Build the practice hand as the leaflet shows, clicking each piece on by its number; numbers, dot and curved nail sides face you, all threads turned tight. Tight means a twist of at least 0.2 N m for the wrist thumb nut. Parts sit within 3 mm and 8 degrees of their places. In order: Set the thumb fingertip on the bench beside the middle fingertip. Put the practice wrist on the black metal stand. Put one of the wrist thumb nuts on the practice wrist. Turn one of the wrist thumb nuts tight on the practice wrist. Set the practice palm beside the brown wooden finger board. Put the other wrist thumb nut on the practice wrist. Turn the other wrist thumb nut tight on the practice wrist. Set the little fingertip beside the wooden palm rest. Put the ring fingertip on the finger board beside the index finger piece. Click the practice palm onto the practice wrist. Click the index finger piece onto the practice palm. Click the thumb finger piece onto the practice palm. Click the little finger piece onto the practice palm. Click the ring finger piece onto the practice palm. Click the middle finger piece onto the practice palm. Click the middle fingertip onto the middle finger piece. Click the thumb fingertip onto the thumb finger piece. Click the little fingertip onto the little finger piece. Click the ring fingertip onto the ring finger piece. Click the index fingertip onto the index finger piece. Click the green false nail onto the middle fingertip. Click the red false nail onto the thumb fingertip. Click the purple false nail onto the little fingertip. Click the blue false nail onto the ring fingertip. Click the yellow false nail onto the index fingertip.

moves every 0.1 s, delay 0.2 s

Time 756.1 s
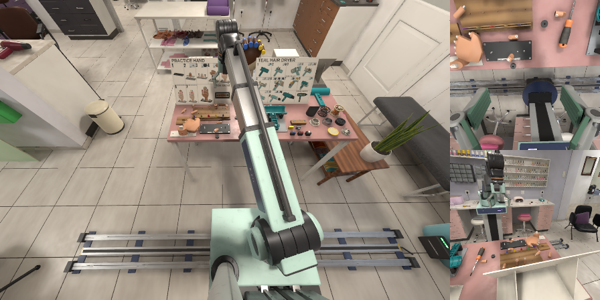C557 R504614415500600500600500501096e510566392

hold
B500504500
B500514500
B500529500
B500543500
B500553500
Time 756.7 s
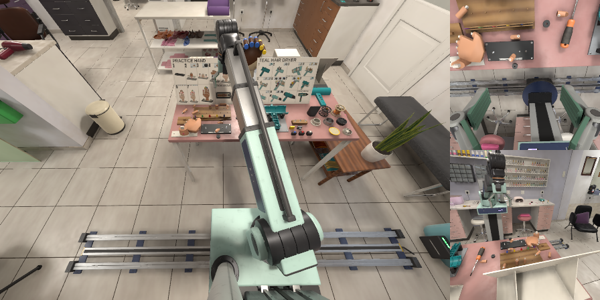C557 R498612418500600500600500501096e505564395

B500559500
B500561500
B500560500
B500555500
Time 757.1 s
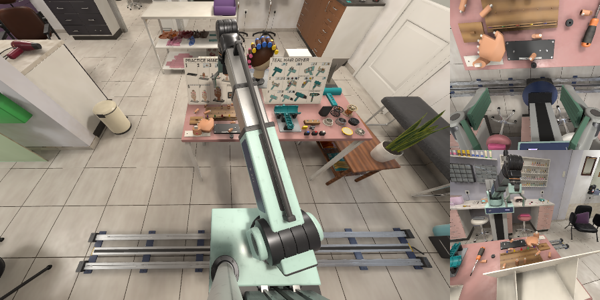C557 R497614417500600500600500501096e506566394

B500546501
B500534501
B500521500
hold
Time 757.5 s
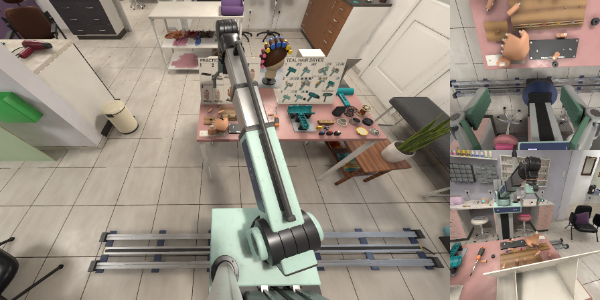C558 R500616415500600500600500501096e508568393

hold
hold
hold
hold
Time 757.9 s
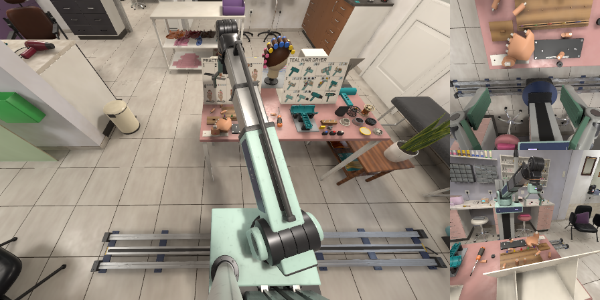C557 R506616418500600500600500501096e511568395

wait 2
R500501500
Re501500500
Re500500500
Re500498499
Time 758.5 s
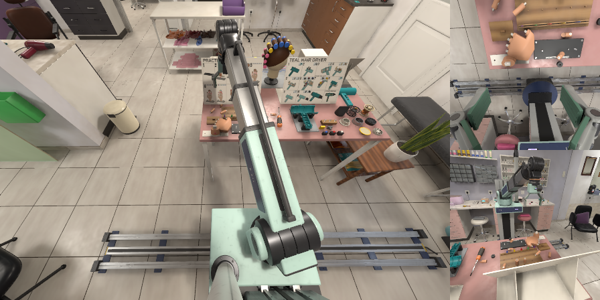C557 R505616418500600500600500501096e511568395

Re500498499
Re500497499
Re500497499
R500501500e501497499
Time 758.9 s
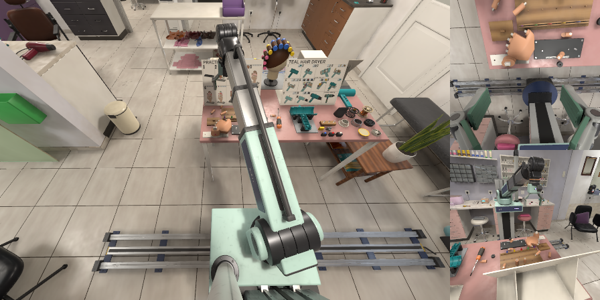C558 R503615415500600500600500500096e509567393

Re501497499
Re501497499
Re500496498
Re500496499
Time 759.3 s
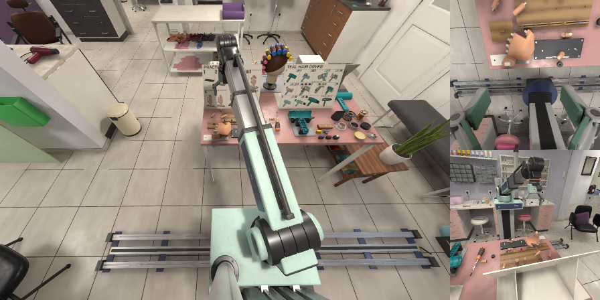C558 R504626417500600500600500500096e510576393

Re500497499
R500499500e500496499
Re500497499
R500499500e501497500
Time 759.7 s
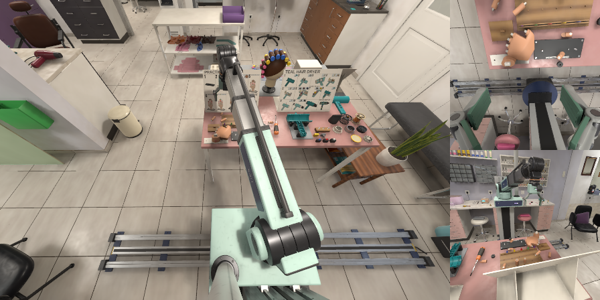C557 R503632418500600500600500502096e509581394

hold
Re500497499
hold
hold
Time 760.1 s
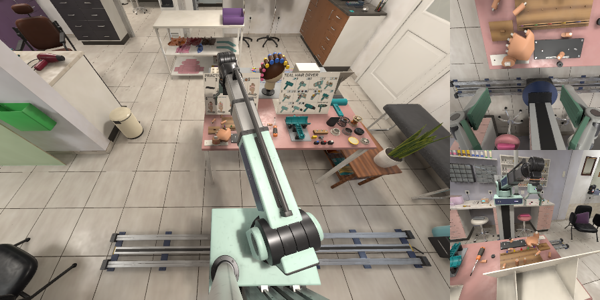C557 R498639422500600500600500502096e504588398

hold
R500499500
hold
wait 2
R504509499
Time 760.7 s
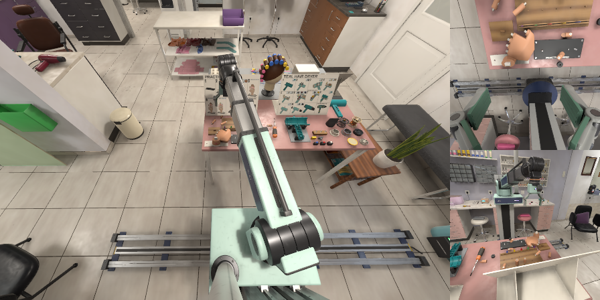C558 R501646415500600500600500501096e507595391

R510521499
R517537498
R524549498
R528559496
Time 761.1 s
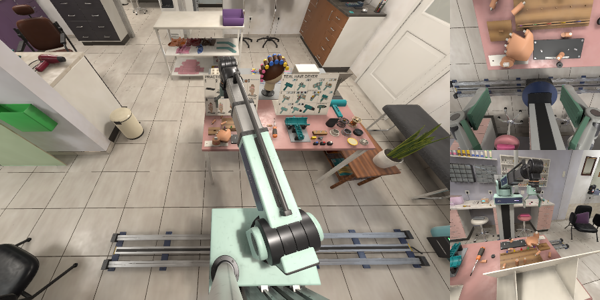C558 R503650415500600500600500501096e508597391

R530563496
R530563496
R528560497
R524551497
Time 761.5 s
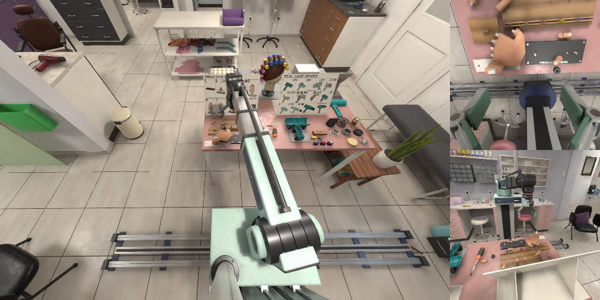C558 R513671414500600500600500501096e517616389

R519540498
R512525498
hold
hold
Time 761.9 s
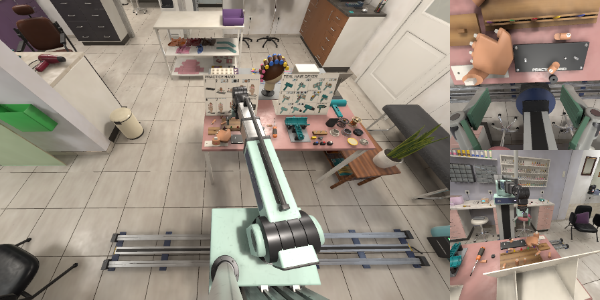C558 R519685413500600500600500501096e523628388

hold
hold
R503498499499493501500
R507498498497485503500
R512503497495470506500
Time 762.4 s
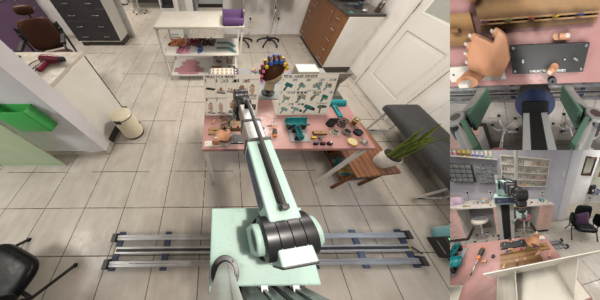C558 R520687413500600500600500501096e524629388

R516510497493458509500
R518516496493447512500
R518519496494442515460
R517519496495439518460
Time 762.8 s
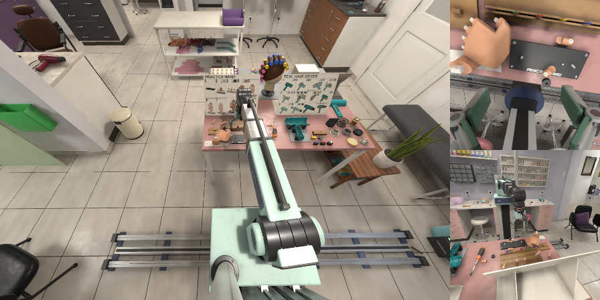C558 R524688412494600494594507533096e531631392

R515519496497438520460
R515519497499438522460
R515518497500439524462
R515519497502440526500
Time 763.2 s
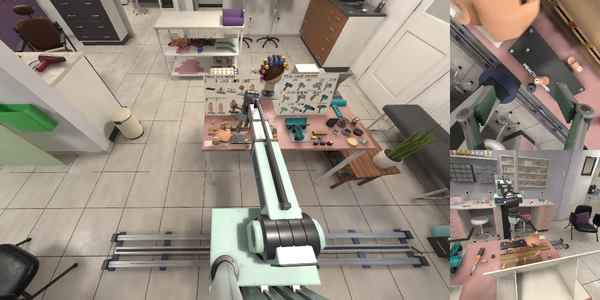C558 R529693411485597482558523578073e538636396

R515520497504440528500
R515521497506442530500
R515522496507444532500
R515524497507449530500
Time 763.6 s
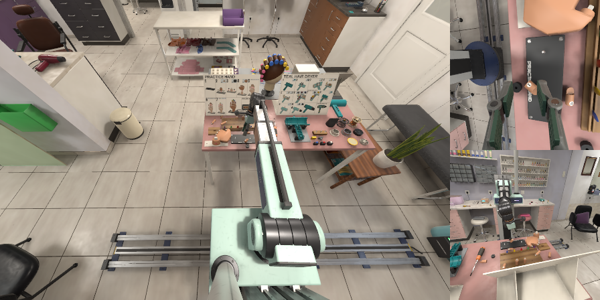C558 R533699410475592470490529595035e547644402

R512525497507457527500
R509519498505471519500
hold
hold
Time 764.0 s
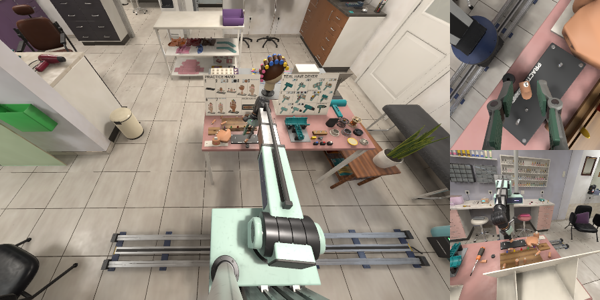C558 R538707409466585459433509573035e555654408

hold
hold
hold
R500503501
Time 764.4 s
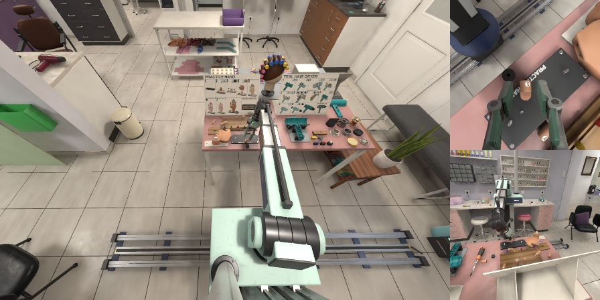C558 R539710408464582456423500564035e557658409

R500506501500500501500
R500512501
R500517500
R500517500
R500515500
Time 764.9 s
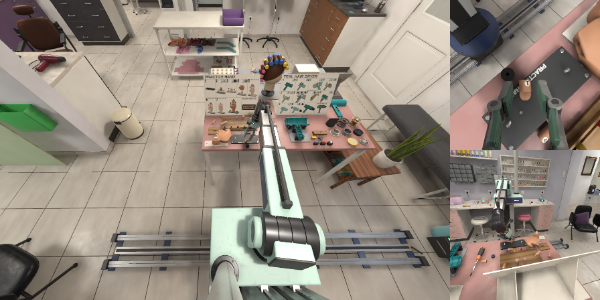C558 R539712409463582456423500564035e558659409

R500510500
R500506500
hold
R500502500
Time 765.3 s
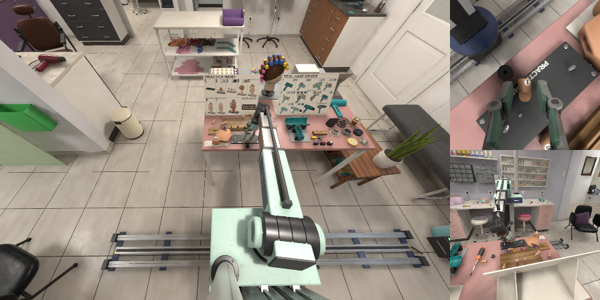C558 R539717409463582456423500564035e558664409

R500501500499500500465
hold
hold
hold
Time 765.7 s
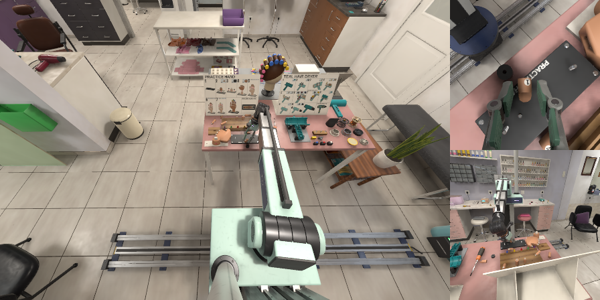C558 R539717409463582456423500564035e558664410

hold
hold
hold
hold
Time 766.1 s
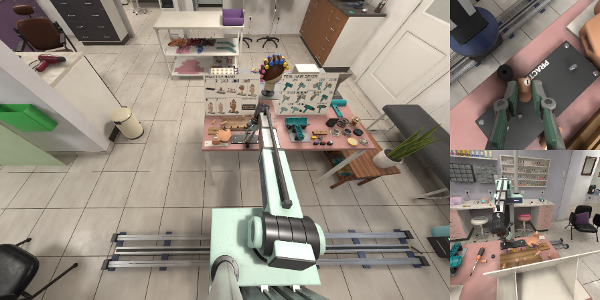C558 R539717409463581455423500564020e558665410

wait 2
R501492501501501499500
R503485504503501497500
R509482512507504492500
R517484521512507486500
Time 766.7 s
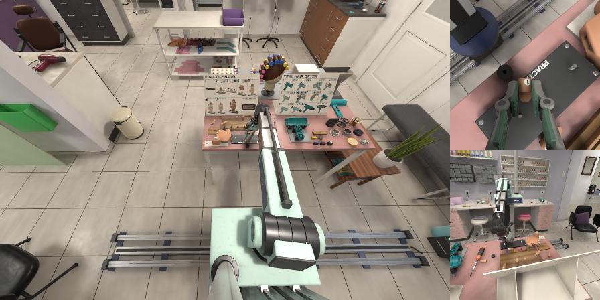C558 R539716409463582456423500564019e558663410

R526487533520513479500
R532490541528516473500
R535492545534518470500
R536494546539517469500
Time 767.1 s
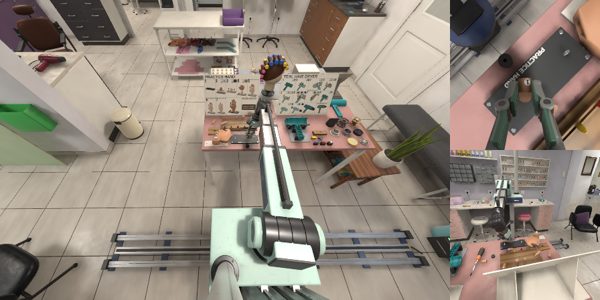C558 R543712414471590467428502569019e557656408

R536495546542514469500
R536497546543509469500
R536499546543502467500
R536501547540494465500
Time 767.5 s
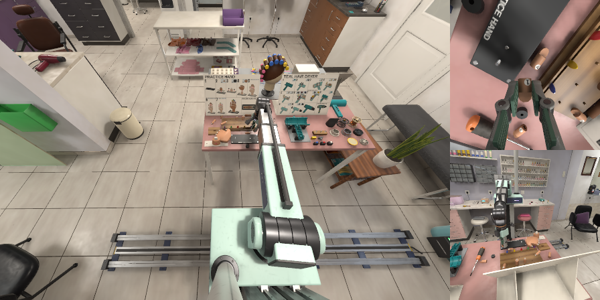C558 R555710428501600507442495581019e553649400

R534506546534486463500
R531510543526481462500
R522517534516480466500
R513521523508483472500
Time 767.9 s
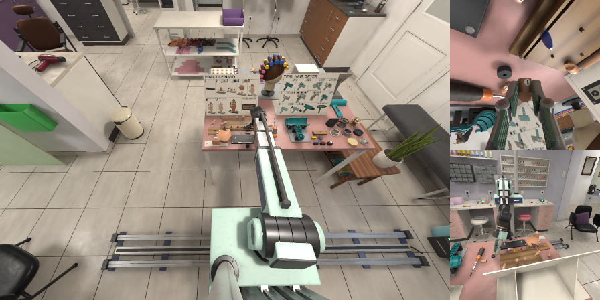C558 R567710443535581548436483575019e547659392

R506518513503488482500
hold
R501505502500497496500
hold
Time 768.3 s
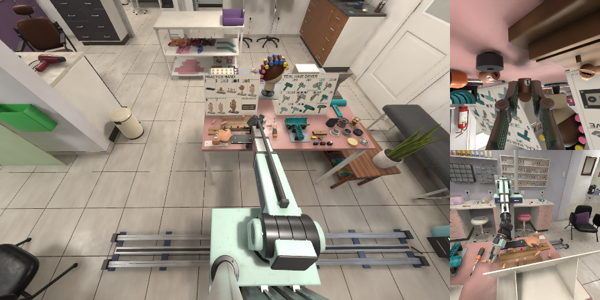C558 R573716452547559566420497560019e546674391

hold
hold
R500505500
R500509500
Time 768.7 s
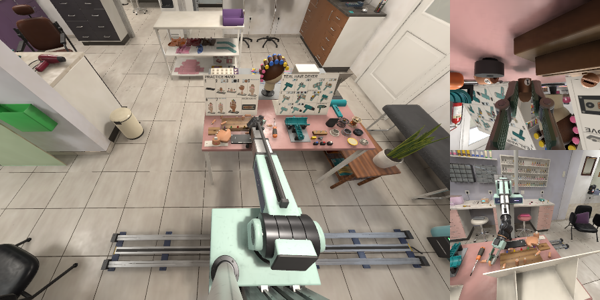C558 R574717452547558567418500557019e546676391

R500509500
R500507500
hold
hold
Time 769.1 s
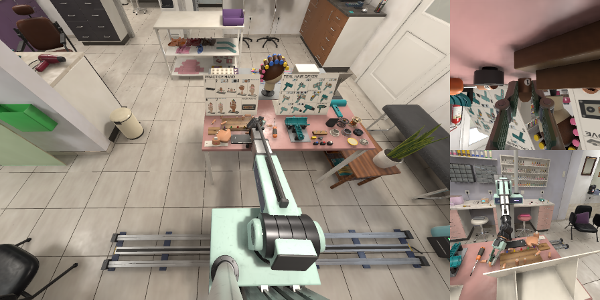C558 R574719453547558567418500557019e546677391

hold
hold
R500500500501500500515
hold
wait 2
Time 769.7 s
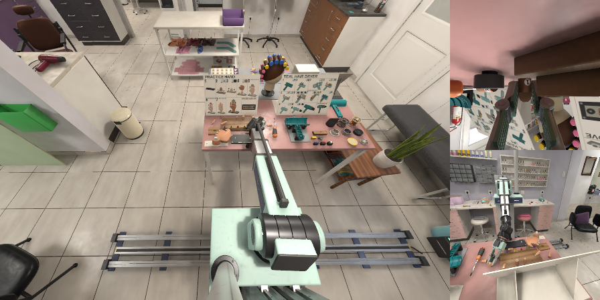C558 R573720453547557567418500557022e546678391

R500498500
R500489500
R499479500500501501500
R496473498502504505500
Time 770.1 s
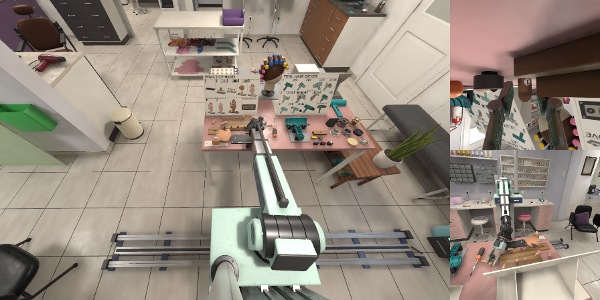C558 R573720453547557567418500557035e546678391

R491473495503507509500
R479478488503510513500
R467482481502511517500
R453485474500514520500
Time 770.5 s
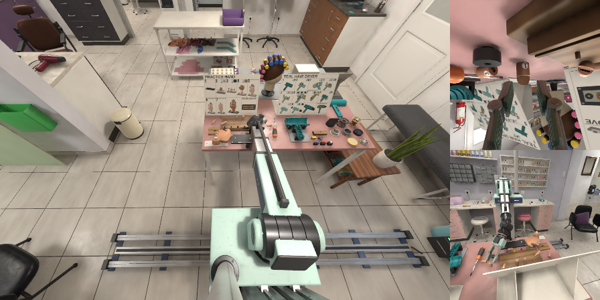C558 R572713452547558567420496560035e545672390

R444487469498516524493
R437488467495518525500
R435489465493518526500
R434489465491519526500
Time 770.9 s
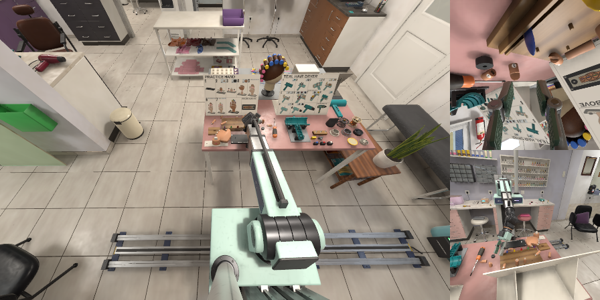C558 R560707445543567561432480571033e536663386

R434490464489519525500
R434491464488519524500
R434491464486518522500
R435492464485516520500
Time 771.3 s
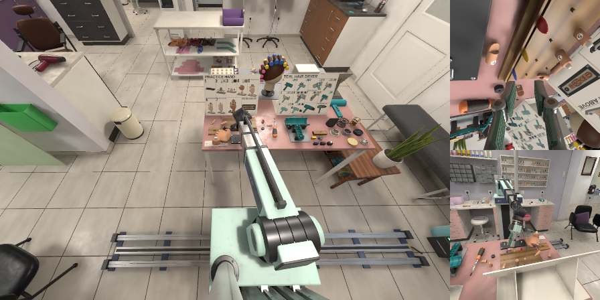C558 R536703432532584545459470586028e521650383

R435492465484515519500
R434493465484513517500
R434493465484512516500
R436493466484510514500
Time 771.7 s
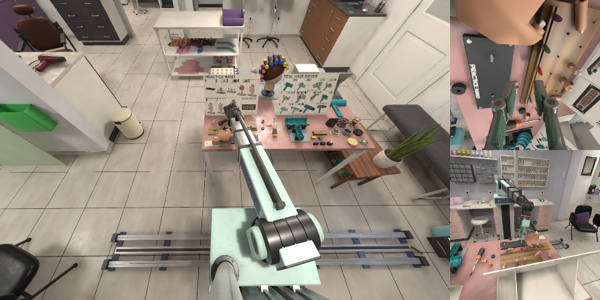C558 R518701422520594528479476595028e512644382

R439495467485508512500
R447497471487505509500
R456498476490503507500
R468502483493501505500
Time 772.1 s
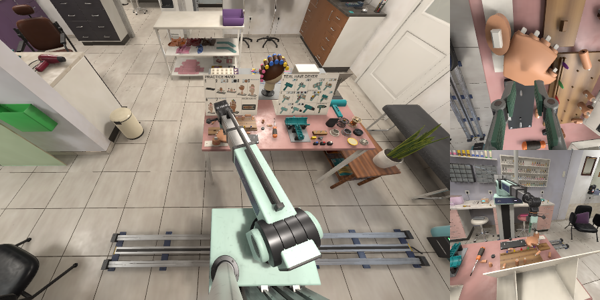C558 R498699411507599511494490599028e501640382

R478505488
R487505493497500502500
R494503497
hold
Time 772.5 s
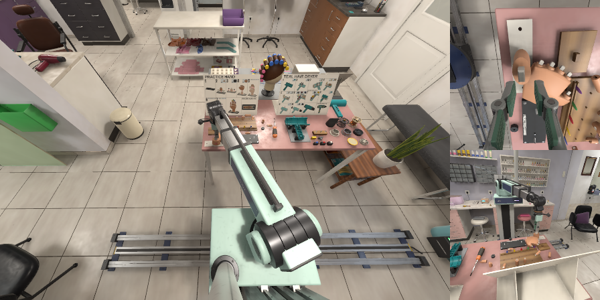C558 R485699405501600501496499600028e493640381

hold
hold
R501509500
R501516500
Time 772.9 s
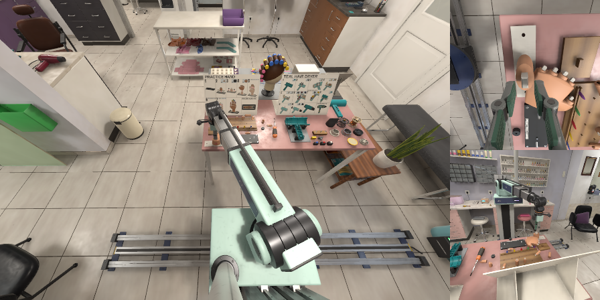C558 R484700404500600500497500600028e493640381

R500519500
R500516500
R500511500
hold
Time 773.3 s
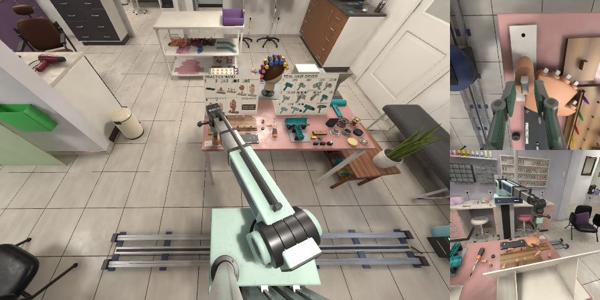C558 R484704404500600500497500600028e493643381

R500503500
hold
R500501500500501501472
hold
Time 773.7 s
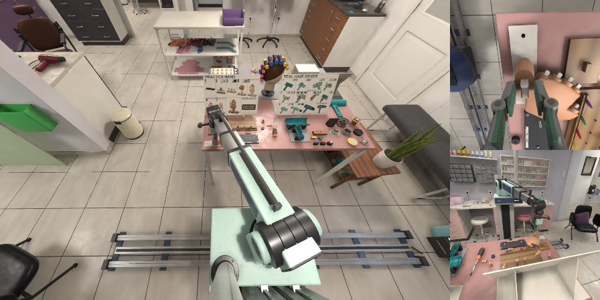C558 R484706404500600500497500600028e493646381

hold
R500500500500500500500
hold
hold
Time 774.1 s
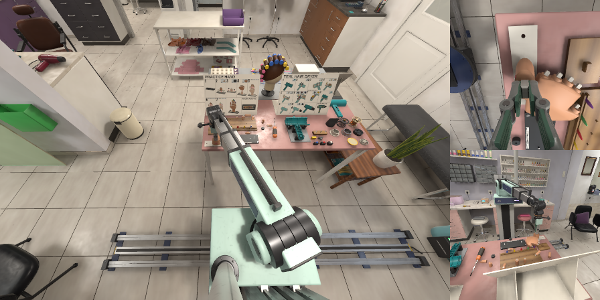C558 R484706404499600500497500600011e493646381

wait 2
R500500498
R500500497
R500500494
R501500491
R501500489
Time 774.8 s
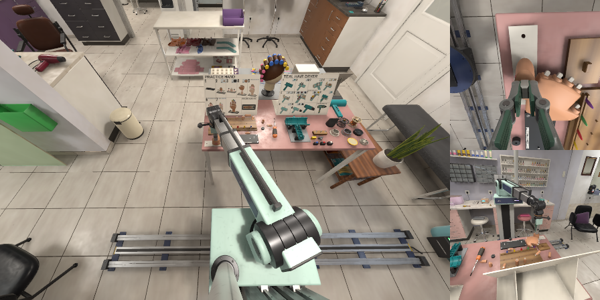C558 R484706404499600500497500600010e493646381

R501500488
R500500488
R500500488
R500500489
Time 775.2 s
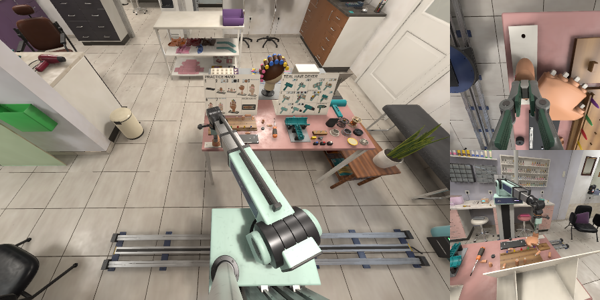C558 R484706401499600500497500600010e494646378

R500500490
R500500491
R500499492
R500499493
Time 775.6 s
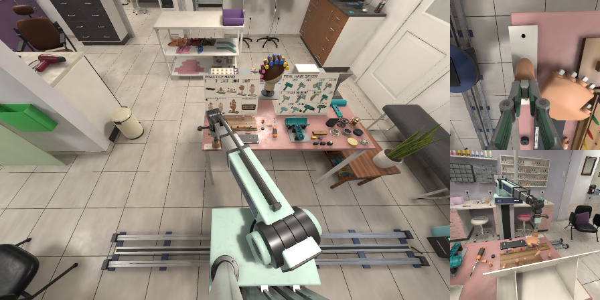C558 R484706397499600500497500600010e494646374

R500497495
R501488497
R504478500500499500500
R515471505
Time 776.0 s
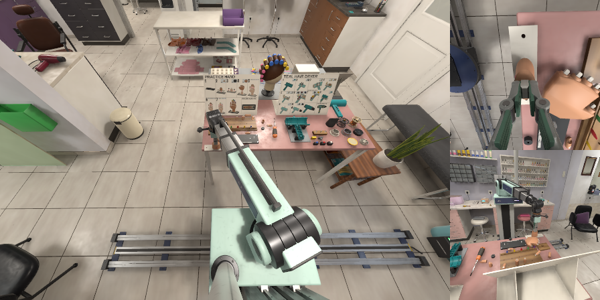C558 R484706395500600500497500600010e494645372

R529471511500500500500
R547478518
R561486523500501500500
R569492526
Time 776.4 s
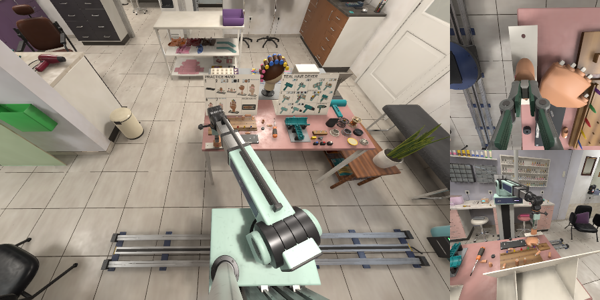C558 R488699396500600500496500600010e497639373

R573496527
R573497527
R571498526500501499500
R563500523
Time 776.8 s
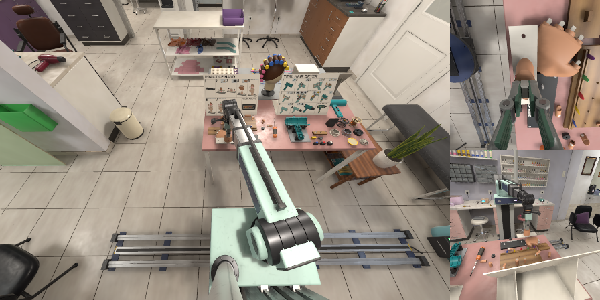C558 R508695404499600500497500600010e514636379

R553502520500502500500
R538507514
R525510509
R513509505
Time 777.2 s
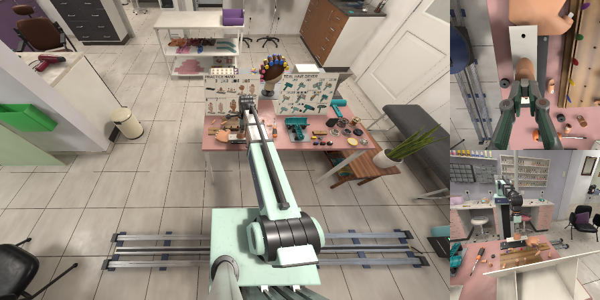C558 R529695411499600500498500600010e532636387

hold
R502502501
hold
hold
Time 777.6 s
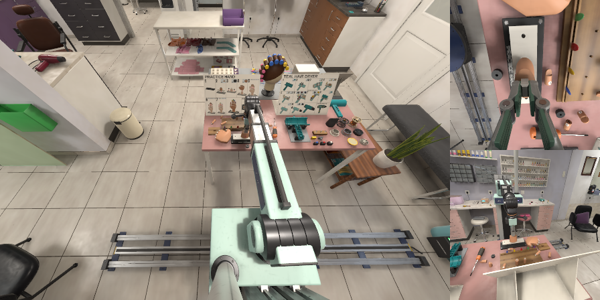C558 R536698414499600500499500600010e537638389

hold
R499500500500501499500
R499501499
R499503499
R500504499
R500504500
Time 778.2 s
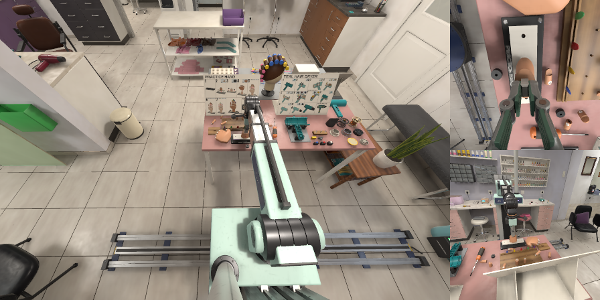C558 R536698414500600500500500600010e537639389

R500504500
hold
hold
hold
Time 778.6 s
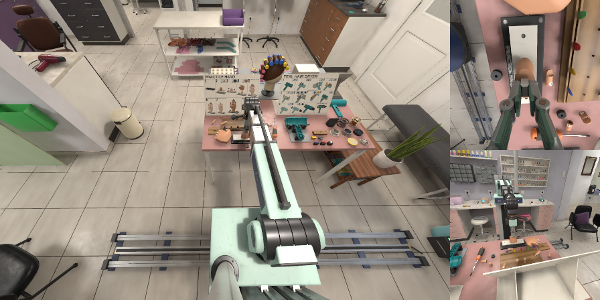C558 R536699413500600500500500600010e537640389

hold
R500503500
R500506500
R500508500
R500507500
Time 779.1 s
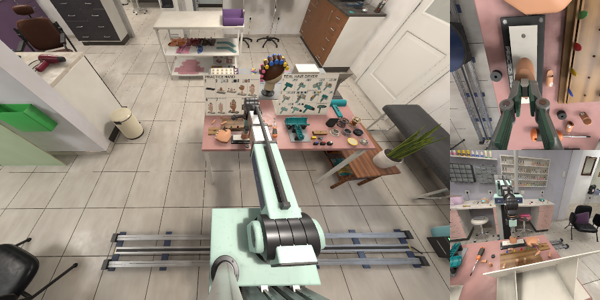C558 R536701413500600500500500600010e537641389

R500506500
R500504500
hold
R500502500500500499500
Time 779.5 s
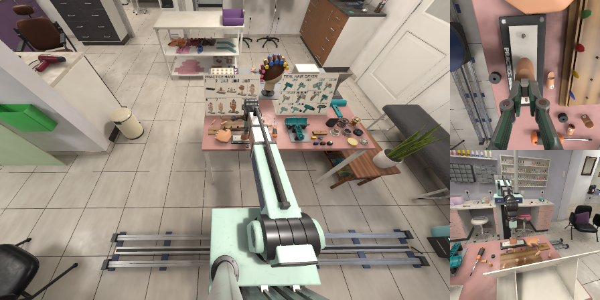C558 R536703414500600500500500600010e537642389

hold
hold
hold
R500503500500500499511
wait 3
R500494500
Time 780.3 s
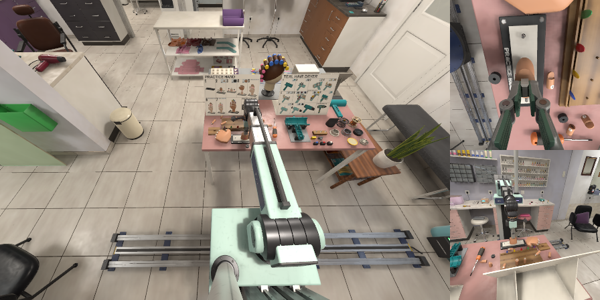C558 R536703414500600500500500600017e537643389

R500486500
R503481502
R508482505
R517489511500499500500
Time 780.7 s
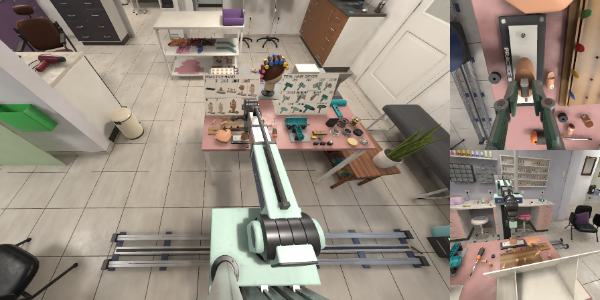C558 R536702414501600500500500600022e536642389

R528498519500497500500
R539507527500495500500
R549513533500493500500
R554518537500491500518
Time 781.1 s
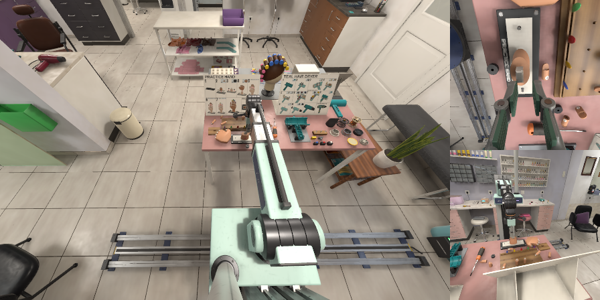C558 R540697416501600500499500600022e540638391

R557521538500489500500
R556524537501489500500
R552527534501490500500
R542529527501492500500
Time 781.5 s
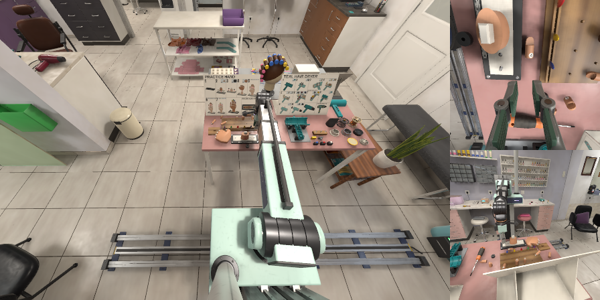C558 R556702427500600500490500599023e554643403

R529529519500493499500
R518524512
R508516505
hold
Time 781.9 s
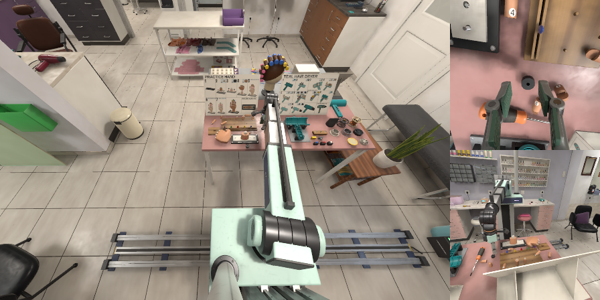C558 R571711437500600500480500598040e567650412

hold
hold
hold
R500505500
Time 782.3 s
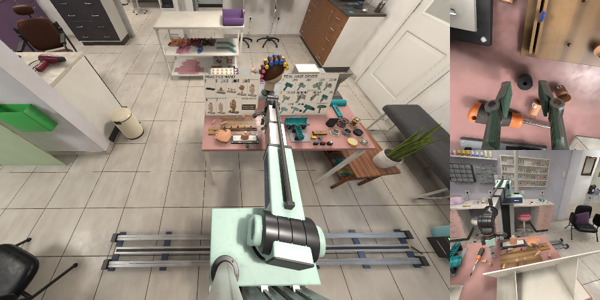C558 R573715438501600500478500598040e568654414

R500510500500501501500
R500513500
R501513500
R500510500
R500506500
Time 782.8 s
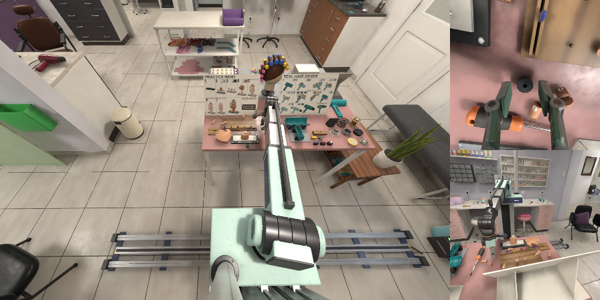C558 R573718438500600500479500598040e569656414

hold
R500501500
R500500500500500500460
hold
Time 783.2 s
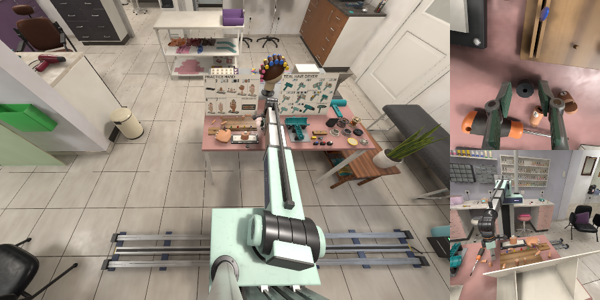C558 R573720438500600500479500598040e569658414

R500500500
hold
hold
hold
hold
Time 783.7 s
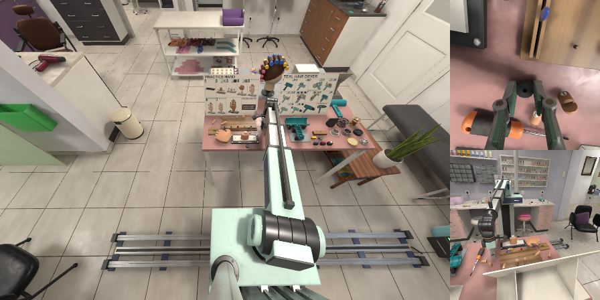C558 R573720438500600500479500598024e569658414

hold
R499491499500498500500
R496482496500494500500
R488475485500483500500
R478474473500469500500
R468475459500453500500
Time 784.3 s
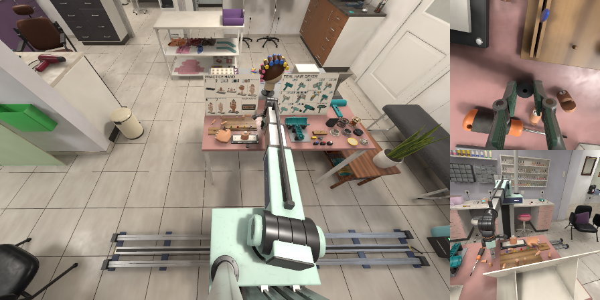C558 R572718438500600500477500597024e569656413

R461476451500441500500
R460482450500440500500
R463490454500446500500
R472504466499460500500
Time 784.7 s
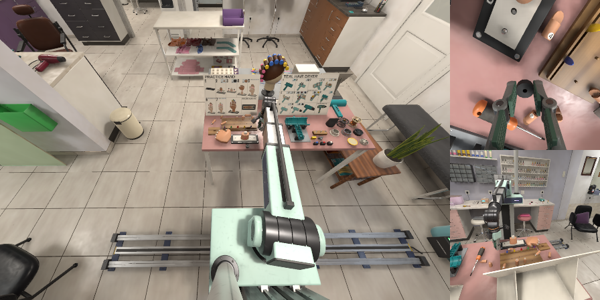C558 R564710427500600500438500579024e561649403

R482514478499473500500
R491515489499485500500
hold
hold
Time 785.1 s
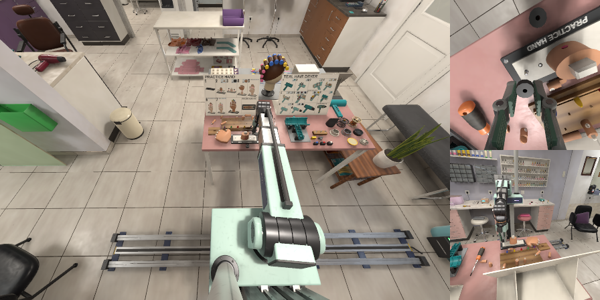C558 R554709415500600500408500539024e552648390

R499501499
hold
hold
R500503500
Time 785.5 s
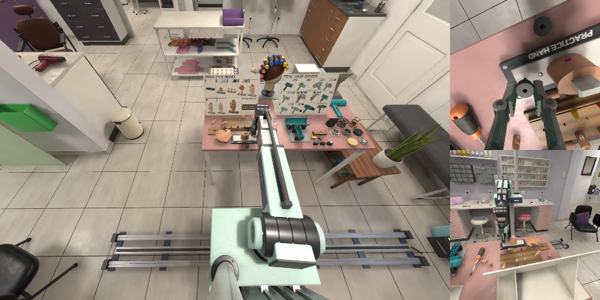C558 R553711414500600500406500533024e551650389

R500506500501500501500
R500508500
R500509500
R500508500500500500500
R500506500
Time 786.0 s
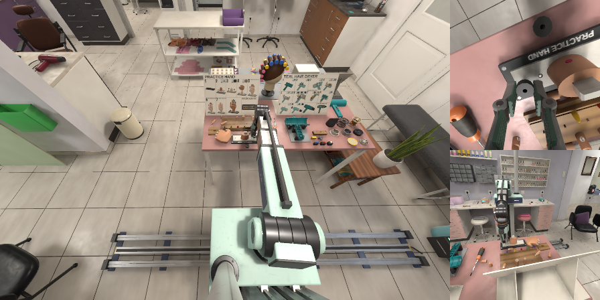C558 R553713414500600500406500533024e551651389

hold
hold
R500502500500524500500
R500502500500549500500
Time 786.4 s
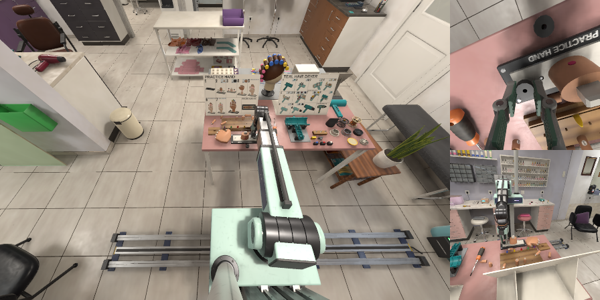C558 R553715414500600500406500533024e551653389

R500502500500569500500
R500502500500578500500
R499502500500580500500
R499502500500581501500
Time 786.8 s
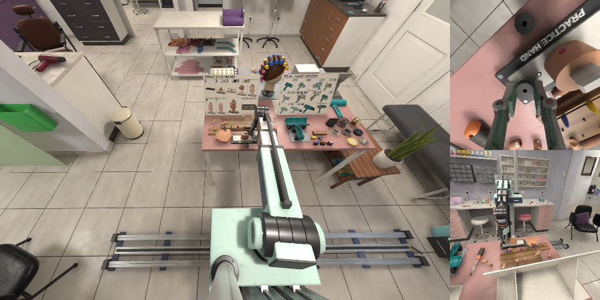C558 R553715414500600501425500567024e551653389

R499502500500581501500
R500502500500582501500
R500502500500582501500
R500502500500582501500
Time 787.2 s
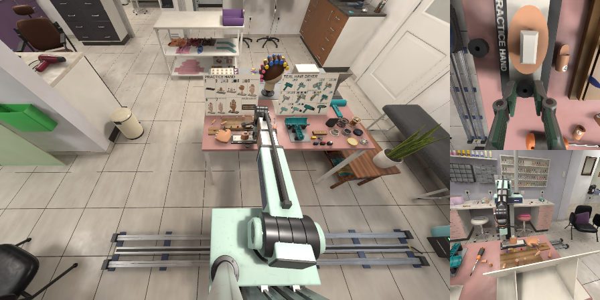C558 R553715414500600500503500600024e551653389

R499502500500581501500
R499502500500581500500
R499502500500581500500
R500502500500582501500
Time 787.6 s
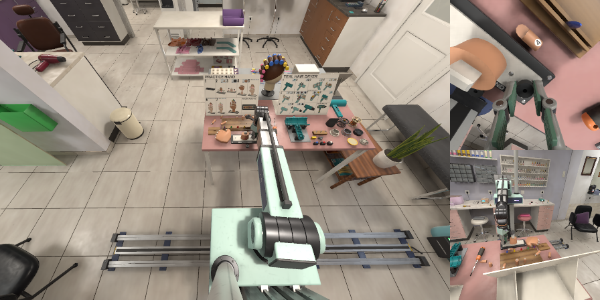C558 R553715414500600500580500560024e551653389

R500502500500582501500
R500502500500582501500
R500502500500582501500
R500502500500582501500
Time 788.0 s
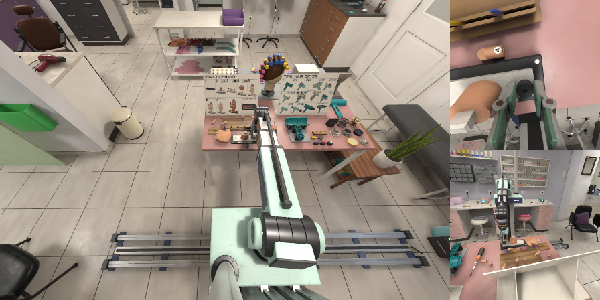C558 R553715414500600500597500476024e551653389

R500502500500581501500
R500502500500581501500
R500502500500581500500
R500502500500582500500
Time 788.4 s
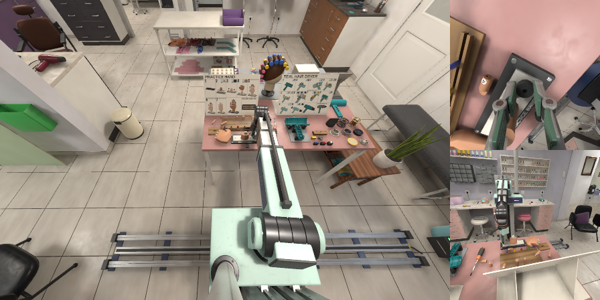C558 R553715414500600500532500405024e551653389

R500502500500582500500
R500502500500582500500
R500502500500581500500
R500502500500577500500
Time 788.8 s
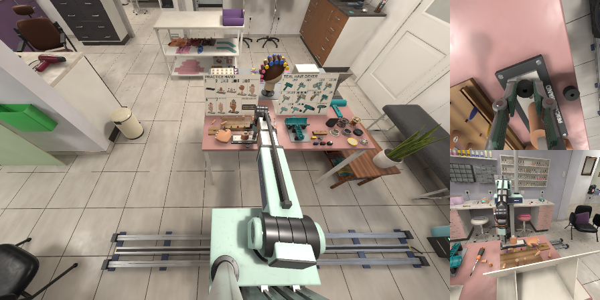C558 R553715414500600500457500410024e551653389

R500502500500557500500
hold
R500502500500514500500
hold
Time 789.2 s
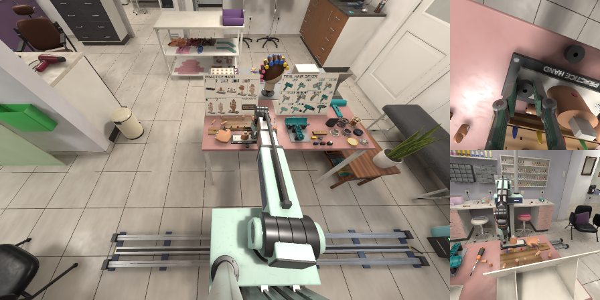C558 R553715414500600500404500470024e551653389

hold
R500502500500501500500
hold
hold
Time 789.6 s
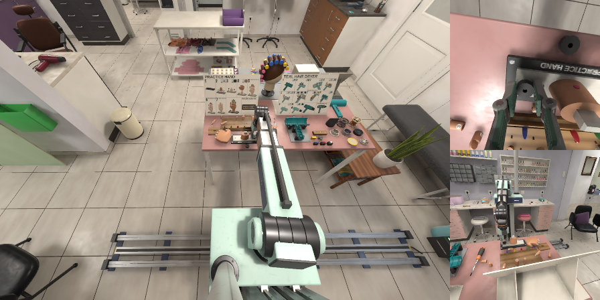C558 R553715414500600500402500482024e551653389

R500502500500500500510
R500502500500500500507
hold
hold
hold
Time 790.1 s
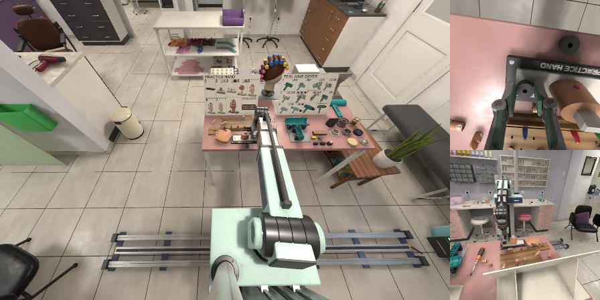C558 R553715414500600500402500482033e551653389

hold
R500499500500487500500
R500499499500464500500
R500499499500442500500
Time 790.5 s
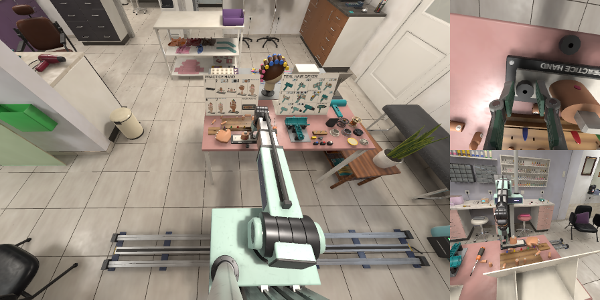C558 R553715414500600500402500482031e551653389

R500500500500429500500
R500500500500424500500
R500500500500422500500
R500500500500421500500
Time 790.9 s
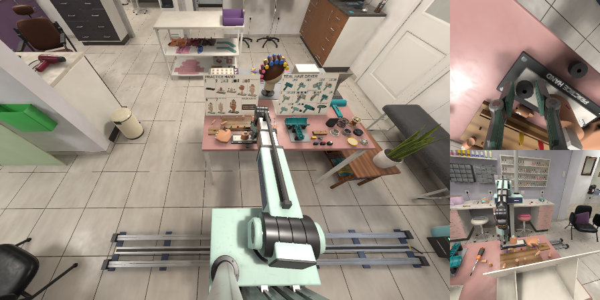C558 R553715413500600500429500430031e551653389

R500500500500420500500
R500500500500420500500
R500500500500421500500
R500500500500421500500
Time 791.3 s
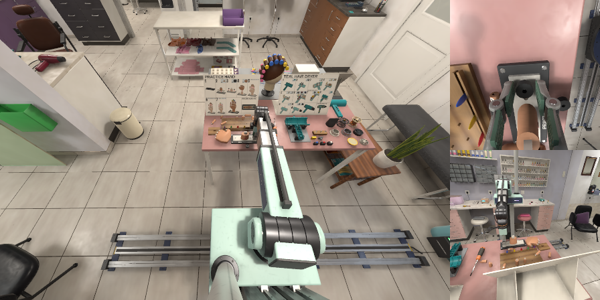C558 R553715413500600500508500400031e551653389

R500500500500421500500
R500500500500421500500
R500500500500421500500
R500500500500420500500
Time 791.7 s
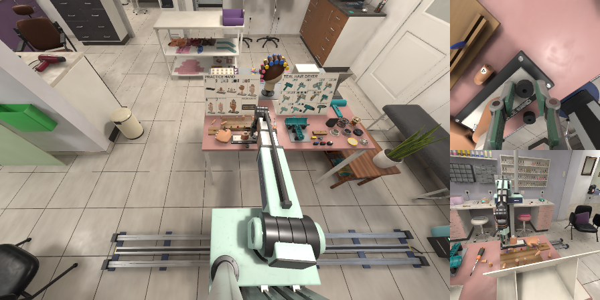C558 R553715413500600500581500442031e551653389

R500500500500420500500
R500500500500420500500
R500500500500421500500
R500500500500421500500
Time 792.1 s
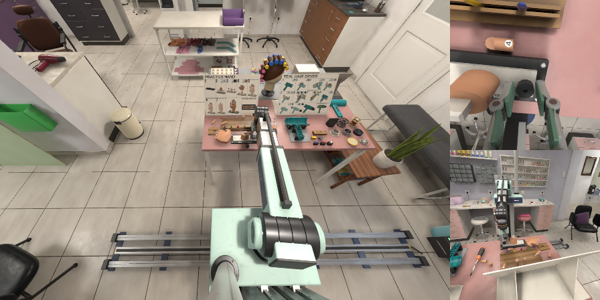C558 R553715413500600500597500525031e551653389

R500500500501421500500
R500500500501421500500
R500500500501421500500
R500500500500421499500
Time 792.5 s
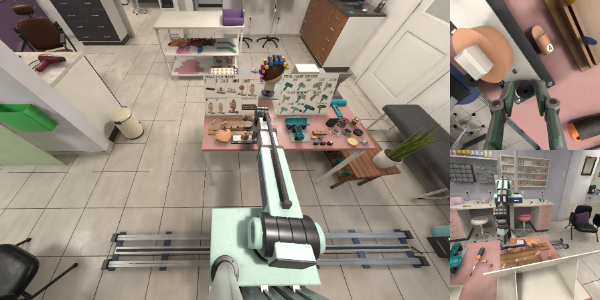C558 R553715413500600500533500594031e551653389

R500500500500421499500
R500500500500433500500
R500500500500457500500
R500500500500479500469
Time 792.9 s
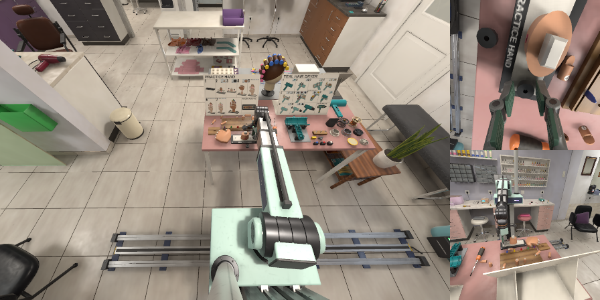C558 R553715413500600500459500591031e551653389

hold
hold
hold
hold
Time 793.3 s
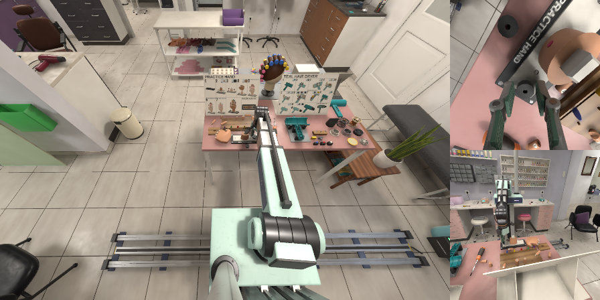C558 R553715413500600500436500577031e551653389

hold
hold
hold
R500500500500513500500
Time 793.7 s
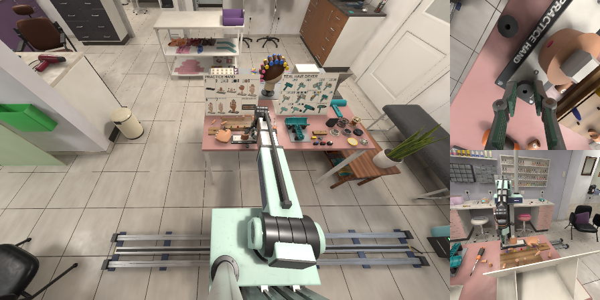C558 R553715414500600500436500577024e551653389

R500500500500536500500
R500500500500558500500
R500500500500571500500
R500500500500576500500
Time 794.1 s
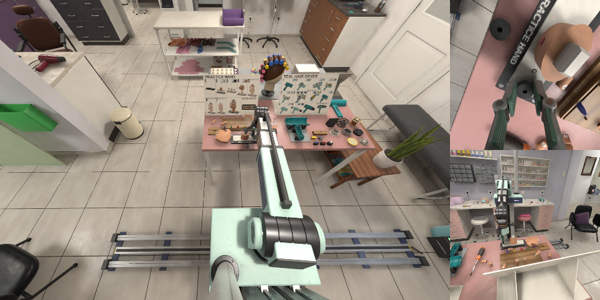C558 R553715414500600500453500588024e551653389

R500500500500578500500
R500500500500579501500
R500500499500580501500
R500500499500580501500
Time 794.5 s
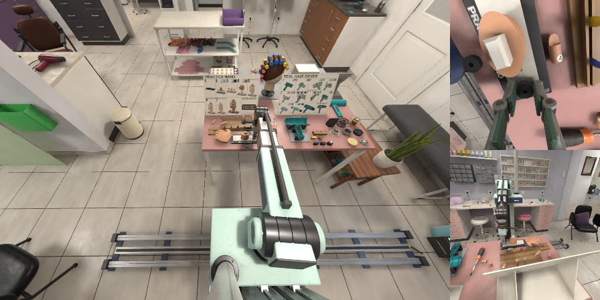C558 R553715414500600500533500594024e551653389

R500500499500580500500
R500500499500579500500
R500500499500579500500
R500500499500579501500
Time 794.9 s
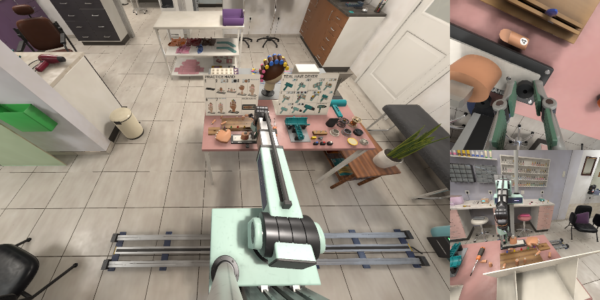C558 R553715414500600501594500535024e551653389

R500500499500579501500
R500500499500580501500
R500500499500580501500
R499500499500580501500
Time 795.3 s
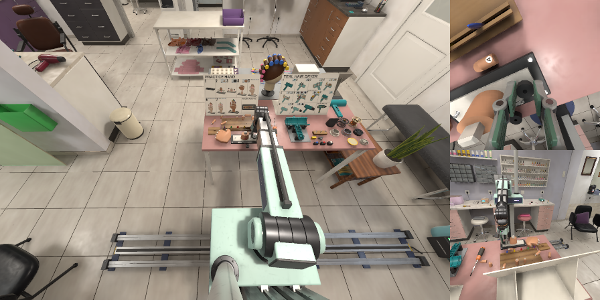C558 R553715414500600500587500451024e551653389

R499500499500579501500
R499500499500579501500
R499500499500579501500
R499500500500579501500
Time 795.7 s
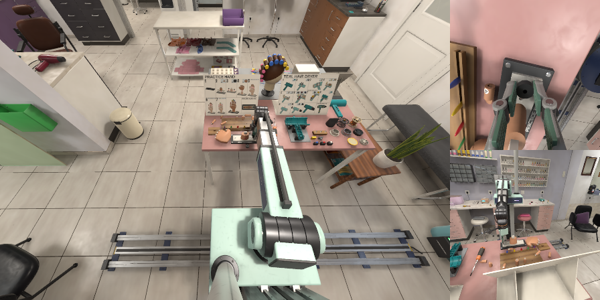C558 R553715414500600500518500402024e551653389

R499500500500579500500
R499500500500580500500
R499500500500580500500
R499500500500567500500
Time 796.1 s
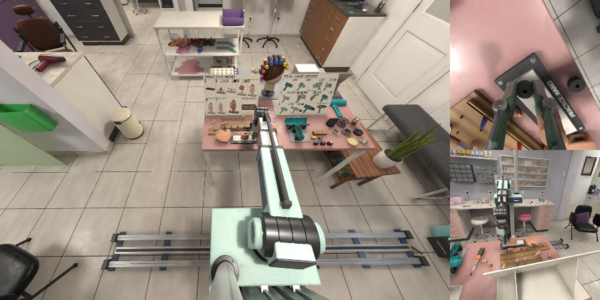C558 R553715414500600500429500430024e551653389

R499500500500543500500
hold
hold
hold
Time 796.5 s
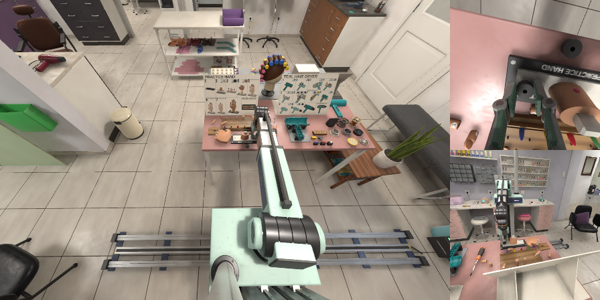C558 R553715414500600500402500479024e551653389

hold
R500500500501500500510
R500500500501500500507
hold
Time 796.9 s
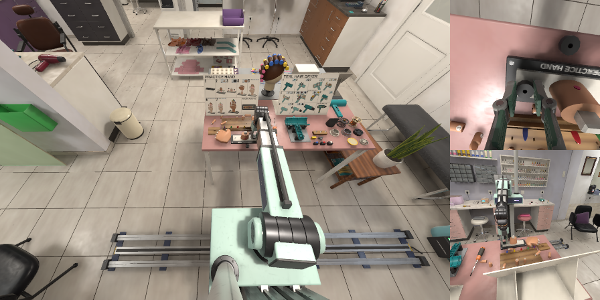C558 R553715414500600500401500483025e551653389

hold
R500500500500496500500
R500500500500476500500
R500500500500452500500
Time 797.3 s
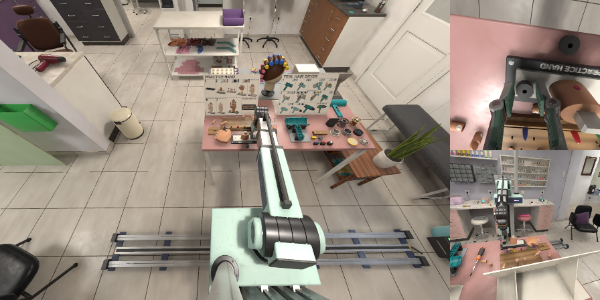C558 R553715413500600501402500483031e551653389

R500500500500434500500
R500500500500425500500
R500500500500422500500
R500500500500421500500
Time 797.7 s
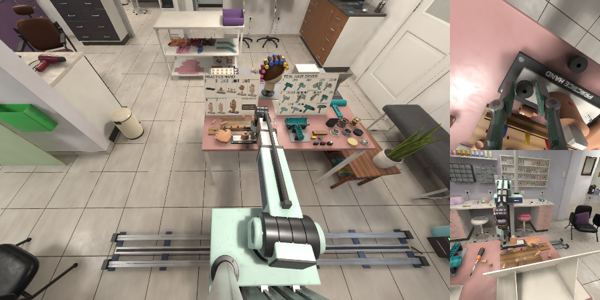C558 R553715413500600501422500438031e551653389

R500500501500421500500
R500500500500421499500
R500500500500421499500
R500500500500420500500
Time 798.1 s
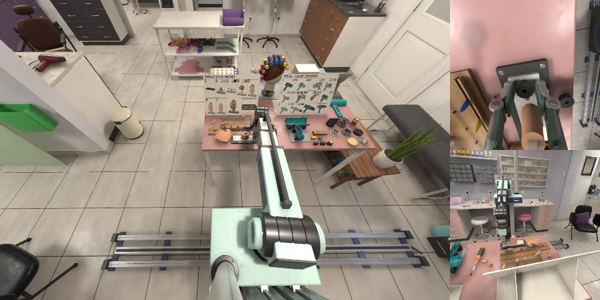C558 R553715414500600500497500400031e551653389

R500500500500420500500
R500500500500421500500
R500500500500421500500
R500500500500421500500
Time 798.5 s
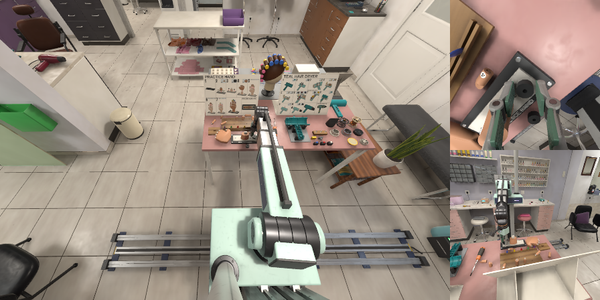C558 R553715414500600500575500434031e551653389

R500500500500421500500
R500500500500421500500
R500500500500420500500
R500500500500420500500
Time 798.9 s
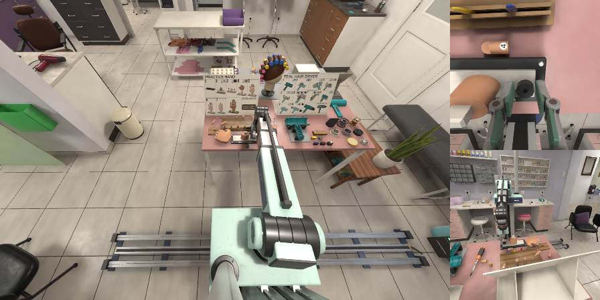C558 R553715414500600500599500514031e551653389

R500500500500420500500
R500500500501421500500
R500500500501421500500
R500500500501421500500
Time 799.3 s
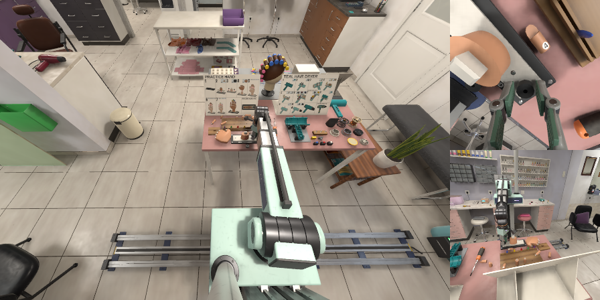C558 R553715414500600500543500590031e551653389

R500500500500421499500
R500500500500425499500
R500500500500445500500
R500500500500468500469
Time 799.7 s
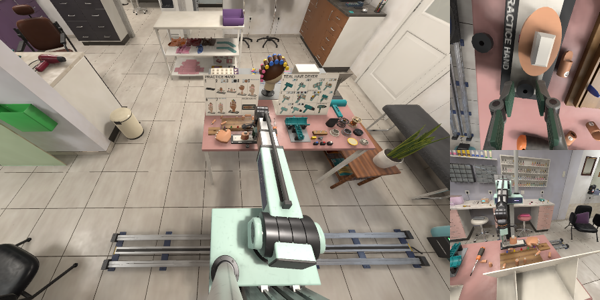C558 R553715414500600500469500595031e551653389

hold
hold
hold
hold
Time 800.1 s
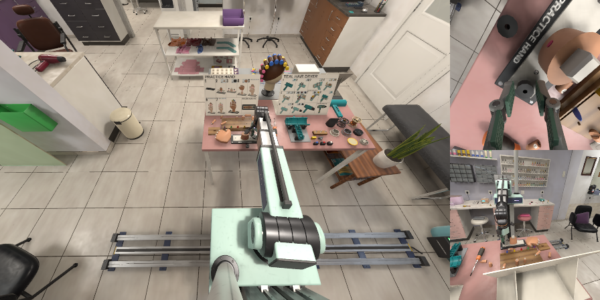C558 R553715414500600500436500577027e551653389

hold
R500500500500504500500
R500500500500524500500
R500500500500548500500
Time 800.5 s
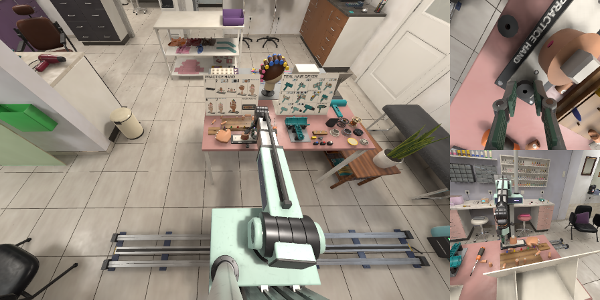C558 R553715414500600500436500577024e551653389

R500500500500566500500
R500500500500575500500
R500500500500578500500
R500500500500579500500
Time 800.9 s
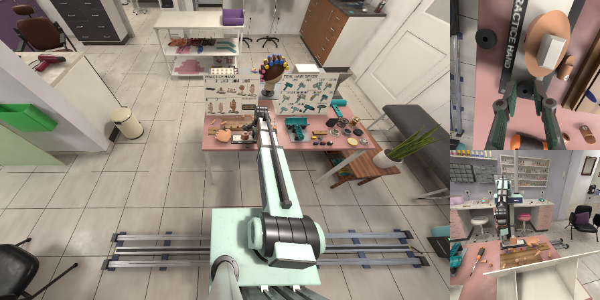C558 R553715414500600500480500598024e551653389

R500500500500579500500
R500500500500579500500
R500500500500579500500
R500500500500580500500
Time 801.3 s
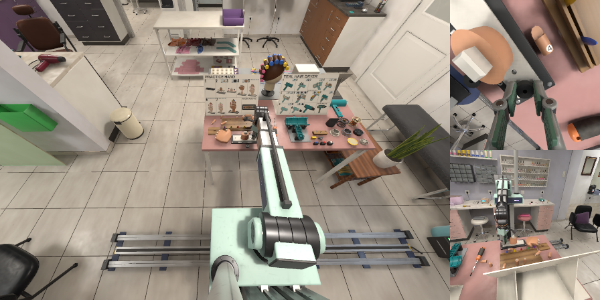C558 R553715414500600500562500579024e551653389

R500500499500580500500
R500500499500580500500
R500500499500579500500
R500500499500579500500
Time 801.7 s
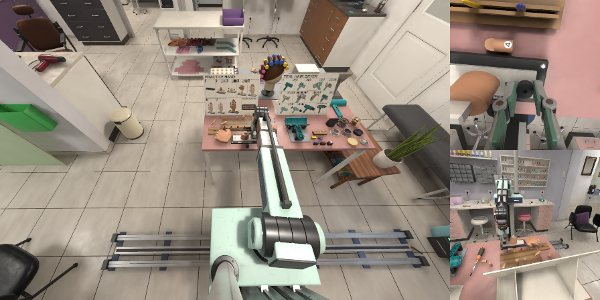C558 R553715414500600500600500503024e551653389

R500500499500579500500
R499500499500579500500
R499500500500580500500
R499500500500580500500
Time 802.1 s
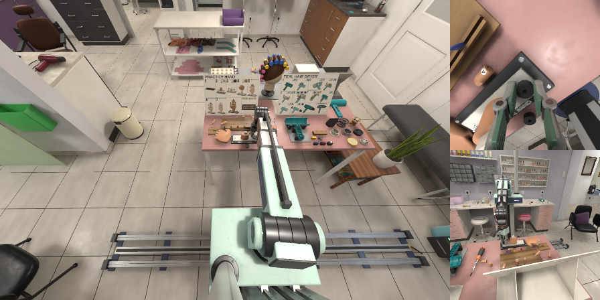C558 R553715414500600500567500426024e551653389

R499500500500580500500
R499500500500579500500
R499500500500579500500
R499500500501579500500
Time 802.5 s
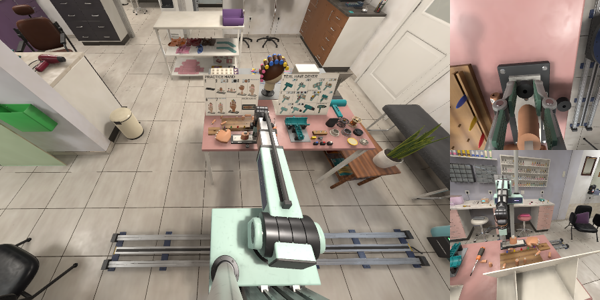C558 R553716414500600500475500403024e551653389

R499500500500579500500
R499500500500575500500
R499500500500555500500
R499500500500532500500
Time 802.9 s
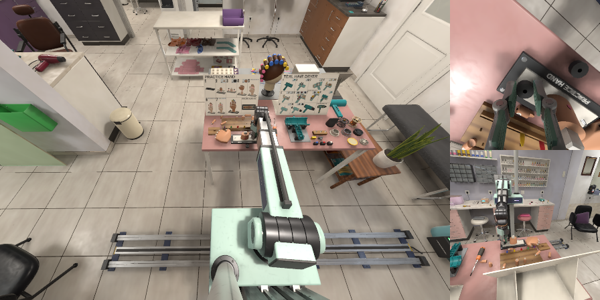C558 R553716414500600500410500456024e551654389

hold
hold
hold
hold
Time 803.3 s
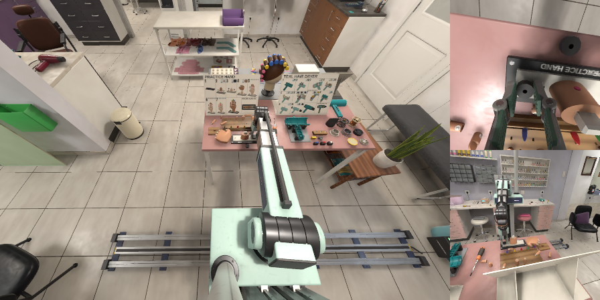C558 R553716414500600500402500482024e551654389

hold
R500500500500500500510
R500500500500500500507
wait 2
R500500500500486500500
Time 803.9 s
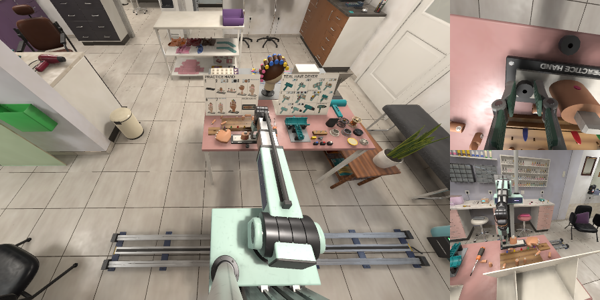C558 R553716414500600500401500483032e551654389

R500500500500463500500
R500500500501442500500
R500500501501429500500
R500500500500423500500
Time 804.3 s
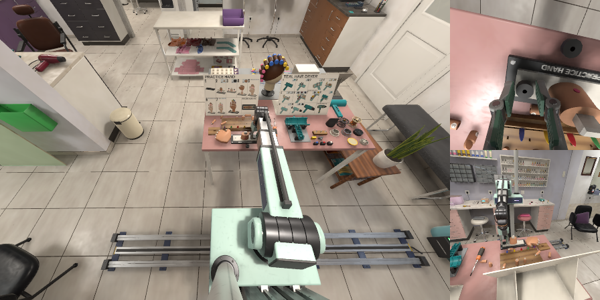C558 R553716414500600500405500470031e551653389

R500500500500421500500
R500500500500421500500
R500500500500421500500
R500500500500421500500
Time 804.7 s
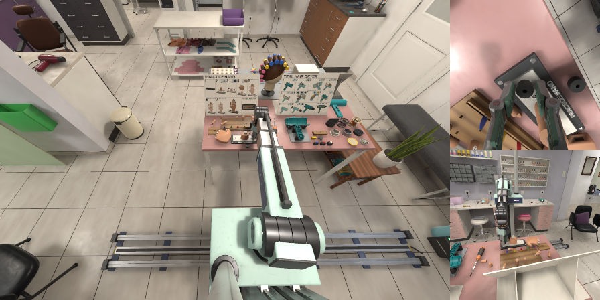C558 R553716414500600500455500411031e551653389

R500500500500421500500
R500500500500421500500
R500500500500421500500
R500500500500420500500
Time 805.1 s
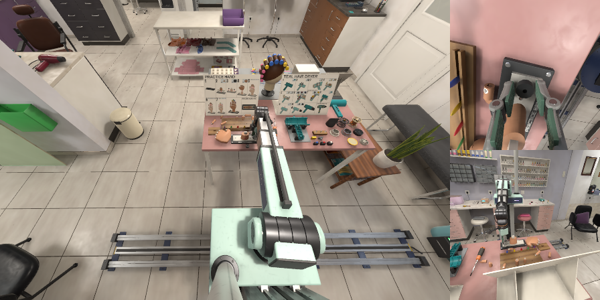C558 R553716414500600500539500408031e551653389

R500500500500420500500
R500500500501420500500
R500500500501421500500
R500500500501421500500
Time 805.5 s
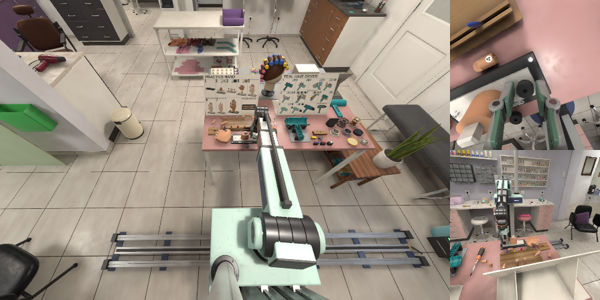C558 R553716414500600500596500471031e551653389

R500500500500421499500
R500500500500421499500
R500500500500421499500
R500500500500421500500
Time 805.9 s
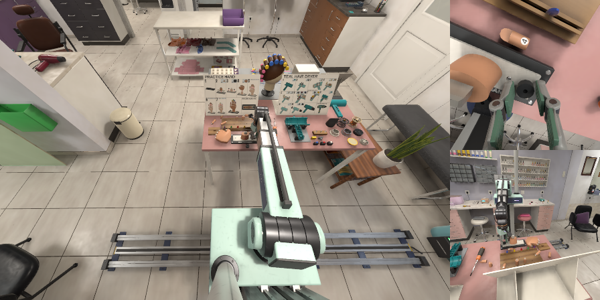C558 R553716414500600500577500564031e551653389

R500500500500421500500
R500500500500420500500
R500500500500420500500
R500500500500433500500
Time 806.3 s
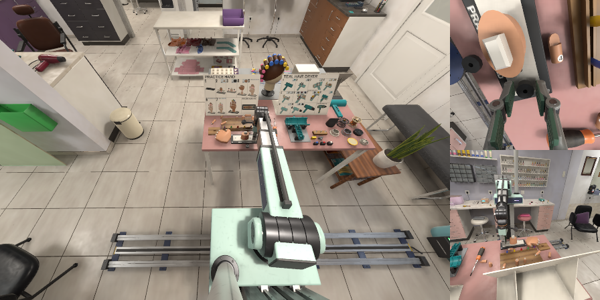C558 R553716414500600500512500599031e551653389

R500500500500457500500
R500500500500479500469
hold
hold
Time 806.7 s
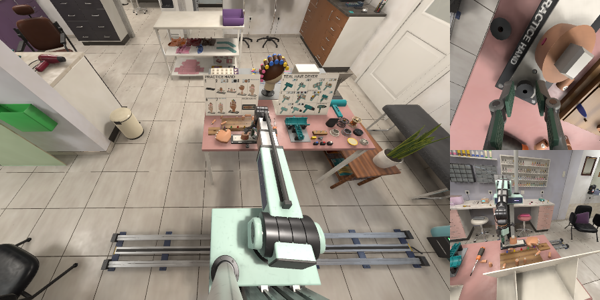C558 R553716414500600500441500581031e551653389

hold
hold
hold
R500500500500513500500
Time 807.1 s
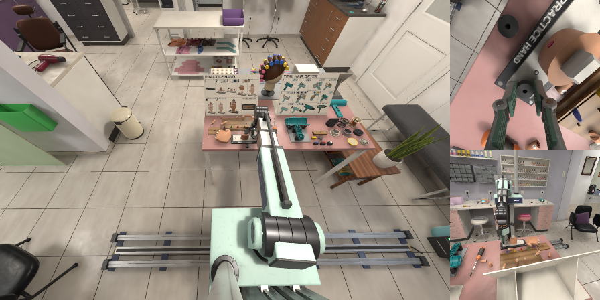C558 R553716414500600500436500576024e551653389

R500500500500536500500
R500500500500558500500
R500500500500572500500
R500500500500577500500
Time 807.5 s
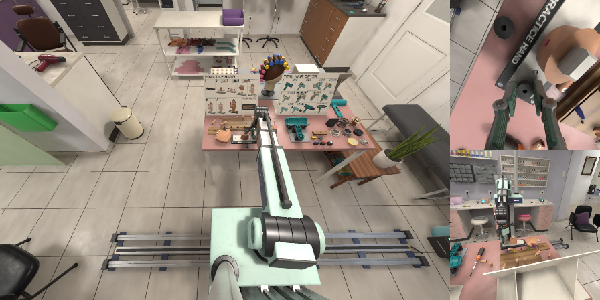C558 R553716414500600500446500584024e551653389

R500500500500579500500
R500500500500579500500
R500500500500579500500
R500500500500579500500
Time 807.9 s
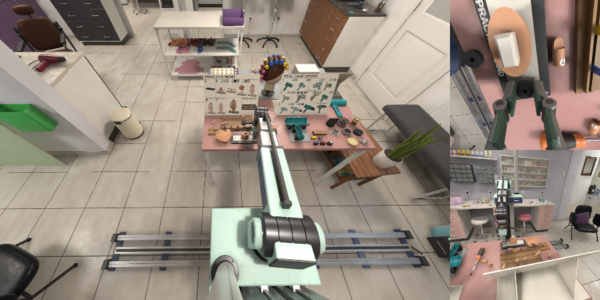C558 R553716414500600500523500597024e551654389

R500500500500579500500
R500500500500579500500
R500500500500580500500
R500500500500580500500
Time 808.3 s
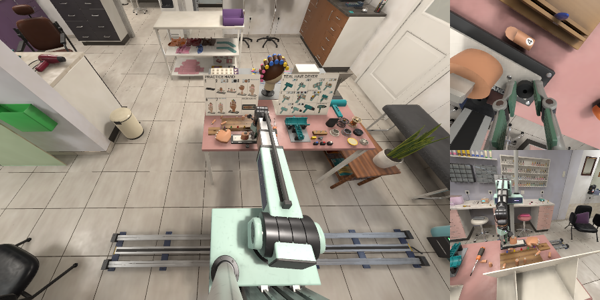C558 R553716414500600500589500545024e551654389

R500500500500580500500
R500500500500579500500
R499500500500579500500
R499500500500579500500
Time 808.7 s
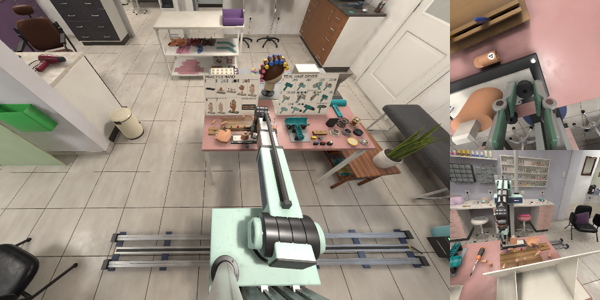C558 R553716414500600500592500460024e551654389

R499500500500579501500
R499500500500580501500
R499500500500580501500
R499500500500580500500
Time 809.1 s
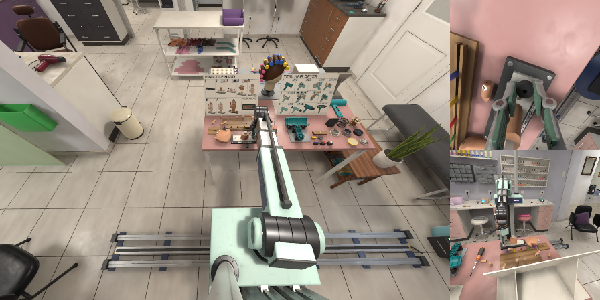C558 R553716414500600500529500404024e551654389

R499500500500579500500
R499500500500579500500
R499500500500579500500
R499500500500567500500
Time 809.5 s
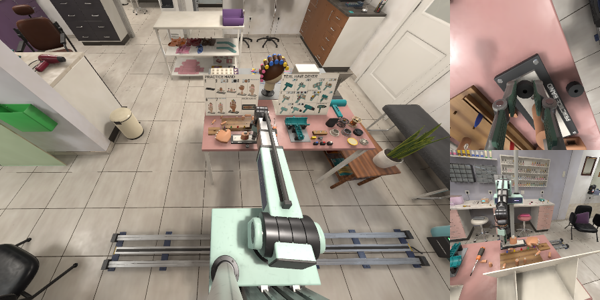C558 R553716414500600500445500416024e551654389

R499500500501543500500
R499500500501521500500
hold
hold
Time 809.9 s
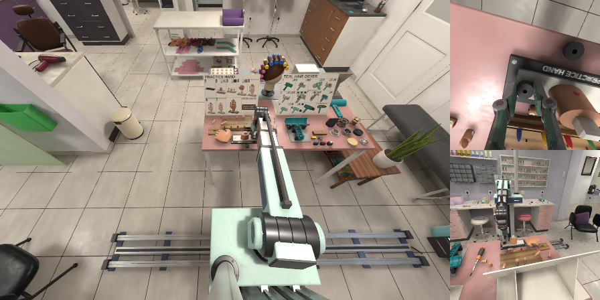C558 R553716414500600500403500476024e551654389

hold
R500500500500500500510
R500500500500500500507
hold
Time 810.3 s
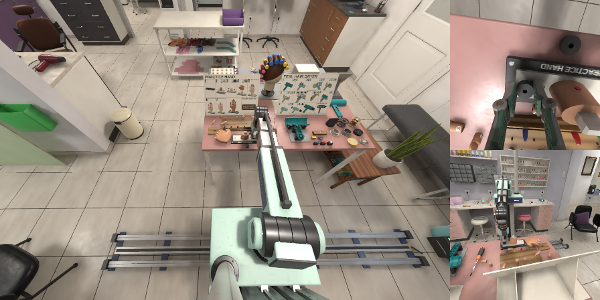C558 R553716414500600500402500483024e551654389

hold
R500500500500496500500
R500500501500476500500
R500500501500453500500
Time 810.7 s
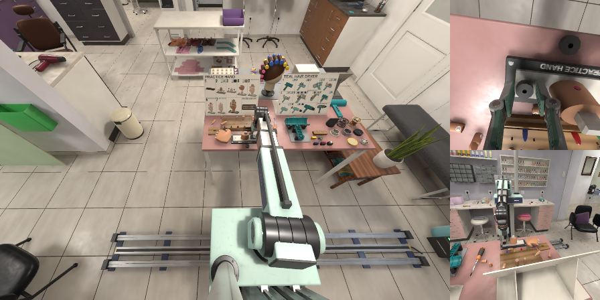C558 R553716414500600500401500483031e551654389

R500500500500435500500
R500500500500426500500
R500500500500424500500
R500500500500423500500
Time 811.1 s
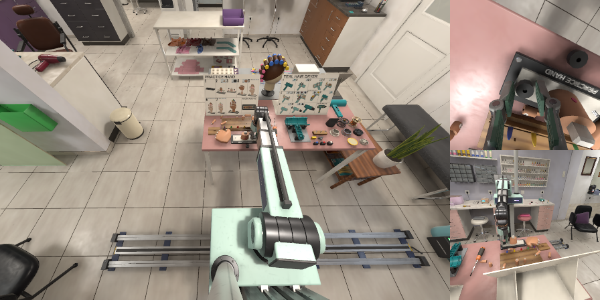C558 R553716414500600500415500447031e551654389

R500500500500422500500
R500500500500422500500
R500500500500422500500
R500500500500422500500
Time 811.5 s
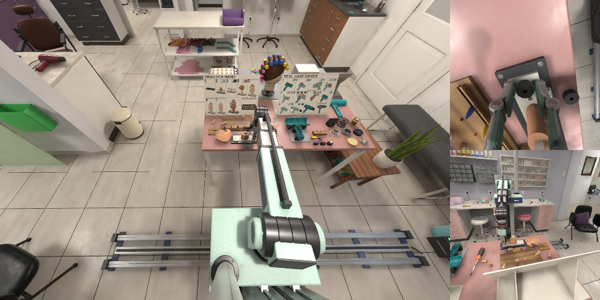C558 R553716414500600500484500401031e551654389

R500500500500422500500
R500500500500422500500
R500500500500422500500
R500500500500422500500
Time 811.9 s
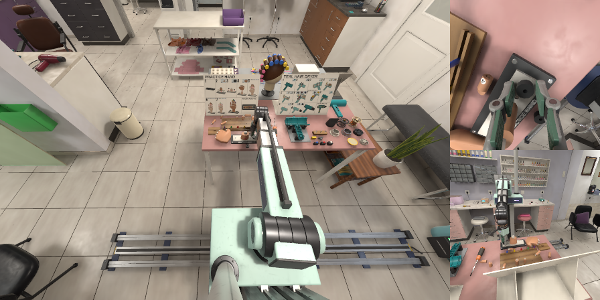C558 R553716414500600500564500423031e551654389

R500500500500422500500
R500500500500422500500
R500500500500422500500
R500500500500422500500
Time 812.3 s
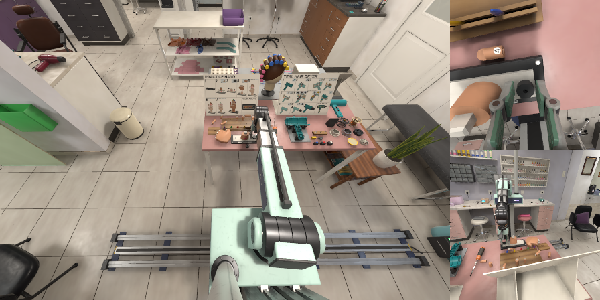C558 R553716414500600500600500509031e551654389

R500500500500423500500
R500500500501423500500
R500500500501422500500
R500500500501426500500
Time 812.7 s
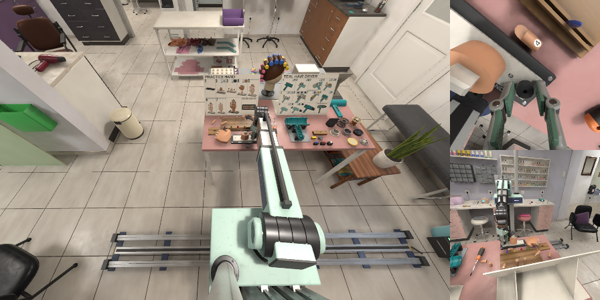C558 R553716414500600500567500574031e551654389

R500500500500446499500
R500500500500469499469
hold
hold
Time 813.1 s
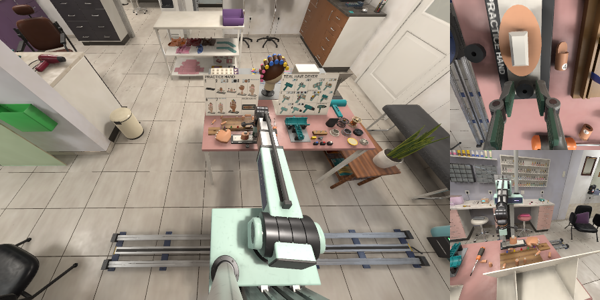C558 R553716414500600500494500600031e551654389

hold
R500500500500503500500
R500500500500522500500
R500500500500544500500
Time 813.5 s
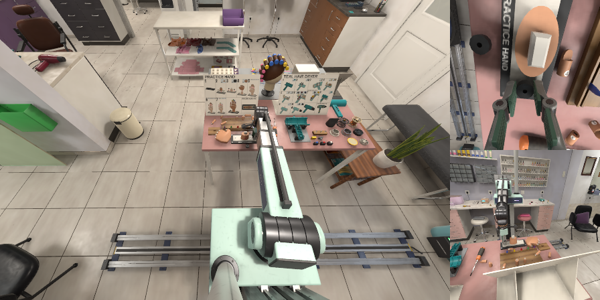C558 R553716414500600500483500598024e551654389

R500500500500562501500
R500500500500569501500
R500500500500572501500
R500500500500573500500
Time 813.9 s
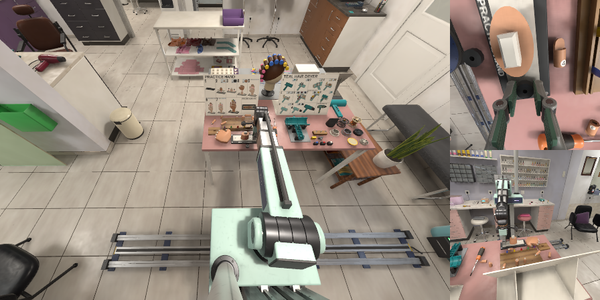C558 R553716414500600500519500598024e551654389

R500500500500573500500
R500500500500573500500
R500500500500573500500
R500500500500574500500
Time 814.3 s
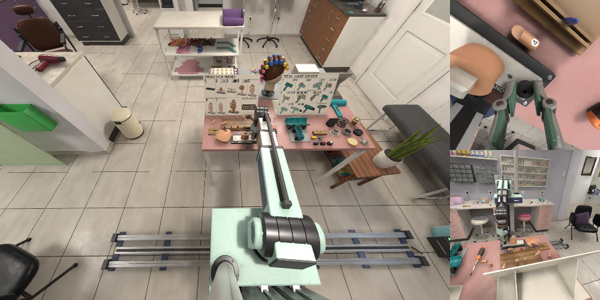C558 R553716414500600500583500555024e551654389

R500500500500574500500
R500500500500574500500
R500500500500573501500
R499500500500573500500
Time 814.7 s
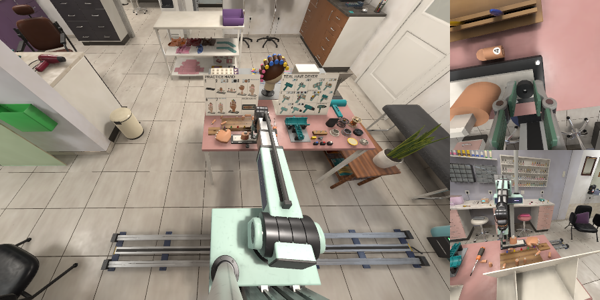C558 R553716414500600500595500468024e551654389

R499500500500573500500
R499500500500573500500
R499500500500573500500
R499500500500574500500
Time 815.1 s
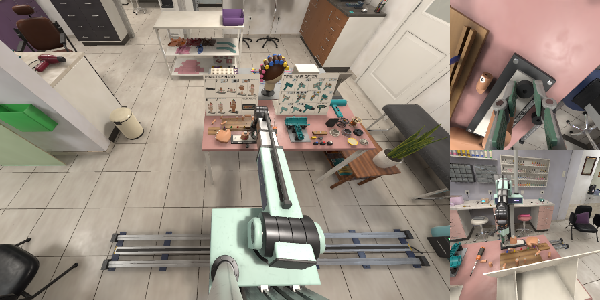C558 R553716414500600500552500414024e551654389

R499500500500574500500
R499500500501573500500
R499500500501567500500
R499500500501561500500
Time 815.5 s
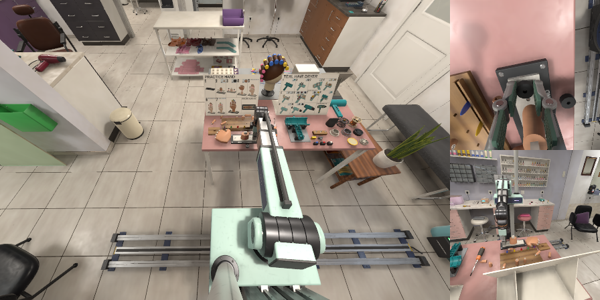C558 R553716414500600500474500404024e551654389

R499500500501554500500
R499500500500547500500
R500500500500533501500
hold
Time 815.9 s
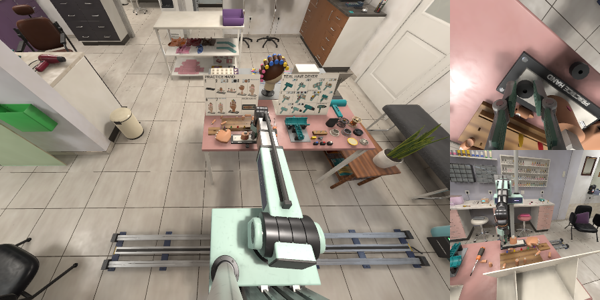C558 R553716414500600500419500442024e551654389

hold
hold
hold
hold
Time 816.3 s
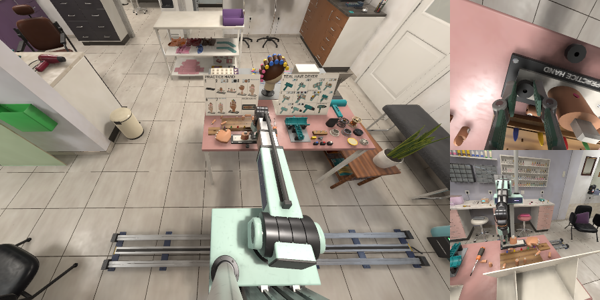C558 R553716414500600500406500466025e551654389

R500500500500501500510
R500500500500501500507
hold
hold
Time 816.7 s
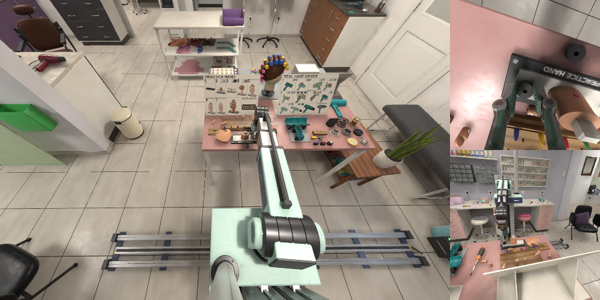C558 R553716414500600500406500467029e551654389

R500494500
R500484500500498499500
R499469500499487498500
R497455501497470496500
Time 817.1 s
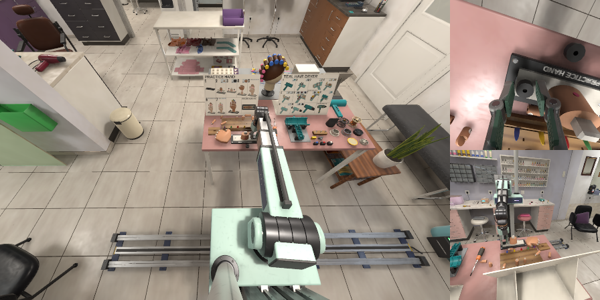C558 R553715414500600500406500467032e551654389

R494446501495453495500
R491442501493442494500
R485445501492436494540
R478451502490434494540
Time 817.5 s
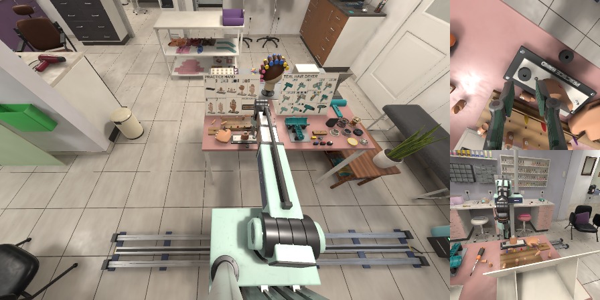C558 R552701414504600498422502438032e549643390

R470464503488433495540
R462479503487433496540
R458494503485433497529
R456506503484434498500
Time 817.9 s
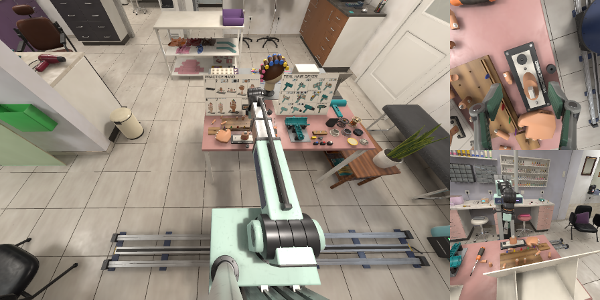C558 R545686415514599494482496402080e539630393

R456513504482435499500
R457516504481435499500
R457517504479435500500
R456517503478436501500
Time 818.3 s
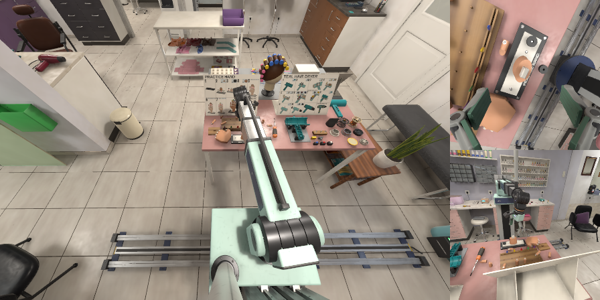C558 R529688416524597489559477422096e520632397

R455518504476437501500
R454518504475437502500
R453519504473437503500
R451520503472438504500
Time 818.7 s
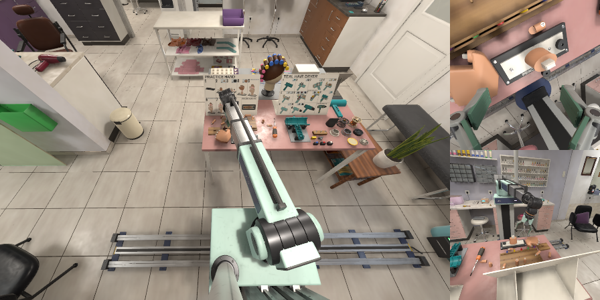C558 R517693417531594485591466477096e507637401

R451523504471440504500
R451527504471442505500
R458531503473449504500
R469533502478460504500
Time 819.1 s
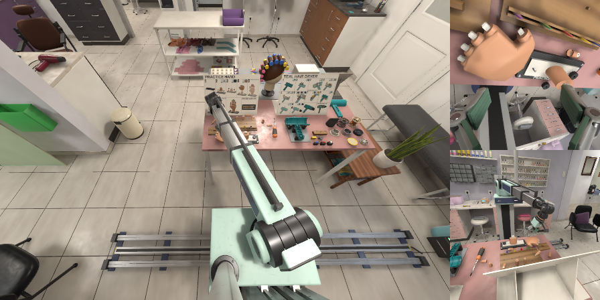C558 R501700418540590481583473549096e490644405

R481527501484473503500
R491518501
hold
R499503500
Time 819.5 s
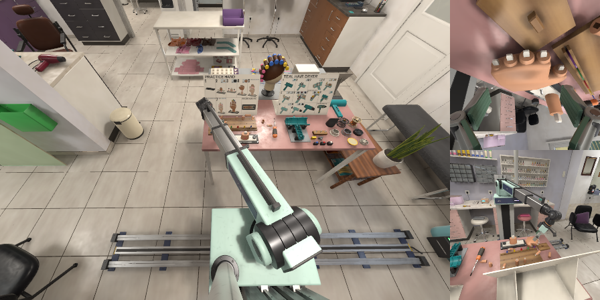C558 R492710419545586478554492584096e476655408

hold
hold
R500506500499500501500
R500513500499500502500
R500519500
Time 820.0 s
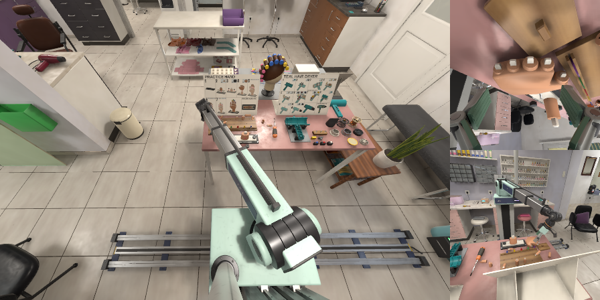C558 R491711419545586478552494585096e475657409

R500521500499500501500
R500519500
R500515500
R500510500
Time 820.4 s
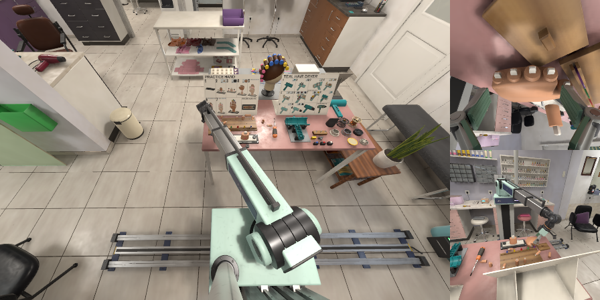C558 R491716419544587477552496585096e476661409

R500506500
hold
hold
R500501500500500500460
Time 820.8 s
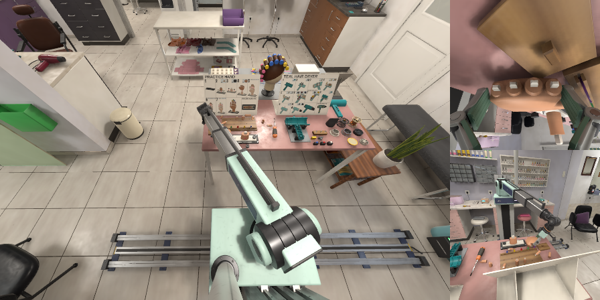C558 R491720419544587477552497585096e476665410

R500500500500500500460
R500500500500500500460
R500500500500500500460
R500500500500500500490
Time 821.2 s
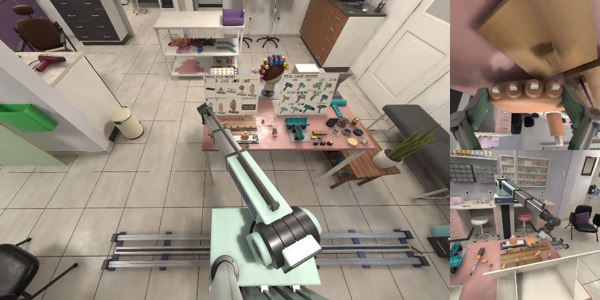C558 R491720419544587477552497585092e476665410

R500500500500500500490
R500500500500500500490
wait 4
R500490500
R501477500499499502500
R506459501497497508500
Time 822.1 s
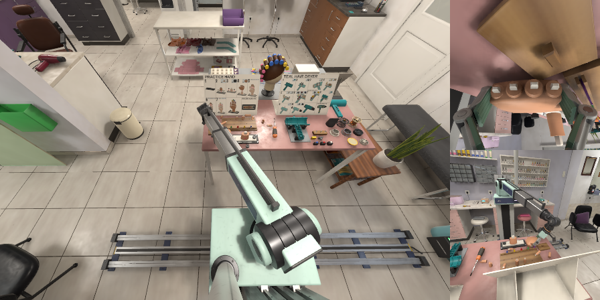C558 R491720419544587477552497585088e476665410

R513446502495495516500
R527441506494492524500
R540442509494490529500
R554450512494489533500
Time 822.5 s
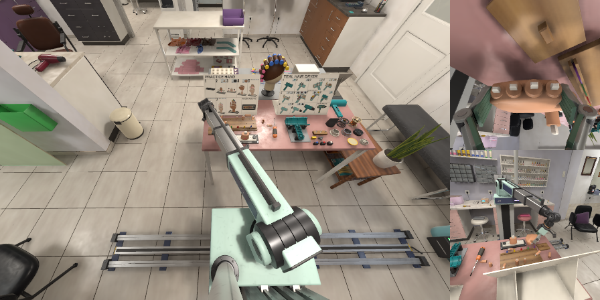C558 R493708419535590475549505587088e485649411

R563459514495488535500
R570469516497487537500
R574477517500486539500
R576485517502486540500
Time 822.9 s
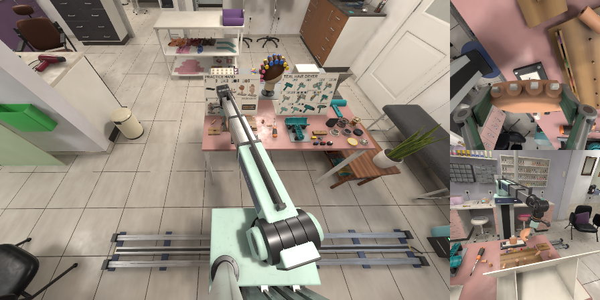C558 R507693423509596472535523591088e508637414

R577490517505486541500
R577495517507486540500
R578500517510487540500
R577508517512488538500
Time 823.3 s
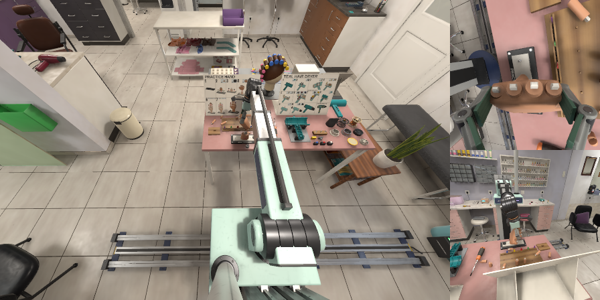C558 R531687428471591471508532594088e547634419

R574515516513489536500
R565526514513491531500
R553535511512493526500
R535539507509496520500
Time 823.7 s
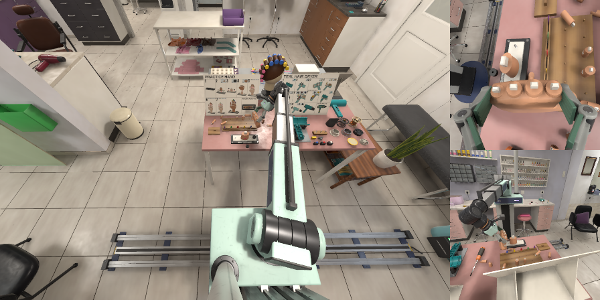C558 R558690434435572475480516597088e592648424

R520537504506498514500
R509526502
hold
hold
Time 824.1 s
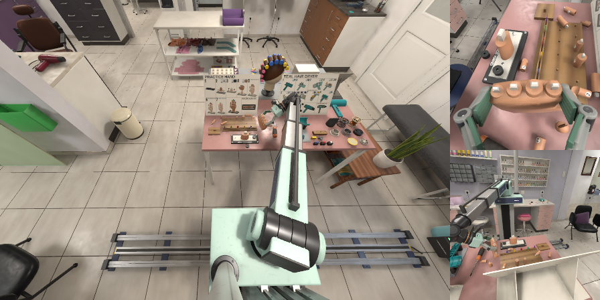C558 R569700436423559478474502597088e605662426

hold
hold
R500504500500499500500
R500508500
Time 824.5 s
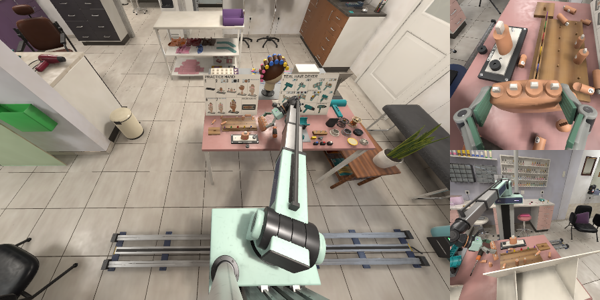C558 R570704436421558478474500597088e606666426

R501509500
hold
R501503500
hold
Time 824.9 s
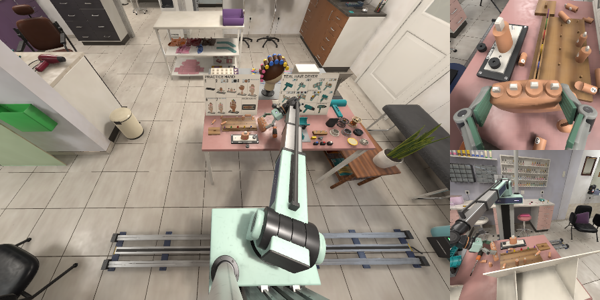C558 R570706436421557478473500596088e606667426

hold
R500501500500500500510
hold
hold
hold
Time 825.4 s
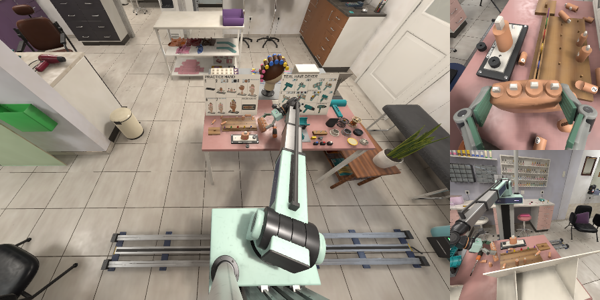C558 R570707436421557478473500596093e607668426

R500493500
R500482500
R499471500501499500500
R499464499502499500500
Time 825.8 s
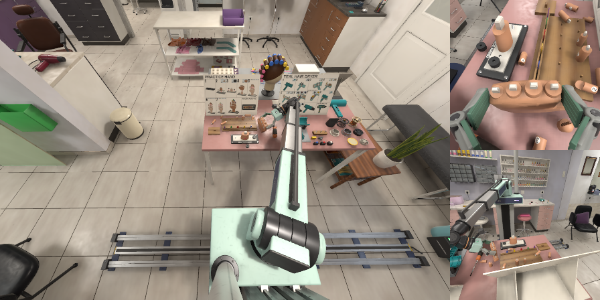C558 R570706436421557478473500596096e607668426

R494467492506497498500
R487476482510494495500
R476487468516489489500
R466495455522485482500
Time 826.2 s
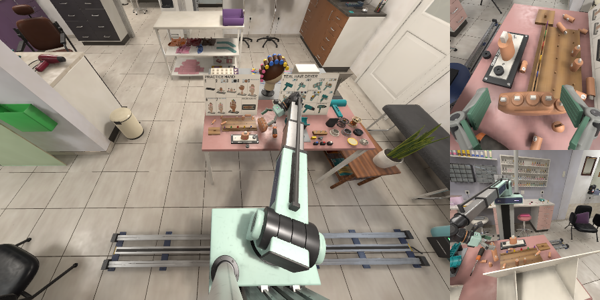C558 R569695435422559478471497596096e606659425

R459501445527479475460
R455506439530473471460
R455512439530467469460
R457520441529462468460
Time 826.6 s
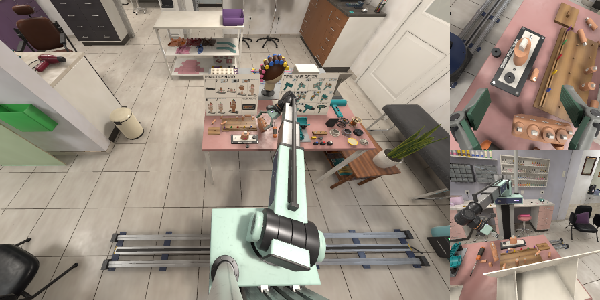C558 R559694421439578483453483587096e590648410

R462530448525459468466
R468540457520459470500
R476545470515463474500
R485543482510471480500
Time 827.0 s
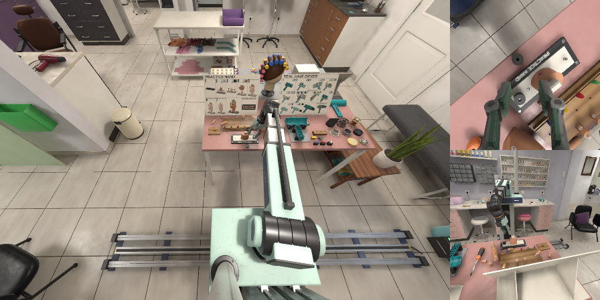C558 R545701403476597493417483553039e559642385

R492533491506481487500
R497520496
hold
hold
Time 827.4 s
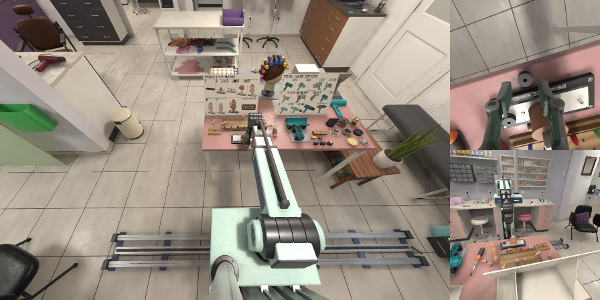C558 R540714397499600500403499524039e542651373

hold
R500500500500500500500
R500501500
R499505500
R499510500499500500500
R499513501
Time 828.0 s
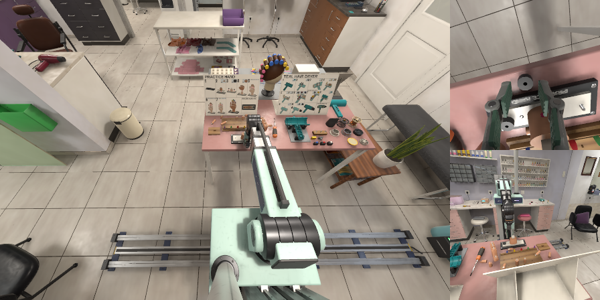C558 R540715397500600500402500522039e540653372

R500512501
R500509500
R500506500
hold
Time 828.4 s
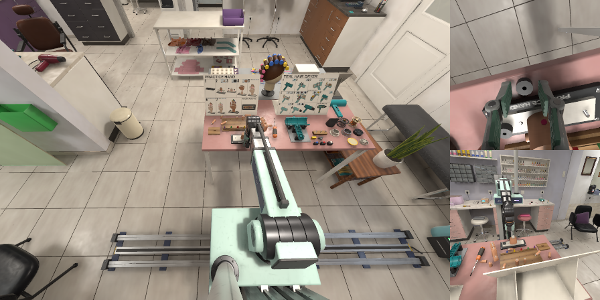C558 R540719397500600500402500522039e540655373

R500502500
hold
R500500500500500500461
hold
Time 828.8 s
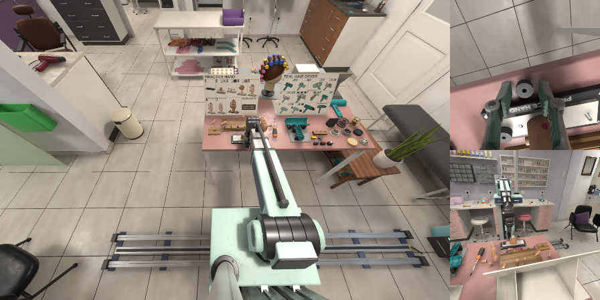C558 R540720397500600500402500522039e540657373

hold
hold
hold
hold
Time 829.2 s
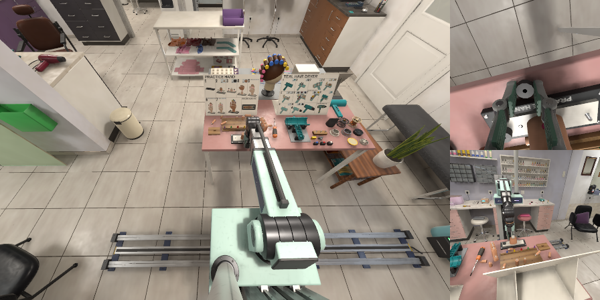C558 R540720397500600500402500522025e540657373

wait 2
R500491500
R499481500
R495467504500499500500
R489459509500498500500
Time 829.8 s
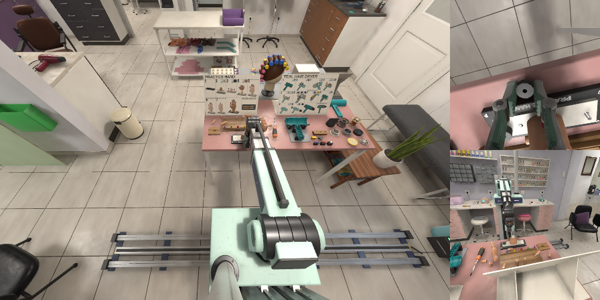C558 R540719397500600500402500522024e540656373

R478458518500497500500
R467463526500495500500
R459475531500494500500
R457487533500494500500
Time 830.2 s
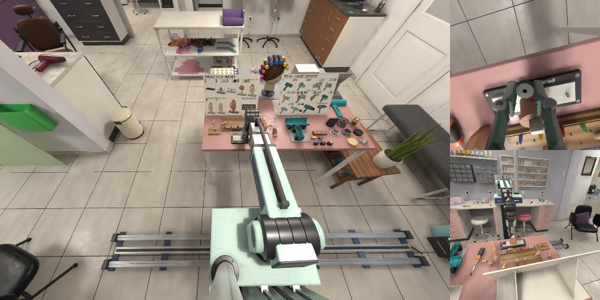C558 R534705401500600500402500519024e535645377

R462503530500494501500
R469516524
R480526516
R489528508501499500500
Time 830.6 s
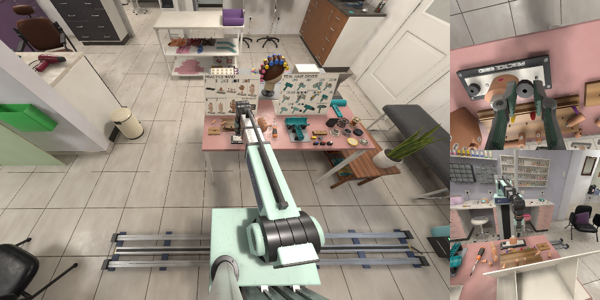C558 R523703410500600500401500513024e527642385

R495521503
hold
hold
hold
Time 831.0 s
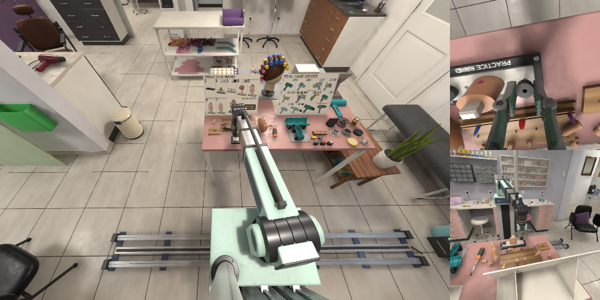C558 R519711413500600500401500512024e522649389

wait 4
R501500500
hold
hold
hold
R500503501
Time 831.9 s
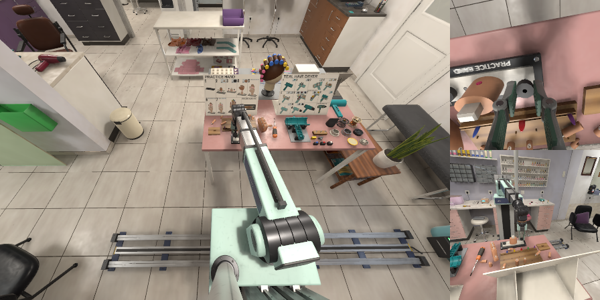C558 R519711413500600500401500512024e522650389

R500506501
R500509501499500499500
R500510500
R500508500
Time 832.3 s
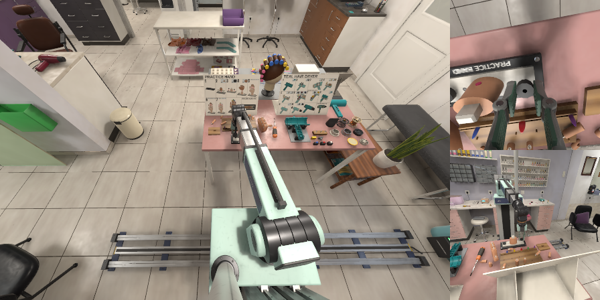C558 R519712413500600500401500512024e522651389

R500506500500500500500
R500503500
hold
hold
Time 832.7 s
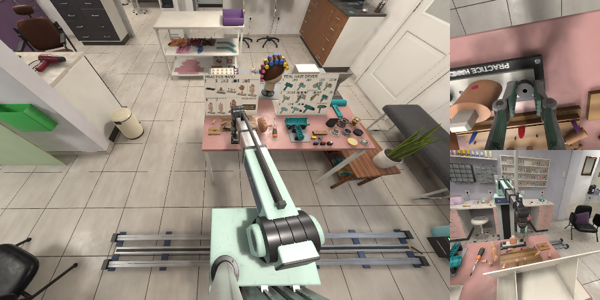C558 R519715414501600500401501512024e522653390

R500502500500524500500
R500502500500549500500
R500502500501569500500
R500502500501578500500
R500502500501580500500
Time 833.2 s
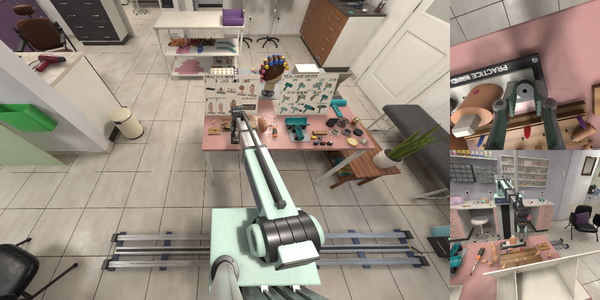C558 R519715414501600499408501540024e522653390

R500502500501581500500
R500502500501581500500
R500502500501582500500
R500502500501582500500
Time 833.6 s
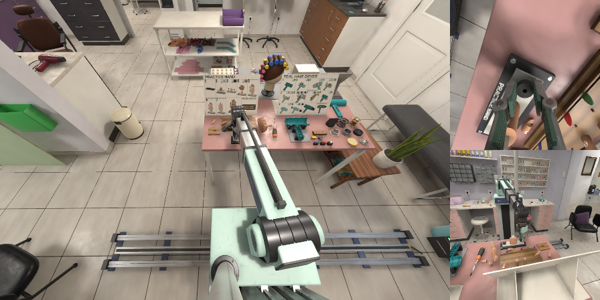C558 R519715414501600499461501592024e522653390

R500502500501582499500
R500502500501581499500
R500502500501581499500
R500502500501581499500
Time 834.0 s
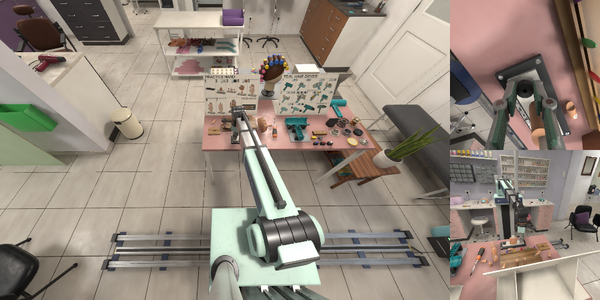C558 R519715414500600499547500588024e522653390

R500502500501582499500
R500502501501582499500
R500502501501582499500
R500502501501581499500
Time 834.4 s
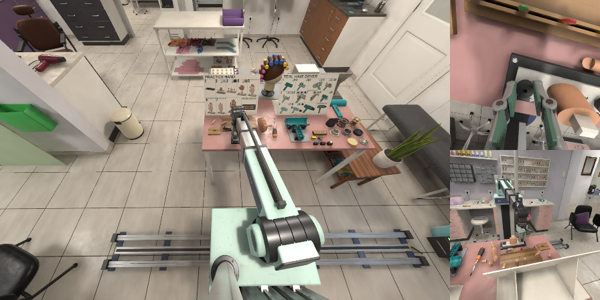C558 R519715413500600499598500520024e522653390

R500502501501581499500
R500502501500581499500
R500502500500582499500
R500502500501582499500
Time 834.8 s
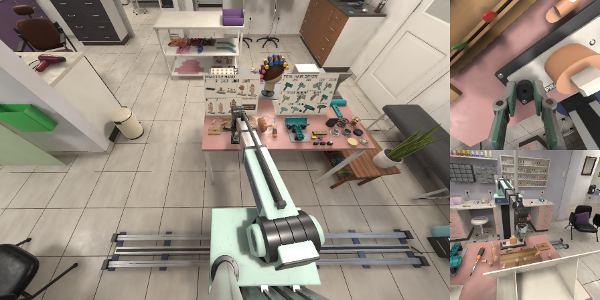C558 R519715414500600500577500436024e522653390

R500502500501582499500
R501502500501581499500
R501502500501581500500
R501502500501581500500
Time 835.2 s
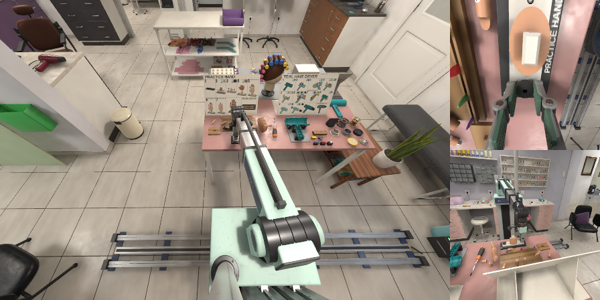C558 R519715414501600500499500400024e522653389

R500502500501578500500
R500502500501557499500
R500502500500533499500
hold
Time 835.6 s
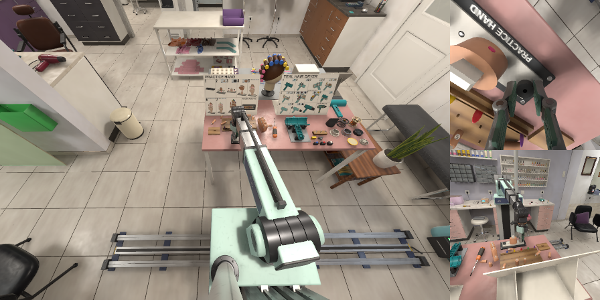C558 R519715414500600500422500437024e522653390

hold
hold
hold
R500501500500501500510
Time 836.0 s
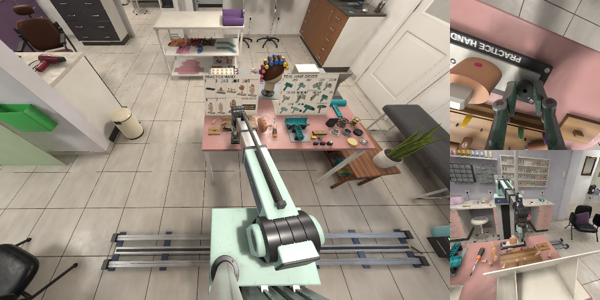C558 R519715414500600500408500461024e522653390

R500501500500500500507
hold
hold
hold
R500500500
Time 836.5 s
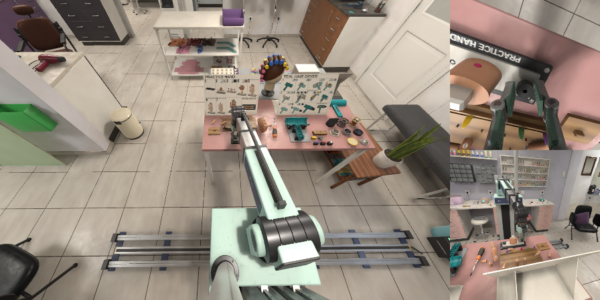C558 R519715414500600499408500461032e522653390

R500500500500487500500
R500500500500464500500
R500500500500442500500
R500500500500429500500
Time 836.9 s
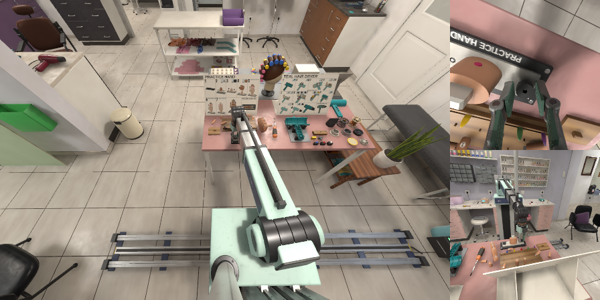C558 R519715413500600500410500455031e522653390

R501500500500424500500
R501500500499422500500
R500500500499421500500
R500500500499421500500
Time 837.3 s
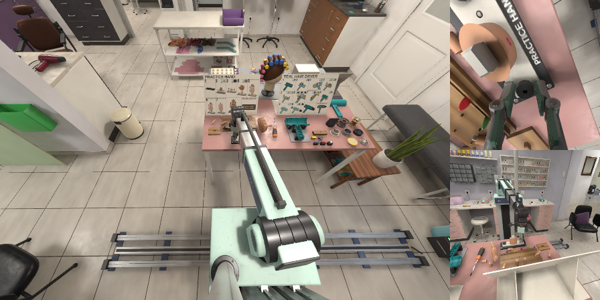C558 R519715413501600500465500406031e522653389

R500500500499421500500
R500500500499421501500
R500500500499420501500
R500500500499420501500
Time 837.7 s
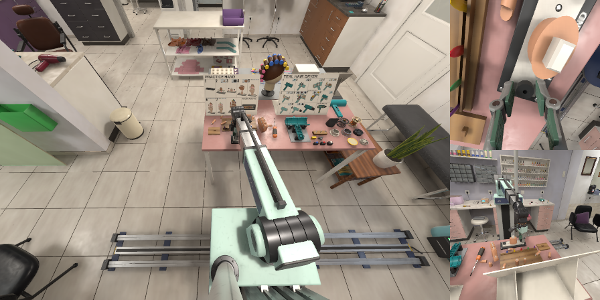C558 R519715413501600500549499413031e522653389

R500500500500420500500
R500500500500421500500
R500500500500421500500
R500500500499421500500
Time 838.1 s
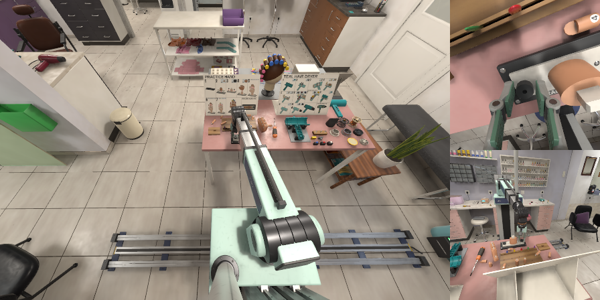C558 R519715414501600500598499482031e522653390

R500500500499421500500
R500500500499421500500
R500500500499421501500
R500500500499421501500
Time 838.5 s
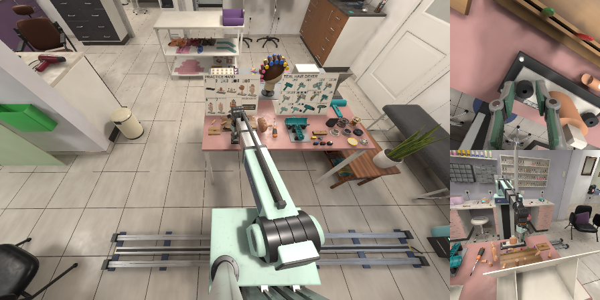C558 R519715413501600500577500564031e522653389

R500500500500420501500
R500500500500420500500
R500500500500420500500
R500500500500421500500
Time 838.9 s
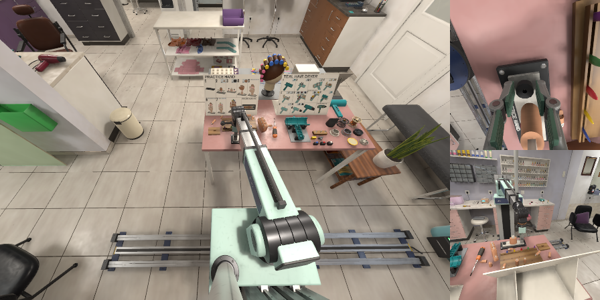C558 R519715413500600500501500600031e522653390

R500500500499434500500
R500500500500457500500
R500500500500479500469
hold
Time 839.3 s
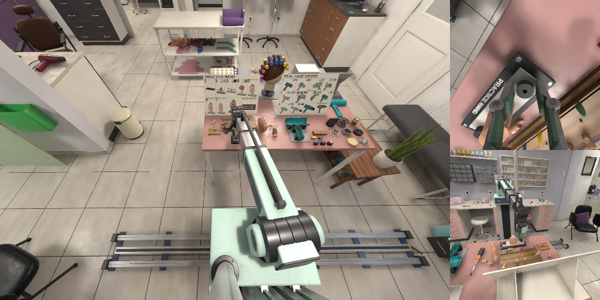C558 R519715413501600500428501570031e522653389

hold
hold
R500500500500513500500
R500500500500536500500
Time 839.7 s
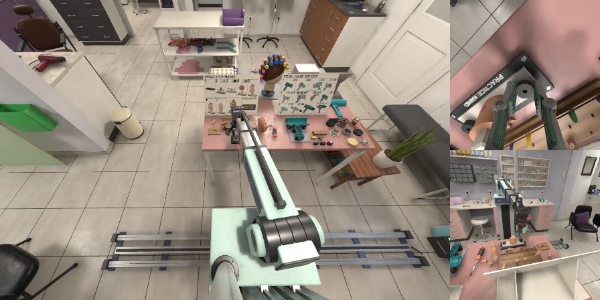C558 R519715414501600500421501561024e522653389

R500500500500558500500
R500500500500571500500
R500500500500577500500
R500500500501579500500
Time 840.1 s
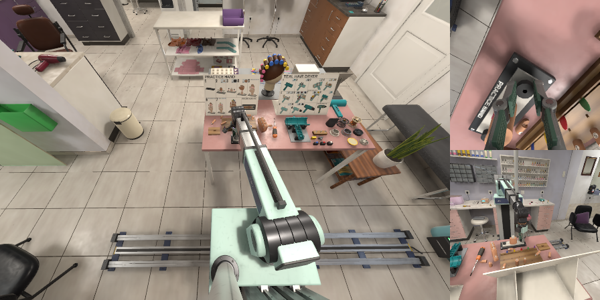C558 R519715413501600500450501587024e522653389

R500500500501579499500
R500500500501579499500
R500500500501579499500
R500500500501580499500
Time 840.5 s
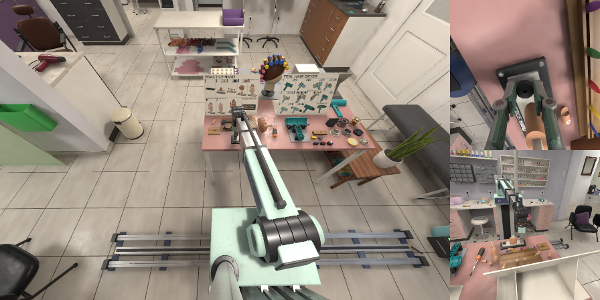C558 R519715413500600499533500594024e522653389

R500500500501580499500
R500500500501579499500
R500500500501579499500
R500500500501579499500
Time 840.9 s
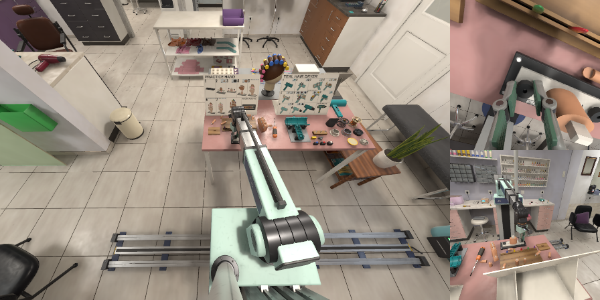C558 R519715413500600499594500535024e522653390

R500500500501580499500
R500500500500580499500
R500500500500579499500
R500500500500579499500
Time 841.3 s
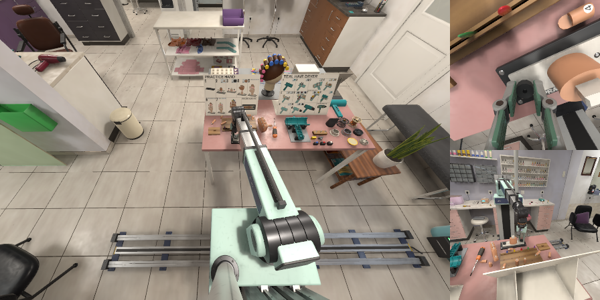C558 R519715413500600500587500451024e522653389

R501500500500579499500
R501500500500580499500
R501500500500580499500
R501500500500580499500
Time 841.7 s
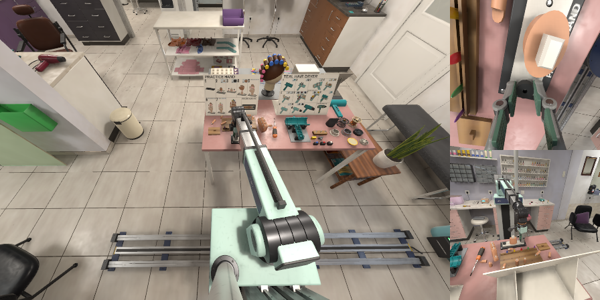C558 R519715413500600500519500402024e522653389

R501500500500579499500
R500500500500579499500
R500500500500566499500
R500500500500543499500
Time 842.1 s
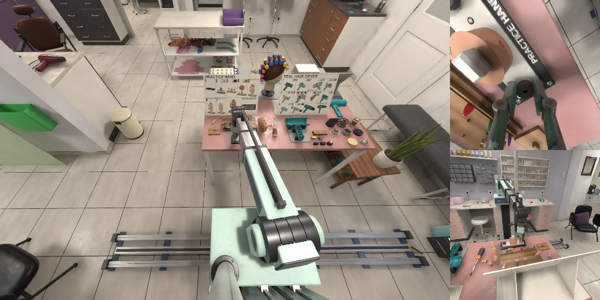C558 R519715413500600500428500430024e522653389

hold
R501500500500508499500
hold
hold
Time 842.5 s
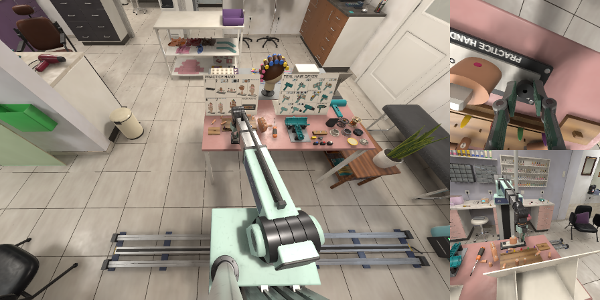C558 R519716414500600499408500460024e522653390

hold
R500500500500500499510
R500500500500500499507
hold
hold
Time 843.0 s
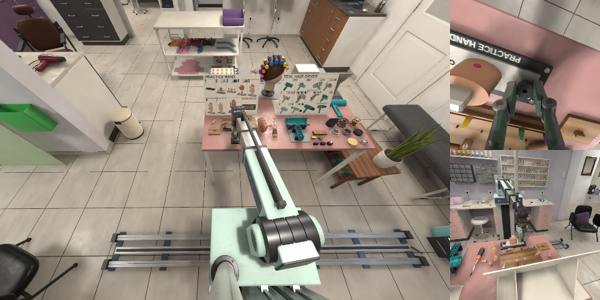C558 R519716414500600499408500462024e522653390

R500500500500496500500
R500500500500476500500
R500500499500452500500
R500500499500434500500
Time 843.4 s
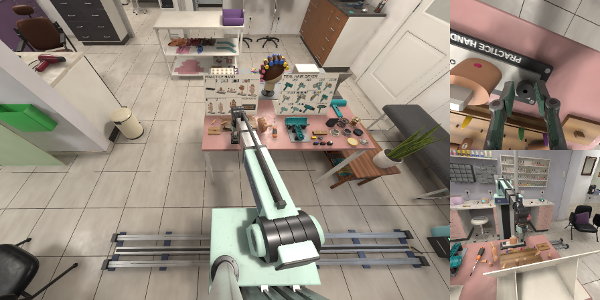C558 R519716414501600499409500460031e522653390

R500500499500425500500
R500500500499422500500
R500500500499421500500
R500500500499421501500
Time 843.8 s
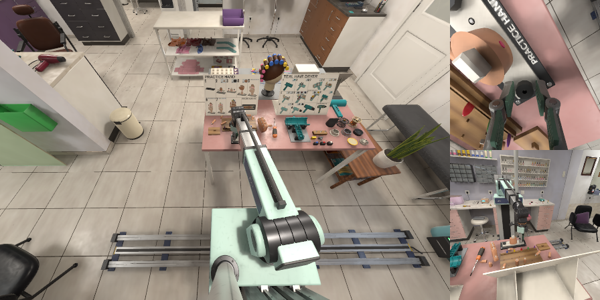C558 R519715413501600500455500411031e522653389

R500500500499421501500
R500499500499421501500
R500500500500421500500
R500500500500421500500
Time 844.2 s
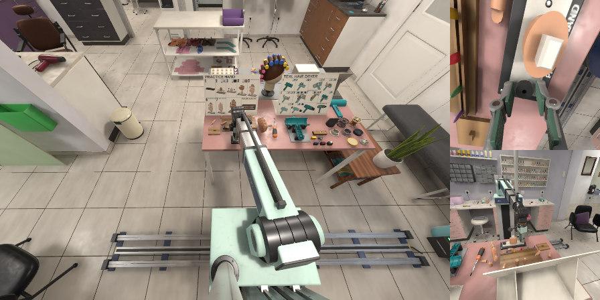C558 R519716413501600500539499408031e522653389

R500500500500420500500
R500500500499420500500
R500500500499420500500
R500500500499421500500
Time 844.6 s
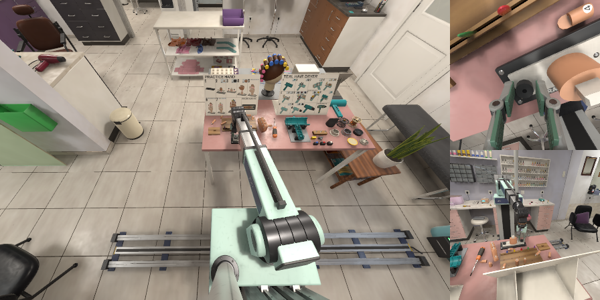C558 R519715413501600500596499471031e522653389

R500500500499421500500
R500500500499421500500
R500500500499421500500
R500500500499421501500
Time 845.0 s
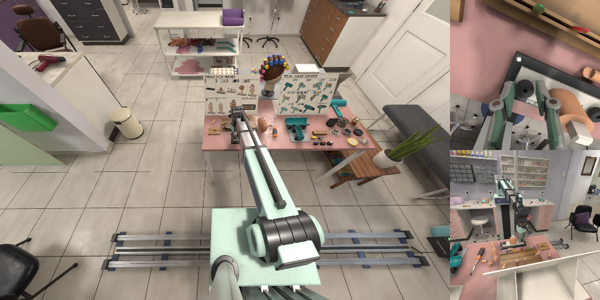C558 R519715413501600500584499555031e522653389

R500500500500421501500
R500500500500421501500
R500500500500420500500
R500500500500420500500
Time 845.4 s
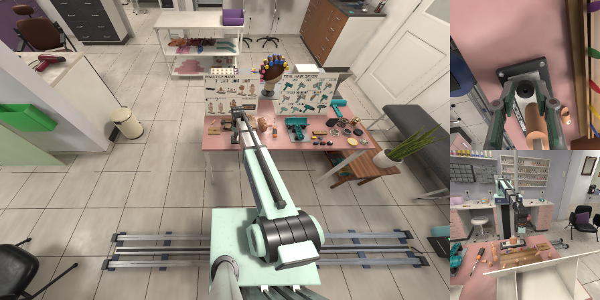C558 R519715413501600500512500599031e522653389

R500500500499424500500
R500500500499445500500
R500500500500469500469
hold
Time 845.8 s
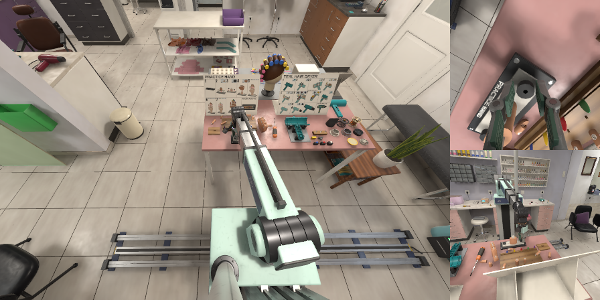C558 R519715413501600500433501574031e522653389

R500500500500496500500
hold
R501500500500504500500
R501500500500524500500
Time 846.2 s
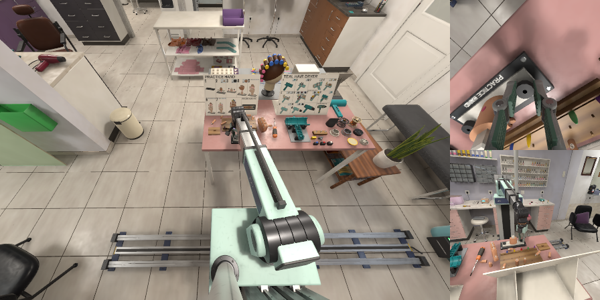C558 R519715413501600500421501561024e522653389

R501500500500548500500
R501500500500566500500
R501500500500575500500
R501500500501578499500
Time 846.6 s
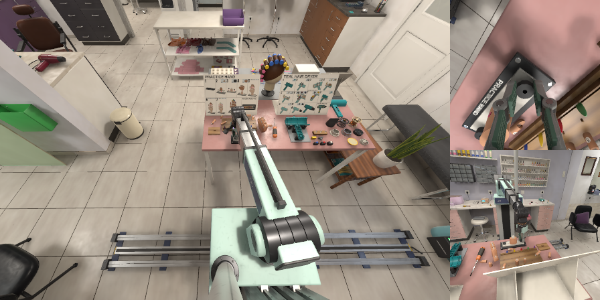C558 R519715413501600500442501581024e522653389

R501500500501580499500
R501500500501580499500
R501500500501580499500
R501500500501580499500
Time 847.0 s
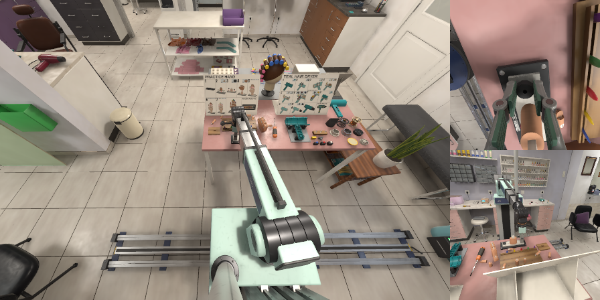C558 R519715413500600500533500594024e522653389

R501500499501580499500
R501500499501580499500
R501500499500580499500
R501500499500580499500
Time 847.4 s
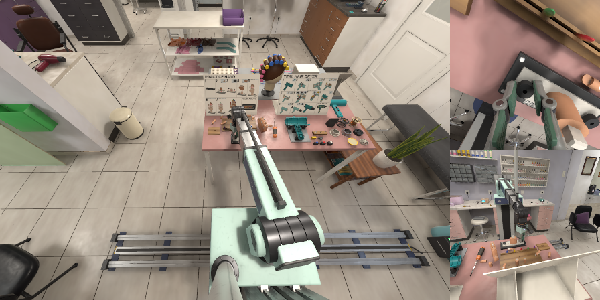C558 R519716413500600500589500546024e522653389

R501500499500580499500
R500500499500580499500
R500500499500580499500
R500500499500580499500
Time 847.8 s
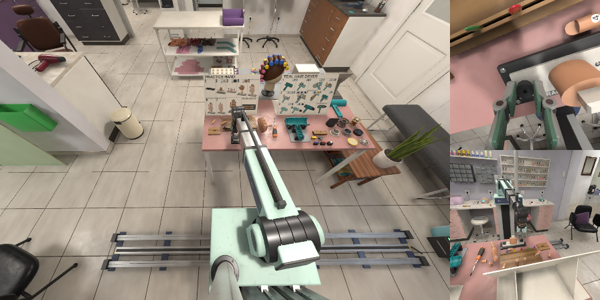C558 R519716413500600500592500461024e522653389

R500500499500580499500
R500500499500580499500
R500500500500580499500
R500500500500579499500
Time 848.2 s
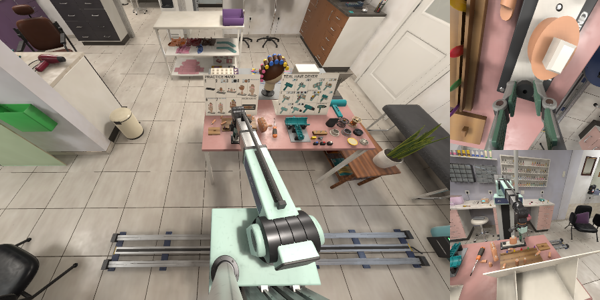C558 R519716413500600500529500404024e522654389

R500500500500579499500
R500500500501579499500
R500500500501576499500
R500500500501556500500
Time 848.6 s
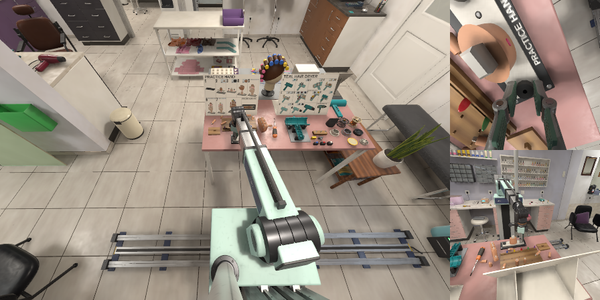C558 R519716413501600499445500416024e522654389

hold
hold
hold
hold
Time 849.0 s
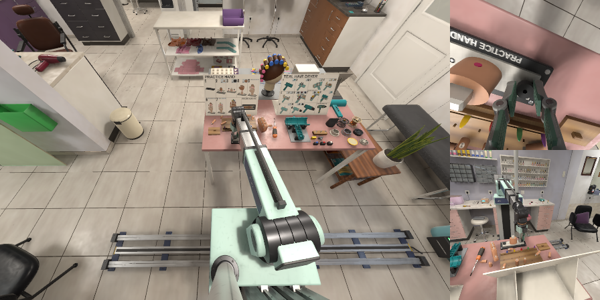C558 R519716413500600499408500460024e522654389

hold
R500500500500500499510
R500500500500500499507
hold
hold
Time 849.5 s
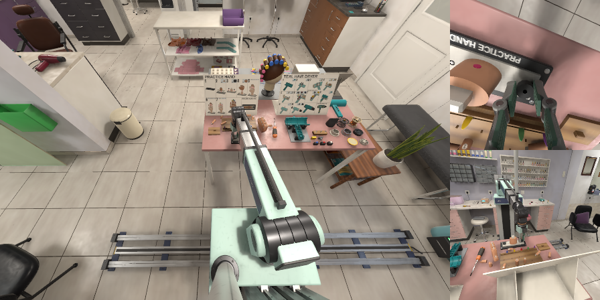C558 R519716413500600500408500461026e522654389

hold
hold
R500500500500487500500
R500500500500464500500
R500500500500442501500
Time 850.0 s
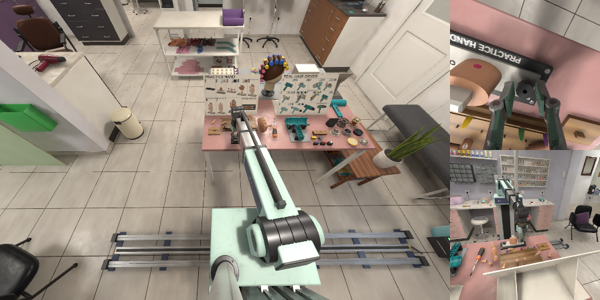C558 R519716413501600500408501462031e522654389

R500500500499429501500
R500500500499424500500
R500500500499422500500
R500500500500421500500
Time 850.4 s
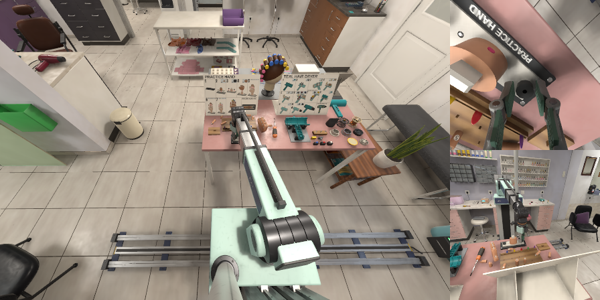C558 R519716413501600500437500422031e522654389

R501500500499420501500
R501500500499420501500
R500500500499421500500
R500500500500421500500
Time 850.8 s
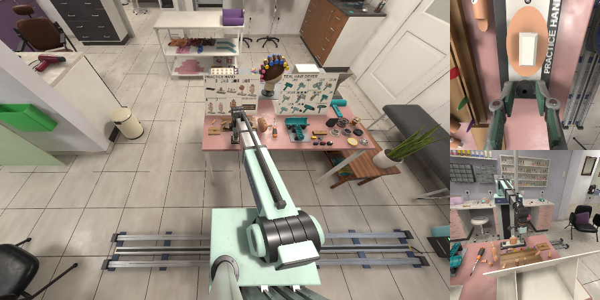C558 R519716413501600500519500402031e522654389

R500500500500421500500
R500500500499421500500
R500500500499421500500
R500500500499420500500
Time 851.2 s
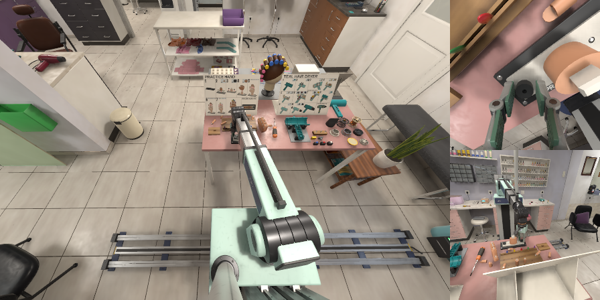C558 R519716413501600500587499451031e522654389

R500500500499420501500
R500500500499421501500
R500500500499421500500
R500500500500421500500
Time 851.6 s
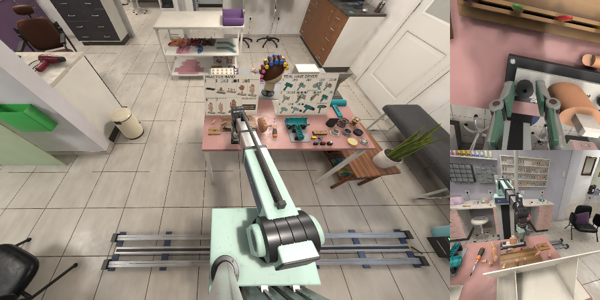C558 R519716413501600500589500546031e522654389

R500500500500421500500
R500500500500421501500
R500500500499421500500
R500500500499420500500
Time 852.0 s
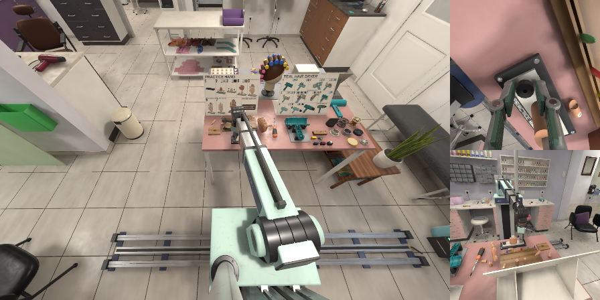C558 R519716413501600500533500594031e522654389

R500500500499420500500
R500500500500433500500
R500500500500457501500
R500500500500479500469
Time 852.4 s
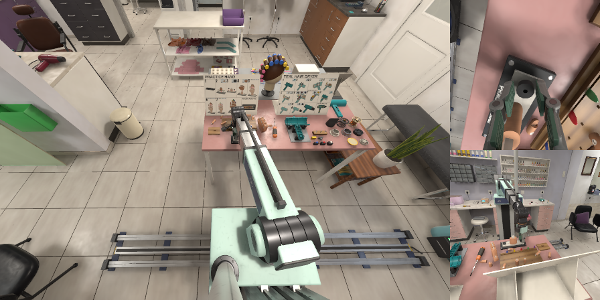C558 R519716413501600500449501586031e522654389

hold
hold
hold
hold
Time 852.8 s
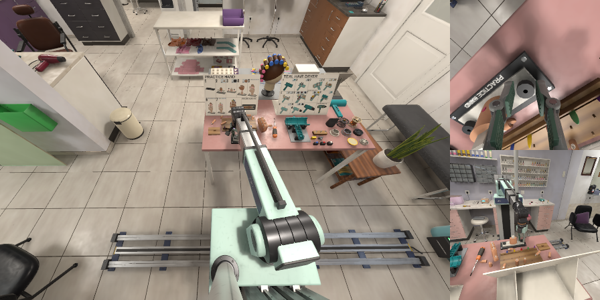C558 R519716413501600500421501561031e522654389

hold
hold
hold
R500500500500513500500
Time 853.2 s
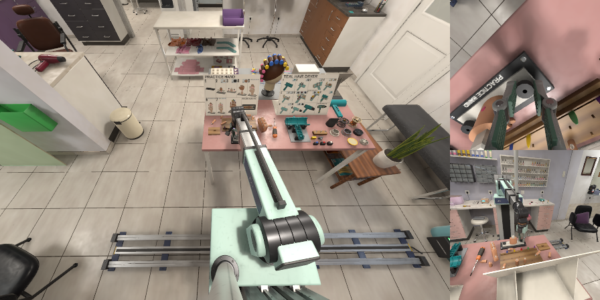C558 R519716413501600500421501561025e522654389

R500500500500536500500
R500500500500558500500
R500500500501572500500
R500500500501577500500
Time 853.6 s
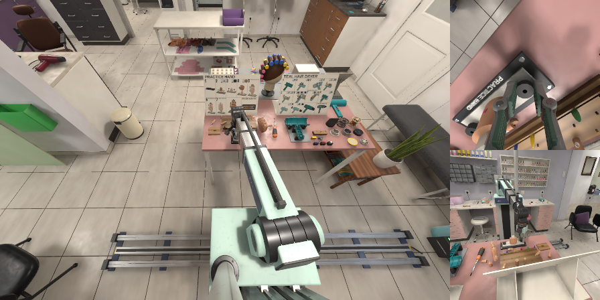C558 R519716413501600500429501570024e522654389

R500500500501579500500
R500500500501579500500
R500500500501579499500
R500500500501579499500
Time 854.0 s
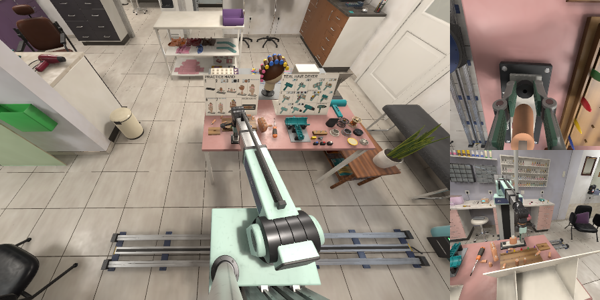C558 R519716413500600499501501600024e522654389

R500500500501579499500
R500500500501579499500
R500500500501580499500
R500500500501580499500
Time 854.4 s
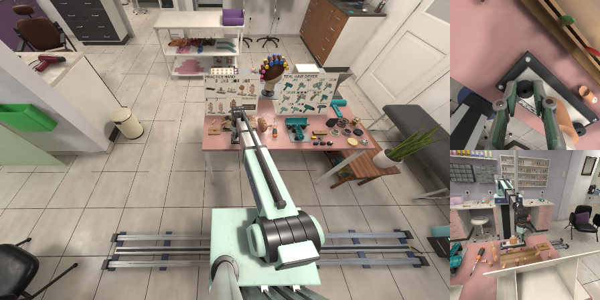C558 R519716413500600499577500563024e522654390

R500500500501580499500
R500500500500579499500
R500500500500579499500
R500500500500579499500
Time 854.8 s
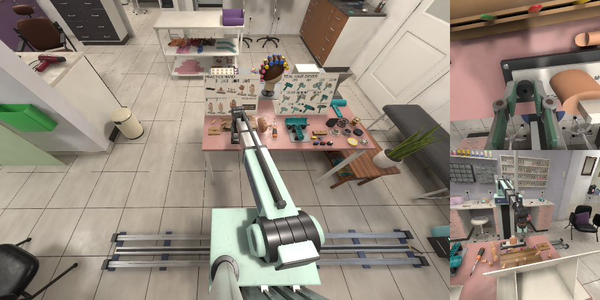C558 R519716413500600500596500471024e522654389

R501500500500579499500
R501500500500579499500
R501500500500580499500
R500500500500580499500
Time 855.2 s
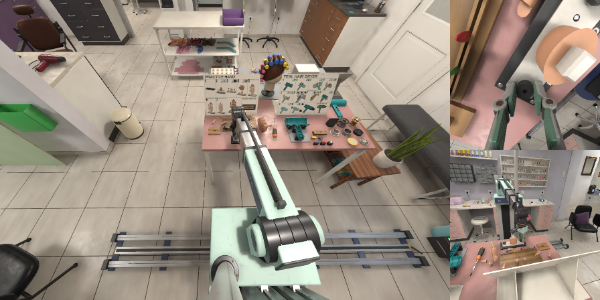C558 R519716413500600500539500408024e522654389

R500500500500580499500
R500500500500579499500
R501500500500579499500
R501500500500566499500
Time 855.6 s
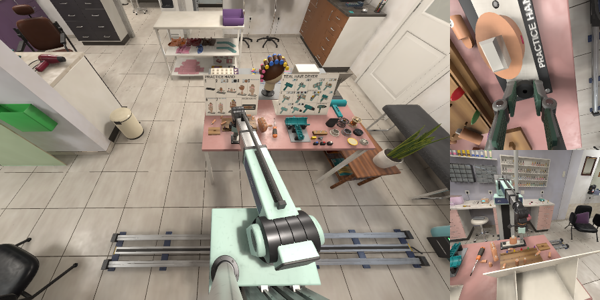C558 R519716413500600500464500407024e522654389

R501500499500543499500
hold
R500500499500508499500
hold
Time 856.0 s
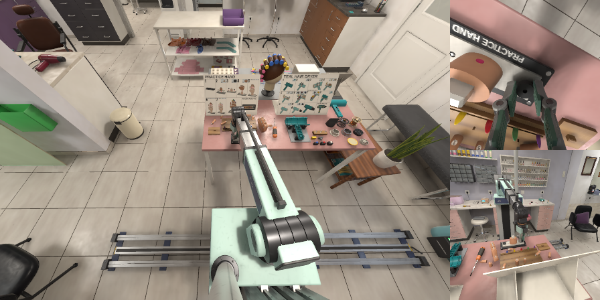C558 R519716413500600499411500455024e522654390

hold
hold
R501500499500500499510
R501500499500500499507
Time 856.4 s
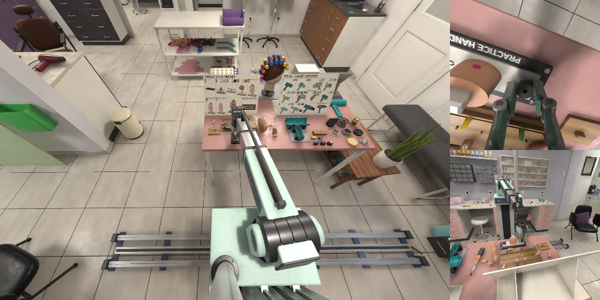C558 R519716413500600499407500462024e522654389

hold
hold
R499500501500495500500
R500499500500476500500
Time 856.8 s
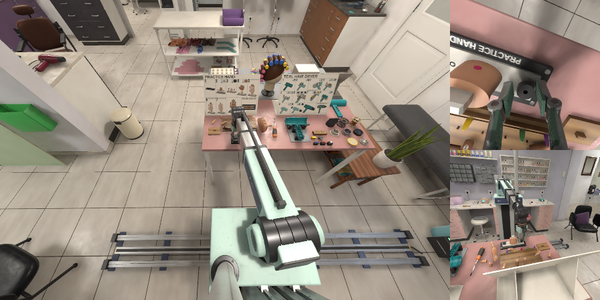C558 R519716413501600499407500462031e522654389

R500499500500453500500
R500500500500435500500
R500500500500426500500
R500500500499423500500
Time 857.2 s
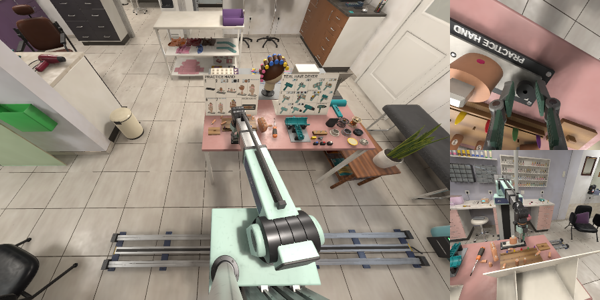C558 R519716413501600500423500437031e522654389

R500500500499423500500
R500500500499423501500
R500500500499422501500
R500500500499422501500
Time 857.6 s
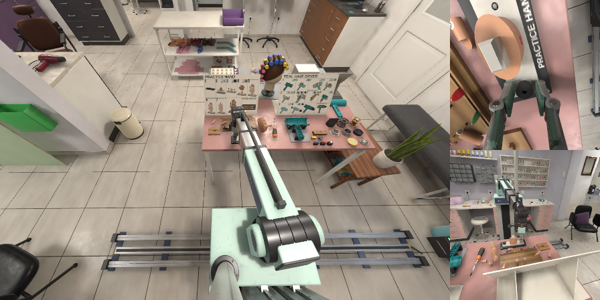C558 R519716413501600500495500400031e522654389

R500500500500422500500
R500500500500422500500
R500500500500422500500
R500500500499422500500
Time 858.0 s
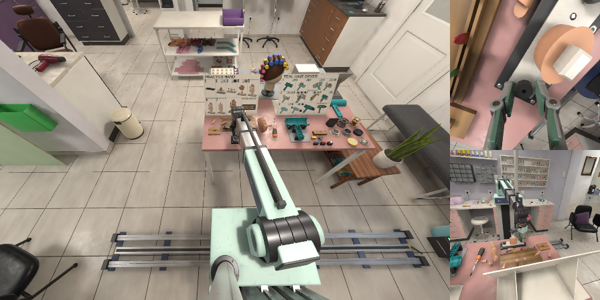C558 R519716413501600500564499423031e522654389

R500500500499422500500
R500500500499422500500
R500500500499422500500
R500500500499422500500
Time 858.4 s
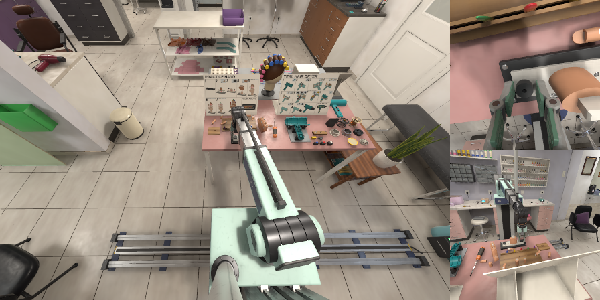C558 R519716413501600500600499499031e522654389

R500500500499422500500
R500500500500423501500
R500500500500423501500
R500500500500422501500
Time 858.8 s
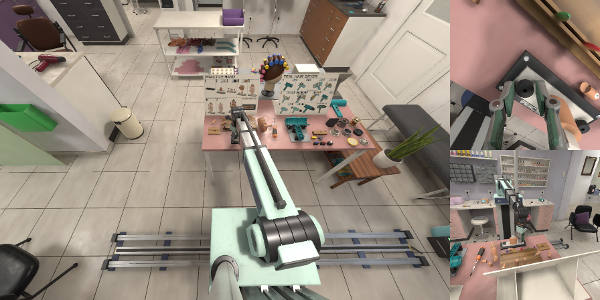C558 R519716413501600499566500575031e522654389

R500500500500426500500
R500500500500446500500
R500500500500469500469
hold
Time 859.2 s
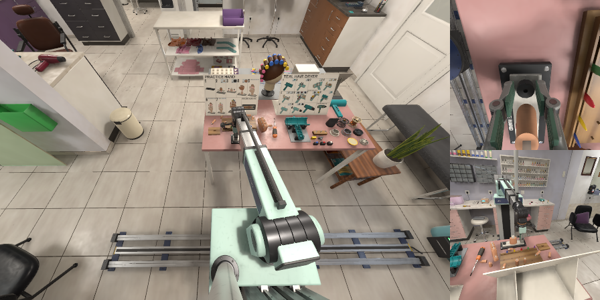C558 R519716413500600500488500599031e522654389

hold
hold
R500500499499503500500
R500500499500522500500
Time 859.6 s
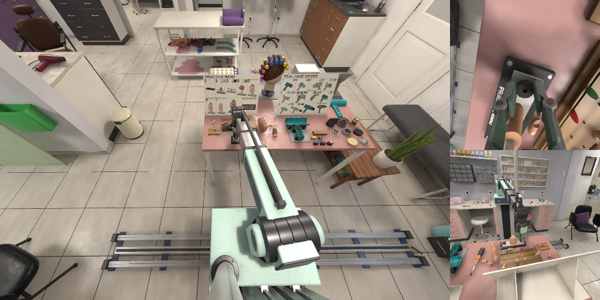C558 R519716413500600500462500592024e522654389

R500500499500544500500
R500500499500562500500
R500500499500570499500
R500500499500573499500
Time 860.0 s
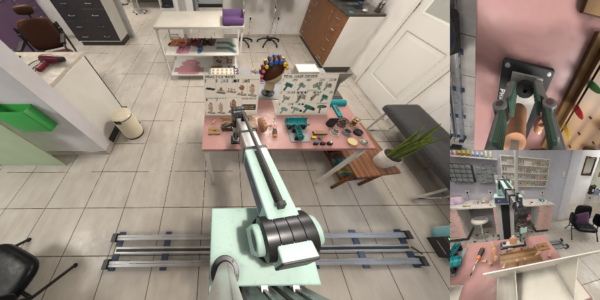C558 R519716413500600500487500599024e522654389

R500500500500574499500
R500500500500574500500
R500500500500574500500
R500500500501573499500
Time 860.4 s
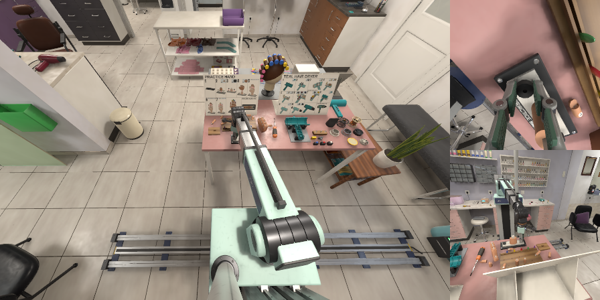C558 R519716413501600500553500584024e522654389

R500500500501573499500
R500500500501573499500
R501500500501574499500
R501500500500574499500
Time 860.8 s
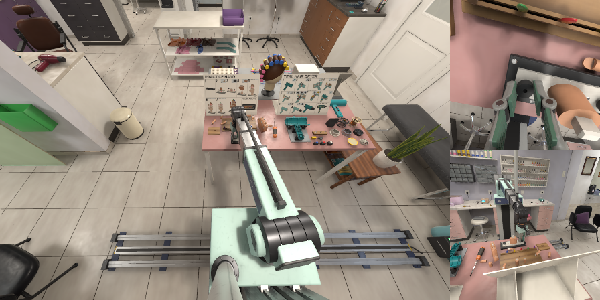C558 R519716413500600500598500520024e522654389

R501500500500574499500
R501500500500573499500
R501500500500573499500
R501500500500573499500
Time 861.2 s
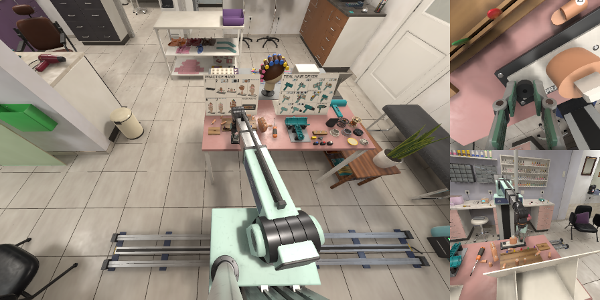C558 R519716413500600500575500434024e522654389

R501500500500573499500
R501500500500574499500
R501500499500573499500
R501500499500568499500
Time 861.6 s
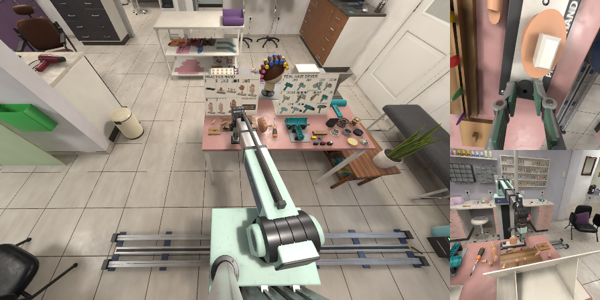C558 R519716413500600500505500400024e522654389

R501500499500561499500
R501500499500554499500
R501500499500546499500
R501500499500533499500
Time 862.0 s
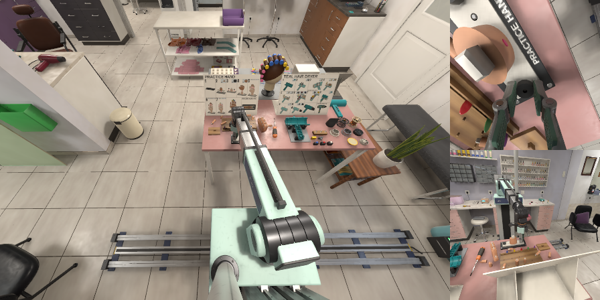C558 R519716413500600500444500417024e522654389

hold
R500500500
hold
hold
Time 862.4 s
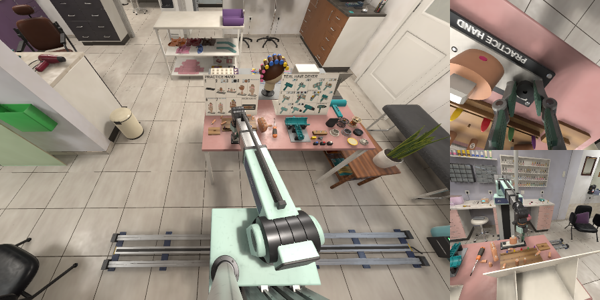C558 R519716413501600499416500445025e522654389

hold
R500500501500501500510
R500500501501501500507
hold
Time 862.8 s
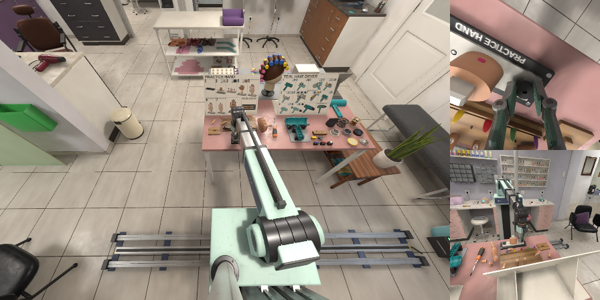C558 R519716413501600499415500447025e522654389

hold
R500495500500500500500
R500487500
R497482506500492500500
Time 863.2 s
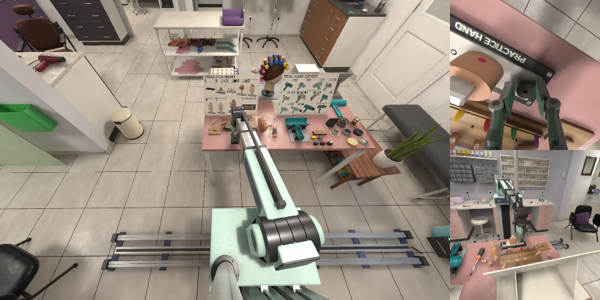C558 R519716413501600500415501448032e522654389

R493482515500479500500
R488486526500462500500
R483490536500447500500
R481493541500436500510
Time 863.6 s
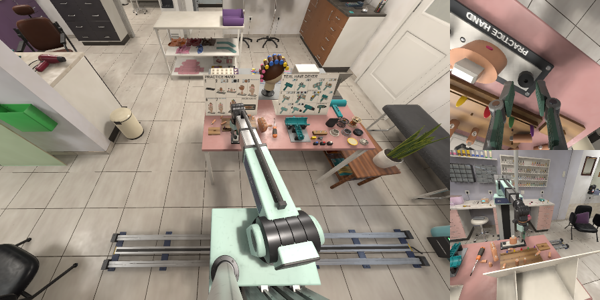C558 R518711416501600500422501438032e521650391

R480496542500430500500
R481498541500428499500
R481498539500427499500
R482499538500427499500
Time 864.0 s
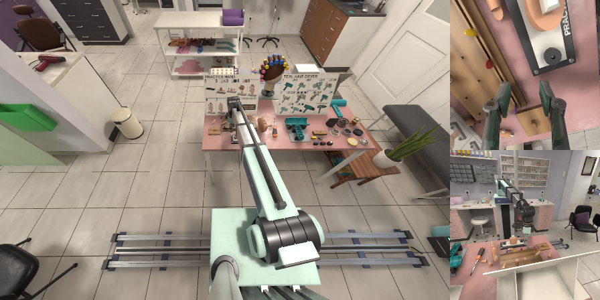C558 R512709428501600500479501402042e517648402

R482499538500427499500
R483499538500427499500
R482500538500427499500
R482501539500427499500
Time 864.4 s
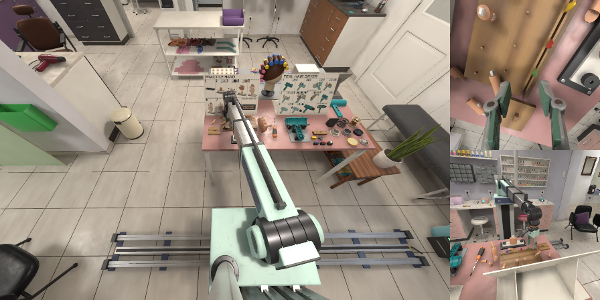C558 R506708441501600501556500417042e511648414

R481502540500428499500
R481504541500428499500
R480507543499429499500
R482512539500435499500
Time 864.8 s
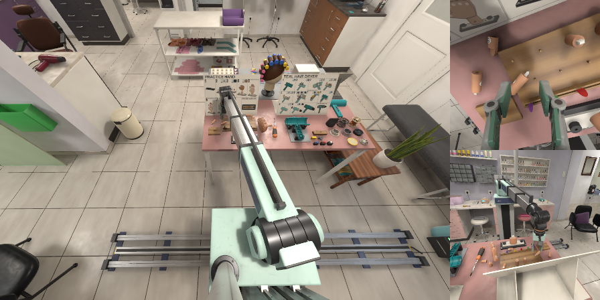C558 R500709455501600502600499492042e504648430

R485518532500448499500
R490518520500464499500
R495513511500480499500
hold
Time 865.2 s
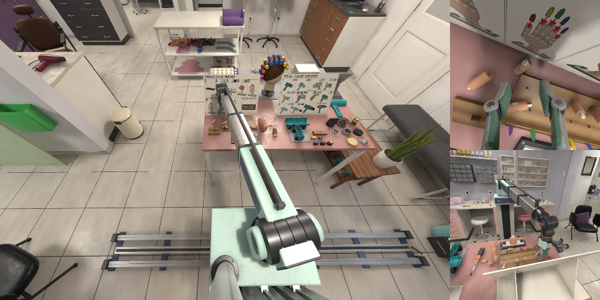C558 R495712465501600502588498548042e500651439

hold
hold
hold
R500505499
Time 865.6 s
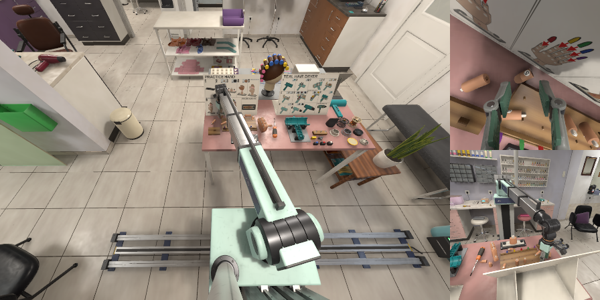C558 R494715467502600502581497558042e499654442

R500511498500500501500
R500514498
R500513499
R500509500
R500506500
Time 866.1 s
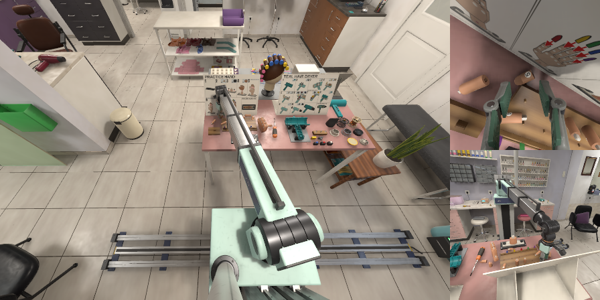C558 R494717467501600502581498558042e499656441

hold
hold
R500500500500500500460
R500500500500500500460
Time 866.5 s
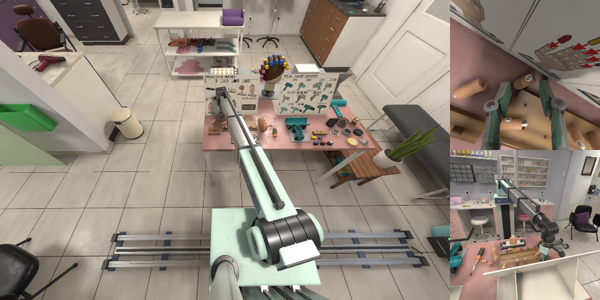C558 R494720466501600502581498558042e499659441

R500500500500500500460
hold
hold
hold
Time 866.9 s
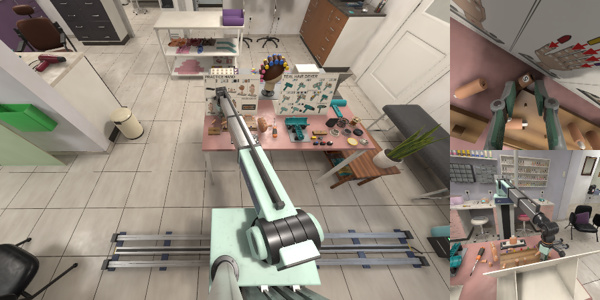C558 R494719467501600503581498558000e500658441

hold
hold
hold
hold
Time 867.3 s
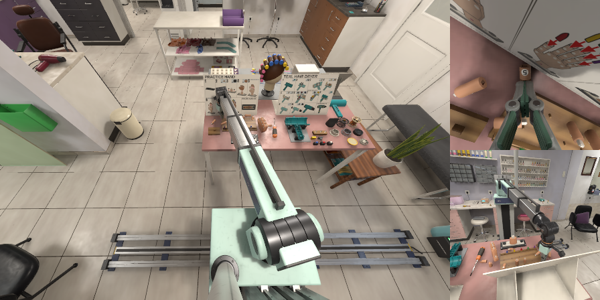C558 R494719467501600502581498558000e499658441

hold
R500501500
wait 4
R500498500
R500495500
R500490500
R500486500500500500540
R500484500500500500540
R500484500500500500540
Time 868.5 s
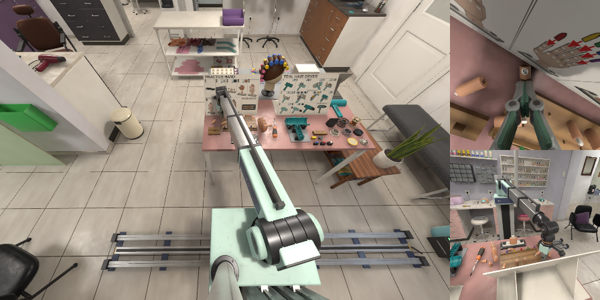C558 R494718466501600502581498558000e500657441

R500486500500500500540
R500489500500500500527
hold
hold
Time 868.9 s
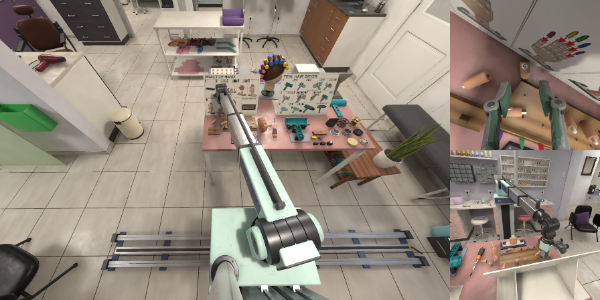C558 R494713466501600502581498558046e500653441

hold
hold
R500496500504514504500
R500492500509529509500
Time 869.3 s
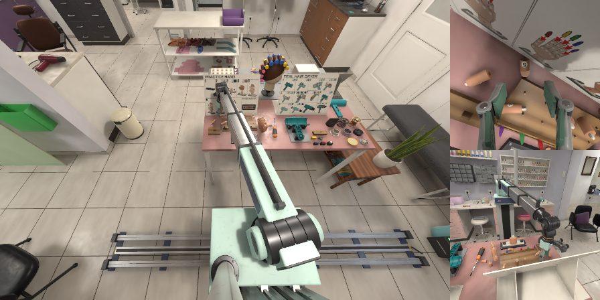C558 R494711466501600502581498558055e500651441

R500490500512545515500
R500492500514555520500
R499495501512560525500
R499498502511561530500
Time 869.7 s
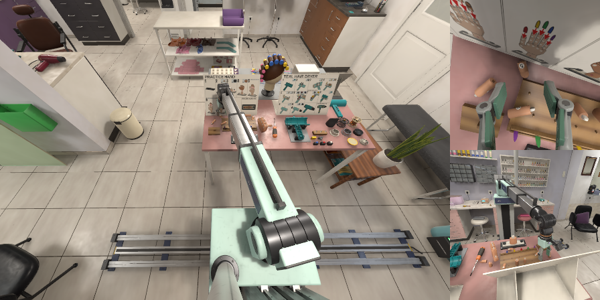C558 R494709466493599512595503530055e503650437

R499499503508561534500
R499501503505560537500
R499502503501559539500
R499503503499557542500
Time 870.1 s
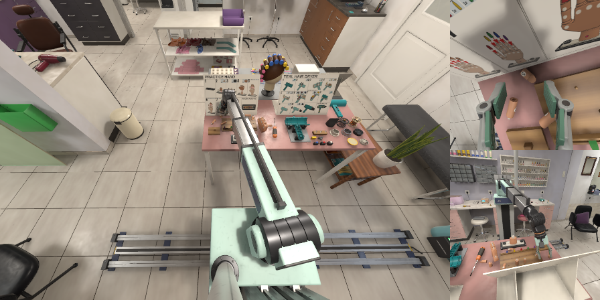C558 R494709467476590536583539460055e512653422

R499503502496555545500
R499504502494553547469
R499504502490551549500
R499505502488549551500
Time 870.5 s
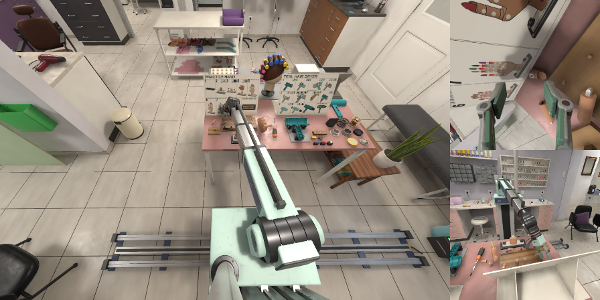C558 R493710468465578551529561427055e517659416

R499505502485546553500
R500507501484544554500
R500508501483539552500
R500510501484533546500
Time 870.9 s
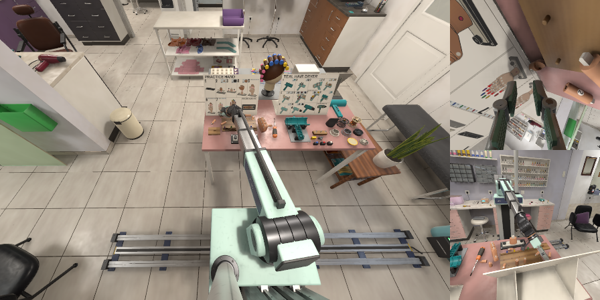C558 R493711469456563564455546423024e521667409

R500507501488522532500
R501505500493512518500
hold
hold
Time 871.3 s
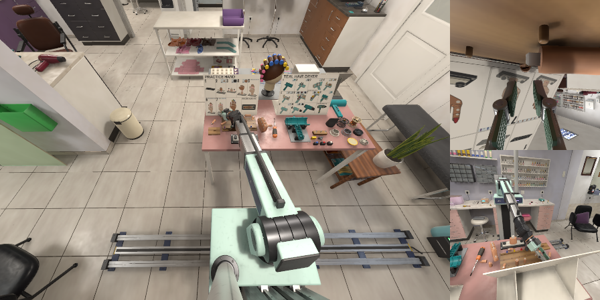C558 R493714469452552571419504442024e523676405

R500500500
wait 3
R499499500
hold
hold
R499500500
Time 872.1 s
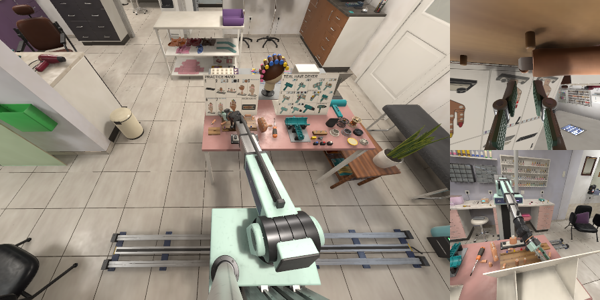C558 R493714469452551571417500444024e524677405

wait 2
R501507500
R501514500
R501517500500499499500
R501515500
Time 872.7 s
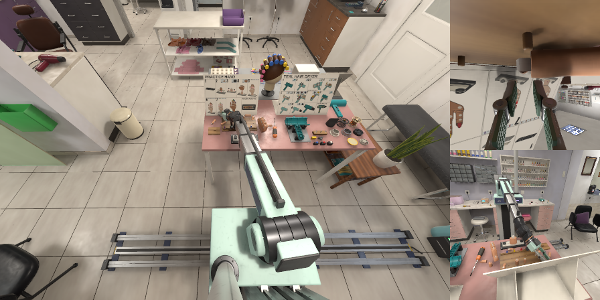C558 R493715469452551571417500444024e523677405

R501511500
R500507500499500500500
hold
hold
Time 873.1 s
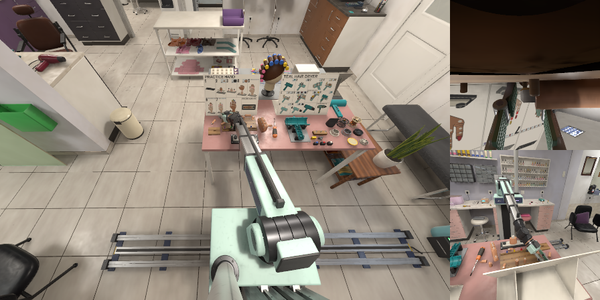C558 R493719469451552570418501443024e524681405

hold
R500500500500500500476
hold
hold
hold
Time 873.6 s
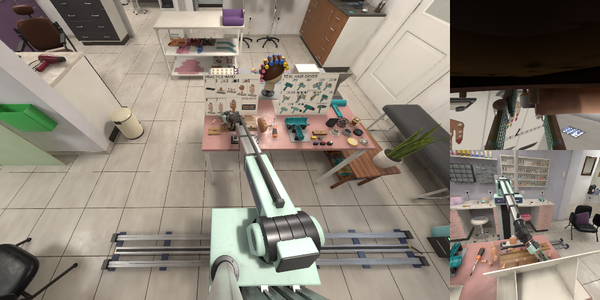C558 R493720469451552570418500443024e523682406

hold
hold
R500491499503496494500
R500482497507492486500
R499476489513483472500
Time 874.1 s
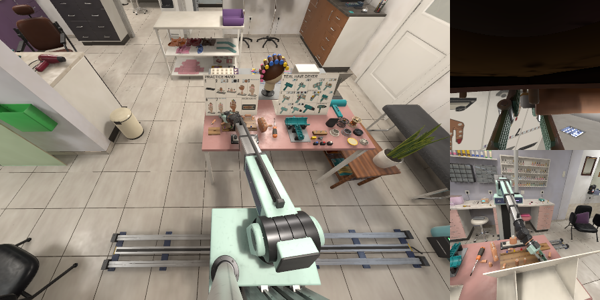C558 R493720469451552570418500443015e524682406

R498476480518475459500
R497481473521468451500
R496487469521464447500
R497493468520461446500
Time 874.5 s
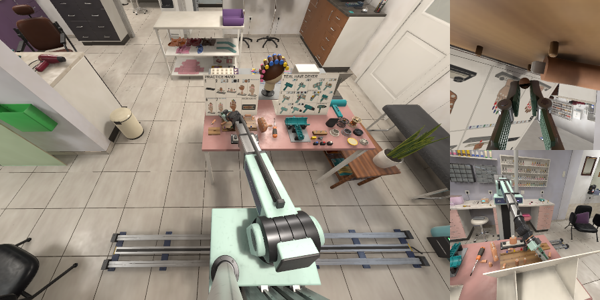C558 R493714466454556569430526433015e522674403

R497496468518460446500
R497497468516458446500
R496499467514457447500
R496500467512455447500
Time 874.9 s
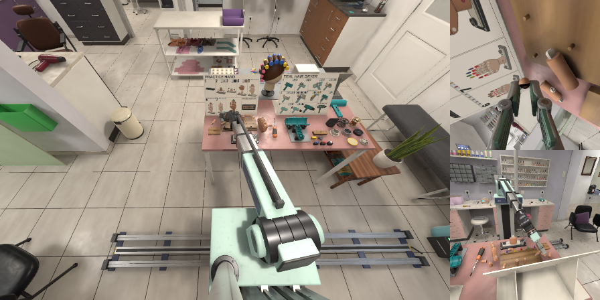C558 R492710456462565566490568427015e517666395

R496501466510454448500
R497502464507453449500
R496503462505452451500
R496504461502453454500
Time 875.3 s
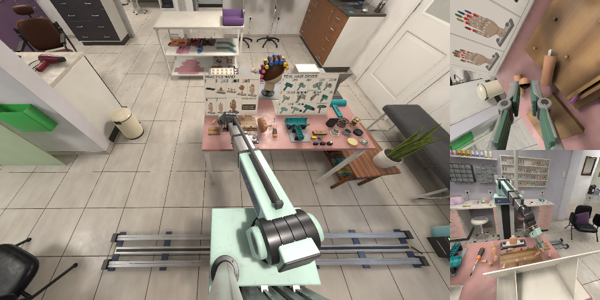C558 R490710446473575560561561451015e511661388

R496506462500456459500
R497509468499465469500
R498512477499476478500
R499510487499486488500
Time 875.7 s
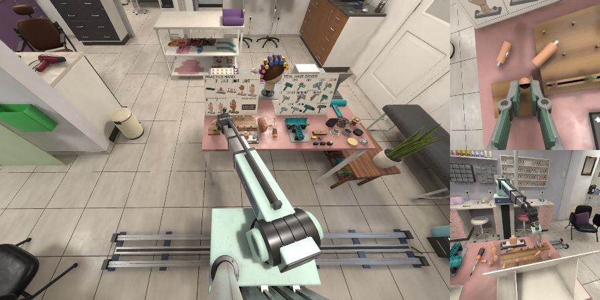C558 R489711433486584553598519496015e504658380

hold
hold
hold
hold
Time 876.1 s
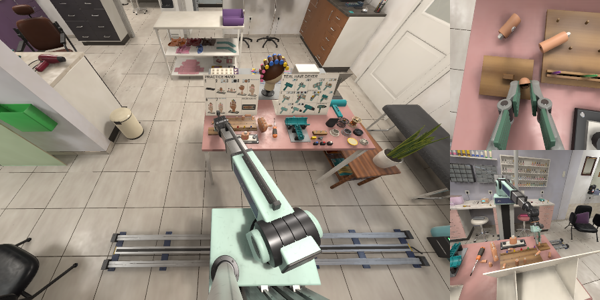C558 R488715428491586549599500517015e501659377

R500505500
R501509499499500499500
R501510499
R500507500
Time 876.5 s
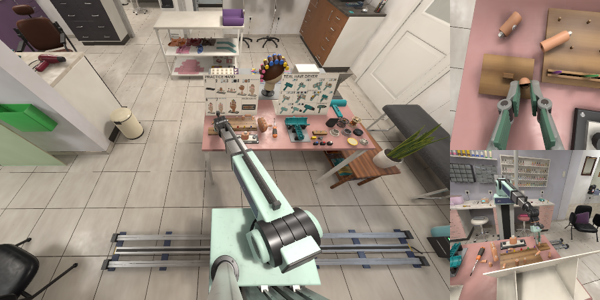C558 R488715427491587549598500518015e501659377

R500504500
hold
hold
R500502500500500500515
hold
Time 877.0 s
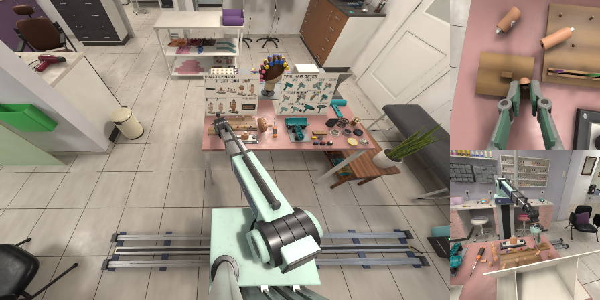C558 R488717427492587549598499518015e501661377

hold
hold
hold
hold
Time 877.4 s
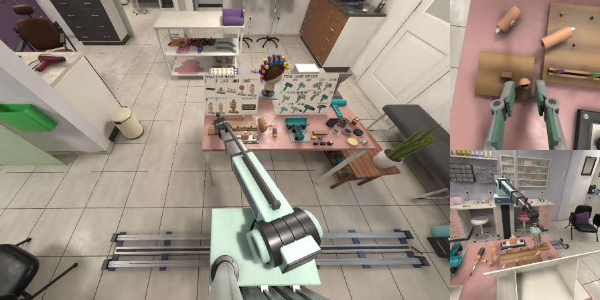C558 R489718427492587549598499518030e501661377

R500494500
R500484500
R502476500499501500500
R505473500498502501500
R515478500496503501500
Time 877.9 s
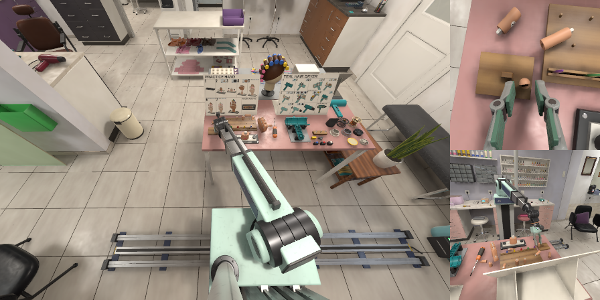C558 R489716427492587549598499518030e501660377

R528486500493505501500
R544493500489506500500
R558499501484508499500
R566502501481507498523
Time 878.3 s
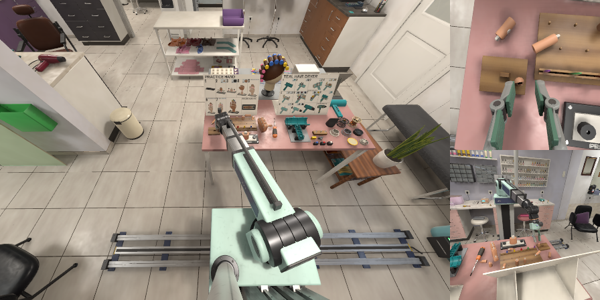C558 R492709427492589546599501515030e504653378

R571504501479507497500
R572506501478506497500
R572508501478505496500
R566508501480504496500
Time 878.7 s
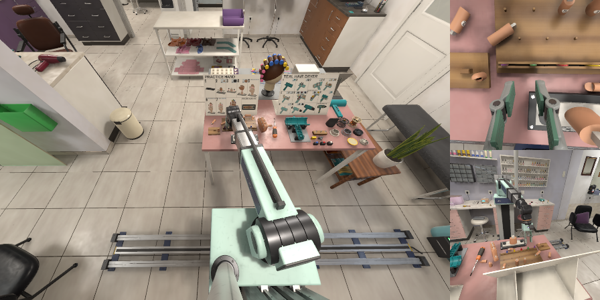C558 R512709427497596529600501507036e518650387

R557508500484503496500
R545509500488503497500
R532511500492502498500
R520511500
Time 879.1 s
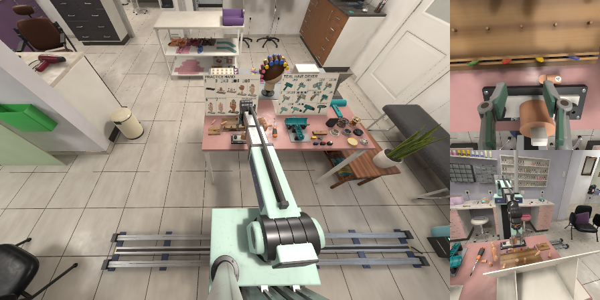C558 R535712428501600506600498502053e537651401

R510507500498501499500
hold
R501501500
hold
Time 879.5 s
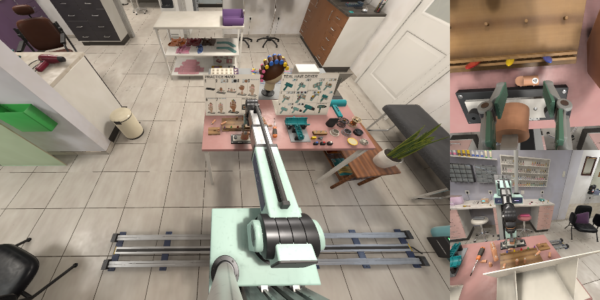C558 R542714428503600500600497500053e541653403

hold
R500508500
R501515499
R501518499500499501500
R501515500
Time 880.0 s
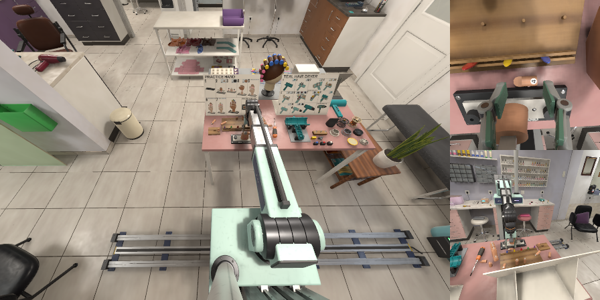C558 R542715428503600500600497500053e541653403

R500510500
R500507500500500500500
hold
hold
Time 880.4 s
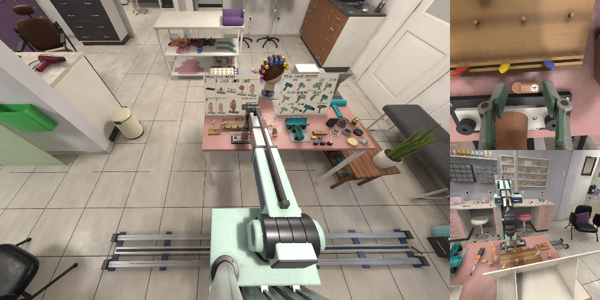C558 R542720427502600500600498501053e541658403

hold
R500500500500500500460
R500500500500500500460
R500500500500500500460
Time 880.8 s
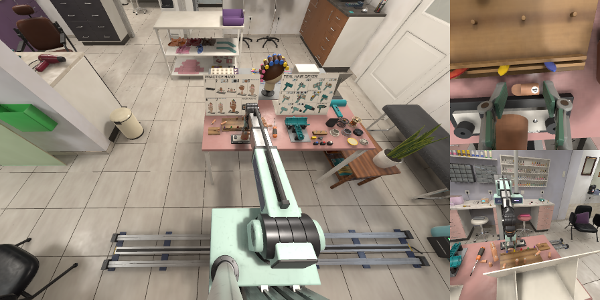C558 R542721427502600500600498501053e541659403

R500500500500500500460
hold
hold
hold
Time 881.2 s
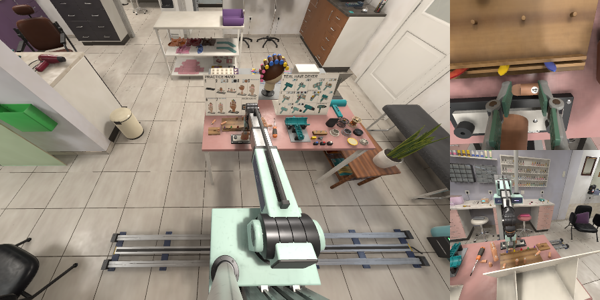C558 R542721427502600500600498501038e541659403

hold
R500490500
R502480499
R509473495500502500500
R520472490500505500500
R536477482500508501500
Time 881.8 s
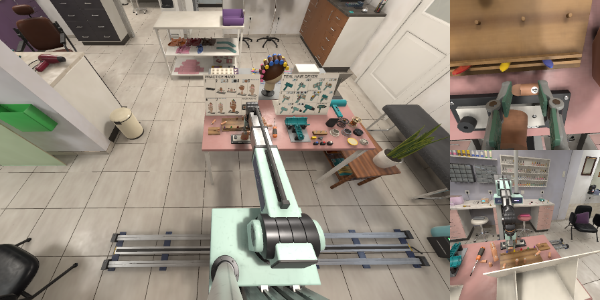C558 R543717427502600500600498500038e541657403

R550485476500511501500
R559493471500513501500
R562500469500514501500
R559507471500513501500
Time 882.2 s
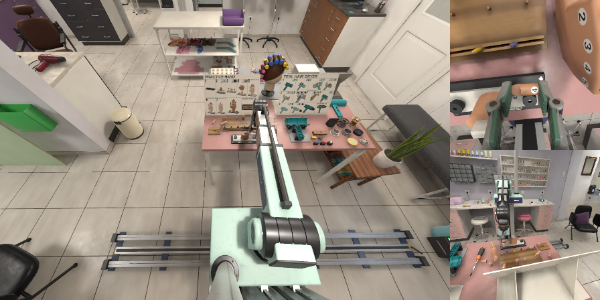C558 R554711422501600500600499492038e549650398

R552513474500511501500
R537519481500508500500
R524522488500506500500
R512518494
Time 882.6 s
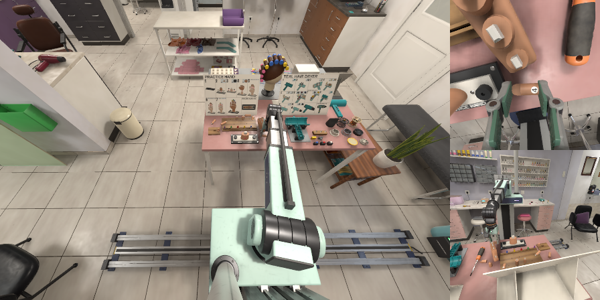C558 R573714412500600500597500477038e569652388

hold
hold
hold
hold
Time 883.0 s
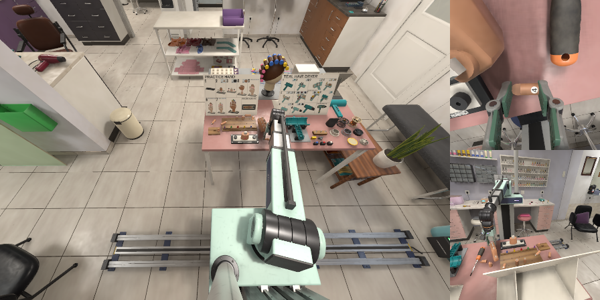C558 R577718410500600500597500474038e571656386

R500504500
R501508499500500501500
R501509499
R501507500
hold
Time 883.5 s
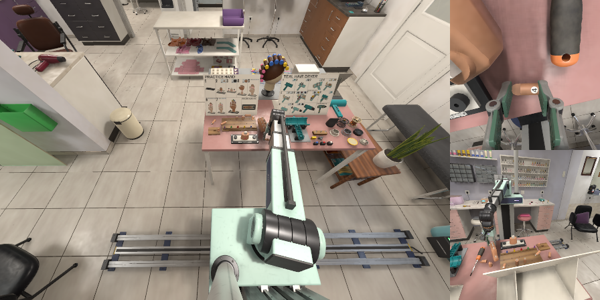C558 R577719410500600500597500474038e572657386

hold
hold
R500500500500500500515
hold
hold
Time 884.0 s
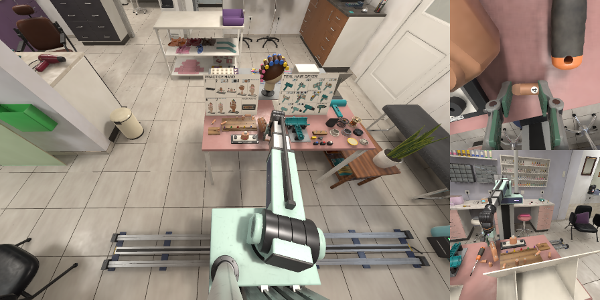C558 R577721410499600500597501474038e572658386

hold
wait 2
R500499500500499500500
R500492500500496498500
R499484500499490496500
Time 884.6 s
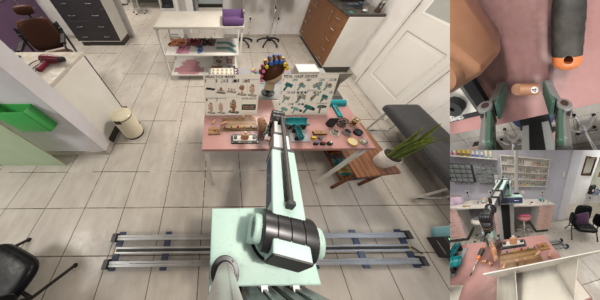C558 R577721410499600500597501474053e572658386

R498482500495476489500
R498485500491461483479
R497489501486450479500
R498491501482446477500
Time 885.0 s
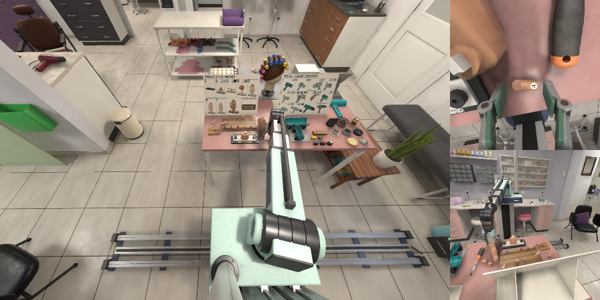C558 R577717410503600499599497484053e570655387

R498492501477445477500
R498493501473446478500
R499493501469448479500
R499494501466451480500
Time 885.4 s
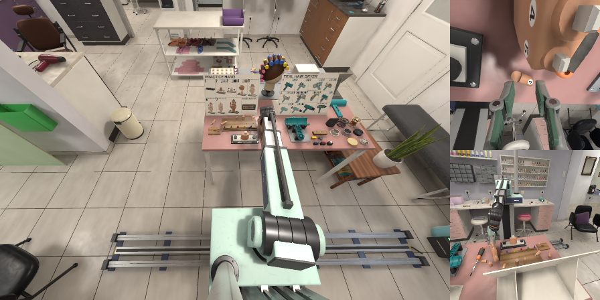C558 R576714410530595491588476541032e556655391

R500499500465457481500
R500504501467464484500
R500505500477476489500
R500503500487487494500
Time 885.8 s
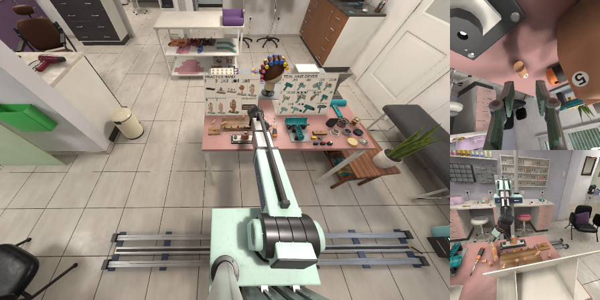C558 R576712411557580484546484587032e543660395

hold
hold
hold
hold
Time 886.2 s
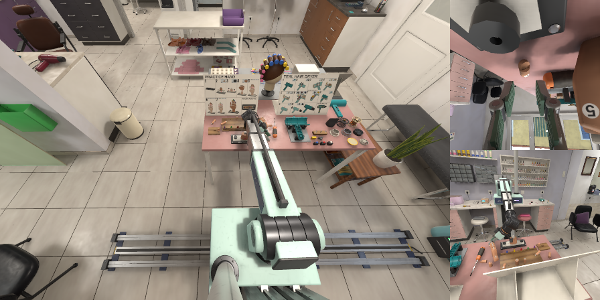C558 R576713411568571482526500597032e538666397

R500508500500500501500
R500515500501500502500
R500518501
R500515501
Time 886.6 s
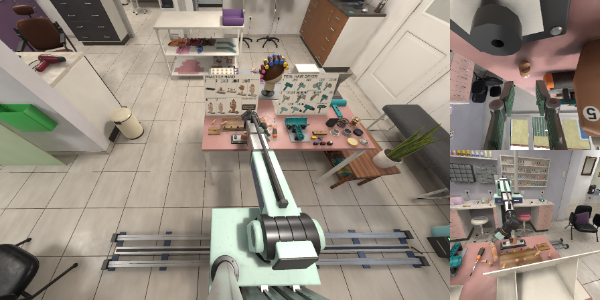C558 R576715410568571482526500597032e538668397

R500510501
R500506500
hold
R500502499
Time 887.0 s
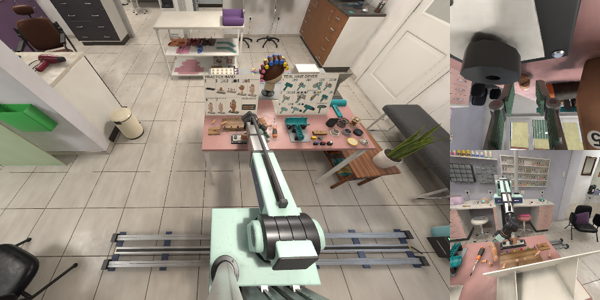C558 R576719411567572482526500597032e538670397

R500501500500500500468
hold
hold
hold
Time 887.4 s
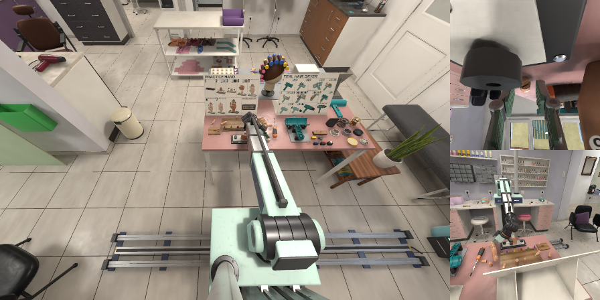C558 R576720411567572482526500597031e538671397

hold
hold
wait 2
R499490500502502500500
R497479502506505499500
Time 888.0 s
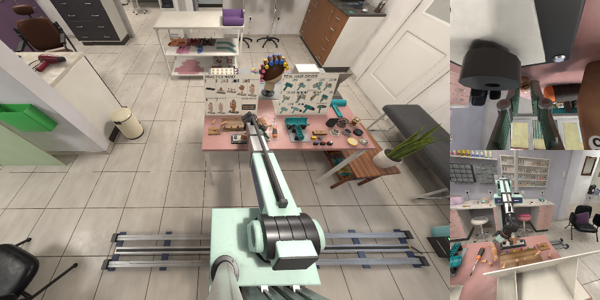C558 R576720411567572482526500597016e538671397

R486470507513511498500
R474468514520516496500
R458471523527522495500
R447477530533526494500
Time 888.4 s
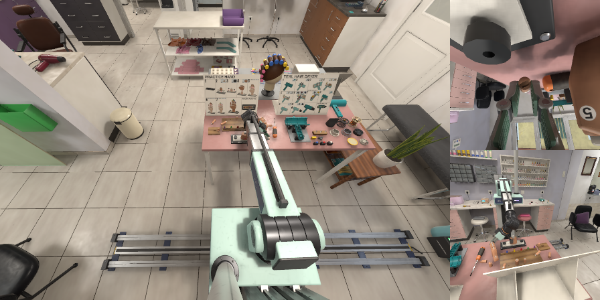C558 R572712413567573484534488593017e535664397

R439483534538530495500
R436488536542532496500
R434492537545535497500
R434495537547536498500
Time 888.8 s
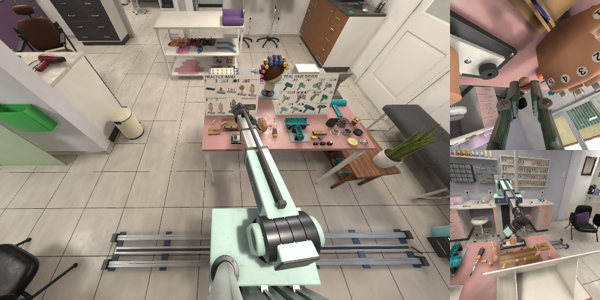C558 R557706421568573491555458572016e524660401

R434497537548538500500
R434499536549538502500
R434500536549539504500
R434501536549538505500
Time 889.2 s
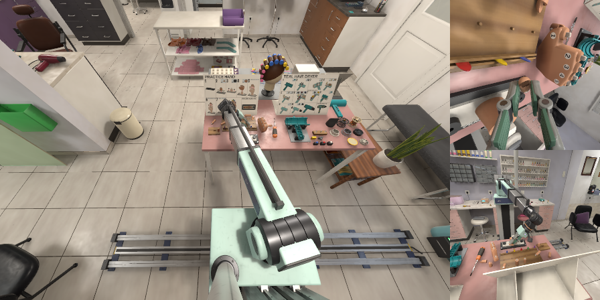C558 R534704434568573503573432508016e501658409

R434503537548538506500
R434505537547536507500
R434508537544534509500
R435511536542532510500
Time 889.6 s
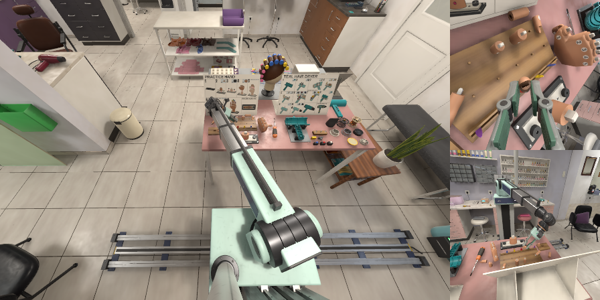C558 R515705445568573512568445452016e487658414

R440516533537528510500
R447521529531523509500
R461526521523517507500
R476528513515511505500
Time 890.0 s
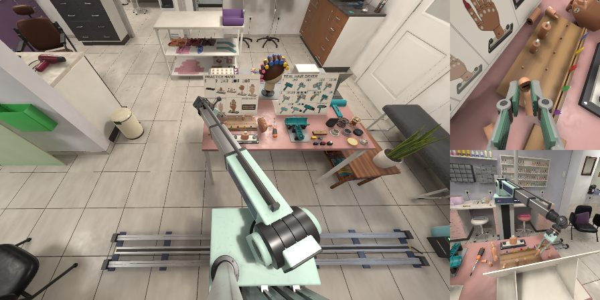C558 R493709457566571523546485412016e465664422

R488522506509506503500
hold
hold
hold
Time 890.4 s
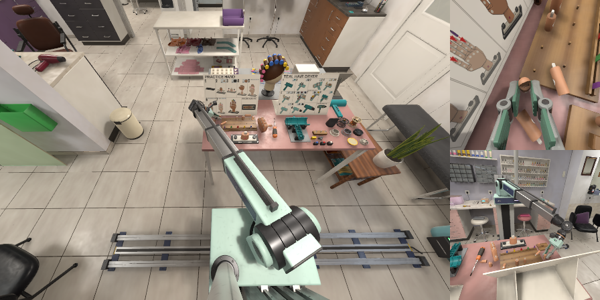C558 R487716460566571526537499407016e460670424

hold
R500505501
R500508501500500499500
R501509501
R500507500
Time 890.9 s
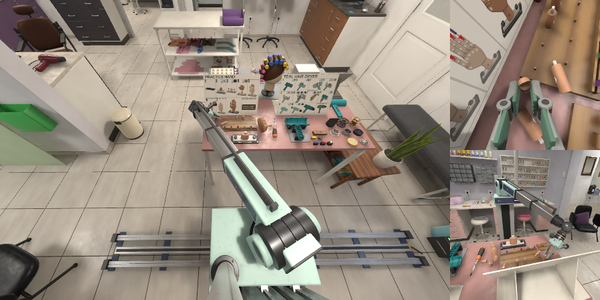C558 R487718460566571526537500407016e460672424

hold
hold
hold
R500501500499500500515
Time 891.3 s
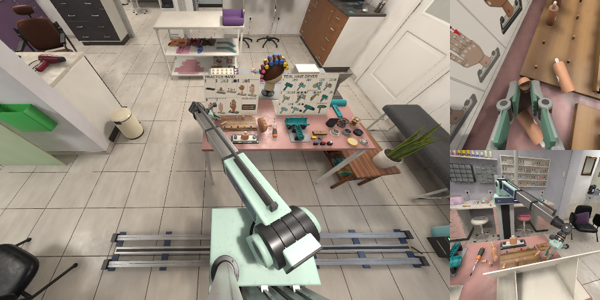C558 R487719461566570526537500407016e460673424

hold
hold
R501501500500500500500
R501494500
R500482500
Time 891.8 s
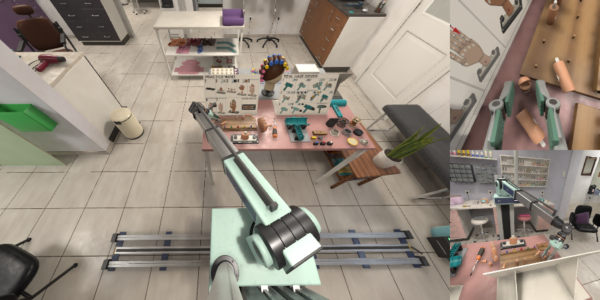C558 R487720461566570526537499407031e460674424

R502472499501502501500
R506468498503504503500
R519470495506509507500
R535473490509514512500
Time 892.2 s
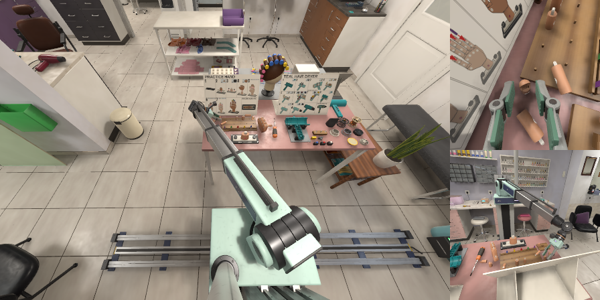C558 R487716461566570526537500407031e460670424

R552476485512520517500
R565477482514526523500
R573479480515532527512
R577480479514537529500
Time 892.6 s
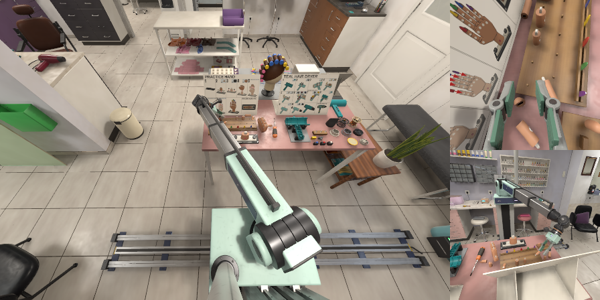C558 R498706457560577523520513403031e477656421

R578480478513542530500
R578481479511545530500
R578481479509547529500
R579482479506548527500
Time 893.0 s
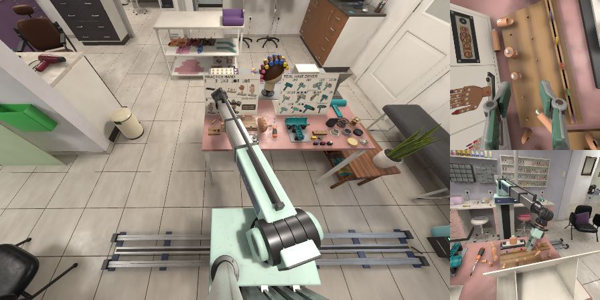C558 R523699451541590515473528408043e509644417

R578483478503547525500
R577485479501545522500
R570487480499540519500
R560490483498532515500
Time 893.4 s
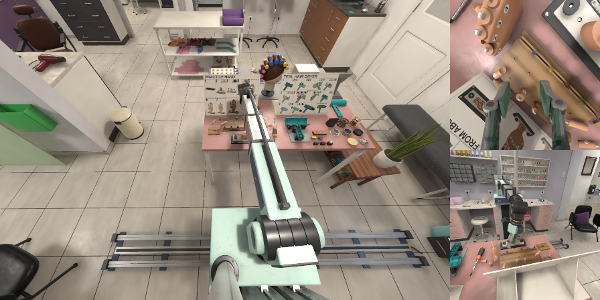C558 R545694445520598507429520433043e534637416

R546495487498524510500
R533500491498516506500
R520503494498509503500
R511503497
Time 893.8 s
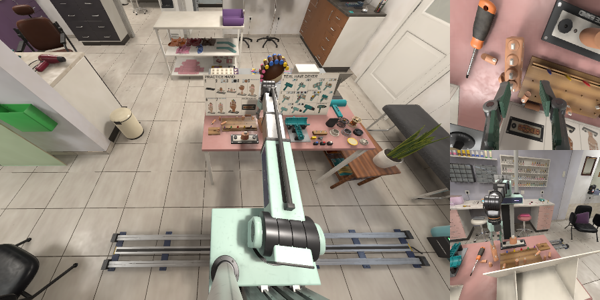C558 R566691438502600501405502468043e563633413

R505501499500502501500
R501500500
hold
R500500500500500500500
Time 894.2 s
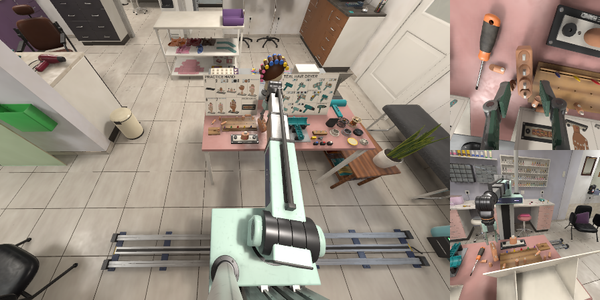C558 R570691437500600500404500473043e566633413

R500501500
R500506500
R500513500499501499500
R500521500
R500527500
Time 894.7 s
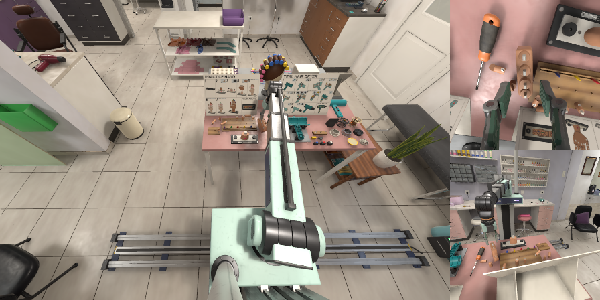C558 R570692437500600500403500474043e567634413

R500528499
R500526499
R500521500
R500516500
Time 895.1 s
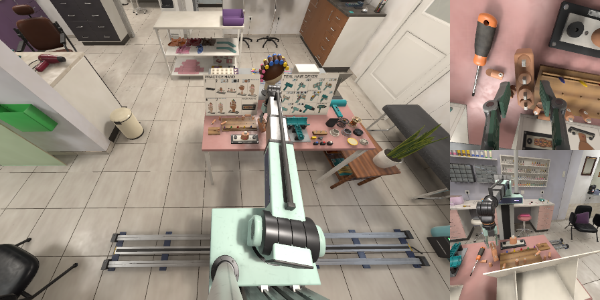C558 R570699437501600499403500475043e566640413

R500510500
R500507500
hold
hold
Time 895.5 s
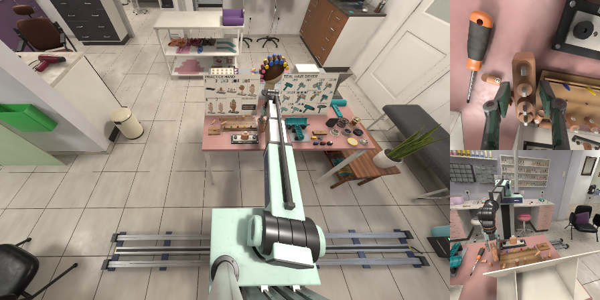C558 R570705437501600499403500475043e566645413

hold
R500500500500500500460
R500500500500500500460
R500500500500500500460
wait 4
R500500500500500500460
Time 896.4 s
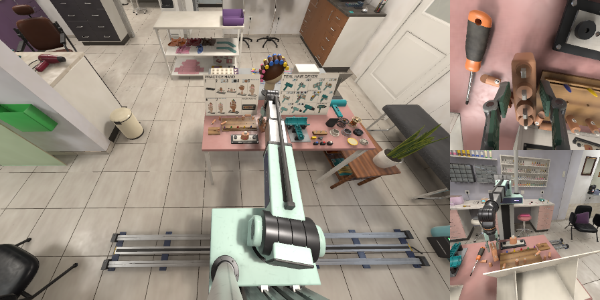C558 R570706437501600499403501475043e566646413

R500500500500500500472
hold
hold
hold
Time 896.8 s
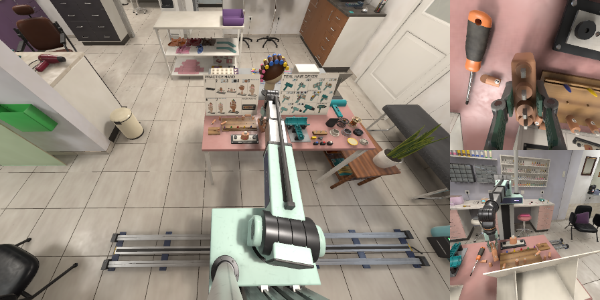C558 R570706437501600499403501475027e566646413

R500490500
R498479499500497500500
R491468494500489501500
R482462487500478501500
R468461479500464500500
R457463471500452500500
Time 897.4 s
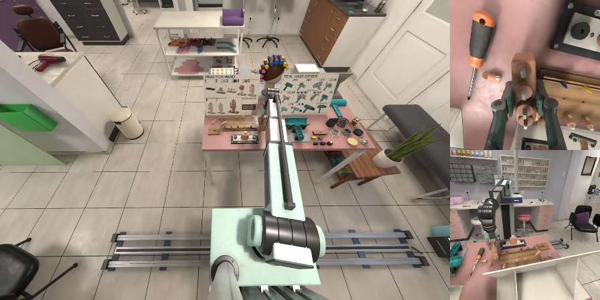C558 R570701437501600499404500471027e566642413

R449467466500443500500
R446471463500440500500
R447475464500442501500
R450479466500447501500
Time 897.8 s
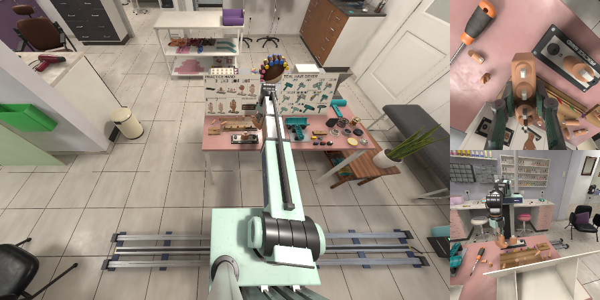C558 R558689429501600500427500432027e555631404

R457484471499457501500
R465489477499467500500
R475497484500478500500
R484504490500486500500
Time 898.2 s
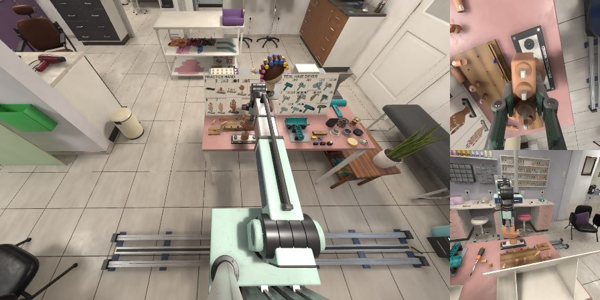C558 R541682418501600500479500402027e541625393

R491505494
hold
R499501499
hold
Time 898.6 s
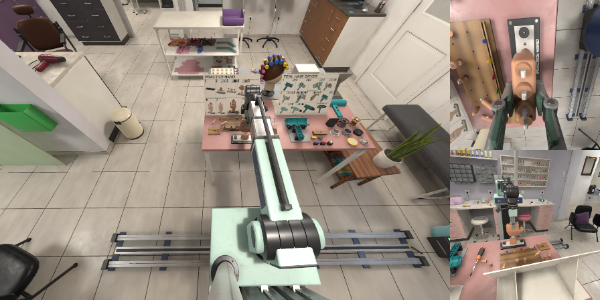C558 R535682414501600500499500400027e536625389

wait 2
R500502499
R501504499
R501505499501499500500
R501504500
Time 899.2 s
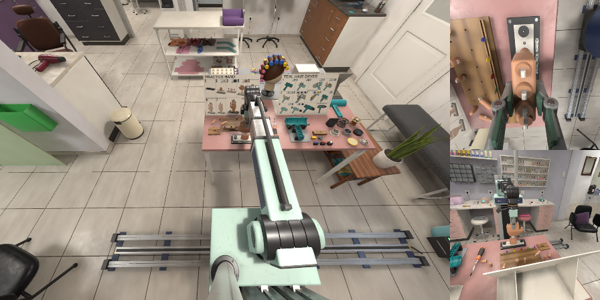C558 R534683414501600500499500400027e535626389

R500504500
R500504500
hold
hold
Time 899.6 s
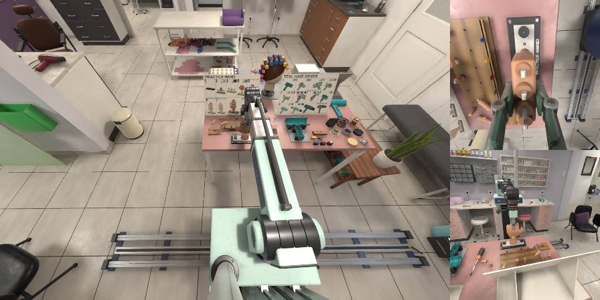C558 R535684413501600501500501400027e536627388

hold
hold
R500504500
R500507500
R500510500
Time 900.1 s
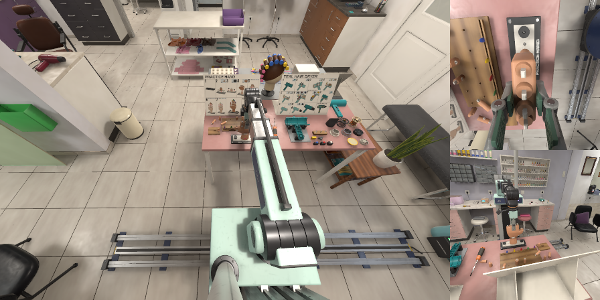C558 R535685413501600501500501400027e536628388

R500511500
R500512500
R500512500
R500511500
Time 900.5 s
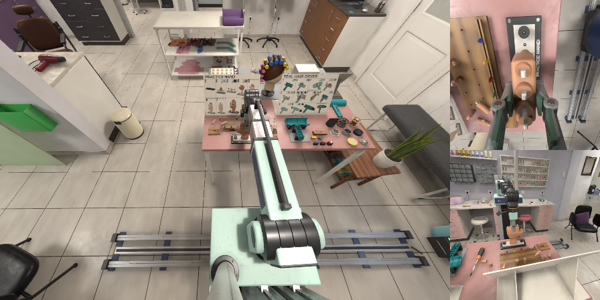C558 R535688413501600501500501400027e536630388

R500513500
hold
R500511500
R500506500
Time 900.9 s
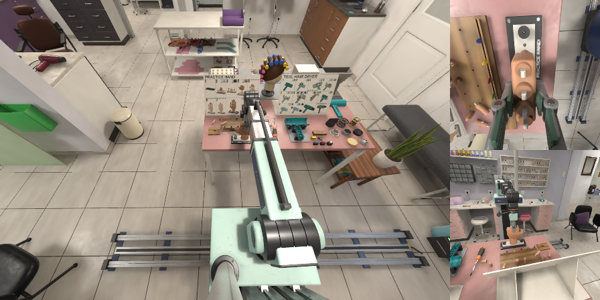C558 R535689414501600501500501400027e535631389

R500500500
R500498500
R500497500
hold
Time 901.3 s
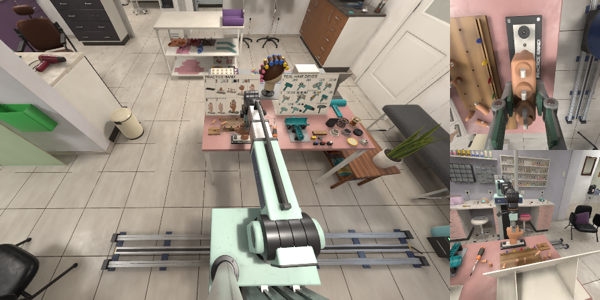C558 R535689414501600501500501400027e535631388

hold
R500497500499500501510
hold
hold
hold
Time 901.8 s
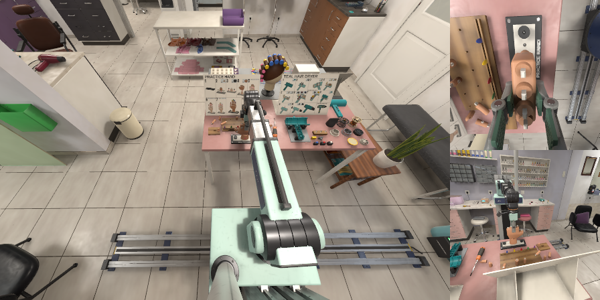C558 R535689413501600501500501400032e535631388

R500499500
R500489500
R500476500
R499466500
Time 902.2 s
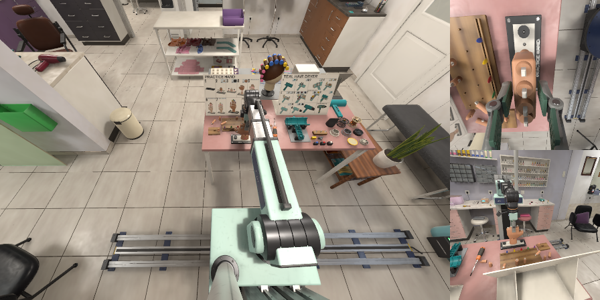C558 R535687413500600500500500400037e536630388

R497462502501499499500
R490469507502496499500
R480481514503493498500
R467497523504487496500
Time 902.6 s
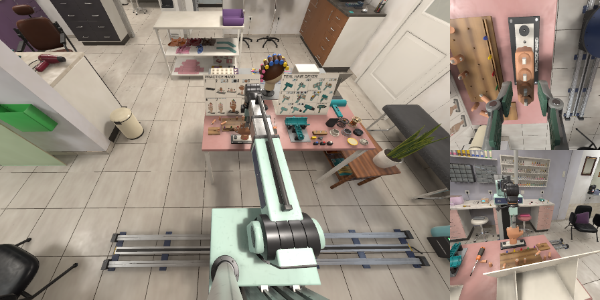C558 R534678414500600501501501400037e535623388

R455509532505482495495
R447518538507478493500
R442524540508475492500
R441529541509473490500
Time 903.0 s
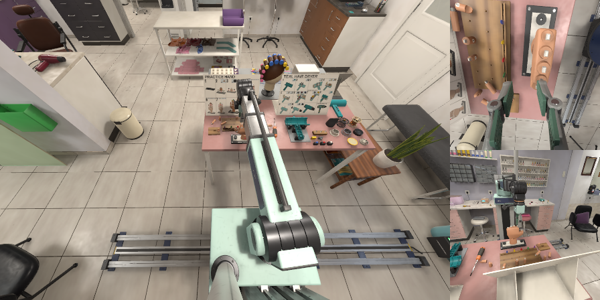C558 R524676421504600506515505401032e527620392

R440531540509472489500
R441533540508472488500
R442535539507472487500
R443538539507472487500
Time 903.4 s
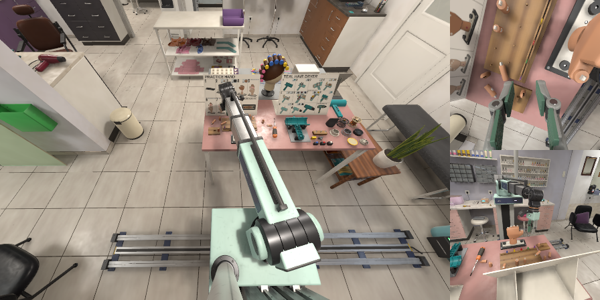C558 R505685434512598517544510411032e507628400

R445540538506473487500
R450544534505475487500
R456546530504478488500
R468544521503483490500
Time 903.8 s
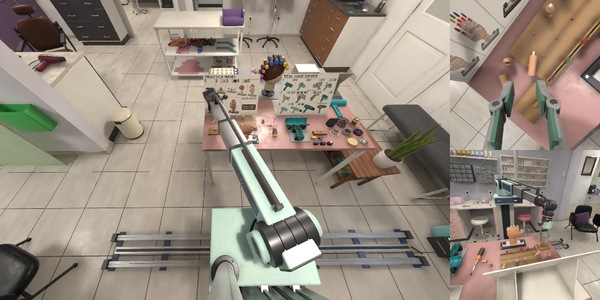C558 R487697447519594528570507429032e487640407

R480539513502487493500
R491526506
R496514502
hold
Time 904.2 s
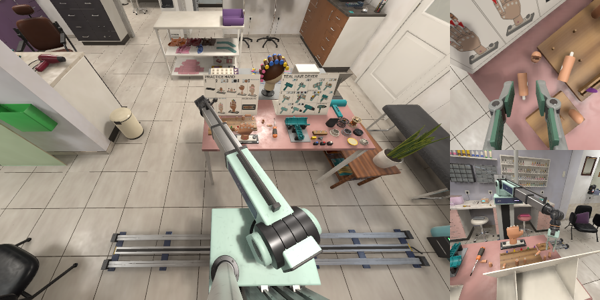C558 R477711454523591535583500444032e474654411

hold
hold
hold
R500509500
R500517500500499499500
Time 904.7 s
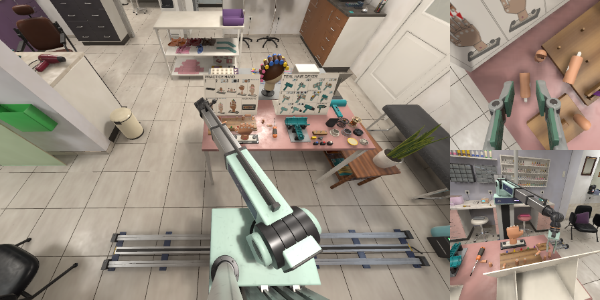C558 R477713454523590536584500445032e473657411

R500520500
R499517500
R499511500
hold
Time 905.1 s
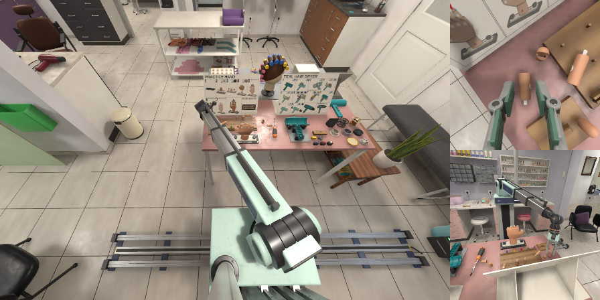C558 R477718454524590536584499446032e473661411

R500504500
hold
R500501500500500500468
hold
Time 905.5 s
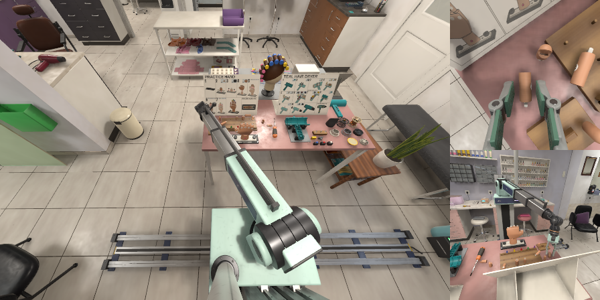C558 R476720454524590536584499446032e473663411

hold
hold
hold
hold
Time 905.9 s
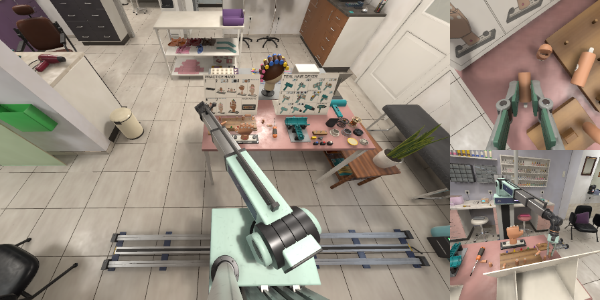C558 R476720454524590536584499446017e473664411

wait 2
R502490499500502502500
R505481496500504506500
R515470488500508514500
R527463480500513524500
R539457472498520535500
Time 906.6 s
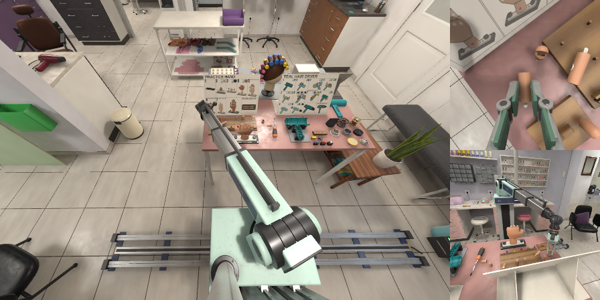C558 R477717453522591535583502444017e474661411

R546455466495526544500
R549454463490529549500
R550455463485530551500
R550455463480528551500
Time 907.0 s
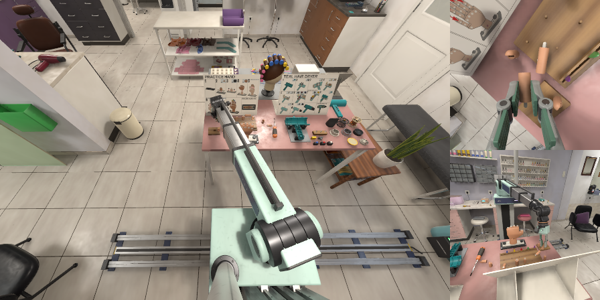C558 R489704444494595531562528427017e495648404

R551456463476524550500
R552456462473518549500
R553456461472512547500
R552457462474506543500
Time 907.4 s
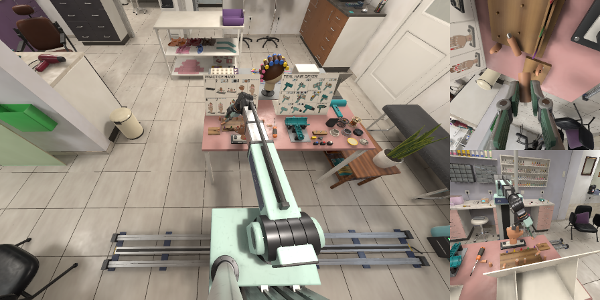C558 R505690432451585520518533407017e530640397

R549460463478502538500
R542467468483499529500
R534475474488497522500
R524487482492497514500
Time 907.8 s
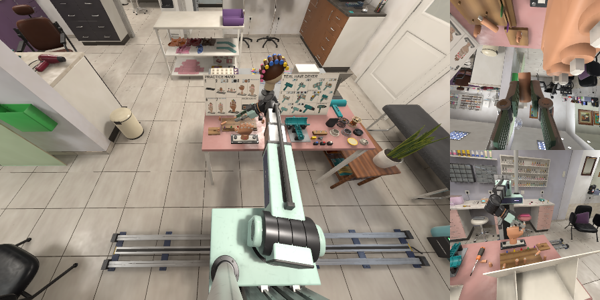C558 R521677420418557506500510401017e561641393

R516497488494498509500
R509502493
hold
hold
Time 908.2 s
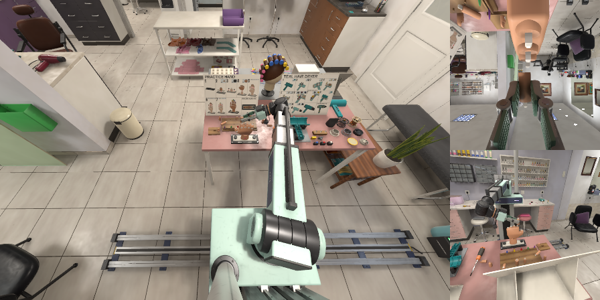C558 R529672414410543499501501400017e574644391

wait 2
R500502500
R500505500501499499500
R500506500
R500506500
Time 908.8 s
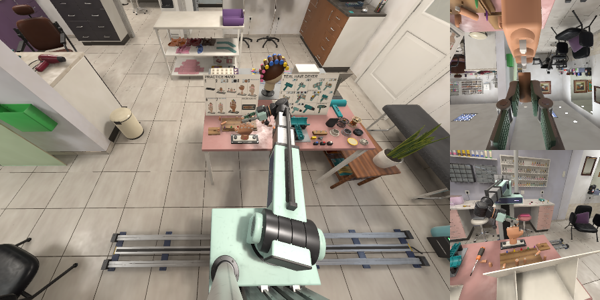C558 R530673414409542499501500400017e575645390

R500505500
R500505500
hold
hold
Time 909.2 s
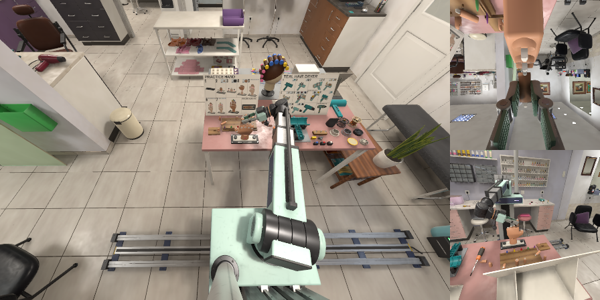C558 R530675414410543498502501400017e575646391

R500501500
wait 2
R500502500
R500504500
R499506500
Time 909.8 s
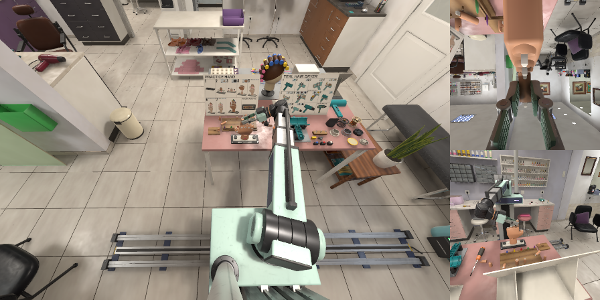C558 R530675414410543498502501400017e575647391

R498507500
R498507500
R498508500
hold
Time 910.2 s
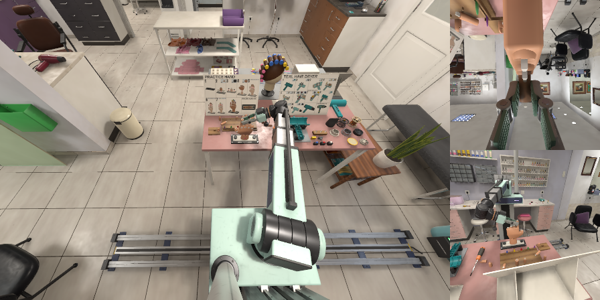C558 R530676414410543498502501400017e575648391

hold
R499503501
R500500500
R500499500
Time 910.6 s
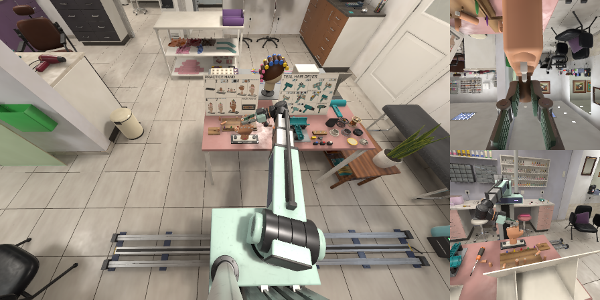C558 R530677414409542499502501400017e575649391

hold
hold
R500499500500500500512
hold
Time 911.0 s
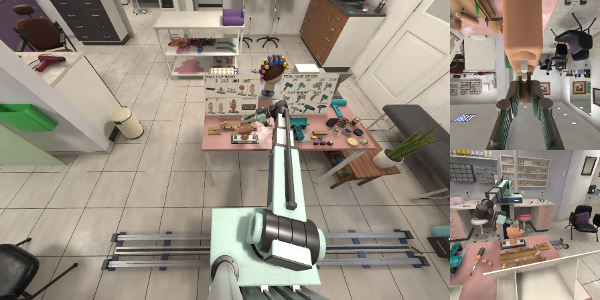C558 R530676414410543498502501400017e575648390

hold
hold
hold
hold
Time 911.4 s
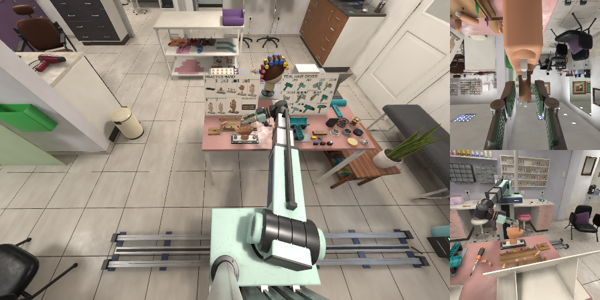C558 R530676414410543498502501400029e575648390

R500498500
R500488500
R500477501
R500468501503498499500
R500466504505497497500
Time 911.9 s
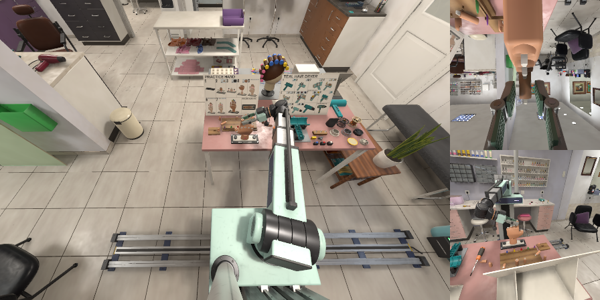C558 R530674414410543498502501400029e575647390

R502474513505497494500
R504487525503498490500
R506503540501500483500
R508515552499502476509
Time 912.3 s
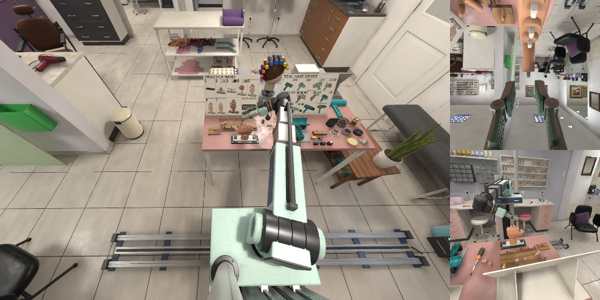C558 R530665417412548498505505400029e575636394

R509525559498503469500
R509531563498503464500
R509537563498503461500
R508541561499503460500
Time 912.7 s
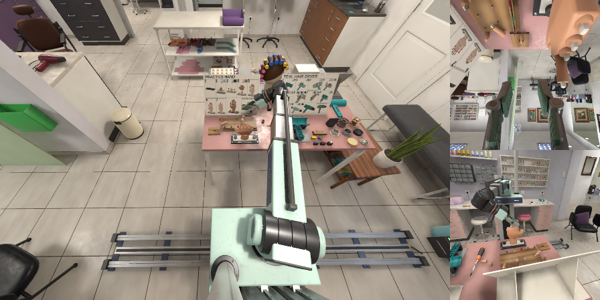C558 R533670432427568498505502400038e571631406

R506546557500503460500
R505551551501502461500
R504555542502500465500
R503557533502499469500
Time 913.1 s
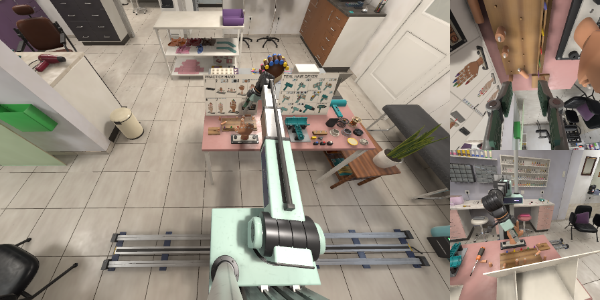C558 R535685453467594499502499400038e553631429

R501552521502499476500
R500544511501499483500
R500528504501499490500
R500515501
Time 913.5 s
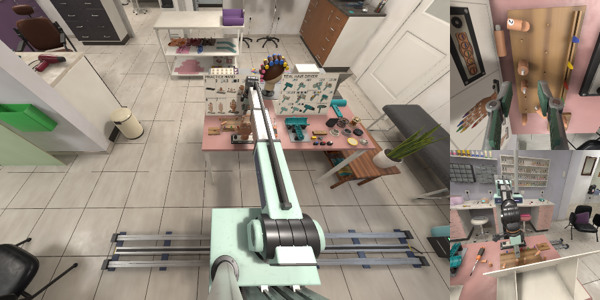C558 R536700461494600500502500400038e541640436

hold
hold
hold
hold
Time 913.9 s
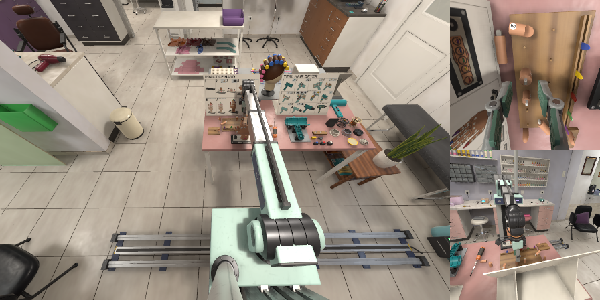C558 R536706462500600500503500400038e537646437

R500508500
R500515499499500500500
R500521499
R500522499
R500519500
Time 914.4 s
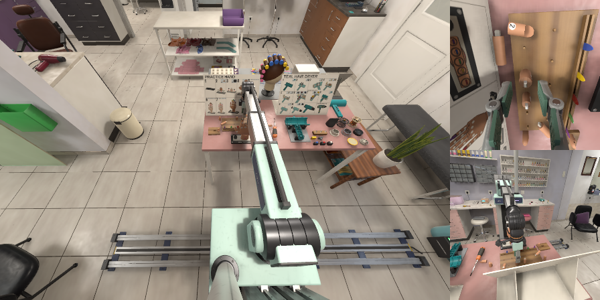C558 R536708462500600500503500400038e537648437

R500515500
R500511500
R500507500
hold
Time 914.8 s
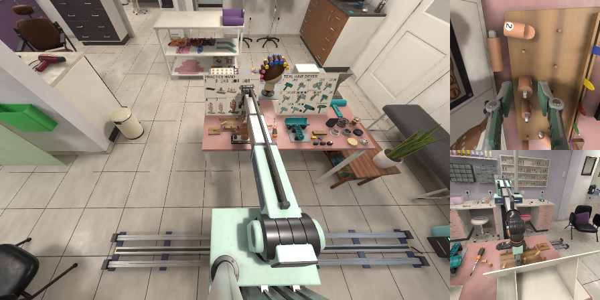C558 R536715462500600499503500400038e537654437

hold
R500501500500500500462
hold
R500500500
hold
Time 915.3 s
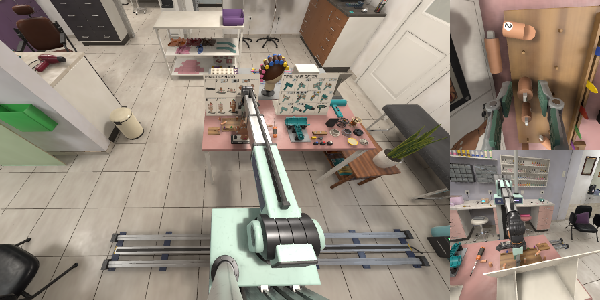C558 R536716462500600500503500400038e537655437

hold
hold
hold
hold
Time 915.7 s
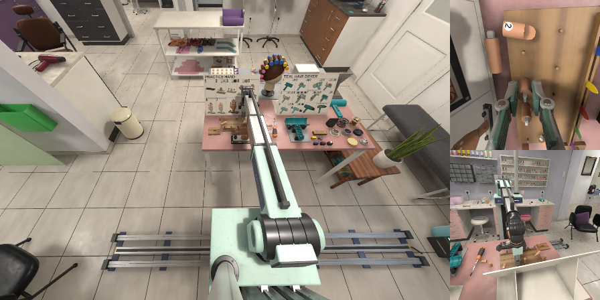C558 R536716462500600500503500400020e537655437

R500489500
R500476499
R498457495
R497444490500501500500
R493435482500502500500
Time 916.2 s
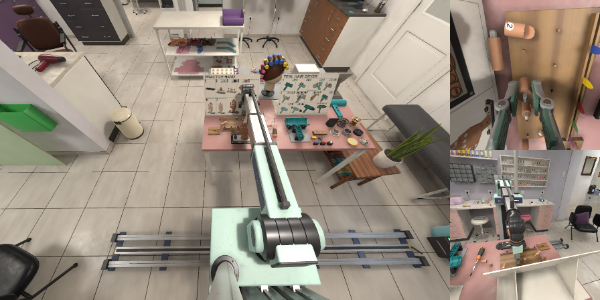C558 R536711461500600500503500400020e537652437

R491432473
R487435464500502500500
R484439456500502500500
R481445448
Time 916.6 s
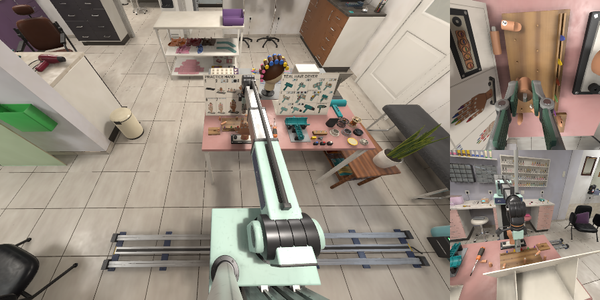C558 R534691456500600500502500400020e535636432

R480451443
R479459438
R478467436
R479481439
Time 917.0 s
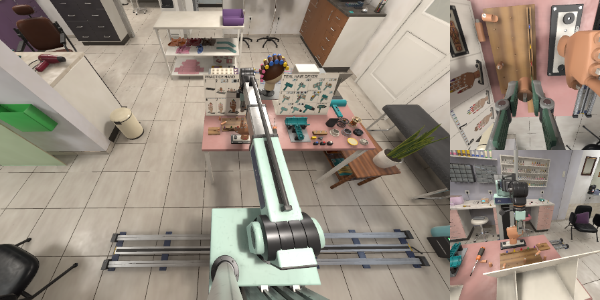C558 R528673439500600500500500400020e531619417

R481498444
R484519456
R489536468
R493542481
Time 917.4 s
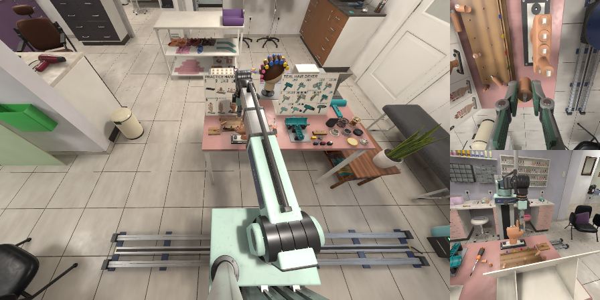C558 R521668420500600500500500400020e525613397

R496540490
R498527496
R500515498
hold
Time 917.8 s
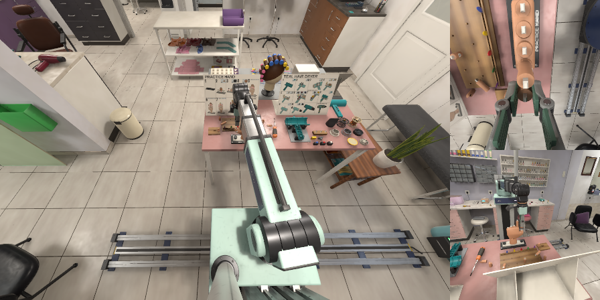C558 R519680414500600500500500400020e523623389

hold
R500500500
hold
R500501500
R500503500
R500505500
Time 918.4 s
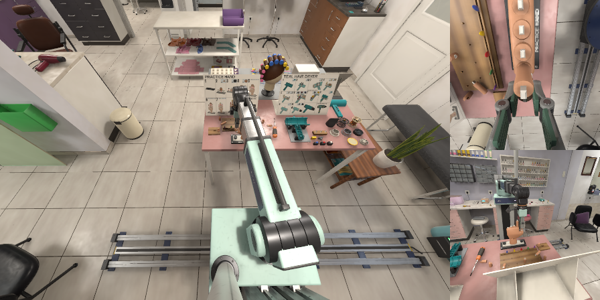C558 R519683413500600500500500400020e523626389

R500505500
R500505500
R500505500
R500504500
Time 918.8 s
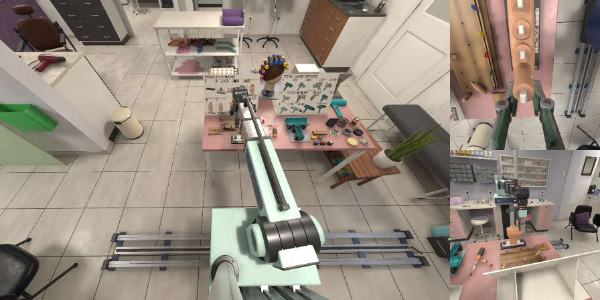C558 R519684413500600500500500400020e523627389

hold
hold
hold
R500503500
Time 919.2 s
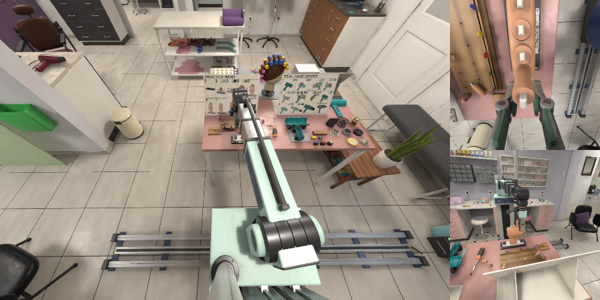C558 R519685413500600500500500400020e523628389

R500505500
R500508500
R500510500
R500510500
R500511500
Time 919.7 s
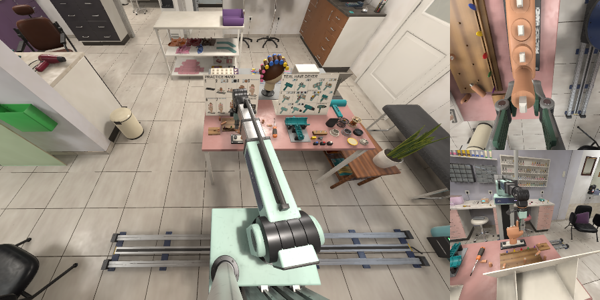C558 R519686414500600500500500400020e523629389

hold
hold
R500505500
R500501500
R500499500
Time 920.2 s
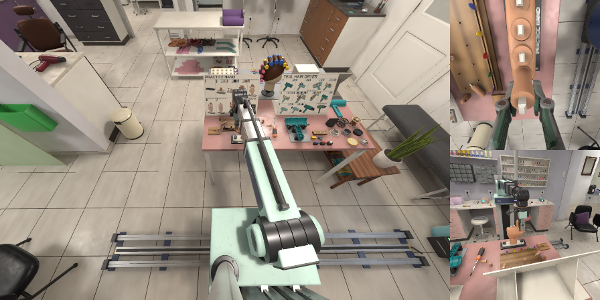C558 R519687414500600500500500400020e522629389

R500498500
hold
hold
R500498500500500500512
hold
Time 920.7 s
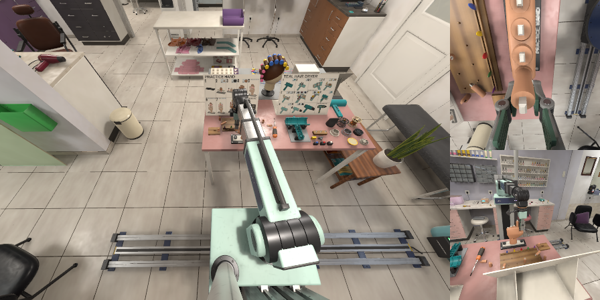C558 R519687413500600500500500400020e523629389

hold
hold
R500499500
R500490500
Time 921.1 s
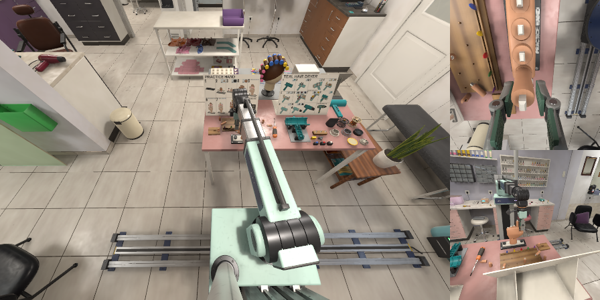C558 R519686414500600500500500400032e523629389

R500480501
R500473504
R501473508
R502484519
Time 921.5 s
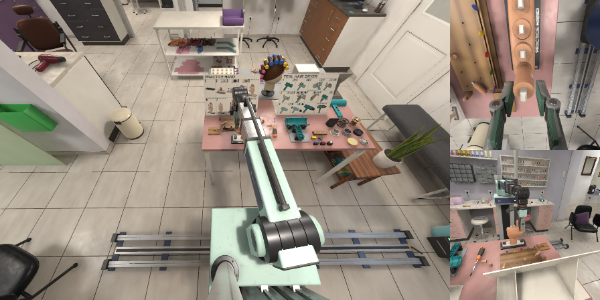C558 R519683414500600500500500400032e523627389

R503497531
R504514545
R505526554
R506534560500499500500
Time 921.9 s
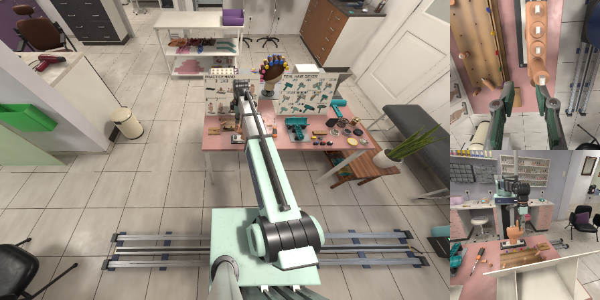C558 R519678420500600500500500400032e523621394

R506539562
R506541562500498500500
R506542561
R505540556
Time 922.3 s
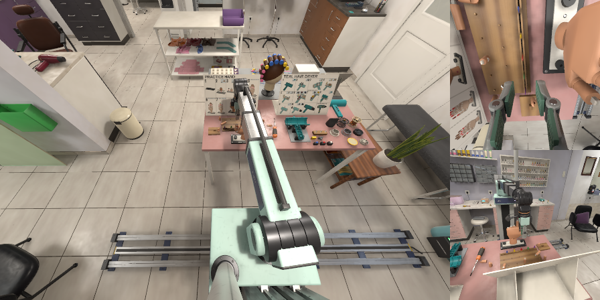C558 R521688439500600500501500400032e524629412

R504537549501499500500
R503532537
R503527526
R502518515
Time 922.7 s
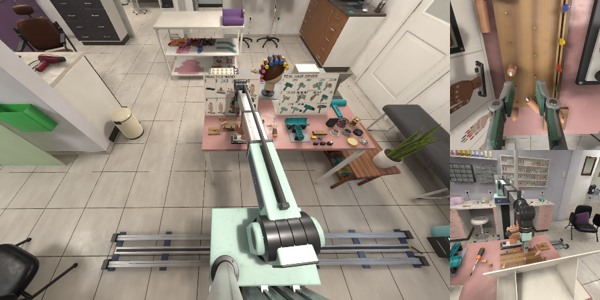C558 R523701456500600499502499400032e525641430

hold
hold
hold
hold
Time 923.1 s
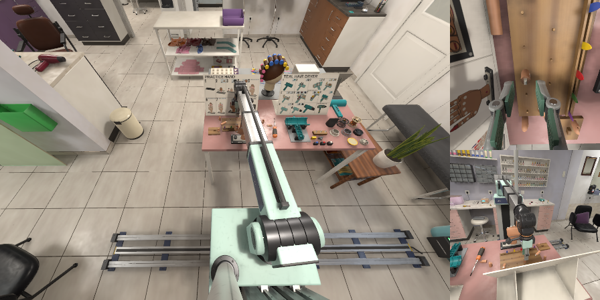C558 R523707461500600500503500400032e526647437

R500507499500499499500
R500514499
R500520499
R500522499
R500519499
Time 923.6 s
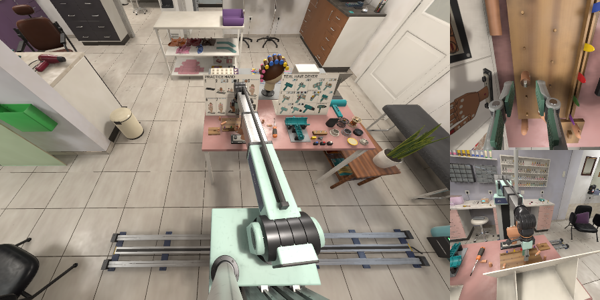C558 R523709461500600500503500400032e526648437

R500515500
R500511500
R500507500
hold
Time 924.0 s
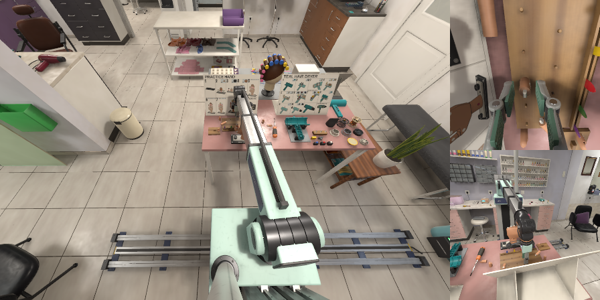C558 R524715461501600500503500400032e526654436

hold
R500500500500499500468
hold
hold
hold
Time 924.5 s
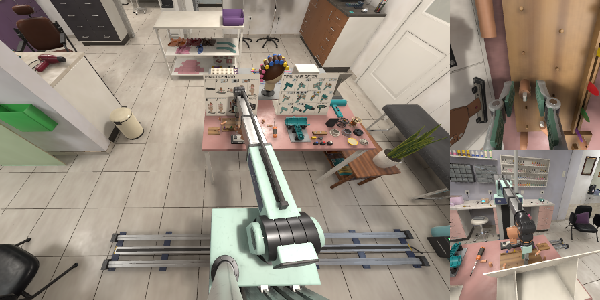C558 R524716461501600500504500400032e526655436

hold
hold
hold
hold
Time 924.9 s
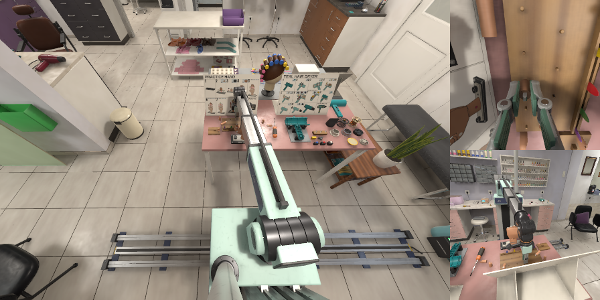C558 R524716461501600500504500400015e526655436

R500489500
R501477498
R505462489
R509452479
R515447466
R519448456
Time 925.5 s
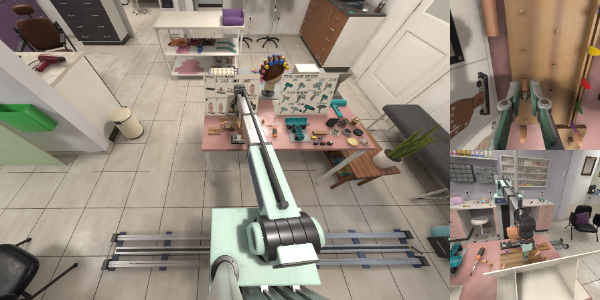C558 R524711460501600500504500400015e526650436

R523452448
R525456444
R526460441499501500500
R526462440
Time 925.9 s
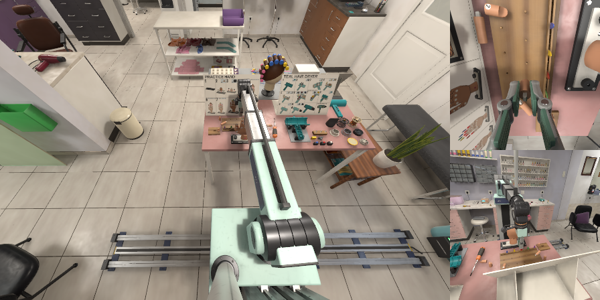C558 R530692446500600500504500400015e533633418

R526466441499502500500
R523469445500502500500
R520475454500502500500
R516482463
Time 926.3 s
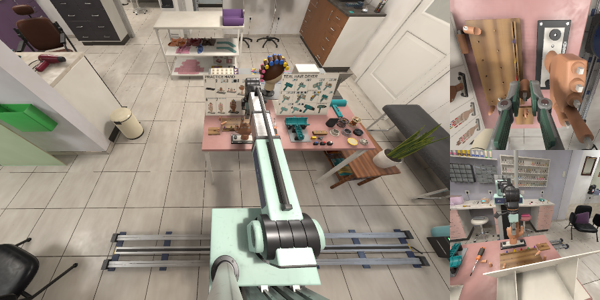C558 R538681429500600500503500400015e538625404

R511492474
R508500483499501500500
R505503491
hold
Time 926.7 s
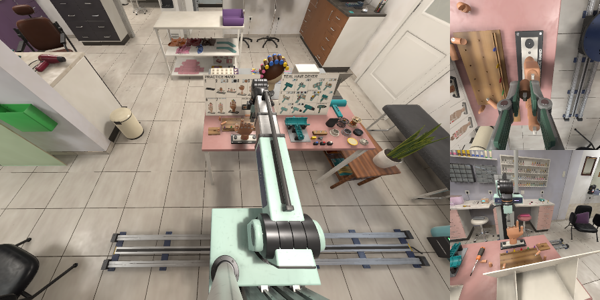C558 R543675415500600500502500400015e543619390

hold
hold
hold
R499502500501500499500
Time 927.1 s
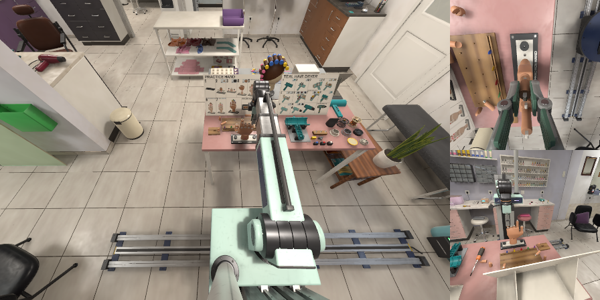C558 R544676414500600500501500400015e544620389

R498504499
R499506499
R499506500
R500505500
R500505500
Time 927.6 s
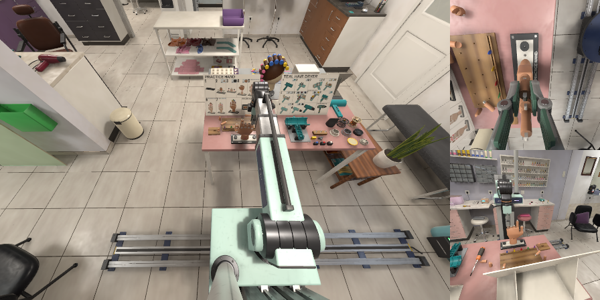C558 R544677413501600500501500400015e543620388

hold
hold
hold
hold
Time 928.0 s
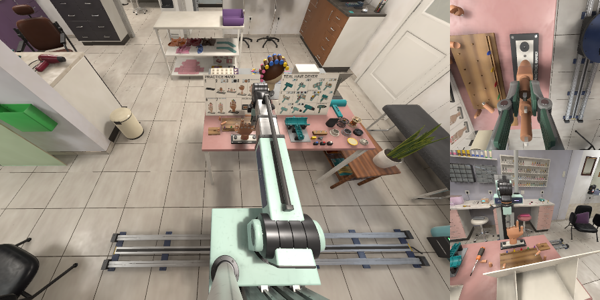C558 R544678413501600500501500400015e543622388

R500502500
R500504500
R500507500
R500509500
R500510500
R500511500
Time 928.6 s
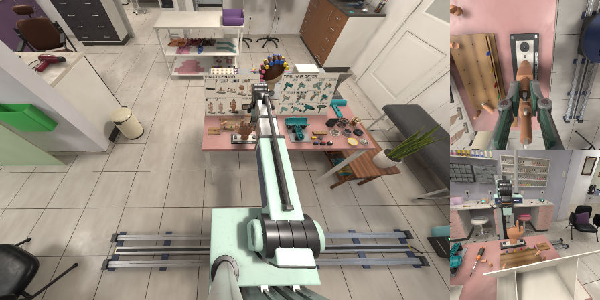C558 R544679413501600501501501400015e543623388

R500511500
R500510500
R499506500
R499501500
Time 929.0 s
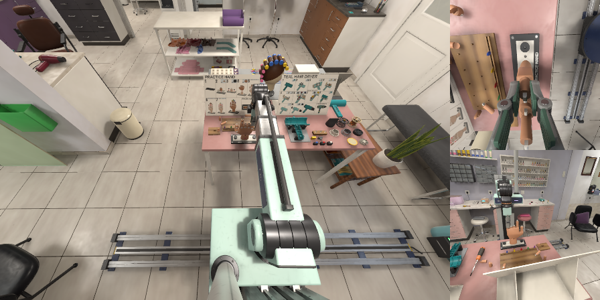C558 R544679414501600501501501400015e543623389

R499499500
hold
R500498500
hold
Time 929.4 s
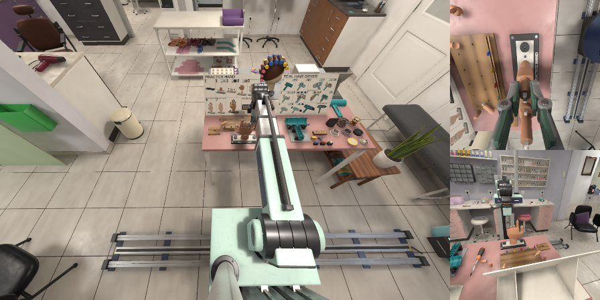C558 R544679414501600501501501400015e543623388

hold
R500498500500500500512
hold
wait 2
R500494500
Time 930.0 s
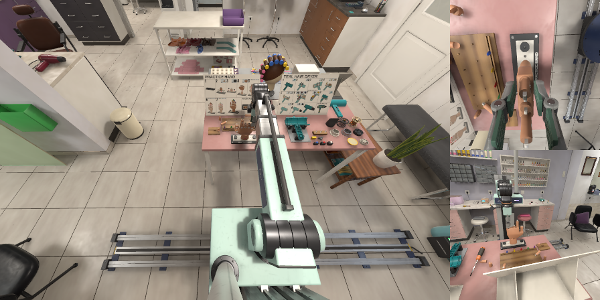C558 R544679414501600501501501400027e543622388

R500483500
R497473502499499502500
R493468505497496504500
R484474514495491509500
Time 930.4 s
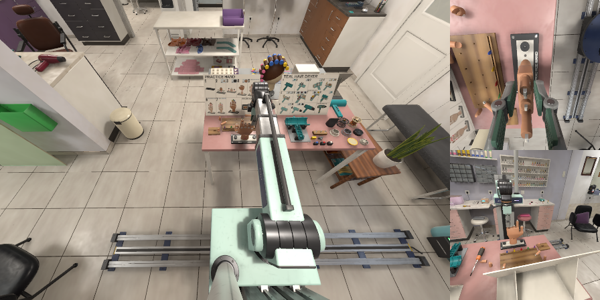C558 R544676414501600501501501400027e543621388

R473486524492484514500
R461501535489478521505
R452513543488472528500
R447521547488470532500
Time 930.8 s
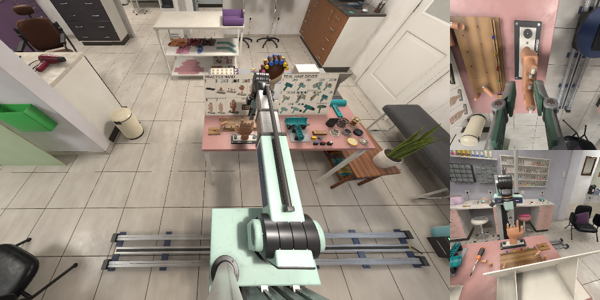C558 R538668418491599494512495401027e543614394

R445525549490469535500
R444528549493474532500
R443531548495482525500
R446539543497490516500
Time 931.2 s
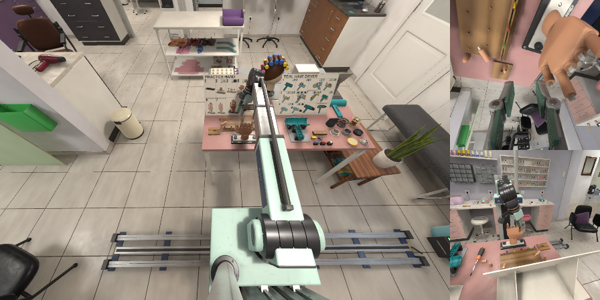C558 R522675433464590475545493411032e543622419

R452549537499495508500
R463558529
R474565520
R484562513
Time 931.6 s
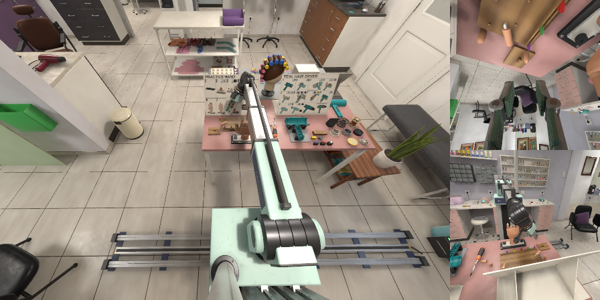C558 R505687447452581466557499418032e535637439

R492555507
R496540503
R499523500
R500510500
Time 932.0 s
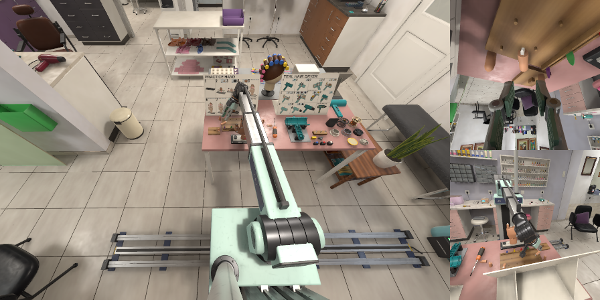C558 R500708451452581466557500418032e529658446

R500503500
hold
hold
R500509500500500499500
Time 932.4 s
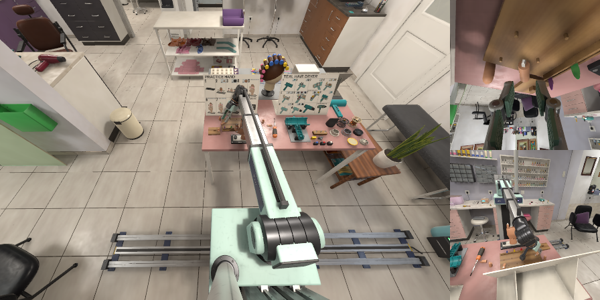C558 R500711451452581467557500418032e529660446

R499516500501500498500
R499519500
R500516500
R500511500
R500507500
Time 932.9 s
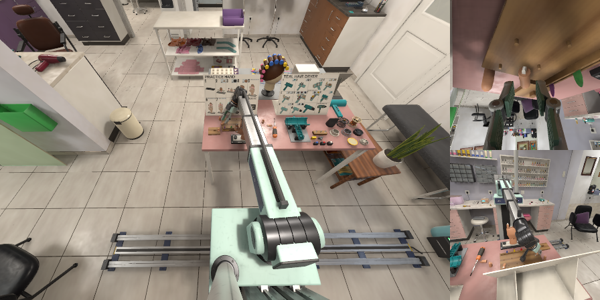C558 R500714451453582467557500418032e528663445

hold
hold
R500500500500500500468
hold
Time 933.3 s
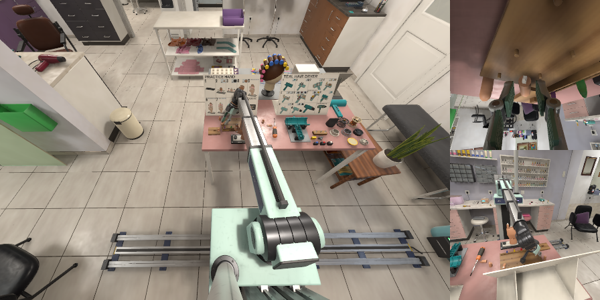C558 R500717451453582467557500418032e528665445

hold
hold
hold
hold
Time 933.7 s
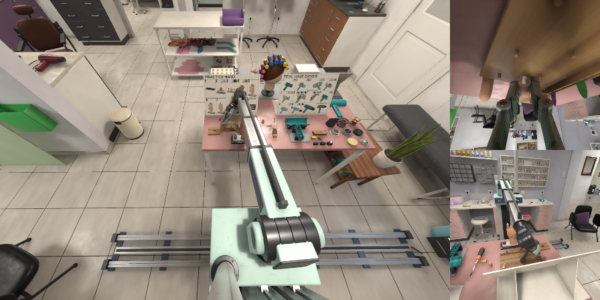C558 R500717451453582467557500418016e528665445

R501492500499501495500
R501484501498502488500
R504480501496505474500
R506481501494509462500
R509486501495513453500
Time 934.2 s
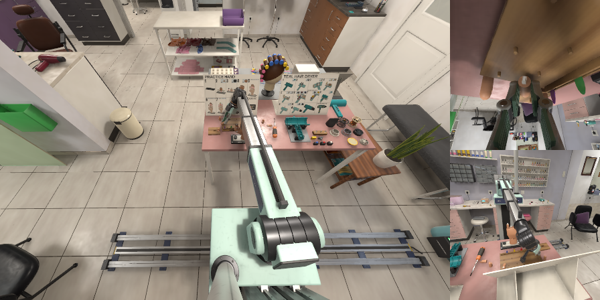C558 R500715451456584467556497417016e527663445

R509489501497515449500
R510492501501517447500
R510494501505517446500
R510495501509518447500
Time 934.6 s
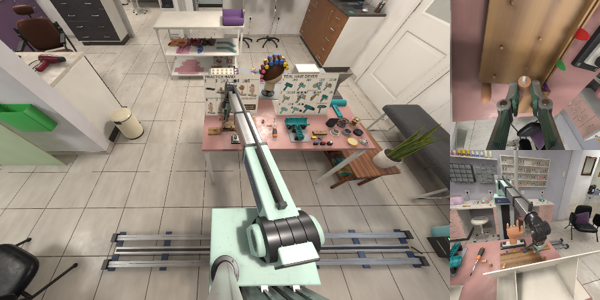C558 R502710451493593465538470413016e510654447

R511497500514517447500
R512498500518516448500
R512501499521514450500
R511505500521511457500
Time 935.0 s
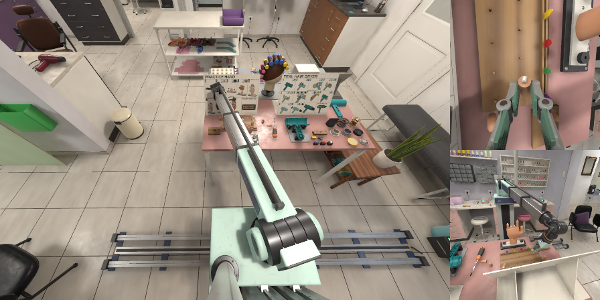C558 R506709451545584469496467406016e485658445

R509510500518507466500
R506510500512503478500
R503506500
hold
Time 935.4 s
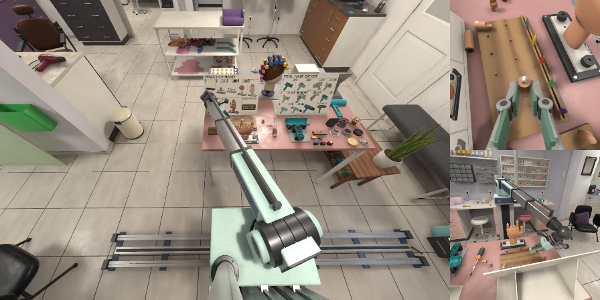C558 R509710451573564476476492403016e476668442

hold
hold
R500505500
R500509499500500501500
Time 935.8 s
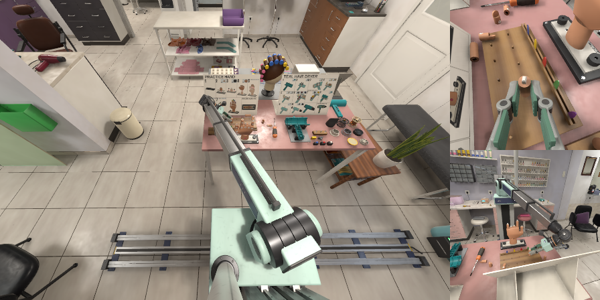C558 R510711451579557479475500403016e473673440

R500510500
R500508500
R500504500
hold
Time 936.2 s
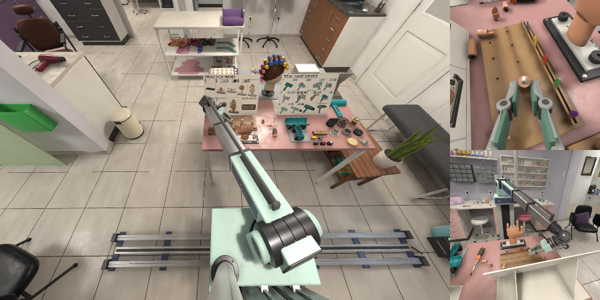C558 R510714451579558479475500403016e474674440

hold
hold
R500501500500500500516
hold
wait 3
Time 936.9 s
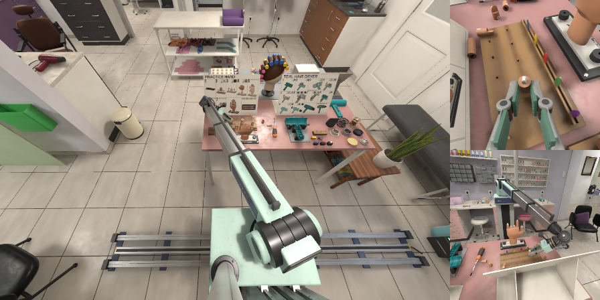C558 R510714451579558479475500403019e474675440

hold
R500498500
R500489500
R500478500500500501500
R500470500497497504500
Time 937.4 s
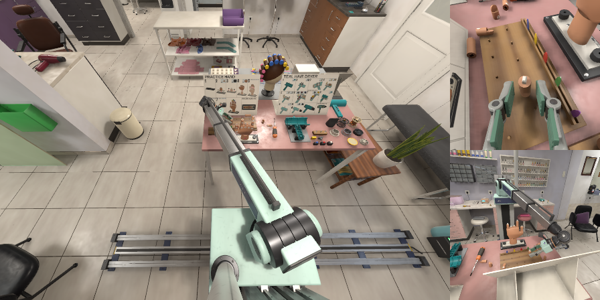C558 R510714451579558479475500403032e474675440

R501468500493493509500
R502475499484483518500
R502483499476473526500
R502489499472464532500
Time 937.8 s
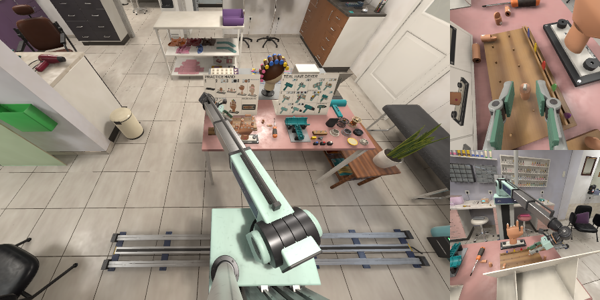C558 R510707451577560480477496403032e475667440

R503492499472459534500
R503492500475455534500
R503494500478453534500
R503496500482451533500
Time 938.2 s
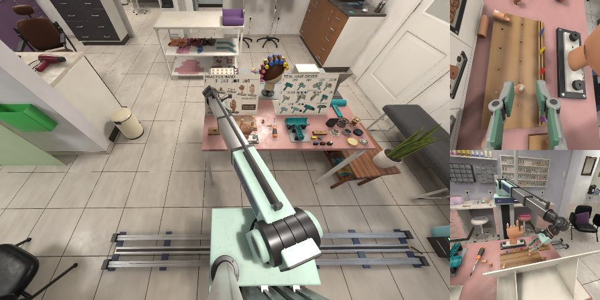C558 R511702451561577484516468407032e483654437

R502499500485449532500
R503501499490447531500
R503502499494447531500
R503505499498451528500
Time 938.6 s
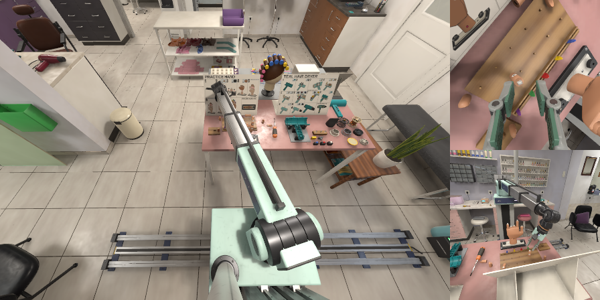C558 R512701451533594492577468444032e501644431

R503507499501457524500
R502506500502470516500
hold
R500501500
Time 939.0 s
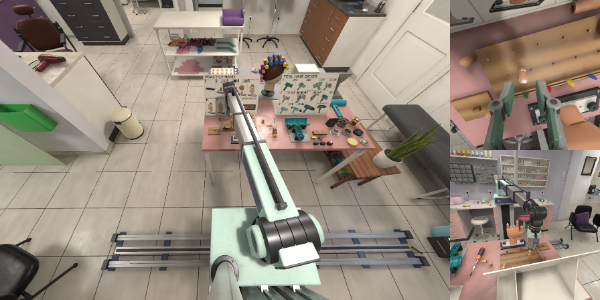C558 R512702451508600498599492488032e512643427

R500501500500498501500
hold
hold
hold
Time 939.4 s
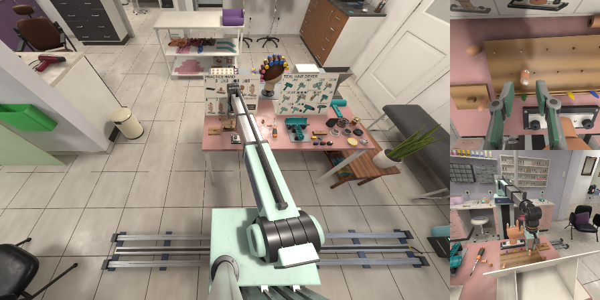C558 R513703450500600500600500502032e516643426

R500496500500488500500
R500492500500475500500
R500489500500460500500
R500491500500451500500
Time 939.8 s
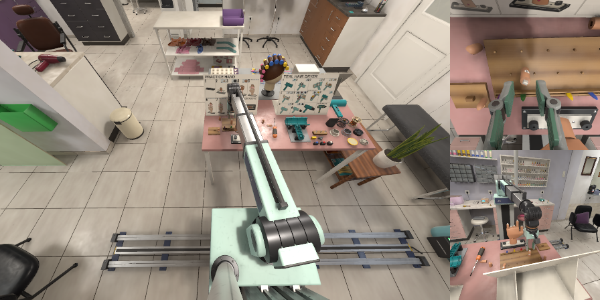C558 R513703451500600500600500508032e516643426

R500496500500445500500
R501502500500443500500
R501507499500446500500
R501511499500453500500
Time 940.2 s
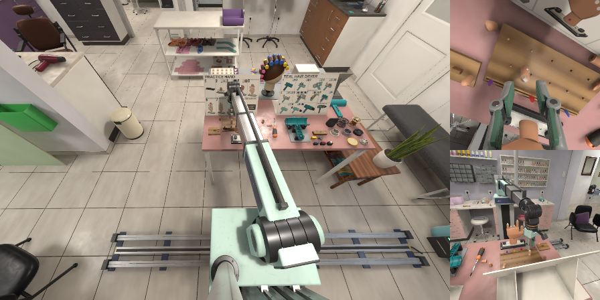C558 R513700451500600500582500558032e516641426

R500509500500468500500
R500505500500482500500
hold
hold
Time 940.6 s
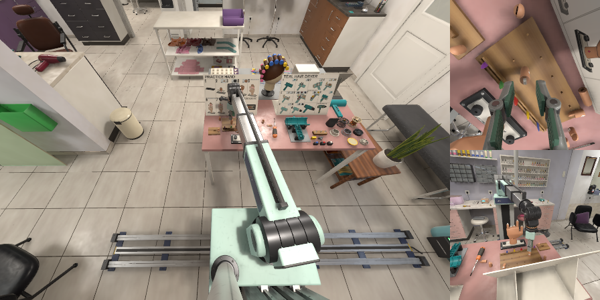C558 R513703450500600500546500589032e517643425

hold
hold
R500508500
R500515500
R500521500
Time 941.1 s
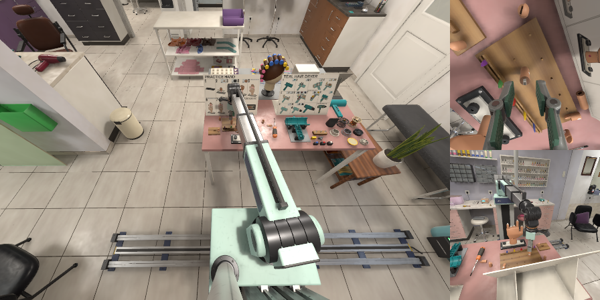C558 R513703450500600500542500591032e517643426

R500522500
R500520500
R500515500
R500510500
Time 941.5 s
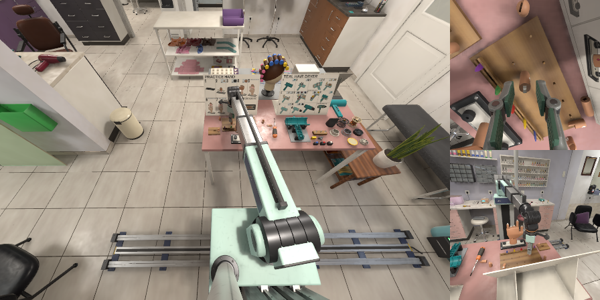C558 R513710450500600500542500591032e517650426

R500506500
hold
hold
R500501500500500500468
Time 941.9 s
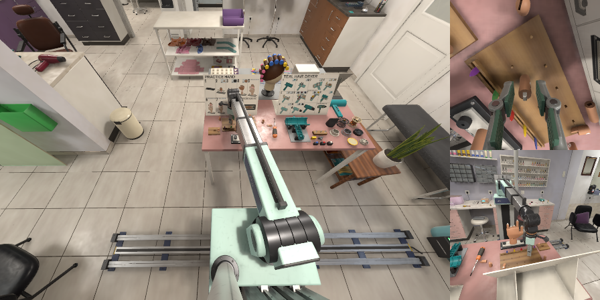C558 R513712450500600500542500591032e517652426

hold
hold
hold
hold
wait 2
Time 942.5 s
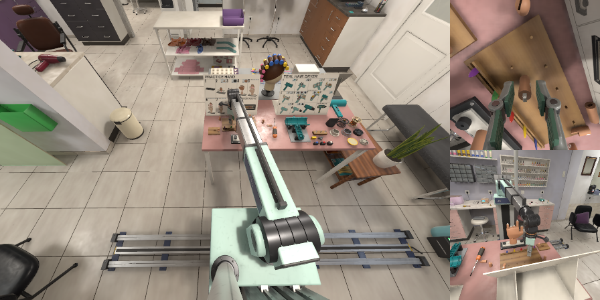C558 R513713450500600500542500591031e517652426

hold
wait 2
R500490500500503500500
R501478498500509500500
R504464493500525500500
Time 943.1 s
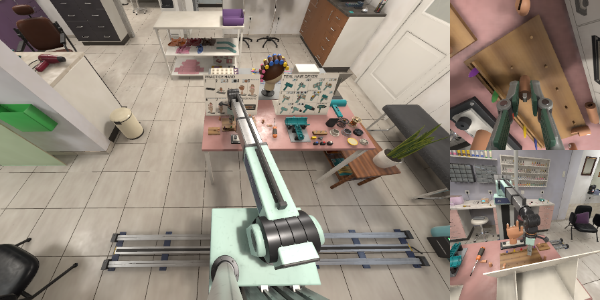C558 R513713450500600500542500591016e517652426

R509454487500542500500
R514452481499555500500
R517454476499563500500
R519459473499566500500
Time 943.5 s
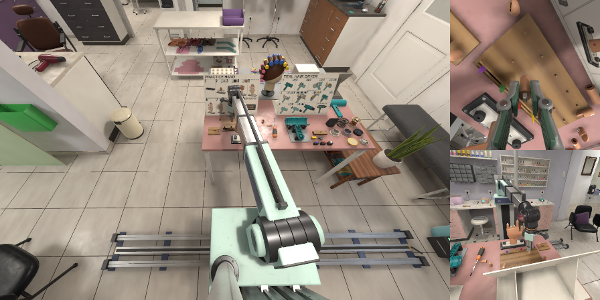C558 R514704449500600500561500579016e518644424

R520463471500567500500
R521467470500568500500
R521469469500568500500
R522471469500568500500
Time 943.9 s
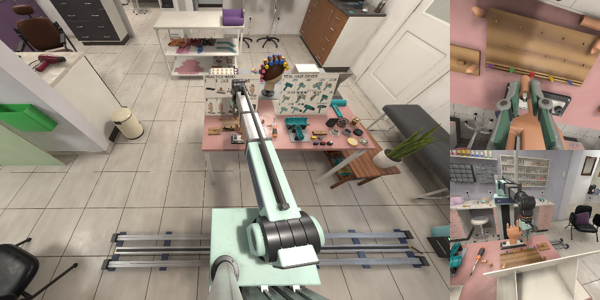C558 R520690441500600500598500521016e523632416

R522471468500568500500
R523471467500568500500
R524470466499567500500
R524471465499564500500
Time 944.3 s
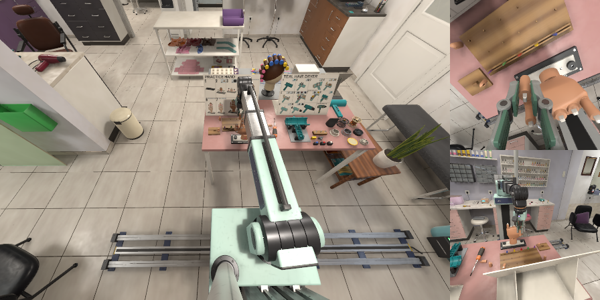C558 R527680431500600500586500449016e529623406

R523473466499558500500
R520479471500546500500
R516486477500534500500
R510498485500521500500
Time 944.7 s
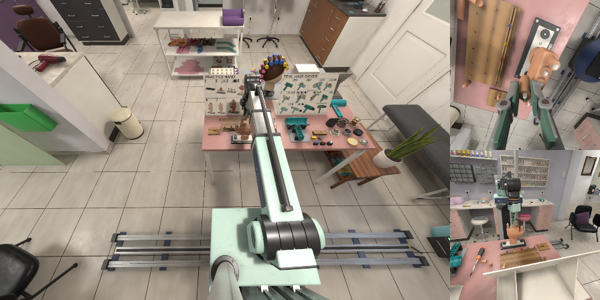C558 R535670419500600500525500403016e537614392

R506508492
R503511497500505500500
hold
hold
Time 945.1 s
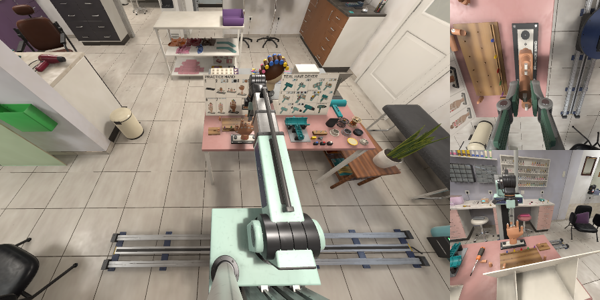C558 R538668414499600500501500400016e539614389

hold
hold
R500503499500500499500
R500505499
R500506499
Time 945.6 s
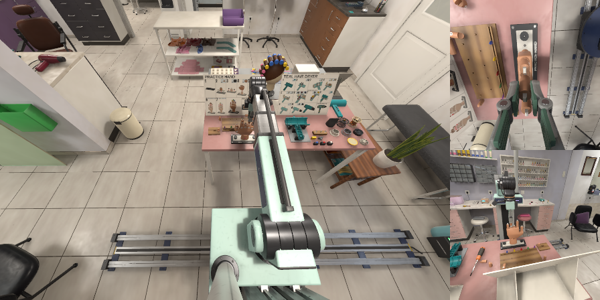C558 R539670414499600500500500400016e539615388

R500505500
R500505500
R500505500
hold
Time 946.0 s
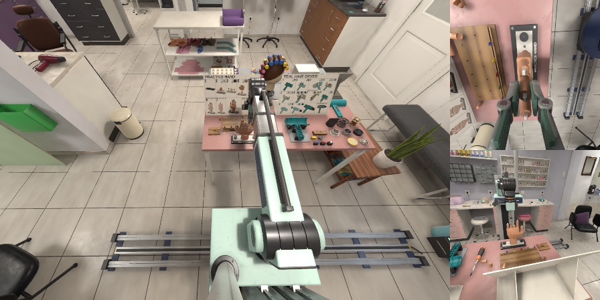C558 R539672413500600500500500400016e539617388

hold
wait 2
R500502500
R500504500
R500507500
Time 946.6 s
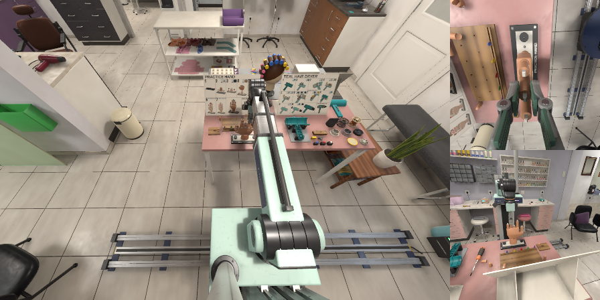C558 R539673413500600500500500400016e539617388

R500509500
R500511500
R500512500
hold
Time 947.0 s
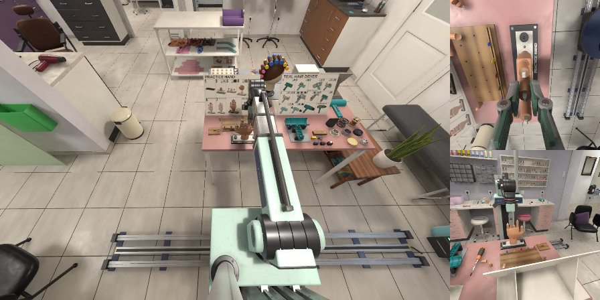C558 R539674414500600501500501400016e539618389

R500510500
R500506500
R500501500
R500500500
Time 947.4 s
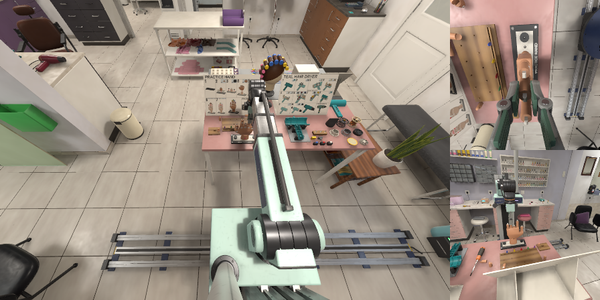C558 R539674414500600501500501400016e539619389

R500499500
hold
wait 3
R500499500500500500512
hold
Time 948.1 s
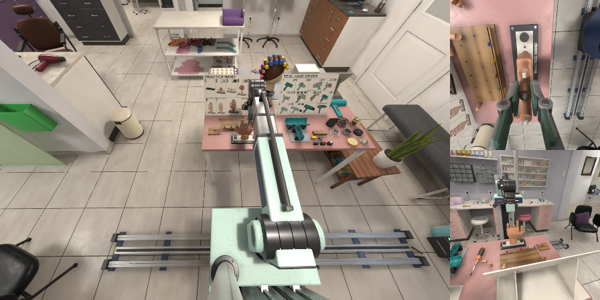C558 R539674413500600501500501400016e539618388

hold
hold
R500494500
R500484499
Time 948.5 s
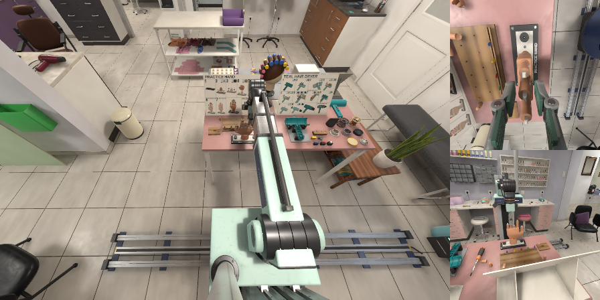C558 R539674414500600501500501400028e539618388

R500475501500499500500
R500472505500497500500
R502477514500493500500
R504488526500488500500
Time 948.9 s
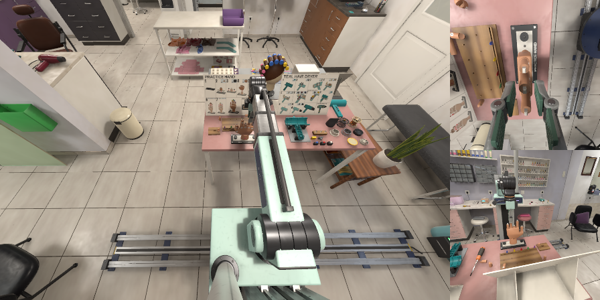C558 R539668414500600501500501400028e539615388

R507502540499481500500
R509514554499474500500
R510524562500467499540
R510530566500461500540
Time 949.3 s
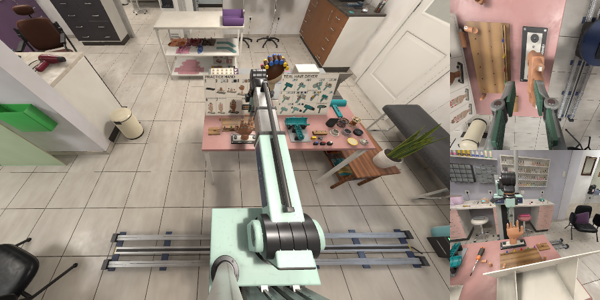C558 R540665422500600500515500401028e540610395

R510534565500458500540
R511537565500456500538
R511541562500454500500
R510545559500454500500
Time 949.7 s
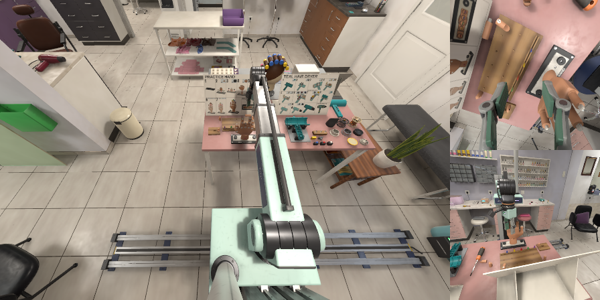C558 R543674443500600500554500416063e543617415

R509551553500454500500
R508557547500456500500
R506560538500459500500
R505562529500463500500
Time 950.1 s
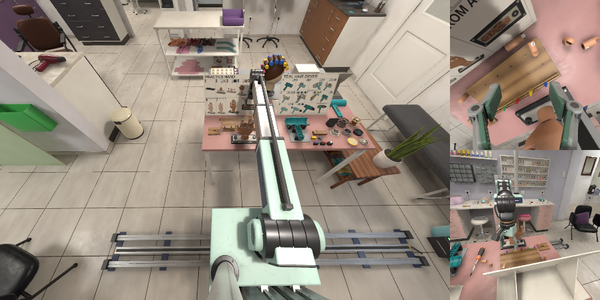C558 R547689461500600499588500452069e546629435

R503558519501470500500
R502550511501478500500
R501536505501486500500
hold
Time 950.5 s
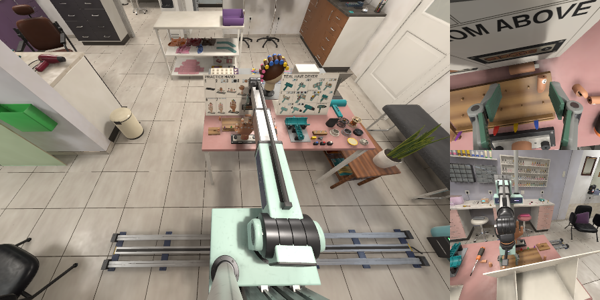C558 R548708471500600500599500490069e547646446

R500508500500497500500
hold
hold
hold
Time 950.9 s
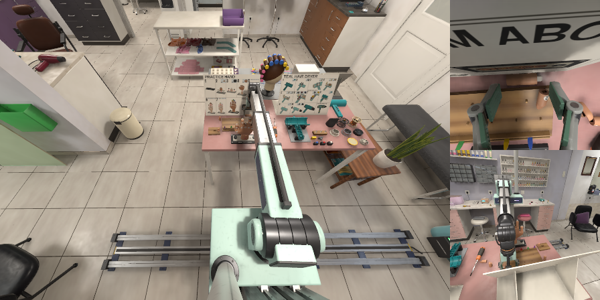C558 R548715471500600500600500499069e548654447

R500505501500499500500
R500510501
R500513501
R500512500
R500509500
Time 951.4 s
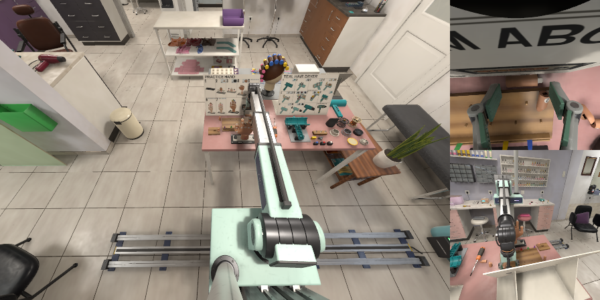C558 R548717472500600500600500500069e548656447

R500506500
hold
hold
R500500500500500500460
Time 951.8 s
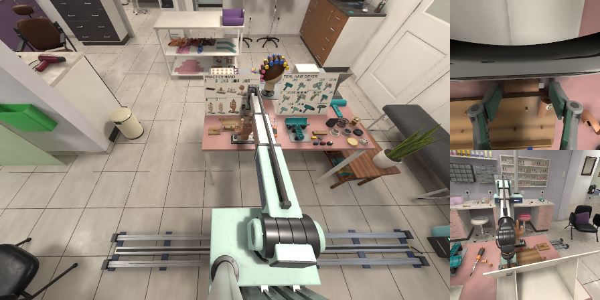C558 R548720471500600500600500500069e548659447

R500500500500500500460
R500500500500500500460
R500500500500500500490
R500500500500500500490
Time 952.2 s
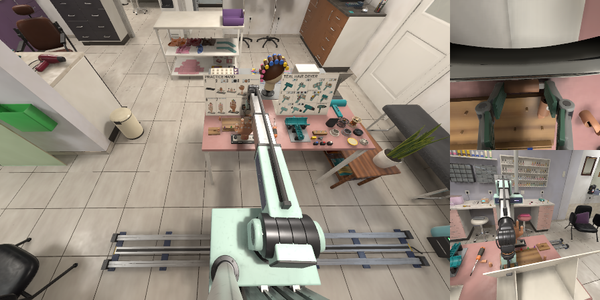C558 R548720472500600500600500500056e548659447

R500500500500500500490
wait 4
R500491500
R500481500
R503472496500501500500
R507470490500502500500
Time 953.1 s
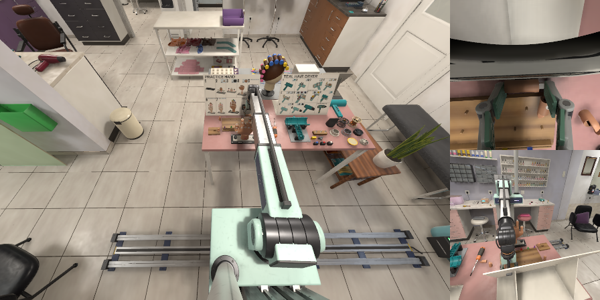C558 R548719472500600500600500500056e548659447

R517475479500505500500
R526481467500507500500
R535489457500509500500
R540496450500511500500
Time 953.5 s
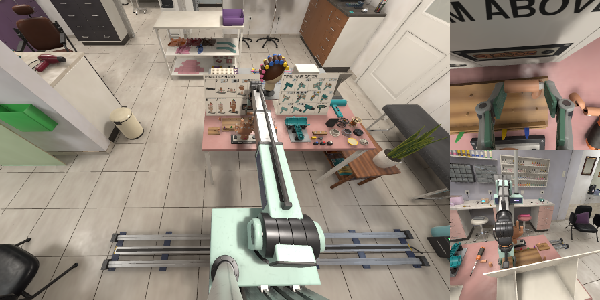C558 R551710468500600500600500497056e549651444

R541502447500512500500
R542507447500512500500
R538511451500511500500
R533516458499510500500
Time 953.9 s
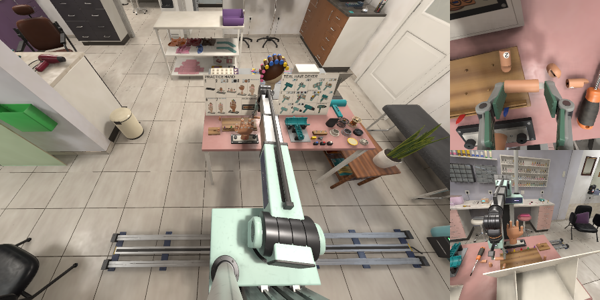C558 R564709452500600500599500485056e560648429

R523520470499508500500
R515523481
R508518491
hold
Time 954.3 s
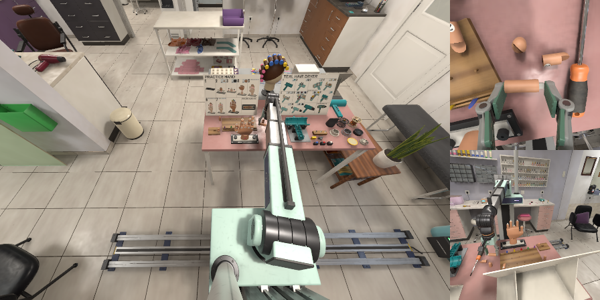C558 R574715439500600500597500474056e570654415

R501504499
hold
hold
hold
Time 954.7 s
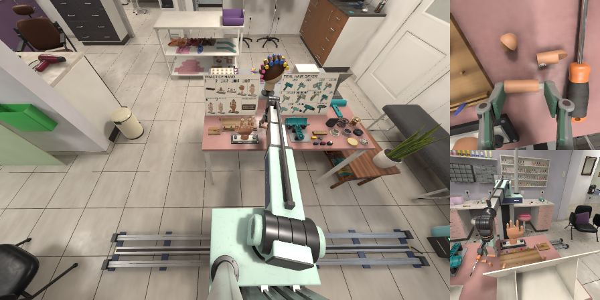C558 R575717438500600500596500474056e571656414

R499504500
R499508499
R499509499
R500507500
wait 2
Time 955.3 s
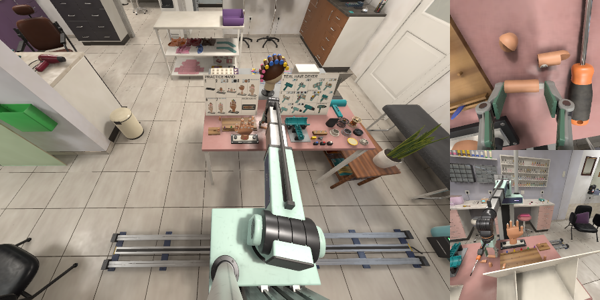C558 R575720438500600500596500474056e570658414

R500501500
hold
hold
R500501500500501500515
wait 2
R500500500500500500500
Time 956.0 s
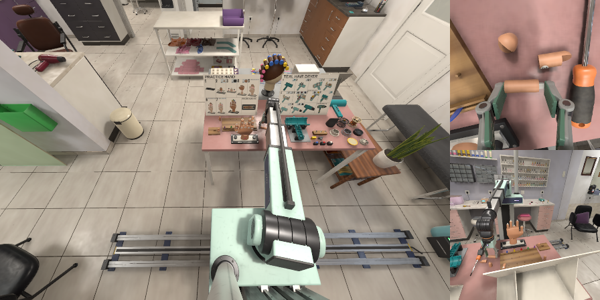C558 R575720438500600500596500474056e571658414

hold
hold
R500496500501503502500
R500490500501509505500
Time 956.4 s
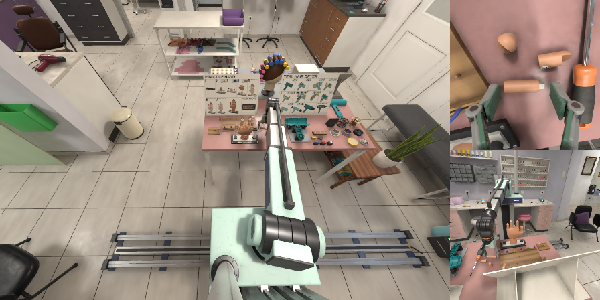C558 R575720438500600500596500473071e571658414

R501485500501521510500
R502484499501535517500
R503486499499546523500
R504488499496552527500
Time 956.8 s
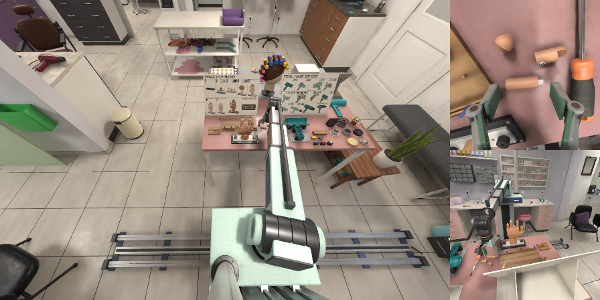C558 R575717438493600501592507461071e573656413

R503489500492553529500
R502490501489552531500
R501490501485550532462
R500491502482548533500
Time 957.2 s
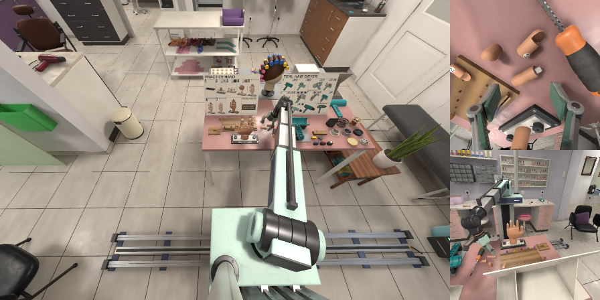C558 R576713437467594508552525418071e586655410

R499496503480544533500
R499504503479539531500
R499508503482529525500
R499508502488517515500
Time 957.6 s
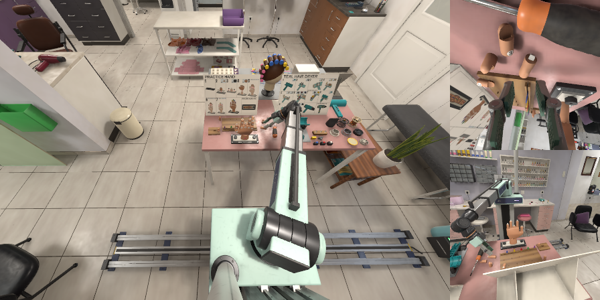C558 R575711438442580516495516401033e599659407

R500504501494508507500
hold
hold
hold
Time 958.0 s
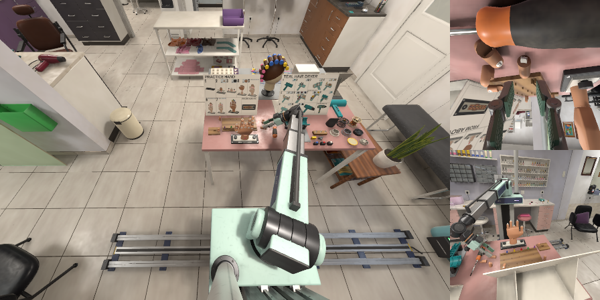C558 R575713439432571518474500403033e605666406

R500508500501500500500
R500516500
R500519500
R500516500
R500510500
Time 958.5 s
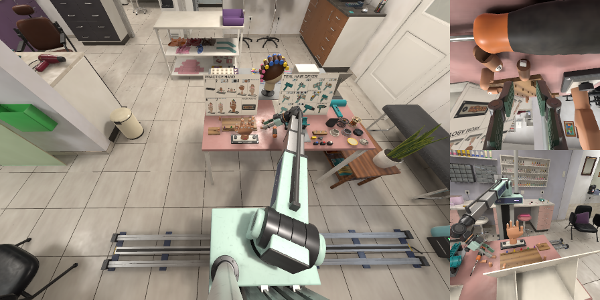C558 R575715439432571519473500404033e605669405

R500506500
hold
hold
R500501500500500500467
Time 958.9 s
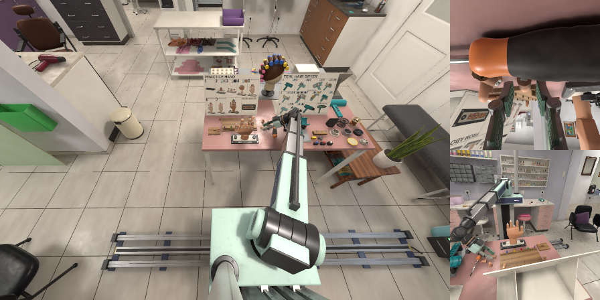C558 R575719439432571519473500404033e605672406

hold
hold
hold
hold
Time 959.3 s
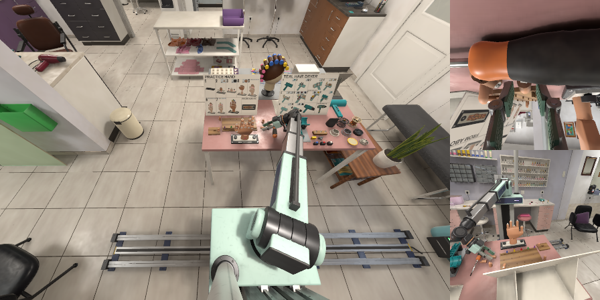C558 R575720439432571519473500404029e605673406

hold
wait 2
R500490499506498496500
R499481499513495491500
R496475496525490481500
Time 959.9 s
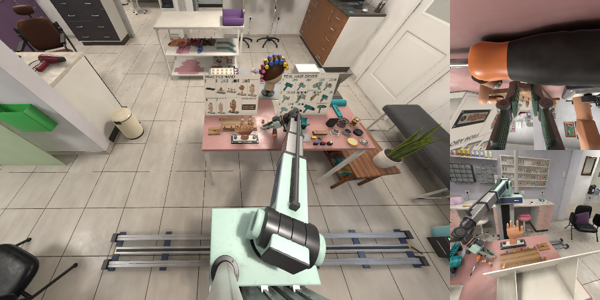C558 R575720439432571519473500404017e605673406

R494476493535485471500
R491481490540480462500
R488486487541477457500
R486492485538474453500
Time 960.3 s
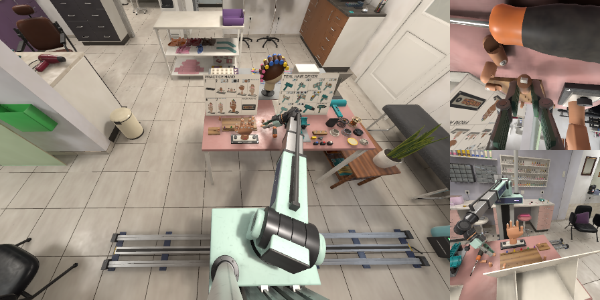C558 R574713437445577532488531406017e595662394

R485496485534473450500
R486500485529470447500
R486502486525468445500
R487504487520466443500
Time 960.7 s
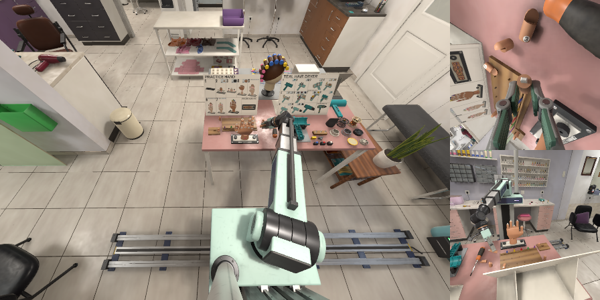C558 R571710434470580552530559425017e581659381

R487505488515465443500
R489509490510467448500
R491512493506471455500
R495511496503480470500
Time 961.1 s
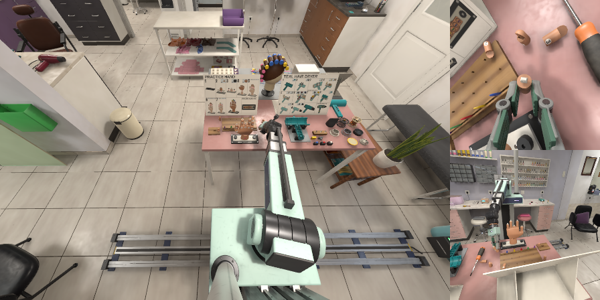C558 R566712429498576565584537460017e563661369

hold
R499502500500496494500
hold
R500500500
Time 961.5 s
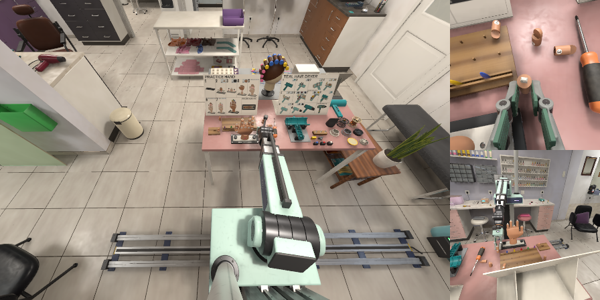C558 R564715428509570570599502485017e556666364

hold
hold
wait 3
R501505499
R501509499
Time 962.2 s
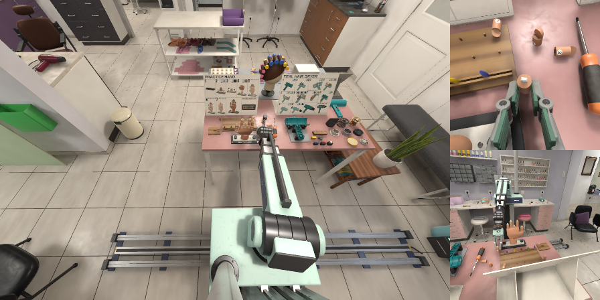C558 R564715428510571570599500486017e556666364

R501510500500500499500
R500507500
hold
hold
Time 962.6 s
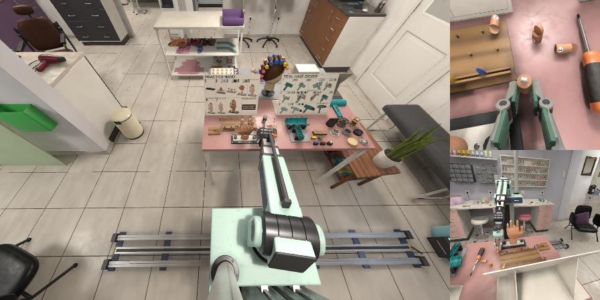C558 R564717427510570570599500486017e556668364

hold
R500501500500500500516
hold
hold
hold
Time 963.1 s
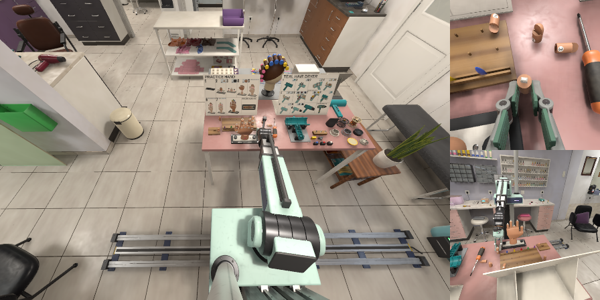C558 R564718427510570570599499486017e556669364

R500498500
R500489500
R500478500
R500467500499498499500
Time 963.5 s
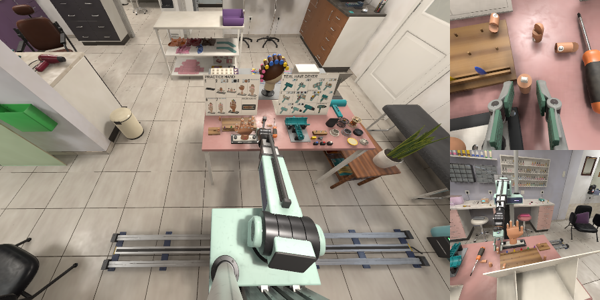C558 R564718427510570570599499486034e556669364

R500463501496495496500
R500469501487484488500
R500478502478473481500
R500486503471462476500
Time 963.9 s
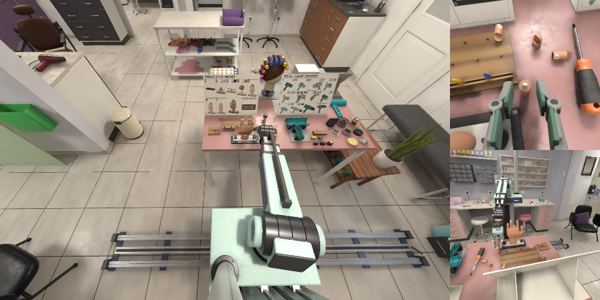C558 R564710427510571570599498488034e556661364

R501491504469456476500
R501493504468452479500
R501495504469450482500
R501498504469448486500
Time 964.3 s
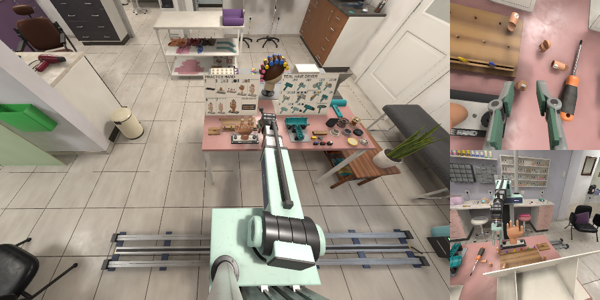C558 R564704428507586551594477526034e557650375

R501501504470447490500
R501505504472450495500
R501508504476456498500
R501507503484470500500
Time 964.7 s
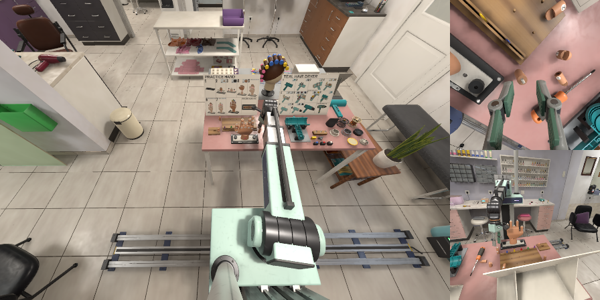C558 R565703429503598522560481578034e560644392

R500504501491483500500
R500502500
hold
hold
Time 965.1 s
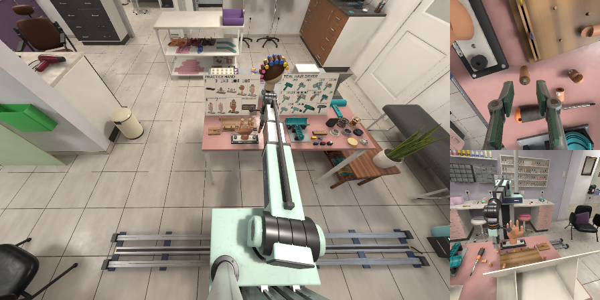C558 R565705430500600501524499597034e562645405

R500500500
R500502500500503500500
R500505501500507500500
R500509501500509501500
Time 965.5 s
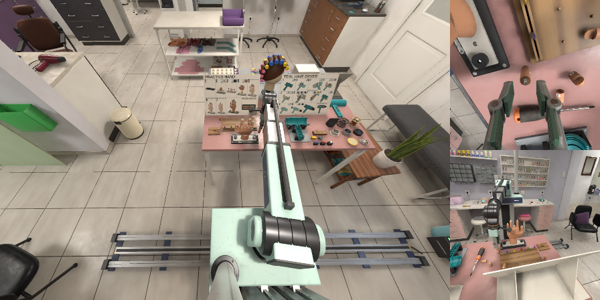C558 R565705430500600500523500597034e562645406

R500511501
R500514500
R500517500
R500518500
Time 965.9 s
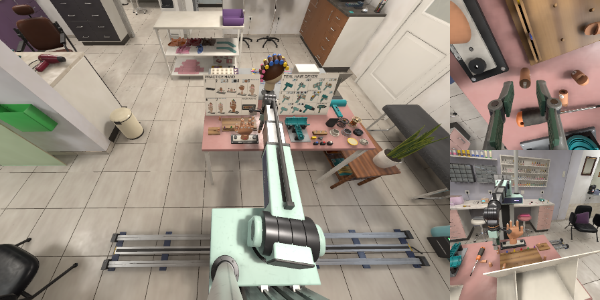C558 R565708430499600500530500595034e562647406

R500517500
R500512500
R500508500
hold
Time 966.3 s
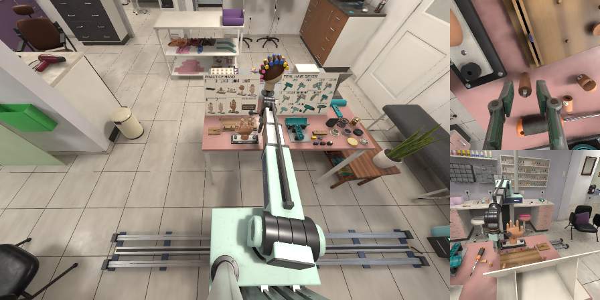C558 R565713430499600500531500595034e562651406

hold
R500501500
R500501500500500500467
hold
hold
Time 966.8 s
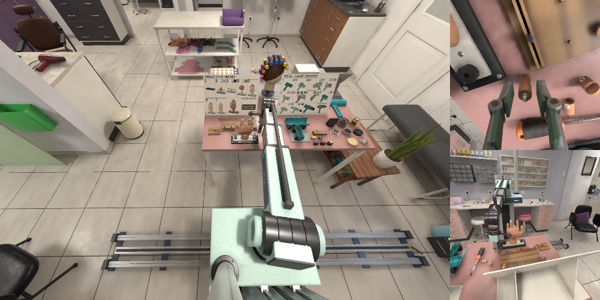C558 R565715430499600500531500595034e562653406

hold
hold
hold
hold
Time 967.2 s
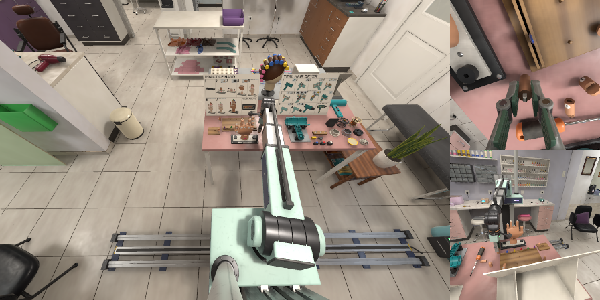C558 R565715430499600500531500595017e562653406

hold
R500488500500505500500
R500475500500512500500
R499456500500529500500
R499442499500546500500
R498435499500560500500
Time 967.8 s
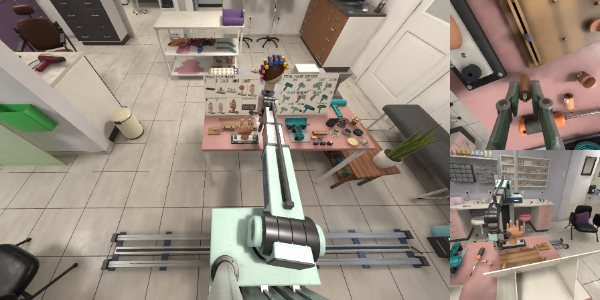C558 R565710430499600500538500593017e562651406

R496434498500568500500
R494436497499572500500
R492438496499574500500
R489440494499575500500
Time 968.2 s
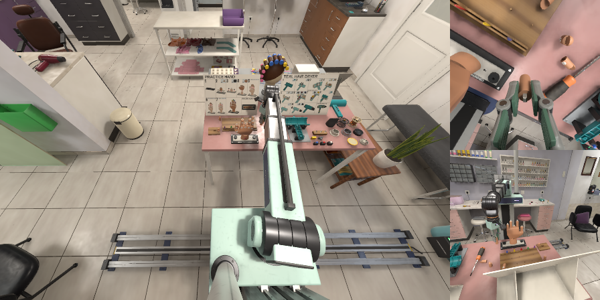C558 R564688430500600501590500543017e561630405

R484444491500574500500
R474452486500572500500
R464461481500571500500
R454468475500571500500
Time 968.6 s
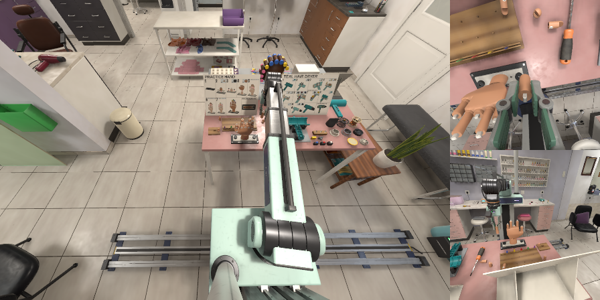C558 R560671428500600500596500473017e558618404

R447472471500570500500
R447478471500563500500
R451485473500554501500
R462500480500542501500
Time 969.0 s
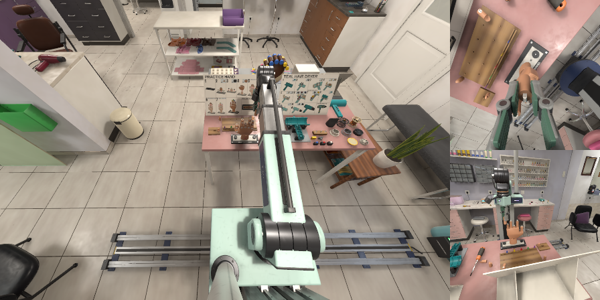C558 R546661420501600500550500413017e547608397

R473514486500532501500
R485527492500520500500
R493532496
R498526498
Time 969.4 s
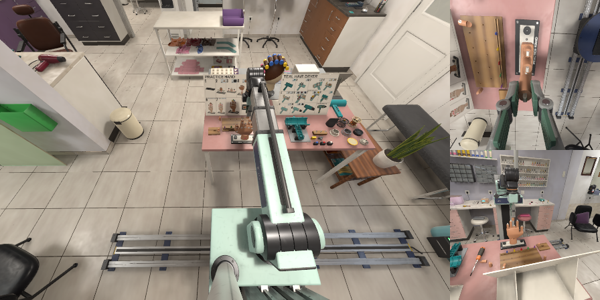C558 R533662414500600500504500400017e535608389

hold
R500506500
hold
hold
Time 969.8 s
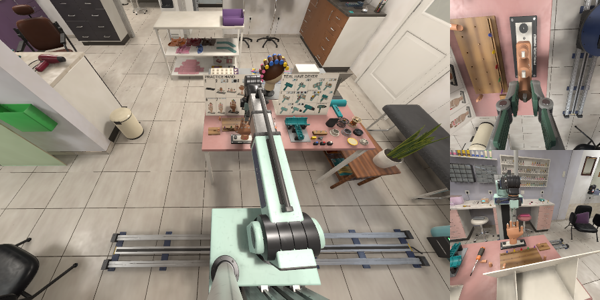C558 R533668413501600500500500400017e534613388

hold
R500502500
R500504500
R500505501
R500505501
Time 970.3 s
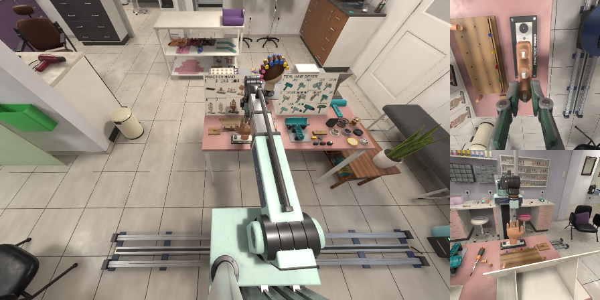C558 R533669413501600500500500400017e534614388

R500505500
R500505500
hold
hold
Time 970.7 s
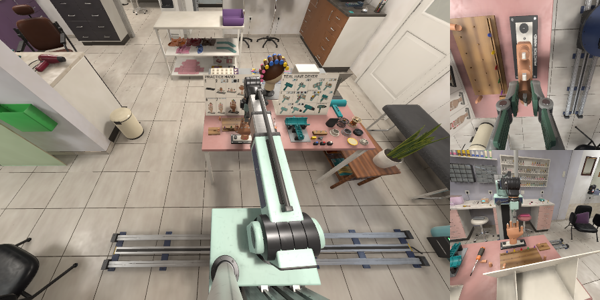C558 R533671414501600500500500400017e534615388

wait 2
R500502500
R500505500
R500508500
R500510500
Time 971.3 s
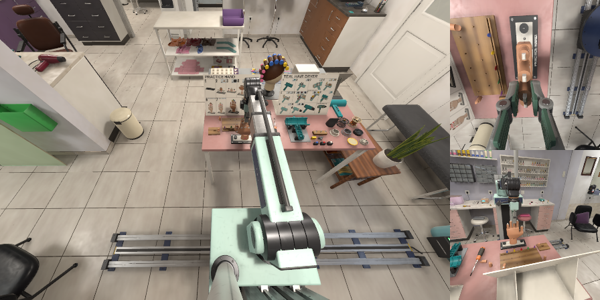C558 R533671414501600500500500400017e534616388

R500511500
R500512500
hold
R500510500
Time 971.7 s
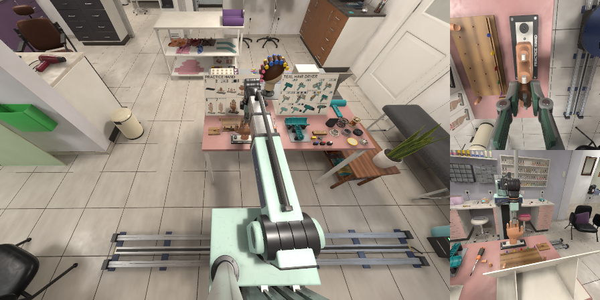C558 R533672414501600501500501400017e534617389

R500506500
R500501500
R500499500
hold
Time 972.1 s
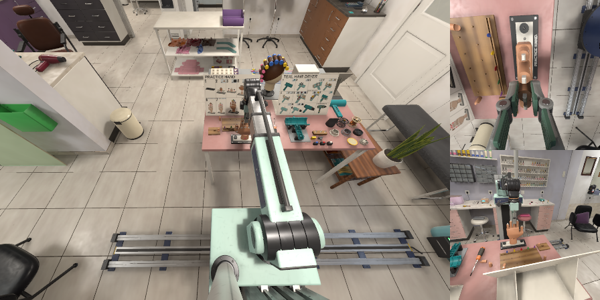C558 R533672414501600501500501400017e534617389

hold
hold
R500498500
R500498500499500500512
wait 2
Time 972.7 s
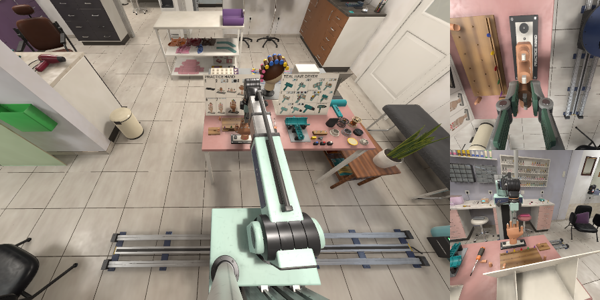C558 R533672413501600500500500400017e534617388

hold
R500499500
R500490500
R501480500
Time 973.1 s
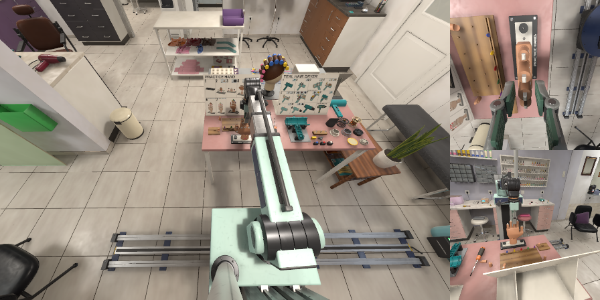C558 R533672413501600500500500400029e534616389

R504473502501501501500
R508473505501501502500
R519483512501502503500
R531495519500503504500
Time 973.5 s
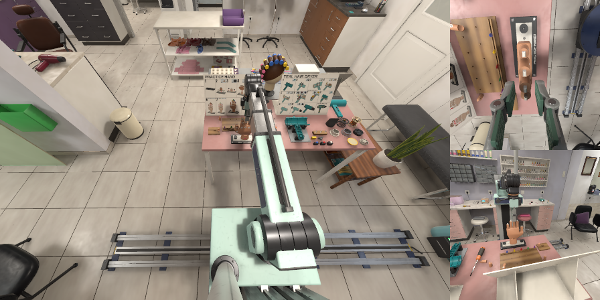C558 R533666414500600500500500400029e534612389

R544508527500505506500
R553518532501505509503
R558526535501505511500
R561531536501505511500
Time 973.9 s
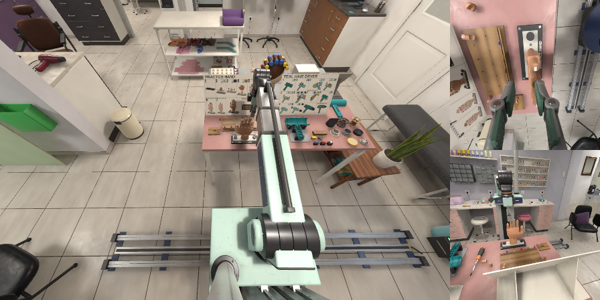C558 R546665421494600501495500400029e548611396

R560535535501505512500
R559538535502504512500
R556542533502503512500
R553547531502503512500
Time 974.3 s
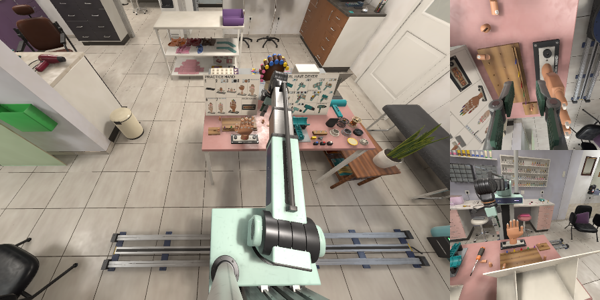C558 R565675433481598502490500400032e571620407

R548553528501503512500
R542559524501503511500
R533563519501502510500
R525563513501502508500
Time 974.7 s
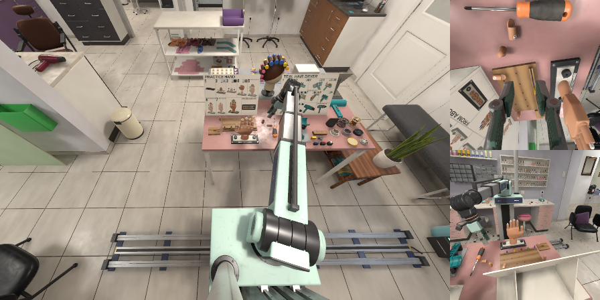C558 R579689441469595504487500401032e587632414

R515555508501502506500
R509545504501502505500
R503528502
R501515500
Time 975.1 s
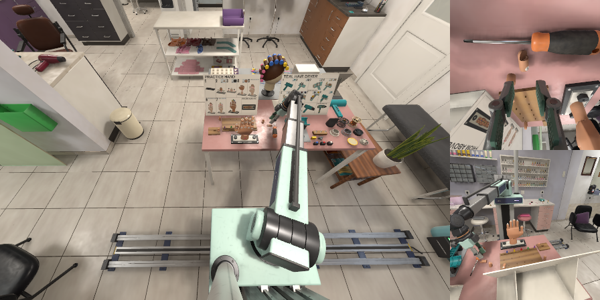C558 R587710445460591506485500401032e601654419

R500505500500500500500
hold
hold
hold
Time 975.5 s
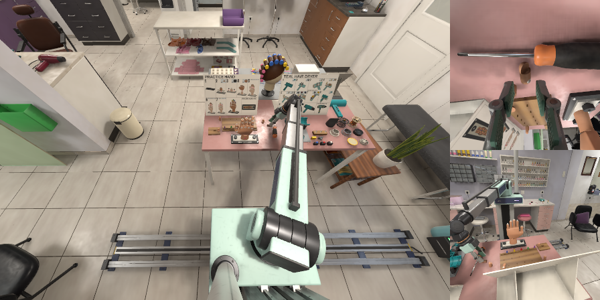C558 R587714446459591507485500401032e602657419

R500503500499499497500
R499506499499498495500
R499510500
R499511499
R500512500
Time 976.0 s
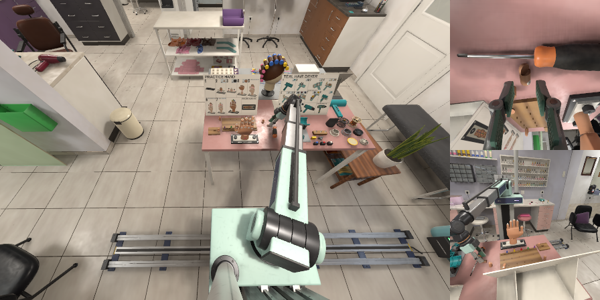C558 R587714446461592506485500401032e601658419

R500511500
R500509500
R500506500
hold
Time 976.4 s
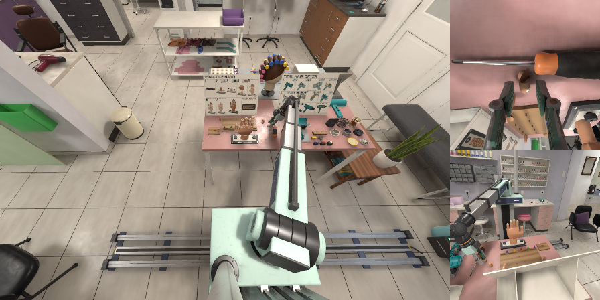C558 R587718445463593505486500401032e600660419

hold
R500500500500500499468
hold
hold
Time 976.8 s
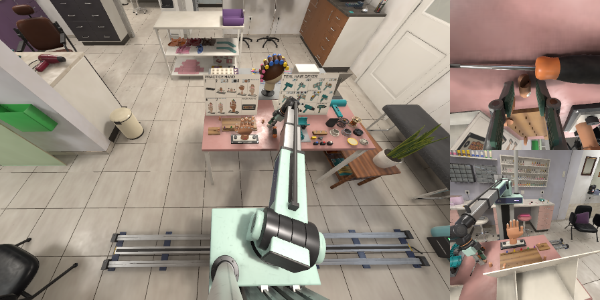C558 R587720445463593505486500401032e600662419

R500500500500500500500
hold
hold
hold
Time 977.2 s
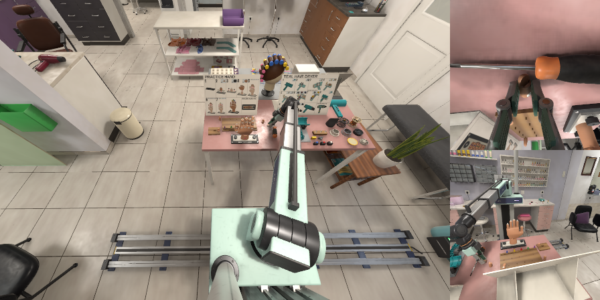C558 R587720445464593505486500401017e600662419

hold
R499489500501500499500
R499476500503499497500
R497457498507500492500
R494442496511500486500
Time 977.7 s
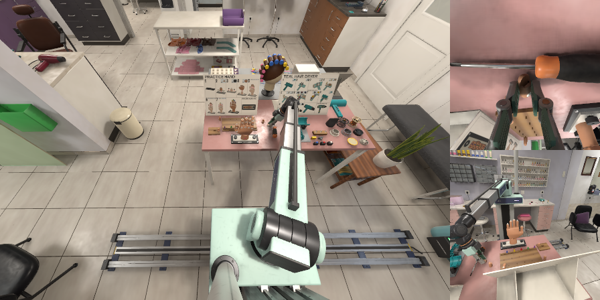C558 R587718445464593505486500401017e600661419

R489432492516500481500
R484427489519499476500
R477427485521497472500
R471430482522494469500
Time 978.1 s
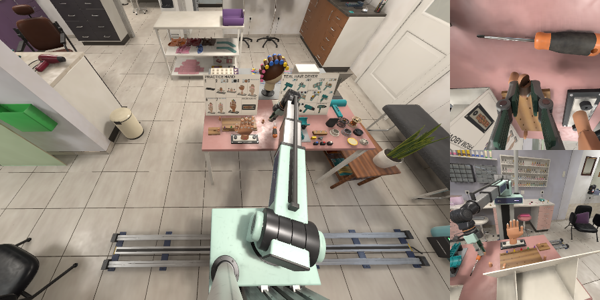C558 R585700444478596517488515402017e592646413

R462436477521490466500
R454442472520487462500
R446452467517483458500
R440461464513480454500
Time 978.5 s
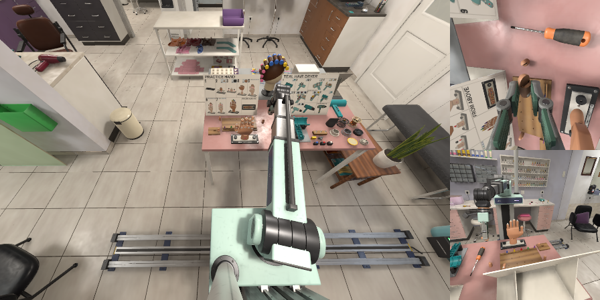C558 R575678438509592538504538408017e570627394

R436470461508478451500
R434476461504478450500
R435480461501481452500
R439483464499485457500
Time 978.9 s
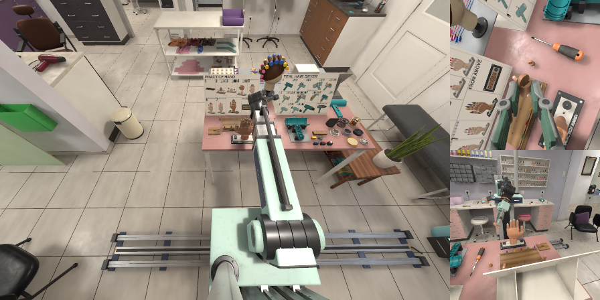C558 R557666427541573555543538418017e539624373

R448486469499490465500
R457491475499494473500
R470497482499496482500
R480504488498497488500
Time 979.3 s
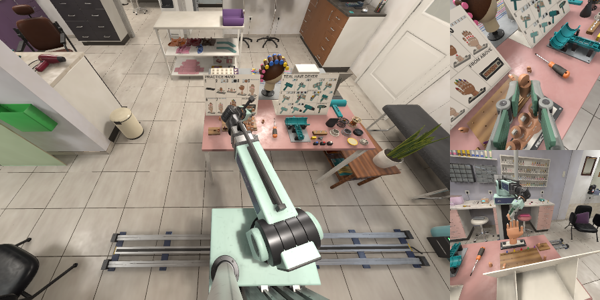C558 R538661415560550563568511427017e513630357

R490505494
hold
R499502499500500499500
hold
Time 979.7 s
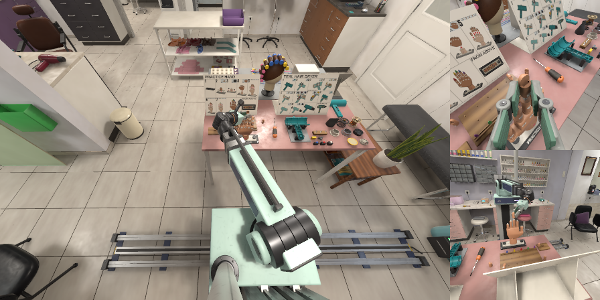C558 R531661411564542564571501429017e504635352

hold
hold
R500503500501500498500
R499505500502500497500
R499506500
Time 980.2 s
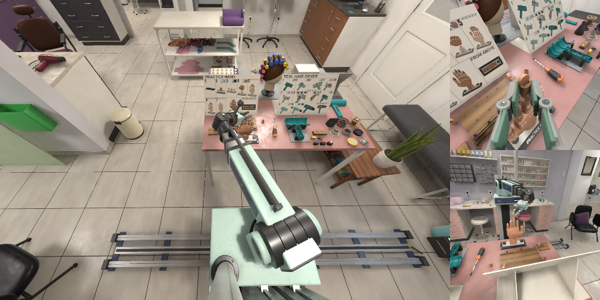C558 R531662411564542564571500429017e504636351

R499505500
R500505500
R500505500501500500500
hold
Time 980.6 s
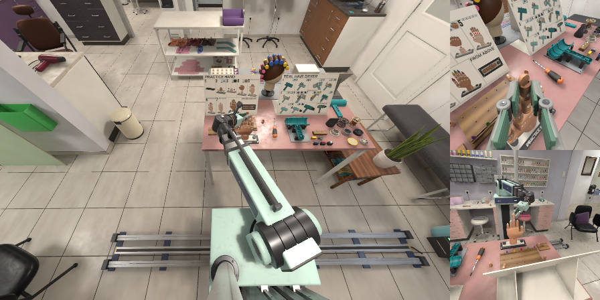C558 R531663411565539565571500429017e503638351

hold
hold
hold
R500504500
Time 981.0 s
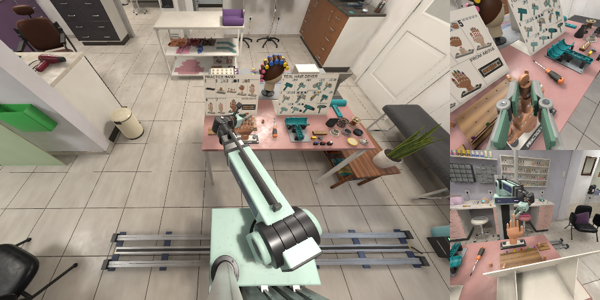C558 R531664411565538566571500429017e503639351

R500506500
R501509501
R502511501
R502510502
R502509502
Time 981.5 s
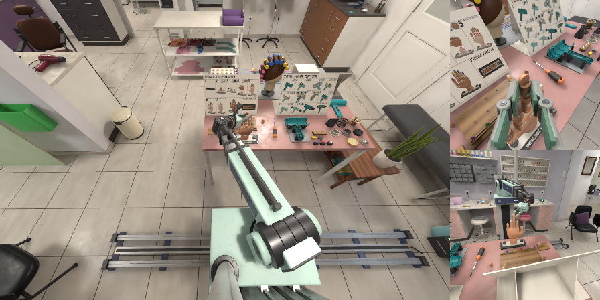C558 R531665411565537566571500429017e503640351

hold
hold
R501504501
R500501500
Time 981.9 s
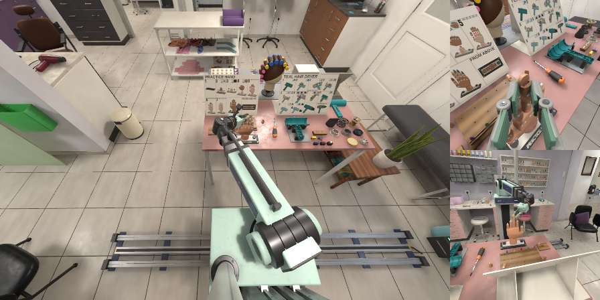C558 R531666412566537566571500429017e503641351

R500500500
hold
hold
hold
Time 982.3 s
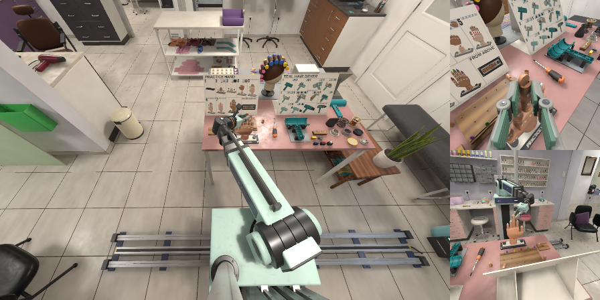C558 R531666411565538566571500429017e503640351

R500500500499500500511
hold
hold
hold
hold
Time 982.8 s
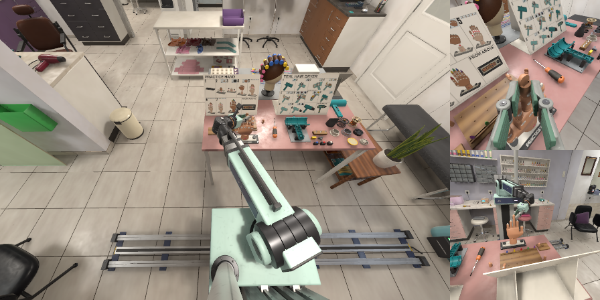C558 R531666411565539565571500429021e503640351

hold
R500493500
R500482500
R501472501503502503500
R504467503506504509500
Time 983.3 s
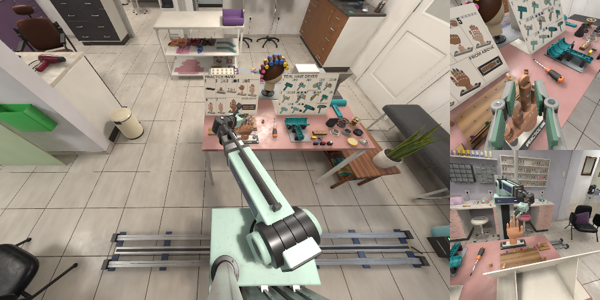C558 R531665411565539565571500429028e503640351

R510472510509508516500
R520483520509510522500
R531498531509515529500
R542512542509520537500
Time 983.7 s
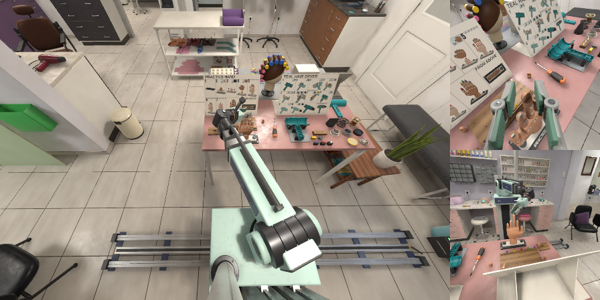C558 R532655413564542564566512426028e504631352

R549523548509526544509
R552529551509531548500
R553534551506536549500
R551538550503540548500
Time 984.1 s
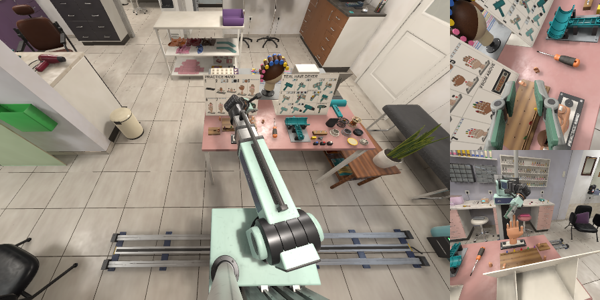C558 R545659426557561555537541417028e516625367

R548544548499542546500
R545550544495542542500
R540557538491541538500
R534564533488539533500
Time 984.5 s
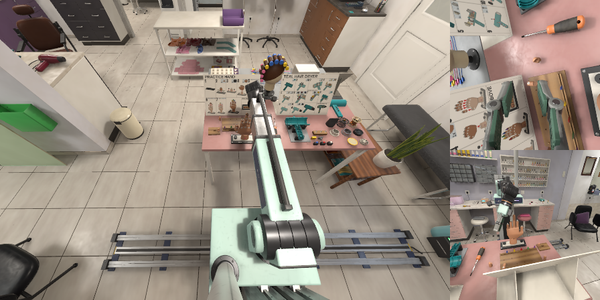C558 R561672441538585537474548416037e537623392

R527569526486535529500
R520570520486530524500
R513565513487524519500
R508555507489518513500
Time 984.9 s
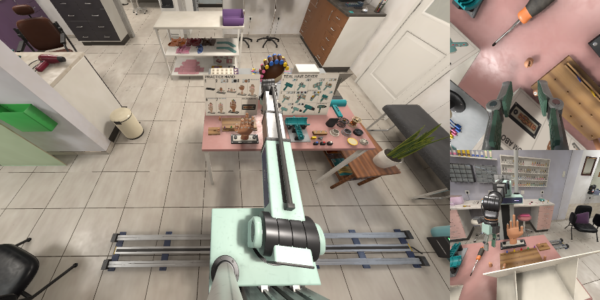C558 R572692452514598513429520433037e559633417

R504540503493512508500
R502523501496506504500
hold
hold
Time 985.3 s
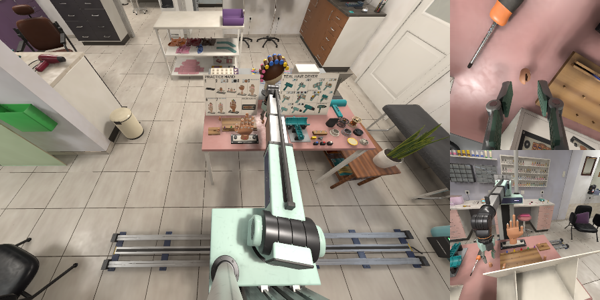C558 R575709454501600501415501448037e570648429

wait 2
R500504501
R500510501
R500516501
R500519501
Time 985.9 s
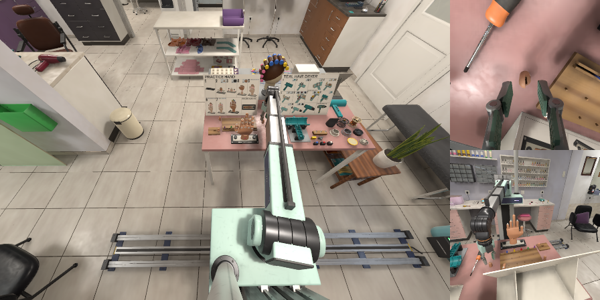C558 R575711454500600500414500448037e571650430

R500518500
R500515500
R500510500
R500506500
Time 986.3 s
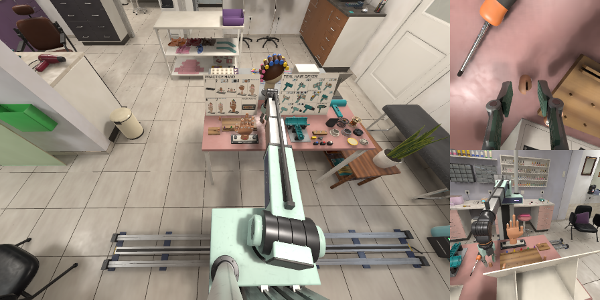C558 R575716455500600500414500448037e571655430

hold
hold
R500501500499501500463
hold
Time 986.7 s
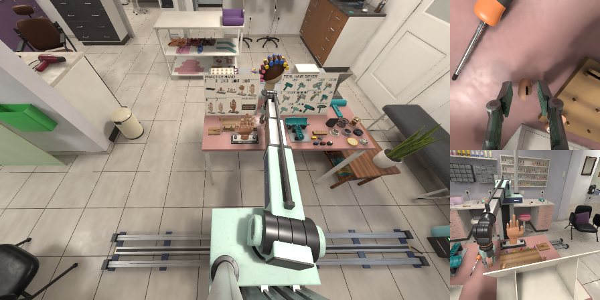C558 R575719455500600500414500448037e571657430

hold
R500500500500500500500
hold
hold
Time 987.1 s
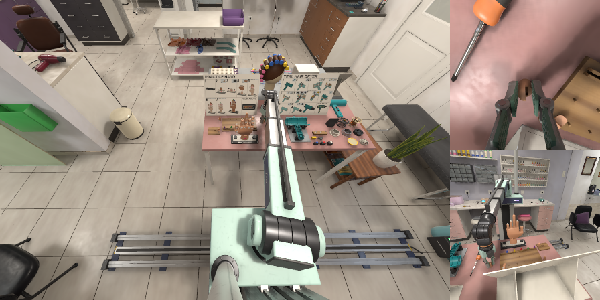C558 R575719455500600499414500449019e571658431

R499489500500499500500
R499476499500498500500
R495457497500495500500
R491444493500492500500
R483436488500488500500
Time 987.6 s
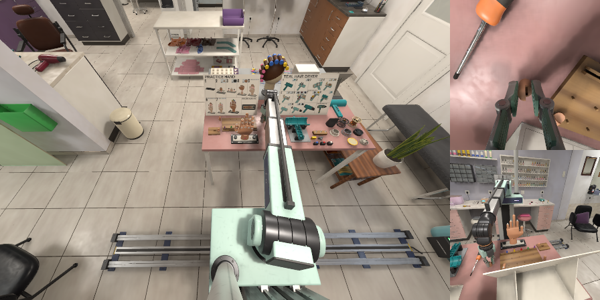C558 R575716455500600499414500448019e571655431

R476433482500485500500
R469434477500482501500
R464437473500480501500
R459441470500479500500
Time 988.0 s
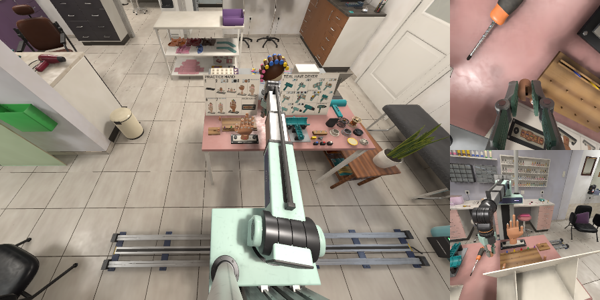C558 R571698452501600500421500439019e567639427

R455445467500478500500
R453448465500477500500
R451451464500476500500
R450455462500475500500
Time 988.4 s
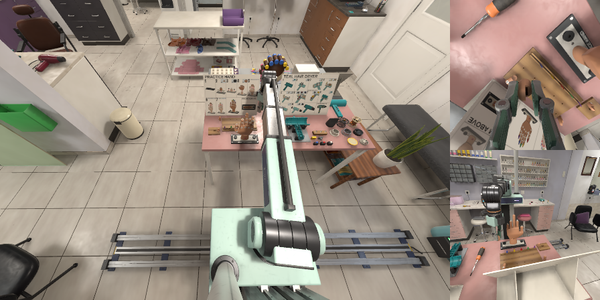C558 R558678443501600500437500423019e556622418

R447458461499475500500
R445465459499475501500
R445474459499476501500
R448491461500477501500
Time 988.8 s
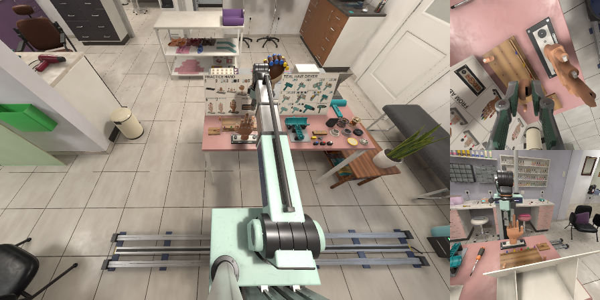C558 R542663431501600500460501408019e542609406

R454509466500480500500
R465530474500482500500
R475545482500485500500
R486548489500489500500
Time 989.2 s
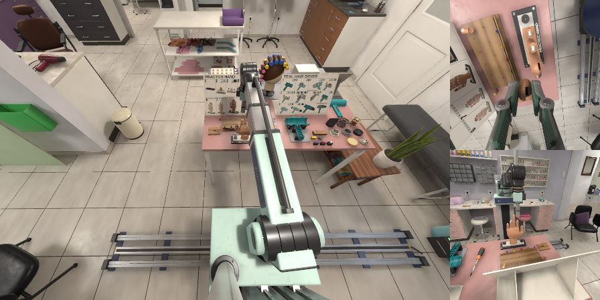C558 R524659417501600500487500401019e525607391

R492543494500493501500
R497528497
R499515499
hold
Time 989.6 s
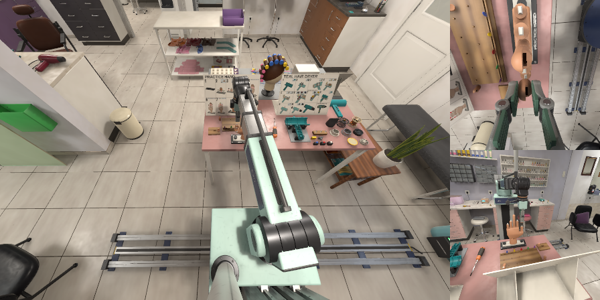C558 R519672414501600500498500400019e522616389

hold
hold
R501503501
R501505501
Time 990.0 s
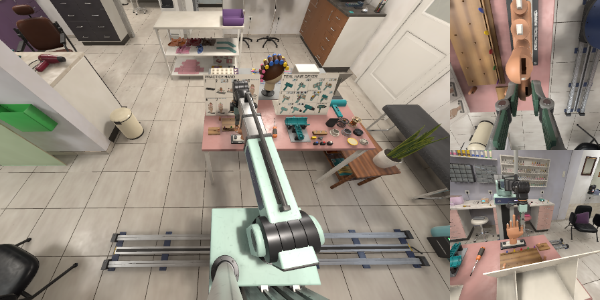C558 R519675413500600500500500400019e522620388

R501506501
R501505500
R500505500
R500504500500500499500
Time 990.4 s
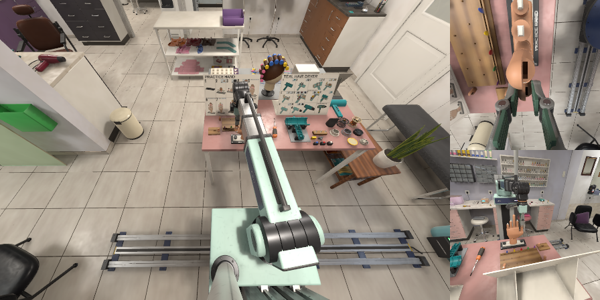C558 R519677414500600500500500400019e523620389

R500504500
hold
hold
R500505500
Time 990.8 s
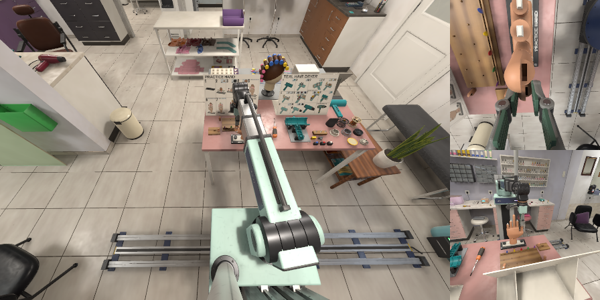C558 R519678414501600500500500400019e522621389

R500507500
R500510500
R500513500
R500513500
R500511500
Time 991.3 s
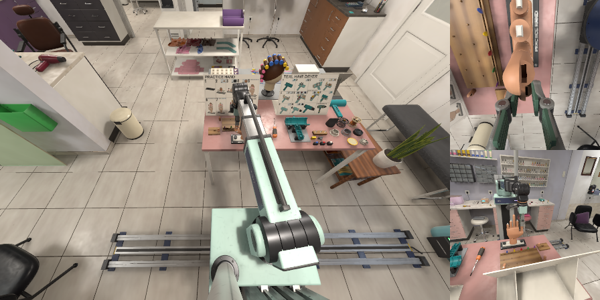C558 R519678414501600501500501400019e522622389

R500511500
R500510500
R500506500
R500501500
R500500500
R500499500
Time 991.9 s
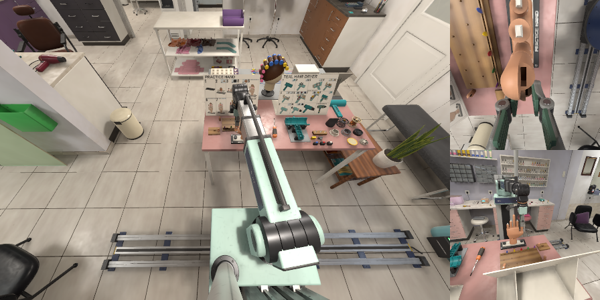C558 R519679414501600501500501400019e522623389

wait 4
R500499500500500500512
hold
hold
hold
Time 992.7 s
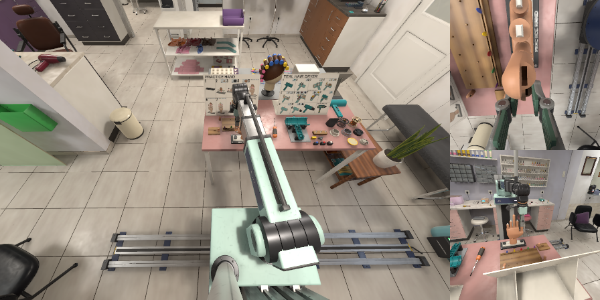C558 R519679413501600500500500400019e522623388

hold
hold
R500494500
R500484500
R497476502500499501500
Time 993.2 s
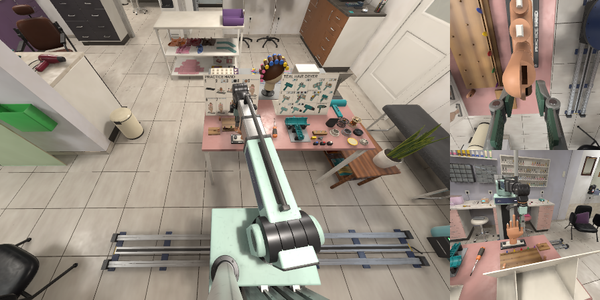C558 R519679413501600500500500400031e522622389

R492475504500498501500
R482484510499496502500
R470499516499493503500
R459517523499490504500
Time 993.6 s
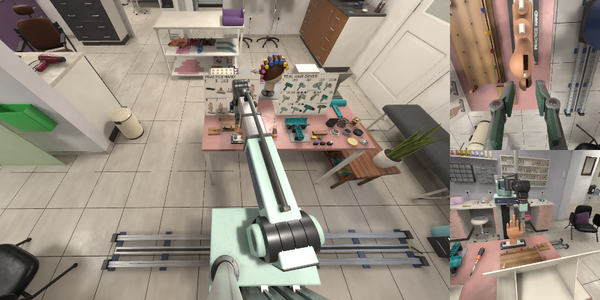C558 R518673414500600500500500400031e522617389

R450532527499488505500
R448543528499487506500
R449552528499487506500
R456558524499488506500
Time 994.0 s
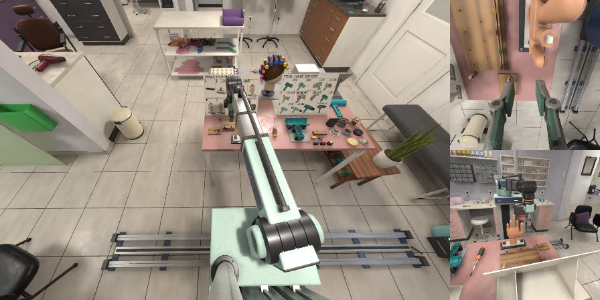C558 R505677421496600499511499401031e511623399

R465563519499491506500
R476561513500493506500
R486554507
R493540503500498503500
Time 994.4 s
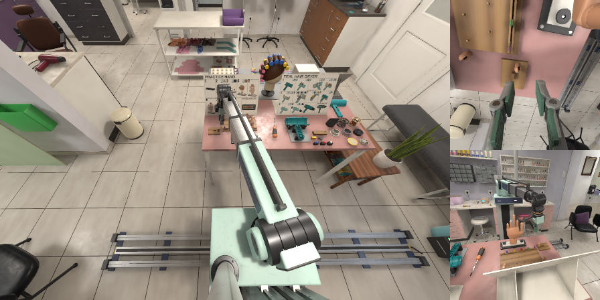C558 R491696429490599496524499403031e503639407

R497523501
hold
hold
hold
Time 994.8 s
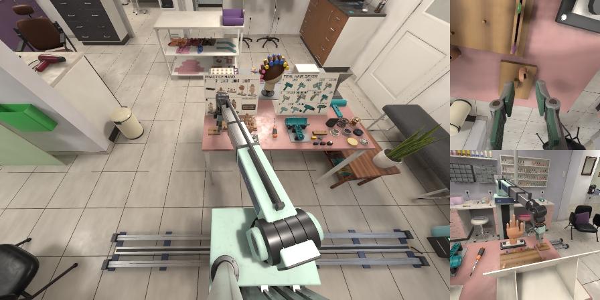C558 R489708430487599496526500404031e502648408

hold
R500506501500498500500
R500511502501497500500
R500518502
R500520501
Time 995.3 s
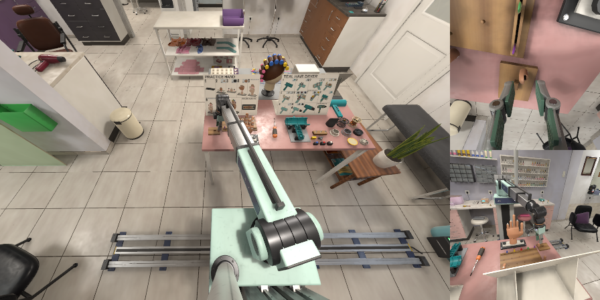C558 R489709430487599496527500404031e502649409

R500519500
R500515500
R500510500
R500506500
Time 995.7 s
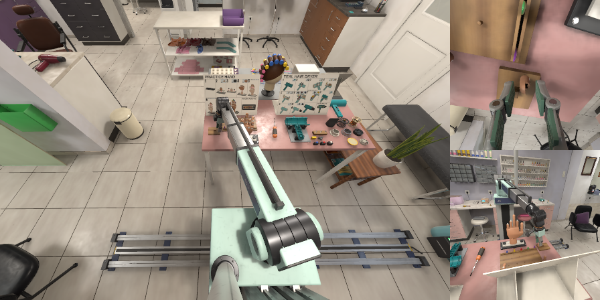C558 R489715431487599496529500404031e502655409

R500503500
hold
R500501500500500500469
hold
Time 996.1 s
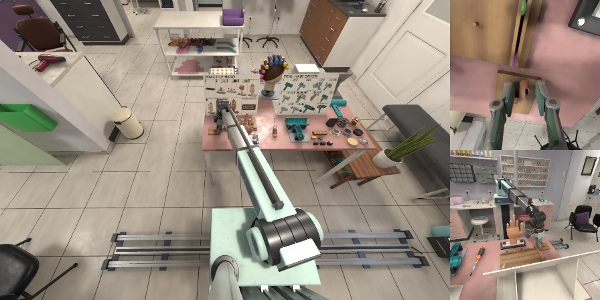C558 R489717431487599497529501404031e502656409

hold
hold
hold
hold
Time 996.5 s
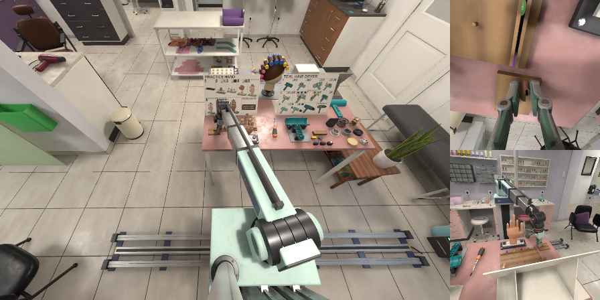C558 R489717431487599497529501404015e502656409

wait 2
R500489500
R500476500500499500500
R501457500
R502443499
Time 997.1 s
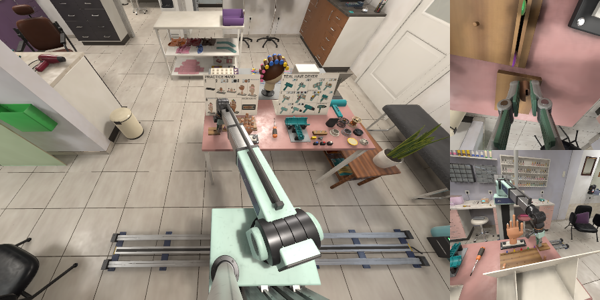C558 R489716431487599497529501404015e502656409

R505432499
R508426498
R512425496501500500500
R518425494501501500500
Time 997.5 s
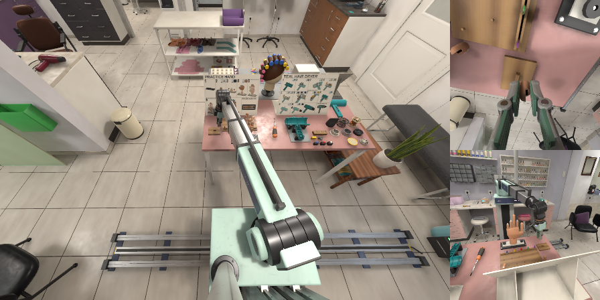C558 R490695430487599497530501405015e503637408

R527431491501503500500
R537437489500505500500
R549449485500507500500
R559459482499508500500
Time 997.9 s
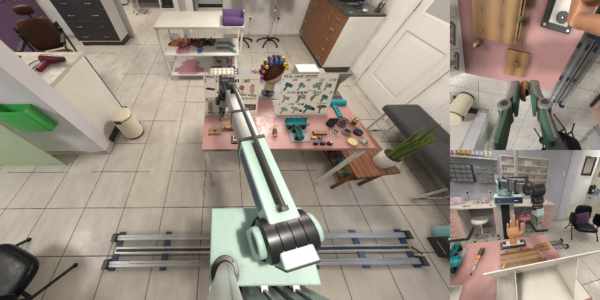C558 R496674429487599498528502404015e507621406

R566467480499509500500
R569470479499510500500
R569472479499511500500
R568475479499511500500
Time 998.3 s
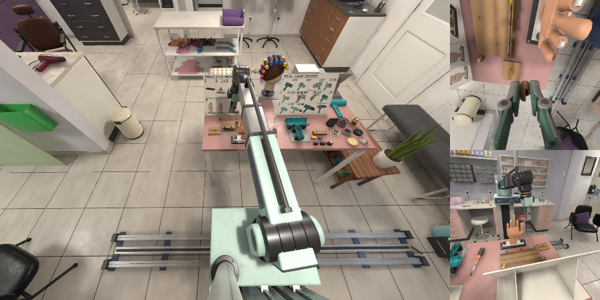C558 R517660422486599499518501402015e527607398

R562485481499511500500
R554498483499510499500
R541519487499508499500
R529535491499506499500
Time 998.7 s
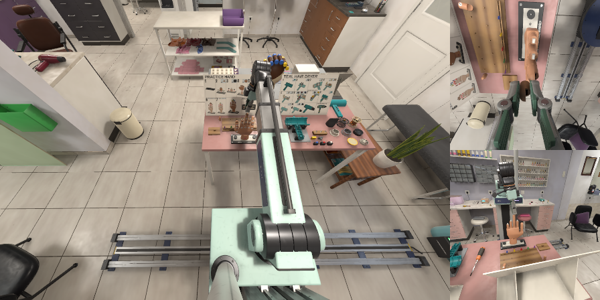C558 R535654416485599500507501400015e541602393

R517542495500504500500
R509540498
R504527499
hold
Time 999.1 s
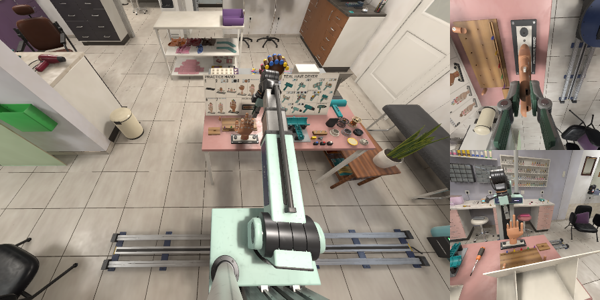C558 R544665413486599500500500400015e551611389

R500505500
hold
hold
hold
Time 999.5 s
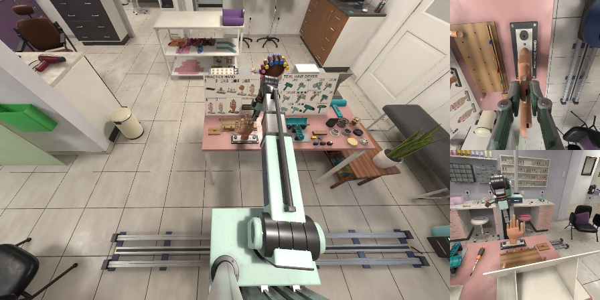C558 R545669413486599500500500400015e551614388

hold
R501502500500501500500
R501505500
R501506500500502500500
R500506500
R500505500
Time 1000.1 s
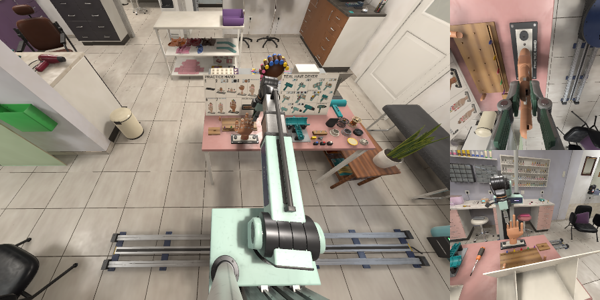C558 R545670413486599500499500400015e551615388

R500505500
hold
hold
hold
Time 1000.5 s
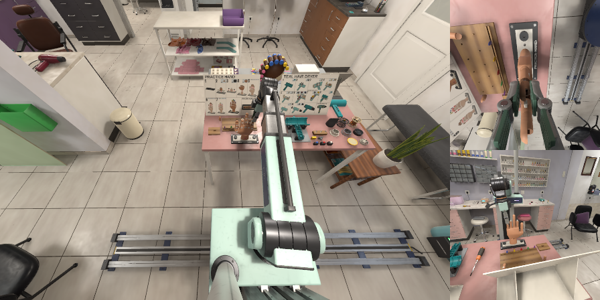C558 R545671414485599501498501400015e551616388

R500504500
R500506500
R500510500
R500513500
R500513500
R500512500
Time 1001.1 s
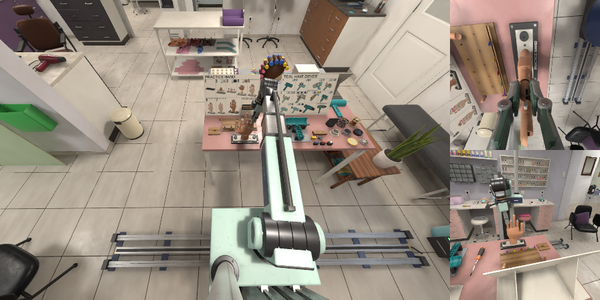C558 R545672414485599501498501400015e551617388

hold
R500509500
R500505500
R500500500
R500499500
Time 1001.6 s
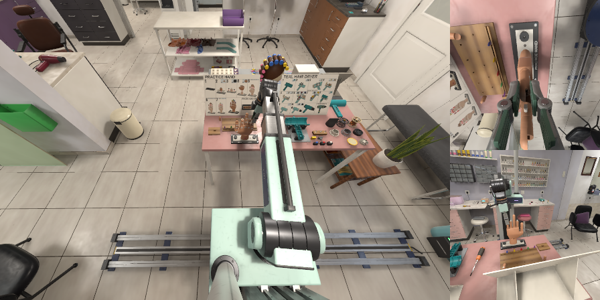C558 R545673414485599501498501400015e552618389

hold
R500498500
hold
hold
R501499500500500500511
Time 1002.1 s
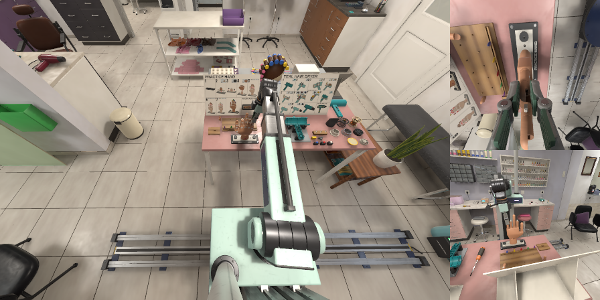C558 R545673414486599500498500400015e551618388

hold
hold
R500500500
R500494500
R500483500
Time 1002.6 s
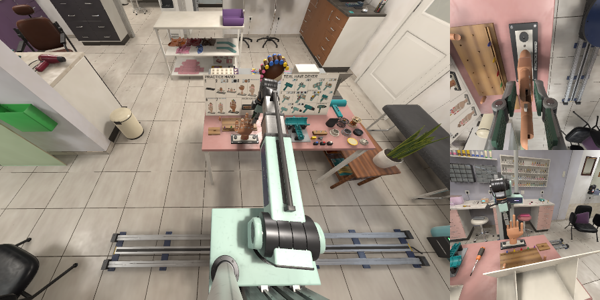C558 R545672414486599501498500400026e551618388

R498470501500496500500
R494459505501488499500
R485458512503479499500
R474465523504471498500
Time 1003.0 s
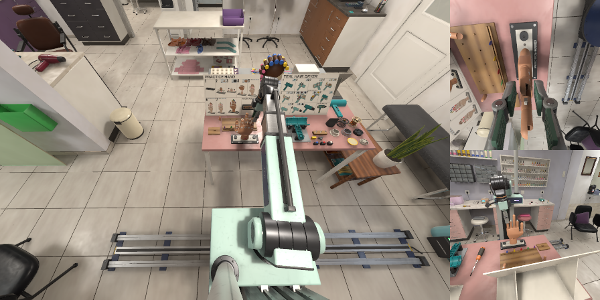C558 R545668414486599500499500400026e551614388

R462478533505464498507
R452493542505457497500
R446506546505452497500
R444516548505448497500
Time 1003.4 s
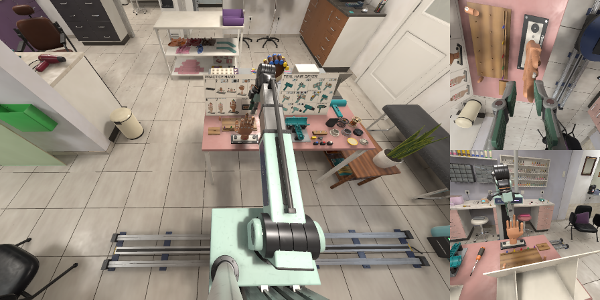C558 R538657419488599501526504404026e545604394

R444523548505446497500
R445527547505444497500
R447532545505444497500
R449537544504444497500
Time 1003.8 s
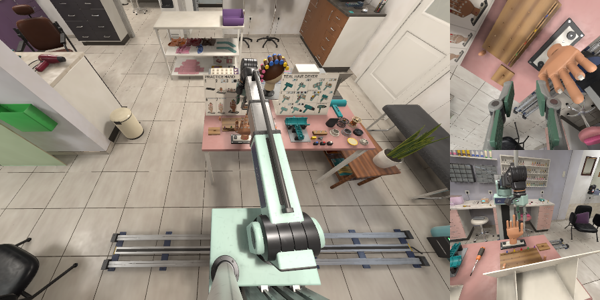C558 R521660434491600500573506432033e528606410

R452543541503445497500
R455549539503447497500
R460555534502449498500
R466561529502451498500
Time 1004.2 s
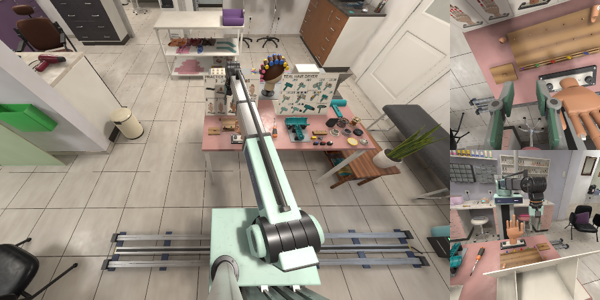C558 R505671449495600500599505487033e512615424

R473564523501455498500
R480566517501460498500
R486561511501468498500
R493552506501476498500
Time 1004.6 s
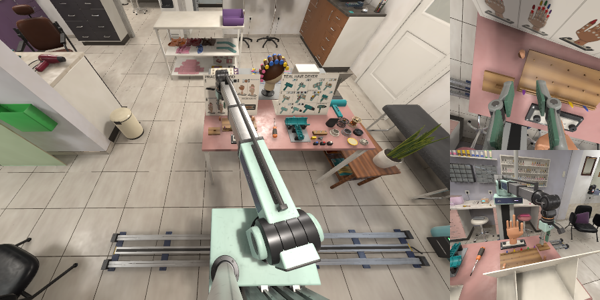C558 R493689459498600499591502541033e500632435

R497537502501485499500
R499522500
R499509500500497500500
hold
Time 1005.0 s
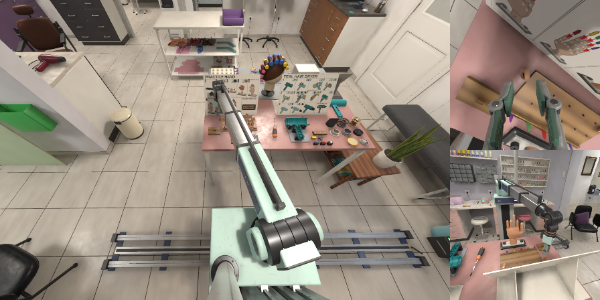C558 R490707462500600500574500567033e496647438

hold
hold
R501505500
R501510501500500501500
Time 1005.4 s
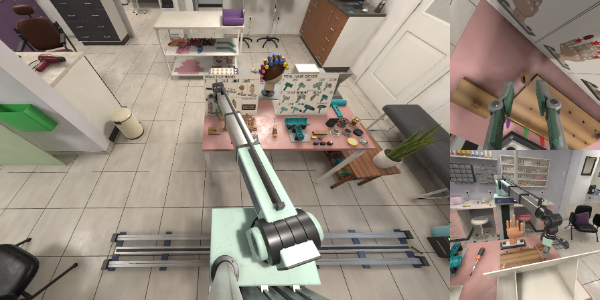C558 R489709462500600500573500569033e495649438

R501517501
R500519501
R500518500
R500515500
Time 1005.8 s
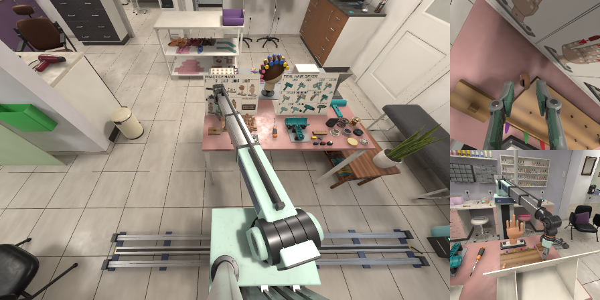C558 R490713462499600500573501569033e496652438

R500511500
hold
R500503500
hold
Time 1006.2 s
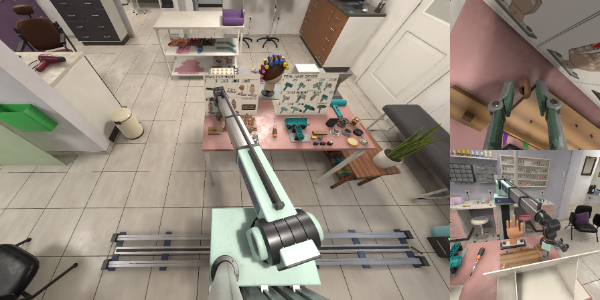C558 R489718462499600500573501569033e496657438

R500501500500500500467
hold
R500500500
hold
hold
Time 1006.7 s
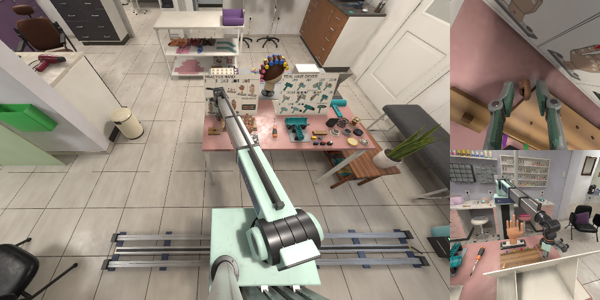C558 R490718462499600500573501569031e496657438

hold
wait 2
R501489500500499500500
R502476498500497500500
R509459492500493500500
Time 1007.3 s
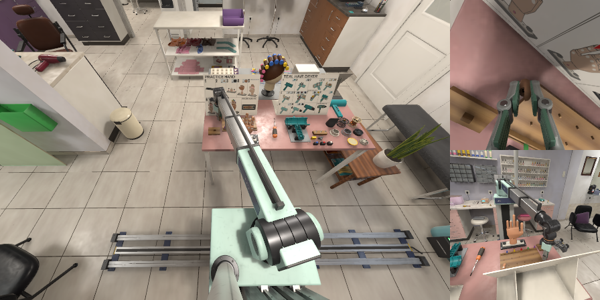C558 R490718462499600500573501569016e496657438

R516448484500489500500
R525441476500486500500
R530439470500483500500
R535440466500481500500
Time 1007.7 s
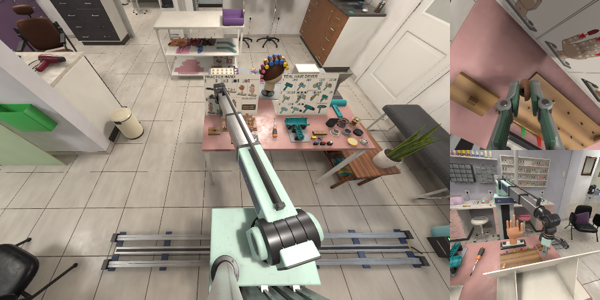C558 R493705459499600500567501574016e500644434

R537443463500479500500
R540445461500478500500
R541446460500478499500
R541447460500478499500
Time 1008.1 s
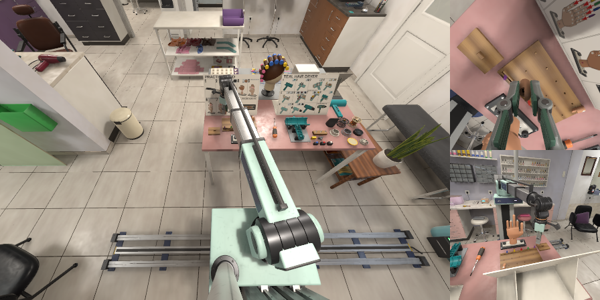C558 R502688450499600500552500585016e508631425

R542448459500478499500
R542449458500479500500
R543451457500480500500
R543454457500482500500
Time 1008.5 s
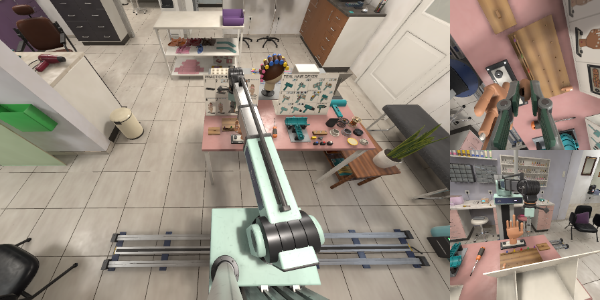C558 R515671437500600500530500595016e519616412

R543459458500485499500
R539468462499488499500
R534480467499492499500
R524499476499494500500
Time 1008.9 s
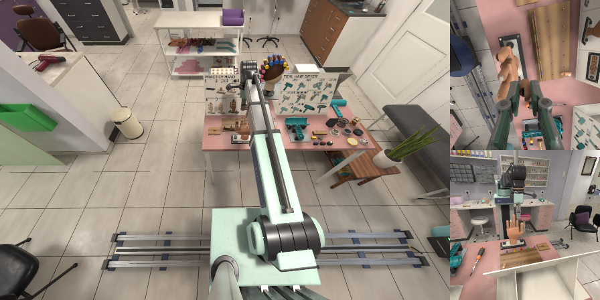C558 R529656423499600501510499600016e531603398

R516515484500496500500
R508528492500497500500
R504533497
R501525499
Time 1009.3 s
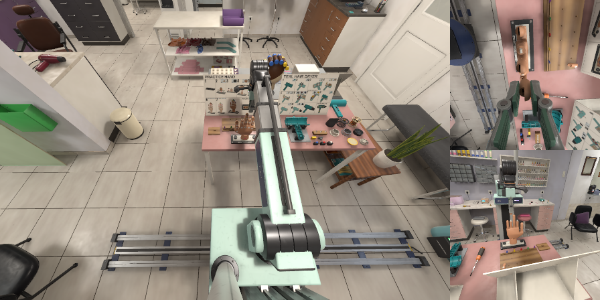C558 R538653414500600500501500600016e539600390

hold
R500505500
hold
hold
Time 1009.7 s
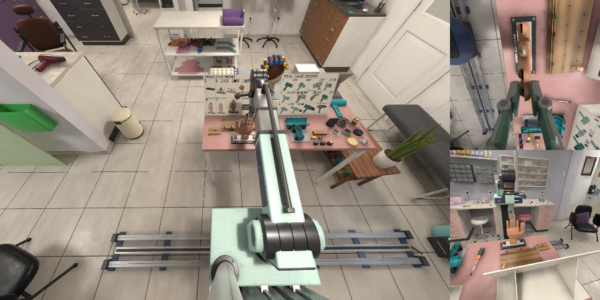C558 R539661413500600500500500600016e539608389

hold
R500502500
R500505500500499500500
R500506500
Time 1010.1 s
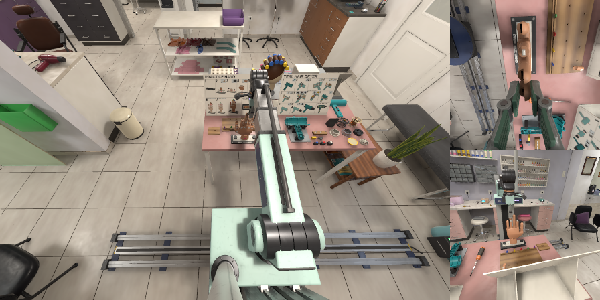C558 R539662414500600500500500600016e539608389

R500505500
R500505500
R500504500
R500504500
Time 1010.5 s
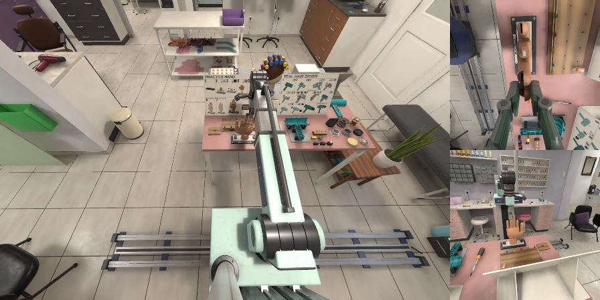C558 R539663414500600500499500600016e539609389

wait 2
R500504500
R500506500
R500510500
R500513500
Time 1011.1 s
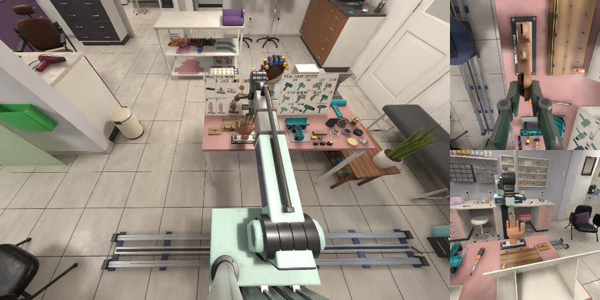C558 R539664414500600500499500600016e539610389

R500513500
R500512500
hold
R500510500
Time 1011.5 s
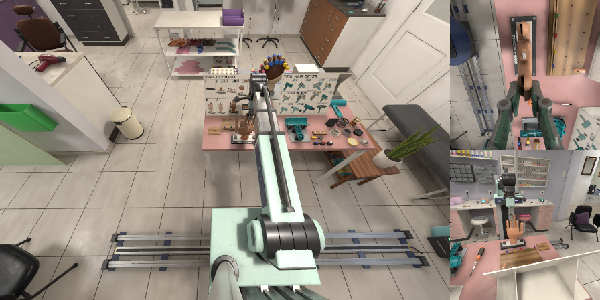C558 R539666414500600501499499600016e539611389

R500505500
R500501500
R500499500
hold
hold
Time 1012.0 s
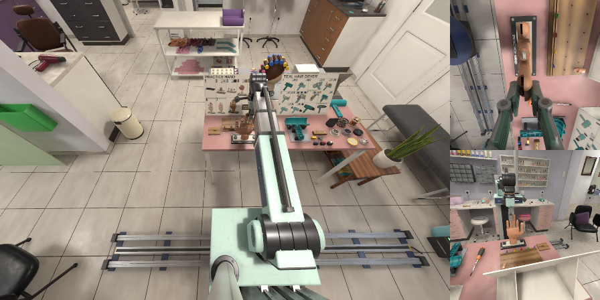C558 R539665414500600500499500600016e539611389

hold
hold
R500499500500500500512
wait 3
R500498500
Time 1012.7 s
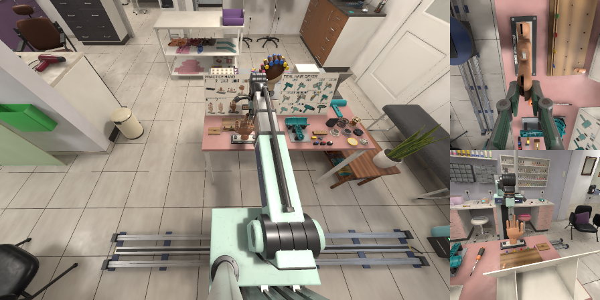C558 R539665413500600500499500600024e539611388

R500488500
R501477501500501500500
R502470505501505500500
R504471512503511501500
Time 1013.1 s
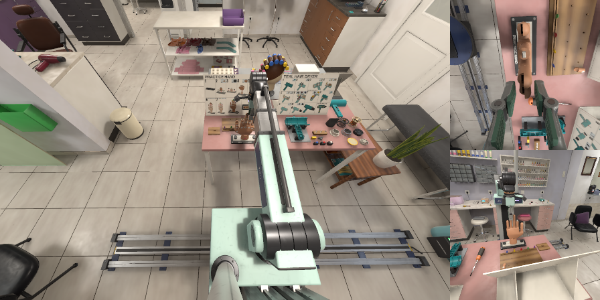C558 R539663413500600500499500600028e539610388

R508485524505518501500
R512501536507525502504
R516520547510535503500
R518534554512543505500
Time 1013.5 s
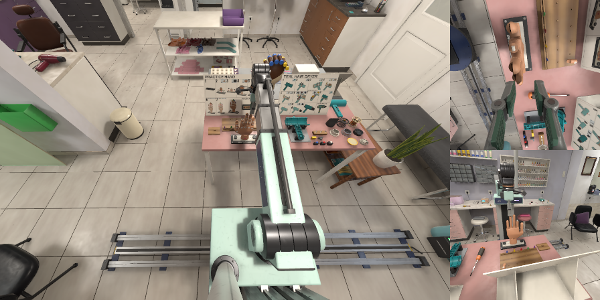C558 R540656418499600504512496599028e540603390

R520543557515550508500
R520549558516553511500
R520553556517555514500
R519556554516555516500
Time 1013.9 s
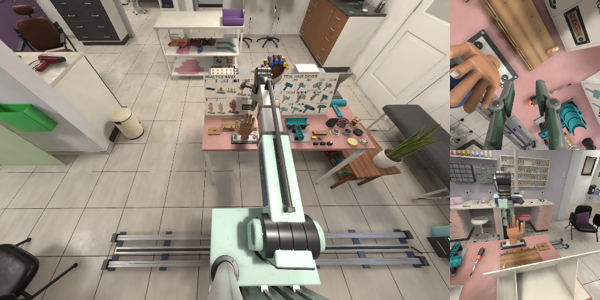C558 R546666435499598517556486582032e545610399

R518560550516554519500
R516563546515552520500
R513566538514547521500
R511565530513541520500
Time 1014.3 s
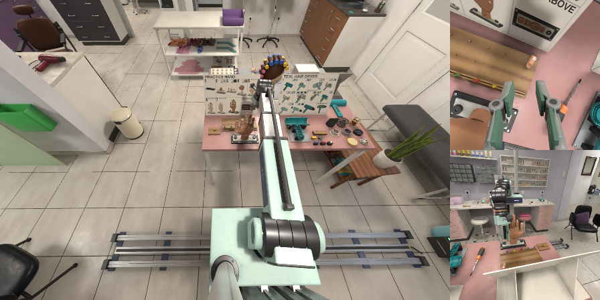C558 R552684452497593535594490533032e551627406

R508559520510532516500
R505548511508523512500
R502532505
R500517501502506504500
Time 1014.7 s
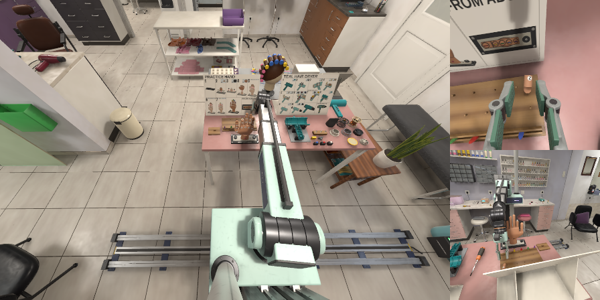C558 R555704462497587548599509490032e555648409

hold
hold
hold
hold
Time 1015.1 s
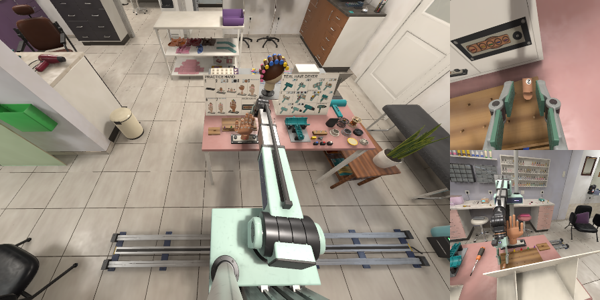C558 R556710462497586551597514482032e555656409

R500508500501500500500
R500515500502499499500
R501518500
R501516500
R500511500
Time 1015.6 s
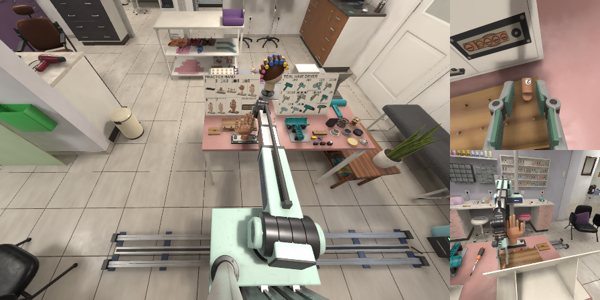C558 R556713462497585552598514483032e555659408

R500507500
hold
hold
R500500500500500500468
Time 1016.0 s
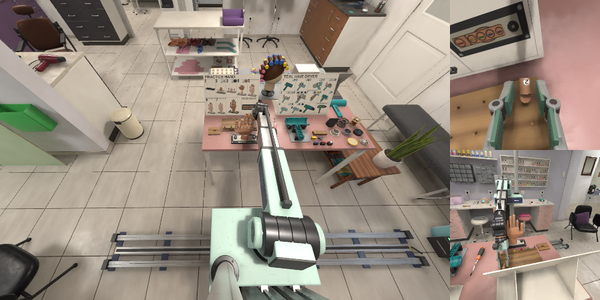C558 R556716462497585553598514483032e555662408

R500500500
hold
hold
hold
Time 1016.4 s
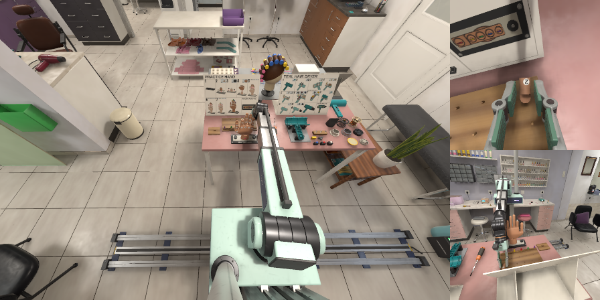C558 R556716462497585553598514483018e555662408

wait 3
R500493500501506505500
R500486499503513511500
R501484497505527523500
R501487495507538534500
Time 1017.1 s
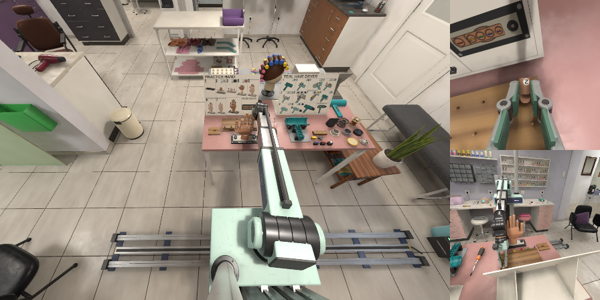C558 R556716462497585553597516481016e556661407

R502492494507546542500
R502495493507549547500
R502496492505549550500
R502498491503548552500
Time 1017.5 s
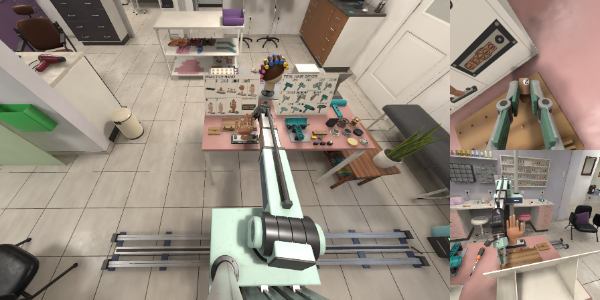C558 R556712461491578561570549448017e559662401

R502500491501546554500
R502500492500545555500
R502501492499543556500
R502502492497542557500
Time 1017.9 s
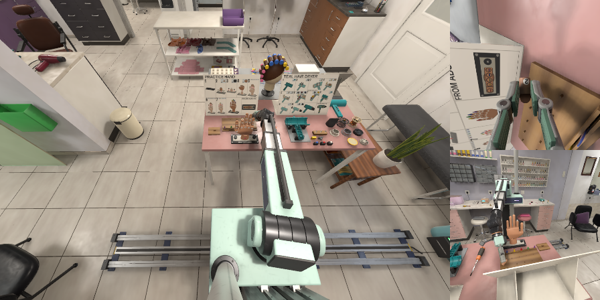C558 R556711458484569570509572431016e562665395

R502503492496540559500
R502505493495537559500
R502509495494533554500
R501511497495527546500
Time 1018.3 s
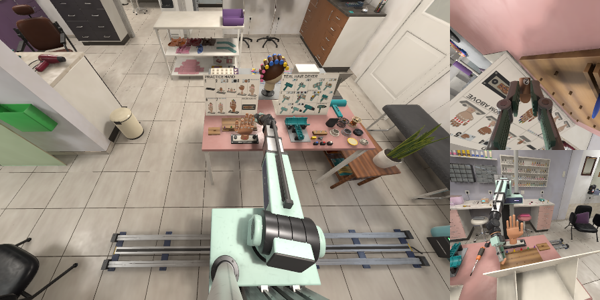C558 R557712456478558579429546446016e566672387

R501509498496517531500
hold
R500502499499503506500
hold
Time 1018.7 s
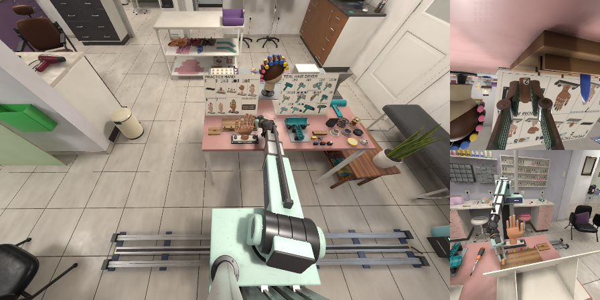C558 R557714455475551582406506468016e567676385

hold
hold
R500502500496500499500
R500504500492500498500
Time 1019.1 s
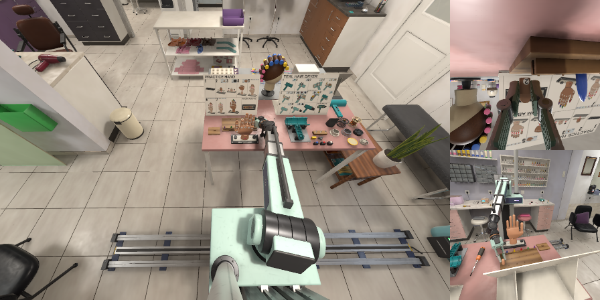C558 R557715454474550583405500470016e568677384

R500505500492500498500
R500506500
R500506500
hold
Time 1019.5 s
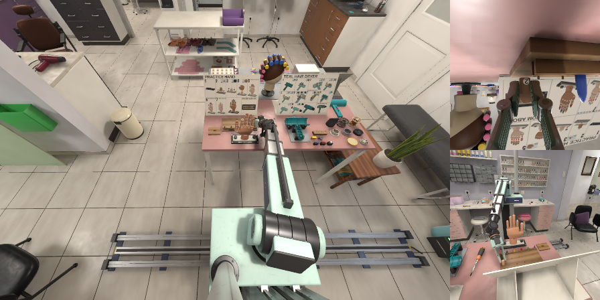C558 R557716454475556579405500470016e567676386

hold
hold
R500502500500500500516
hold
hold
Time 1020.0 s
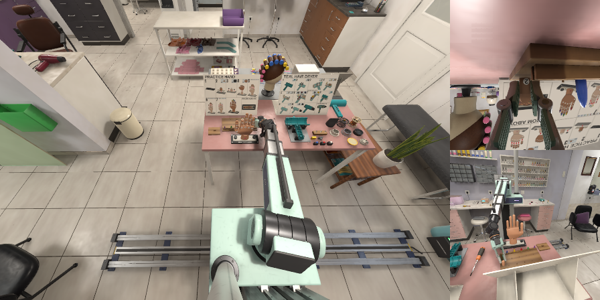C558 R557717454475557579405500470016e567676387

hold
R500494500
R500484500
R500475500500497496500
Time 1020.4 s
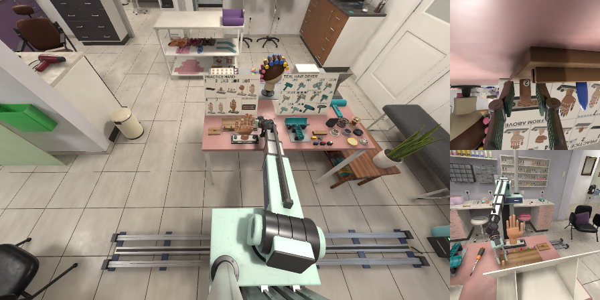C558 R557718454475557579405500470032e567676387

R500472500501493489500
R500476501499485478500
R499482502496475467500
R499488503491468460500
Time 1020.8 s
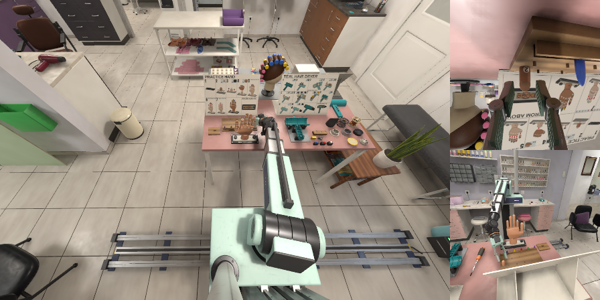C558 R557710454476558578406506466032e567668387

R499491503486464458500
R500492504481463460500
R500492504476463464500
R500494505472463468500
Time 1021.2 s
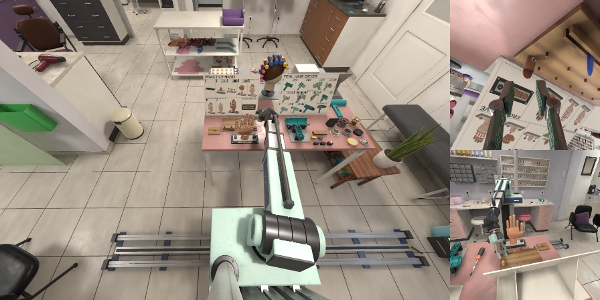C558 R557707455478572566427533440032e565660394

R500498506468465473500
R500502506466468478500
R499507506466472483500
R499507505472479488500
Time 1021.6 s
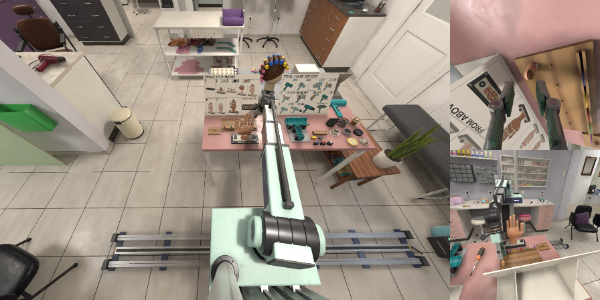C558 R557705456488593535472531409032e560648412

R499506503482487493500
R499503501
hold
hold
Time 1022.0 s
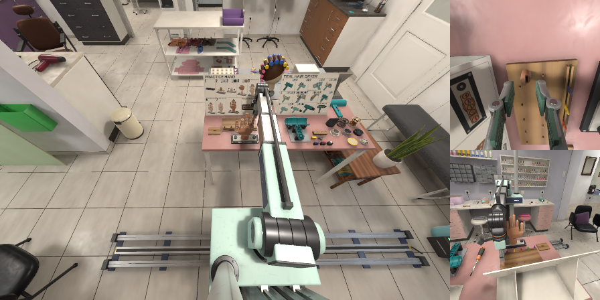C558 R556707458499600503500503400032e555647432

hold
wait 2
R499505501500499500500
R499511501500499499500
R499517501
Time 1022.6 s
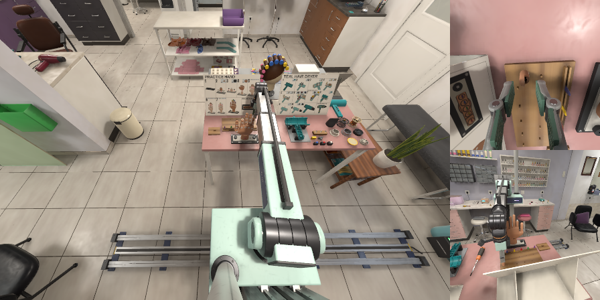C558 R556707458500600500502500400032e555647433

R499520501500499499500
R500518500
R500514500
R500510500
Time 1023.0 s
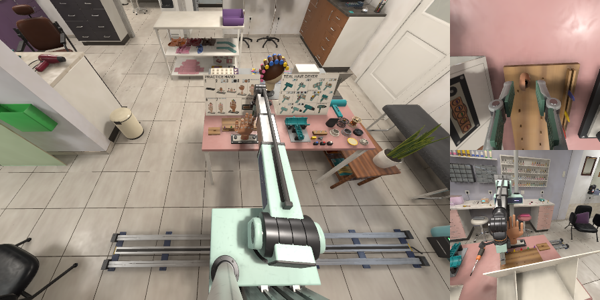C558 R556711458501600500503500400032e554651434

R500507500
hold
hold
hold
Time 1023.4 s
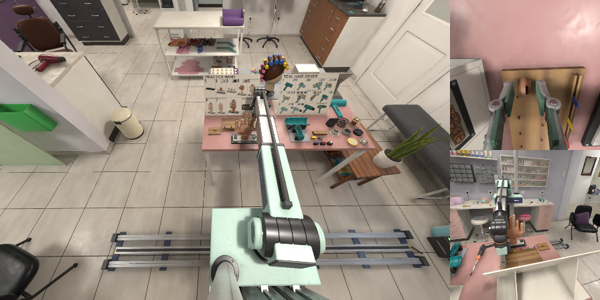C558 R556715458501600500504500400032e554655434

R500500500500500500468
hold
hold
hold
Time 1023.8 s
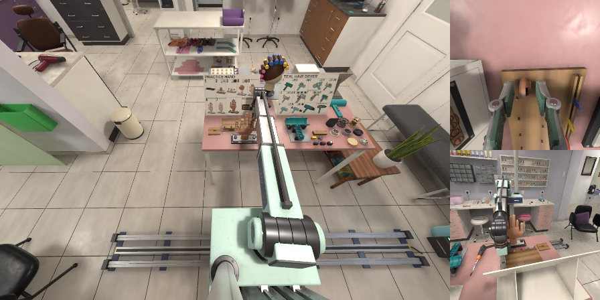C558 R556716458501600500504500400026e554655434

hold
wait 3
R500488500
R500474499500501500500
R498455497
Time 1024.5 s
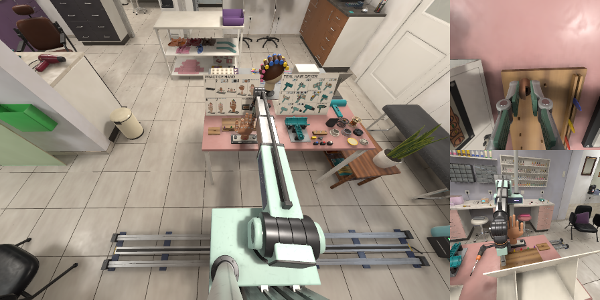C558 R556716458501600500504500400016e554655434

R496440494500502500500
R492430488500503500500
R488427481500503500500
R481431471500503500500
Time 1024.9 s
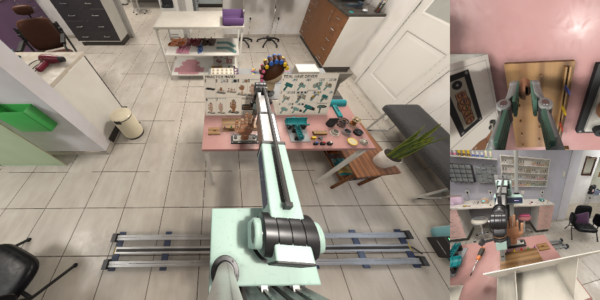C558 R556704458501600500503500400016e553645433

R475436462
R470442454
R468447449500501501500
R466450446
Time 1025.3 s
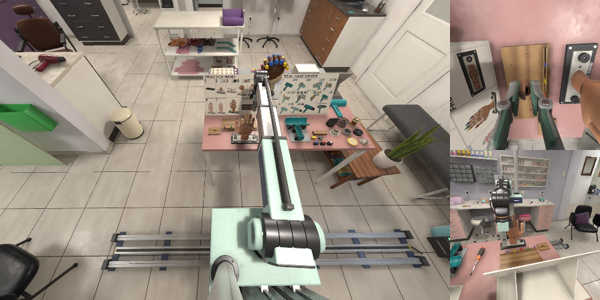C558 R550682450501600500499500400016e549625425

R466452445
R466453446499500500500
R467456448499499500500
R471465454
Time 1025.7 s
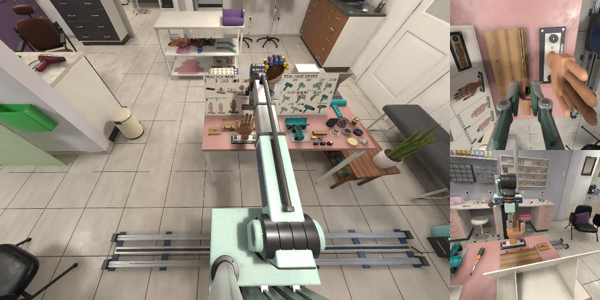C558 R540665434501600501499501400016e540610408

R475477461499498500500
R482497472
R488514482
R494528491
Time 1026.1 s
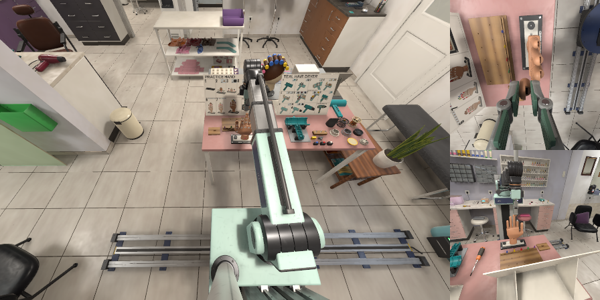C558 R530653418501600500500500400016e532600393

R498533496
R499526499
R500515499
hold
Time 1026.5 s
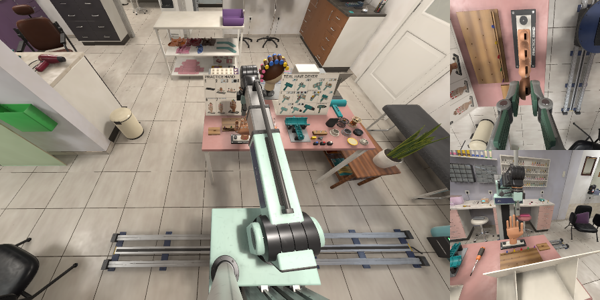C558 R527659414501600500501500400016e529605389

hold
hold
hold
R500502500501500501500
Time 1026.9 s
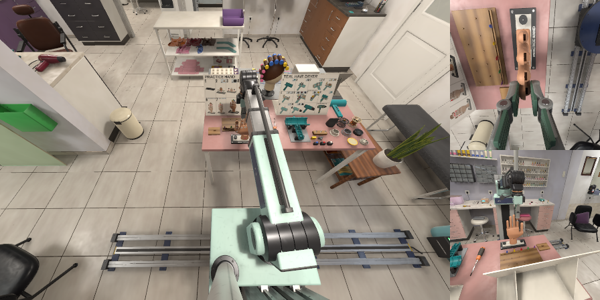C558 R527663413501600500501500400016e529609389

R500504501
R500506500
R500505500
R500505500
R500505500
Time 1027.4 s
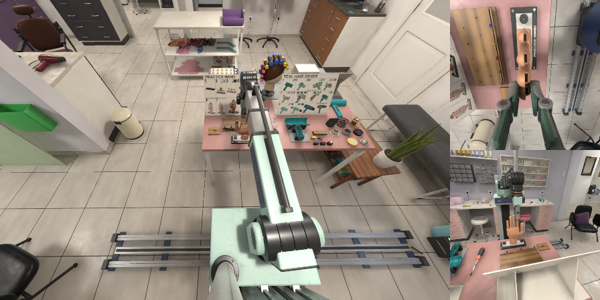C558 R527664413500600500501500400016e529610389

hold
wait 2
R500505500
R500507500
R500510500
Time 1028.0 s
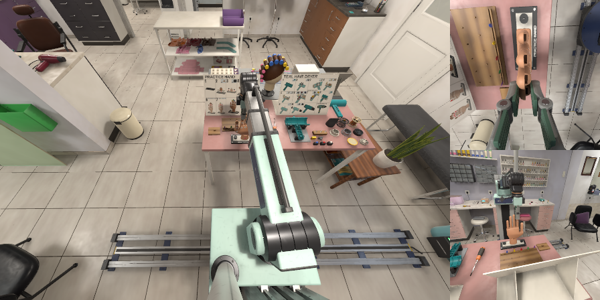C558 R527665414500600501501501400016e530611389

R500513500
R500514500
R500512500
hold
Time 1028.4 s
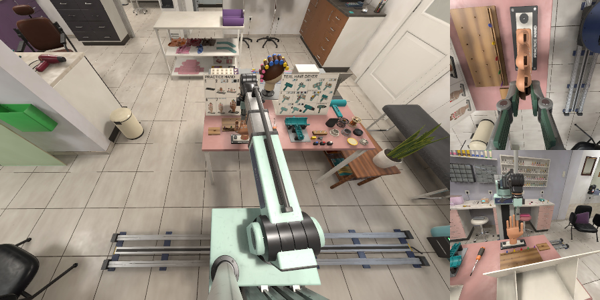C558 R527666414500600501501501400016e530612389

hold
R500506500
R500501500
R500500500
R500499500
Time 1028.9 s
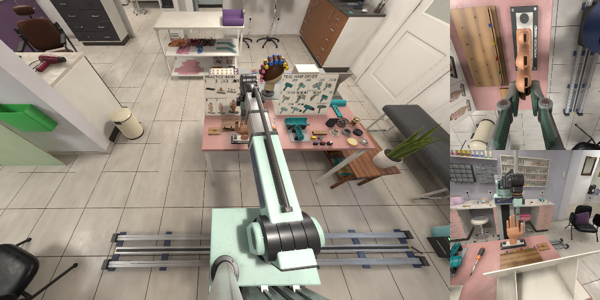C558 R527666414500600501501501400016e529612389

hold
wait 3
R500499500500501500511
hold
hold
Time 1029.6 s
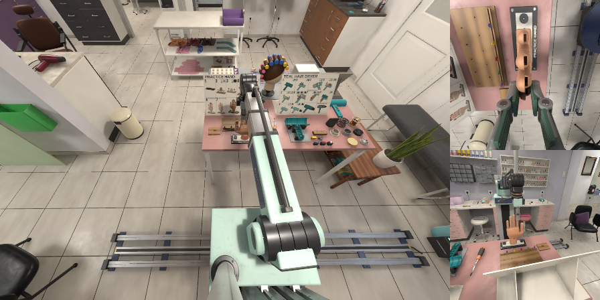C558 R527666413500600500501500400016e530612388

hold
R500495500
R500485500
R498478503500499500500
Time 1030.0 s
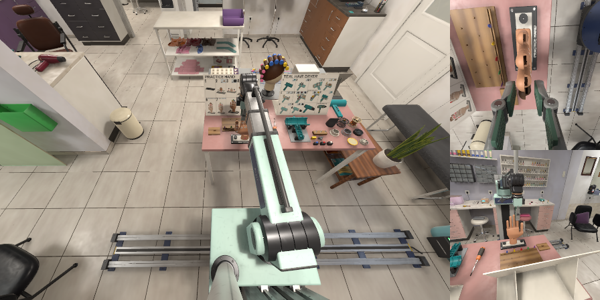C558 R527666413500600500500500400027e530611388

R495478509
R488486519500498500500
R479497532500498500500
R473510541500497500500
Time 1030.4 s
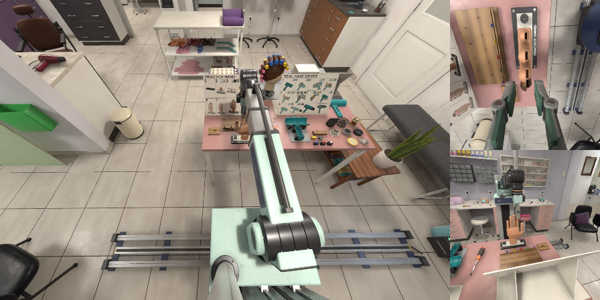C558 R527660414500600501500501400027e529607389

R471523545
R473539541500498499492
R478554533
R483565525
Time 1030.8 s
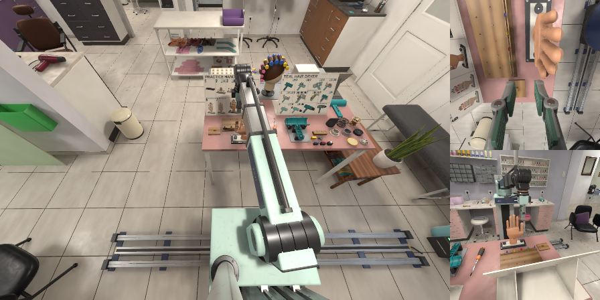C558 R519662425500600500503500400027e523608401

R489572517
R492574511
R495573507500501500500
R497565504
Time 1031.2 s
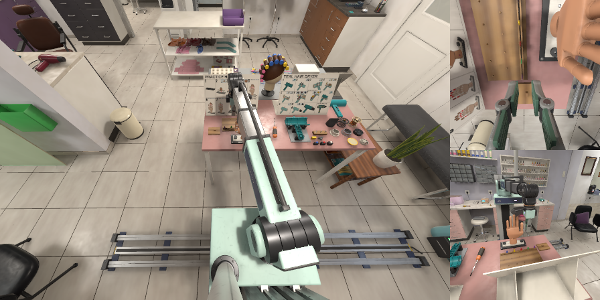C558 R513681435501600500504500400019e517624410

R499554502
R499538501
R500522500
hold
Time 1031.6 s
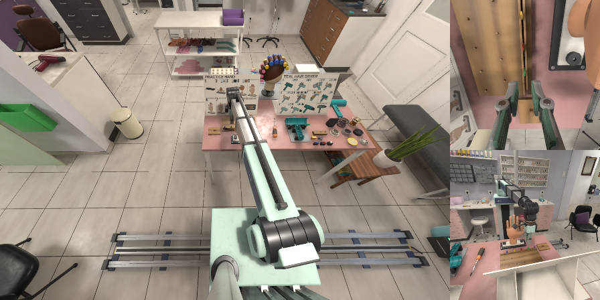C558 R512702437501600500503500400019e516643412

hold
hold
hold
R499506500500501500500
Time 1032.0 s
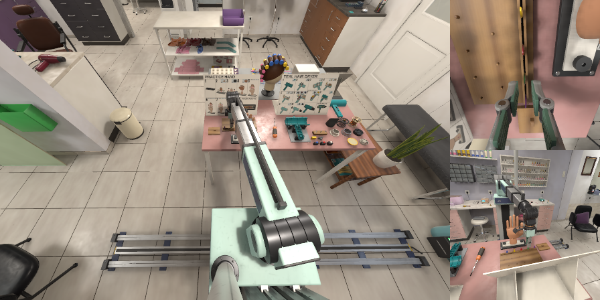C558 R512708437501600500503500400019e516647412

R499512500
R499515500500502500500
R499514500
R500510500
R500507500
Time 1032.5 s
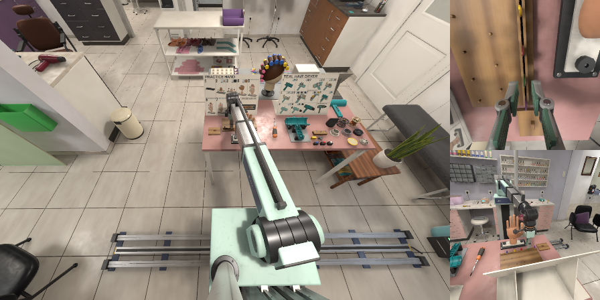C558 R512711437501600500502500400019e515650412

hold
hold
hold
R500500500500500500481
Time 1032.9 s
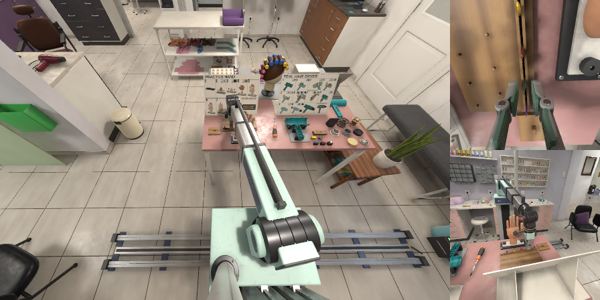C558 R512713437501600500501500400019e515652412

hold
hold
hold
hold
hold
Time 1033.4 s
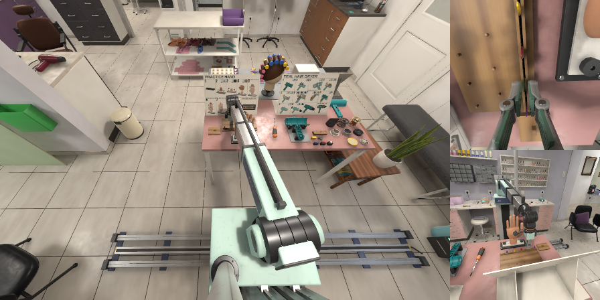C558 R512713437501600500501500400002e515652412

hold
hold
R500489500
R500477500
R501459499500499500500
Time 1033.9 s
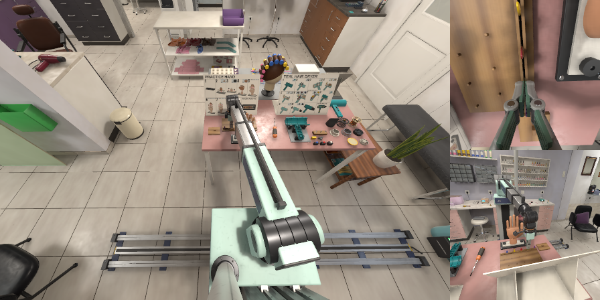C558 R512713437501600500501500400001e515652412

R502446498500498500500
R504436495
R507431492500498500500
R510429488
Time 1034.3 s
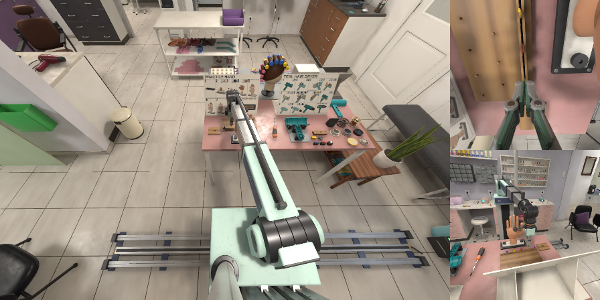C558 R512703437501600500502500400001e516643412

R514429484
R518432478500499500500
R523435473
R528439467499500501500
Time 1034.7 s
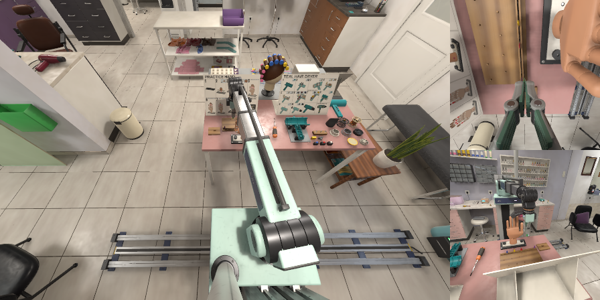C558 R515681433501600501504500400001e518624408

R531444464499501501500
R531452464
R529461466500502500500
R525474471500502500500
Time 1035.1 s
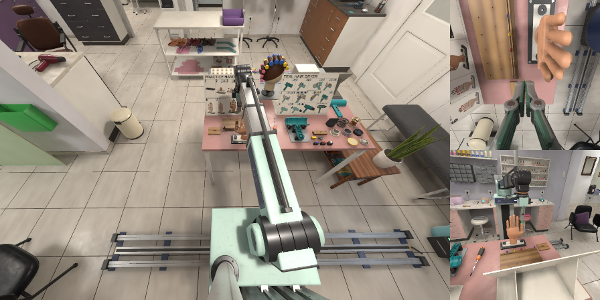C558 R523660424500600500504500400001e525607399

R520487477
R513502485499502500500
R507514492
R503515497
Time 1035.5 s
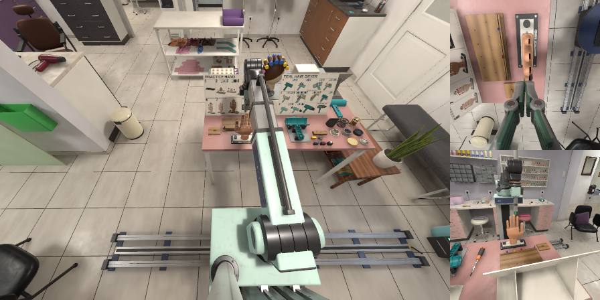C558 R531650414500600501502501400001e533598389

hold
hold
hold
hold
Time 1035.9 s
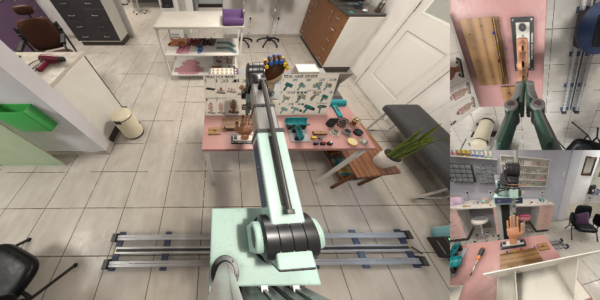C558 R533654412500600500501500400001e534601388

R500501501499500501500
R500502502
R500504502498499501500
R501504502
R501505501
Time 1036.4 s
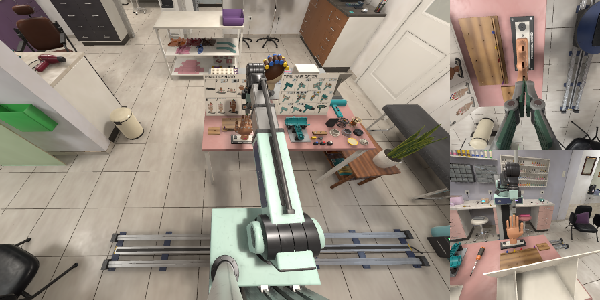C558 R533654413499600499501499400001e535602388

R500505500
R500504500
hold
hold
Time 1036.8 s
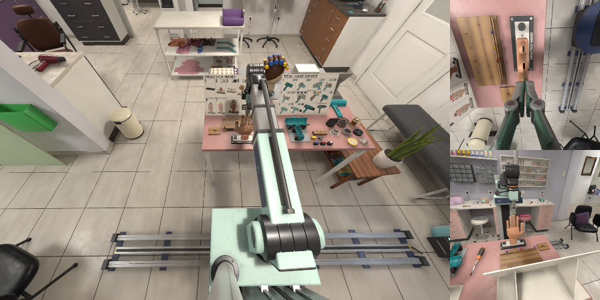C558 R533656413499600498502498400001e535603389

R500501500
R500502500
R500505500
R500508500
R500510500
hold
R500510501
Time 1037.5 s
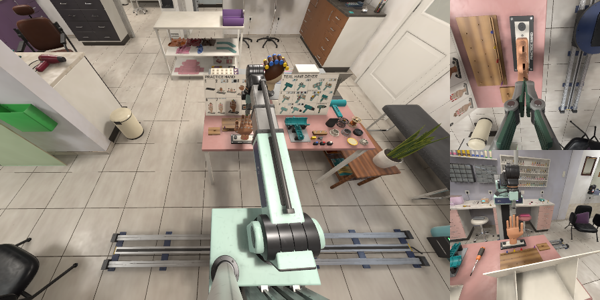C558 R533656413499600498502498400001e535603390

R500509501
R500505501
R500501501
R500500501
hold
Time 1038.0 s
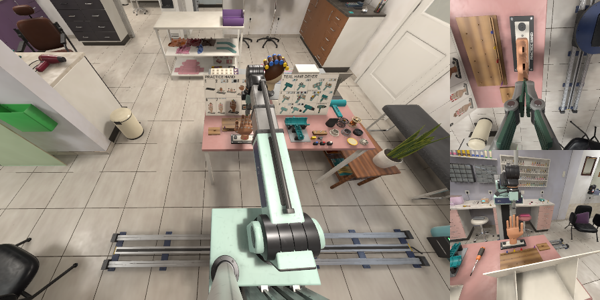C558 R533657413499600498502498400001e535604390

R500500500
hold
hold
R500499500
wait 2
R500498500501500500510
R500499500501500500508
hold
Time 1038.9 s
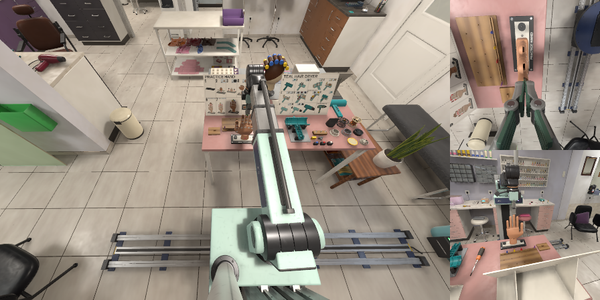C558 R533656413499600498502498400001e535603389

R500499500
hold
hold
R500494500
R500485500
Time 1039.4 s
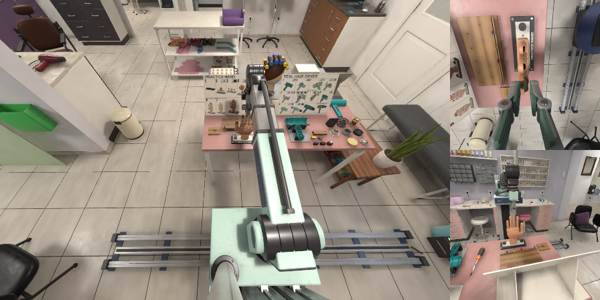C558 R533656413499600499502499400014e535603389

R498479504
R496480511
R493491523500500499500
R489508536500500497500
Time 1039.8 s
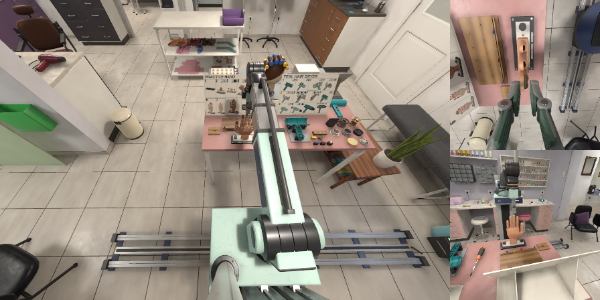C558 R533652413499600499502499400014e535599390

R486527544500500496505
R485545546500500495500
R486558541501500495500
R489568533501500494500
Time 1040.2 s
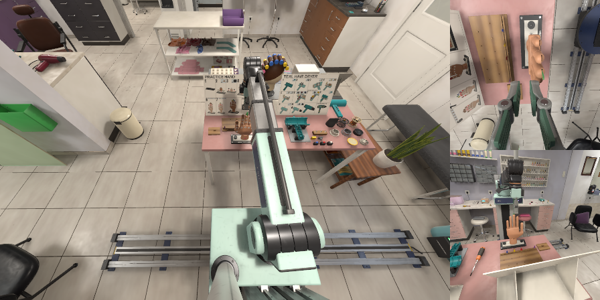C558 R530653422501600499502499400014e531600399

R492574524501499494500
R494577516501499494500
R496577511502499494500
R497575507502499495500
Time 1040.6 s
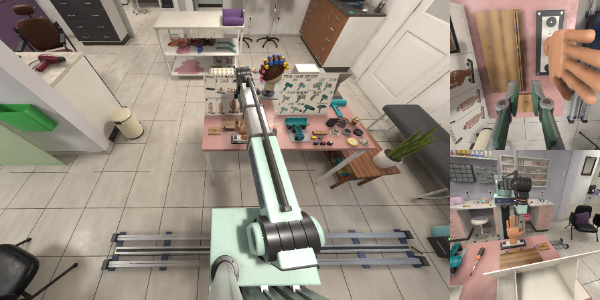C558 R526673434507600499502499400019e525617410

R498567504501499496500
R499556502501499497500
R499540501
R500523500
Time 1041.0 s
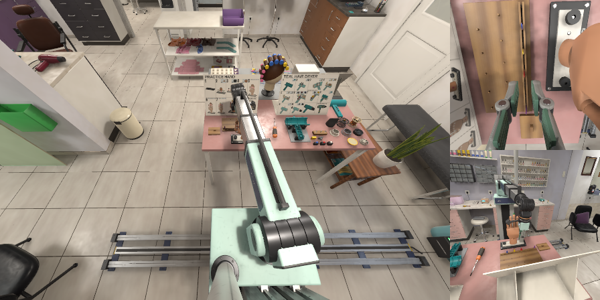C558 R525699437514599500503500400019e520643413

hold
R500503500
hold
hold
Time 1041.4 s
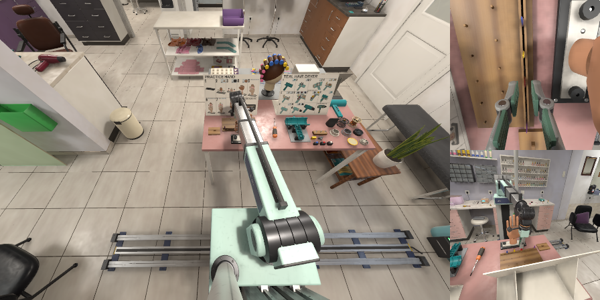C558 R525707437515599501503500400019e520648412

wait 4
R499506500
R499512501499501500500
R499516501
R500514500
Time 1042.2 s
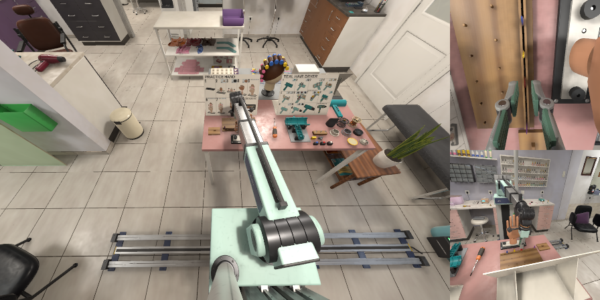C558 R525709437515599501503500400019e520649413

R500510500500500500500
R500506500
hold
R500502500
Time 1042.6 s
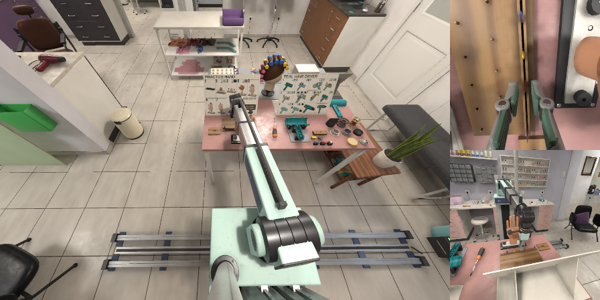C558 R525712437515599500502500400019e520652413

hold
R500500500500500500481
hold
hold
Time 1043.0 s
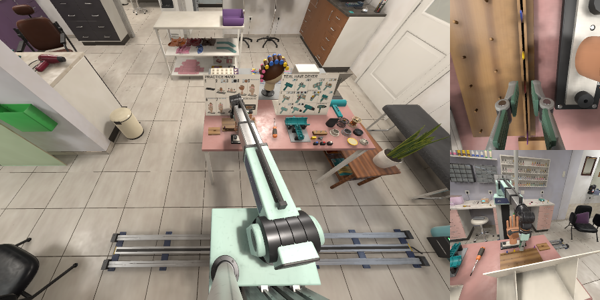C558 R525713438515599500503500400019e520653413

hold
hold
hold
hold
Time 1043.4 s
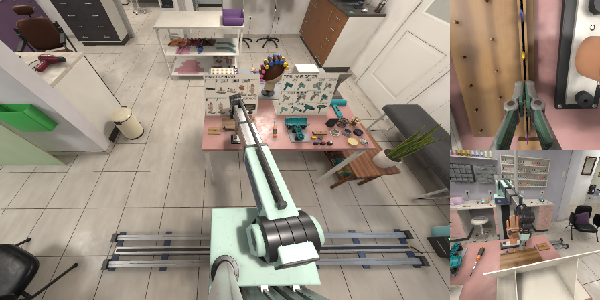C558 R525713438515599500503500400001e520653413

hold
R500489500
R500476500
R500457499500501500500
R499442498500502500500
R499431496500503500500
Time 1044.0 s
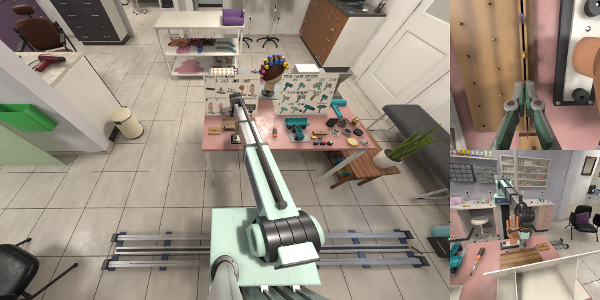C558 R525709438515599500503500400001e520650413

R498426493500503500500
R498424489500503500500
R497424484
R495429475500502500500
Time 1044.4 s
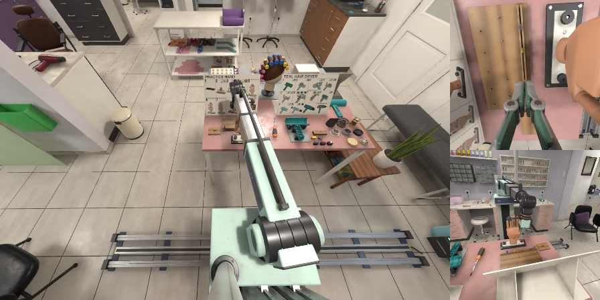C558 R524687436515599500500500400001e520633412

R493437465
R491452456500500500500
R490469450500499500500
R490492454499498500500
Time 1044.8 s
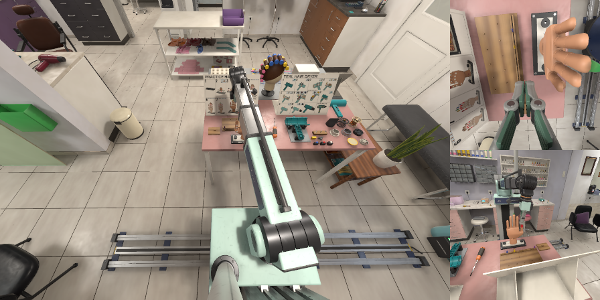C558 R522665428514599500498501400001e519613405

R492511462
R495526476
R497532487500499500500
R499525495
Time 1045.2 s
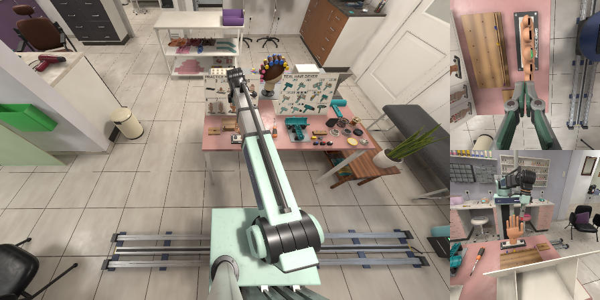C558 R520662414515599500500500400001e516608391

hold
hold
hold
hold
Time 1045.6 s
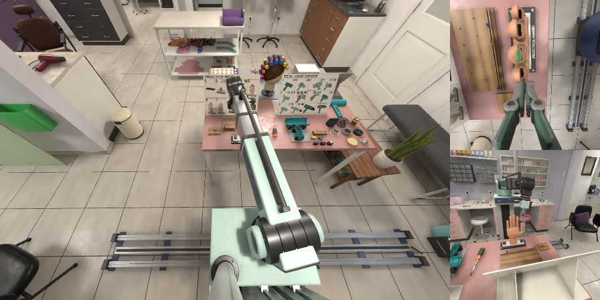C558 R519670412515599500500500400001e516615387

R500501501499500500500
R500503502
R500504503
R500504502
R500504501
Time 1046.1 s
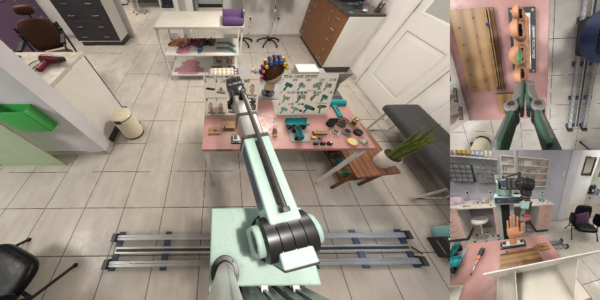C558 R519670413515599500500500400001e516615388

R500505500
hold
hold
hold
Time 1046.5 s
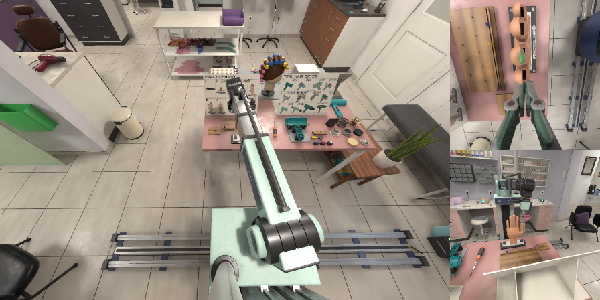C558 R519672413515599500500500400001e516617389

hold
R500501500
R500502500
R500505500
R500507500
R500509500
R500510501
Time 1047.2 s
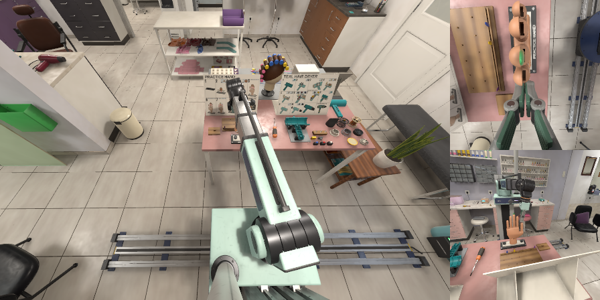C558 R519672413515599500500500400001e516617389

hold
R500508501
R500504501
R500501501
R500499501
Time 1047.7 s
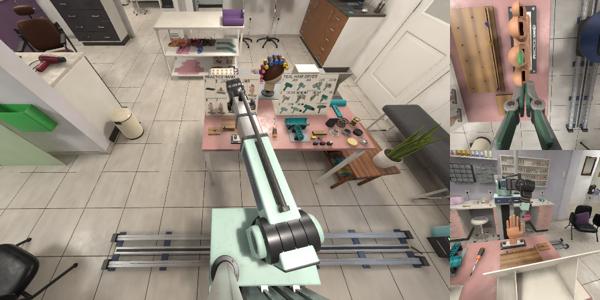C558 R519672413515599500500500400001e516618389

hold
hold
hold
R500499500500501500510
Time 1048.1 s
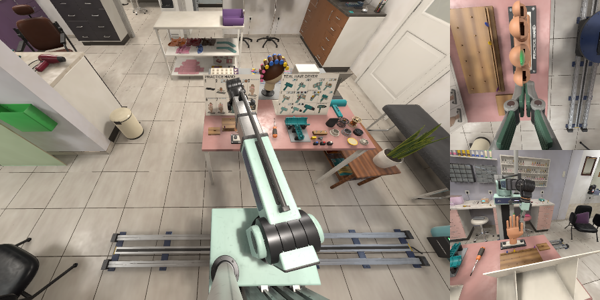C558 R519672413515599500500499400001e516617389

R499499500500501500508
hold
hold
hold
hold
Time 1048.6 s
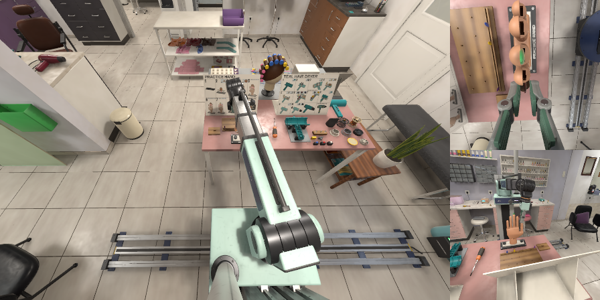C558 R519672413515599499500499400014e516617389

R500496500
R500488501
R495485506
R489488514500499501500
R479497526500498502500
R469506538500497504500
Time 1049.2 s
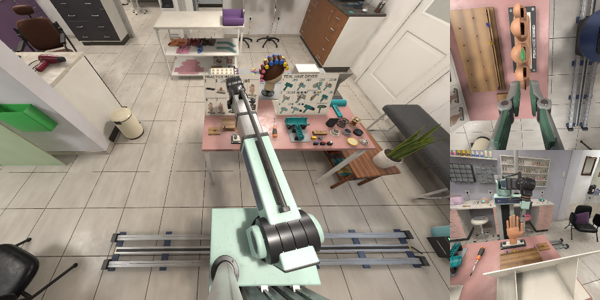C558 R518669414514599499500500400014e515614390

R464519545500497505505
R463533546500497506500
R468548540500498506500
R475560531500499507500
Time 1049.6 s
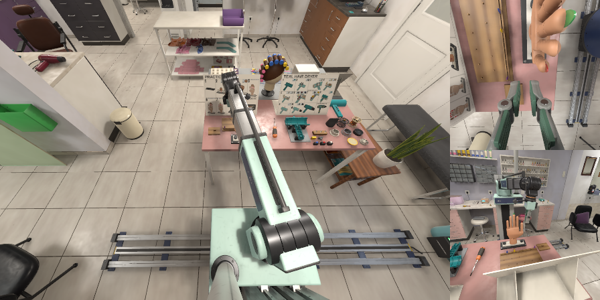C558 R511670424511599500502500400014e510615399

R483567521500500507500
R489569513500501506500
R494563508501501505500
R497553504501501504500
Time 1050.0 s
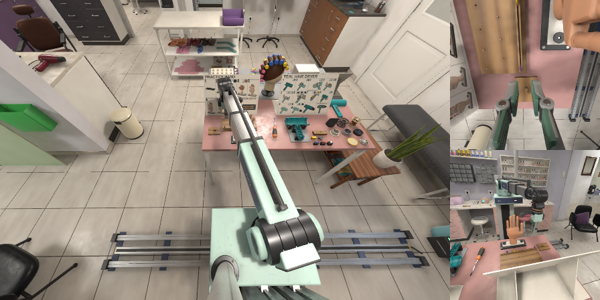C558 R502687435505600499504499400019e505630411

R499538501
R500522500
hold
hold
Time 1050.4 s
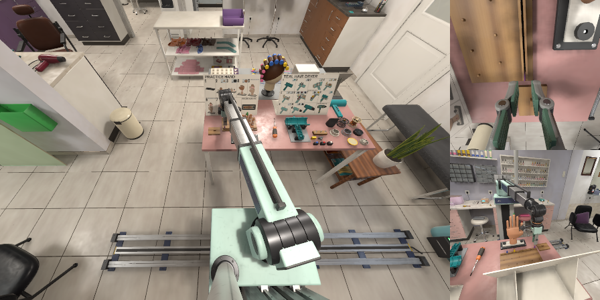C558 R500705437500600500503500400019e506645413

hold
hold
R500506500
R500512500
R500515500
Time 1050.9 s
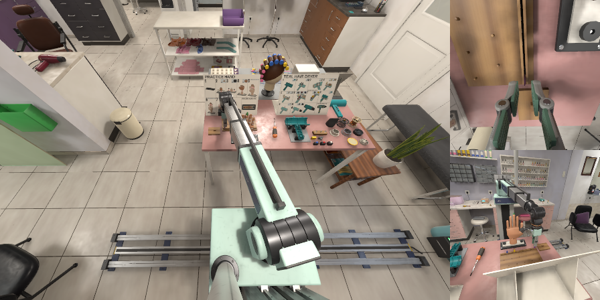C558 R500708437499600500503500400019e506647412

R500514500
R500510500
R500507500
hold
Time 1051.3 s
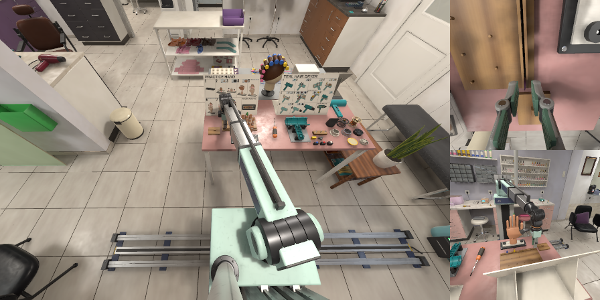C558 R500712437499600500503500400019e506652413

hold
R500500500500501500481
hold
hold
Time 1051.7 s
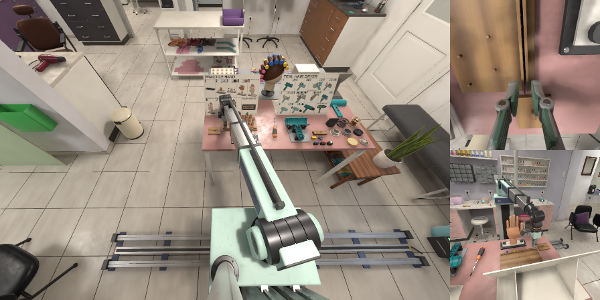C558 R500713437499600500503500400019e506652413

hold
hold
hold
hold
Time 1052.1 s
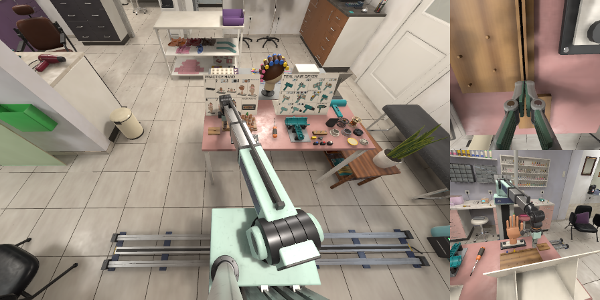C558 R500713437499600500502500400001e506652413

hold
R500488500
R501475500500499500500
R502455499500498500500
R503441498500497500500
R506429497500497500500
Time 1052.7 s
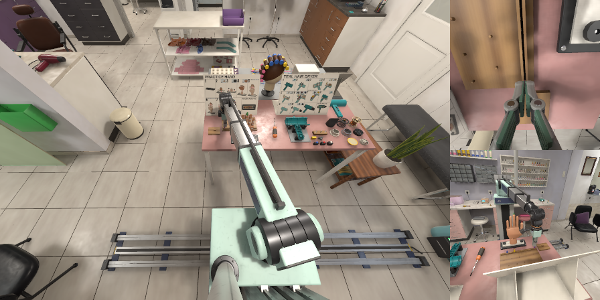C558 R500709437499600500502500400001e506650413

R511425494500497500500
R519425490
R527428485
R539435479
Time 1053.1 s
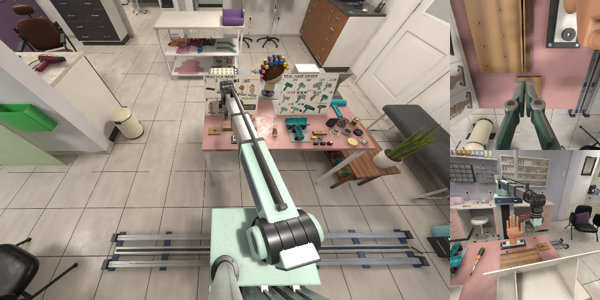C558 R502687436499600500506500400001e508632411

R548443474
R555449470499502500500
R558453468499503500500
R558456468499504499500
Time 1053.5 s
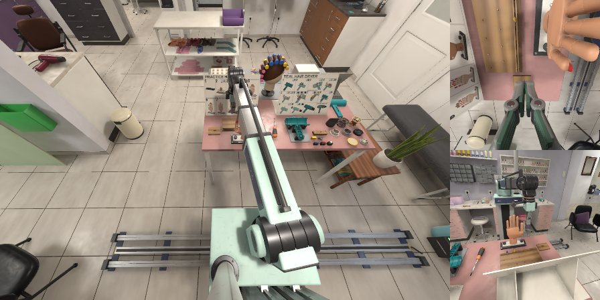C558 R515666429499600500506501400001e517613405

R556459469500504499500
R551471472500504499500
R545486475500504500500
R535509481
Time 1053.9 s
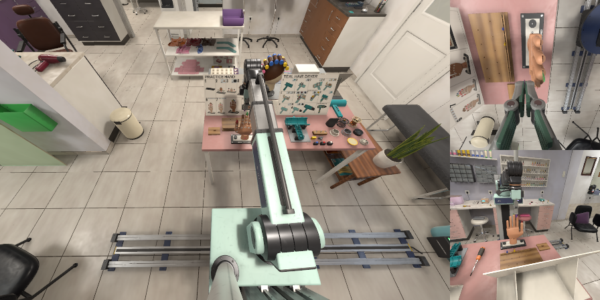C558 R533652419499600500502500400001e533601396

R525528486
R515538492
R508539496
R503527499
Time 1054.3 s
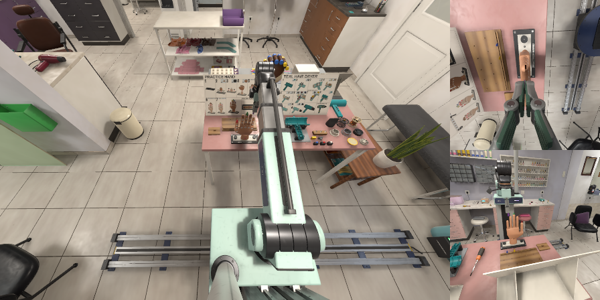C558 R544655413499600500499500400001e543601389

R501515500
hold
hold
hold
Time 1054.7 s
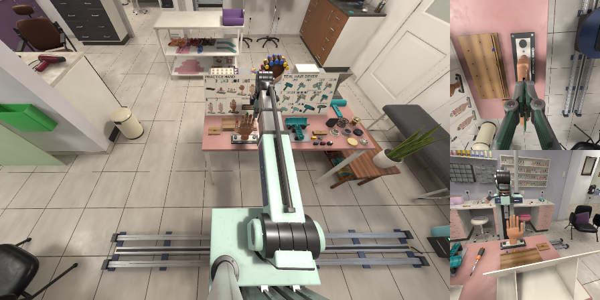C558 R545663412499600500499500400001e545609387

hold
R500501501
R500503502
R500504502
R500504501
R500504500
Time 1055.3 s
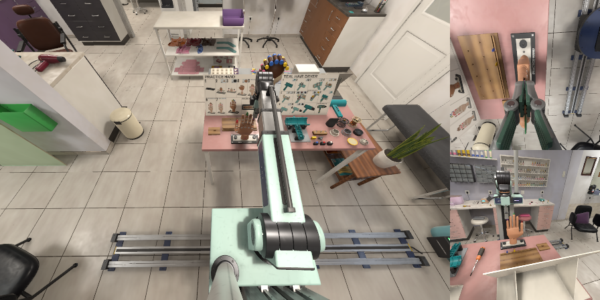C558 R545664413499600500499500400001e545610388

R500505500
hold
hold
hold
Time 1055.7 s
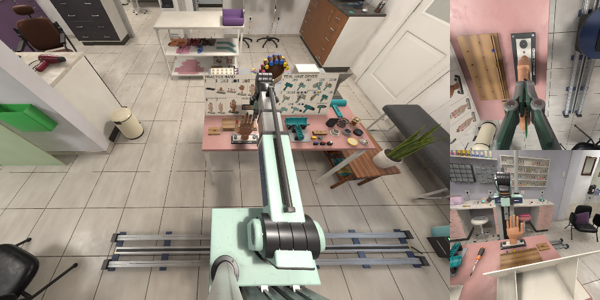C558 R545665413499600500499500400001e545611388

hold
R500501500
R500502500
R500505500
R500507500
R500509500
hold
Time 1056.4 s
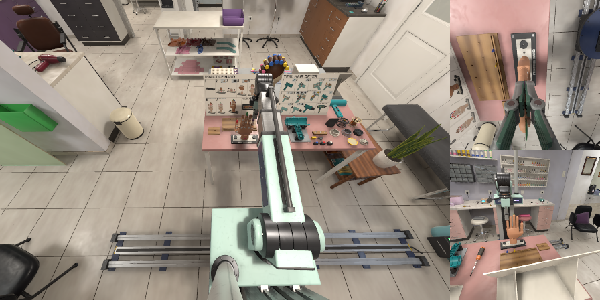C558 R545666413499600500499500400001e545611388

R500509501
R500508501
R500504501
R500500501
R500499501
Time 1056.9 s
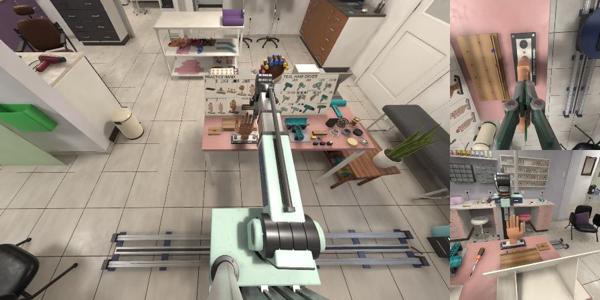C558 R545666413499600501499500400001e545612388

hold
R500498500
hold
hold
R500499500500500500510
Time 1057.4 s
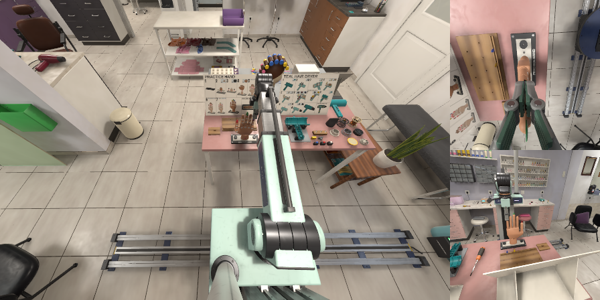C558 R545666413499600500499500400001e545612388

R500499500500500500508
hold
hold
hold
hold
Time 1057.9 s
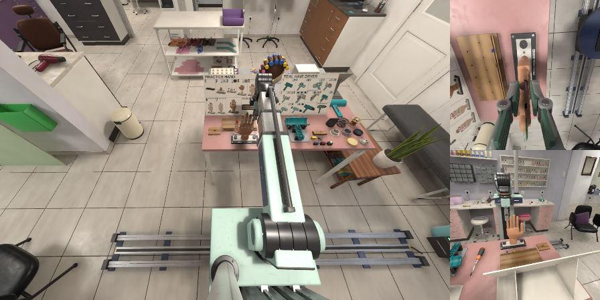C558 R545666413499600500499500400014e545611388

R500495500
R500486500
R500481503
R501482509
R503493518
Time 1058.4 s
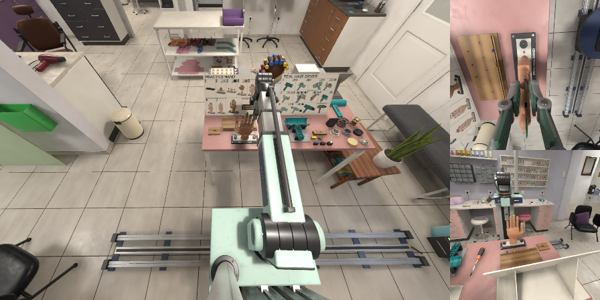C558 R545664413499600500499500400014e545610388

R506508529
R508521539
R509530548
R509537548500499499505
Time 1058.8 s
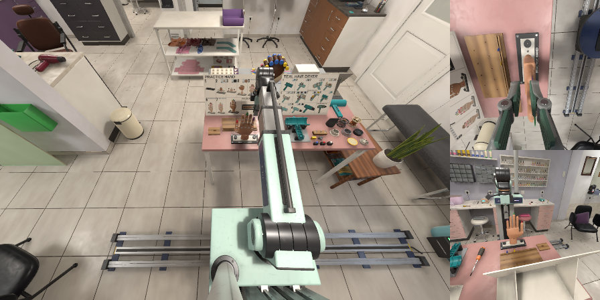C558 R546661418499600500499500400014e546607393

R508545542
R507554531
R505564521501499500500
R503569513501498500500
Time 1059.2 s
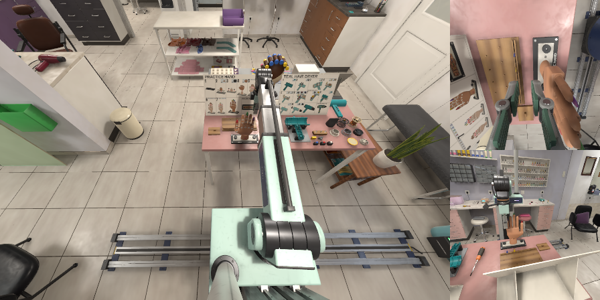C558 R549672432500600500500500400019e548616407

R501570507
R501563504500498500500
R500553502
R500537501
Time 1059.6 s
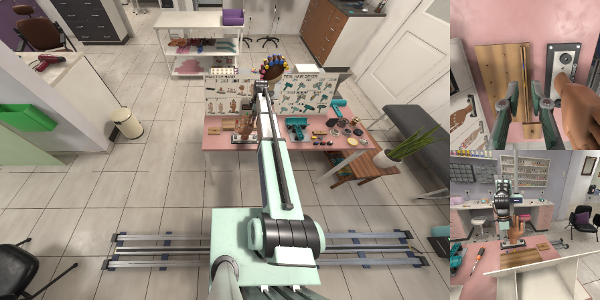C558 R550696438500600500501500400019e549639413

R500521500
hold
hold
hold
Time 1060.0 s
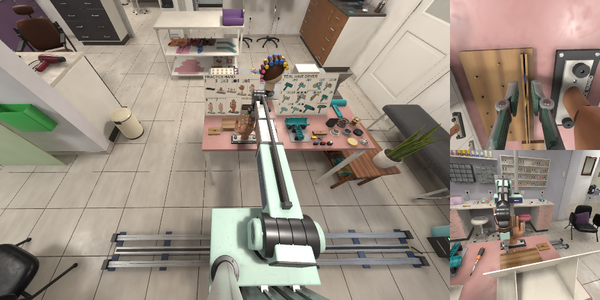C558 R550707438500600500502500400019e549647414

hold
R500507500
R501513500
R501516500501501499500
R501514500
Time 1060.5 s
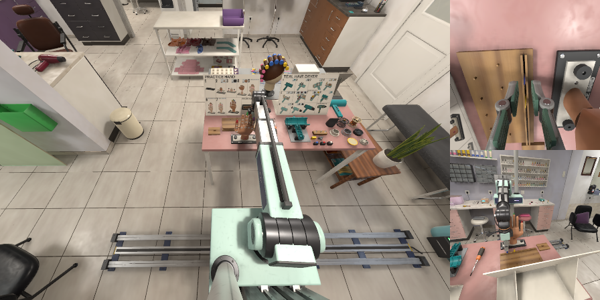C558 R550708438500600500502500400019e549648414

R500510500
R500506500500500500500
hold
hold
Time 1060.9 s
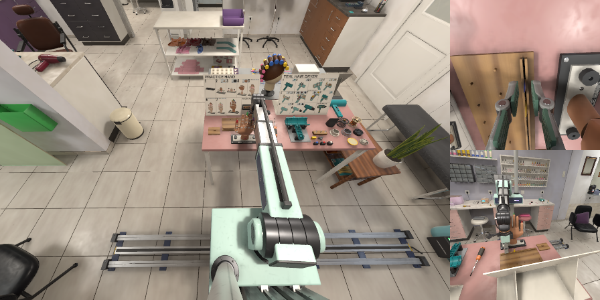C558 R550713438501600501501501400019e549652413

hold
R500500500500500500481
hold
hold
hold
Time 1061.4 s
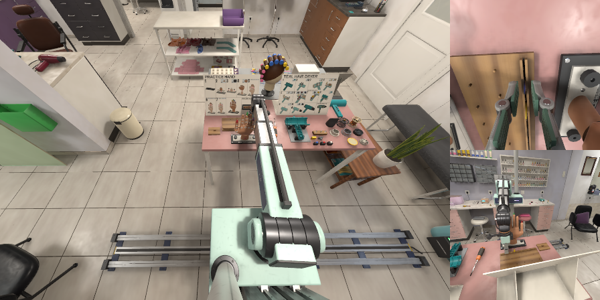C558 R550713438500600500502500400019e549652413

hold
hold
hold
hold
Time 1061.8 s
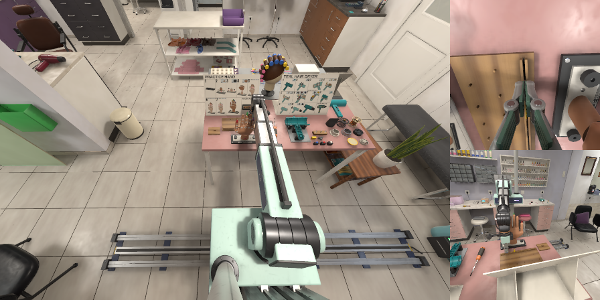C558 R550713438500600500502500400001e549652413

R500490500
R500478500
R499462499
R499449498500501500500
R498439495
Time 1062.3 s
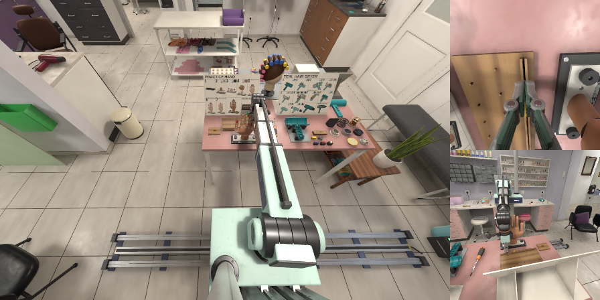C558 R550711438500600500502500400001e549650413

R497433492500502500500
R495431488
R493431484499502500500
R491432478
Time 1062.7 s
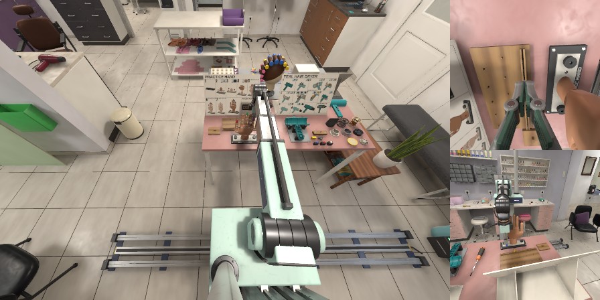C558 R550693437500600501501501400001e548635412

R489435472
R486439465
R484445461
R484453461
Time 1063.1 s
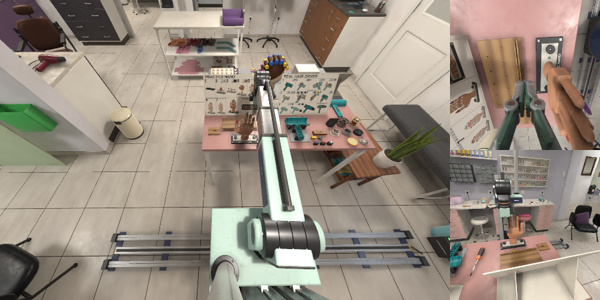C558 R547671431501600500499500400001e546616406

R485462463500499500500
R488476469
R490489475
R493504484
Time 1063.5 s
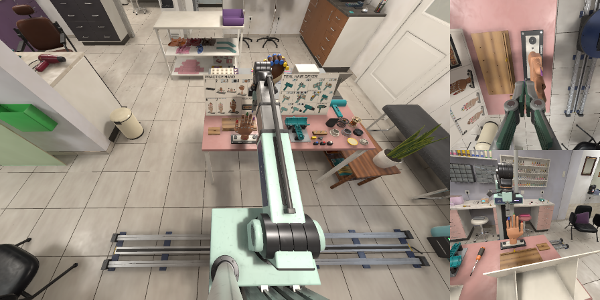C558 R542654418501600500499500400001e541600392

R496514491
R498515496
hold
hold
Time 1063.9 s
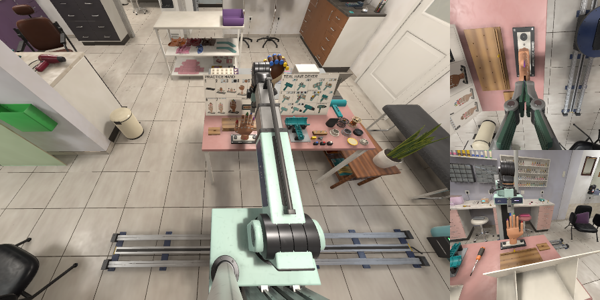C558 R540654413501600500500500400001e540601388

hold
hold
R501502502498499501500
R501503503497499501500
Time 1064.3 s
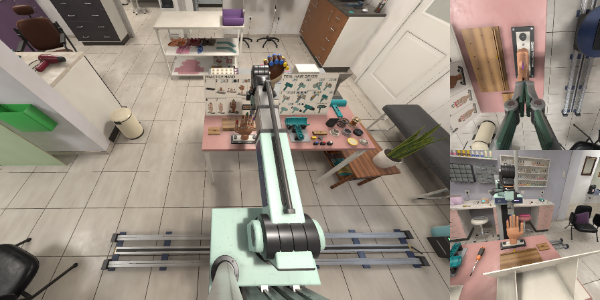C558 R539656412501600500500500400001e540603387

R501504503
R501504502
R500504500
R500505500
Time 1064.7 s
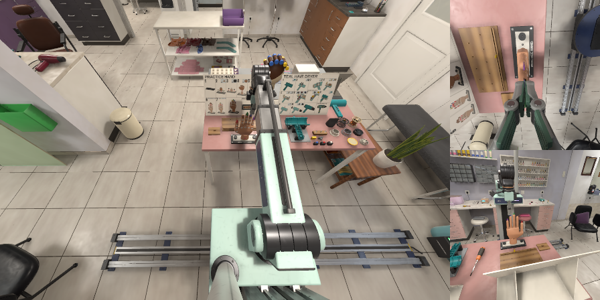C558 R540657413500600498501498400001e540604389

hold
hold
hold
R500501500
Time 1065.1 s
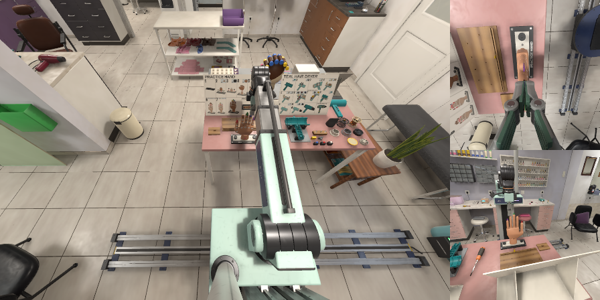C558 R540658413500600498501498400001e540605390

R500502500
R500505500
R500508500
R500510500
hold
R500510501
R500509501
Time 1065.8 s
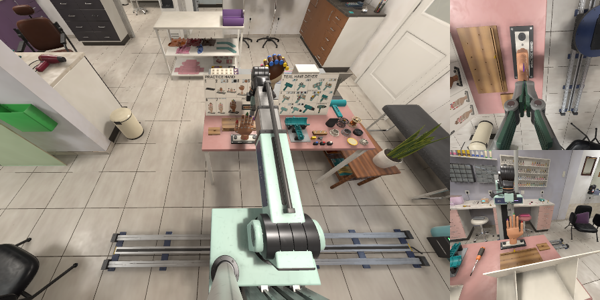C558 R540659413499600498501498400001e540606390

R500505501
R500501501
R500500501
hold
R500499500
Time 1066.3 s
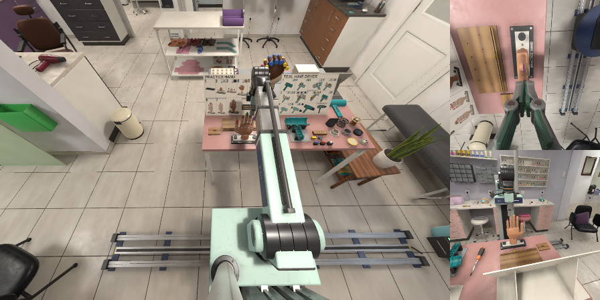C558 R540659413499600498501498400001e540605390

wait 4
R500498500
hold
hold
R500498500500500500510
R500498500500500500508
hold
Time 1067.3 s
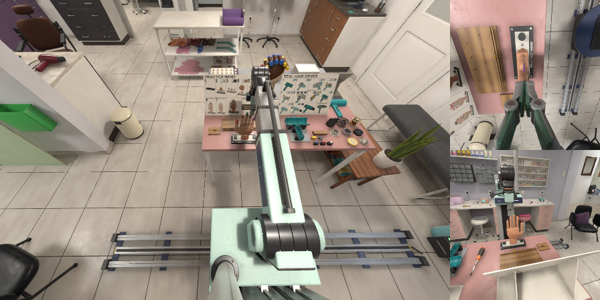C558 R540658413500600497501497400001e540605389

hold
R500501500
hold
R500495500
R500486501
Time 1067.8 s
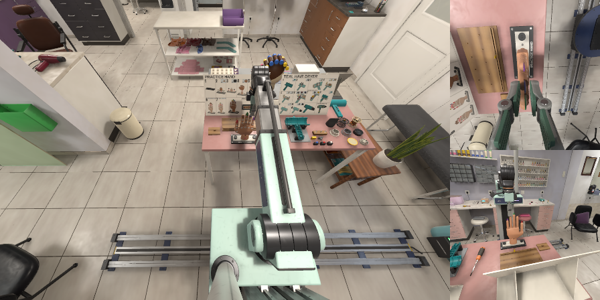C558 R540658413500600497501497400014e540605390

R499481506500500499500
R497482514500500497500
R495493527500501495500
R493507540501501493500
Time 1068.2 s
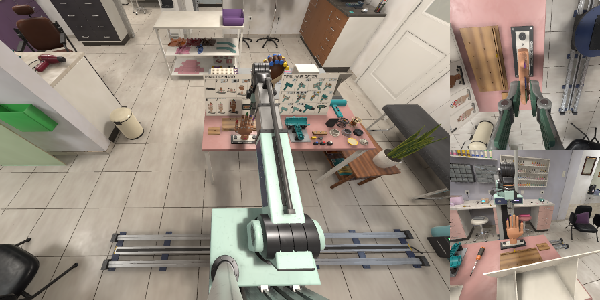C558 R540654414500600498501498400014e540602390

R492525546501501491505
R491542546501501489500
R492556539501501487500
R493565531502500486500
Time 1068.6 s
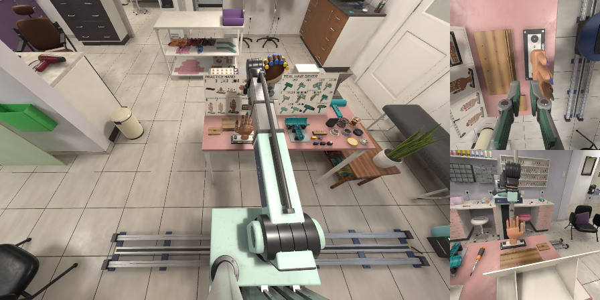C558 R537657426508600498500498400014e535602400

R494570522502499486500
R496573515502499486500
R497573510502498487500
R497571506501498488500
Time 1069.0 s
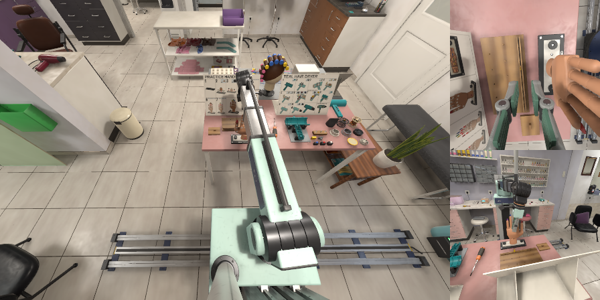C558 R535680436525597499499499400019e524625412

R498564504501497490500
R498553502500497493500
R499538500500498496500
R500522500500499498500
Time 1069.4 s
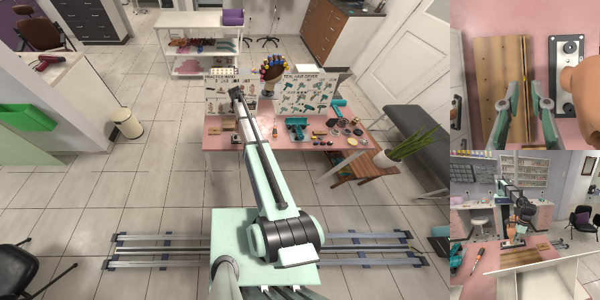C558 R535702438536593501502500400019e518645413

hold
R500503500
hold
hold
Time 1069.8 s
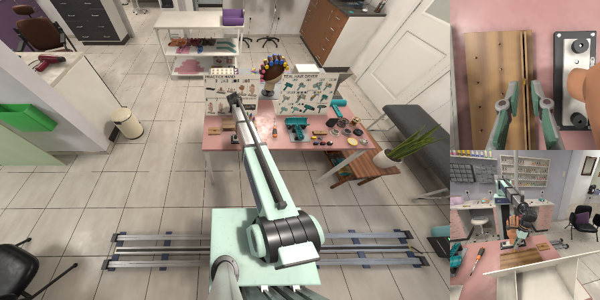C558 R535707438538593501503500400019e517650413

R500508500
R500516500500501500500
R500519500
R500516500
R499511500
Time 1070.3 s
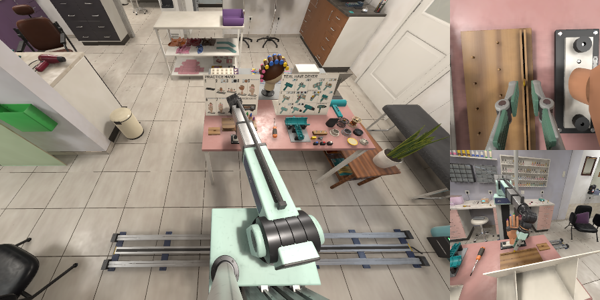C558 R535710438538593501502500400019e517652413

hold
R500504500
hold
R500501500500500500481
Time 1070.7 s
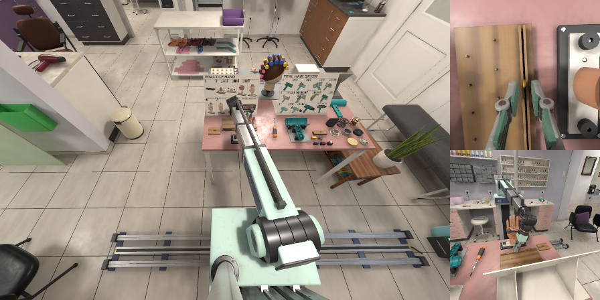C558 R534713438538592501502500400019e517656413

R500500500
hold
hold
hold
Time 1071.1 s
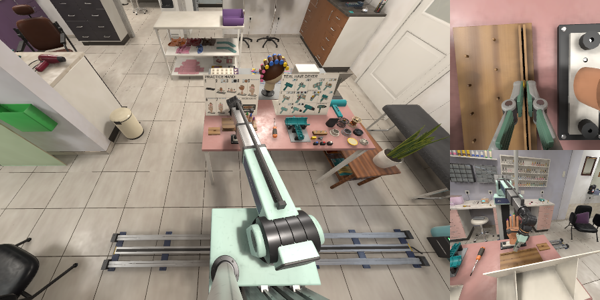C558 R534714438538592501502500400001e517656413

hold
R500490500
R500478500500501500500
R500462500500502500500
R499449499501503500500
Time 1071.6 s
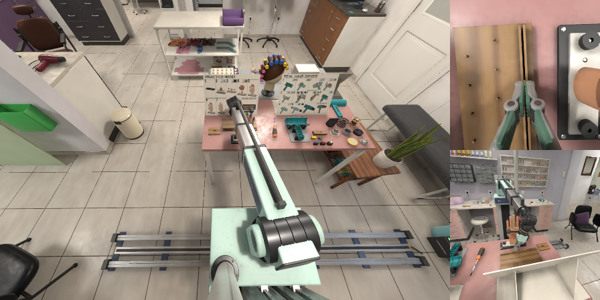C558 R534713438538592501502500400001e517656413

R499438497501503500500
R498432495501503500500
R497430492
R496429490500502500500
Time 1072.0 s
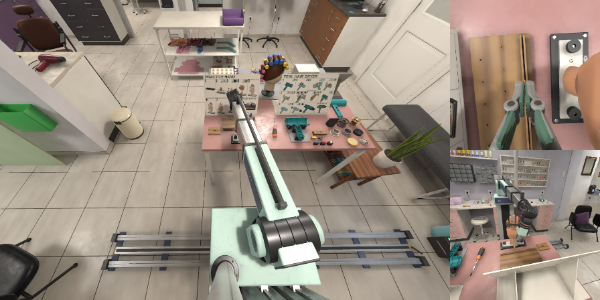C558 R534699438538593501499501400001e517643413

R494430485500502500500
R492432479
R489437470
R487444462
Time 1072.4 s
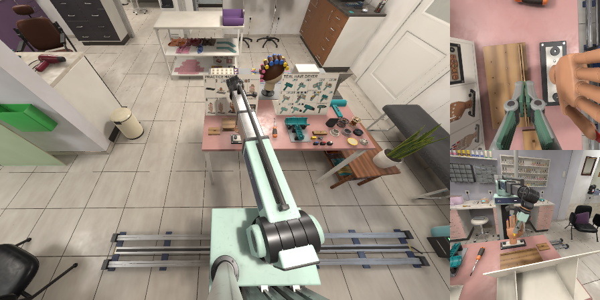C558 R533676435538593500497502400001e516624410

R485454457499499500500
R485465456
R486480461499498500500
R489493469499498499500
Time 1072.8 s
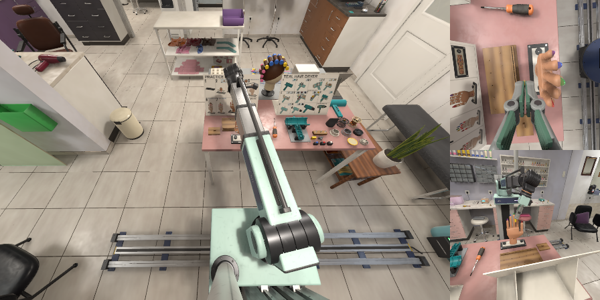C558 R529656422537593500497502400001e512605396

R493508480499498500500
R496517489499498500500
R498516496
R499510499499499500500
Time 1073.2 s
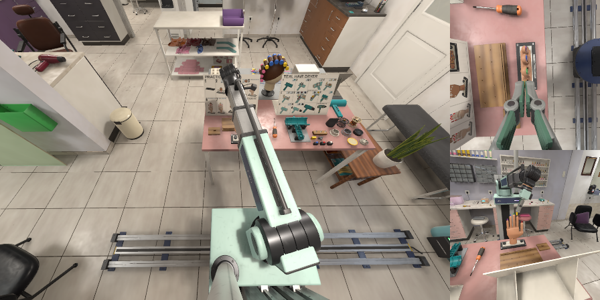C558 R525653413538593500499501400001e510604389

hold
hold
hold
hold
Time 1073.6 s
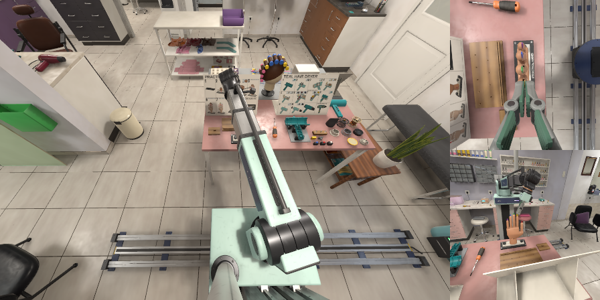C558 R525657412538593500500500400001e509608388

R501501501
R501503502500500501500
R500504502
R500504501
R500505501
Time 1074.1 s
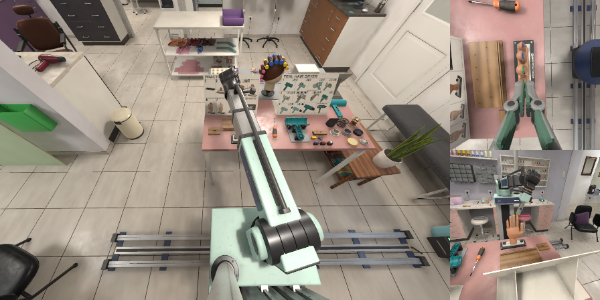C558 R525658413537593500500500400001e509608388

R500505500
hold
hold
hold
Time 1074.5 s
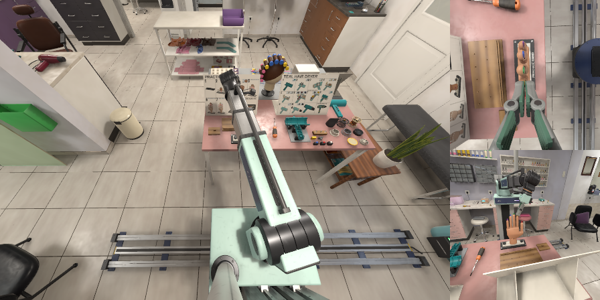C558 R525659413537593500500500400001e510609389

hold
R500501500
R500502500
R501504500
R501507500
R501508500
R501509500
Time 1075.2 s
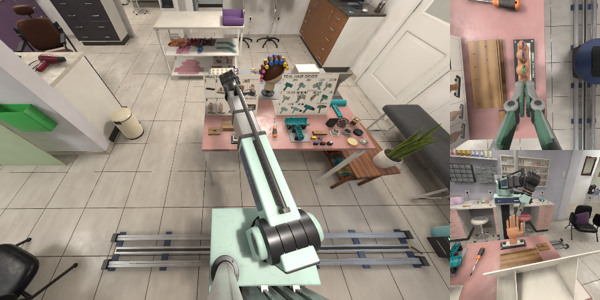C558 R525660413537593500500500400001e510610389

hold
R502508501500500501500
R501504501
R500500501
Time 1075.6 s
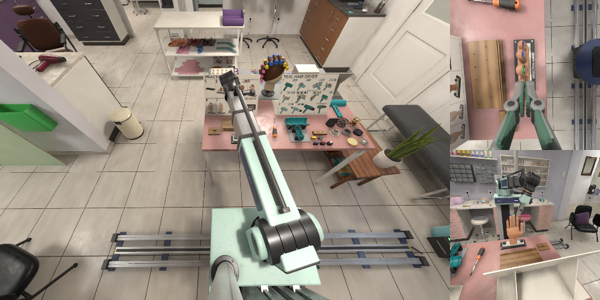C558 R525660413537593500500500400001e510610389

R500499500
R500499500
hold
hold
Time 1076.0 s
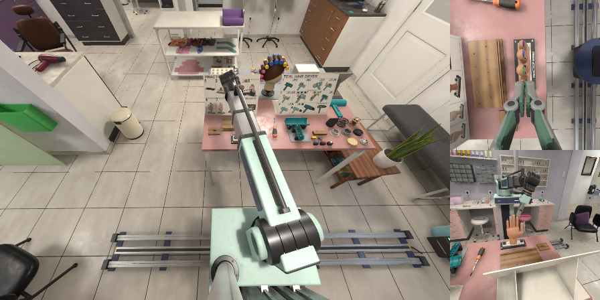C558 R525660413537593500500500400001e510610388

R500499500500500500510
R500499500500500500508
hold
hold
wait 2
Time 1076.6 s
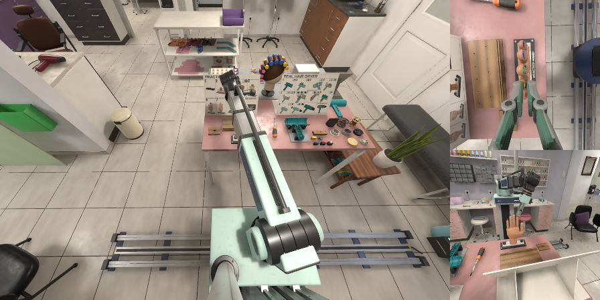C558 R525660413537593500500500400014e510610388

R500495500
R500485500
R505477499
R514473498501501500500
R529476496
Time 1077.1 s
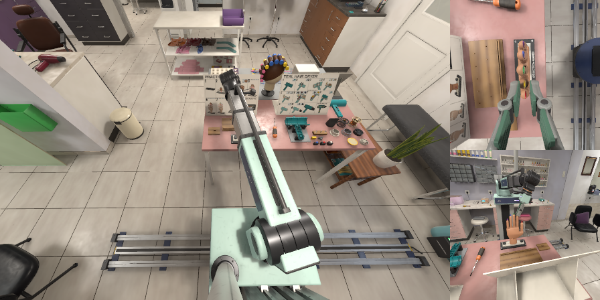C558 R525658413537593500500500400014e510608388

R546481494
R559488493500500500536
R568494492
R571498491499499499500
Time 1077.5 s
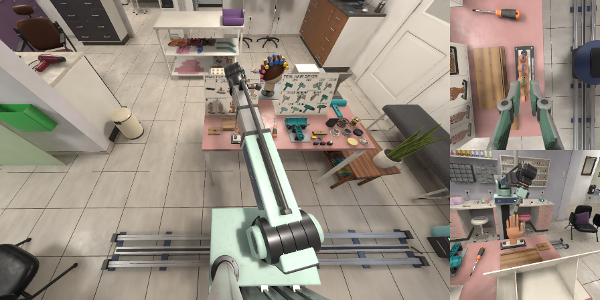C558 R532650412536593501500501400014e516602387

R573502491
R571504491
R568505492500499500500
R560506492
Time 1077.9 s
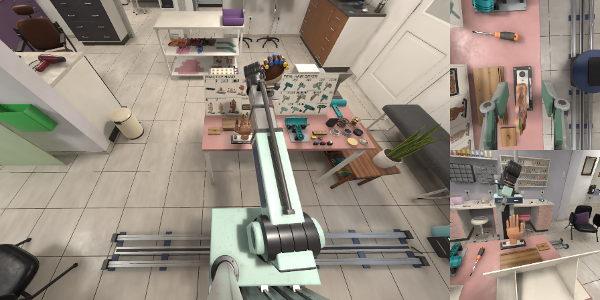C558 R557649409537593500500500400050e540601384

R549507494
R534507496500500499500
R520505498
hold
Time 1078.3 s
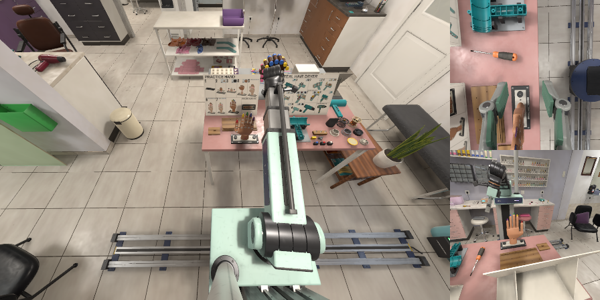C558 R574651407536593500501500400050e552602382

hold
hold
hold
hold
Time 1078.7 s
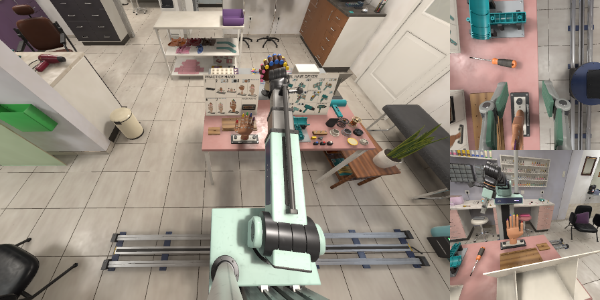C558 R579652406537593500501500400050e556603381

hold
hold
hold
hold
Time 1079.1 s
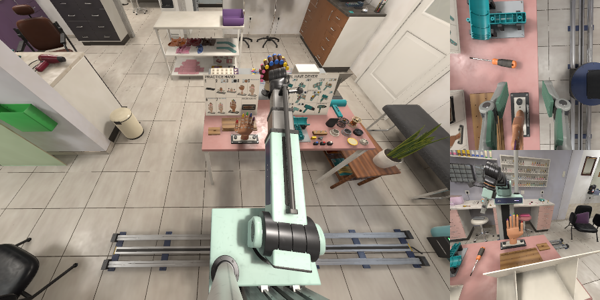C558 R579652406537593500501500400050e556603381

hold
hold
hold
hold
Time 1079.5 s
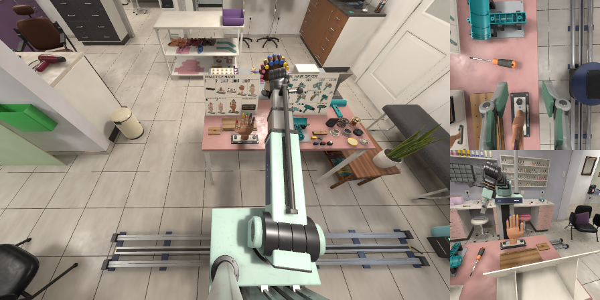C558 R579652406537593500501500400050e556603381

done
